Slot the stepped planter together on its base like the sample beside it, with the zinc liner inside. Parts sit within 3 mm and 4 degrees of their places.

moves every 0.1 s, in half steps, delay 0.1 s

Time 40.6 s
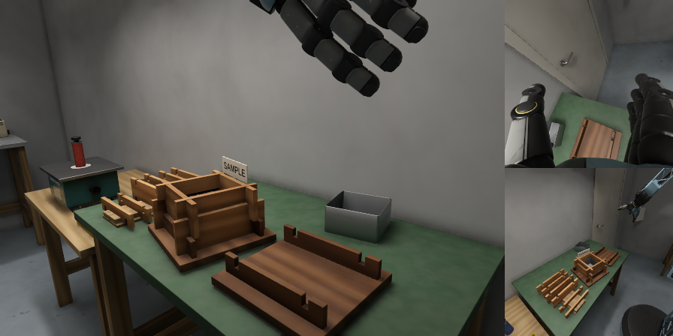C515 R537484347582556485458541419152t500408676i530590678m500590678r470590678e408363319

hold
R495500509501500502500t500503500i500497500m500497500r500497500
R487502524503500505500t500507500i500493500m500493500r500493500
R475506548506502513500t500510500i500490500m500490500r500490500
R460512573509502518500t500510499i500490499m500490499r500490499
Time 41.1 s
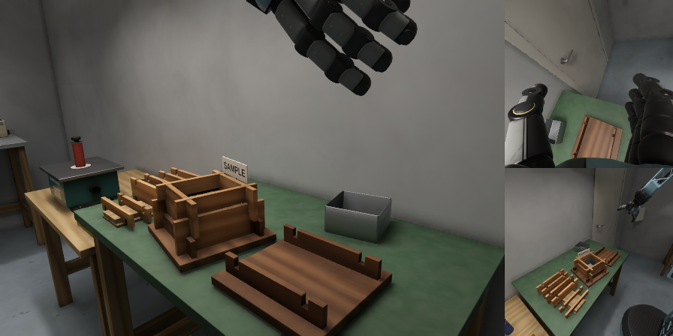C515 R535484350580558486457541420148t500413677i530584679m500584679r470584679e408363319

R453516590512500521500t500509499i500490499m500490499r500490499
R451518595513500522500t500507500i500490500m500490500r500490500
R451520595511502523500t500506500i500490500m500490500r500490500
R449522596510500524500t500507500i500490500m500490500r500490500
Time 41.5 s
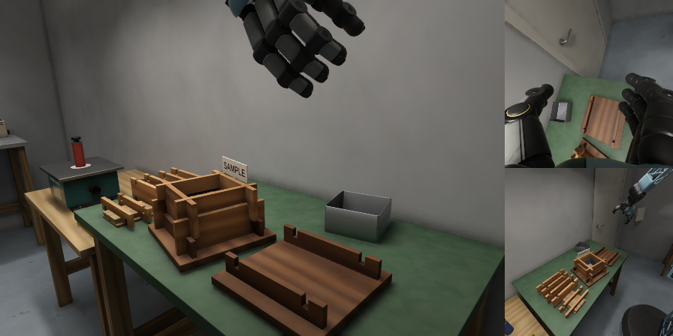C515 R524488369570570491450540424124t500424676i530571678m500571678r470571678e407363321

R450522598511500523500t500507500i500489500m500489500r500489500
R451520595511500523500t500508499i500489500m500489500r500489500
R450522594511500523500t500508499i500489500m500489500r500489500
R451524595511498522500t500509499i500489500m500489500r500489500
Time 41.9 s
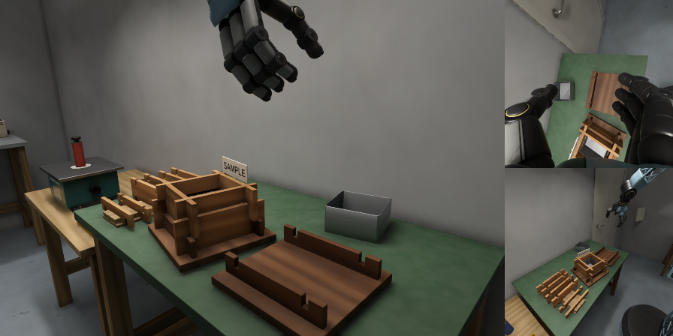C515 R513493390558581496442537427102t500432676i530557678m500557678r470557678e409365328

R451526595509498522500t500509500i500489500m500489500r500489500
R450526594509498522500t500510500i500489500m500489500r500489500
R452528593508500521500t500511500i500489500m500489500r500489500
R452528593507500519500t500511500i500488500m500488500r500488500
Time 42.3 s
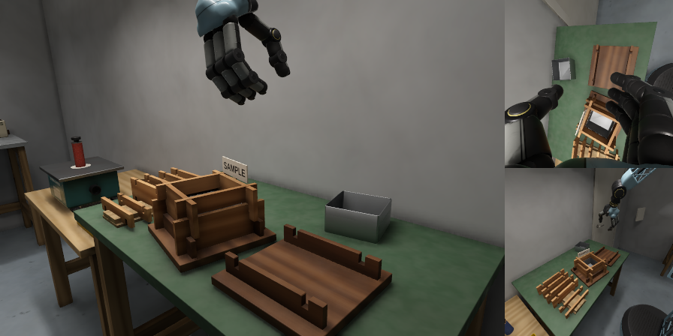C515 R502498411545589502437533429078t500442676i530544678m500544678r470544678e413367335

R451528595505498520500t500510500i500488500m500488500r500488500e520522550
R451530595504498518500t500511500i500488500m500488500r500488500
R450530594504498518500t500511500i500489500m500489500r500489500
R452532593504498518500t500512500i500494500m500494500r500494500
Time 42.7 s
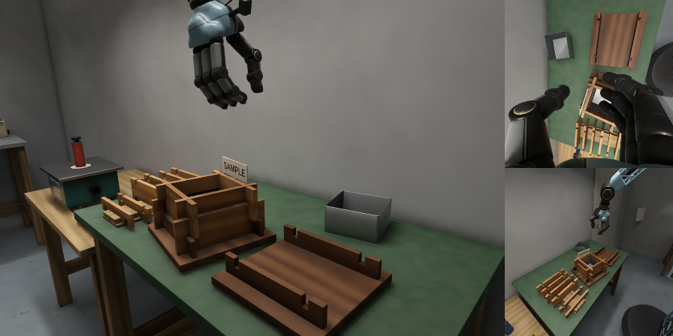C515 R491505431533594504434526430051t500455676i530530678m500530678r470530678e417372346

R454532592503500516500t500512500i500495500m500495500r500495500
R453532594503500514500t500512500i500496500m500496500r500496500
R451534595503498514500t500512500
R452536593500498513500t500502500
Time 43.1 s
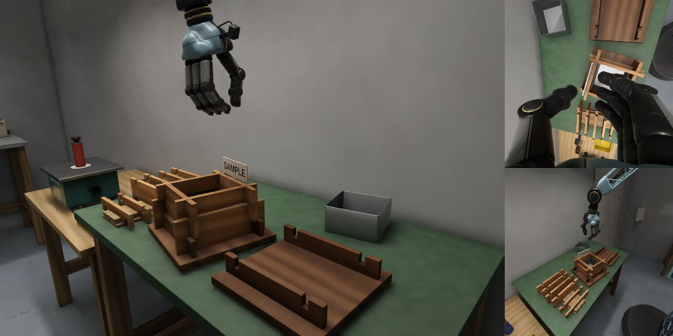C515 R481511452522597506431519430031t500468676i530523678m500523678r470523678e423380359

R451536591499500512500t500509497i500493498m500493498r500493498e511550568
R450538594499500512500t500502500i500499500m500499500r500499500e508554570
R452540593499500512500t500502500i500499500m500499500r500499500e511558568
R453542590499500512500t500509498i500497499m500497499r500497499e511562568
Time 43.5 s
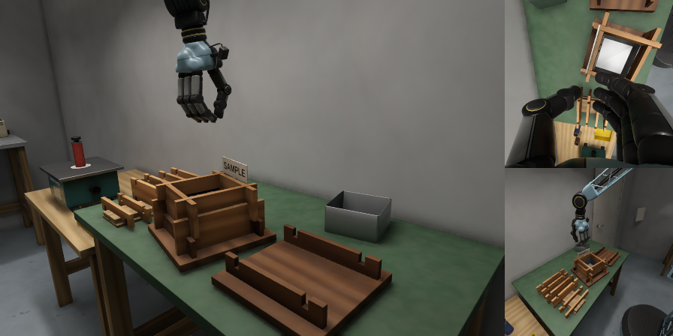C515 R469520472512599504430512430021t500475675i530519677m500519677r470519677e426391373

R455544589498500510500t500500501i500502501m500502501r500502501
R451544591498500510500t500501500i500501500m500501500r500501500
R453548590495500509500t500498502i500503501m500503501r500503501
R456552586495500509500
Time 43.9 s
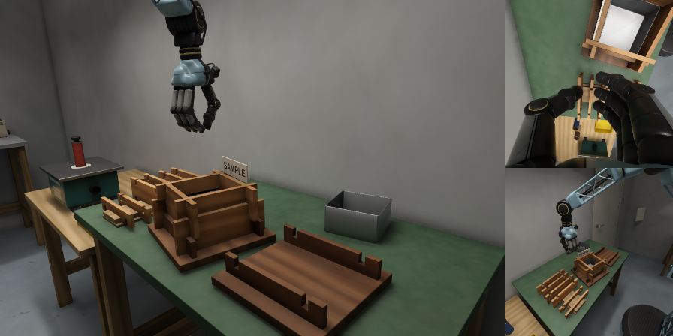C515 R458530494504600501429503430020t500477675i530520678m500520678r470520678e428411393

R456556584497500508500
R457556581497502508500
R460558573496502506500e484606563
R466562566498502505500e475604559
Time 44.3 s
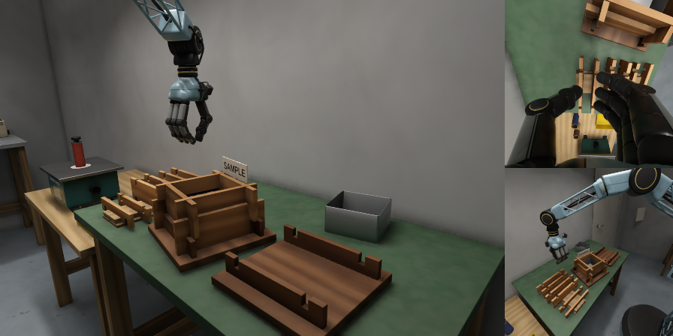C515 R449542511498600496428496430021t500476676i530521678m500521678r470521678e426433407

R467566561498500505500e476610552
R474570551498500505500
R480578541
R487568529501500502500
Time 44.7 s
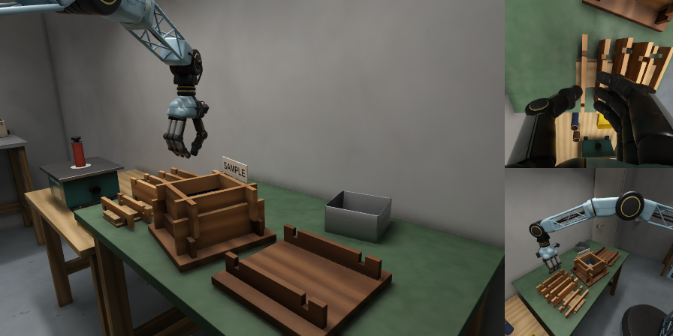C515 R443555521494600494428492431021t500476676i530521678m500521678r470521678e423452415

R494550514
R500526504
hold
hold
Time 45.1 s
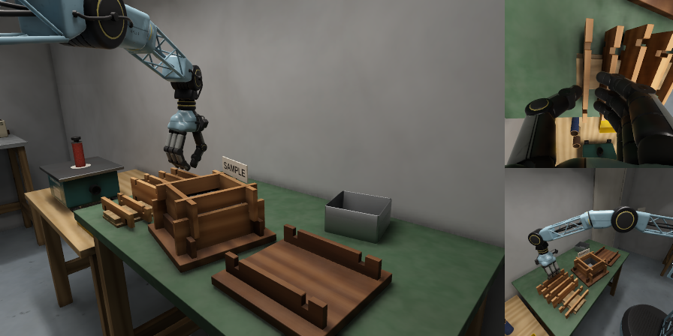C515 R442565524494600494429492431021t500476676i530521678m500521678r470521678e422466419

hold
hold
hold
R501500497
hold
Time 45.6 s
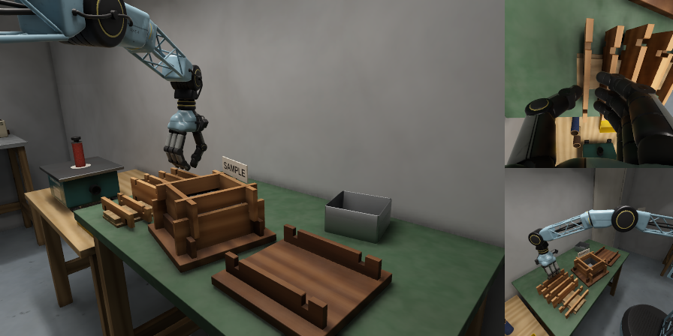C515 R442564524494600495428492431021t500476676i530521678m500521678r470521678e422465419

hold
hold
R503510501
R504520503
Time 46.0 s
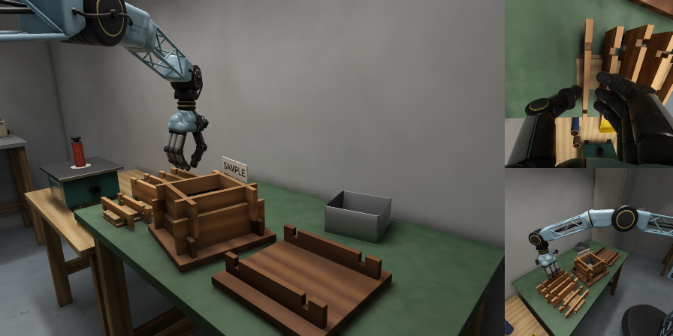C515 R442565524494600495428492431021t500476676i530521678m500521678r470521678e422466419

R504532503
R501534502
R499530498
R499524498
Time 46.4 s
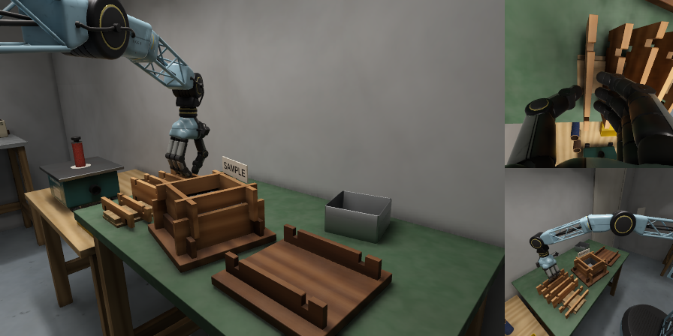C515 R442572524494600494428492431021t500476676i530521678m500521678r470521678e422472419

R500512500
hold
hold
hold
Rt500503500i500498500m500498500r500498500
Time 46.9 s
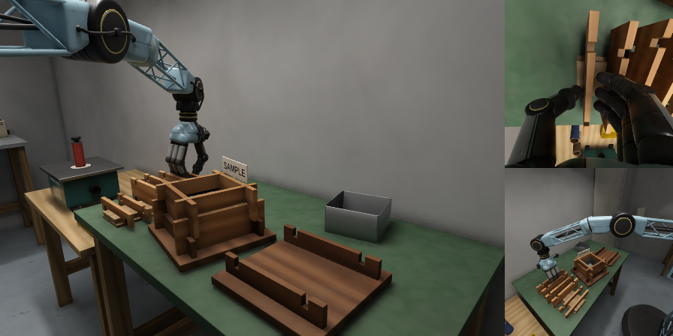C515 R442574524494600494428492431021t500476676i530521678m500521678r470521678e422473420

Rt500506500i500495500m500495500r500495500
Rt500506500
Rt500506500i500495500m500495500r500495500
R500500500t500506500i500495500m500495500r500495500
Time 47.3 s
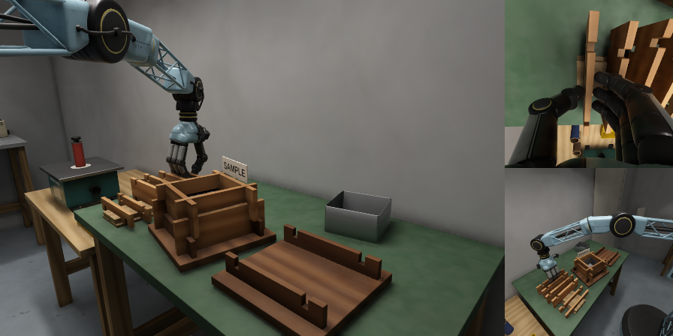C515 R442574524494600495428492431012t500481676i530517678m500517678r470517678e422473420

Rt500501500i500495500m500495500r500495500
R500498500t500506498i500498499m500498499r500498499
R500490500t500515493i500494497m500494497r500494497
R500476500t500525488i500489495m500489495r500490495
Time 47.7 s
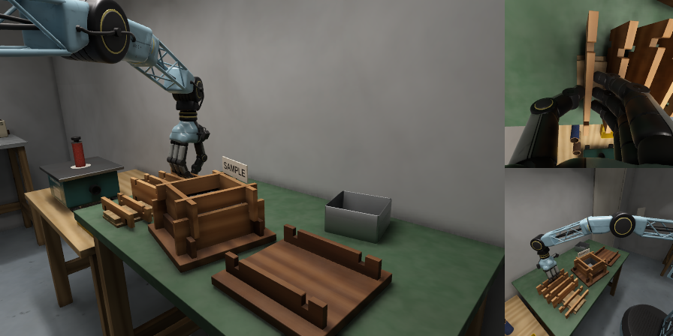C515 R442574525494600494428492431008t500483677i530515678m500514678r470514678e422473420

R502452499t500526486i500487494m500487494r500487494
R501432497
R501418497i500487495m500487495r500487495
R500414500t500525488
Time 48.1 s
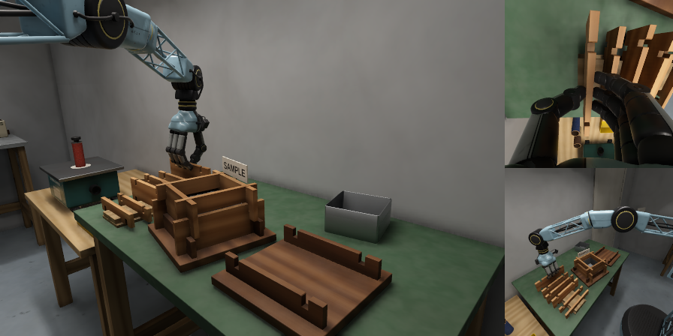C515 R442563524494600495428492431006t500485676i530514678m500514678r470514678e422466419

R500432500
R499458498
R499480498
hold
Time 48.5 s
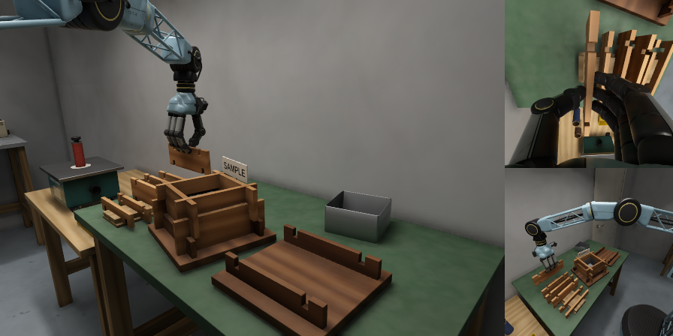C515 R442550525494600495428492431006t500485676i530514678m500514678r470514678e422458417

hold
hold
R500498500
R502496499500502500500
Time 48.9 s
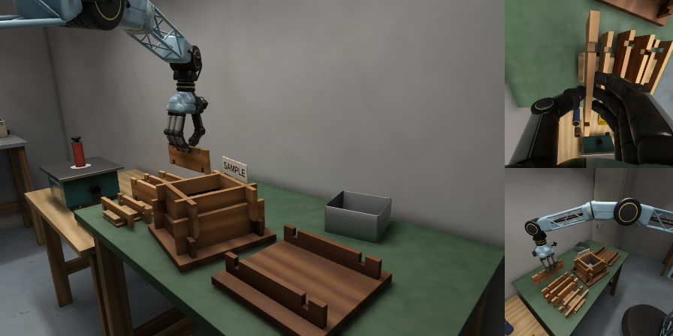C515 R442550524494600495428492431006t500485676i530514678m500514678r470514678e422458417

R505486491500504500500
R512472479500508500500
R524456457500516500500e526416467
R533448439500524500500e535396454
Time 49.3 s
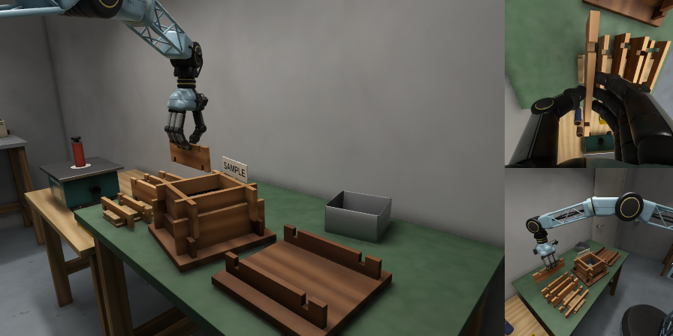C515 R445545520494600495424492436006t500485676i530514678m500514678r470514678e425448414

R543444423501528502500e535384445
R545446415499530503500
R548448412498534501500
R549452409498536501500
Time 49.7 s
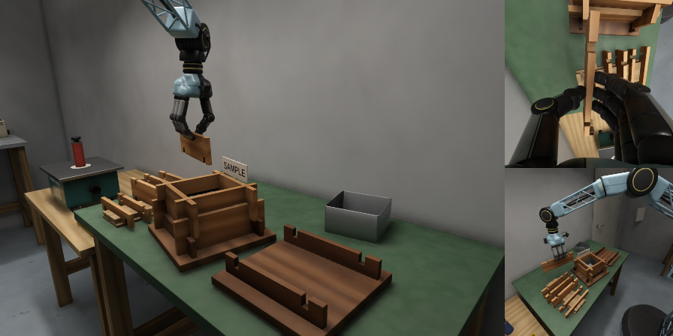C515 R453535505492600497413492452006t500485676i530514678m500514678r470514678e430429404

R551454408498536501500
R552458406498536501500
R552462406498536501500
R552464406499536503500e505436437
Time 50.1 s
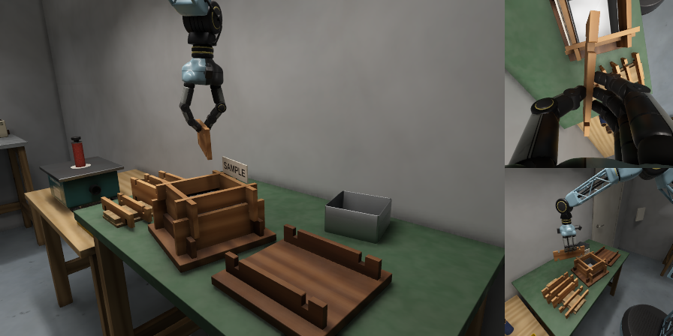C515 R465525483492600499402492480006t500485676i530514678m500514678r470514678e434406386

R553468405499536503500
R553472405498536501500
R553476403498536501500
R552480401498536501500
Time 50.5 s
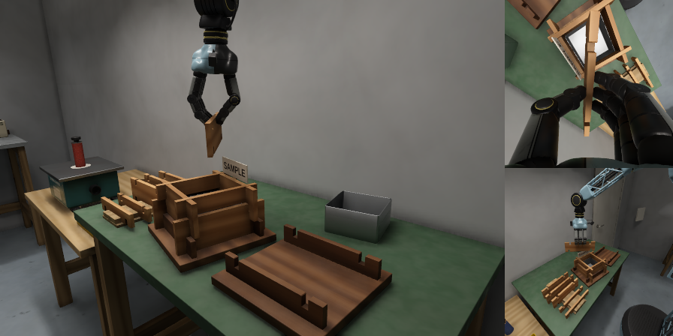C515 R475520465491600501401491504006t500485676i530514678m500514678r470514678e435396375

R553486400498538501500
R554490402498538501500e499466453
R554498402498538501500e499472458
R553506400498538501500e503476461
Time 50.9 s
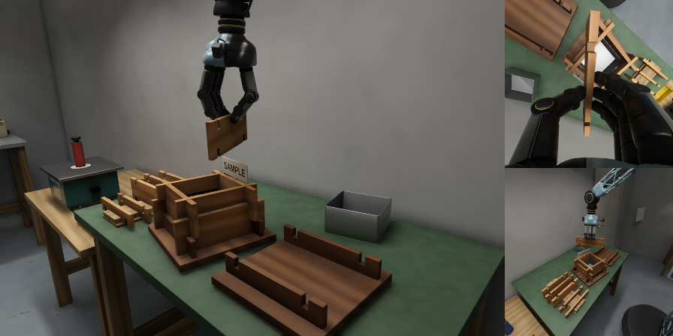C515 R487517441491600504407490535006t500485676i530514678m500514678r470514678e435386361

R552520401498536501500
R552530406498536501500
R549548414498534501500
R544562421498530501500
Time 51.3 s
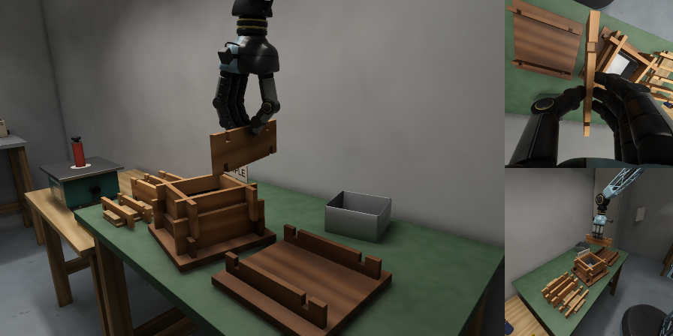C515 R497523423491599506418490557006t500485676i530514678m500514678r470514678e437383355

R535578431500524500500
R527590447500520500500
R520598463500514500500e542538526
R512602479500510500500
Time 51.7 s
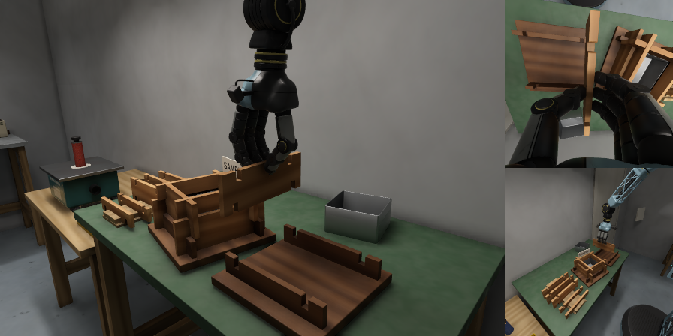C515 R504540410492599507429489570006t500485676i530514678m500514678r470514678e445387354

R505584488
R503558492
R499530498
R498510501499500498500
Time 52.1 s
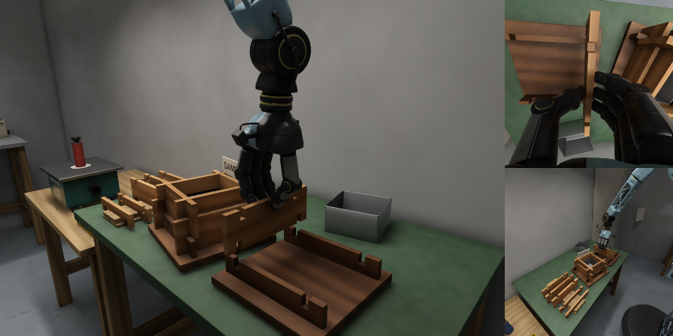C515 R505557407492599507432489572006t500485676i530514678m500514678r470514678e454396360

hold
hold
hold
R500500500
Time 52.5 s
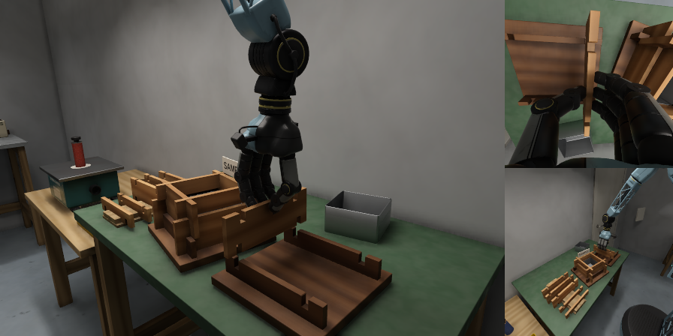C515 R505557407493600507432490572006t500485676i530514678m500514678r470514678e454396361

hold
R498500501
hold
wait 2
R500506500t500524488i500486494m500486494
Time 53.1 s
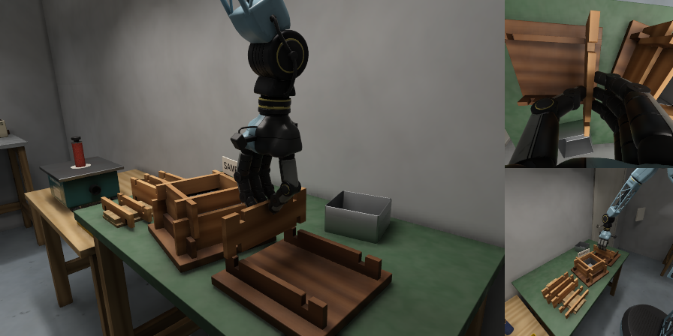C515 R505557408493600507432490572006t500485676i530514678m500514678r470514678e454396361

R503512501502500499500
R503514501
R500512500
R500514500
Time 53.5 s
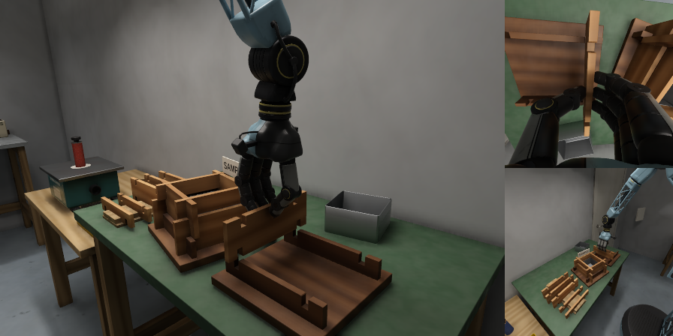C515 R505560408493599507431490572006t500485676i530514678m500514678r470514678e455398361

R500518500
R502522499
R502524499
R500528500
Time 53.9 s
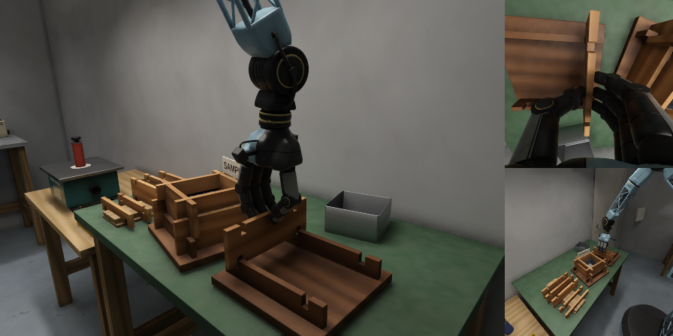C515 R505564408493599507432490572006t500485676i530514678m500514678r470514678e457400362

R500528500
R500524500
R500518500
R498510501
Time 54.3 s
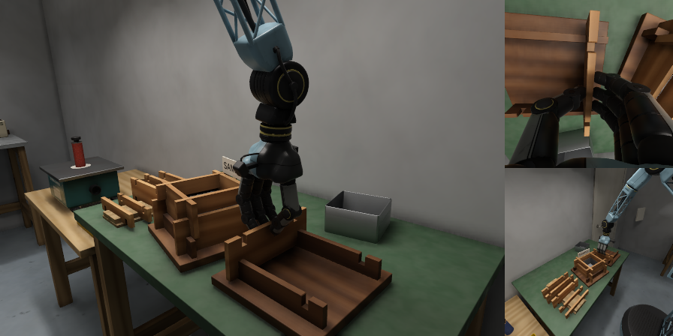C515 R505570408493599507432490572006t500485676i530514678m500514678r470514678e460404364

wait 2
Rt500512495i500493498m500493498r500493498
Rt500499500i500499500m500499500r500499500
Ri500501500m500501500r500501500
hold
Rt500500499i500501500m500501500r500501500
Ri500501500m500501500r500501500
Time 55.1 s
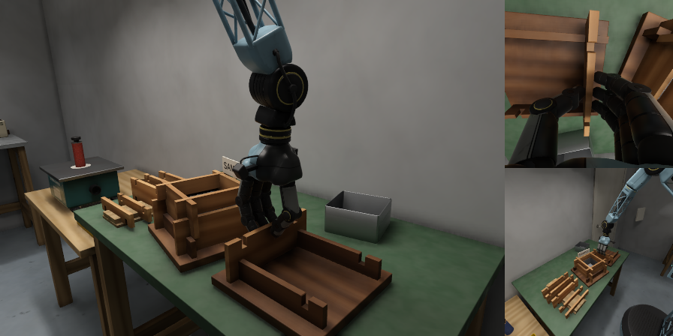C515 R505570408493599507432490572009t500483676i530516678m500516678r470516678e460404364

Rt500495500i500505500m500505500r500505500
Rt500493500i500506500m500506500r500506500
Rr500504500
Rt500497500i500502500m500502500
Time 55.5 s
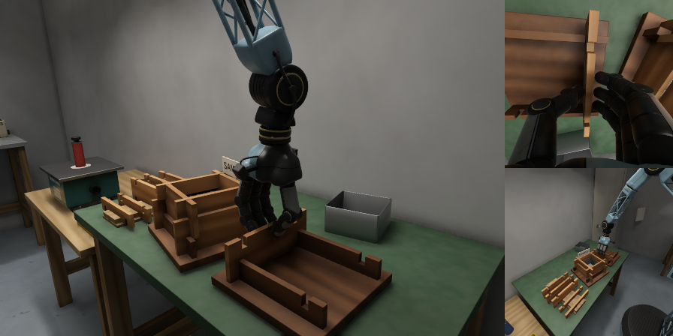C515 R505571408493599507432490572017t500479676i530520678m500520678r470520678e461404364

R502490499
R502474499
R496450502e471470490
R489422510501504502500e454454484
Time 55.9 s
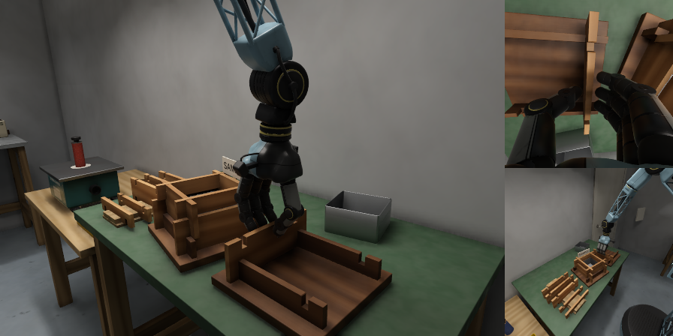C515 R506568408493599507432490572022t500476676i530522678m500522678r470521678e460403363

R477408527502512504500
R463414543502518504500
R449432559504524505500
R440448572504530505500
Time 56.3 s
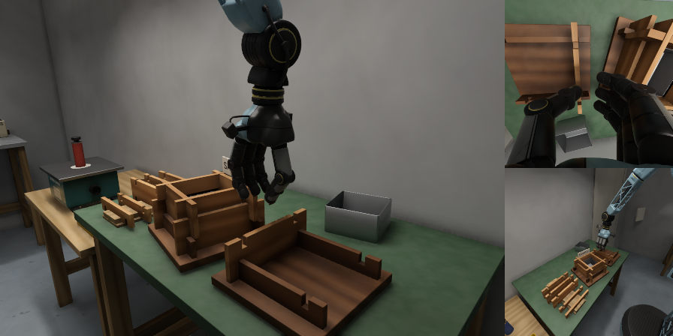C515 R501551413492599509438488577022t500476676i530522678m500522678r470521678e449393360

R435462576504534507500
R431474581504534507500e447492528
R429484582504534507500e448498535
R428490584503534505500
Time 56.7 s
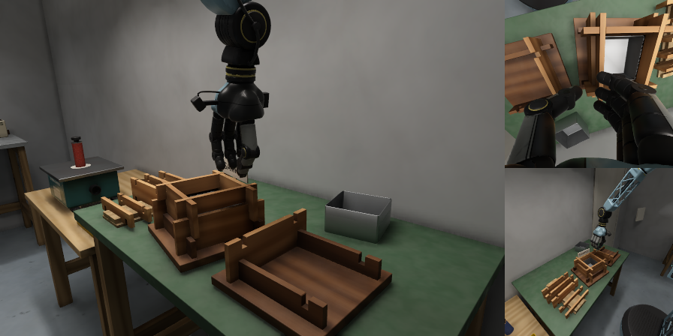C515 R485541432491598515461483591022t500476676i530522678m500522678r470521678e434389366

R431496583503536505500
R430502584503536505500
R429506582500534504500
R428508584500534504500
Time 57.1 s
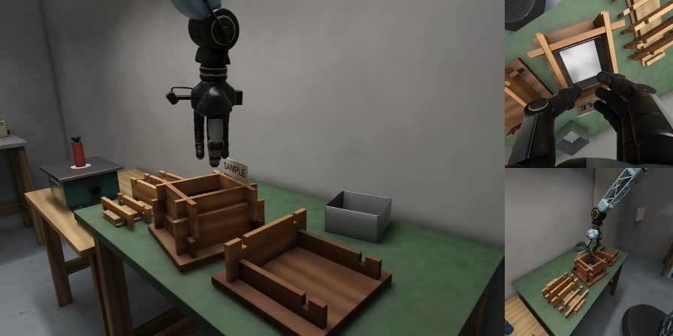C515 R470541450492598518487481597022t500476676i530522678m500522678r470521678e424391375

R428512584500534504500e437526553
R431516583497534504500e432532556
R427518583496534502500
R429520582496536500500
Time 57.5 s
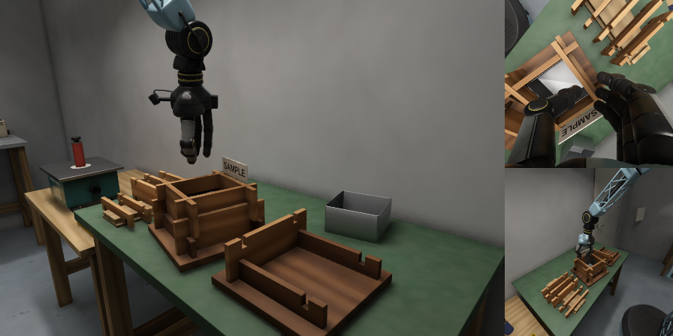C515 R455544468493598518513483598022t500476676i530522678m500522678r470521678e410398387

R429522582496536500500
R429524582496534500500
R431528583495534498500
R431530581495534498500e420568555
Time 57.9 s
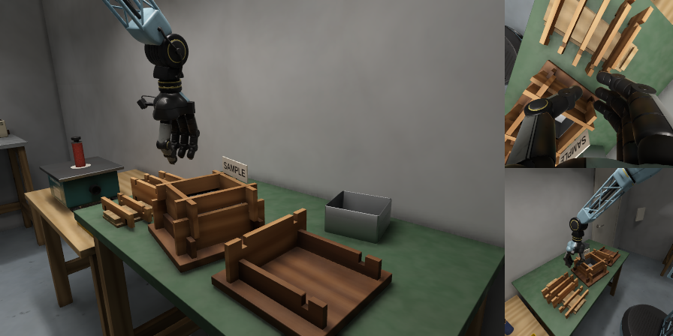C515 R442548483497599515536487593022t500476676i530522678m500522678r470521678e399406396

R431534581495532498500
R431536581496532495500
R435540576496532495500
R438546573496532495500
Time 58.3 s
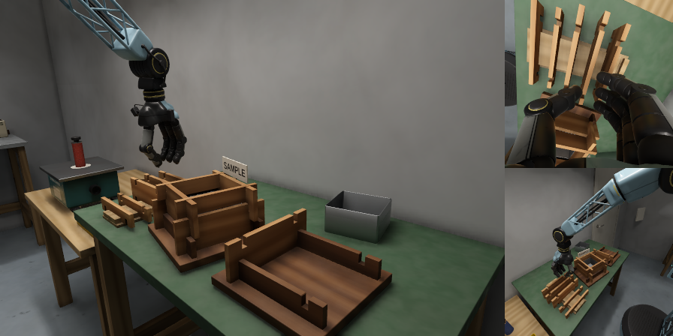C515 R425556503502600509560491580022t500476676i530522678m500522678r470521678e380427410

R450546558496524495500
R468540536498514496500
R486524518500508500500
hold
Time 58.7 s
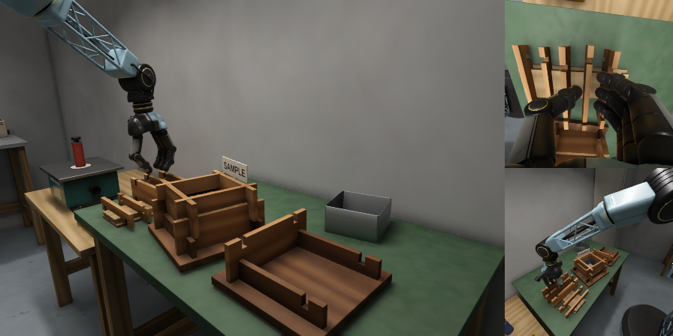C515 R416565513506600505571492570022t500476676i530522678m500522678r470521678e375440415

hold
hold
hold
hold
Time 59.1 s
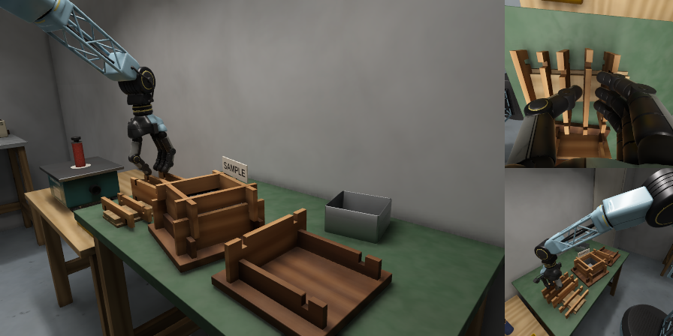C515 R416566514506600505572492569022t500476676i530522678m500522678r470521678e375441416

hold
R502498499
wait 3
R501508497
R503518496
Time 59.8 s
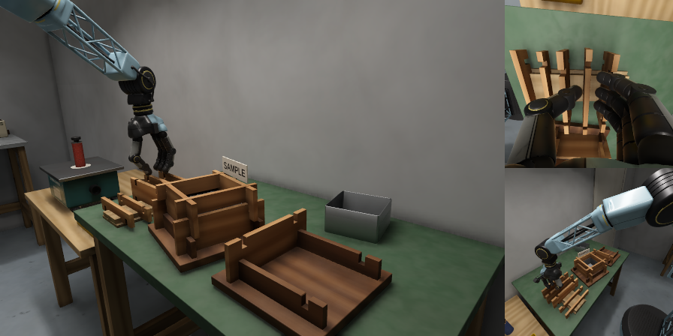C515 R416566514506600505572492569022t500476676i530522678m500522678r470521678e375441415

R503528496e496518506
R502532499
R500528500
R500520500
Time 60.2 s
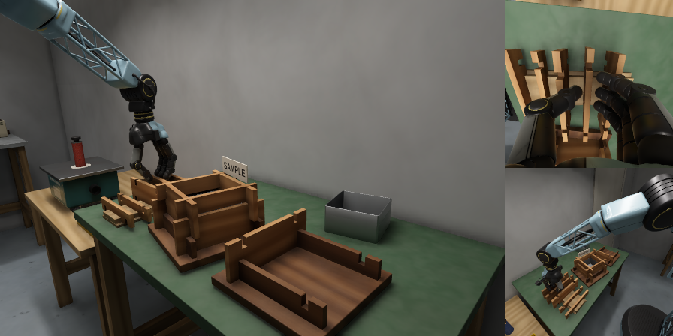C515 R416572514506600505572492569022t500476676i530522678m500522678r470521678e375445417

R501512497
hold
hold
R500498500
hold
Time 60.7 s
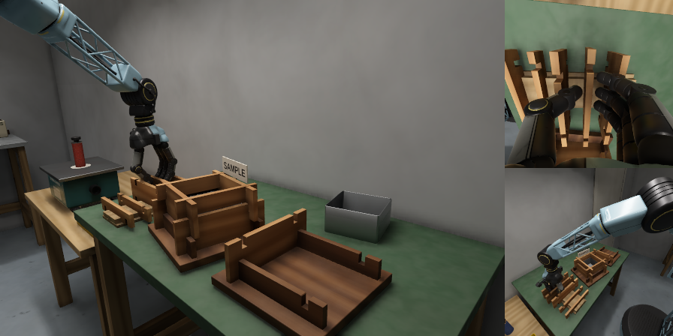C515 R416574514506600505572492569022t500476676i530522678m500522678r470521678e375446417

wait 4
Rt500503500i500497500m500496500r500496500
Rt500505500i500495500m500495500r500495500
Ri500495500m500495500r500495500
Rt500505500i500495500m500495500r500495500
Rt500505500i500495500m500495500r500495500
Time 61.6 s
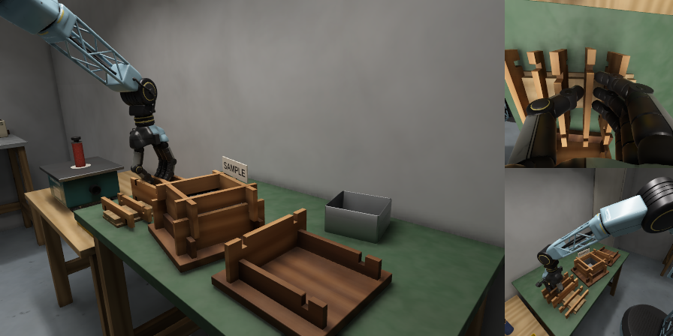C515 R416574514506600505572492569013t500480676i530517678m500517678r470516678e375446417

Ri500495500m500495500r500495500
Rt500501500i500499500m500499500r500499500
Rt500509496i500496498m500495498r500495498
Rt500519492i500491496m500491496r500490496
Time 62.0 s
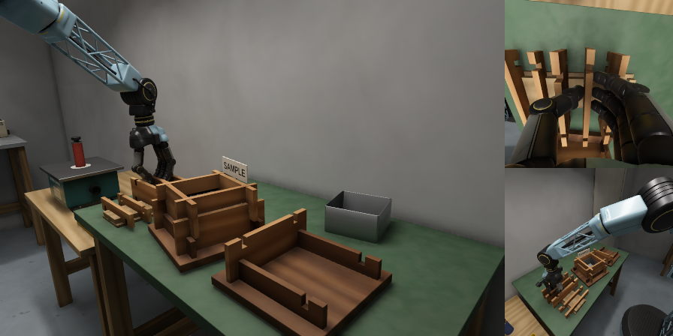C515 R416574514506600505572492569008t500482676i530514678m500514679r470514679e375446417

Rt500525487i500487494m500487494r500486494
R500492500
R498482501t500524488i500487495m500486495r500486494
R500464500
R499444498
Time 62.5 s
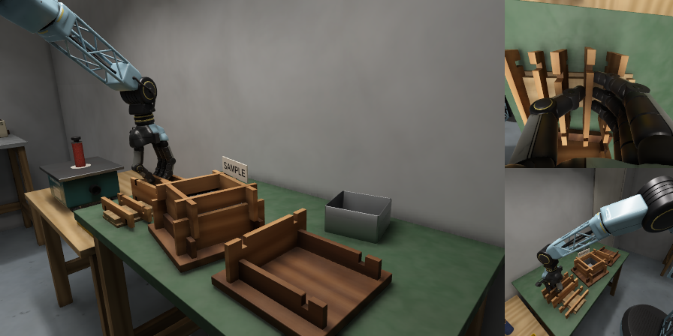C515 R416573514506600505572492569006t500484675i530513678m500513678r470513678e375445417

R499424498
R499412498
R500420500e494462483
R500444500e493478490
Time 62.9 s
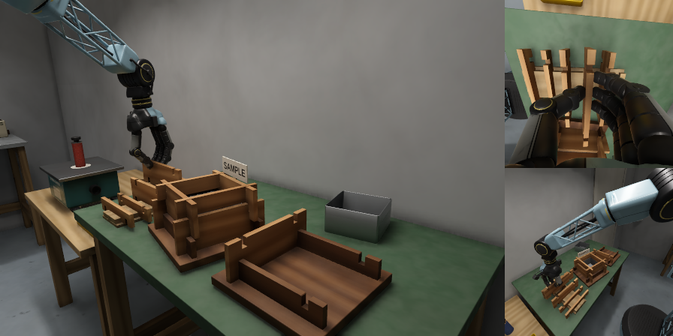C515 R416555514506600506572492569006t500484675i530513678m500513678r470513678e374434412

R500470500
hold
hold
hold
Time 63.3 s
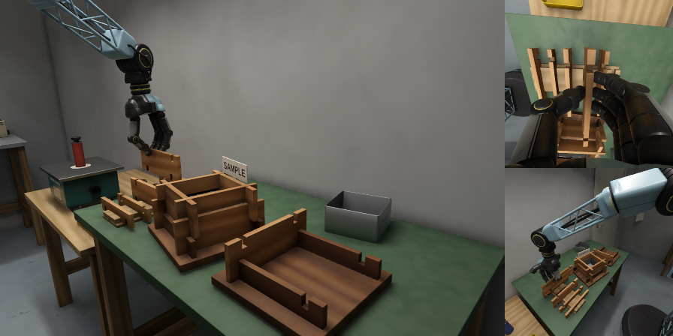C515 R416550514506600505572492569006t500484675i530513678m500513678r470513678e374433412

hold
R509484500501500502500
R523470502504500503500
R555462508511502508500
R586466511519504515500
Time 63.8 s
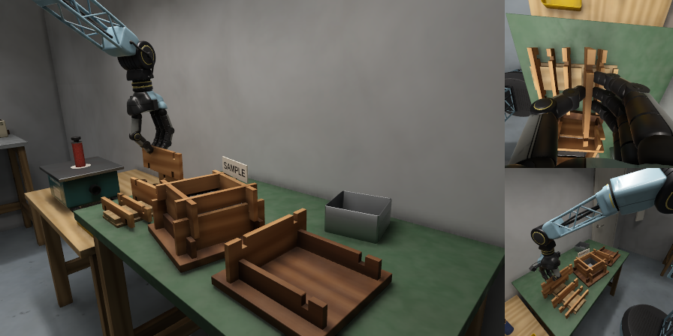C515 R419546515504600507572492569006t500484675i530513678m500513678r470513678e379429411

R611474512525506519500
R615480508527506518500e604472485
R613486503528504520500e608476480
R610492497528504522500e606484479
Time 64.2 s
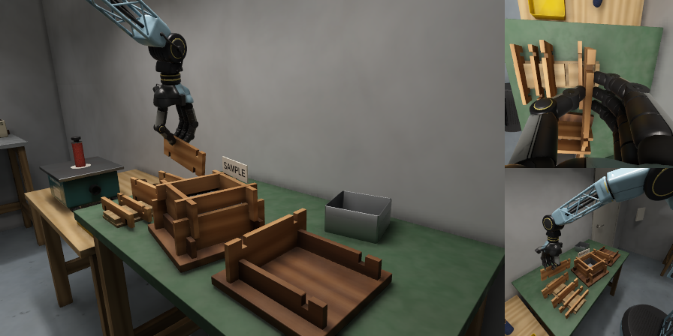C515 R439541517494597522575490565006t500484675i530513678m500513678r470513678e395425409

R608496489528506522500e591492482
R604500485528506520500e592496479
R597500479529506519500e604494471
R598504472530506521500e613496462
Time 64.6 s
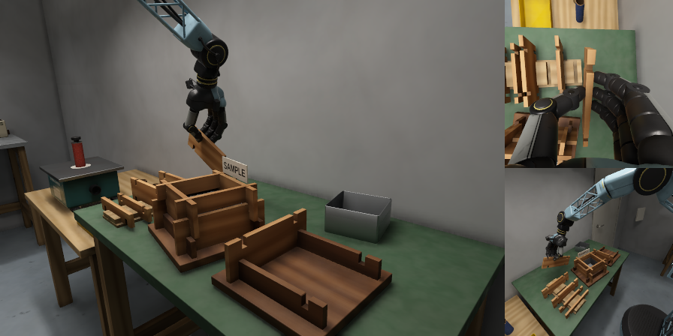C515 R461540516481589541579489560006t500484675i530513678m500513678r470513678e415423405

R596504464530506521500e616502459
R591508458528504522500
R585510451528504522500
R585512442531506523500
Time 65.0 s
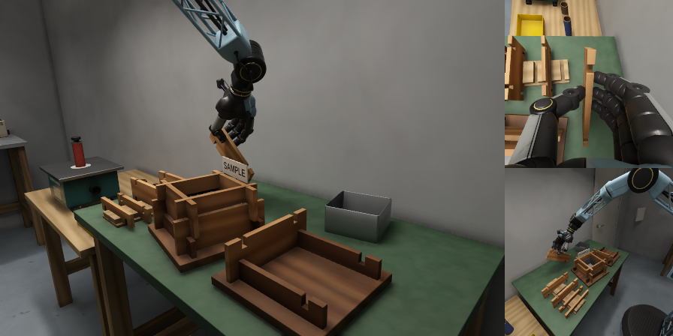C515 R480541510471575559583489555006t500484675i530513678m500513678r470513678e438423396

R582510435531506523500e610524444
R578514424532506524500e605532442
R573516417534506524500e604540440
R570520410534506524500e602544435
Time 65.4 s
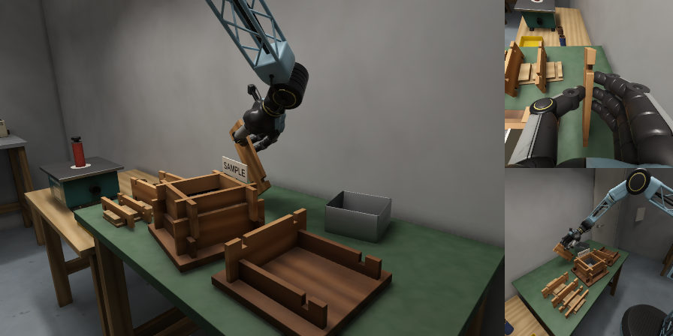C515 R497543497464555575587491549006t500484675i530513678m500513678r470513678e461427385

R564518404532504524500e594550434
R557520398531504523500e588554434
R550522397528504522500
R543524397528504522500
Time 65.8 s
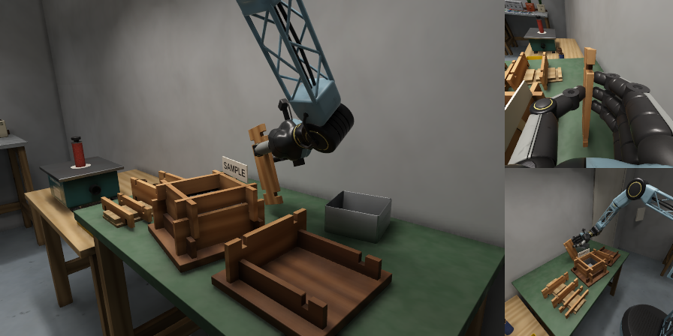C515 R511546477460530587590494543006t500484675i530513678m500513678r470513678e481436371

R538526397528504520500t500523489m500486494r500485494
R529528405524502517500e557560443
R521530421519502515500e543556456
R509532455512500510500
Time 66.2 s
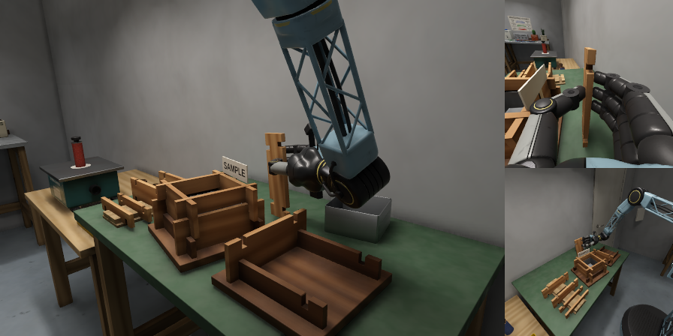C515 R519551456461508592592499539006t500484675i530514678m500513678r470513678e495448357

R504532485
R500524500
R498516501
hold
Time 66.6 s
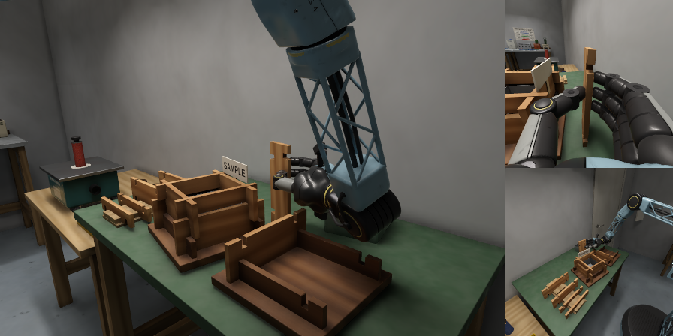C515 R521557450461501592592500539006t500484675i530514678m500513678r470513678e499456354

hold
hold
R500508500t500512495i500493498m500493497r500493497
Rt500501500i500499500m500499500r500499500
Rt500499500i500501500m500501500r500501500
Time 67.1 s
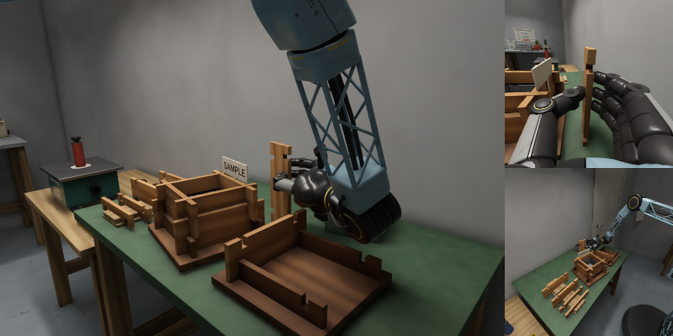C515 R521557450461501592592500539006t500484675i530514678m500513678r470513678e499457354

hold
Rt500500499i500501499m500501499r500501499
Ri500501500m500501500r500501500
Rt500496500i500505500m500505500r500505500
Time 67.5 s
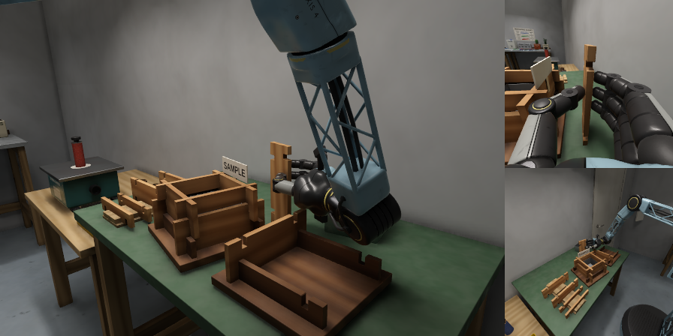C515 R520558450461501592592501539010t500481676i530515678m500515678r470515678e499457354

Rt500490500i500508500m500509500r500510500
Rt500488500i500510500m500510500r500511500
Rt500493500
Rr500503500
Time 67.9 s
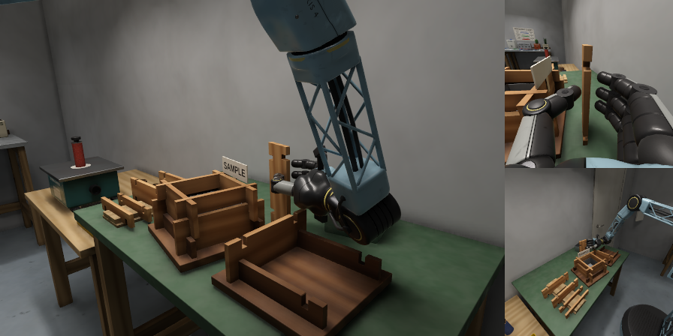C515 R520558450461501592592501539028t500472676i530524678m500524678r470525678e499457354

hold
R498496501497500499500
R499494503493500495500
R499490503484500490500
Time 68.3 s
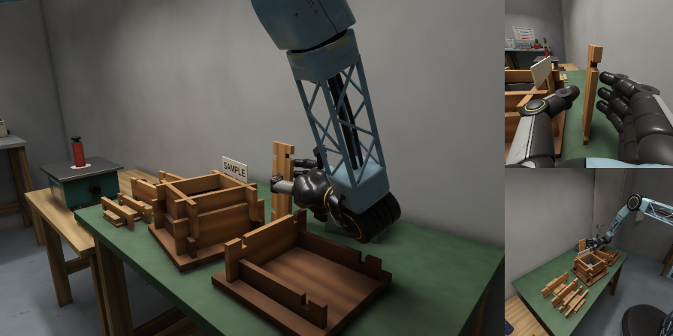C515 R520558450461504592592500539032t500471676i530527678m500526678r470526678e499455354

R497490504475500486500
R496490506467500483500
R495492507464500482500e445420538
R495492507463500480500
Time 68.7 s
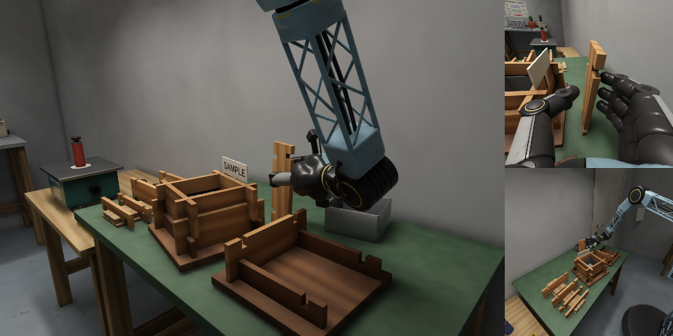C515 R520556451462524589592498539032t500471676i530527678m500526678r470526678e493444357

R495494509463498480500
R495496509463498480500
R495496509463500480500
R494496510463500480500
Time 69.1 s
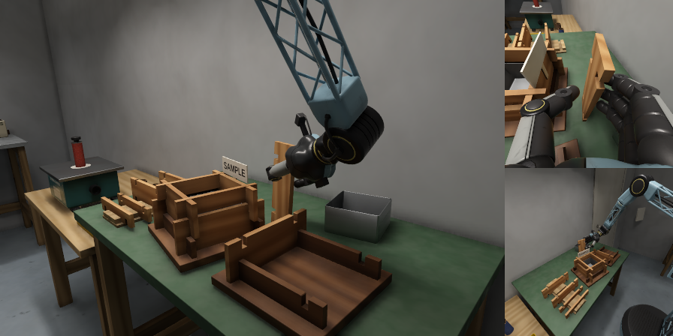C515 R519556453468554577591496541032t500471676i530527678m500526678r470526678e478427367

R493496508463498480500
R494496510463498480500e423464551
R495496512465500479500e419470553
R493498512463500480500
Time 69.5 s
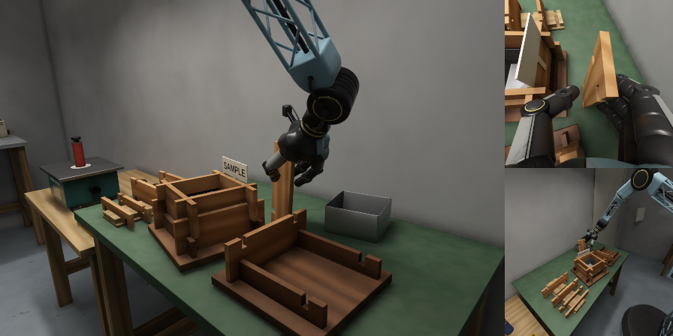C515 R518556454477576560590494543032t500471676i530527678m500526678r470526678e463419377

R494500510463500478500
R494500510463500478500
R492500511463500480500
R493502512463498480500
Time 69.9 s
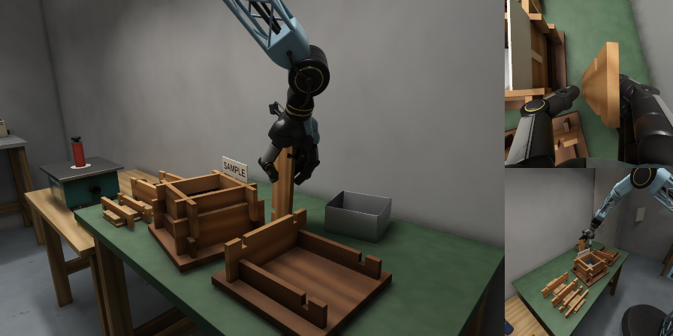C515 R517556455489592538589492545032t500471676i530527678m500526678r470526678e446418388

R493504512463498480500
R493504512463500480500e412540570
R492504511463500480500
R492506511463500478500
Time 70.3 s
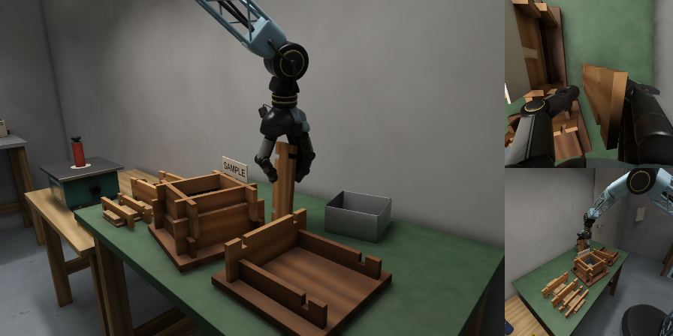C515 R516557457500599517588492547032t500471676i530527678m500526678r470526678e434422398

R492508511463500478500
R492508511463498480500
R492508511462498481500
R492510511462500481500
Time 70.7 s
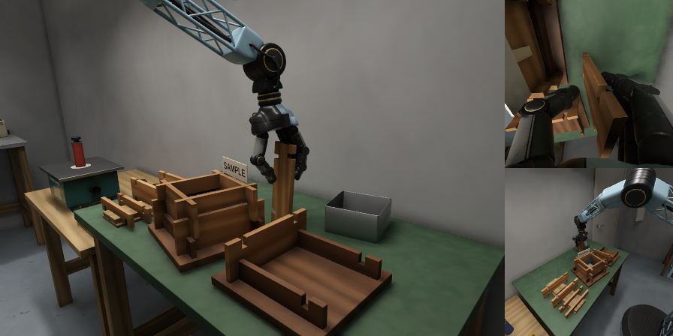C515 R515558459514599491586492550032t500471676i530527678m500526678r470526678e419434410

R492512511463500478500
R493512508463500480500e458596536
R493514508463500480500
R493516508470498484500
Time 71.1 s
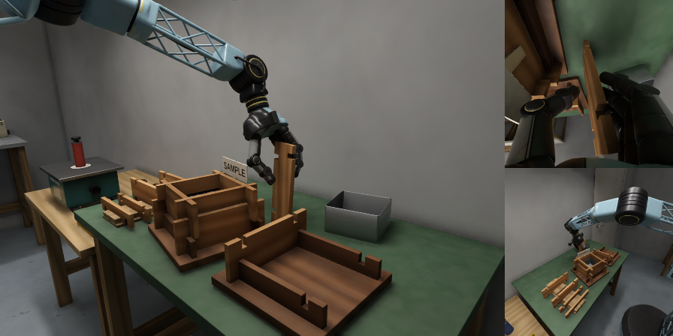C515 R514559460528590466585493552032t500471676i530527678m500526678r470526678e409452419

R495516504477498489500
R497510499486500494500
R499508498
hold
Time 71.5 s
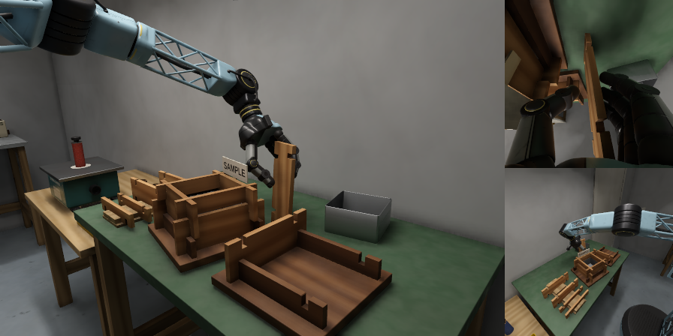C515 R514561461535582454585494553032t500471676i530527678m500526678r470526678e407466422

hold
hold
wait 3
R501500497
hold
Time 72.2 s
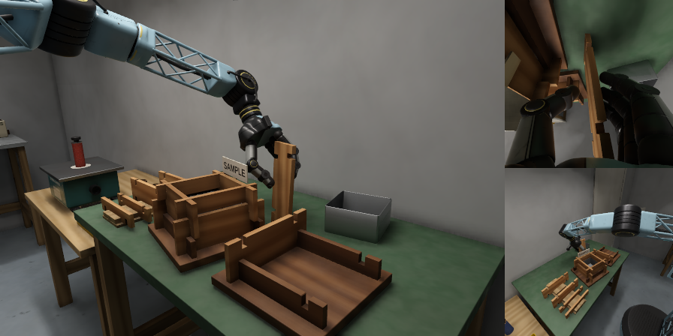C515 R514561461534582454585494553032t500471676i530527678m500526678r470526678e407466422

hold
R500500500
Rt500501500i500498500m500498500r500497500
Rt500504500i500495500m500494500r500494500
Ri500495500
Rt500504500i500495500m500494500r500494500
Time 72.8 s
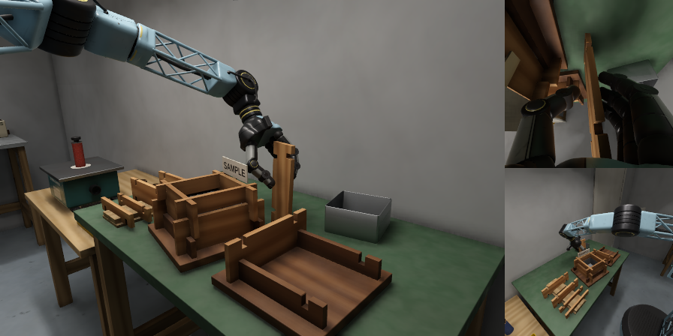C515 R514562461534582454585494553026t500473676i530524678m500523678r470523678e407466422

Rt500504500i500495500m500494500r500494500
Rt500504501i500495500m500494500r500494500
Rt500504501i500495500m500494500r500494500
Rt500505500i500495500m500494500r500494500
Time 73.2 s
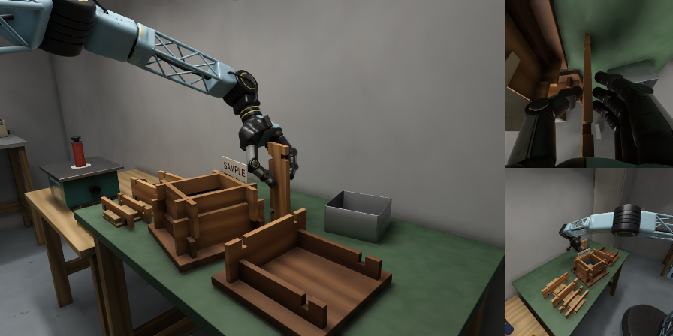C515 R514562461534582454585494553014t500478676i530517678m500515678r470515679e407466422

Rt500506500i500495500m500494500r500494500
Rt500503500i500495500m500494500r500494500
R500498500t500501499i500495500m500499499r500499499
R500492500t500507497i500497499m500496498r500496498
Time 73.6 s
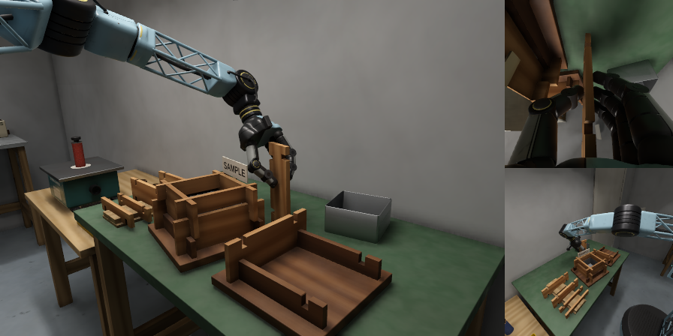C515 R514561461534582454585494553009t500479677i530513679m500511679r470511679e407466422

R502482499t500517493i500494497m500491496r500492496
R500466500t500526488i500490494m500487494r500487494
R500458500t500527487i500488494m500485494r500486494
R500460500
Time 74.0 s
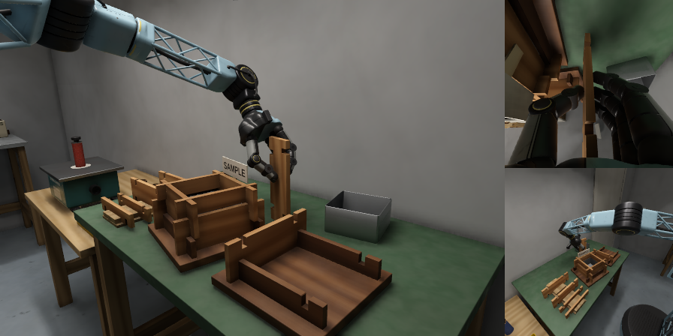C515 R514557461534582454584494553006t500482676i530512678m500511678r470510678e407464422

R501470497r500486494
R502484499
R500494500
hold
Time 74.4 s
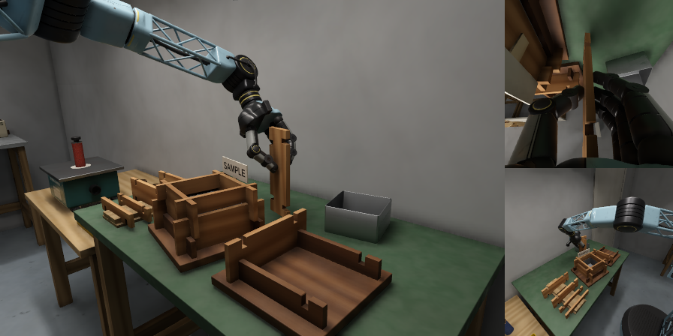C515 R514552461534582454585494553006t500482676i530512678m500511678r470510678e406460421

R500500500499500498500
hold
R500496500
R502484495504502498500
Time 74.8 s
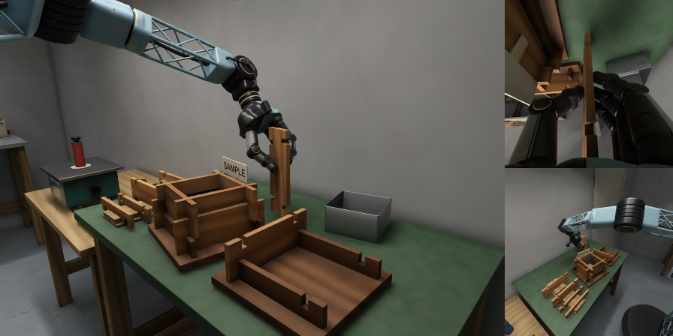C515 R514552461535581454584494553006t500482676i530512678m500511678r470510678e406460421

R502472486509506496500
R504466471516512488500e457462494
R506468457522514480500
R506474448524516477500
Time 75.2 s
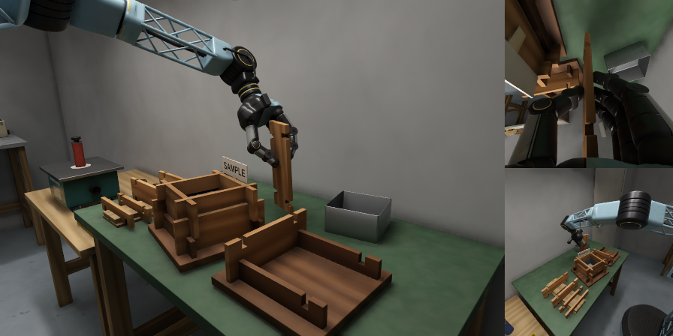C515 R515546457538583459587484547006t500482676i530512678m500511678r470510678e401455420

R506482444525516474500
R507490441526514476500
R507494441529514477500
R508498438530514479500
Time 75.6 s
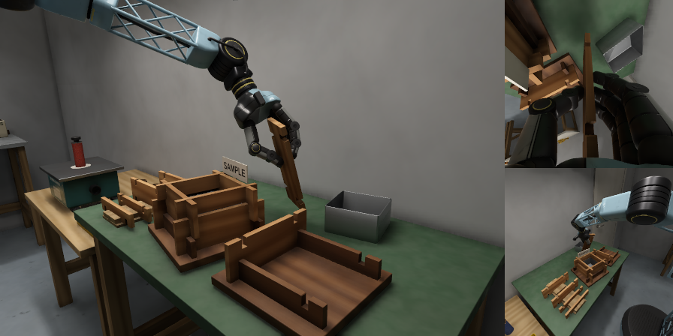C515 R516543445548583470586461532006t500482676i530512678m500511678r470510678e388445418

R509500437530512479500
R511502437531512481500
R509504437534512483500
R510508435535512485500
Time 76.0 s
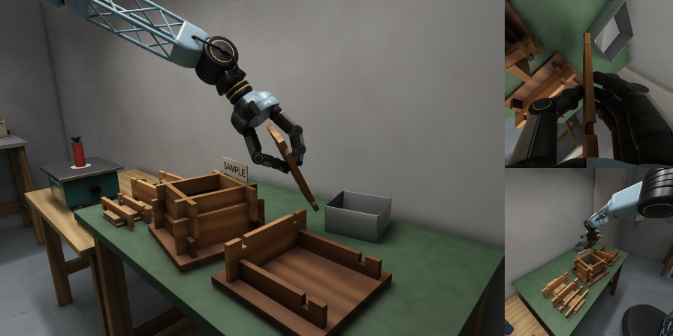C515 R519543433558580484582443512006t500482676i530512678m500511678r470510678e380437414

R509508437534510488500e526428467
R508508445531508491500e546424462
R508508449528508493500e567416451
R508508454524508495500e591410440
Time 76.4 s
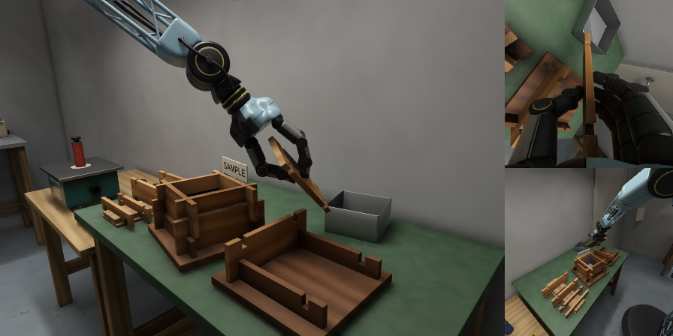C515 R521545420564577499576436491006t500482676i530512678m500511678r470510678e385422407

R507506461522508496500e601412433
R506504466521506498500e602424430
R504506467520506499500e598438432
R504506467520504499500e594450434
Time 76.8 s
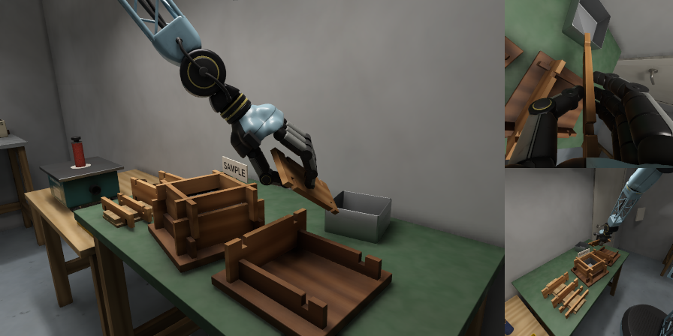C515 R522547412567574508573436477006t500482676i530512678m500511678r470510678e405405394

R507506465522504500500e589460436
R507508465525506501500e582470440
R506510462525506501500e576480445
R507512456528506502500e577486449
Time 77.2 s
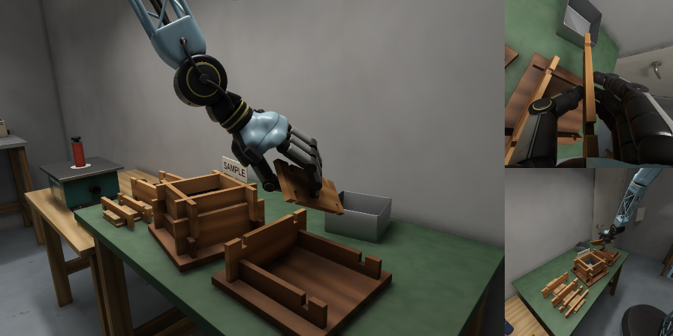C515 R524549404568571518571441462006t500482676i530512678m500511678r470510678e426396379

R509514451530508503500e577492453
R511516446533510504500e575500457
R511520441537510507500e572510465
R509522442539510507500e567520474
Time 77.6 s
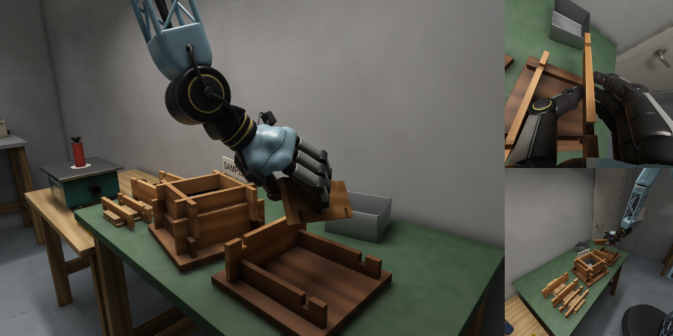C515 R526552393569567529569454444006t500482676i530512678m500511678r470510678e441396371

R510524444538510508500e569526477
R510526444536510509500e581528465
R510526444536508509500e590530451
R508532445534508510500e593536448
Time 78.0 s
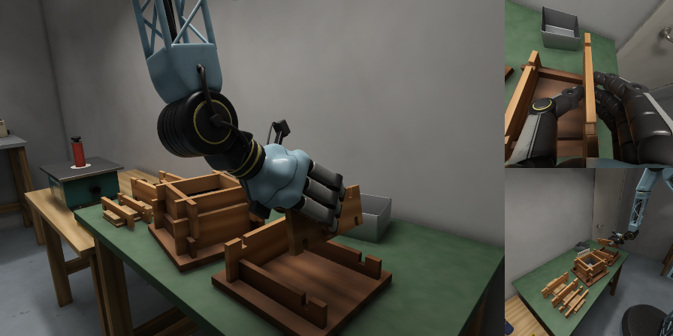C515 R528556384568562540566473430006t500482676i530512678m500511678r470510678e453400366

R510536448532508511500e593542448
R508538458525506510500e580544459
R506536472515502508500e556540477
R503526487e531528491
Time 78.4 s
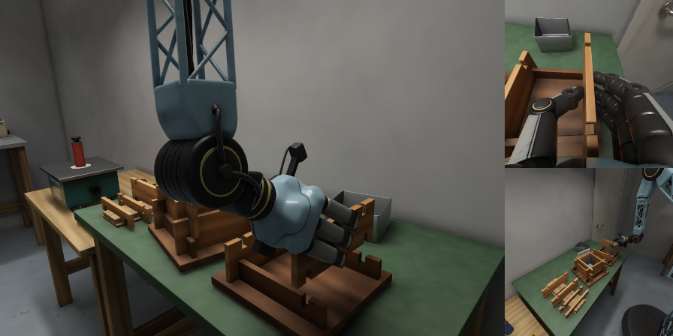C515 R529563374566557549563493423006t500482676i530512678m500511678r470510678e471408356

Re512514497
R499502498
hold
hold
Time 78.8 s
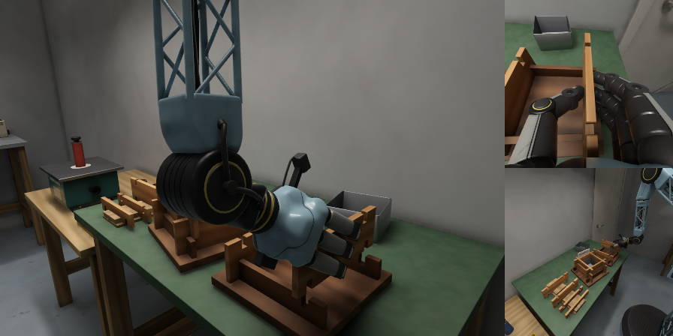C515 R529565373565557550564494423006t500482676i530512678m500511678r470510678e475411355

R502506499499500498500
R502510499498500496500
R502512499
R500512500
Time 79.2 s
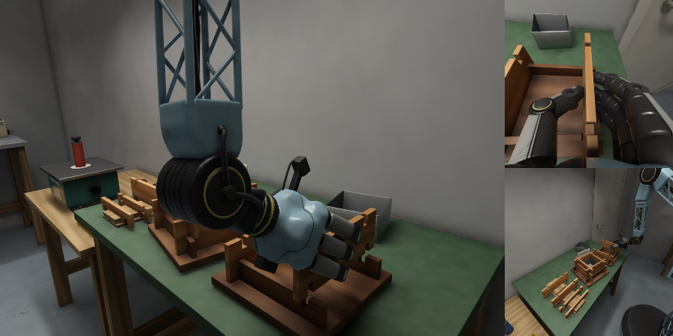C515 R530567373566557549564493423006t500482676i530512678m500511678r470510678e475413356

R499514498
R499518498
R500522500
R500526500t500525488m500485493
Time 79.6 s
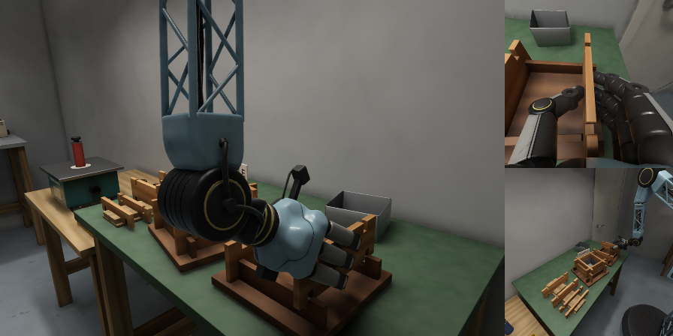C515 R530571373566557549564493423006t500482676i530512678m500511678r470510678e477416357

R500526500e512528514
R499528498
R500524500
R500520500
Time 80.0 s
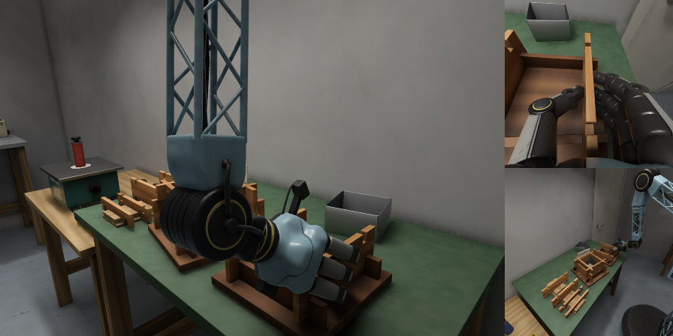C515 R530576373566557549564493423006t500482676i530512678m500511678r470510678e480422360

R500510500
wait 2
Rt500519492i500491496m500488495r500489496
R499500498t500507498i500497499m500496499r500496499
Rt500499500i500501500m500501500r500501500
hold
R500500500i500501500
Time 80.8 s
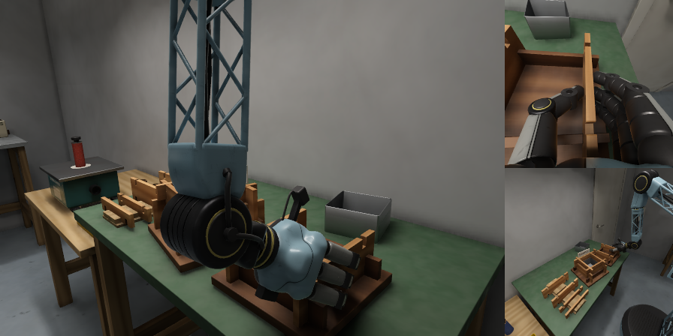C515 R530578373566557549564492423010t500479676i530514678m500513679r470512679e481425360

Rt500500499m500501500r500501500
Rt500498500i500503500m500503500r500503500
Rt500493499i500507499m500509499r500509499
Rt500489499i500510500m500512499r500513499
R500496500t500488500i500512501m500513500r500514500
R500484500t500489500i500512500m500512500r500513500
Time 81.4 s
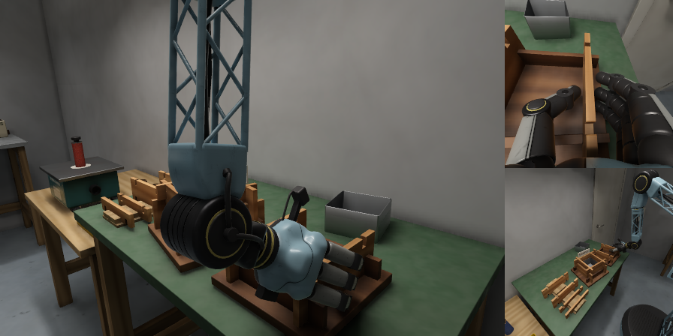C515 R530578373566557549564492423027t500472675i530522678m500522678r470522678e481425360

R500468500t500489500i500512500m500512500r500512500
R500440500t500489500i500512500m500512500r500511500e465438484
R500422500498500501500t500488500i500512500m500511500r500511500e449418478
R503428510495504498500t500488500i500512500m500511500r500511500
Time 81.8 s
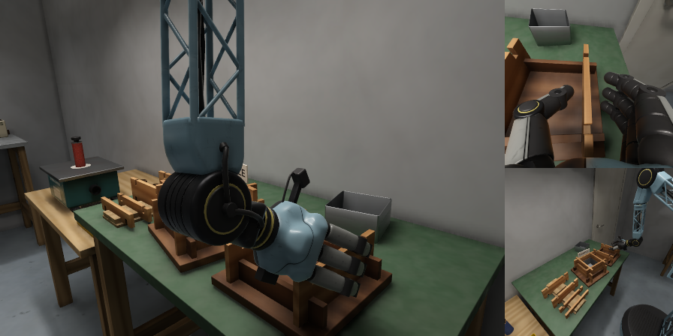C515 R530566373566557549564492423058t500457676i530538678m500539678r470538678e475413357

R509450522492510497500t500488500i500512500m500511500r500512500
R515472539488516493500t500488500i500511500m500512500r500512500
R518484551484522490500t500488500i500511500m500512500r500512500
R520490555482526491500t500488500i500511500m500511500r500511500
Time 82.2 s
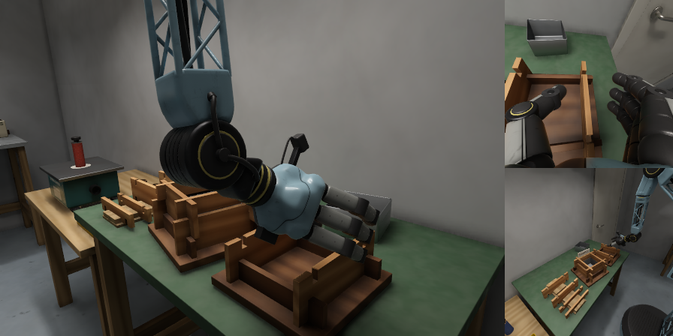C515 R533559380573558537555483418086t500444676i530552678m500553678r470553678e462405364

R519494557484526490500t500488500i500512500m500511500r500511500
R519498557483526488500t500488500i500512500m500511500r500511500e418526596
R521500557485528487500t500486500i500511500m500511500r500511500e415536600
R518500560488528488500t500488500i500511500m500511500r500511500e417544594
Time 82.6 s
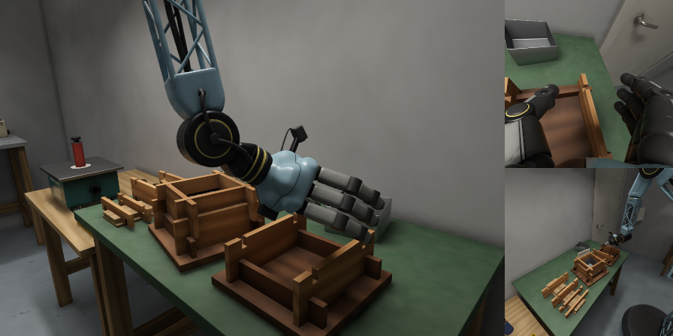C515 R537558390581556519540472413110t500431676i530565678m500565678r470565678e450407377

R519502557490528489500t500488500i500511500m500511500r500511500
R521502557493526490500t500489500i500511500m500511500r500511500
R521504557495526489500t500491501i500511500m500511500r500511500
R522504558496526491500t500490500i500510500m500510500r500509500e461554552
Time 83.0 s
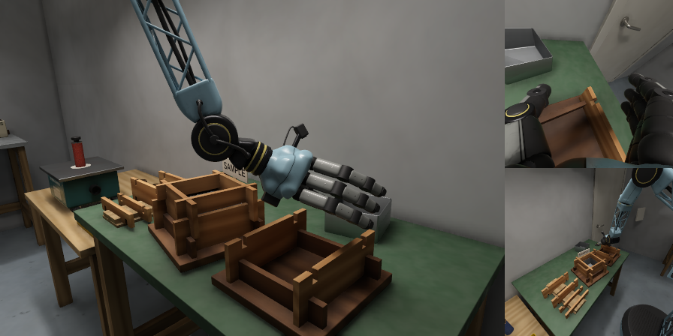C515 R542558401586550500521465409139t500417676i530580678m500579678r470579678e435416394

R522506563499528494500r500506500e502542526
R524506562504528494500t500497500e538532504
R529508564507530496500e548536499
R533508571511534499500t500501500
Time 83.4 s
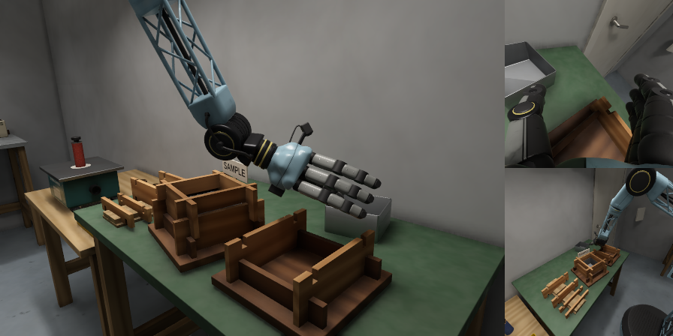C515 R548559416586546480497466406152t500409676i530588678m500587678r470588678e437427400

R533510575517534503500
R531510572521532507500
R531508563522530509500
R529508559521528512500
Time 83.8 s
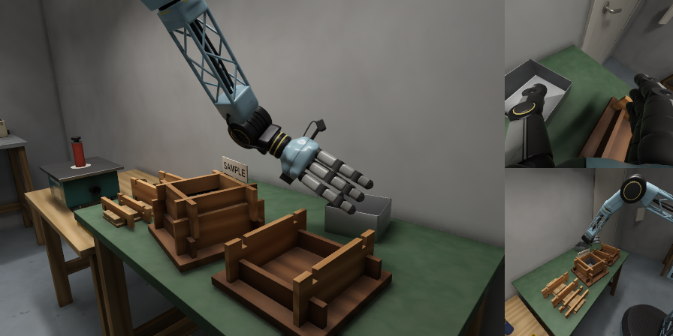C515 R554561431577554466474478406152t500410676i530588678m500587678r470588678e448437399

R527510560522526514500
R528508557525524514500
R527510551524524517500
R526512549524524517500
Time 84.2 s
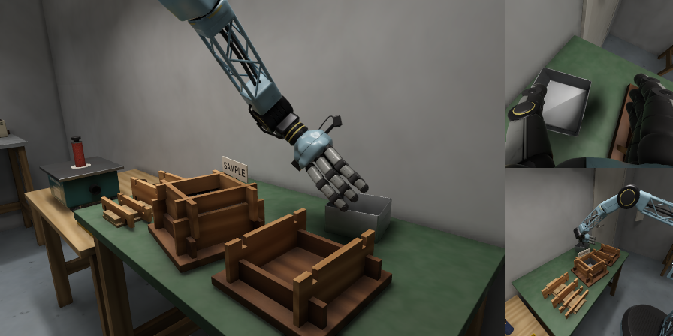C515 R559564443563567462457490410152t500410676i530588678m500587678r470588678e459447396

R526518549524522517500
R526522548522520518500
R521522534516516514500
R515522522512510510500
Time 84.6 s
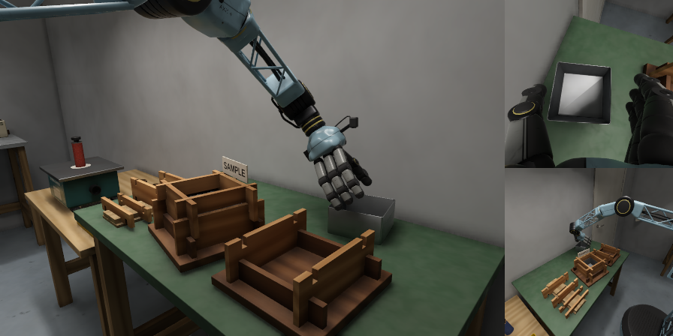C515 R563567453549579464445496416152t500410676i530588678m500587678r470588678e467458394

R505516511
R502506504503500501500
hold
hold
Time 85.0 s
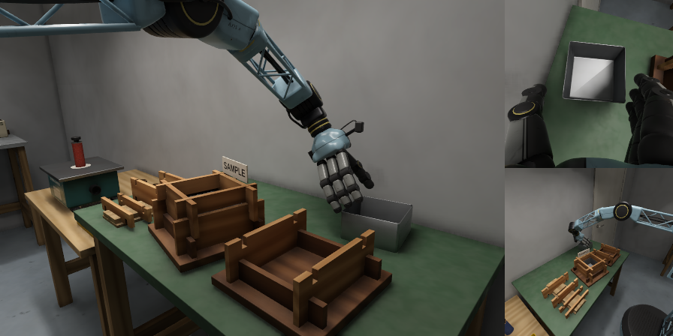C515 R565570455546582465443497418152t500410676i530588678m500587678r470588678e470466394

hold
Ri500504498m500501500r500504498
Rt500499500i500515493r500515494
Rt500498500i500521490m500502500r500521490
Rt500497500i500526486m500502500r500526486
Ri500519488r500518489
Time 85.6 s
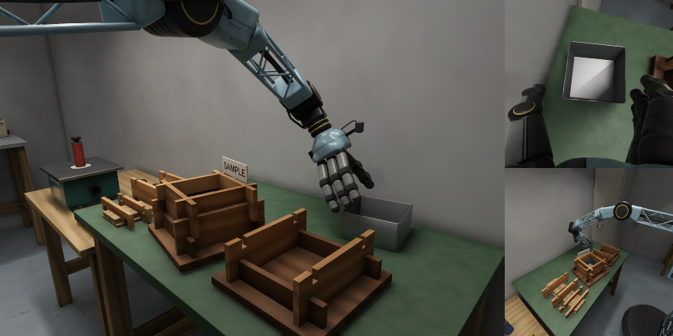C515 R565570455546582466443497418152t500408676i530605670m500589678r470605671e470466394

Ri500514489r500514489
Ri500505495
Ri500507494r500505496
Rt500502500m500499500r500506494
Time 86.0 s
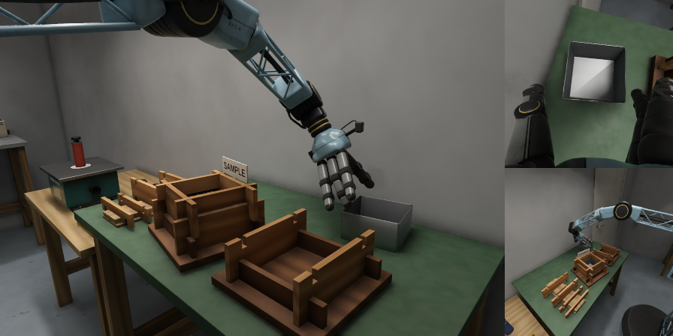C515 R565570455546582466443497418152t500407676i530618663m500590678r470618662e470466394

R507494492500502500500m500497501
R515486481t500508503i500500499m500486504r500502498
R528484462500504500500t500501499i500501499m500499499r500505496
R537488448501506502500t500505502i500499500m500493502r500504496e520480477
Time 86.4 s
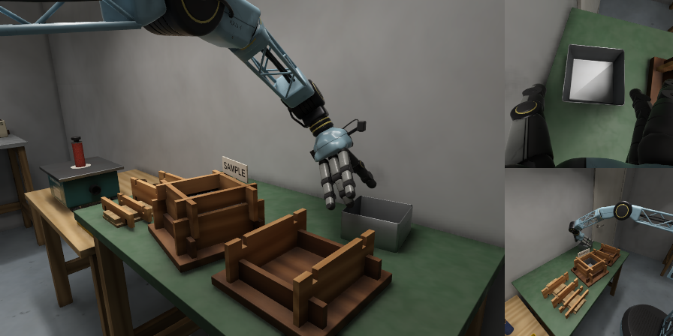C515 R566569453546582465442497418152t500410677i530623658m500585680r470619662e471465393

R534502456503506501500t500497498i500502498m500506497r500505495
R521516474t500498498i500501499m500504498r500505496
R506516490500502500500t500498498m500505498r500503497
Rr500503497
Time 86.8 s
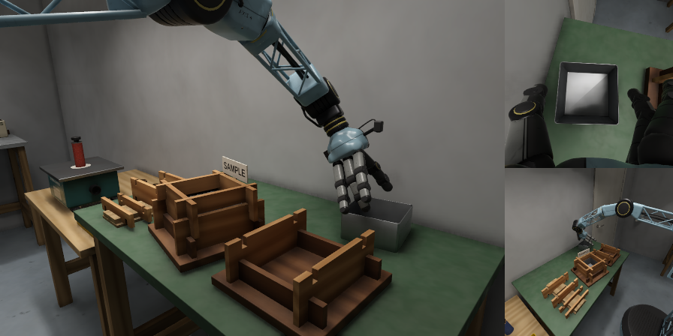C515 R573569444544582464439498420151t500411677i530624657m500586679r470620661e475463389

Rr500505496
Rr500503497
R500502500r500503497
R500510500r500505496
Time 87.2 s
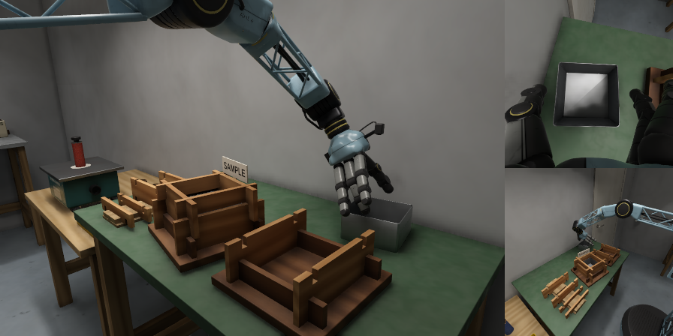C515 R573570444544582464439498421152t500411676i530625657m500588678r470621661e475464389

R500518500497500499500r500503497
R500526500r500504497
R498532501r500505496
R499530498r500505496
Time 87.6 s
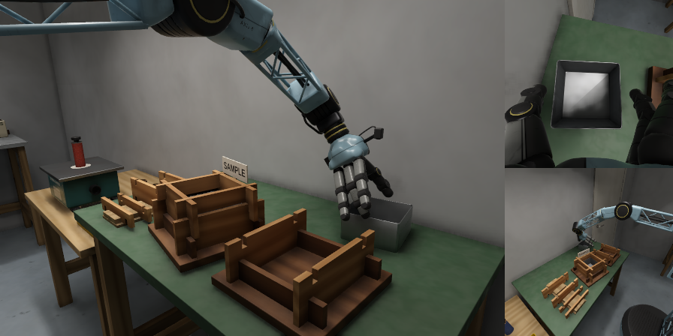C515 R573574444544582463439497421152t500410676i530625657m500588678r470619662e475467390

R500524500r500504496
R500514500
Rr500502498
Rr500504496
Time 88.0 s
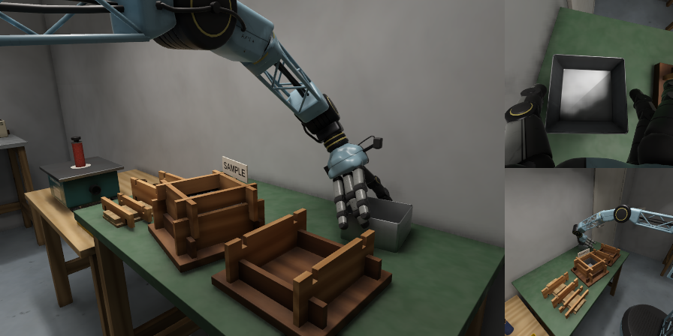C515 R573579444544582463439497421152t500410676i530625657m500588678r470622659e475471390

hold
Rt500502500m500499500r500503497
Rt500505500m500495500
R500500500t500508500m500492500
Rt500510500m500491500r500503497
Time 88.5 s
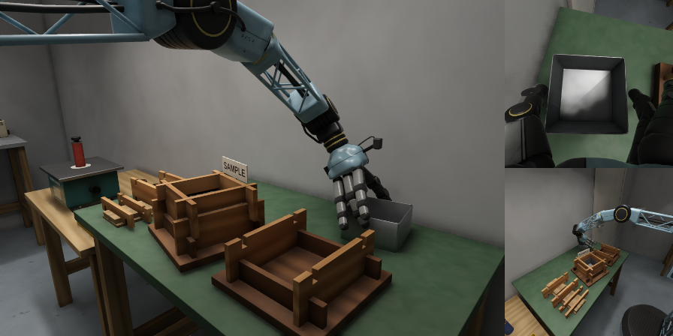C515 R573579444544582463439497421146t500414676i530625657m500584678r470622660e475471390

Rt500510500m500490500
Rt500502502i500499501m500493502r500503498
Rt500511504i500495505m500478504r500500499
Rt500523505i500493506m500461503r500496503
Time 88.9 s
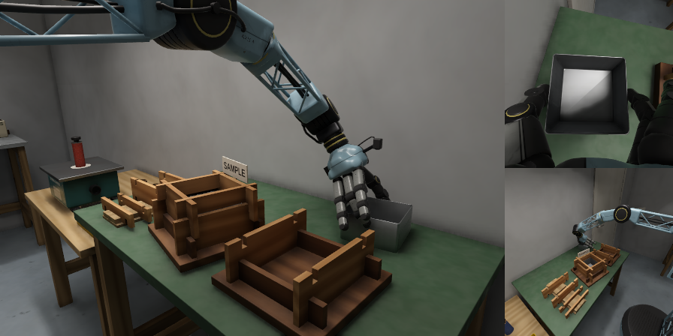C515 R573579444544582463439497421132t500420677i530624658m500575679r470622660e475471390

Rt500528504i500493506m500457501r500492506
R500490500t500530502i500492506m500456499r500492506
R500476500i500492506r500492506
R500448500i500492506r500492505
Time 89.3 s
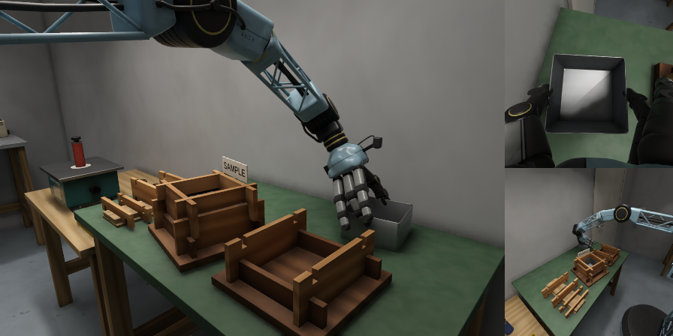C515 R573578444544582463439497421129t500422677i530615665m500574679r470614665e475470390

R499422498i500492505m500455499r500492505
R500406500i500493505r500492505e491434491
R499408498i500494503r500492505e489438492
R500426500i500496502r500492504e493454490
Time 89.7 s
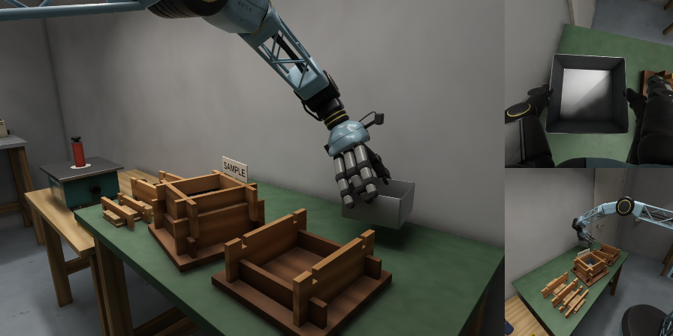C515 R573562444545582463439498421129t500422677i530606671m500575679r470604672e474460388

R500452500i500499500r500494503e498476492
R502476499i500496502r500495502e496490497
hold
hold
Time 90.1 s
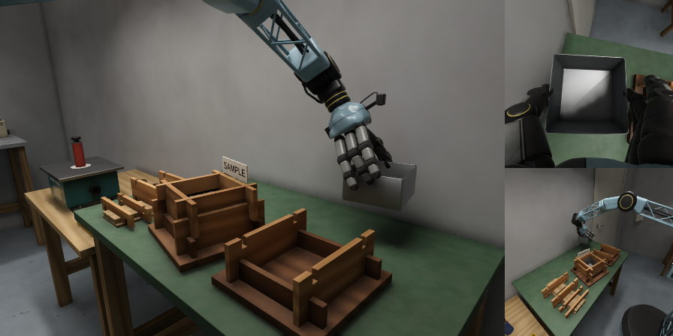C515 R573553444544582463439497421129t500422677i530601674m500575679r470596676e473453387

Ri500497501r500499501
R497498499
R489494492497500499500i500497501
R480488483493502495500
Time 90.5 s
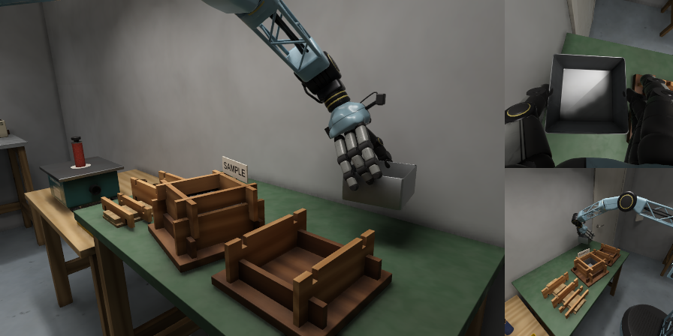C515 R572553444544582463439497421129t500422677i530597675m500574679r470595676e473453387

R458484465488504490500
R437486449482506486500
R424484435479506484500
R419486431480508486500e438436515
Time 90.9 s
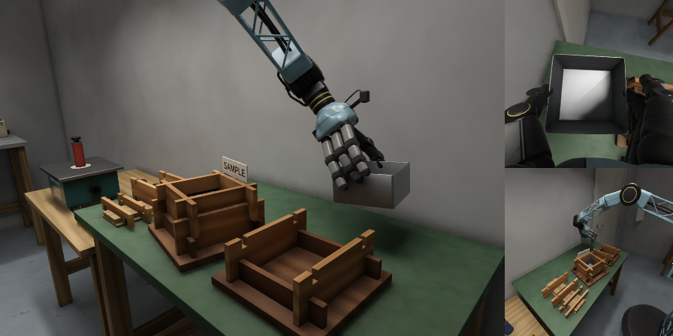C515 R563550435549574454437495423129t500422677i530596676m500574679r470595677e467442388

R420488428486508489500e441438511
R420490428489508492500
R420490428496508497500
R420492428504510503500
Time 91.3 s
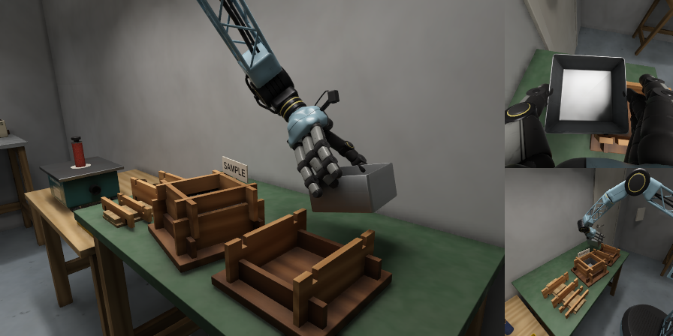C515 R545548420553565446433493426129t500422677i530596676m500574679r470595677e455428390

R421492425508510507500
R421494425512510512500
R424498426519508515500
R427502429521508516500e487428437
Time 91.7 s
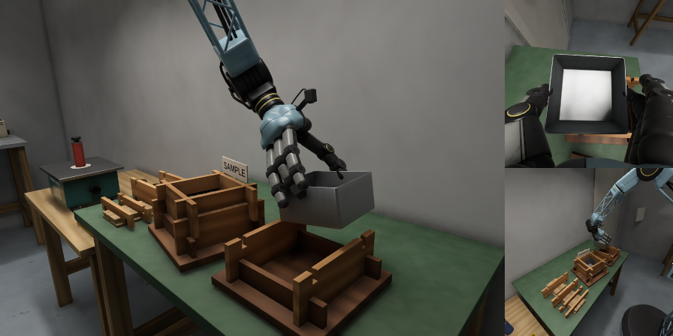C515 R527547402545574450429497430129t500422677i530596676m500574679r470595677e449407378

R445508447516508514500e493450454
R466514468510506511500
R487514486
R496506495502502504500
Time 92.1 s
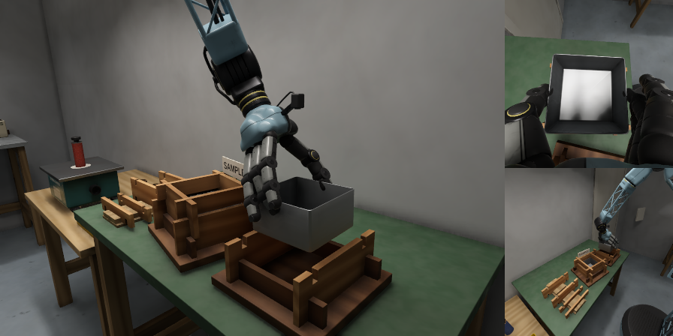C515 R518549394539581455427498432129t500422677i530596676m500574679r470595677e447401372

hold
hold
R502510499
R502526499498500501500
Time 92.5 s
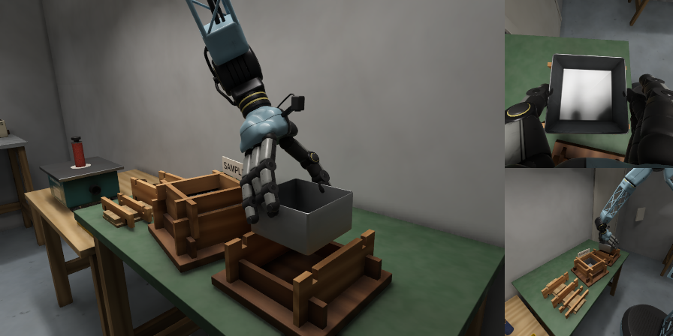C515 R518550394538581456426497432129t500422677i530596676m500574679r470595677e448400371

R500548500
R500566500
R500572500
R500568500
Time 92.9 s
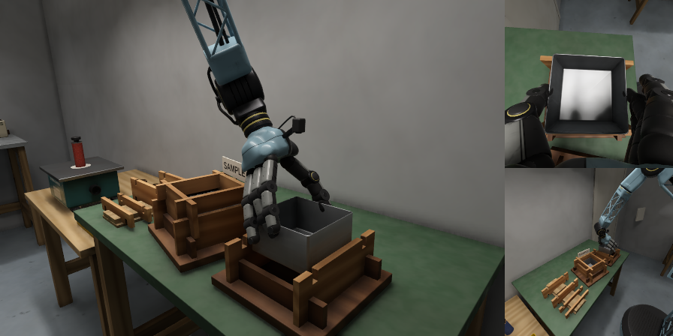C515 R518561394537581455426496433129t500422677i530596676m500574679r470595677e451407376

R497552499
R498534501
R498520501
R500514500e497508508
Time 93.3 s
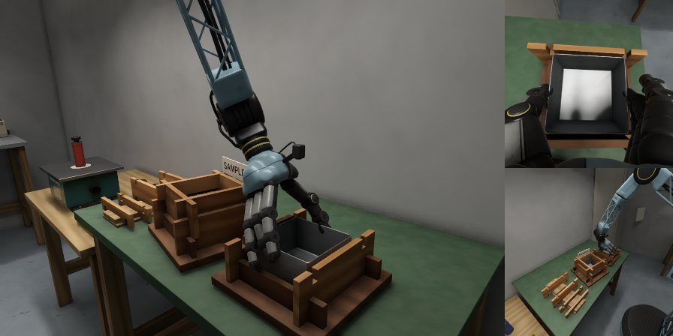C515 R518572394537581455426496433129t500422677i530596676m500574679r470595677e454415381

Re496504506
hold
hold
hold
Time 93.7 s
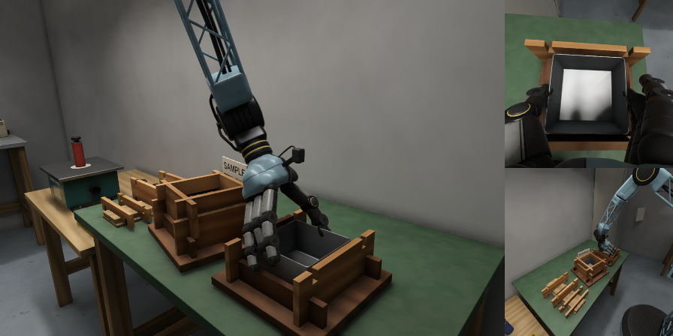C515 R518573394538581455426497432129t500422677i530596676m500574679r470595676e454416382

R500500500t500521503i500499500m500466502
Rt500507502m500489502
Rt500499500i500501500m500501500
Ri500501500
hold
Rt500500501m500500501
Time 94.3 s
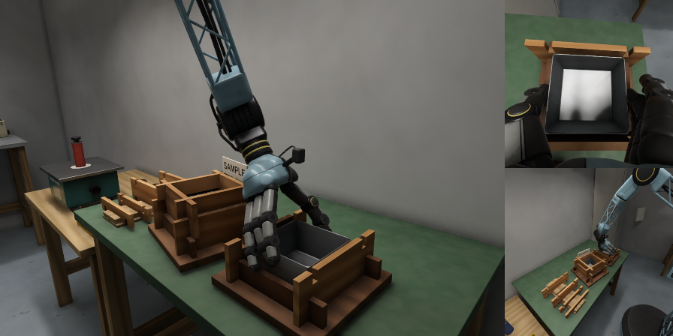C515 R518573394537581455426496432134t500419676i530596676m500577679r470595676e454416382

R499500498t500498501m500502501
Rt500493500i500509495m500508500r500507497
Rt500491499i500517490m500508499r500520488
Rt500495499i500517490m500506499r500519488
R500498500i500515490r500515490
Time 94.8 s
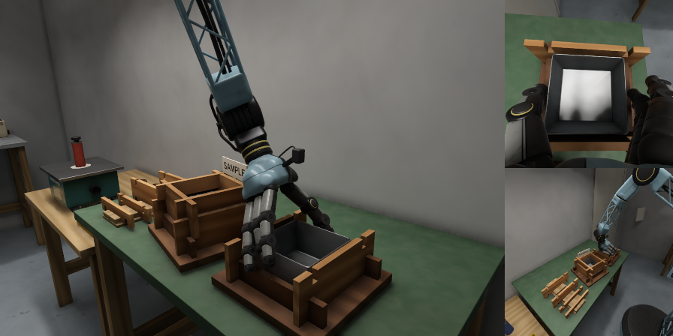C515 R518573394538581455426496432149t500412676i530608669m500584679r470608670e454416382

R500484500i500512491r500512491
R500464500i500509493r500508493
R502436499i500506495r500505495
R500418500r500503497
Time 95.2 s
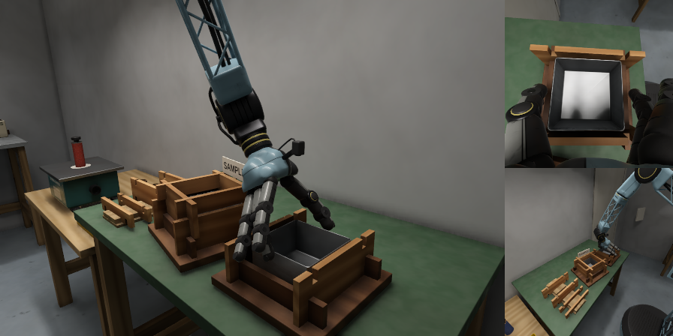C515 R518566394538581455426497432151t500411676i530623658m500586679r470620661e452411379

R499428498r500503497
R499452498r500503497
R502478499
Rr500503497
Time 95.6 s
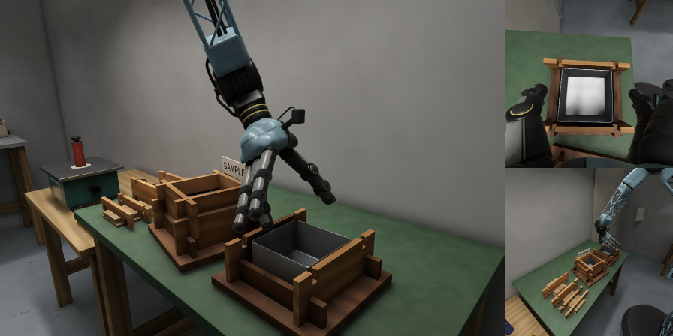C515 R518555394538581455427497432151t500411676i530624657m500586679r470619662e450404374

R500500500r500506494
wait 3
Ri500499501r500504496
Rt500499500i500491507m500502499r500496502
Rt500497500i500479515m500503499r500490507
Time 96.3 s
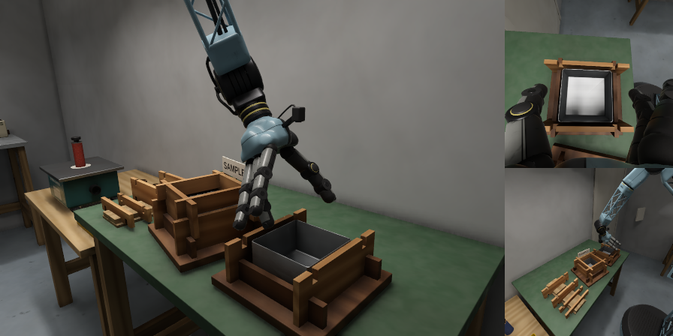C515 R518554394538581455426497432151t500411676i530624658m500586679r470618663e450404373

Rt500496500i500474517m500504500r500482511
Ri500476513m500503500r500480509
Rr500487505
Rr500494501
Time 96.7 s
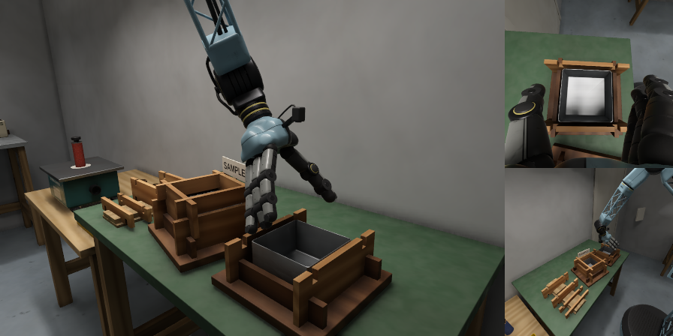C515 R518554394538581455426497432152t500407676i530598675m500591678r470597677e450404373

hold
hold
R492486502500496500500t500504500i500495501m500496500r500497500
R482472504500490500500t500507500i500492501m500493500r500493500
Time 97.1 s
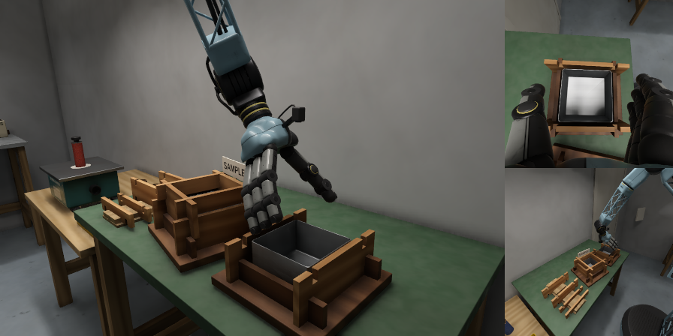C515 R518554394538581455427497432152t500407676i530591678m500590678r470590678e450404373

R463464511498480501500t500509500i500490500m500491500r500491500
R446466518499470503500t500510500i500490500m500491500r500490500e449458487
R435472523497462504500t500509500i500490500m500490500r500490500
R434478524496462502500t500508500i500490500m500490500r500490500
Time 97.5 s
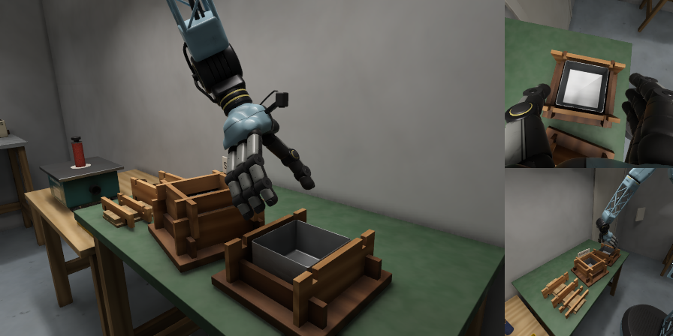C515 R509547397544581462440495420136t500419676i530578679m500578678r470578679e443396371

R436484525496462502500t500507499i500490499m500490499r500490499
R437486526496462502500t500506499i500490499m500489499r500490499
R437488526496462502500t500507500i500490500m500489500r500490500
R438490528498462501500t500508500i500489500m500489500r500490500
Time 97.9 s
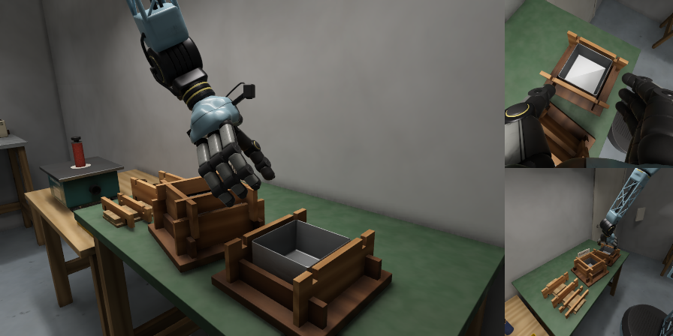C515 R496544403553581474465492406114t500427676i530565678m500564678r470565678e432389368

R440492527497462504500t500509499i500489500m500489500r500489500
R443494528497460504500t500509500i500489500m500489500r500488500
R443494530496460502500t500509500i500489500m500489500r500488500
R444496532496462502500t500510500i500488500m500489500r500489500
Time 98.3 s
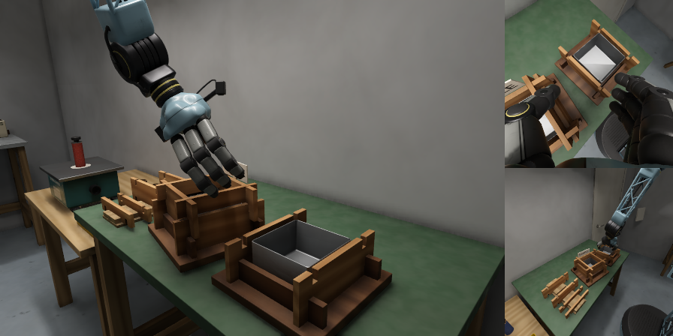C515 R483542410557581489495490401091t500437676i530551678m500551678r470551678e424385366

R445496534499462503500t500510500i500488500m500489500r500489500
R447496533499462503500t500510500i500489500m500488500r500489500
R449496532497462504500t500510500i500489500m500488500r500488500
R450498534496462502500t500511500i500489500m500488500r500488500
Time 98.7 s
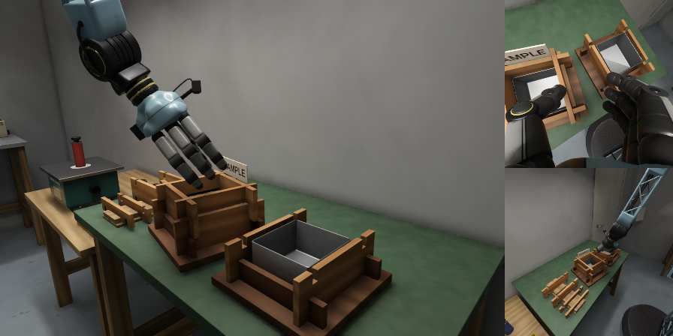C515 R471541417557582504523488403066t500448676i530537678m500537678r470538678e419382364

R451500537497460504500t500512500i500488500m500489500r500488500
R451500537497460504500t500512500i500489500m500490500r500490500
R452500539499462503500t500512500i500495500m500495500r500495500
R453500541499462503500t500512500i500497500m500496500r500496500
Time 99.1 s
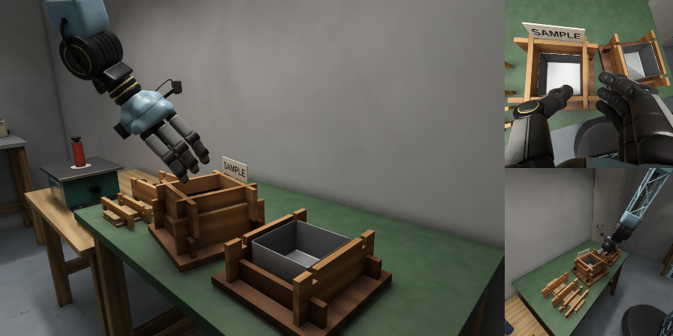C515 R461541426553583517550486415040t500461676i530524678m500524678r470524678e416380362

R456500542497460504500t500512500r500498500
R458502541497460504500t500503499i500498500r500498500
R459502543499462503500t500509497i500494499m500494499r500494499
R459504544499462503500t500503500i500499500m500500501r500499500
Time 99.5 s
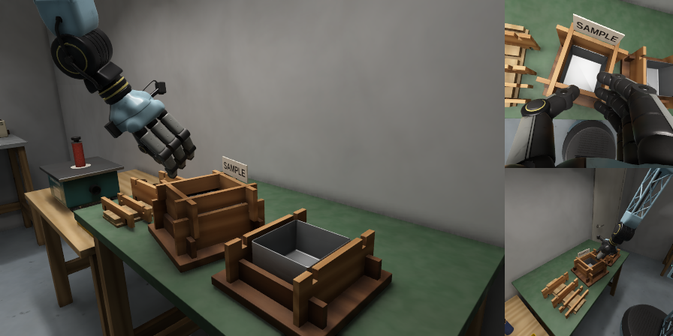C515 R451542435544585530573486433026t500471676i530522678m500521678r470521678e414380362

R460504546496460502500t500503500i500501500m500501500r500501500
R461504548497460504500t500501500i500501500m500501500r500501500
R462504550499460503500t500502501i500501500m500501500r500502500
R464506549499460503500i500501500m500501500
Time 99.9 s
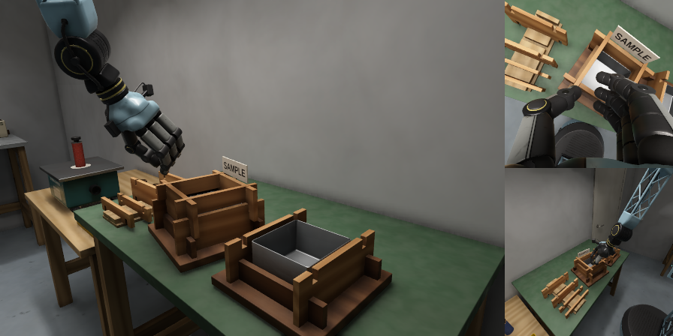C515 R441543447531586540591486460022t500475675i530521678m500520678r470520678e415381364

R467506550497462504500
R466506553497462504500
R467508554497460504500
R468508553497460504500
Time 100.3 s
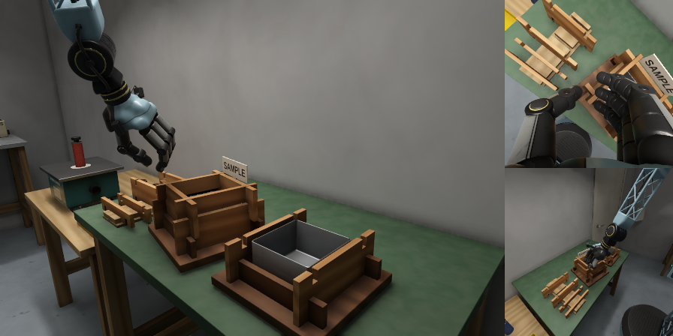C515 R434544457519587545598487485021t500476676i530521678m500521678r470522678e416383367

R469510555499462503500
R468512558499462503500
R472512561497460504500
R472514561497460504500
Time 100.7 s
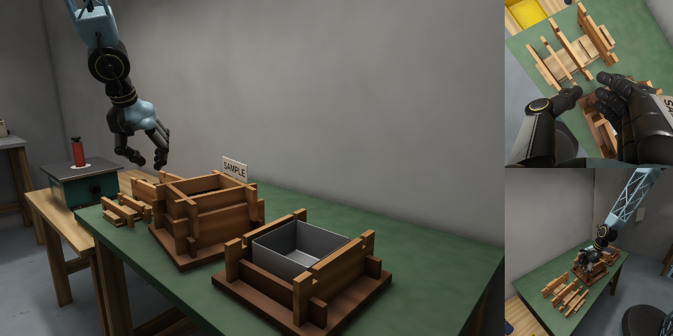C515 R427547469504589546598488514021t500477676i530522678m500521678r470522678e417388373

R474518560499462503500
R475520562499462503500
R475524563497460504500
R474530566497460504500
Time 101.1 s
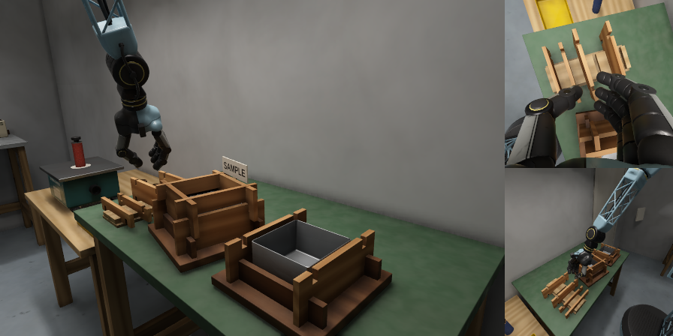C515 R421551482489589543590491542021t500477676i530522678m500521678r470522678e418395382

R480540563499464503500
R482546558499468503500
R486544540499478503500
R493538521501488502500
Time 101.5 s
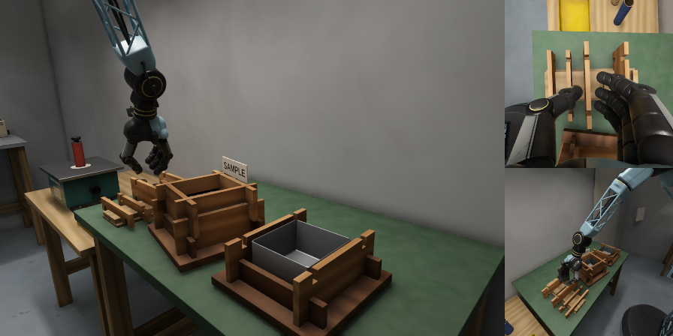C515 R416560495477590537576493564021t500477676i530522678m500521678r470522678e420408393

R498522505
hold
R500498500
hold
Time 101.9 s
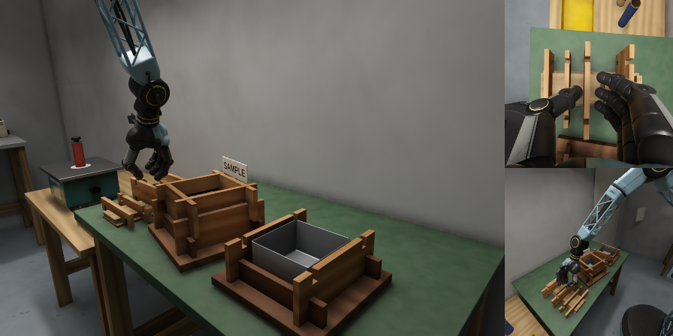C515 R415564496475590536574493567021t500477676i530522678m500521678r470522678e423414397

hold
hold
R499514498
R500532500
R500548500
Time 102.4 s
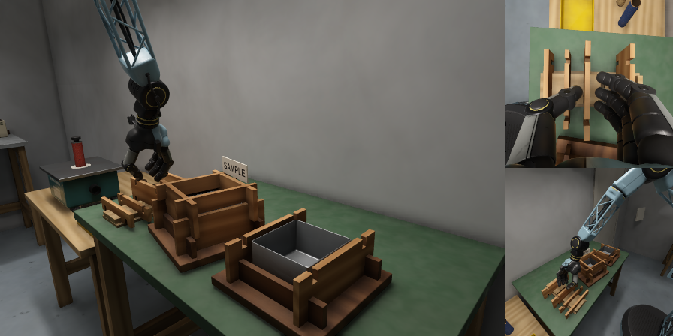C515 R415566496475590536574493567021t500477676i530522678m500521678r470522678e424414397

R500554500
R500546500
R500532500
R502516499
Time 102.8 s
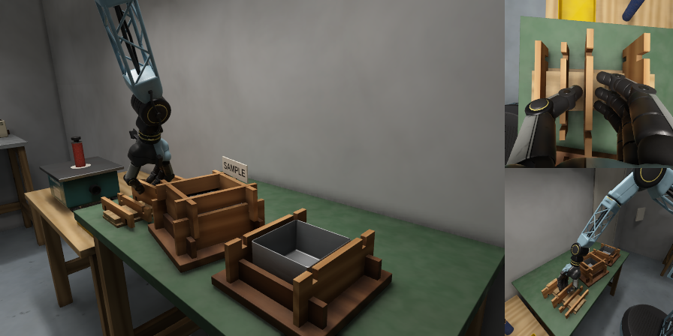C515 R415576496475590536574494567021t500477676i530522678m500521678r470522678e427421401

hold
hold
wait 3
R498498501
hold
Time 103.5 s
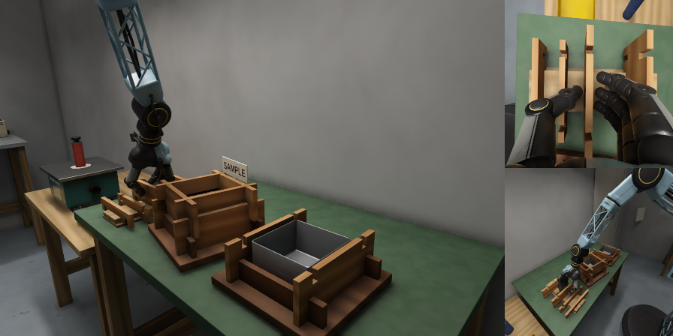C515 R415577496475590537574493567021t500477676i530522678m500521678r470522678e428423401

hold
hold
Rt500504500i500497500m500497500r500497500
Rt500506500i500495500m500495500r500495500
hold
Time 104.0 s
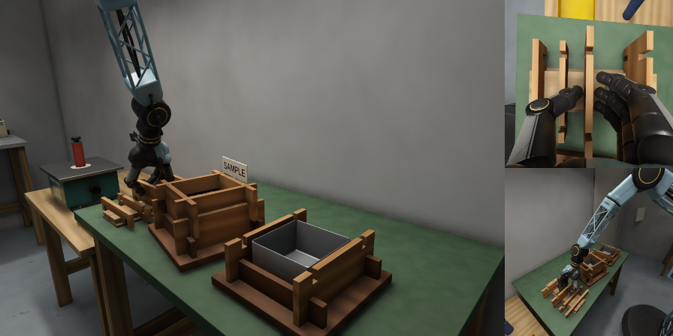C515 R415577496475590537574493567018t500478676i530520678m500520678r470520678e428423401

Rt500506500i500495500m500495500r500495500
Rt500506500i500495500m500495500r500495500
Rt500501500i500495500m500495500r500495500
R499494498t500502499i500499500m500499500r500499500
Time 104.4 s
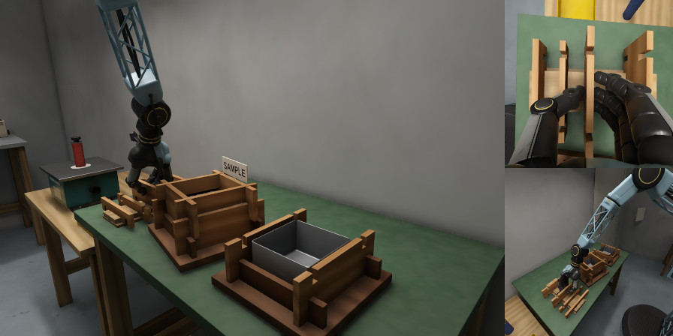C515 R415577496475590537574493567009t500483677i530515678m500515678r470515678e428423401

R499484498t500512495i500496498m500496498r500496498
R500464500t500522490i500492496m500491496r500492496
R502444499t500527486i500487494m500487494r500488494
R502426499t500525487r500487495
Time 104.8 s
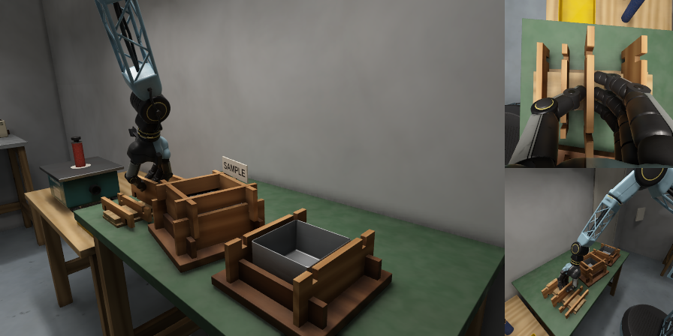C515 R415572496475590537574493567006t500485676i530515678m500515678r470515678e427420400

R500414500t500525487i500487495m500486494
R498420501
R500444500r500487495
R500470500
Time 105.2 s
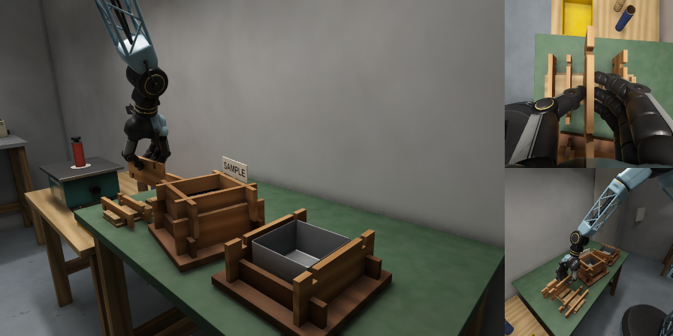C515 R415556496475590537574493566006t500485676i530514678m500514678r470514678e421409394

hold
R500496500
hold
hold
R503482496
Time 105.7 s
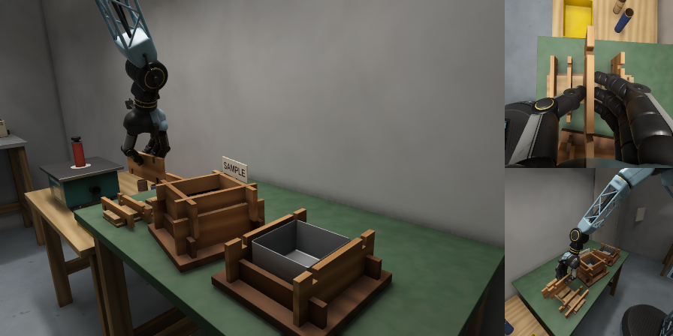C515 R415553496475590537574493567006t500485676i530514678m500514678r470514678e420407392

R508462489
R523442471
R540432449
R556438432
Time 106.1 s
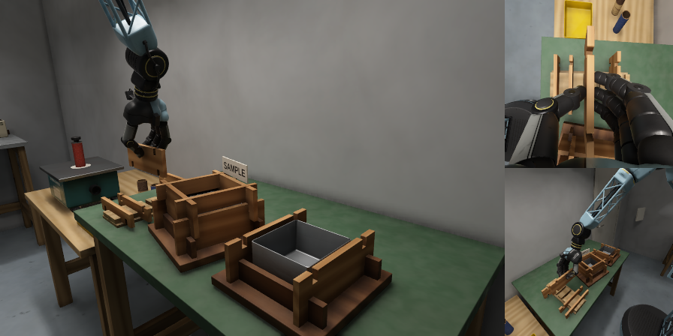C515 R419543491476590537574493566006t500485676i530514678m500514678r470514678e421399385

R561450421
R566464416e528456435
R569472413e527462438
R570478410e530468438
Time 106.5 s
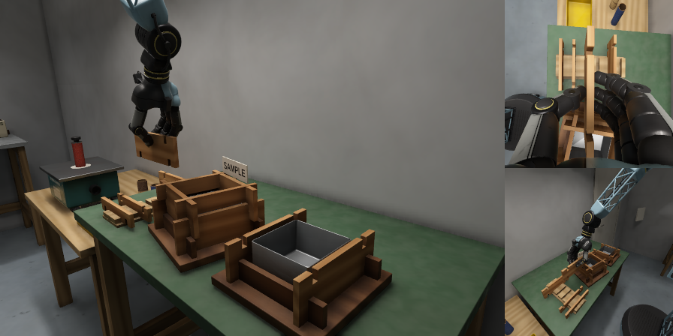C515 R431535476476590537575493566006t500485676i530514678m500514678r470514678e425391374

R570482412e531472440
R570486412e530474443
R570492410500500500500e527478447
R570494410
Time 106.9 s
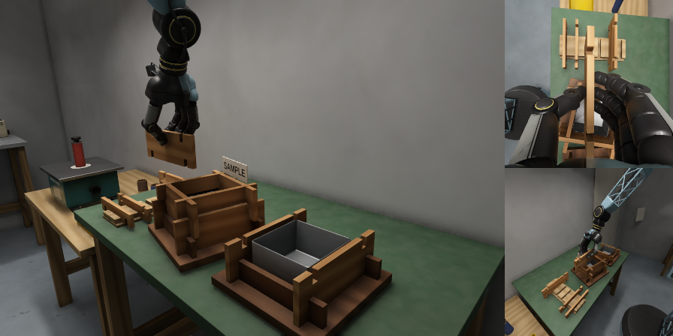C515 R446531457476589537575493566006t500485676i530514678m500514678r470514678e432384360

R570496410
R570500412
R570502410
R570504412
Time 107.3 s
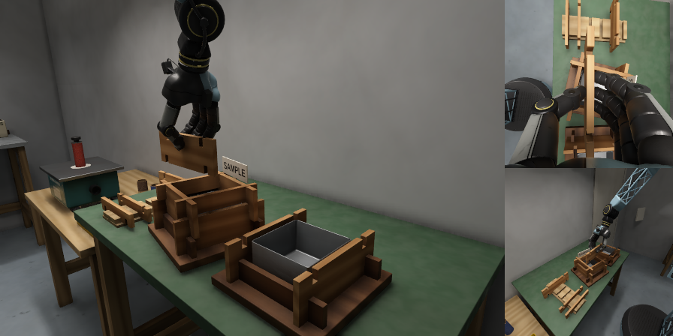C515 R461531437476589538575492566006t500485676i530514678m500514678r470514678e438380349

R570506410
R570508410
R570512410
R569514413
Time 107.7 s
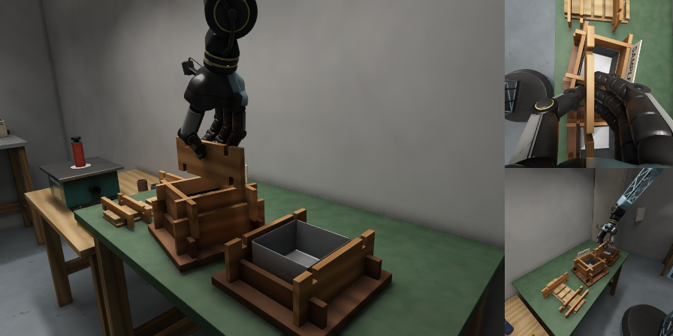C515 R476532418476589538575492566006t500485676i530514678m500514678r470514678e444379339

R569516413500502500500e529506472
R569520413
R569524413
R567530414
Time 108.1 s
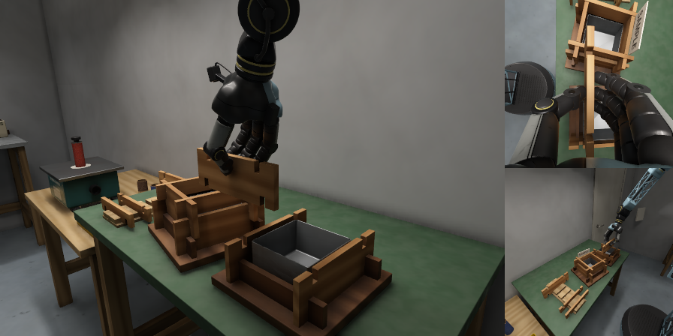C515 R491536399476589539575492565006t500485676i530514678m500514678r470514678e451381332

R566536416499500498500
R557546425
R546552440
R529548464
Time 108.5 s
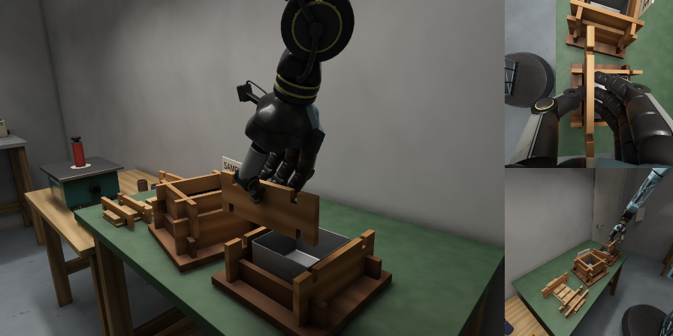C515 R504545382476589539575492566006t500485676i530514678m500514678r470514678e462386326

R513538485
R501520497
hold
R499498498
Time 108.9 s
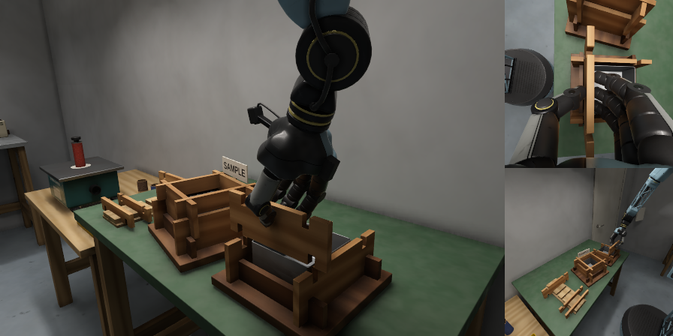C515 R506551379476589538575492566006t500485676i530514678m500514678r470514678e469391325

hold
hold
R498502501
R496506502500502500500
R498510501
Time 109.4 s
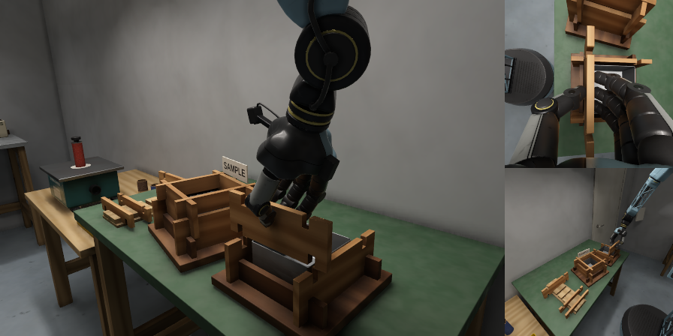C515 R506551379477589538575492566006t500485676i530514678m500514678r470514678e469391325

R500512500t500524488r500486494
R502516499
R500520500
R500522500
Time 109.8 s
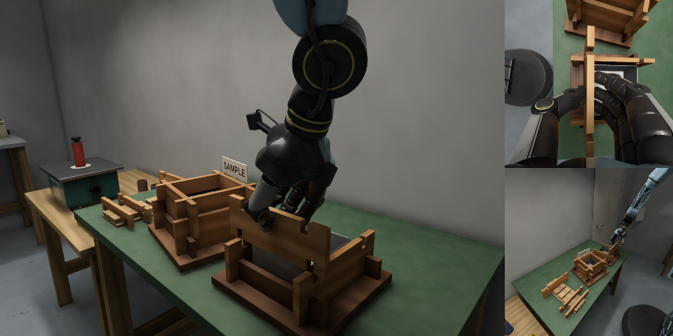C515 R506554379477589538576492565006t500485676i530514678m500514678r470514678e471392325

R499524498
R499526498
R500528500
R502526499
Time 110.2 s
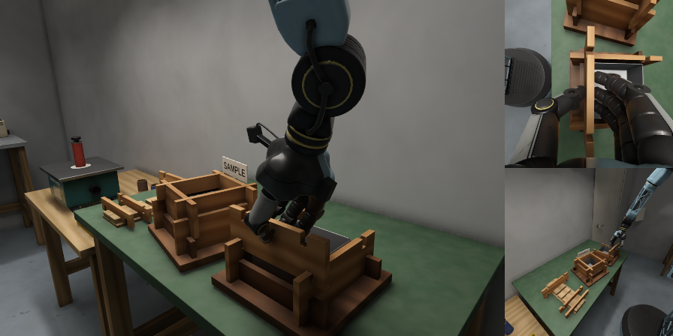C515 R506559379477589539576492565006t500485676i530515678m500514678r470514677e474396325

R504526494t500525488m500487495r500488496
R505522493
hold
R505512493
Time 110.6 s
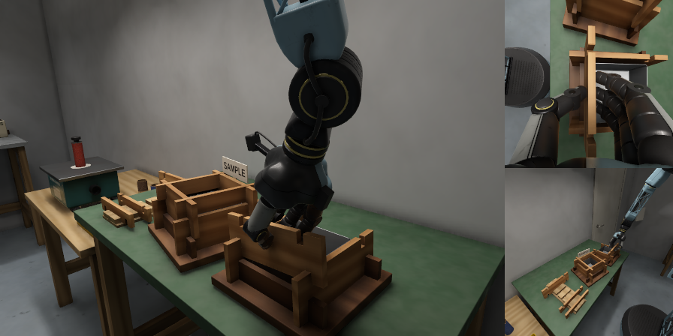C515 R505562380477589539575492565005t500486675i530516678m500515678r470514678e476398325

R506512495
hold
R505502493499500498500
R505488493e487490504
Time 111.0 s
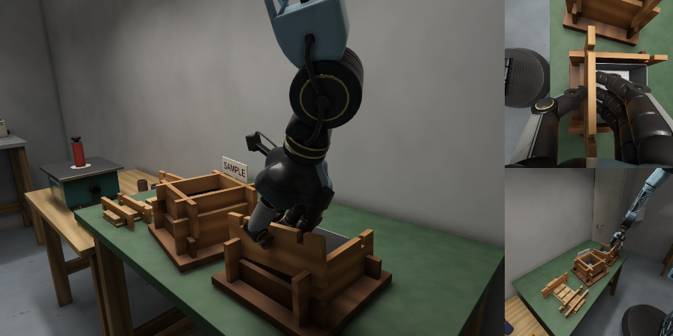C515 R505562380477589539575492565005t500486675i530516678m500515678r470515678e476398325

R506472495
R503458496
R501454497
R501462497r500486494
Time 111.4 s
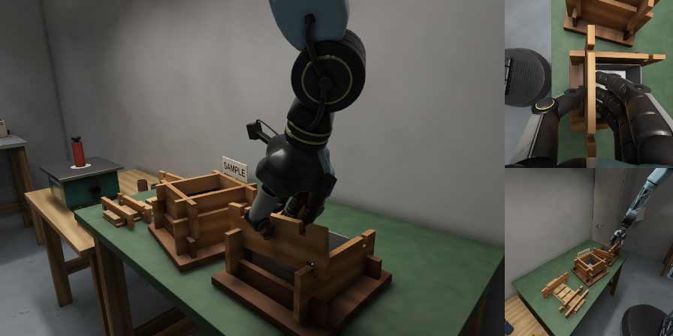C515 R506556379477589539576491565006t500486675i530515678m500515678r470515678e472394325

R500478500
hold
hold
hold
hold
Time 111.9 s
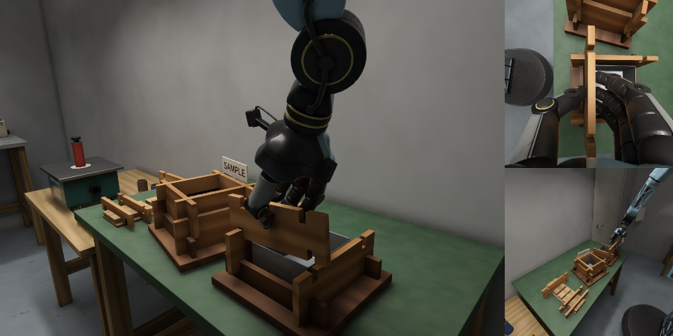C515 R506552379477590538575491565006t500486675i530516678m500515678r470515678e469391325

R502498499
hold
R501494502
R501490502
R501486502
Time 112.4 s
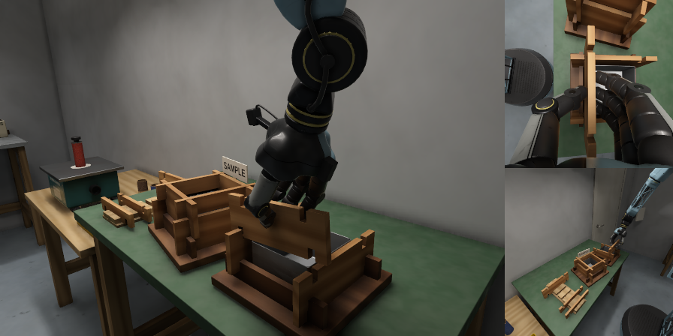C515 R506552379477589538575491565006t500486675i530515678m500515678r470515678e469391325

R500482500
R500478500
R500476500
hold
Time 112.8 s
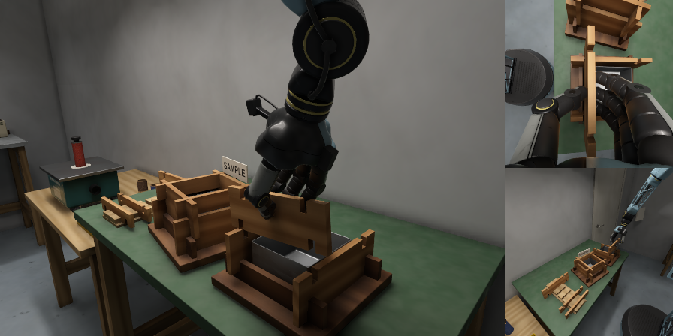C515 R506548379477590538575491565006t500486675i530515678m500515678r470515678e466389325

R500494500
hold
hold
R510496511504498505500
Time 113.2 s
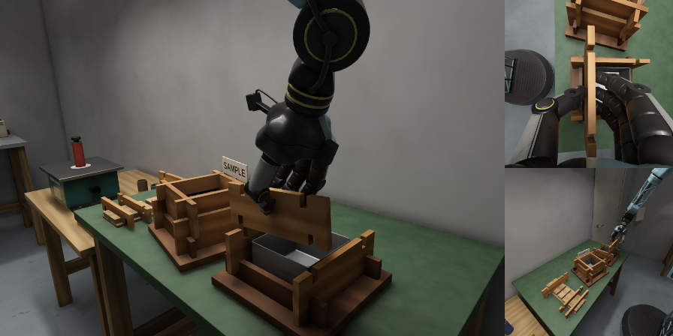C515 R506546379477590538575491565006t500486675i530515678m500515678r470515678e465388324

R523490524510496506500
R544488543517494512500
R557486561523492515500
R569488573524490517500
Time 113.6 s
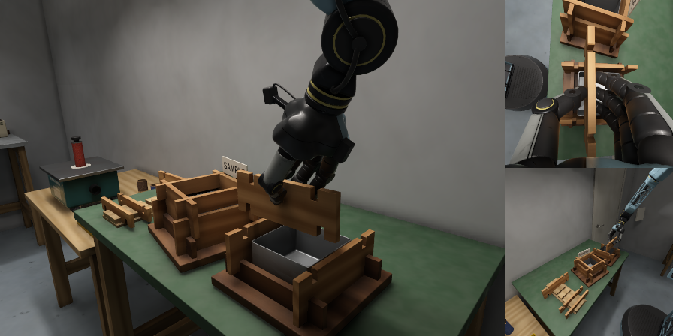C515 R514544388469583547573490567006t500486675i530515678m500515678r470515678e473395323

R572492578523490515500
R573498580519490511500e562576523
R571502581514490506500
R569510582507490501500
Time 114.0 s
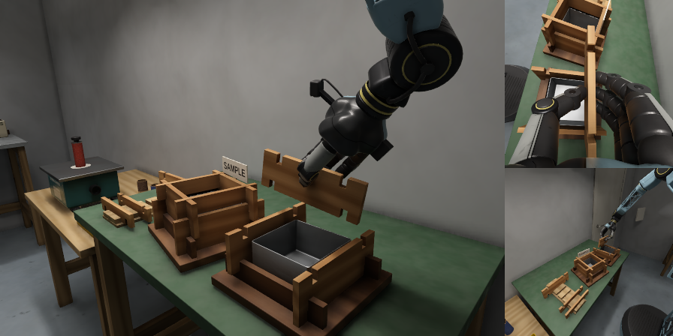C515 R528542403458574553569487571006t500486675i530515678m500515678r470515678e484407326

R566518581500490496500
R566530579493490490500
R562542576489492487500
R554556569488492488500
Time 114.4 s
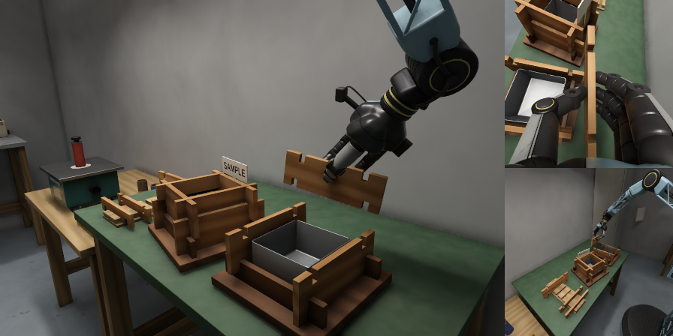C515 R542547420456576548562487577006t500486675i530515678m500515678r470515678e492423338

R547570559487494486500
R536586547489496487500
R527594533491496491500
R516592519495498494500e509576536
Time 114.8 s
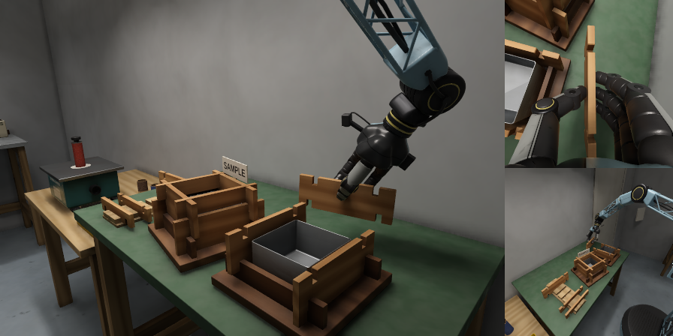C515 R551563431460583538557490581006t500486675i530515678m500515678r470515678e495442352

R507582510e507558523
R501558502
R502536499
R502520499t500524487i500487495r500485494
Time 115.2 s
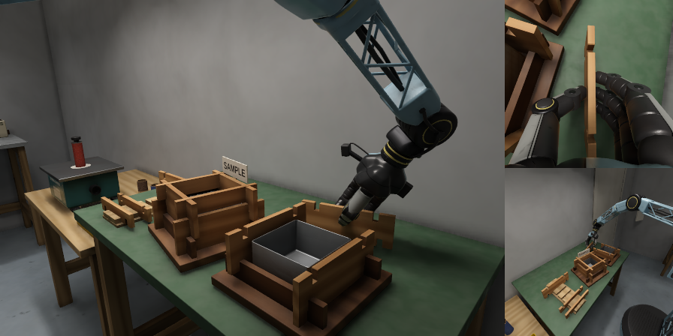C515 R553579433461584537556490582006t500486675i530515678m500515678r470515678e497456357

R500512500
hold
hold
hold
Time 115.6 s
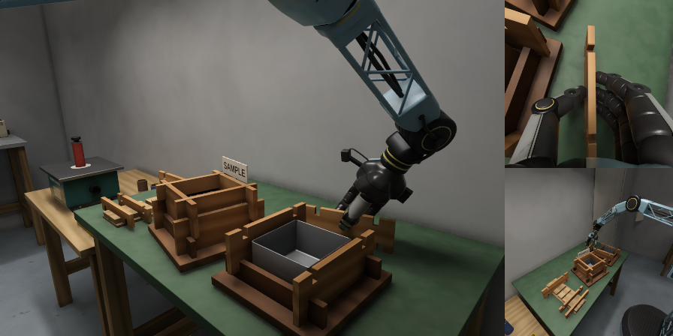C515 R553581433462585537557490582006t500486675i530516678m500515678r470515678e498458357

hold
Rt500513494i500493497m500493497r500492497
Rt500499500i500499500m500499500r500499500
Ri500501500m500501500r500501500
hold
Rt500500499i500501500m500501500r500501500
Rt500499500i500501500m500501500r500501500
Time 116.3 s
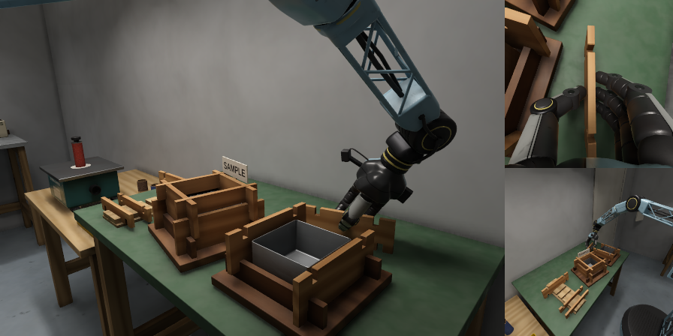C515 R553581433462585537557490582010t500484675i530518679m500517679r470517679e498458357

Rt500495500i500505500m500505500r500505500
Rt500490500i500508499m500508499r500508499
Ri500506499m500506499r500506499
Ri500502500m500502500r500503500
Rt500498500
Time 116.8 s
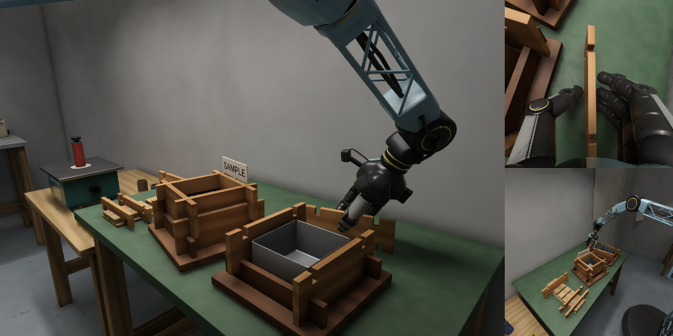C515 R553581433462585537557490582025t500475675i530524678m500524678r470524678e498458357

hold
R500492500
R500474500
R500452500
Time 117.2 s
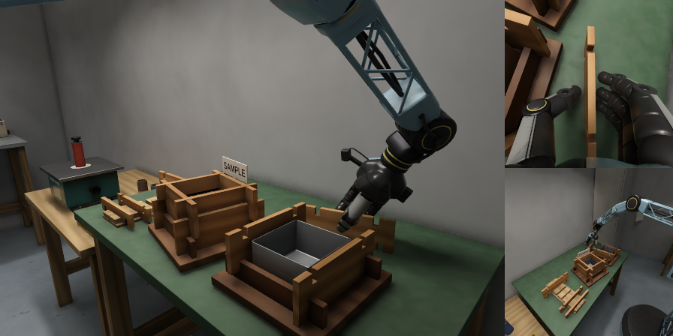C515 R553580433462585537557490582026t500474675i530524678m500523678r470524678e498458357

R499430498
R490430494498496496500
R478444486499488489500
R463462478501478484500
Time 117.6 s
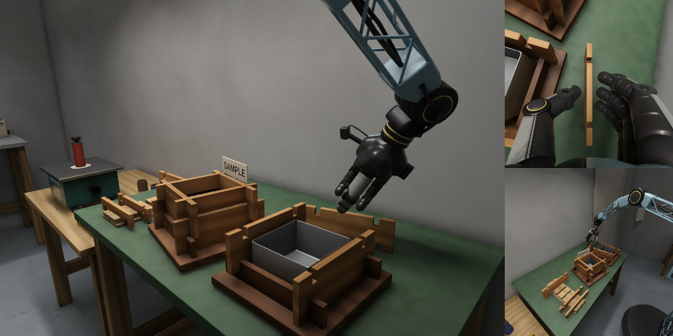C515 R552567432463586536555489583026t500474675i530524678m500523678r470524678e495447356

R453470472501472479500
R447474468500470478500
R444478467499470476500
R444482467499470476500
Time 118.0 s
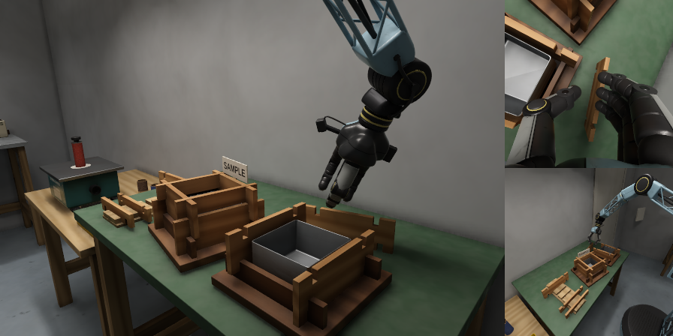C515 R542561426470591530535481592026t500474675i530524678m500523678r470524678e488429353

R446482467499468476500
R446484467499468476500e450430493
R444484467499470476500
R443486466499470476500
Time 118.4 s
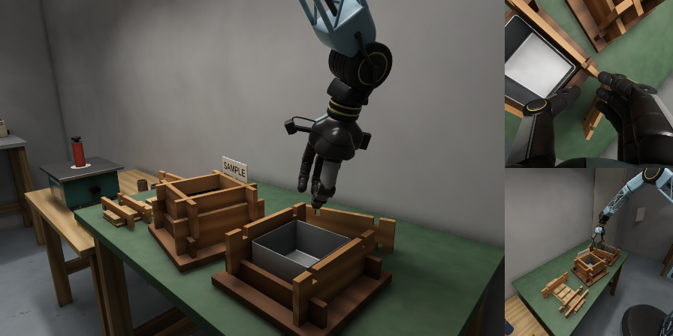C515 R529557418483595525506476597026t500474675i530524678m500523678r470524678e476409350

R445488465499470476500
R445490465499470476500
R444490467499470476500
R444490467499470476500
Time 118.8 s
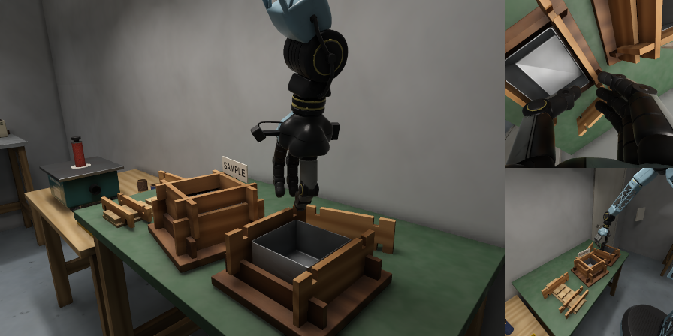C515 R517555410496597523479477595026t500474675i530524678m500523678r470524678e467397345

R443490466499470476500
R445492465499470476500
R443494466499470476500
R443496466499470476500
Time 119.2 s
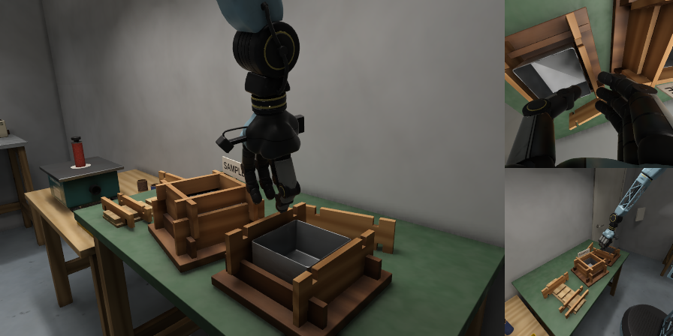C515 R507554404507597523458482589026t500474675i530524678m500523678r470524678e460390342

R443498466499470476500
R446500467500470478500
R447502466500470478500
R455506471499474480500
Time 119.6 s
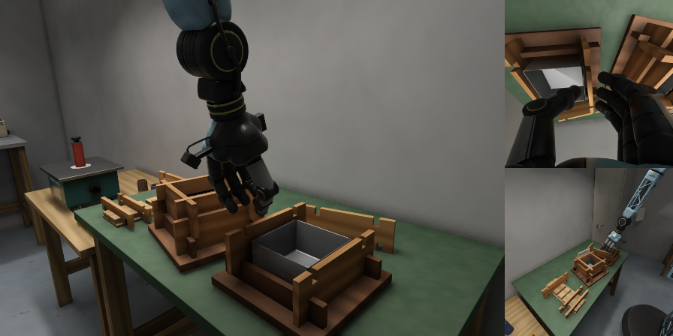C515 R494553396520594527434492575026t500474675i530524678m500523678r470524678e450383340

R468510480500482487500
R481512489501492493500
hold
R499502498499500498500
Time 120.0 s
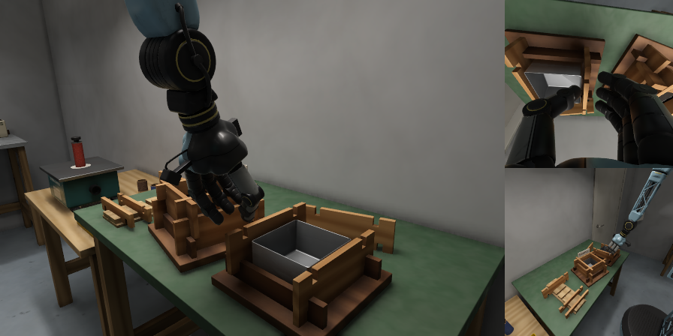C515 R489555393524593529427497569026t500474675i530524678m500523678r470524678e448382341

hold
R500500500
hold
R501506497
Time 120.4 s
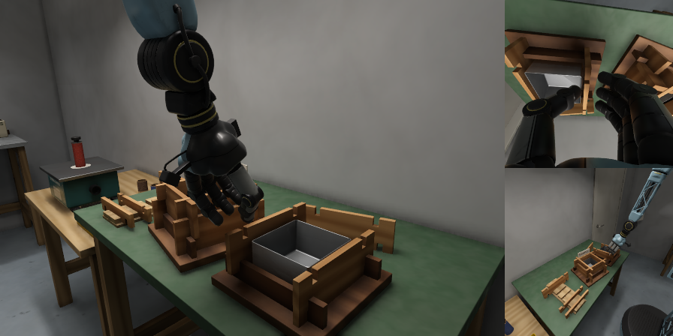C515 R489555393525593529427498569026t500474675i530524678m500523678r470524678e447382342

R502520495499500503500
R501536493
R502550495
R499552498e542538526
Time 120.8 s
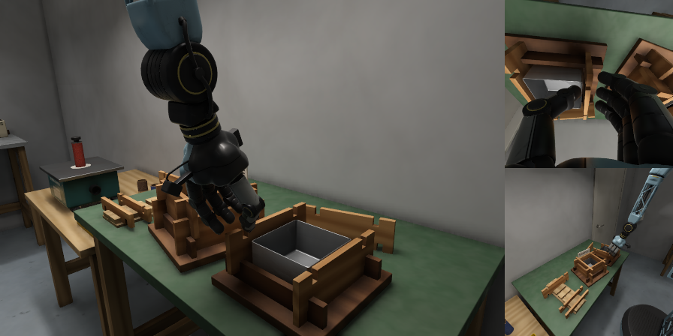C515 R489562392523593529428497569026t500474675i530524678m500523678r470524678e453387345

R500542500e533532522
R500526500e520520513
hold
hold
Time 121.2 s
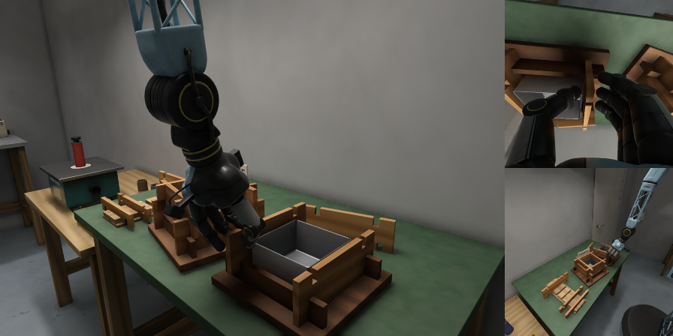C515 R489568392523593529428497569026t500474675i530524678m500523678r470524678e457392348

hold
Rt500503501i500496500m500496500r500496500
Rt500504501i500494500m500495500r500495500
Rt500505500i500494500m500494500r500495500
Rt500506500i500494500m500494500r500495500
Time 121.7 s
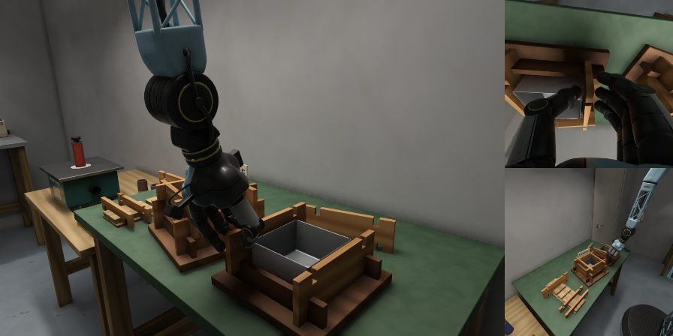C515 R489568392523593529428497569021t500476676i530521678m500521678r470521678e458392348

Rt500506500i500494500m500494500r500495500
Rt500505500i500494500m500494500r500495500
Rt500506500i500494500m500494500r500495500
Rt500500499i500499499m500499499r500495499
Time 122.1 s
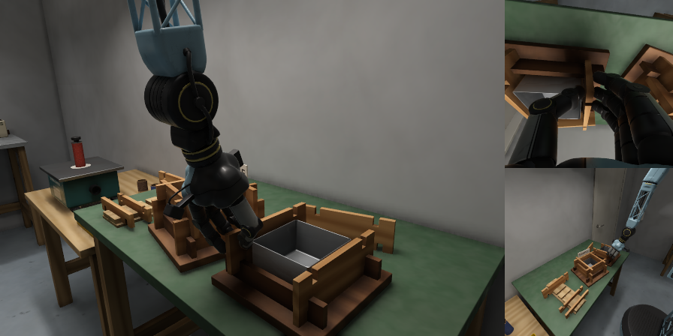C515 R489568392523593529428497569009t500482676i530514679m500514679r470515678e458392348

Rt500503499i500497499m500497499r500499500
R500500500503500501500t500512495i500493497m500493497r500495498
R500498500504502505500t500522490i500488495m500488495r500491496
R500498500504504505500t500527486i500485494m500485494r500487494
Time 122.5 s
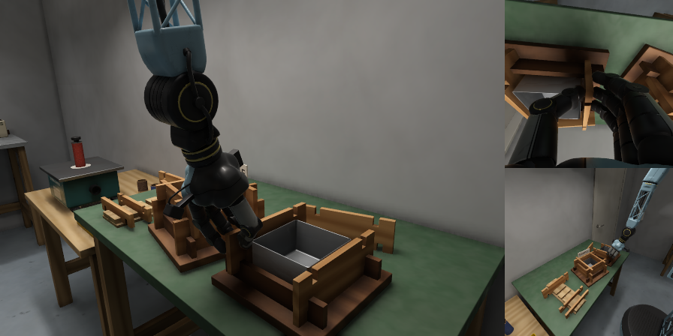C515 R489568392523593529428496569008t500482676i530513679m500513679r470514678e458392348

R498498501504504503500t500526487
hold
R498498501501500502500
Rr500487494
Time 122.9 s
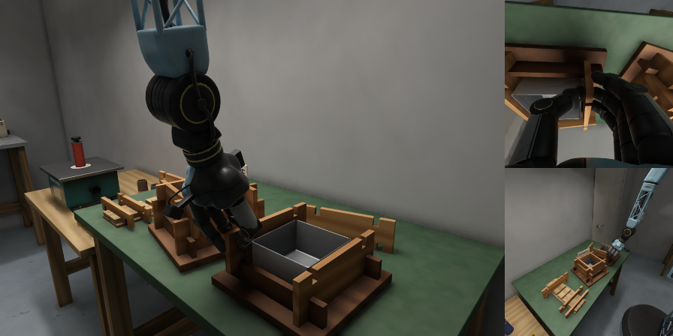C515 R489568392522593531429493571006t500483676i530512678m500513678r470513678e461392345

hold
R499498498503500501500
R499498498504502503500
R499500498504502505500
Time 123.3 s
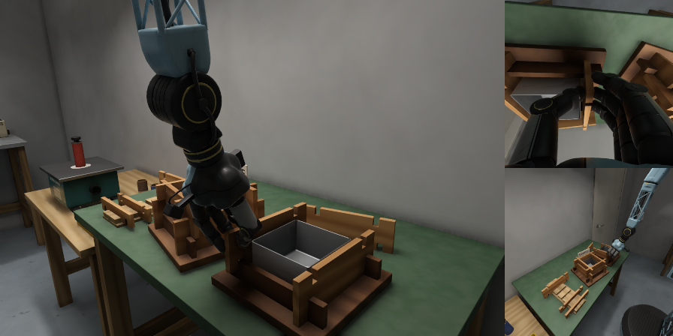C515 R489568392521593531429492570006t500483676i530512678m500513678r470513678e461392344

hold
R499504498504500498500
R497506499505500496500
R499506498
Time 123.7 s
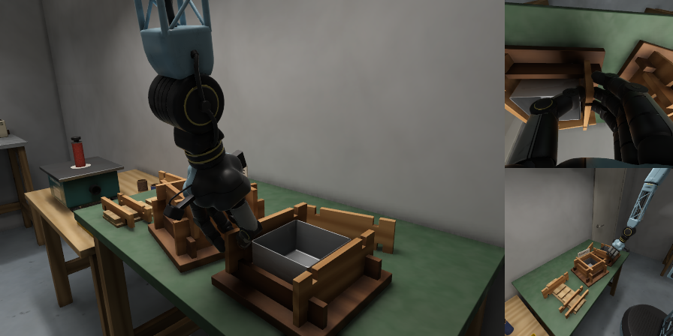C515 R489569392521592534430490571006t500483676i530512678m500513678r470513678e464393341

R499502498
hold
hold
R500504500501500497500
R500510500
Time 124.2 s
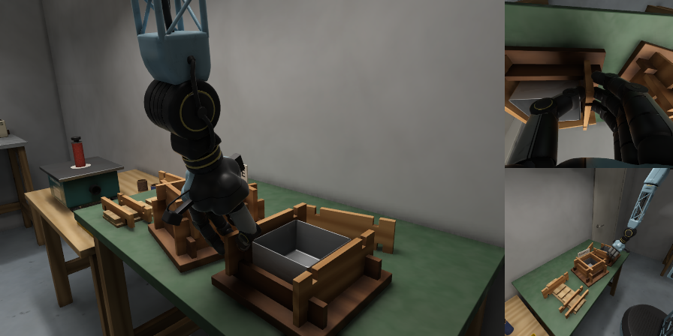C515 R489569392521591534430490571006t500483676i530512678m500513678r470513678e465394341

R500514500
R500514500
R499512498
R499510498
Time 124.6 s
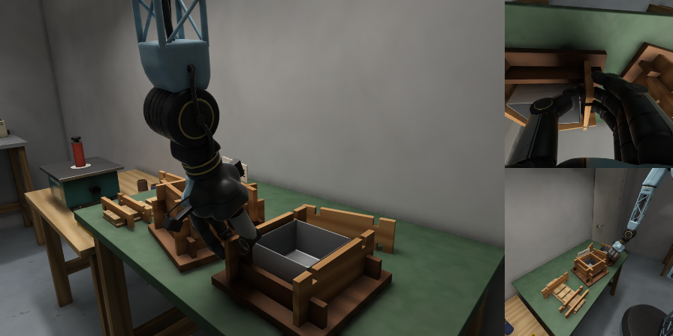C515 R489572392522591535430490571006t500483676i530512678m500513678r470513678e467397344

R500506500
hold
R500502500
hold
Rt500519491i500490496m500489496r500490496
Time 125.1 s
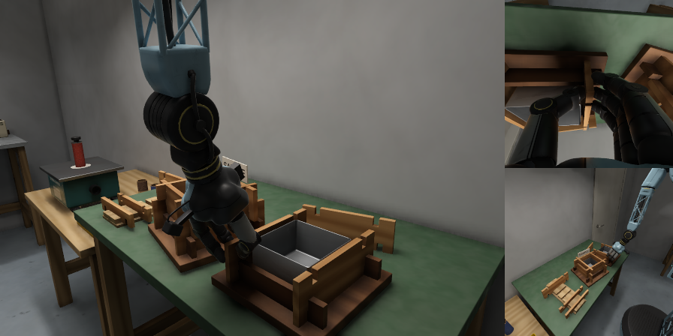C515 R489573392522591535430490571007t500483676i530513679m500513679r470514678e467397344

Rt500507498i500496499m500496499r500497499
Rt500499500i500501500m500501500r500501500
hold
Rt500499500i500501500m500501500
Rr500501500
Rt500498500i500503500m500503500r500503500
Rt500493499i500509499m500509499r500507499
Rt500493499i500508499m500507499r500506500
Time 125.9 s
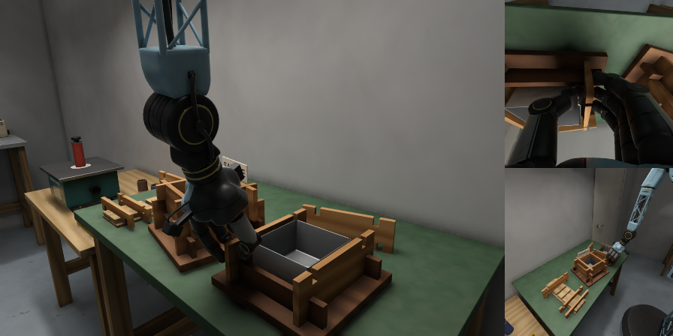C515 R489574392522591535430490571011t500481676i530515679m500515679r470516678e467397344

Rt500496500i500505500
R500496500t500500501i500501500m500501500
R500482500t500501500
R500464500t500501500
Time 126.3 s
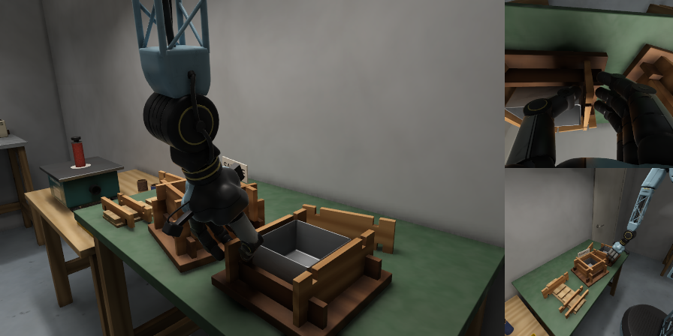C515 R489573392522591535430490571023t500475676i530522678m500522678r470522678e467397344

R502450504498500501500
R507444510497504504500
R518454527491512509500
R530468543487520515500
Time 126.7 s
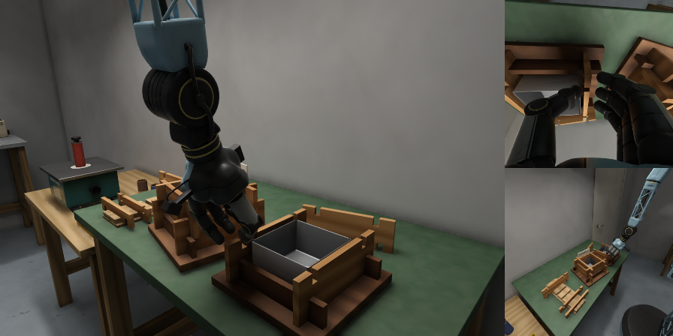C515 R490563393521592533432490572023t500476676i530522678m500522678r470522678e457388341

R539480557485526519500
R544486558483530520500
R543488557483530520500
R545492556486530520500
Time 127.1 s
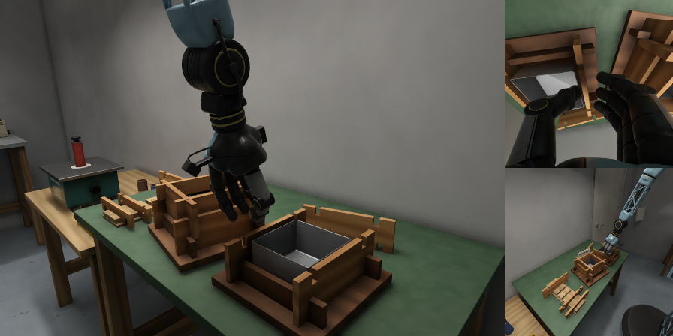C515 R498559405513597519449490585023t500476676i530522678m500522678r470522678e450390354

R549496550489532519500e501538557
R552498546492532520500e513542549
R551498544493532521500
R552500539495532522500
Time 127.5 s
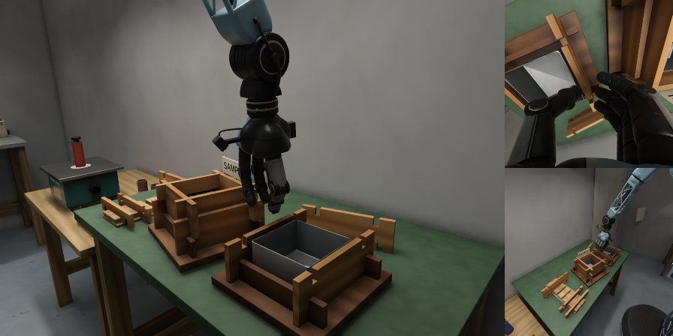C515 R506558414503599510468491594023t500476676i530522678m500522678r470522678e451396362

R553502534498530523500
R553502532501530524500
R554502529503530525500
R553504527503530525500
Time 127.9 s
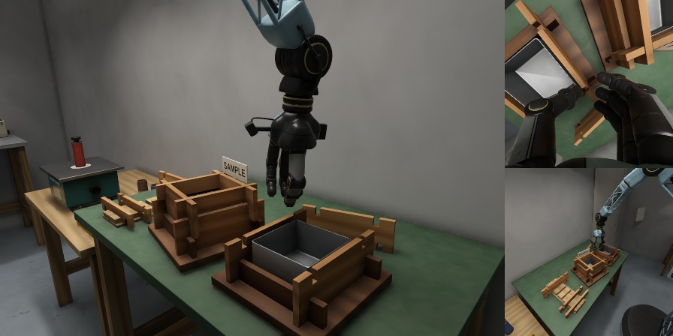C515 R517557422487599508493491599023t500476676i530522678m500522678r470522678e461407367

R554504525506528526500
R554506520509528527500
R555508517509526527500
R553508516510526529500
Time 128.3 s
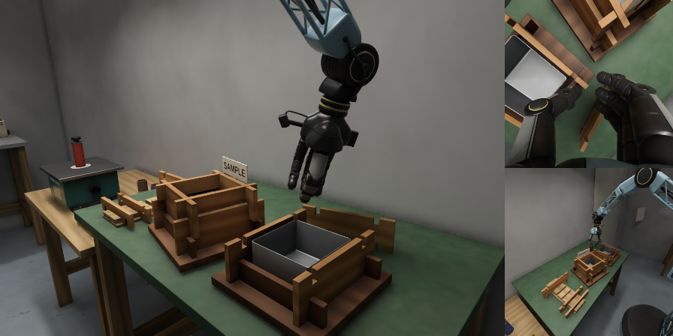C515 R528558428471594516516488598023t500476676i530522678m500522678r470522678e474420365

R552508515511526530500
R554510511511524530500
R554510509511524530500
R554514509511524530500
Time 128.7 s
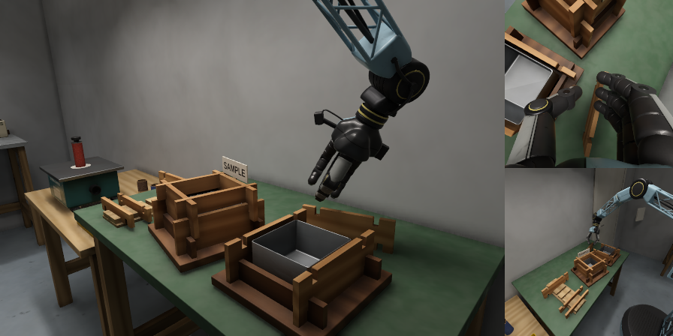C515 R541560431454584529538489592023t500476676i530522678m500522678r470522678e491442359

R553516508511522530500
R550518507512520530500
R538518506509516522500
R523516502505512515500
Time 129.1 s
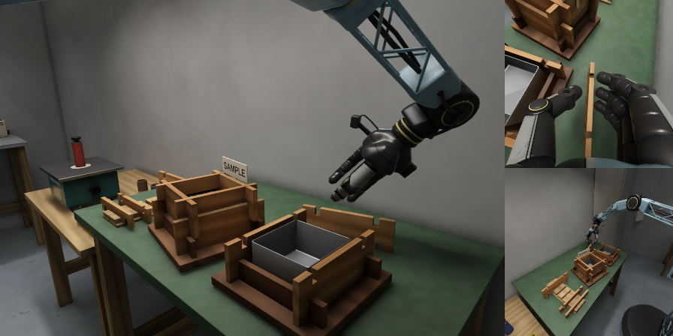C515 R550562433443572541552493585023t500476676i530522678m500522678r470522678e499459355

R510510502504506507500
hold
hold
hold
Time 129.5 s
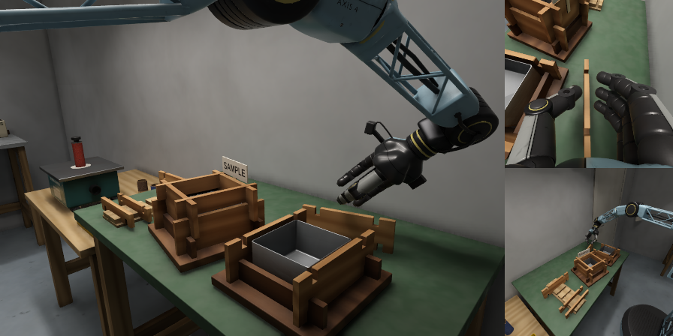C515 R554564434441567545557495582023t500476676i530522678m500522678r470522678e502469353

R500512500
R502528499
R500550500501500502500
R500564500
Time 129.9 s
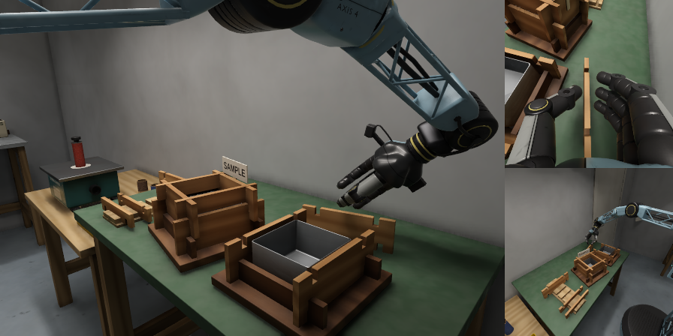C515 R554568434441566546557495582023t500476676i530522678m500522678r470522678e503474353

R499562498
R499548498
R498534501
R500526500
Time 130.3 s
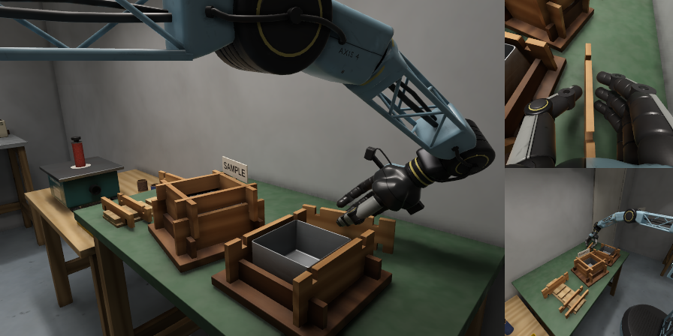C515 R554579434440566546557495582023t500476676i530522678m500522678r470522678e503482353

R500514500
hold
hold
hold
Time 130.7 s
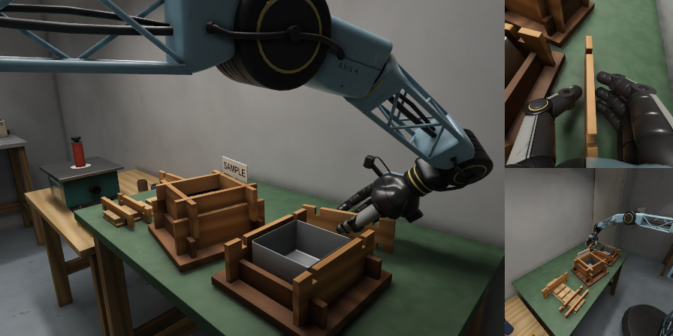C515 R554582434440566546557495582023t500476676i530522678m500522678r470522678e503486353

Rt500502500i500499500m500499500r500498500
Rt500505500i500495500m500496500r500495500
Rt500505500m500496500
Rt500505500i500495500m500496500r500495500
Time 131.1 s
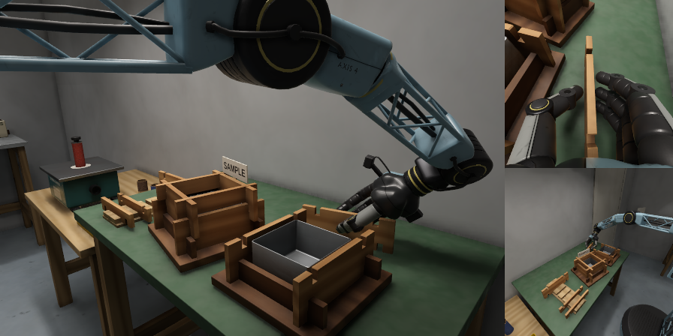C515 R554582434440566546557495582018t500479676i530519678m500520678r470519678e503485353

Rt500505500i500495500m500496500r500495500
Rt500505500i500495500m500496500r500495500
Rt500501500i500495500m500496500r500499500
R500500500i500500499m500495500
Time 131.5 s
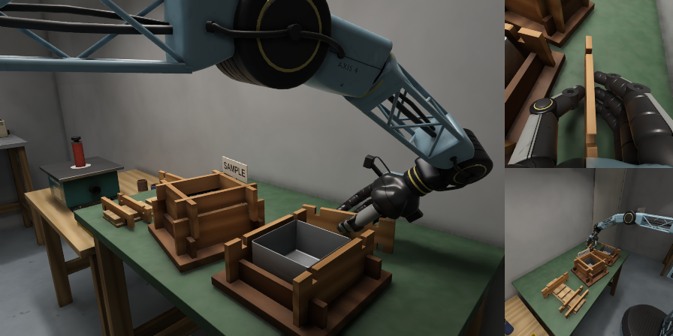C515 R554582434440566546557495582009t500482676i530515679m500515678r470515679e503485353

R500498500t500506498i500497499m500498500r500496499
R500490500t500516493i500493497m500495497r500491496
R500478500t500525488i500488495m500490495r500487494
R500458500t500526486i500486494m500488494r500486494e494458505
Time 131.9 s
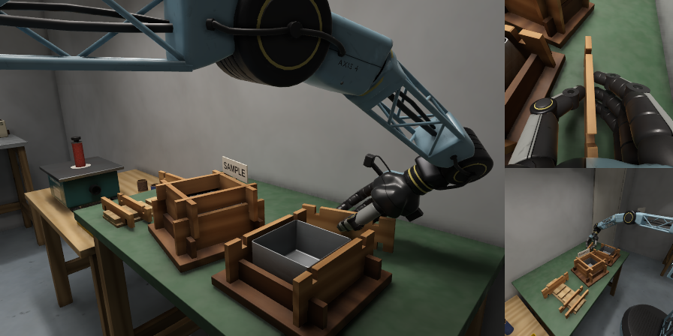C515 R554580434440566546557495582006t500484676i530514678m500514678r470513678e503483353

R500446500t500525487m500488495
R500450500
R502464499t500524488
R502480499
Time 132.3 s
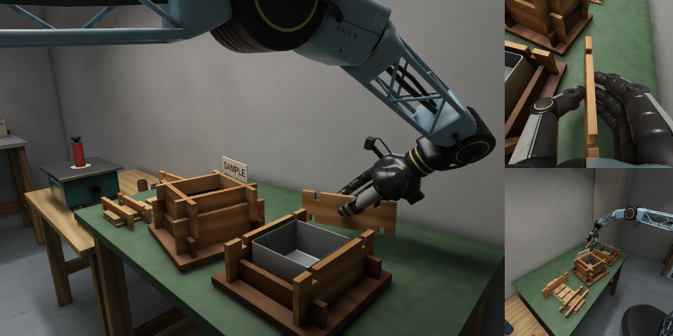C515 R554571434441566546557495582006t500484675i530514678m500514677r470513678e502476354

hold
hold
hold
R499486498
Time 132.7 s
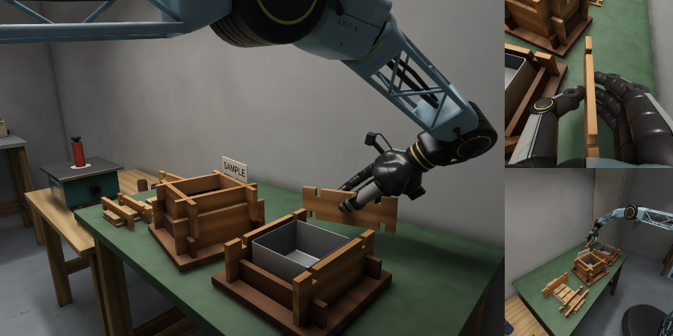C515 R554570434440566546557495582006t500484675i530514678m500514677r470513678e502474354

R496470495500502500500
R489450483502504499500
R481438471502508499500
R473438458500510500500
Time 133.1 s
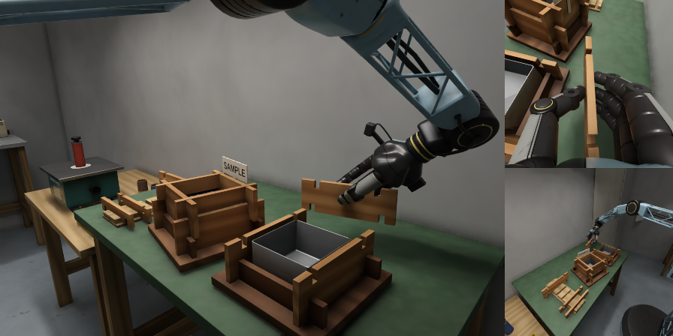C515 R552563431442566548559494581006t500484675i530514678m500514677r470513678e502466352

R465448446500512500500
R458460436501516502500
R453468427501518502500
R450480422501518502500e474404451
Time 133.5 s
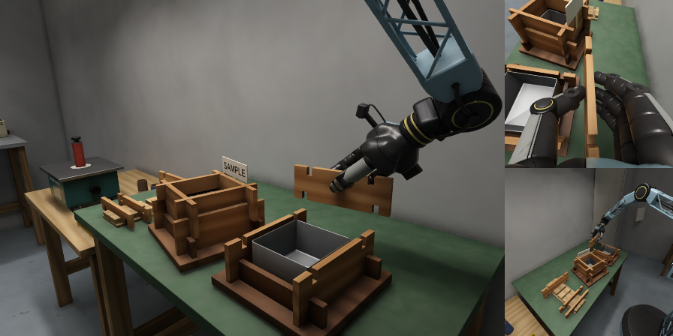C515 R544553420447565555568493573006t500484675i530514678m500514677r470513678e499440343

R450494426500518500500
R457508441498514501500
R475518463499508503500
R490520485
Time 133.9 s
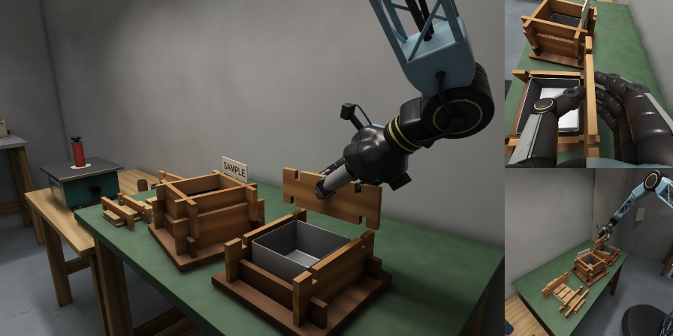C515 R535552406455565561576493564006t500484675i530514678m500514677r470513678e494423333

R498514496500500500500
hold
hold
R502500499
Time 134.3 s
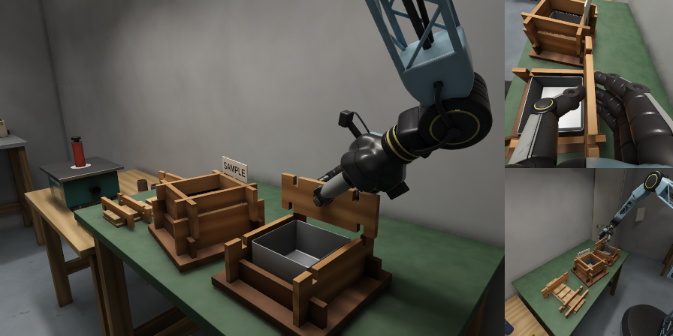C515 R534554405455565562577493564006t500484675i530514678m500514677r470513678e494424332

R502504499
R499508498
R499512498
R500516500
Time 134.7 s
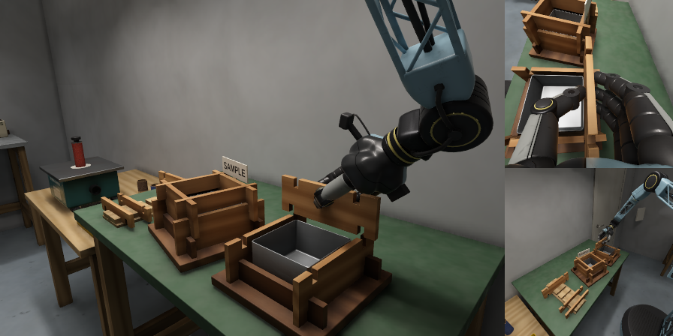C515 R534556405455565561577493564006t500484675i530514678m500514677r470513678e495424332

R500518500
R500518500
R500516500
R500510500
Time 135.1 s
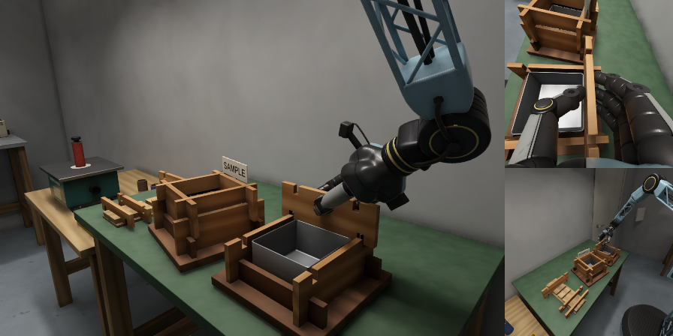C515 R534560405455565561577493564006t500484675i530514678m500514677r470513678e496427332

R500504500499502498500
hold
hold
hold
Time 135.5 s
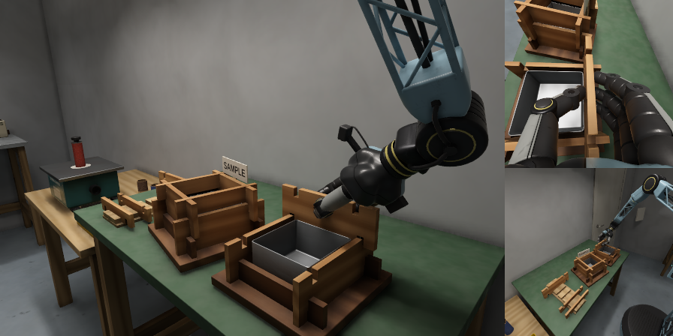C515 R534561405456565562577493563006t500484675i530514678m500514677r470513678e497427332

R500502500
R498504501
R498508501
R500514500
R499518498
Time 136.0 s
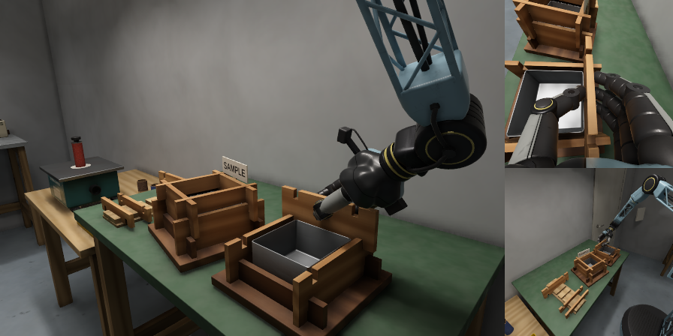C515 R534563405456565561577493563006t500484675i530514678m500514677r470513678e497429332

R499522498
R500522500
R500514500
hold
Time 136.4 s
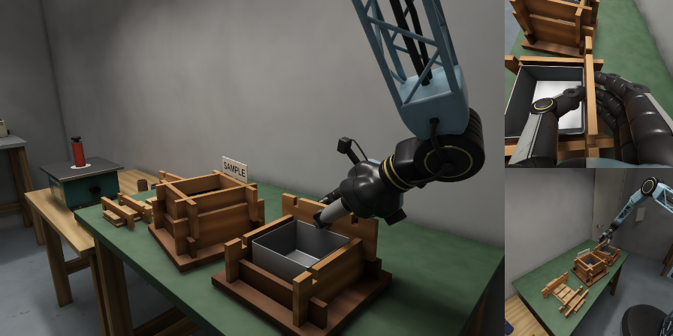C515 R534567405455565562577493563006t500484675i530514678m500514677r470513678e498431332

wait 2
Rt500512495i500493497m500493497r500493498
Rt500501500i500499500m500499500r500499500
Rt500499500i500501500m500501500r500501500
hold
Rt500500499i500501500m500501500r500501500
Rt500499500
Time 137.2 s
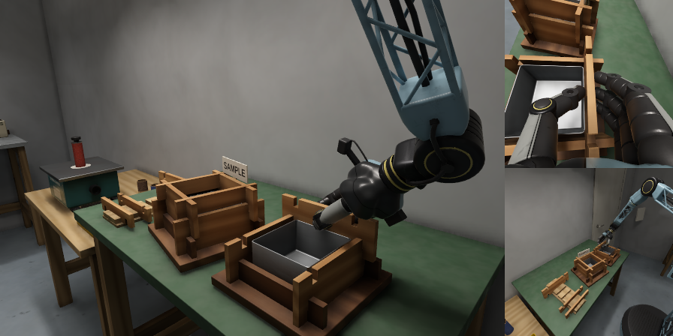C515 R534567405456565562577493563010t500482676i530516678m500516678r470515678e499431332

Rt500495500i500505500m500505500r500505500
Rt500493500i500506500m500507500r500507500
Rt500495500m500505500r500505500
Ri500502500m500502500
R500490500
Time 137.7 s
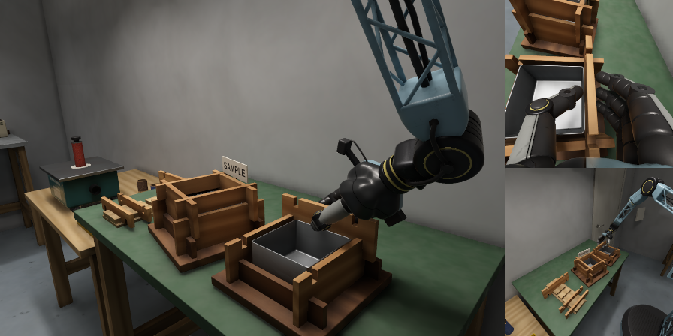C515 R534567405456565561577493563022t500476676i530521678m500522678r470521678e499432332

R500474500
R500450500
R500426500e473452500
R491422509e468448507
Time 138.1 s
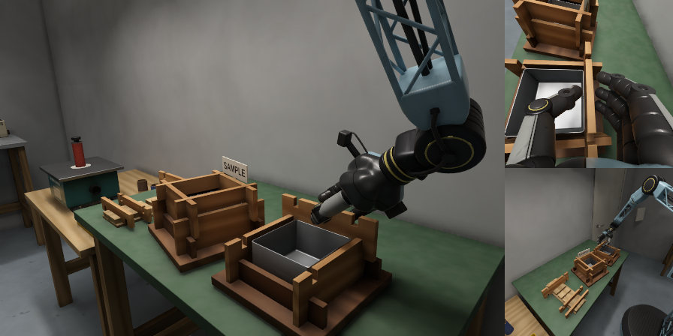C515 R534561405456565562577493563022t500476676i530521678m500522678r470521678e497428331

R477436525497498499500
R458452545496498497500
R443458566496498495500
R431462576494500496500
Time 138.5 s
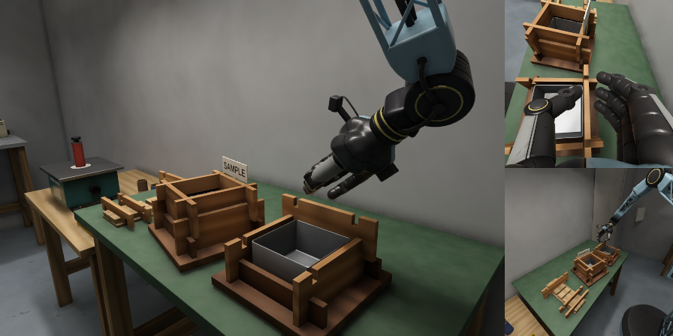C515 R530547410456567560577493563022t500476676i530521678m500522678r470521678e489416334

R425466579494500496500
R425470579493500495500
R428472580493500495500e444464545
R426474581495500494500e443468548
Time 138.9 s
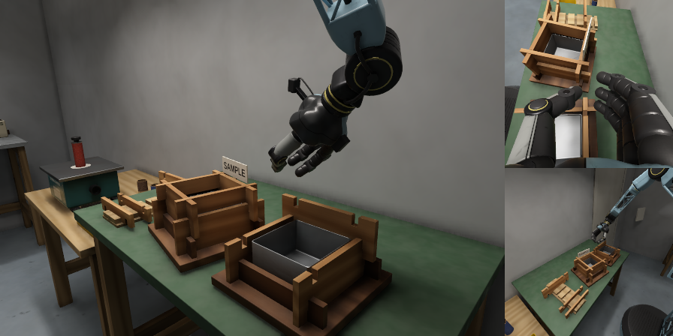C515 R514540426458571557577493564022t500476676i530521678m500522678r470521678e478407342

R426478581495498494500
R424480582493498495500
R424482582493500495500
R424484582495500494500
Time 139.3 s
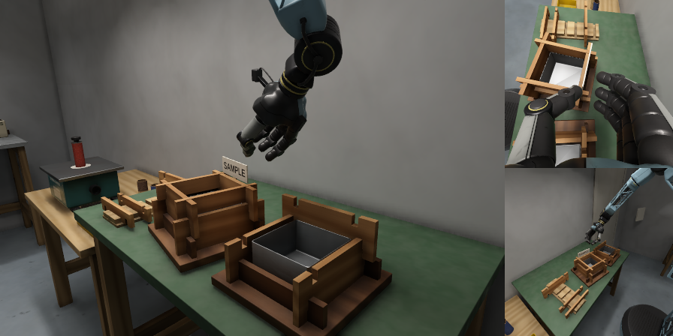C515 R499536444461575553576494565022t500476676i530521678m500522678r470521678e466401352

R424488582495500494500
R426490581495500494500
R425492584494500492500
R424494582492500493500e440500554
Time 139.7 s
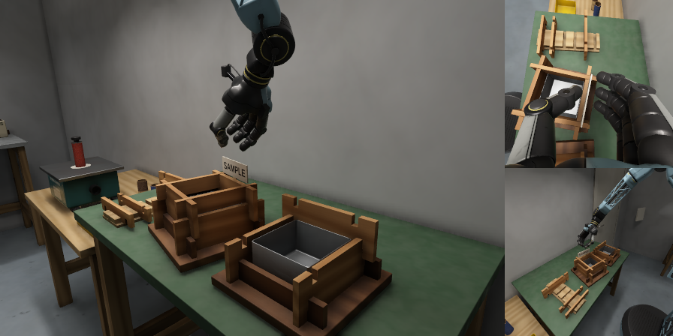C515 R482533461464579550576493565022t500476676i530521678m500522678r470521678e456398361

R422498583493500495500e441504556
R422502583495500494500e445510556
R426506581495500494500e445514556
R424512582495500494500
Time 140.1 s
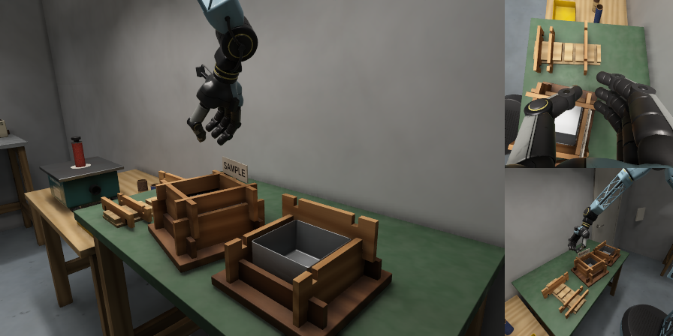C515 R466533479468583545575494566022t500476676i530521678m500522678r470521678e444399373

R424518582495500494500
R425526579495500494500
R428534576495500494500
R433548573495500494500
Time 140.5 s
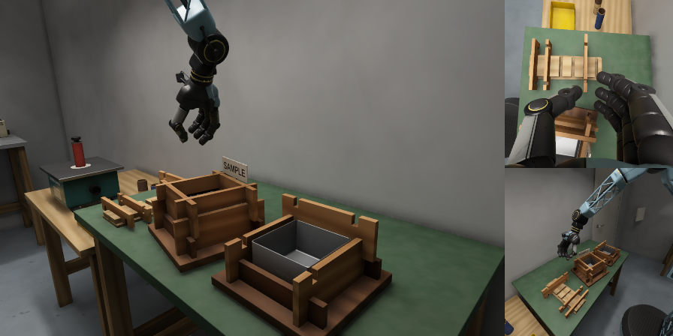C515 R448538499471587540574494567022t500476676i530521678m500522678r470521678e430408389

R437562567496500495500
R449576554497500495500
R462586541e475564553
R477582525e486556540
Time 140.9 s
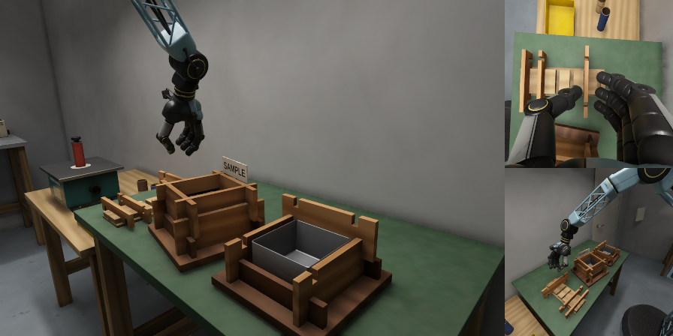C515 R437550511474589537574494567022t500476676i530521678m500522678r470521678e424417399

R490564512499502498500e500540522
R501536502e507522510
R501512497502500499500e505506502
Re502498499
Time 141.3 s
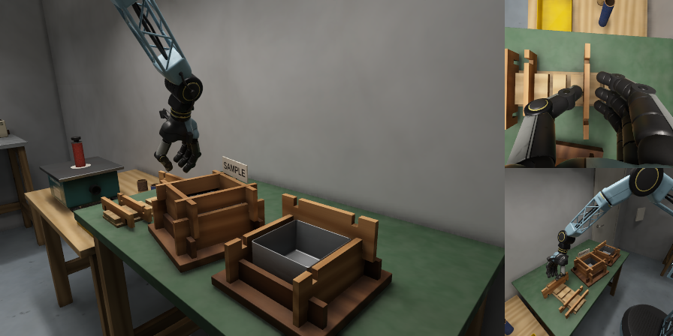C515 R434564515475590536574494567022t500476676i530521678m500522678r470521678e422427405

R501500497
hold
R502508499
R499522498
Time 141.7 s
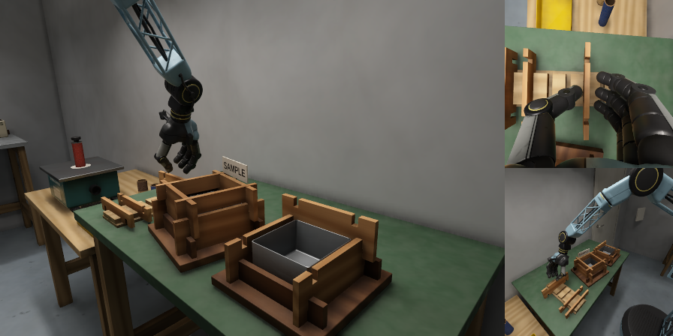C515 R434564514475590537574493567022t500476676i530521678m500522678r470521678e423427405

R501540497
R502554499
R502552499
R500540500
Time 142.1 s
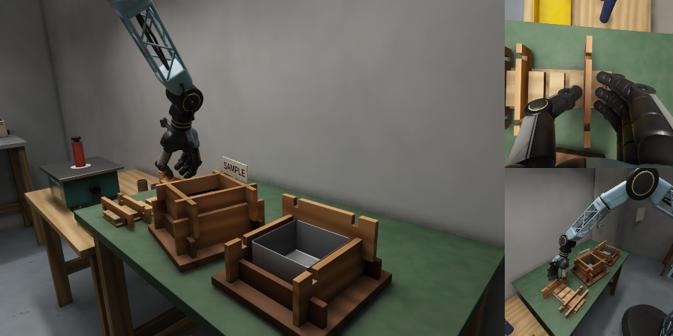C515 R434572514475590537574493567022t500476676i530521678m500522678r470521678e424432407

R499524498
hold
R500502500
hold
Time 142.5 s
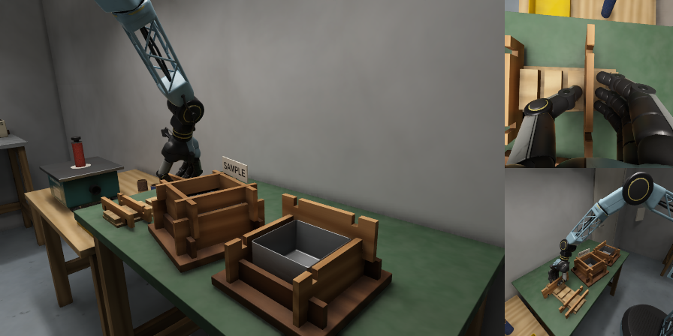C515 R434578514475590537574493567022t500476676i530521678m500522678r470521678e426436409

hold
Rt500503500i500496500m500497500r500496500
Rt500505500i500495500m500495500r500495500
Ri500495500r500494500
Rt500505500i500494500m500495500r500494500
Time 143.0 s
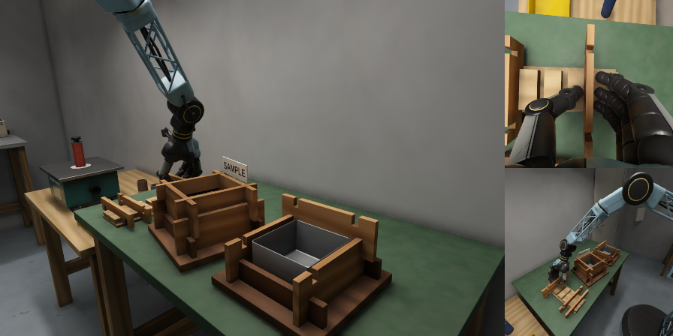C515 R434578514475590537574493567018t500478676i530519678m500519678r470519678e426436409

Rt500505500i500495500m500495500r500494500
Rt500505500i500494500m500495500r500494500
Rt500499500i500499499m500495500r500499499
Rt500505498i500497498m500498499r500496498
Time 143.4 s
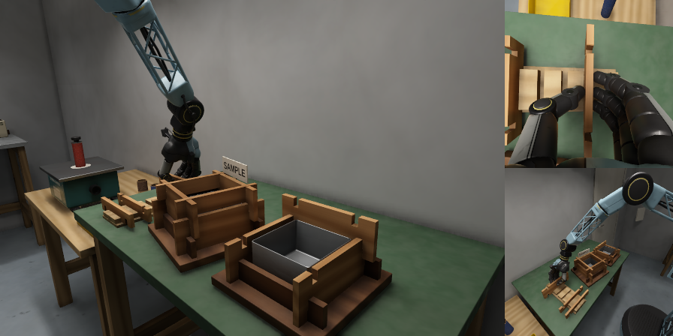C515 R434578514475590537574493567009t500482676i530514679m500514678r470514679e426436409

Rt500516493i500492496m500494497r500492496
Rt500525488i500488495m500490495r500487495
R500492500t500526487i500487495m500488495r500486494
R500478500
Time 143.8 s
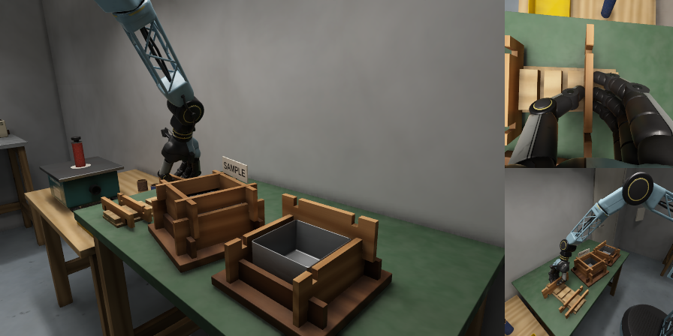C515 R434578514475590537574493567006t500483676i530513678m500513678r470513678e426436409

R500456500t500524488
R502434499
R501428497
R501442497
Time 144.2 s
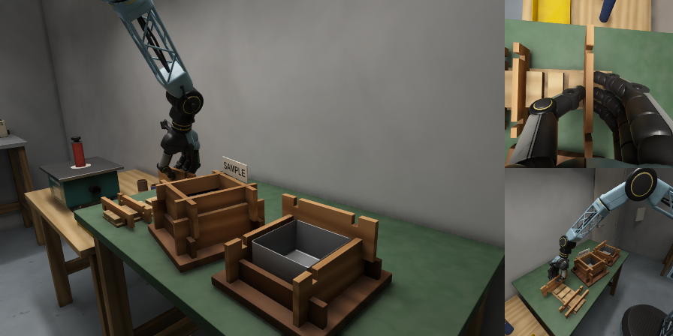C515 R434569514475589537574493567006t500484675i530513678m500513678r470513678e425430406

R500464500
R501484502
hold
hold
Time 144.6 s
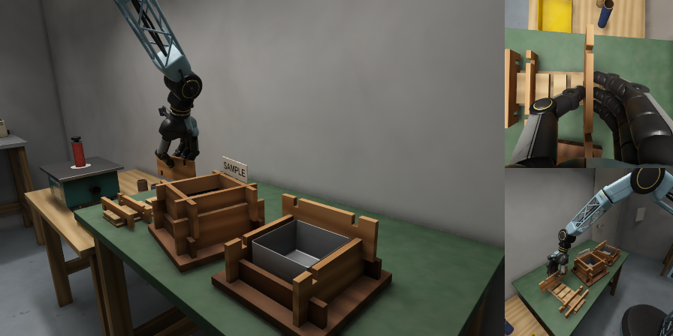C515 R434561514475590537574493567006t500484675i530513678m500513678r470513678e423425404

hold
R501482497
R504460494501500502500e490476489
R511432481e491454473
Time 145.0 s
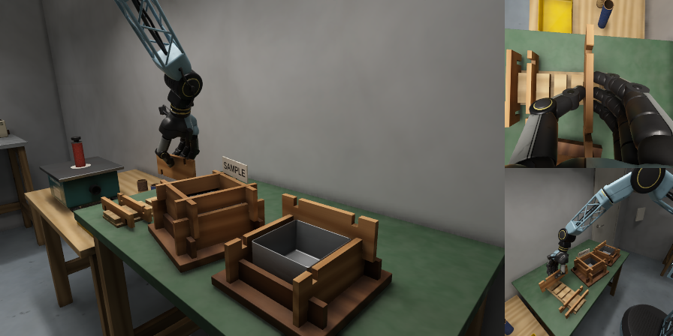C515 R434559514475590537574493567006t500484675i530513678m500513678r470513678e423424404

R517414467501500502500
R530414447504502503500
R539424430504500505500
R546440417504500505500
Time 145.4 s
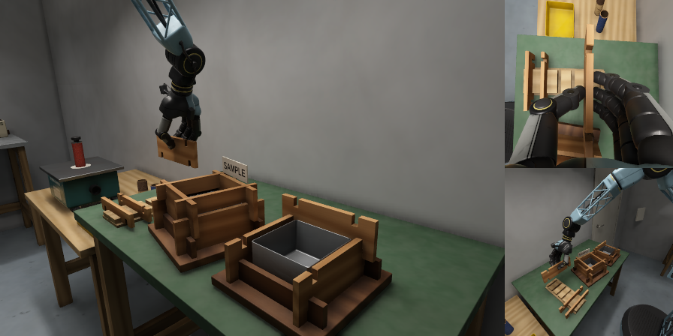C515 R440540504474588540575493566006t500484675i530513678m500513678r470513678e425408391

R550452411504500505500
R550464406504498505500
R553472403503498505500e534454434
R553480403503500505500
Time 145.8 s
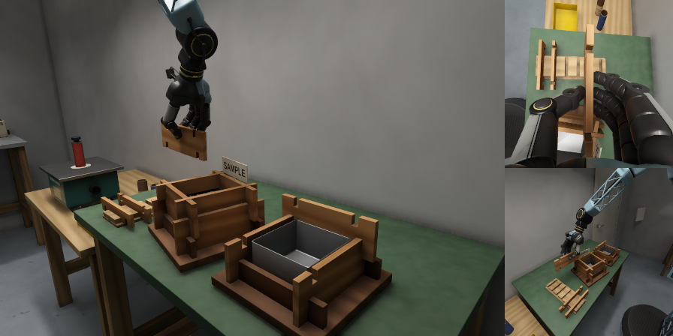C515 R451531484471586543575492566006t500484675i530513678m500513678r470513678e433396376

R553488403502500504500
R553494400502500504500
R555496399502500504500
R553500400
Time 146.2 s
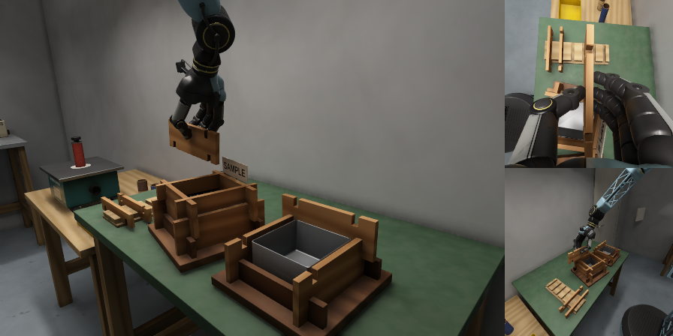C515 R460530466470584545575492565006t500484675i530513678m500513678r470513678e439390365

R553502400501498502500e525484450
R554506402e522486454
R553508403e524490457
R553512403e523492460
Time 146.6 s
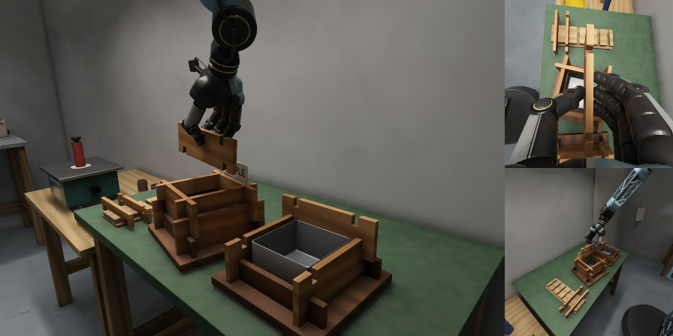C515 R473531442469583546575491565006t500484675i530513678m500513678r470513678e446386351

R553512403497500499500
R553514403
R553518403496500497500
R553522403495500498500m500487494
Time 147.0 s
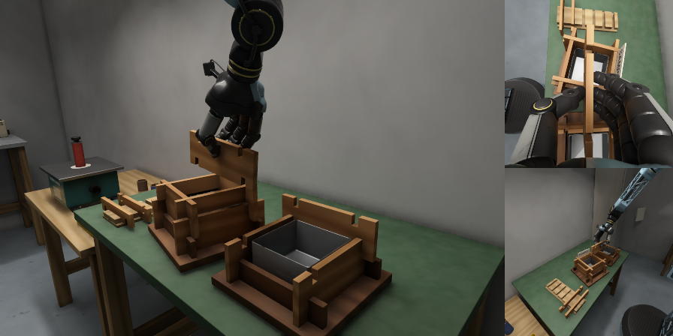C515 R484534421471584546575491565006t500484675i530513678m500513678r470513678e451385342

R549522405495500498500
R550524406494500496500
R552526406494500496500
R550532406494500496500e527510482
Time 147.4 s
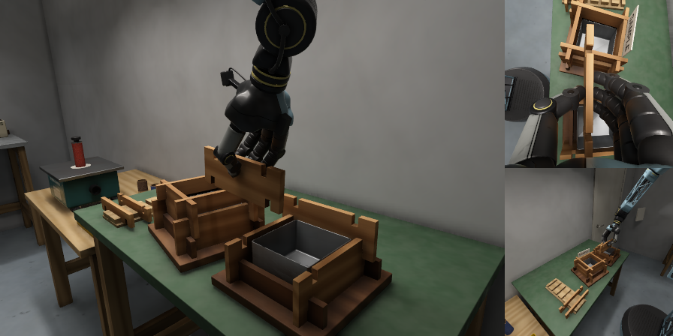C515 R494538403472586543575492565006t500484675i530513678m500513678r470513678e455385337

R549534409494500496500e528512484
R545538415494500496500e532516484
R541542424494500496500e533520486
R527538451e528520493
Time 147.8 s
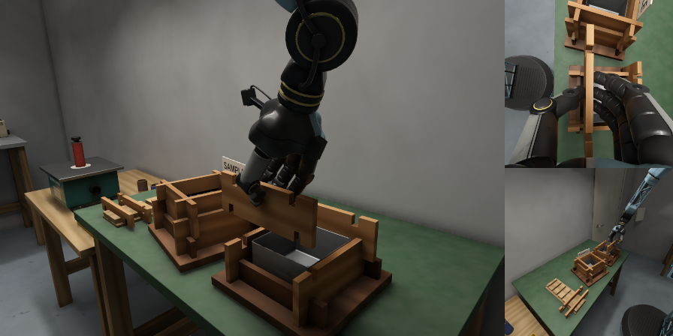C515 R505547382475588539575492566006t500484675i530513678m500513678r470513678e464389332

R511532477
R503518492499500498500
hold
R500498500499500498500
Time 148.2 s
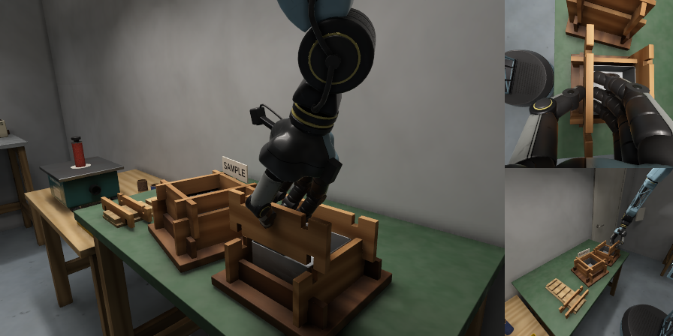C515 R507552379475589539575492566006t500484675i530513678m500513678r470513678e467392332

hold
R498500501
R498504501
R499506503499500498500
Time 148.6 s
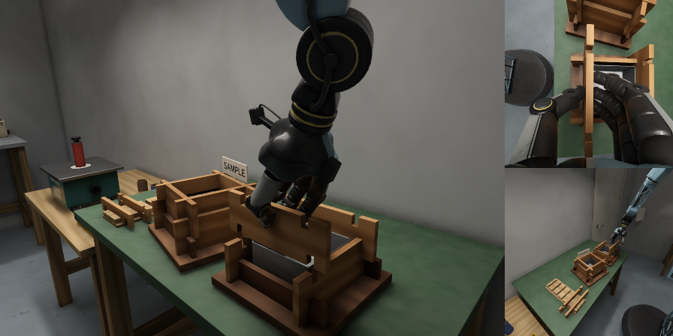C515 R507552379476589539575492566006t500484675i530513678m500513678r470513678e467392332

R499510503
R498512501
R499516498
R500518500
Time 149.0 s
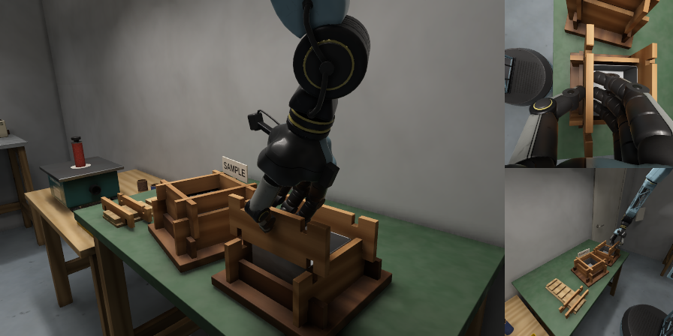C515 R506554379476589538575492566006t500484675i530513678m500513678r470513678e467392332

R500518500
R500514500
R500508500
hold
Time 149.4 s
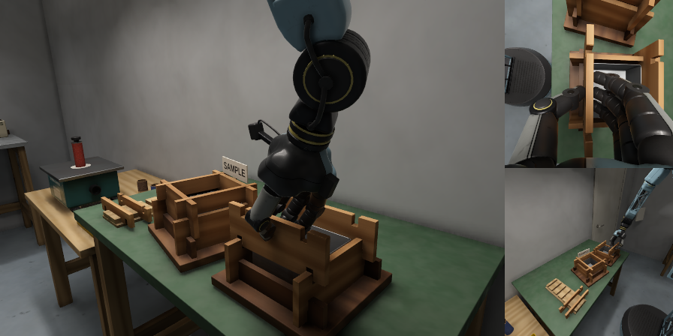C515 R506558379476589538575492566006t500484675i530513678m500513678r470513678e470395333

hold
R499500498
hold
R501502497
R501504497503500501500
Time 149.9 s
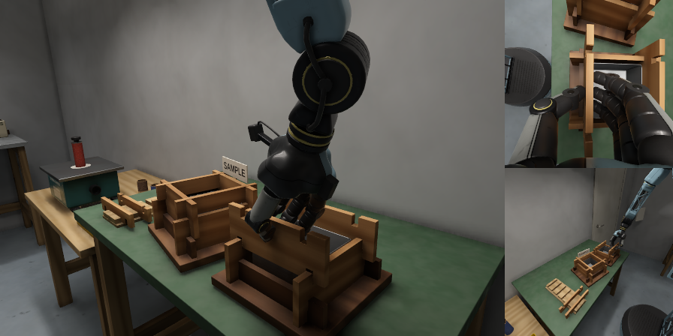C515 R506558379476589538575492566006t500484675i530513678m500513678r470513678e471395333

R501506497
R501508497
R500512500
R500518500
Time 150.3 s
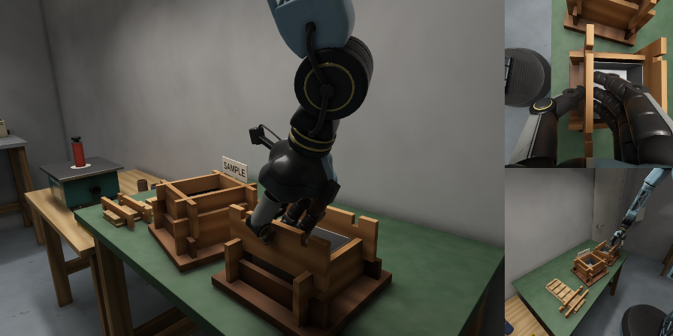C515 R507560379476589539575491566006t500484675i530513678m500513678r470513678e472396332

R500520500
R500520500
R500512500
R500504500
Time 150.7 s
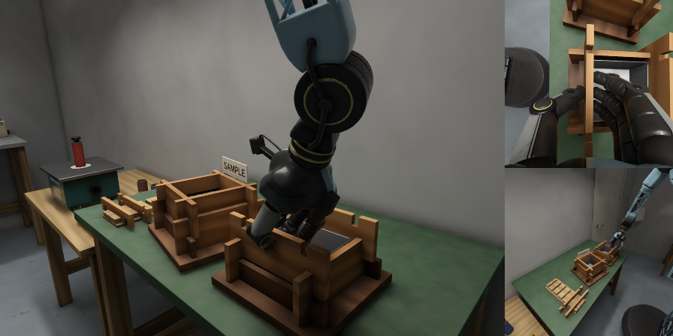C515 R507564379476589539575491566006t500484675i530513678m500513678r470513678e475399332

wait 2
Rt500512495i500493498m500493497r500493498
Rt500501500i500499500m500499500r500499500
Rt500499500i500501500m500501500r500501500
hold
Rt500500499i500501500m500501500r500501500
Rt500499500
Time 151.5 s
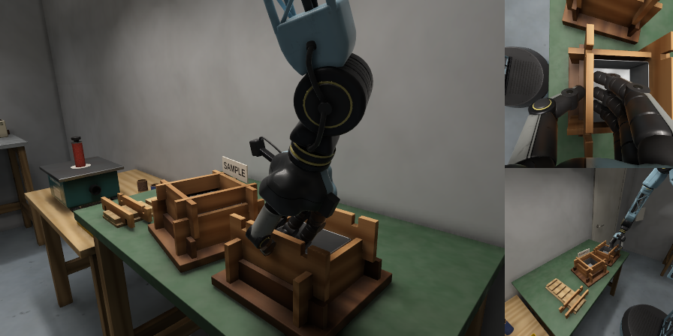C515 R507564379476589539575491566010t500481676i530515678m500515678r470514678e475399332

Rt500495500i500505500m500505500r500505500
Rt500493500i500507500m500506500r500509500
hold
Rt500498500i500503500m500503500r500504500
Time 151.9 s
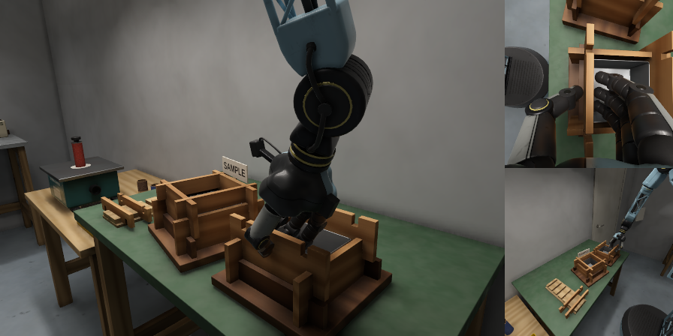C515 R507564379476589539575491566019t500477676i530520678m500519678r470520678e475399332

R500492500t500501500r500501500
R500476500r500499500
R498454501
R496436502
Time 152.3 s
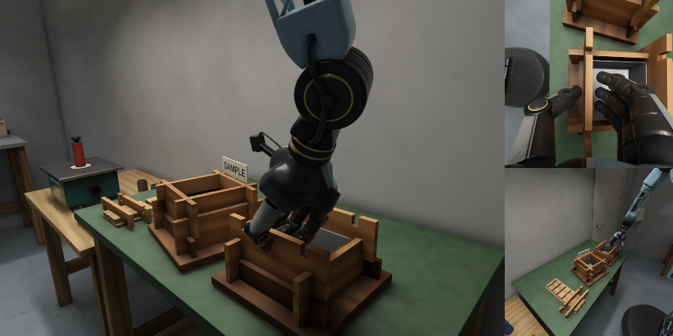C515 R507561379476589539575491565021t500476675i530522678m500521678r470522678e474398332

R483430515497500499500
R463438534496500497500
R441450553494500496500e427456529
R427462565493500495500e425462537
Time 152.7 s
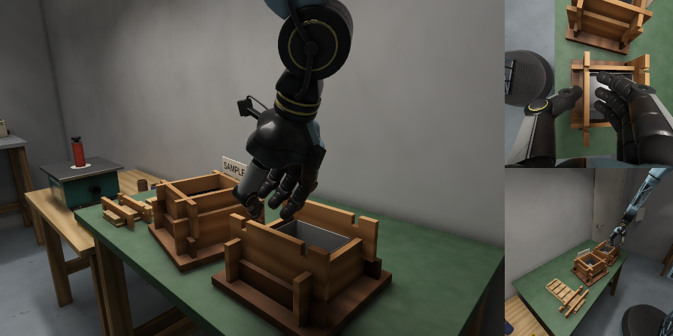C515 R501547384478590538575491565021t500477675i530522678m500521678r470522678e462388332

R422470572493500495500
R420478573493500495500
R420482573493498495500
R418486574493498495500
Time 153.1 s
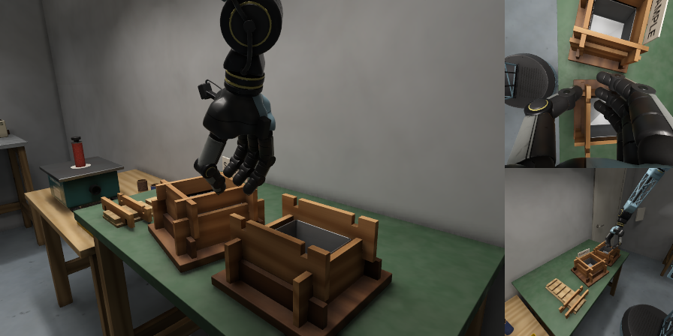C515 R485542399482593533575492566021t500477675i530522678m500521678r470522678e447381339

R418490574492500493500
R420494573492500493500
R420496573495500494500
R422498572495500494500e452498535
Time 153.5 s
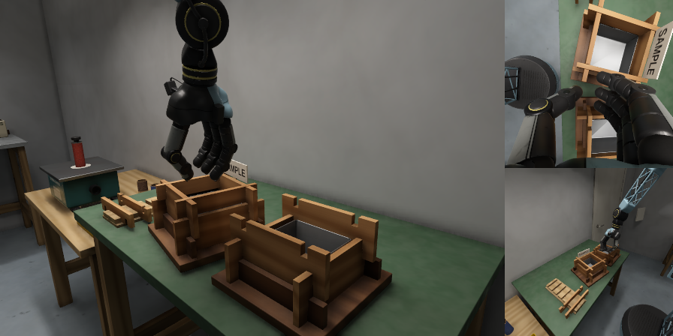C515 R467540414486595527574492567021t500477675i530522678m500521678r470522678e434378347

R421500570493500495500e464502531
R419502571493498495500e473506531
R420506573493498495500e473510536
R419508575495500494500e471512541
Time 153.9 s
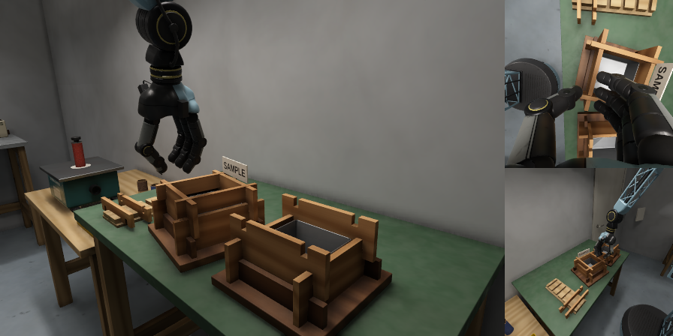C515 R450540430490597522573492568021t500477675i530522678m500521678r470522678e425378355

R418510574494500492500e470516544
R418512574494500492500e470520548
R421516570493500495500e466524553
R423518567493500495500e452528557
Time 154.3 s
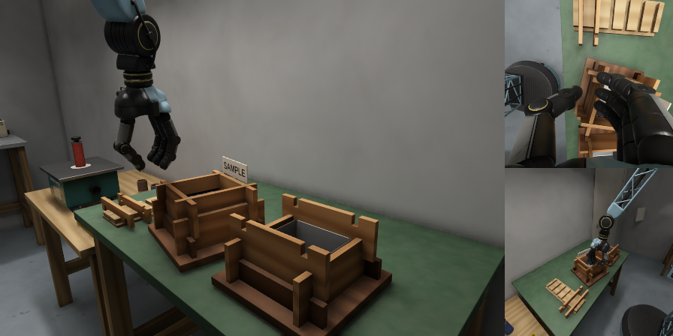C515 R431543447495599516573493568021t500477675i530522678m500521678r470522678e417383367

R425522566495500494500e442530560
R423528567495500494500e435536563
R424532568495500494500e433542564
R424540568495500494500e433548564
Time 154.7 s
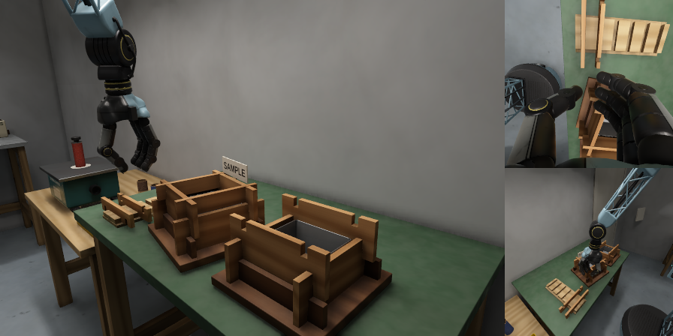C515 R417548460499599511572493569021t500477675i530522678m500521678r470522678e407389377

R427546565495500494500e436554565
R432556560495498494500e440560565
R437568553496498495500e446566562
R450580544498500496500
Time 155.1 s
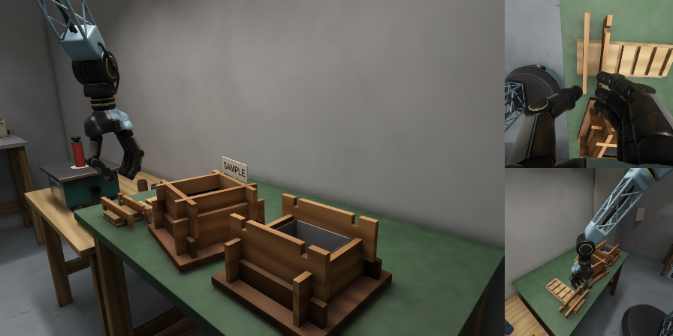C515 R400561475504600506572494569021t500477675i530522678m500521678r470522678e391405395

R466580530
R483562515501500497500
R494540505
R498518501
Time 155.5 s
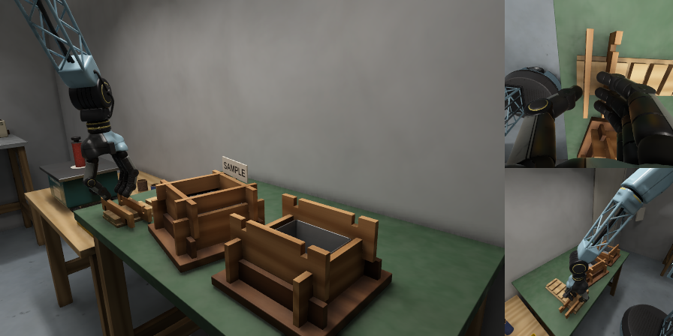C515 R395575479506600505572493569021t500477675i530522678m500521678r470522678e386416403

hold
hold
R501498497
hold
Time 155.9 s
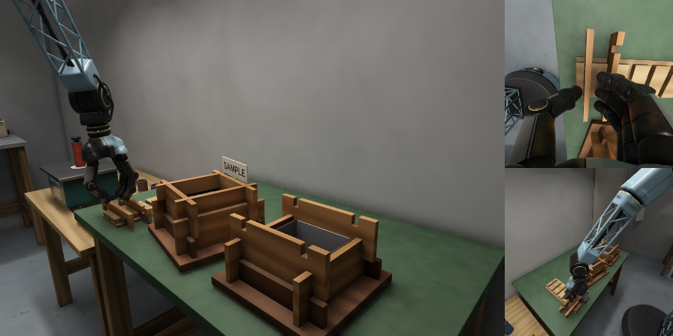C515 R395576479505600505572492569021t500477675i530522678m500521678r470522678e386416404

hold
R502500499
hold
R502500499
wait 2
R501508497
R501518497
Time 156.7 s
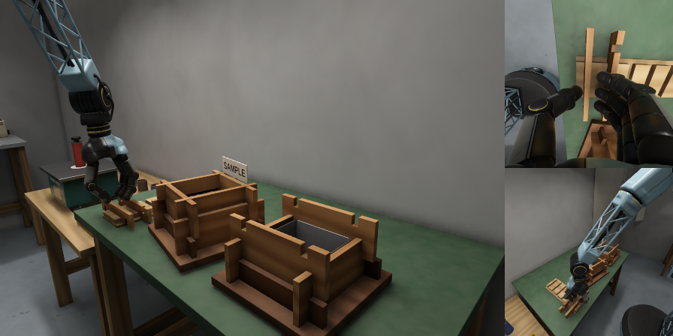C515 R396576479505600505572492569021t500477675i530522678m500521678r470522678e386416404

R499528498498502501500
R500530500
R500528500500500500500
R500522500
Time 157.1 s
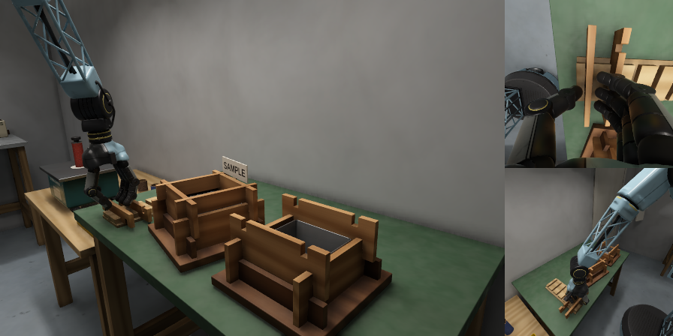C515 R396581479505600504572493569021t500477675i530522678m500521678r470522678e386420406

R500510500
hold
hold
Rt500501500i500498500m500499500r500498500
Rt500504500i500494500m500495500r500495500
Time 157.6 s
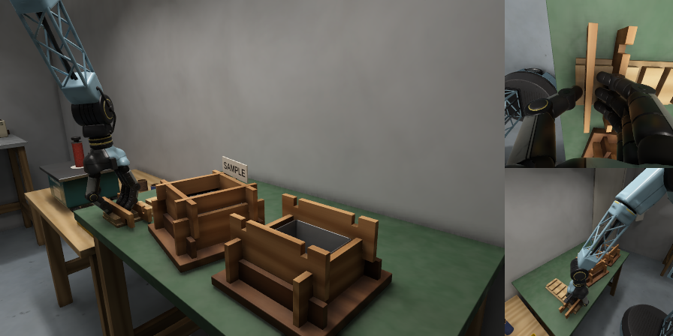C515 R396584479505600505572493569021t500477675i530522678m500521678r470522678e386422407

Rr500495500
Rt500504501i500494500m500495500r500495500
Rt500504501i500494500m500495500r500495500
Rt500504500i500494500m500495500r500495500
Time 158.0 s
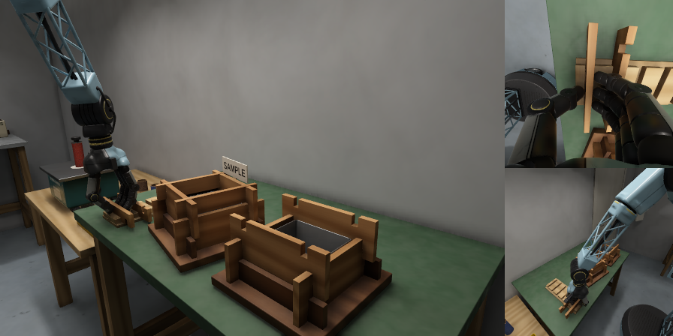C515 R396584479505600505572493569012t500481676i530515679m500516678r470516678e386422407

Rt500501500i500499500m500495500r500494500
Rt500506498i500496498m500498499r500497499
Rt500515494i500491496m500494497r500494497
Rt500524488i500487494m500490495r500490494
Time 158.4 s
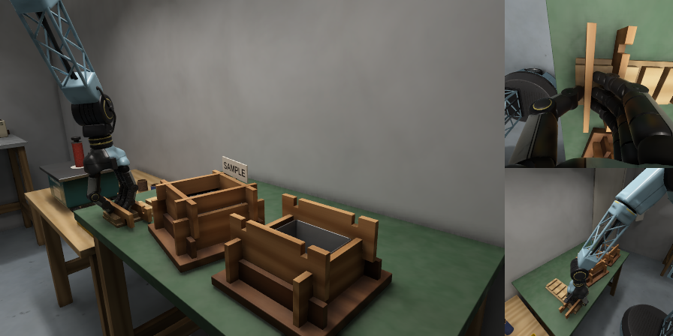C515 R396584479505600505572493569009t500481677i530513679m500513678r470513679e386421407

R500498500t500526487i500486494m500488495r500488494
R500486500i500485494r500487495
R500470500m500488495
R501446497
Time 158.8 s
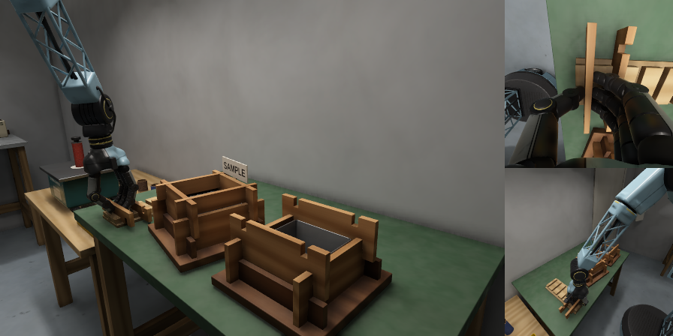C515 R396582479505600505572493569006t500484675i530512678m500513678r470513678e386420406

R502428499
R500434500
R499452498
R500476500
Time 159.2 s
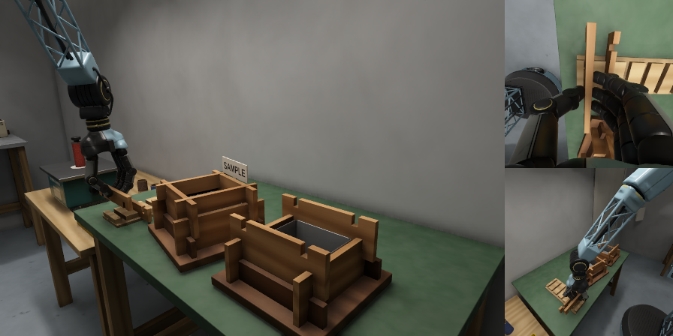C515 R396570479505600505572493569006t500483675i530512678m500513678r470513678e386412401

hold
hold
hold
R504482498
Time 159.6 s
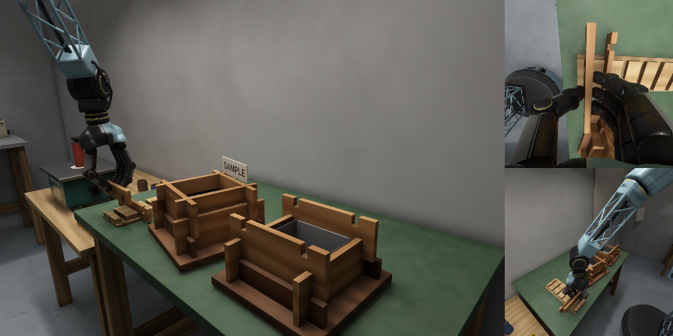C515 R396567479505600505572493569006t500483675i530512678m500513678r470513678e386411400

R510464493500504500500
R530444479500510500500
R550436462500516500500
R567436451500522500500
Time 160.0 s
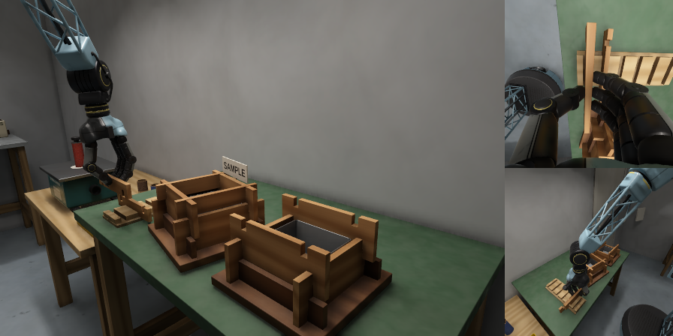C515 R400559476506600505575493565006t500483675i530512678m500513678r470513678e389403393

R577446444500526500500
R581456442500528500500
R585462441498528501500
R585466438497528499500
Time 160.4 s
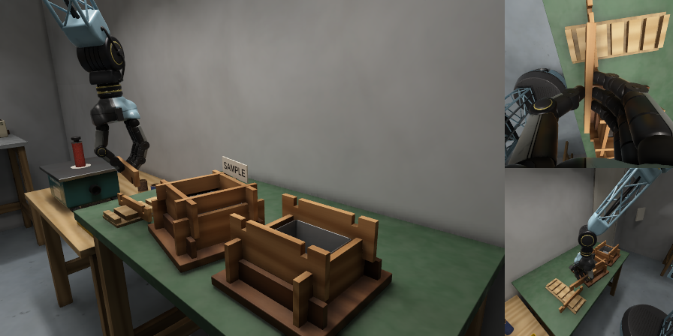C515 R414549466506600504585492552006t500483675i530512678m500513678r470513678e393395386

R587470437497528499500
R587474437500528500500
R587478437500528500500
R589480436499530498500
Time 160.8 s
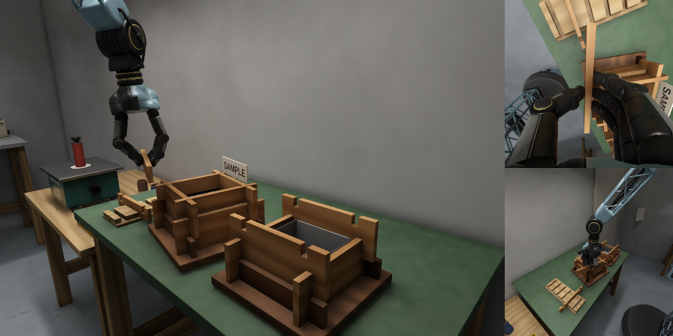C515 R432542452507600503594493533006t500483675i530512678m500513678r470513678e399388377

R587482437497530499500
R587482437498530501500
R589486436500528500500
R589488436499528498500
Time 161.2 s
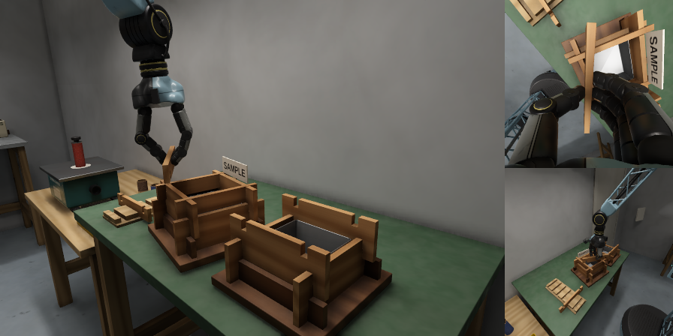C515 R451538439507600501599493511006t500483675i530512678m500513678r470513678e406384371

R586488435499530498500
R589490436499530498500
R591492435500530500500
R589494436500530500500
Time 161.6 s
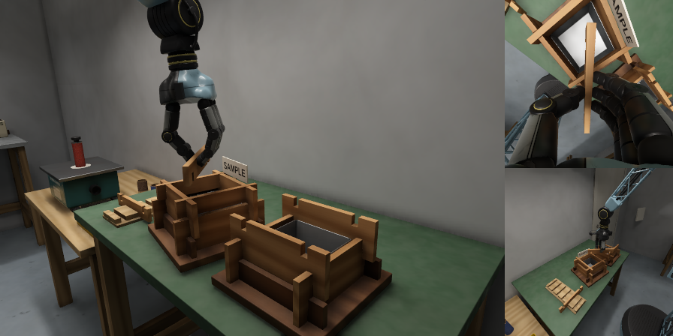C515 R473536423508600499599492487006t500483675i530512678m500513678r470513678e414382366

R588496434499530498500
R588498434499528498500
R589500436500528500500
R591500435500530500500
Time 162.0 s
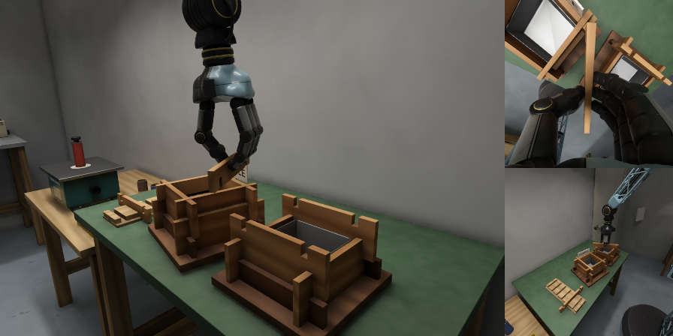C515 R489535411507600498594492468006t500483675i530512678m500513678r470513678e420382364

R588504434499530498500
R588508434499530498500
R587512437499530498500
R587516437499528498500
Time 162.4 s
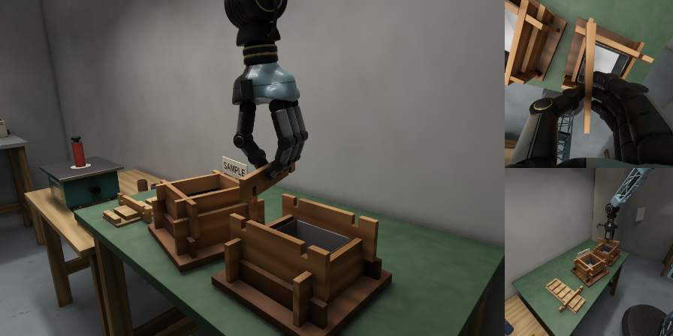C515 R508536397507600496585492448006t500483675i530512678m500513678r470513678e430385363

R585522436499528498500
R576532442502526499500
R566542452502520499500
R541540471499512498500
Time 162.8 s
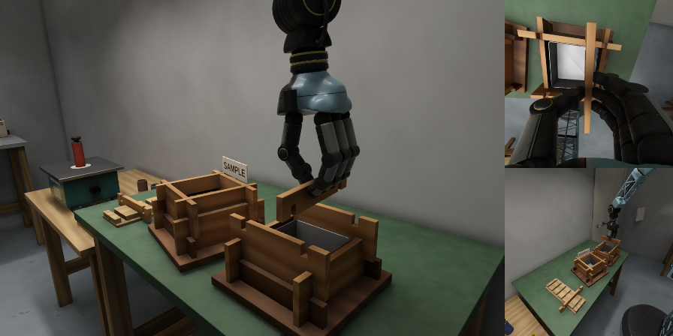C515 R526541384506600495572492431006t500484675i530512678m500513678r470513678e442391364

R515532490499506498500
R500518500t500524489i500486494m500487495r500486494
hold
hold
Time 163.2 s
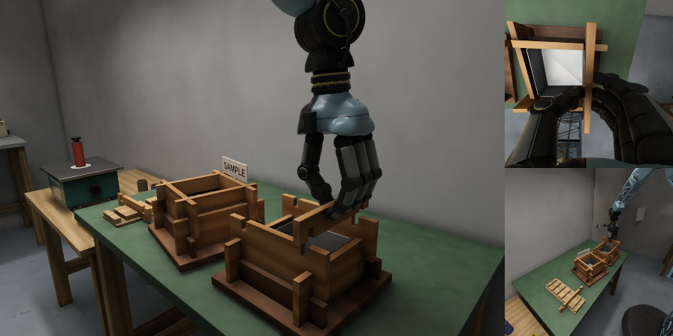C515 R532548380506600494568492427006t500483675i530512678m500513678r470513678e448396366

hold
hold
hold
hold
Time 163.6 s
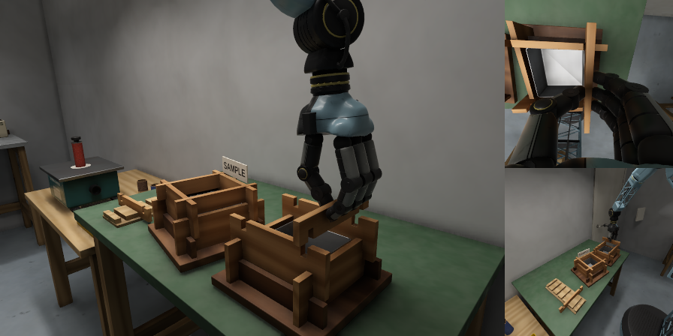C515 R532548380506600494568492427006t500483675i530512678m500513678r470513678e448396366

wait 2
R498502501501500502500
R496506502
R496510502
R497512499
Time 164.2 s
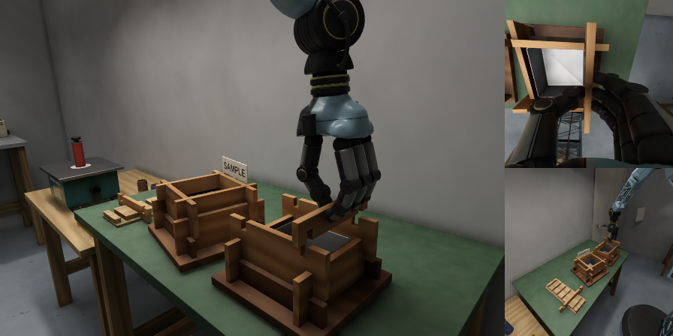C515 R531549380505600495568492427006t500483675i530512678m500513678r470513678e449397366

R499516498
R502518499
R502518499
R500516500
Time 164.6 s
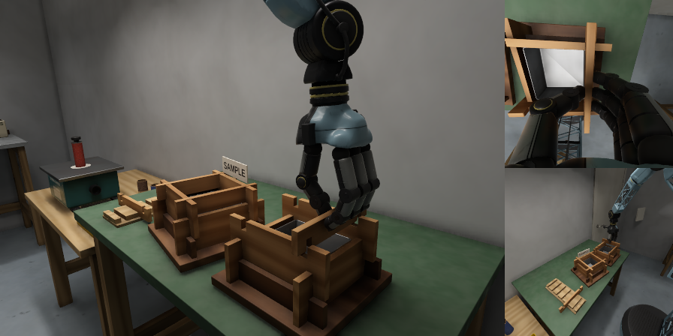C515 R531553380505600494568492427006t500483676i530512678m500513678r470513678e451399367

R499510498
hold
hold
hold
R500500500
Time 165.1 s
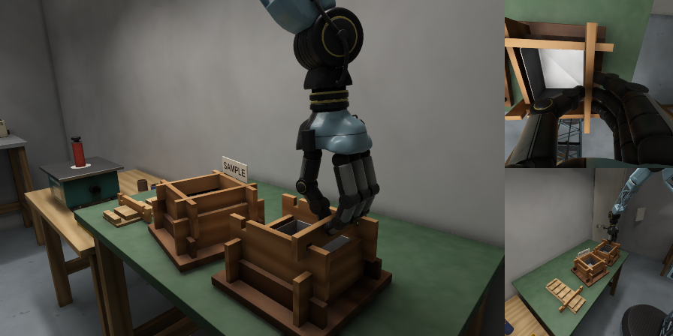C515 R531554380505600495568492427006t500483676i530512678m500513678r470513678e451399367

R500502500
R500506500
R500508500
R500514500
R500518500
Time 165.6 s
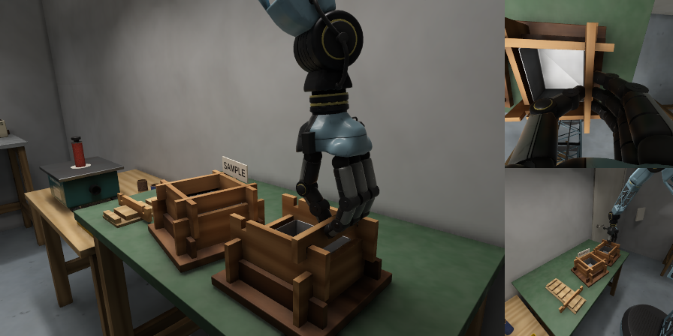C515 R531556380505600494568492427006t500483676i530512678m500513678r470513678e452400367

R500520500
R500520500
R500514500
hold
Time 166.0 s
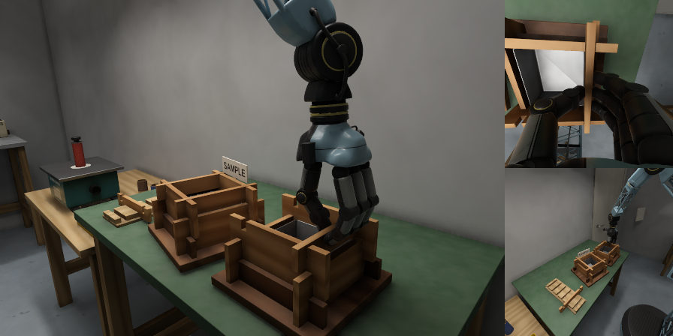C515 R531560380505600494568492427006t500483676i530512678m500513678r470513678e454403369

hold
Rt500518492i500489496m500490496r500489496
Rt500506498i500496499m500497499r500496499
Rt500499500i500501500m500501500r500501500
hold
Rm500501500r500501500
Rt500499500i500501500
Rt500497500i500503500m500503500r500503500
Rt500494500i500509500m500507500r500507500
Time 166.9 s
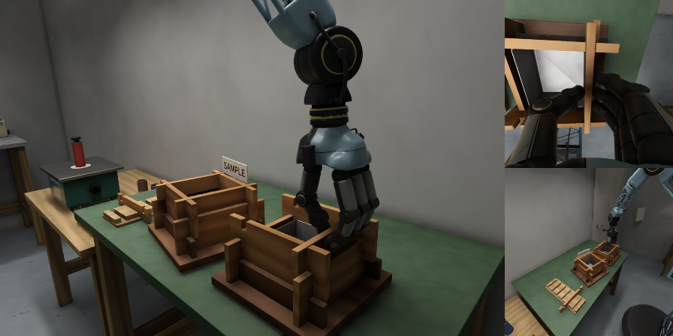C515 R531560380505600495568492427010t500481676i530514679m500515678r470515678e454403369

Rt500494500i500507500m500506500
Rt500497500
hold
hold
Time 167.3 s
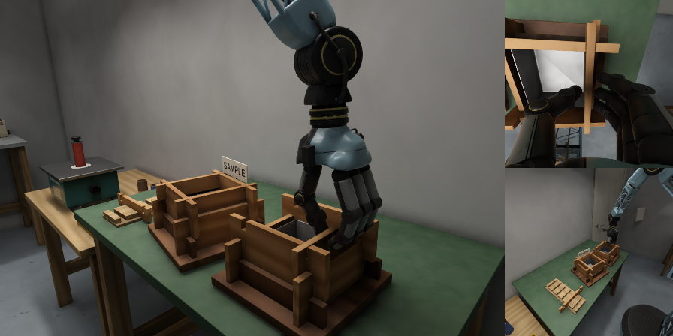C515 R531560380505600495568492427022t500476676i530522679m500521678r470522678e454403369

R500496500
R500482500
R496468502
R486454512500496500500
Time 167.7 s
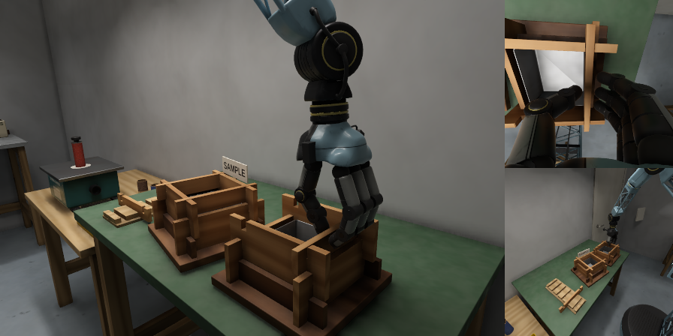C515 R531557380505600495568492427022t500476676i530522679m500521678r470522678e452401368

R470450526498490501500
R449452545498482501500
R430460561500476500500
R418468569500472500500
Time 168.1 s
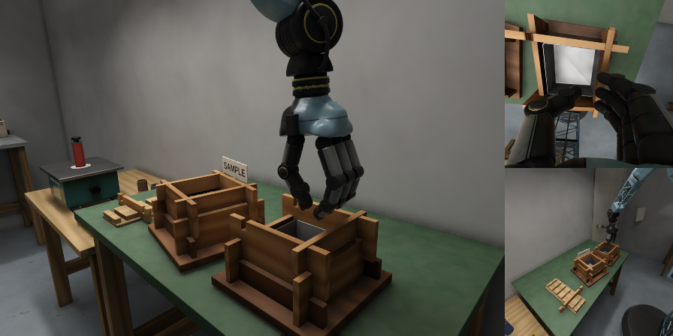C515 R523548387506600495575492434022t500476676i530522679m500521678r470522678e445395367

R416476570498472501500
R417482572498472501500
R417486572501470502500
R417488572501470502500
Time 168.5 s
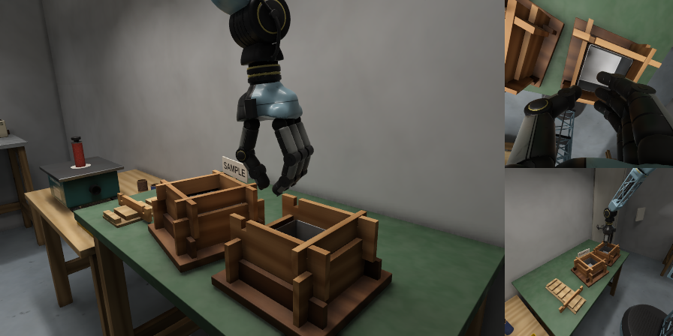C515 R503543405507600496588492454022t500476676i530522679m500521678r470522678e430388368

R417490572500472500500
R415494573500472500500
R415496573501470502500
R417498572501470502500
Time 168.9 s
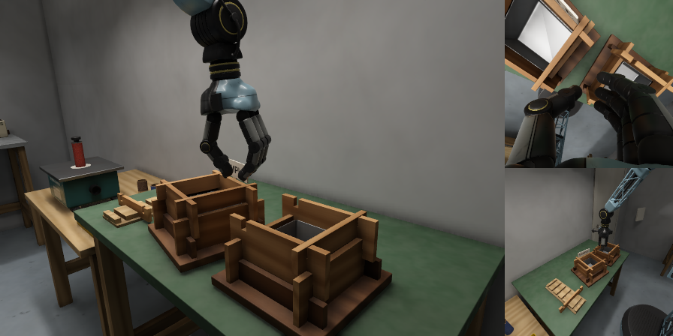C515 R485541420508600498596492474022t500476676i530522679m500521678r470522678e420387371

R417498572500472500500
R415500573500472500500
R415502571501472502500
R417504572501470502500
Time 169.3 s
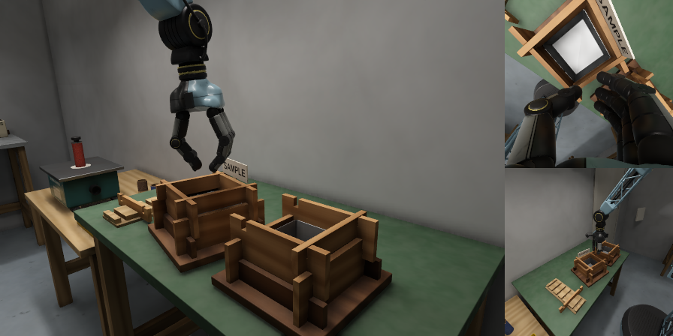C515 R467541436508600499600492495022t500476676i530522679m500521678r470522678e412387374

R415506573500470500500
R415510573500472500500
R416512570501472502500
R418514569501472502500
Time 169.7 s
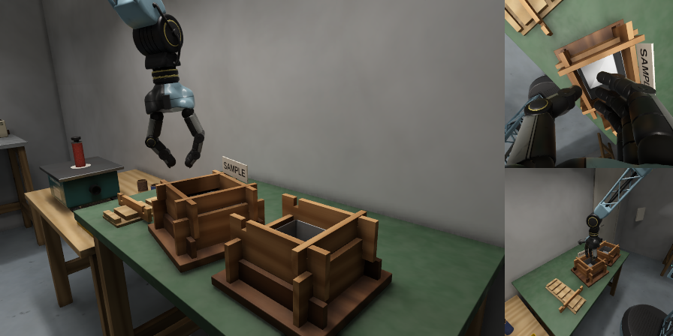C515 R451543450508600500599492514022t500476676i530522679m500521678r470522678e407390379

R416514570500470500500
R416518570500470500500
R417522572501472502500
R420526568503472501500
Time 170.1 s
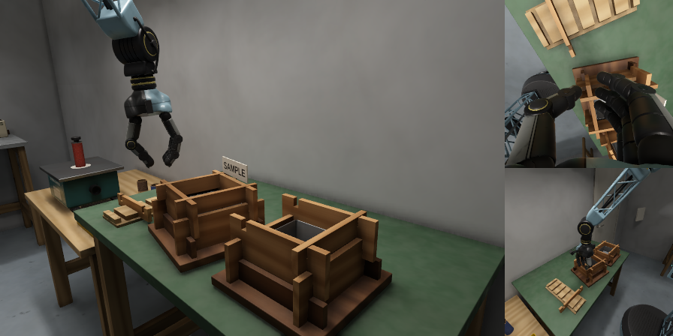C515 R433546465507600501593493535022t500476676i530522679m500521678r470522678e401395385

R418528569503472501500
R419534566501474502500
R421542566500474500500
R428550562502474499500
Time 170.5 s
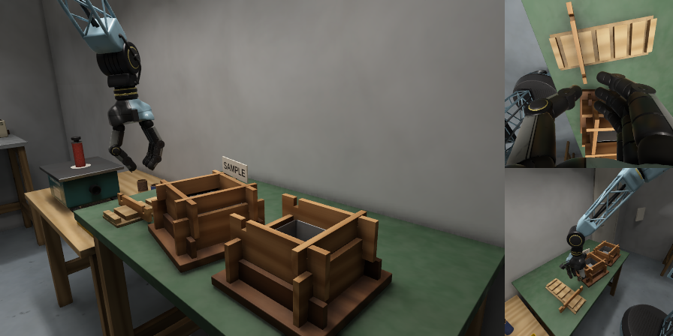C515 R416553480506600503584493554022t500476676i530522679m500521678r470522678e396403394

R429558559503476501500
R442572551503480501500
R456580537503484501500
R473568522503490501500
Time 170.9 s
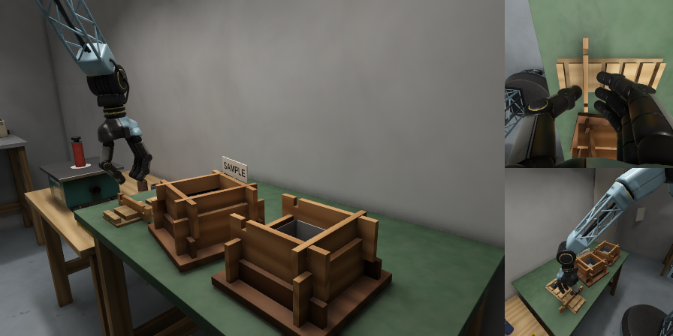C515 R402567492505600504574493567022t500476676i530522679m500521678r470522678e391416404

R489546510
R500522500
hold
hold
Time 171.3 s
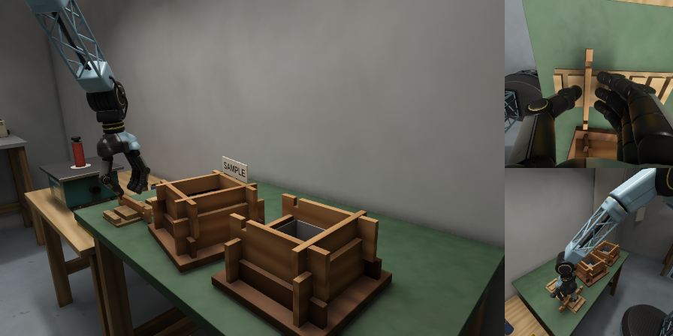C515 R399576494505600505572493569022t500476676i530522679m500521678r470522678e390425409

R502500499500500500500
hold
hold
R499508498
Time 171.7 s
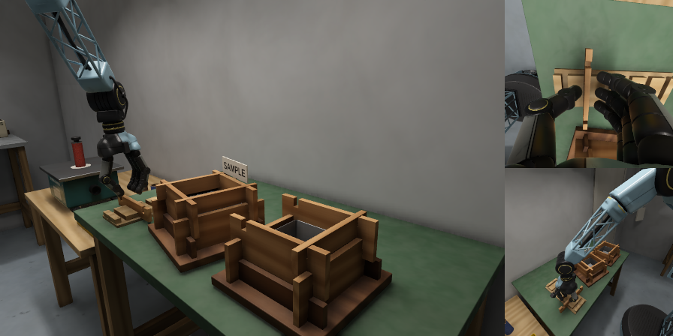C515 R400576494505600505572493569022t500476676i530522679m500521678r470522678e390425409

R501518497
R501528497
R502530499
R500528500
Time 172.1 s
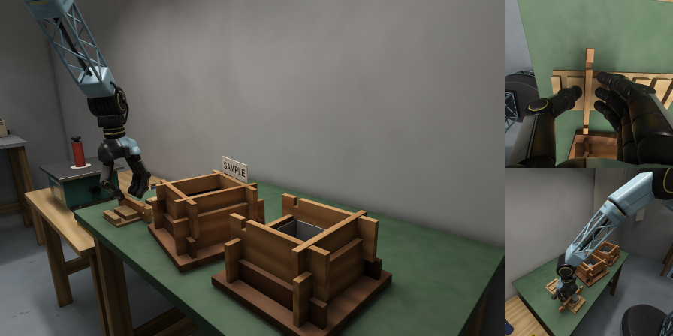C515 R400580493505600505572493569022t500476676i530522679m500521678r470522678e390427410

R500520500
R499512498
hold
hold
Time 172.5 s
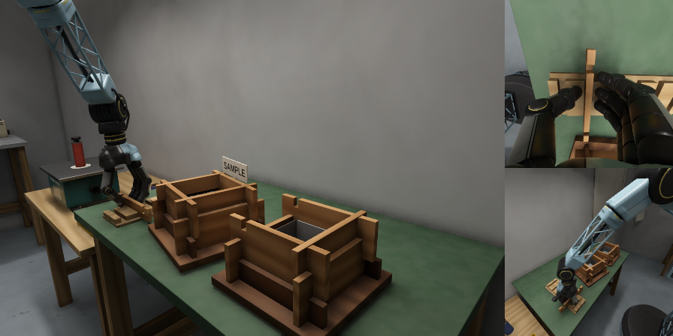C515 R400584494505600505572493569022t500476676i530522679m500521678r470522678e390430412

hold
Rt500504500i500495500m500497500r500496500
Rt500505500i500494500m500495500r500494500
Rt500505500i500494500m500495500
Rt500505500i500494500m500495500r500494500
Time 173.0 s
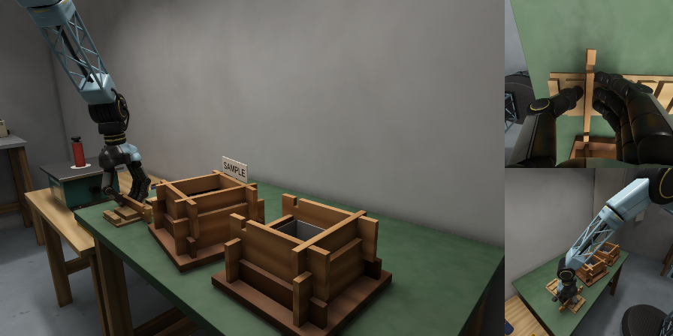C515 R400584493505600505572493569016t500479676i530517679m500518678r470518678e390430412

Rt500505500i500494500m500495500r500494500
Rt500505500i500493500m500495500r500494500
Rt500500499i500499499m500498500r500499499
Rt500510495i500494497m500496498r500495497
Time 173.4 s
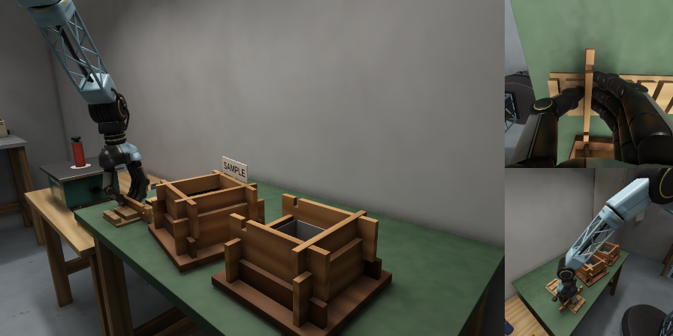C515 R400584494505600505572493569009t500482677i530513680m500514679r470514679e390430412

Rt500520491i500489495m500491496r500490496
Rt500527487i500485494m500488494r500486494
R500492500t500525488
R500480500m500488495
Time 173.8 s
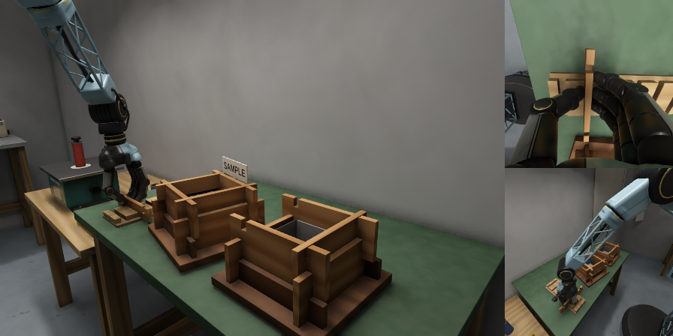C515 R400584494505600505572493569006t500484675i530512678m500513678r470513678e390430411

R500458500
R502434499
R502428499
R502442499
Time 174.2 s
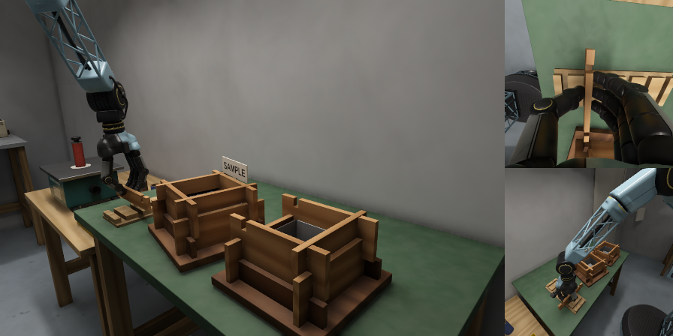C515 R400574494505600505572493569006t500484675i530512678m500513678r470513678e390424409

R500466500
R500484500
hold
hold
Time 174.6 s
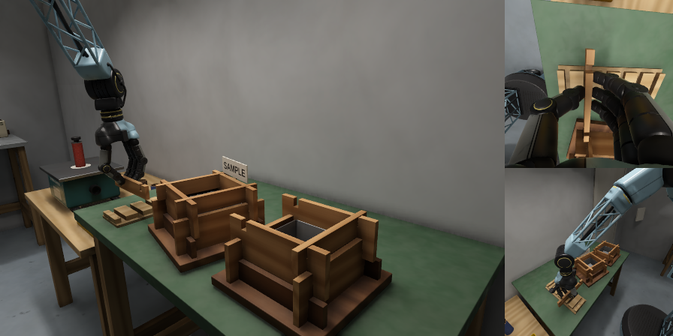C515 R400567494505600505572493569006t500484675i530512678m500513678r470513678e390419406

hold
R503484501
R505462502
R520436508501500502500
R537420517502500504500
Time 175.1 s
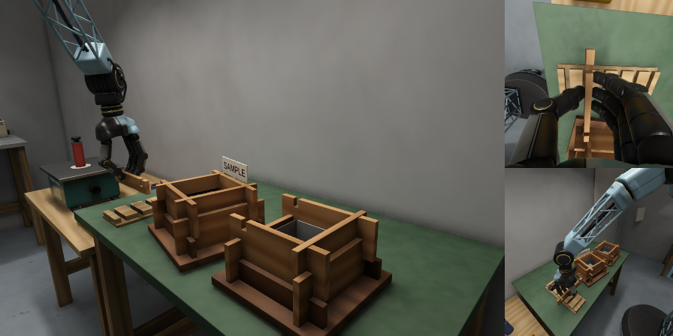C515 R401562494505600505572493569006t500484675i530512678m500513678r470513678e390417404

R560418526504500507500
R576426532506500508500
R588440535506500508500
R593450535507500510500
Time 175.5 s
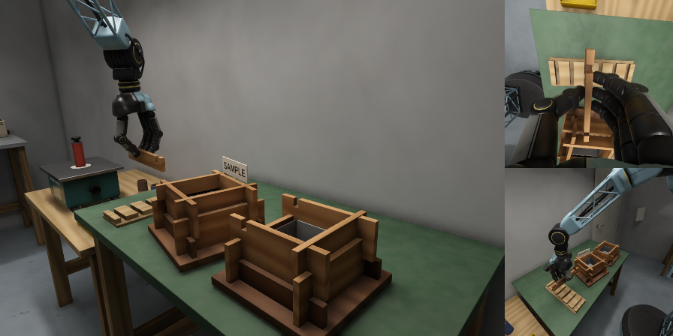C515 R416544501500600509572494569006t500484675i530512678m500513678r470513678e403411399

R598458532508502512500
R605464528511502513500
R607472523513500514500
R607478519514500515500
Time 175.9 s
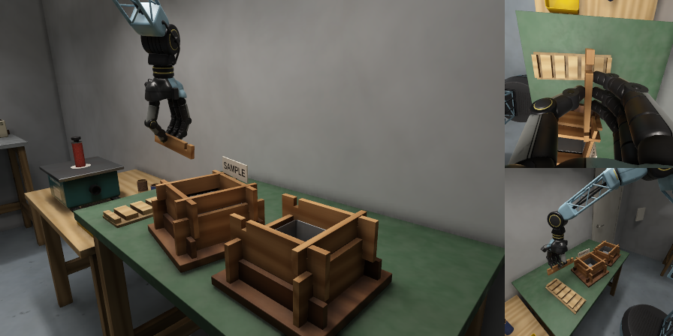C515 R435537507492599515573495568006t500484675i530512678m500513678r470513678e415412398

R611484512514502515500
R613486507515502517500
R613492498518502518500
R614494491520502519500
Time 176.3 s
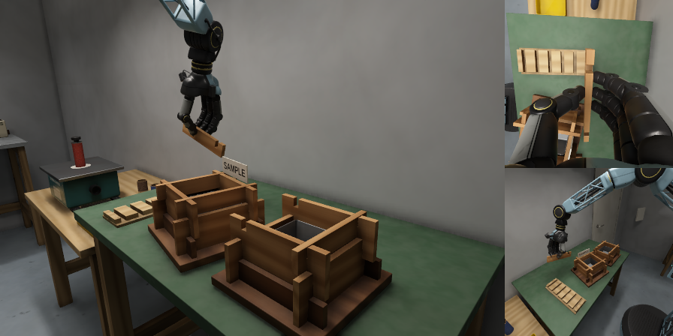C515 R458534510481595525574497567006t500484675i530512678m500513678r470513678e435417394

R609498482521502521500
R607504477522502523500e603534452
R605508469525502523500e599536447
R600510460526500525500e602542439
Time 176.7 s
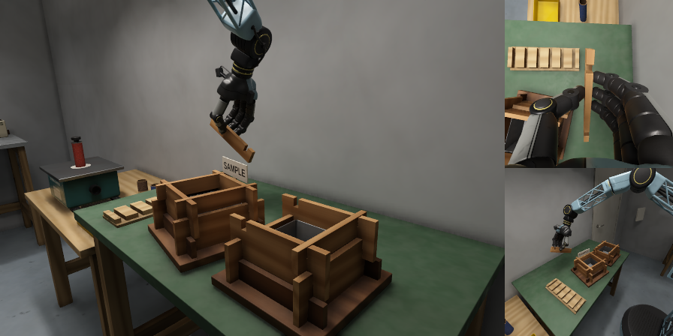C515 R481533506468586539575498566006t500484675i530512678m500513678r470513678e457423385

R597512452526500525500
R594516447528502526500
R588520439528502526500
R585522432529502528500
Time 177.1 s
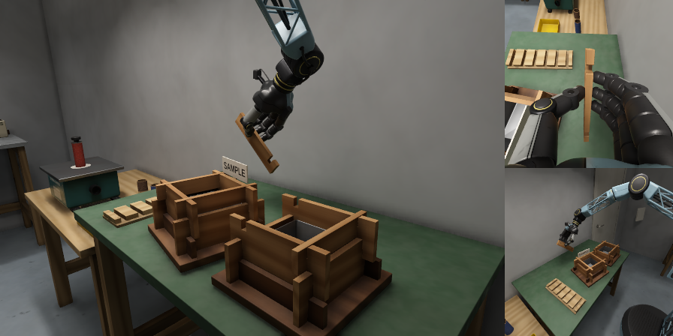C515 R504536495453568557576499565006t500484675i530512678m500513678r470513678e483436367

R579524430529500528500
R576528427529500528500
R571530423531500527500
R569534417531500527500
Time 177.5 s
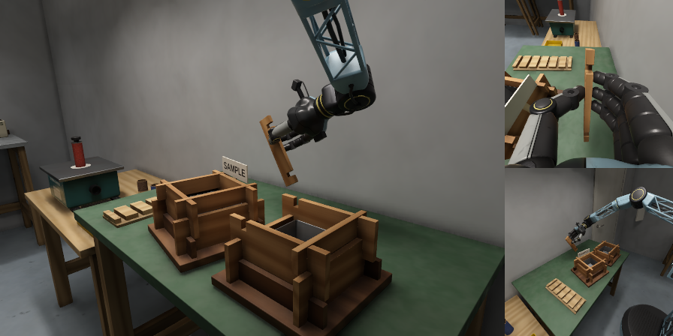C515 R518540482444547568577499564006t500484675i530512678m500513678r470513678e497449354

R565536415529500528500
R558540414529500528500
R553546414528500526500
R551552413526500525500
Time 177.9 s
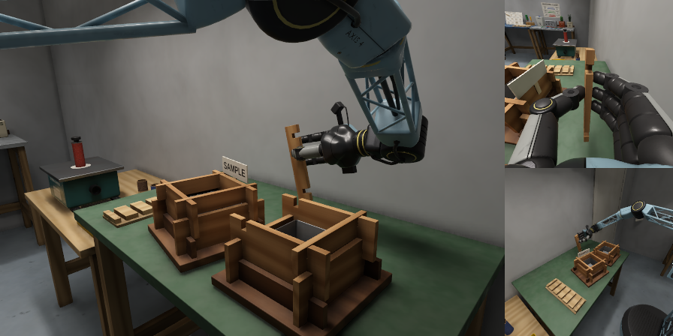C515 R534548461438517576577500563006t500484675i530512678m500513678r470513678e510477335

R540556427522500523500
R526560445517498516500
R512554470510498511500
R502544490
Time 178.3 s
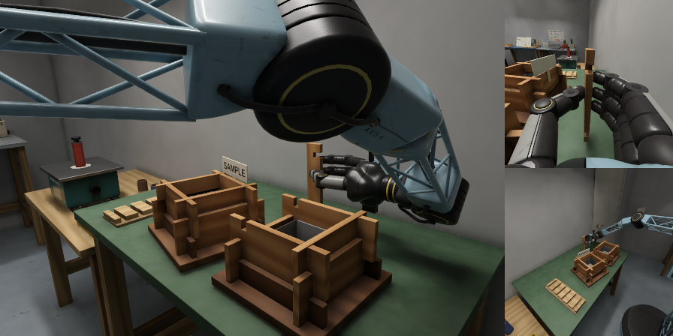C515 R541559448437500577577501563006t500484675i530512678m500513678r470513678e511498330

R496528500
R494520501500500500500
R498510501
hold
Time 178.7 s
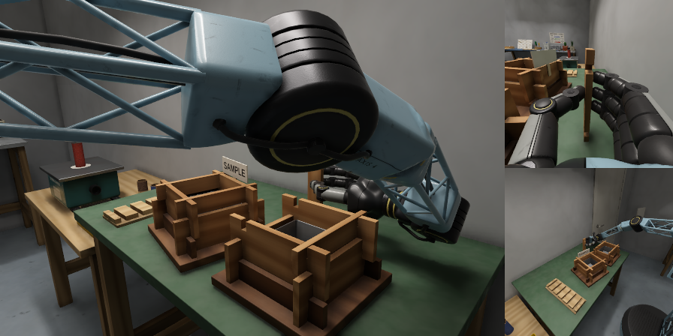C515 R541563448437499577577501563006t500484675i530512678m500513678r470513678e510502331

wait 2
Rt500522490i500487494m500489495r500488495
Rt500510496i500494498m500495498r500494498
Rt500499500i500500501m500500501r500500501
Ri500501500m500501500r500501500
R498504501
Rt500500499i500501499m500501499r500501499
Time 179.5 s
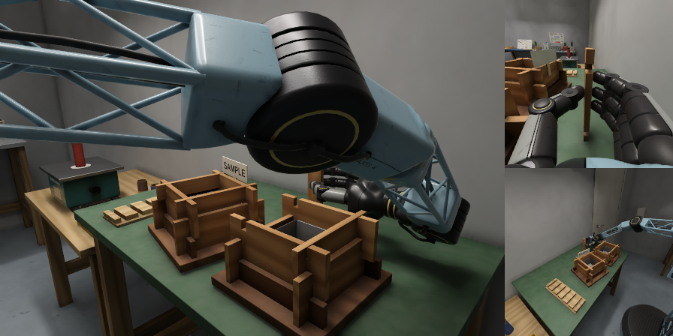C515 R541563448437500577577501563010t500481676i530514679m500514678r470514679e510502331

Rt500499499i500502499m500502499r500502499
Rt500495500i500507500m500506500r500507500
Rt500490500i500510500m500509500r500510500
Rt500490500i500510500m500510500r500510500
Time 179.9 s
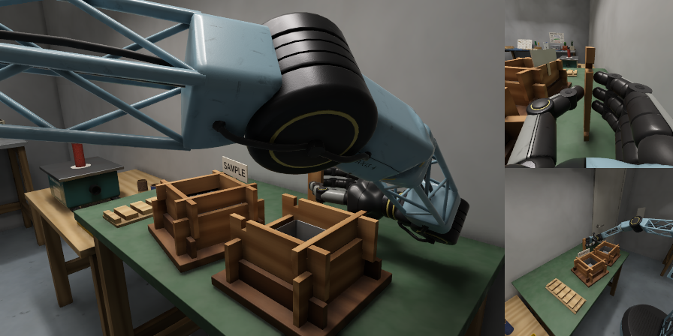C515 R541563449437500577577501563020t500477676i530520678m500520678r470521678e510502331

Rt500494500m500507500r500506500
hold
hold
R500496500498500496500
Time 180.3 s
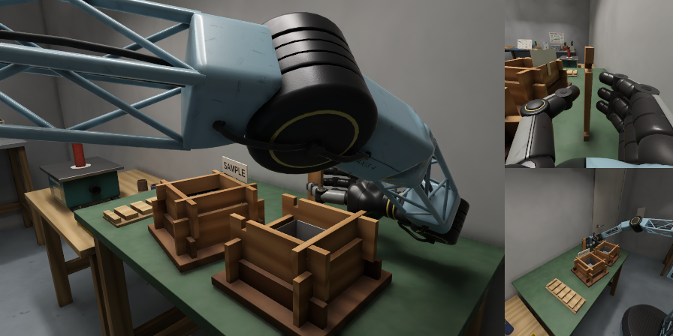C515 R541563449437500577577501563032t500471676i530526678m500526678r470526678e510502331

R500494500494500492500
R498490501486500485500
R498490501477500480500
R498490501472500476500
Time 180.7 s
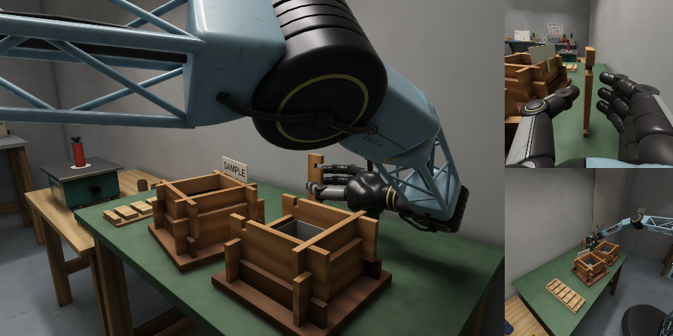C515 R540562449437510577577500563032t500471676i530527678m500527678r470526678e511496330

R498494501471500472500
R497494504471498472500
R497494504471498472500
R497496504472500471500
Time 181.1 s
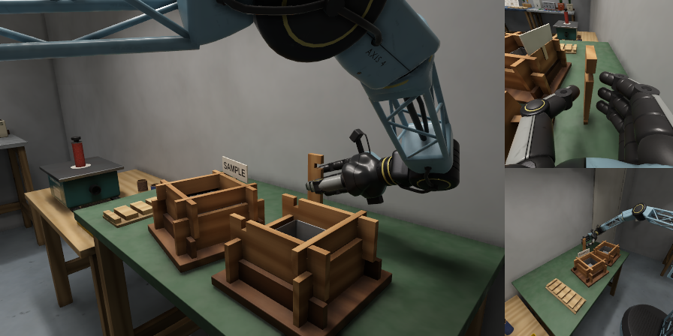C515 R540562449441537572577499564032t500471676i530527678m500527678r470526678e511476332

R497494504472500469500e473402536
R496494502470500470500
R494496505469498473500
R495498504469498473500
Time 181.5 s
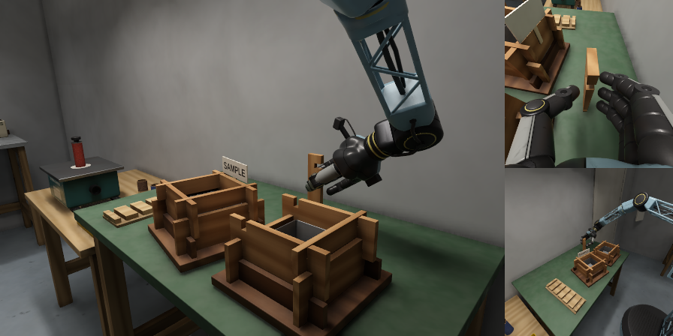C515 R540562449452562561576496564032t500471676i530527678m500527678r470526678e506456338

R496498506470500470500
R495498507470500470500
R494498505471500472500
R495500507471500472500
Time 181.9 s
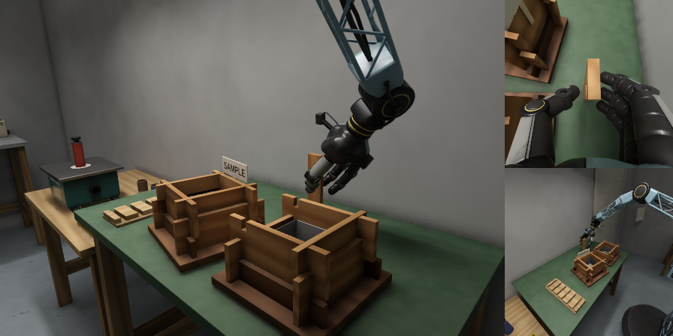C515 R539562450466582546575495566032t500471676i530527678m500527678r470526678e496442350

R494500505471500472500
R493498508470498470500
R495500507470498470500
R492502506470500470500
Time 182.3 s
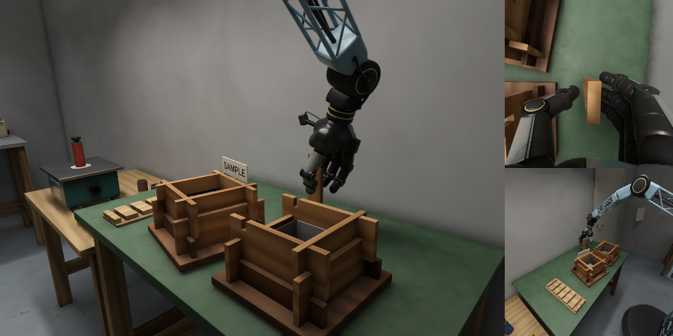C515 R538563451486596524574493567032t500471676i530527678m500527678r470526678e480430367

R494502505470500470500
R493502508469500473500
R493504508469500473500
R493506508470500470500
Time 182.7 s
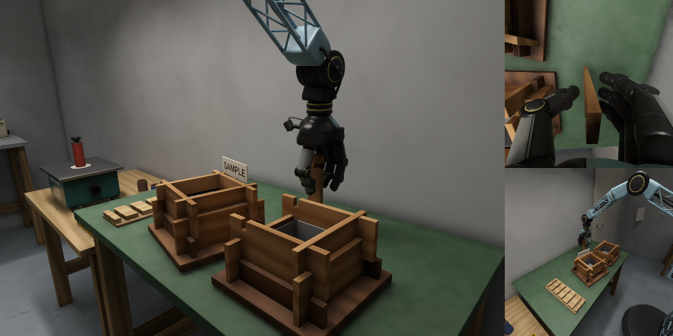C515 R538563451506600504572493569032t500471676i530527678m500527678r470526678e465429383

R492506506470500470500
R490506507468500471500
R492508506468498471500
R492510506470498470500
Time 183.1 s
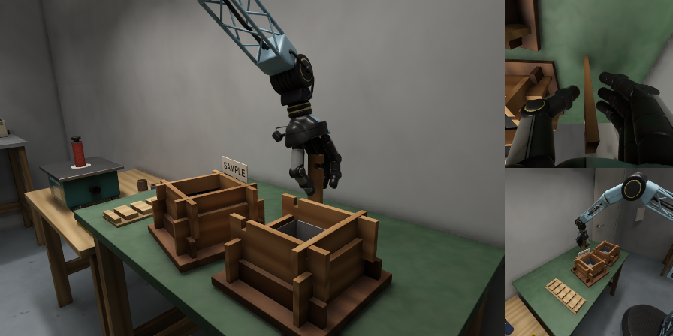C515 R537564452523596485571493570032t500471676i530527678m500527678r470526678e453432394

R494508505470500470500
R494510505470500470500
R493512508470500470500
R492512506468500471500
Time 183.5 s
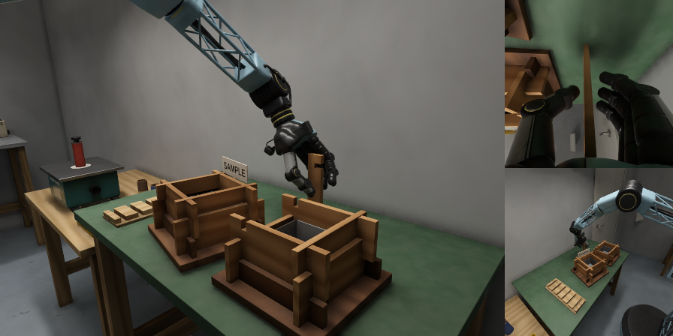C515 R537565453542584467569494572032t500471676i530527678m500527678r470526678e438443407

R493512504468500471500
R493514504470500470500
R493514504471500472500
R495516503471500472500
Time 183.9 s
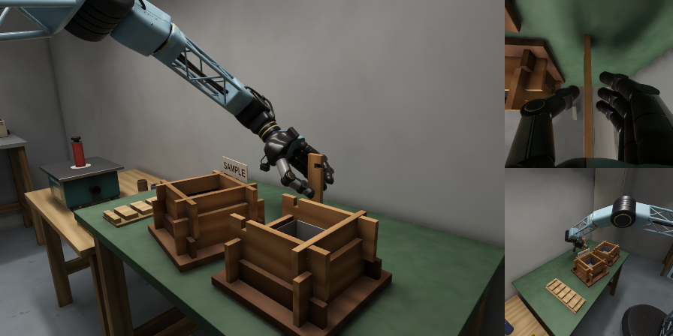C515 R536566453557565450568495573032t500471676i530527678m500527678r470526678e427460416

R496518502471498472500
R496518502475498477500
R495516503483500484500
R497512499489500492500
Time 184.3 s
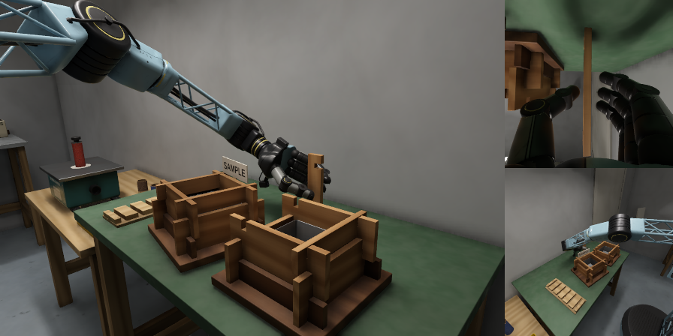C515 R536568454567545441567497574032t500471676i530527678m500527678r470526678e421478420

R498506496494500496500
hold
hold
hold
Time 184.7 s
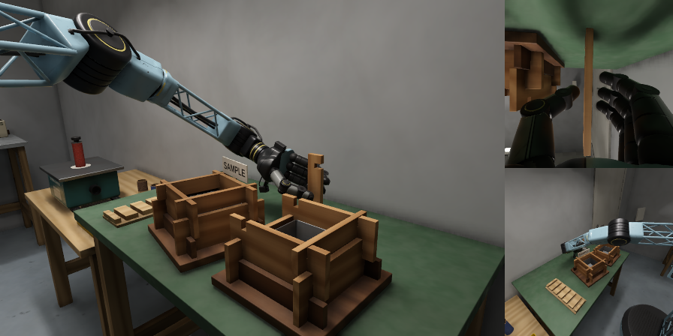C515 R536569454568541439567498574032t500471676i530527678m500527678r470526678e421484421

hold
R499500498t500502500i500497500m500499500r500498500
R498502496502500499500t500504500i500495500m500496500r500495500
Rt500504500i500495500
Rt500504500i500495500m500496500r500495500
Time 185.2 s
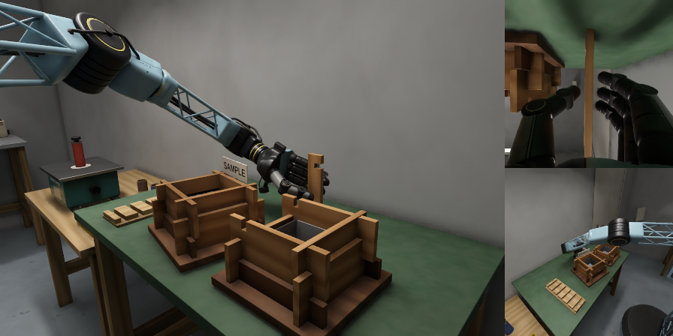C515 R535570453568541440567497574028t500473676i530523678m500525678r470524678e421484421

Rt500504500i500495500m500496500r500495500
Rt500504500i500495500m500496500r500495500
Rt500504500i500494500m500496500r500495500
Rt500504500i500494500m500496500r500495500
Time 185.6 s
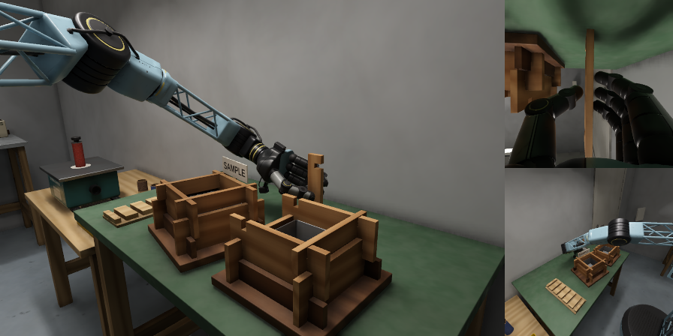C515 R535570453568541440567497574019t500478675i530517678m500520678r470518678e420484421

Rt500504501i500494500m500496501r500495500
Rt500504501i500494500m500496501r500495500
Rt500499500i500499499m500495500r500495500
R502498499i500500499m500494499r500500499
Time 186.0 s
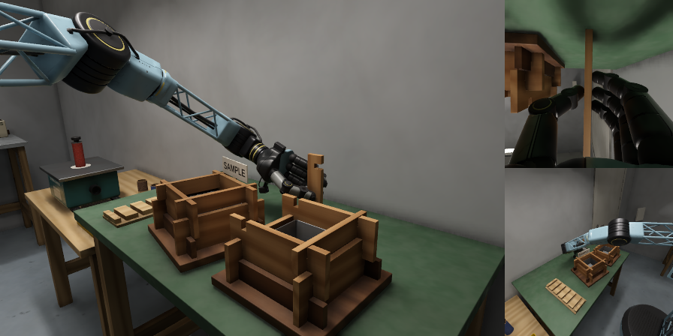C515 R535570453568541440567497574011t500480677i530512679m500514678r470513679e420483421

R502490499m500494499r500501499
R500480500m500495500
R500466500t500507498i500497499m500499499r500496499
R500458500t500517494i500492497m500494497r500491497
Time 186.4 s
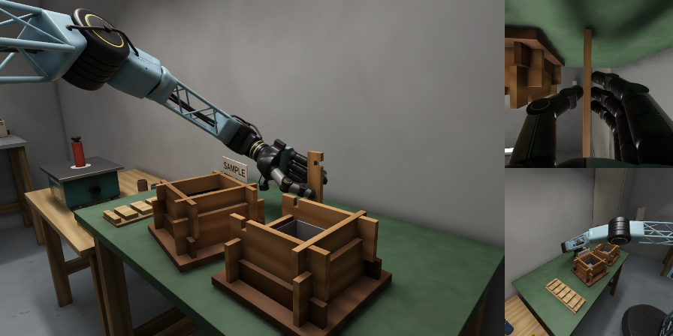C515 R535567453568541440567497574009t500478676i530512678m500511679r470514678e420482421

R500462500t500525489i500488495m500489494r500487495
R499472498t500525488i500487495m500487494r500487495
R500484500m500487494
Rr500487495
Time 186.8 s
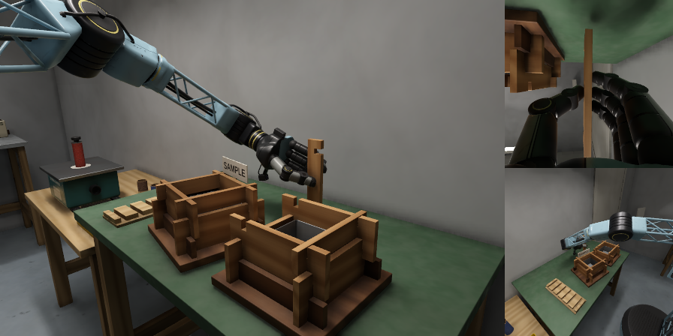C515 R535560453569541440567497574006t500482675i530511678m500511678r470511677e419476421

hold
R502500499
hold
hold
R498486496503504501500
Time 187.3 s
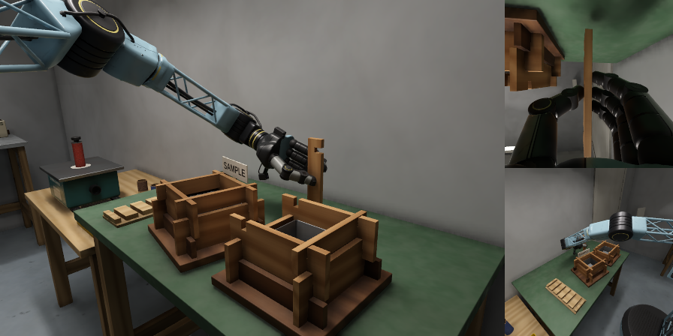C515 R535560453568541440567497574006t500482675i530511678m500511678r470511677e419476421

R496470491509508500500
R491462482518512500500
R485462474526518498500
R483466470530522498500
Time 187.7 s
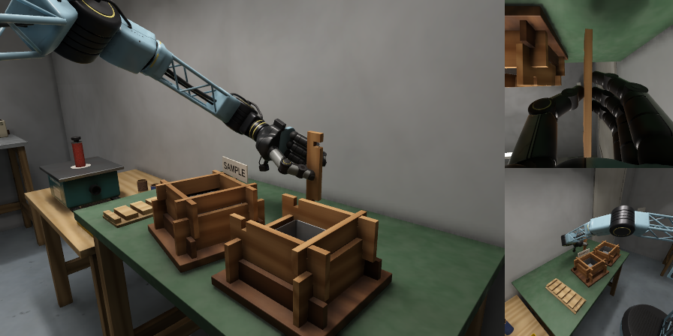C515 R534554451564546439572490569006t500482675i530511678m500511678r470511677e418469420

R483472470531522500500
R482478469531524500500
R482480469533524499500
R484482468533522499500
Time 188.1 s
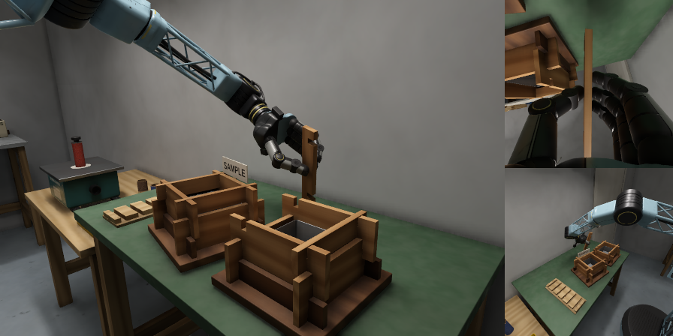C515 R530549444555559441582475552006t500482675i530511678m500511678r470511677e416454417

R484482468531522500500e492434479
R481484467531524500500e493436477
R482486469531524500500e494434474
R483488466531522500500e497434470
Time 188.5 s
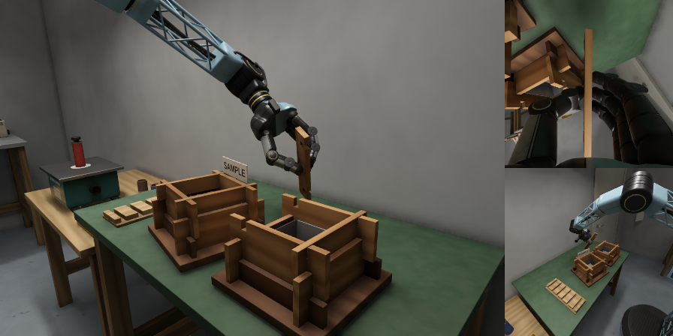C515 R526546438547572449588464530006t500482675i530511678m500511678r470511677e414439413

R483488466533522499500e498432468
R483490466534524501500e497436466
R483490466532524502500e498438465
R483494466531522500500e499438462
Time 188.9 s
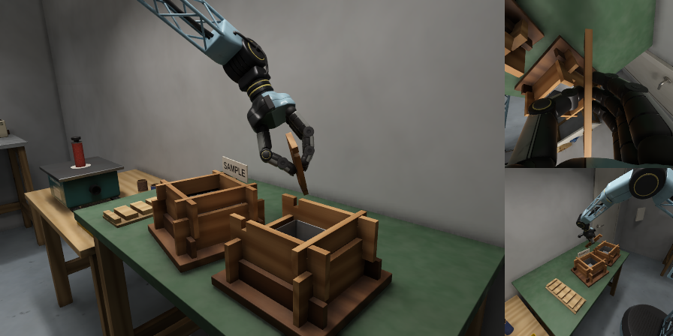C515 R522544431539583461591459505006t500482675i530511678m500511678r470511677e413425407

R483494466531522500500
R481494465531522500500
R481494467533522499500t500523489i500487494
R481496467533522499500
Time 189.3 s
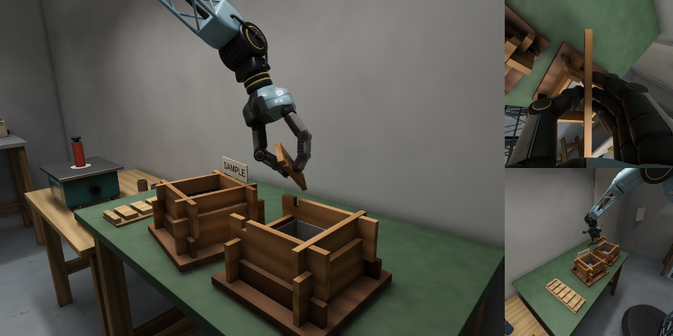C515 R518544424535590475590460480006t500482675i530511678m500511678r470511677e413412398

R481498465531522500500
R482500464531524500500
R482500464533524499500
R482502464533522499500
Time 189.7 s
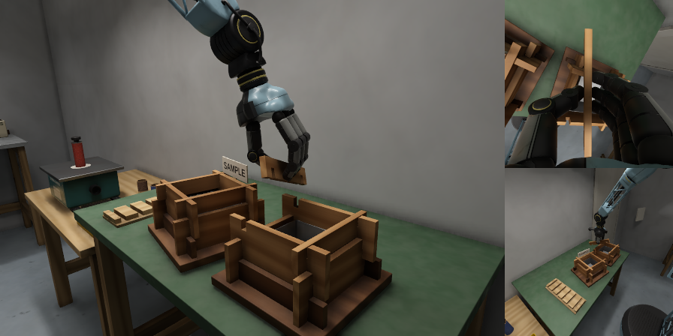C515 R514544416533594494583468454006t500482675i530511677m500511678r470511677e415398386

R482504464531522500500
R481508467531522500500
R482510469531520500500
R484510472527516500500
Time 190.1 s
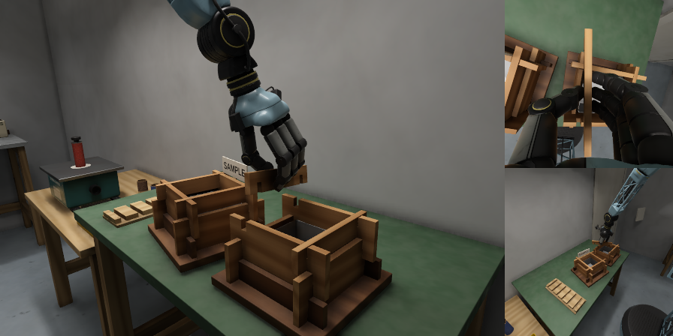C515 R510545410534594508574479437006t500482675i530511677m500511678r470511677e419391376

R489512477521514501500
R489514481519512502500
R490518485516510501500
R496522487511506499500
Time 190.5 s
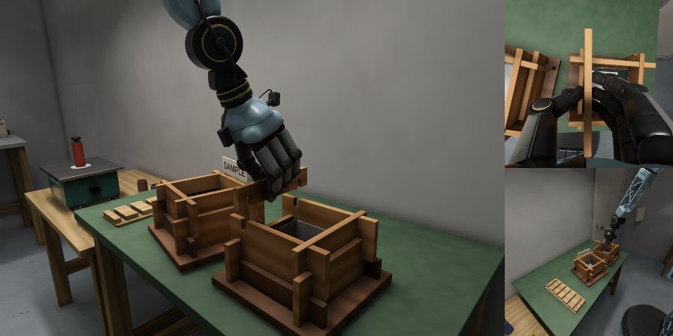C515 R507548406535592519567489427006t500482675i530511677m500511678r470511677e430385364

R497520495
R498510501503500501500
hold
hold
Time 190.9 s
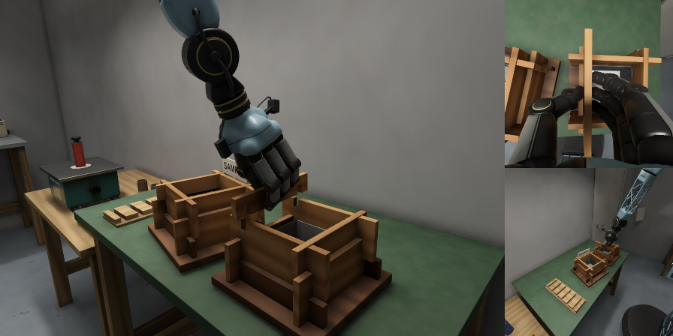C515 R507551405536591522566492425006t500482675i530511677m500511678r470511677e437386359

hold
R501504497499500503500
R502508495
R501510497
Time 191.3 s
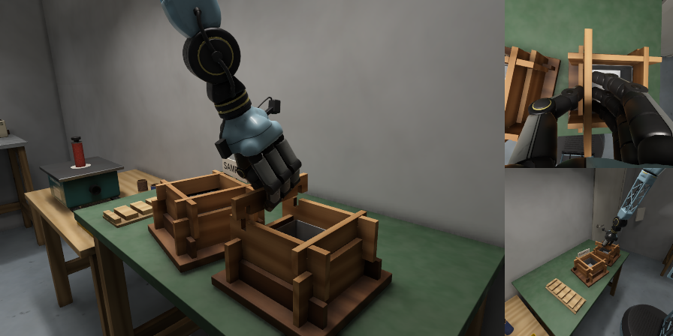C515 R507552404535591521566492425006t500482675i530511677m500511678r470511677e439386358

R500512500
R498516501
R499520498
R502518499
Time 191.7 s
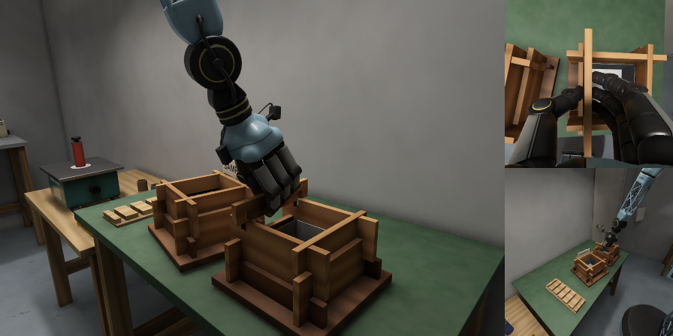C515 R507555404535591521566492425006t500482675i530511677m500511678r470511677e441387359

R500516500m500487494r500486494
hold
hold
hold
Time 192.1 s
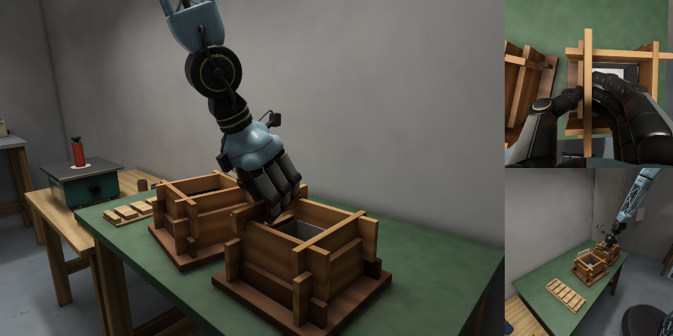C515 R507557404535591521566492425006t500482675i530511677m500511678r470511677e444389360

R502502499500502500500
R502504499
R500506500
R499508498
R500514500
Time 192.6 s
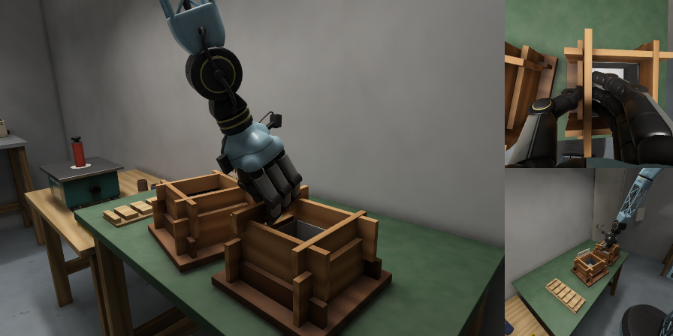C515 R507558404535591521565492425006t500482675i530511677m500511678r470511677e444390360

R500520500e521512498
R500524500
R500520500
R500512500
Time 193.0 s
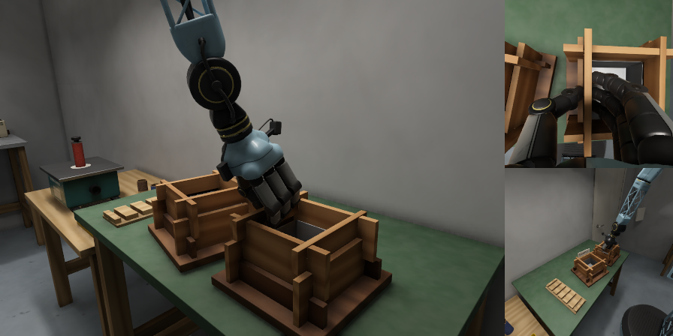C515 R507562404535591521565492425006t500482675i530510677m500511677r470511677e448392361

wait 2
Rt500512495i500494497m500493497r500493497
R499500498t500501500i500499500m500499500r500499500
Rt500499500i500501500m500501500r500501500
R500500500
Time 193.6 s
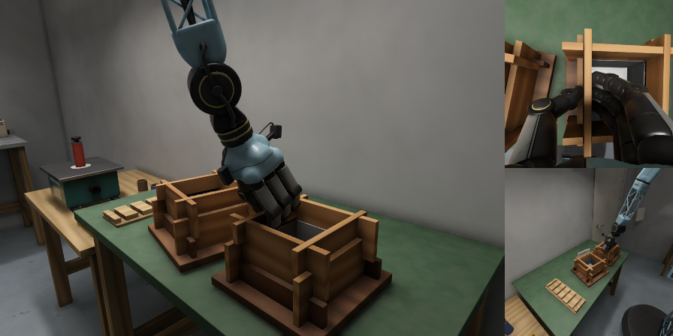C515 R507563404535591521565492425010t500479676i530512677m500512678r470513678e449393361

R500500500t500500499i500501500m500501500r500501500
Rt500500499i500501500m500501500r500501500
Rt500496500i500505500m500505500r500505500
Rt500491500i500511500m500511500r500511500
Rt500487500i500514500m500514500r500514500
R500496500t500488500i500514500m500514500r500514500
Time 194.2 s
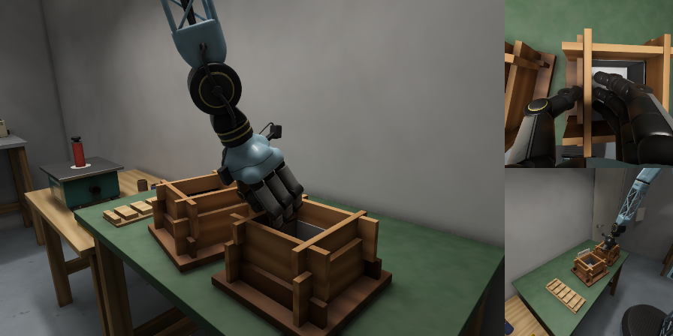C515 R507563404535591521565492425023t500474676i530520677m500520678r470520678e449393361

R500484500t500489500i500513500m500513500r500513500
R500466500t500489500i500512500m500512500r500512500
R496436497t500491500i500510500m500510500r500510500
R494412492
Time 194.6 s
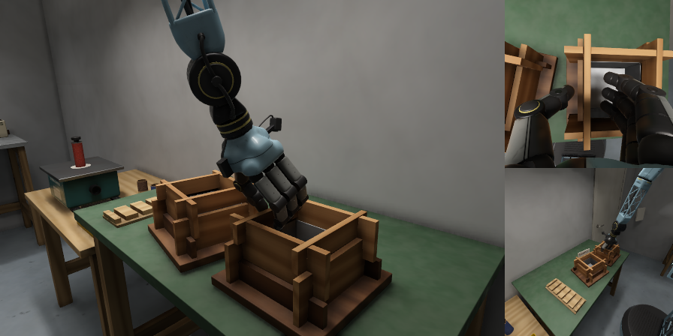C515 R507558404535591521565492425052t500460676i530536678m500536678r470536678e446391360

R480400481t500498500
R464402468
R455410458
R451420455e406450450
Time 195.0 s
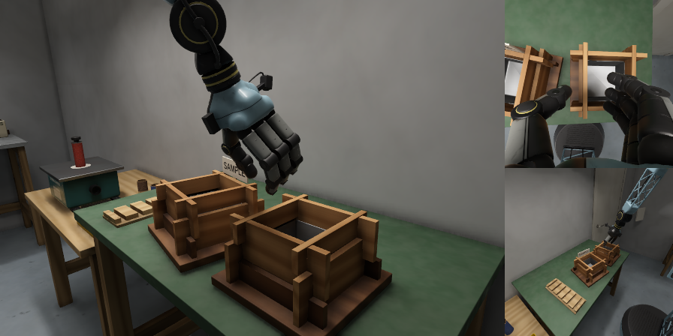C515 R502537399535591522565493425060t500457676i530540678m500540678r470540678e427378353

R460442464e431464458
R474464475
R490486489
R496498497
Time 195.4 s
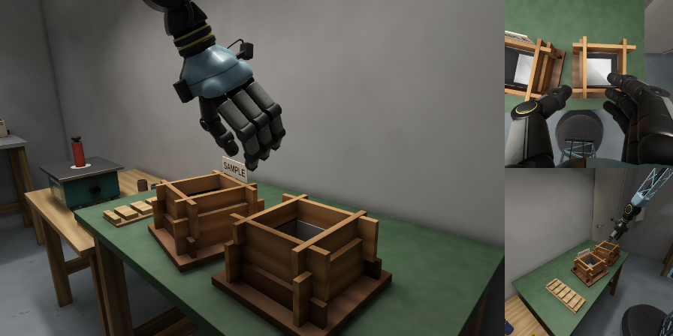C515 R494526393535591522565493425060t500457676i530540678m500540678r470540678e412370343

hold
R500500500
hold
hold
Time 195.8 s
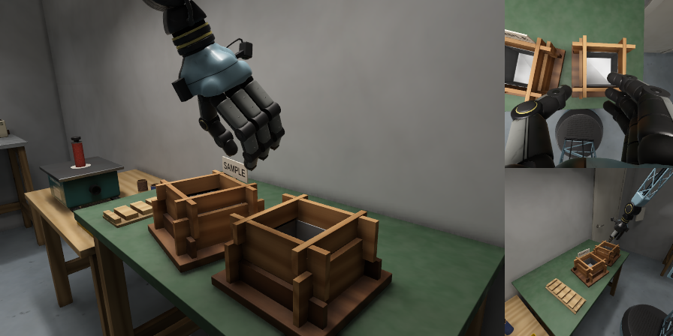C515 R494526393535591521565492425060t500457676i530540678m500540678r470540678e411370343

hold
hold
hold
hold
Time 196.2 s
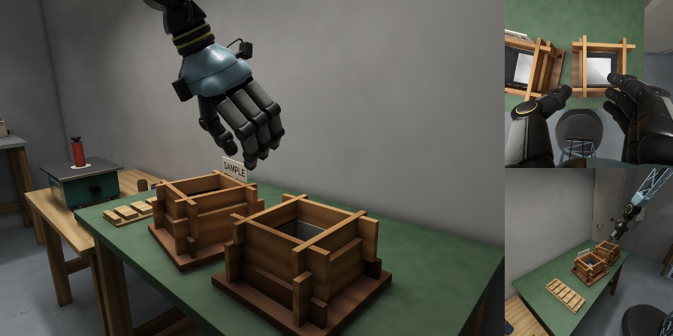C515 R494526393535591521565492425060t500457676i530540678m500540678r470540678e411370343

hold
hold
hold
hold
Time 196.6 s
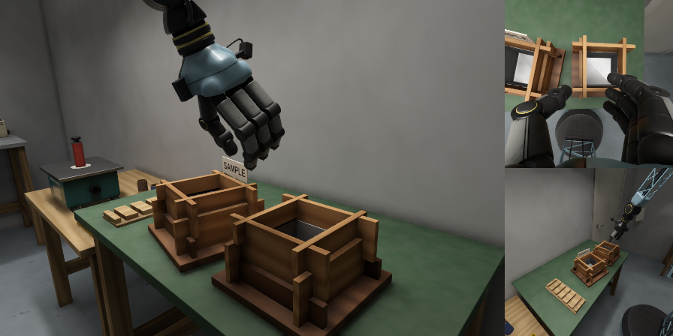C515 R494526393535591521565492425060t500457676i530540678m500540678r470540678e411370343

done
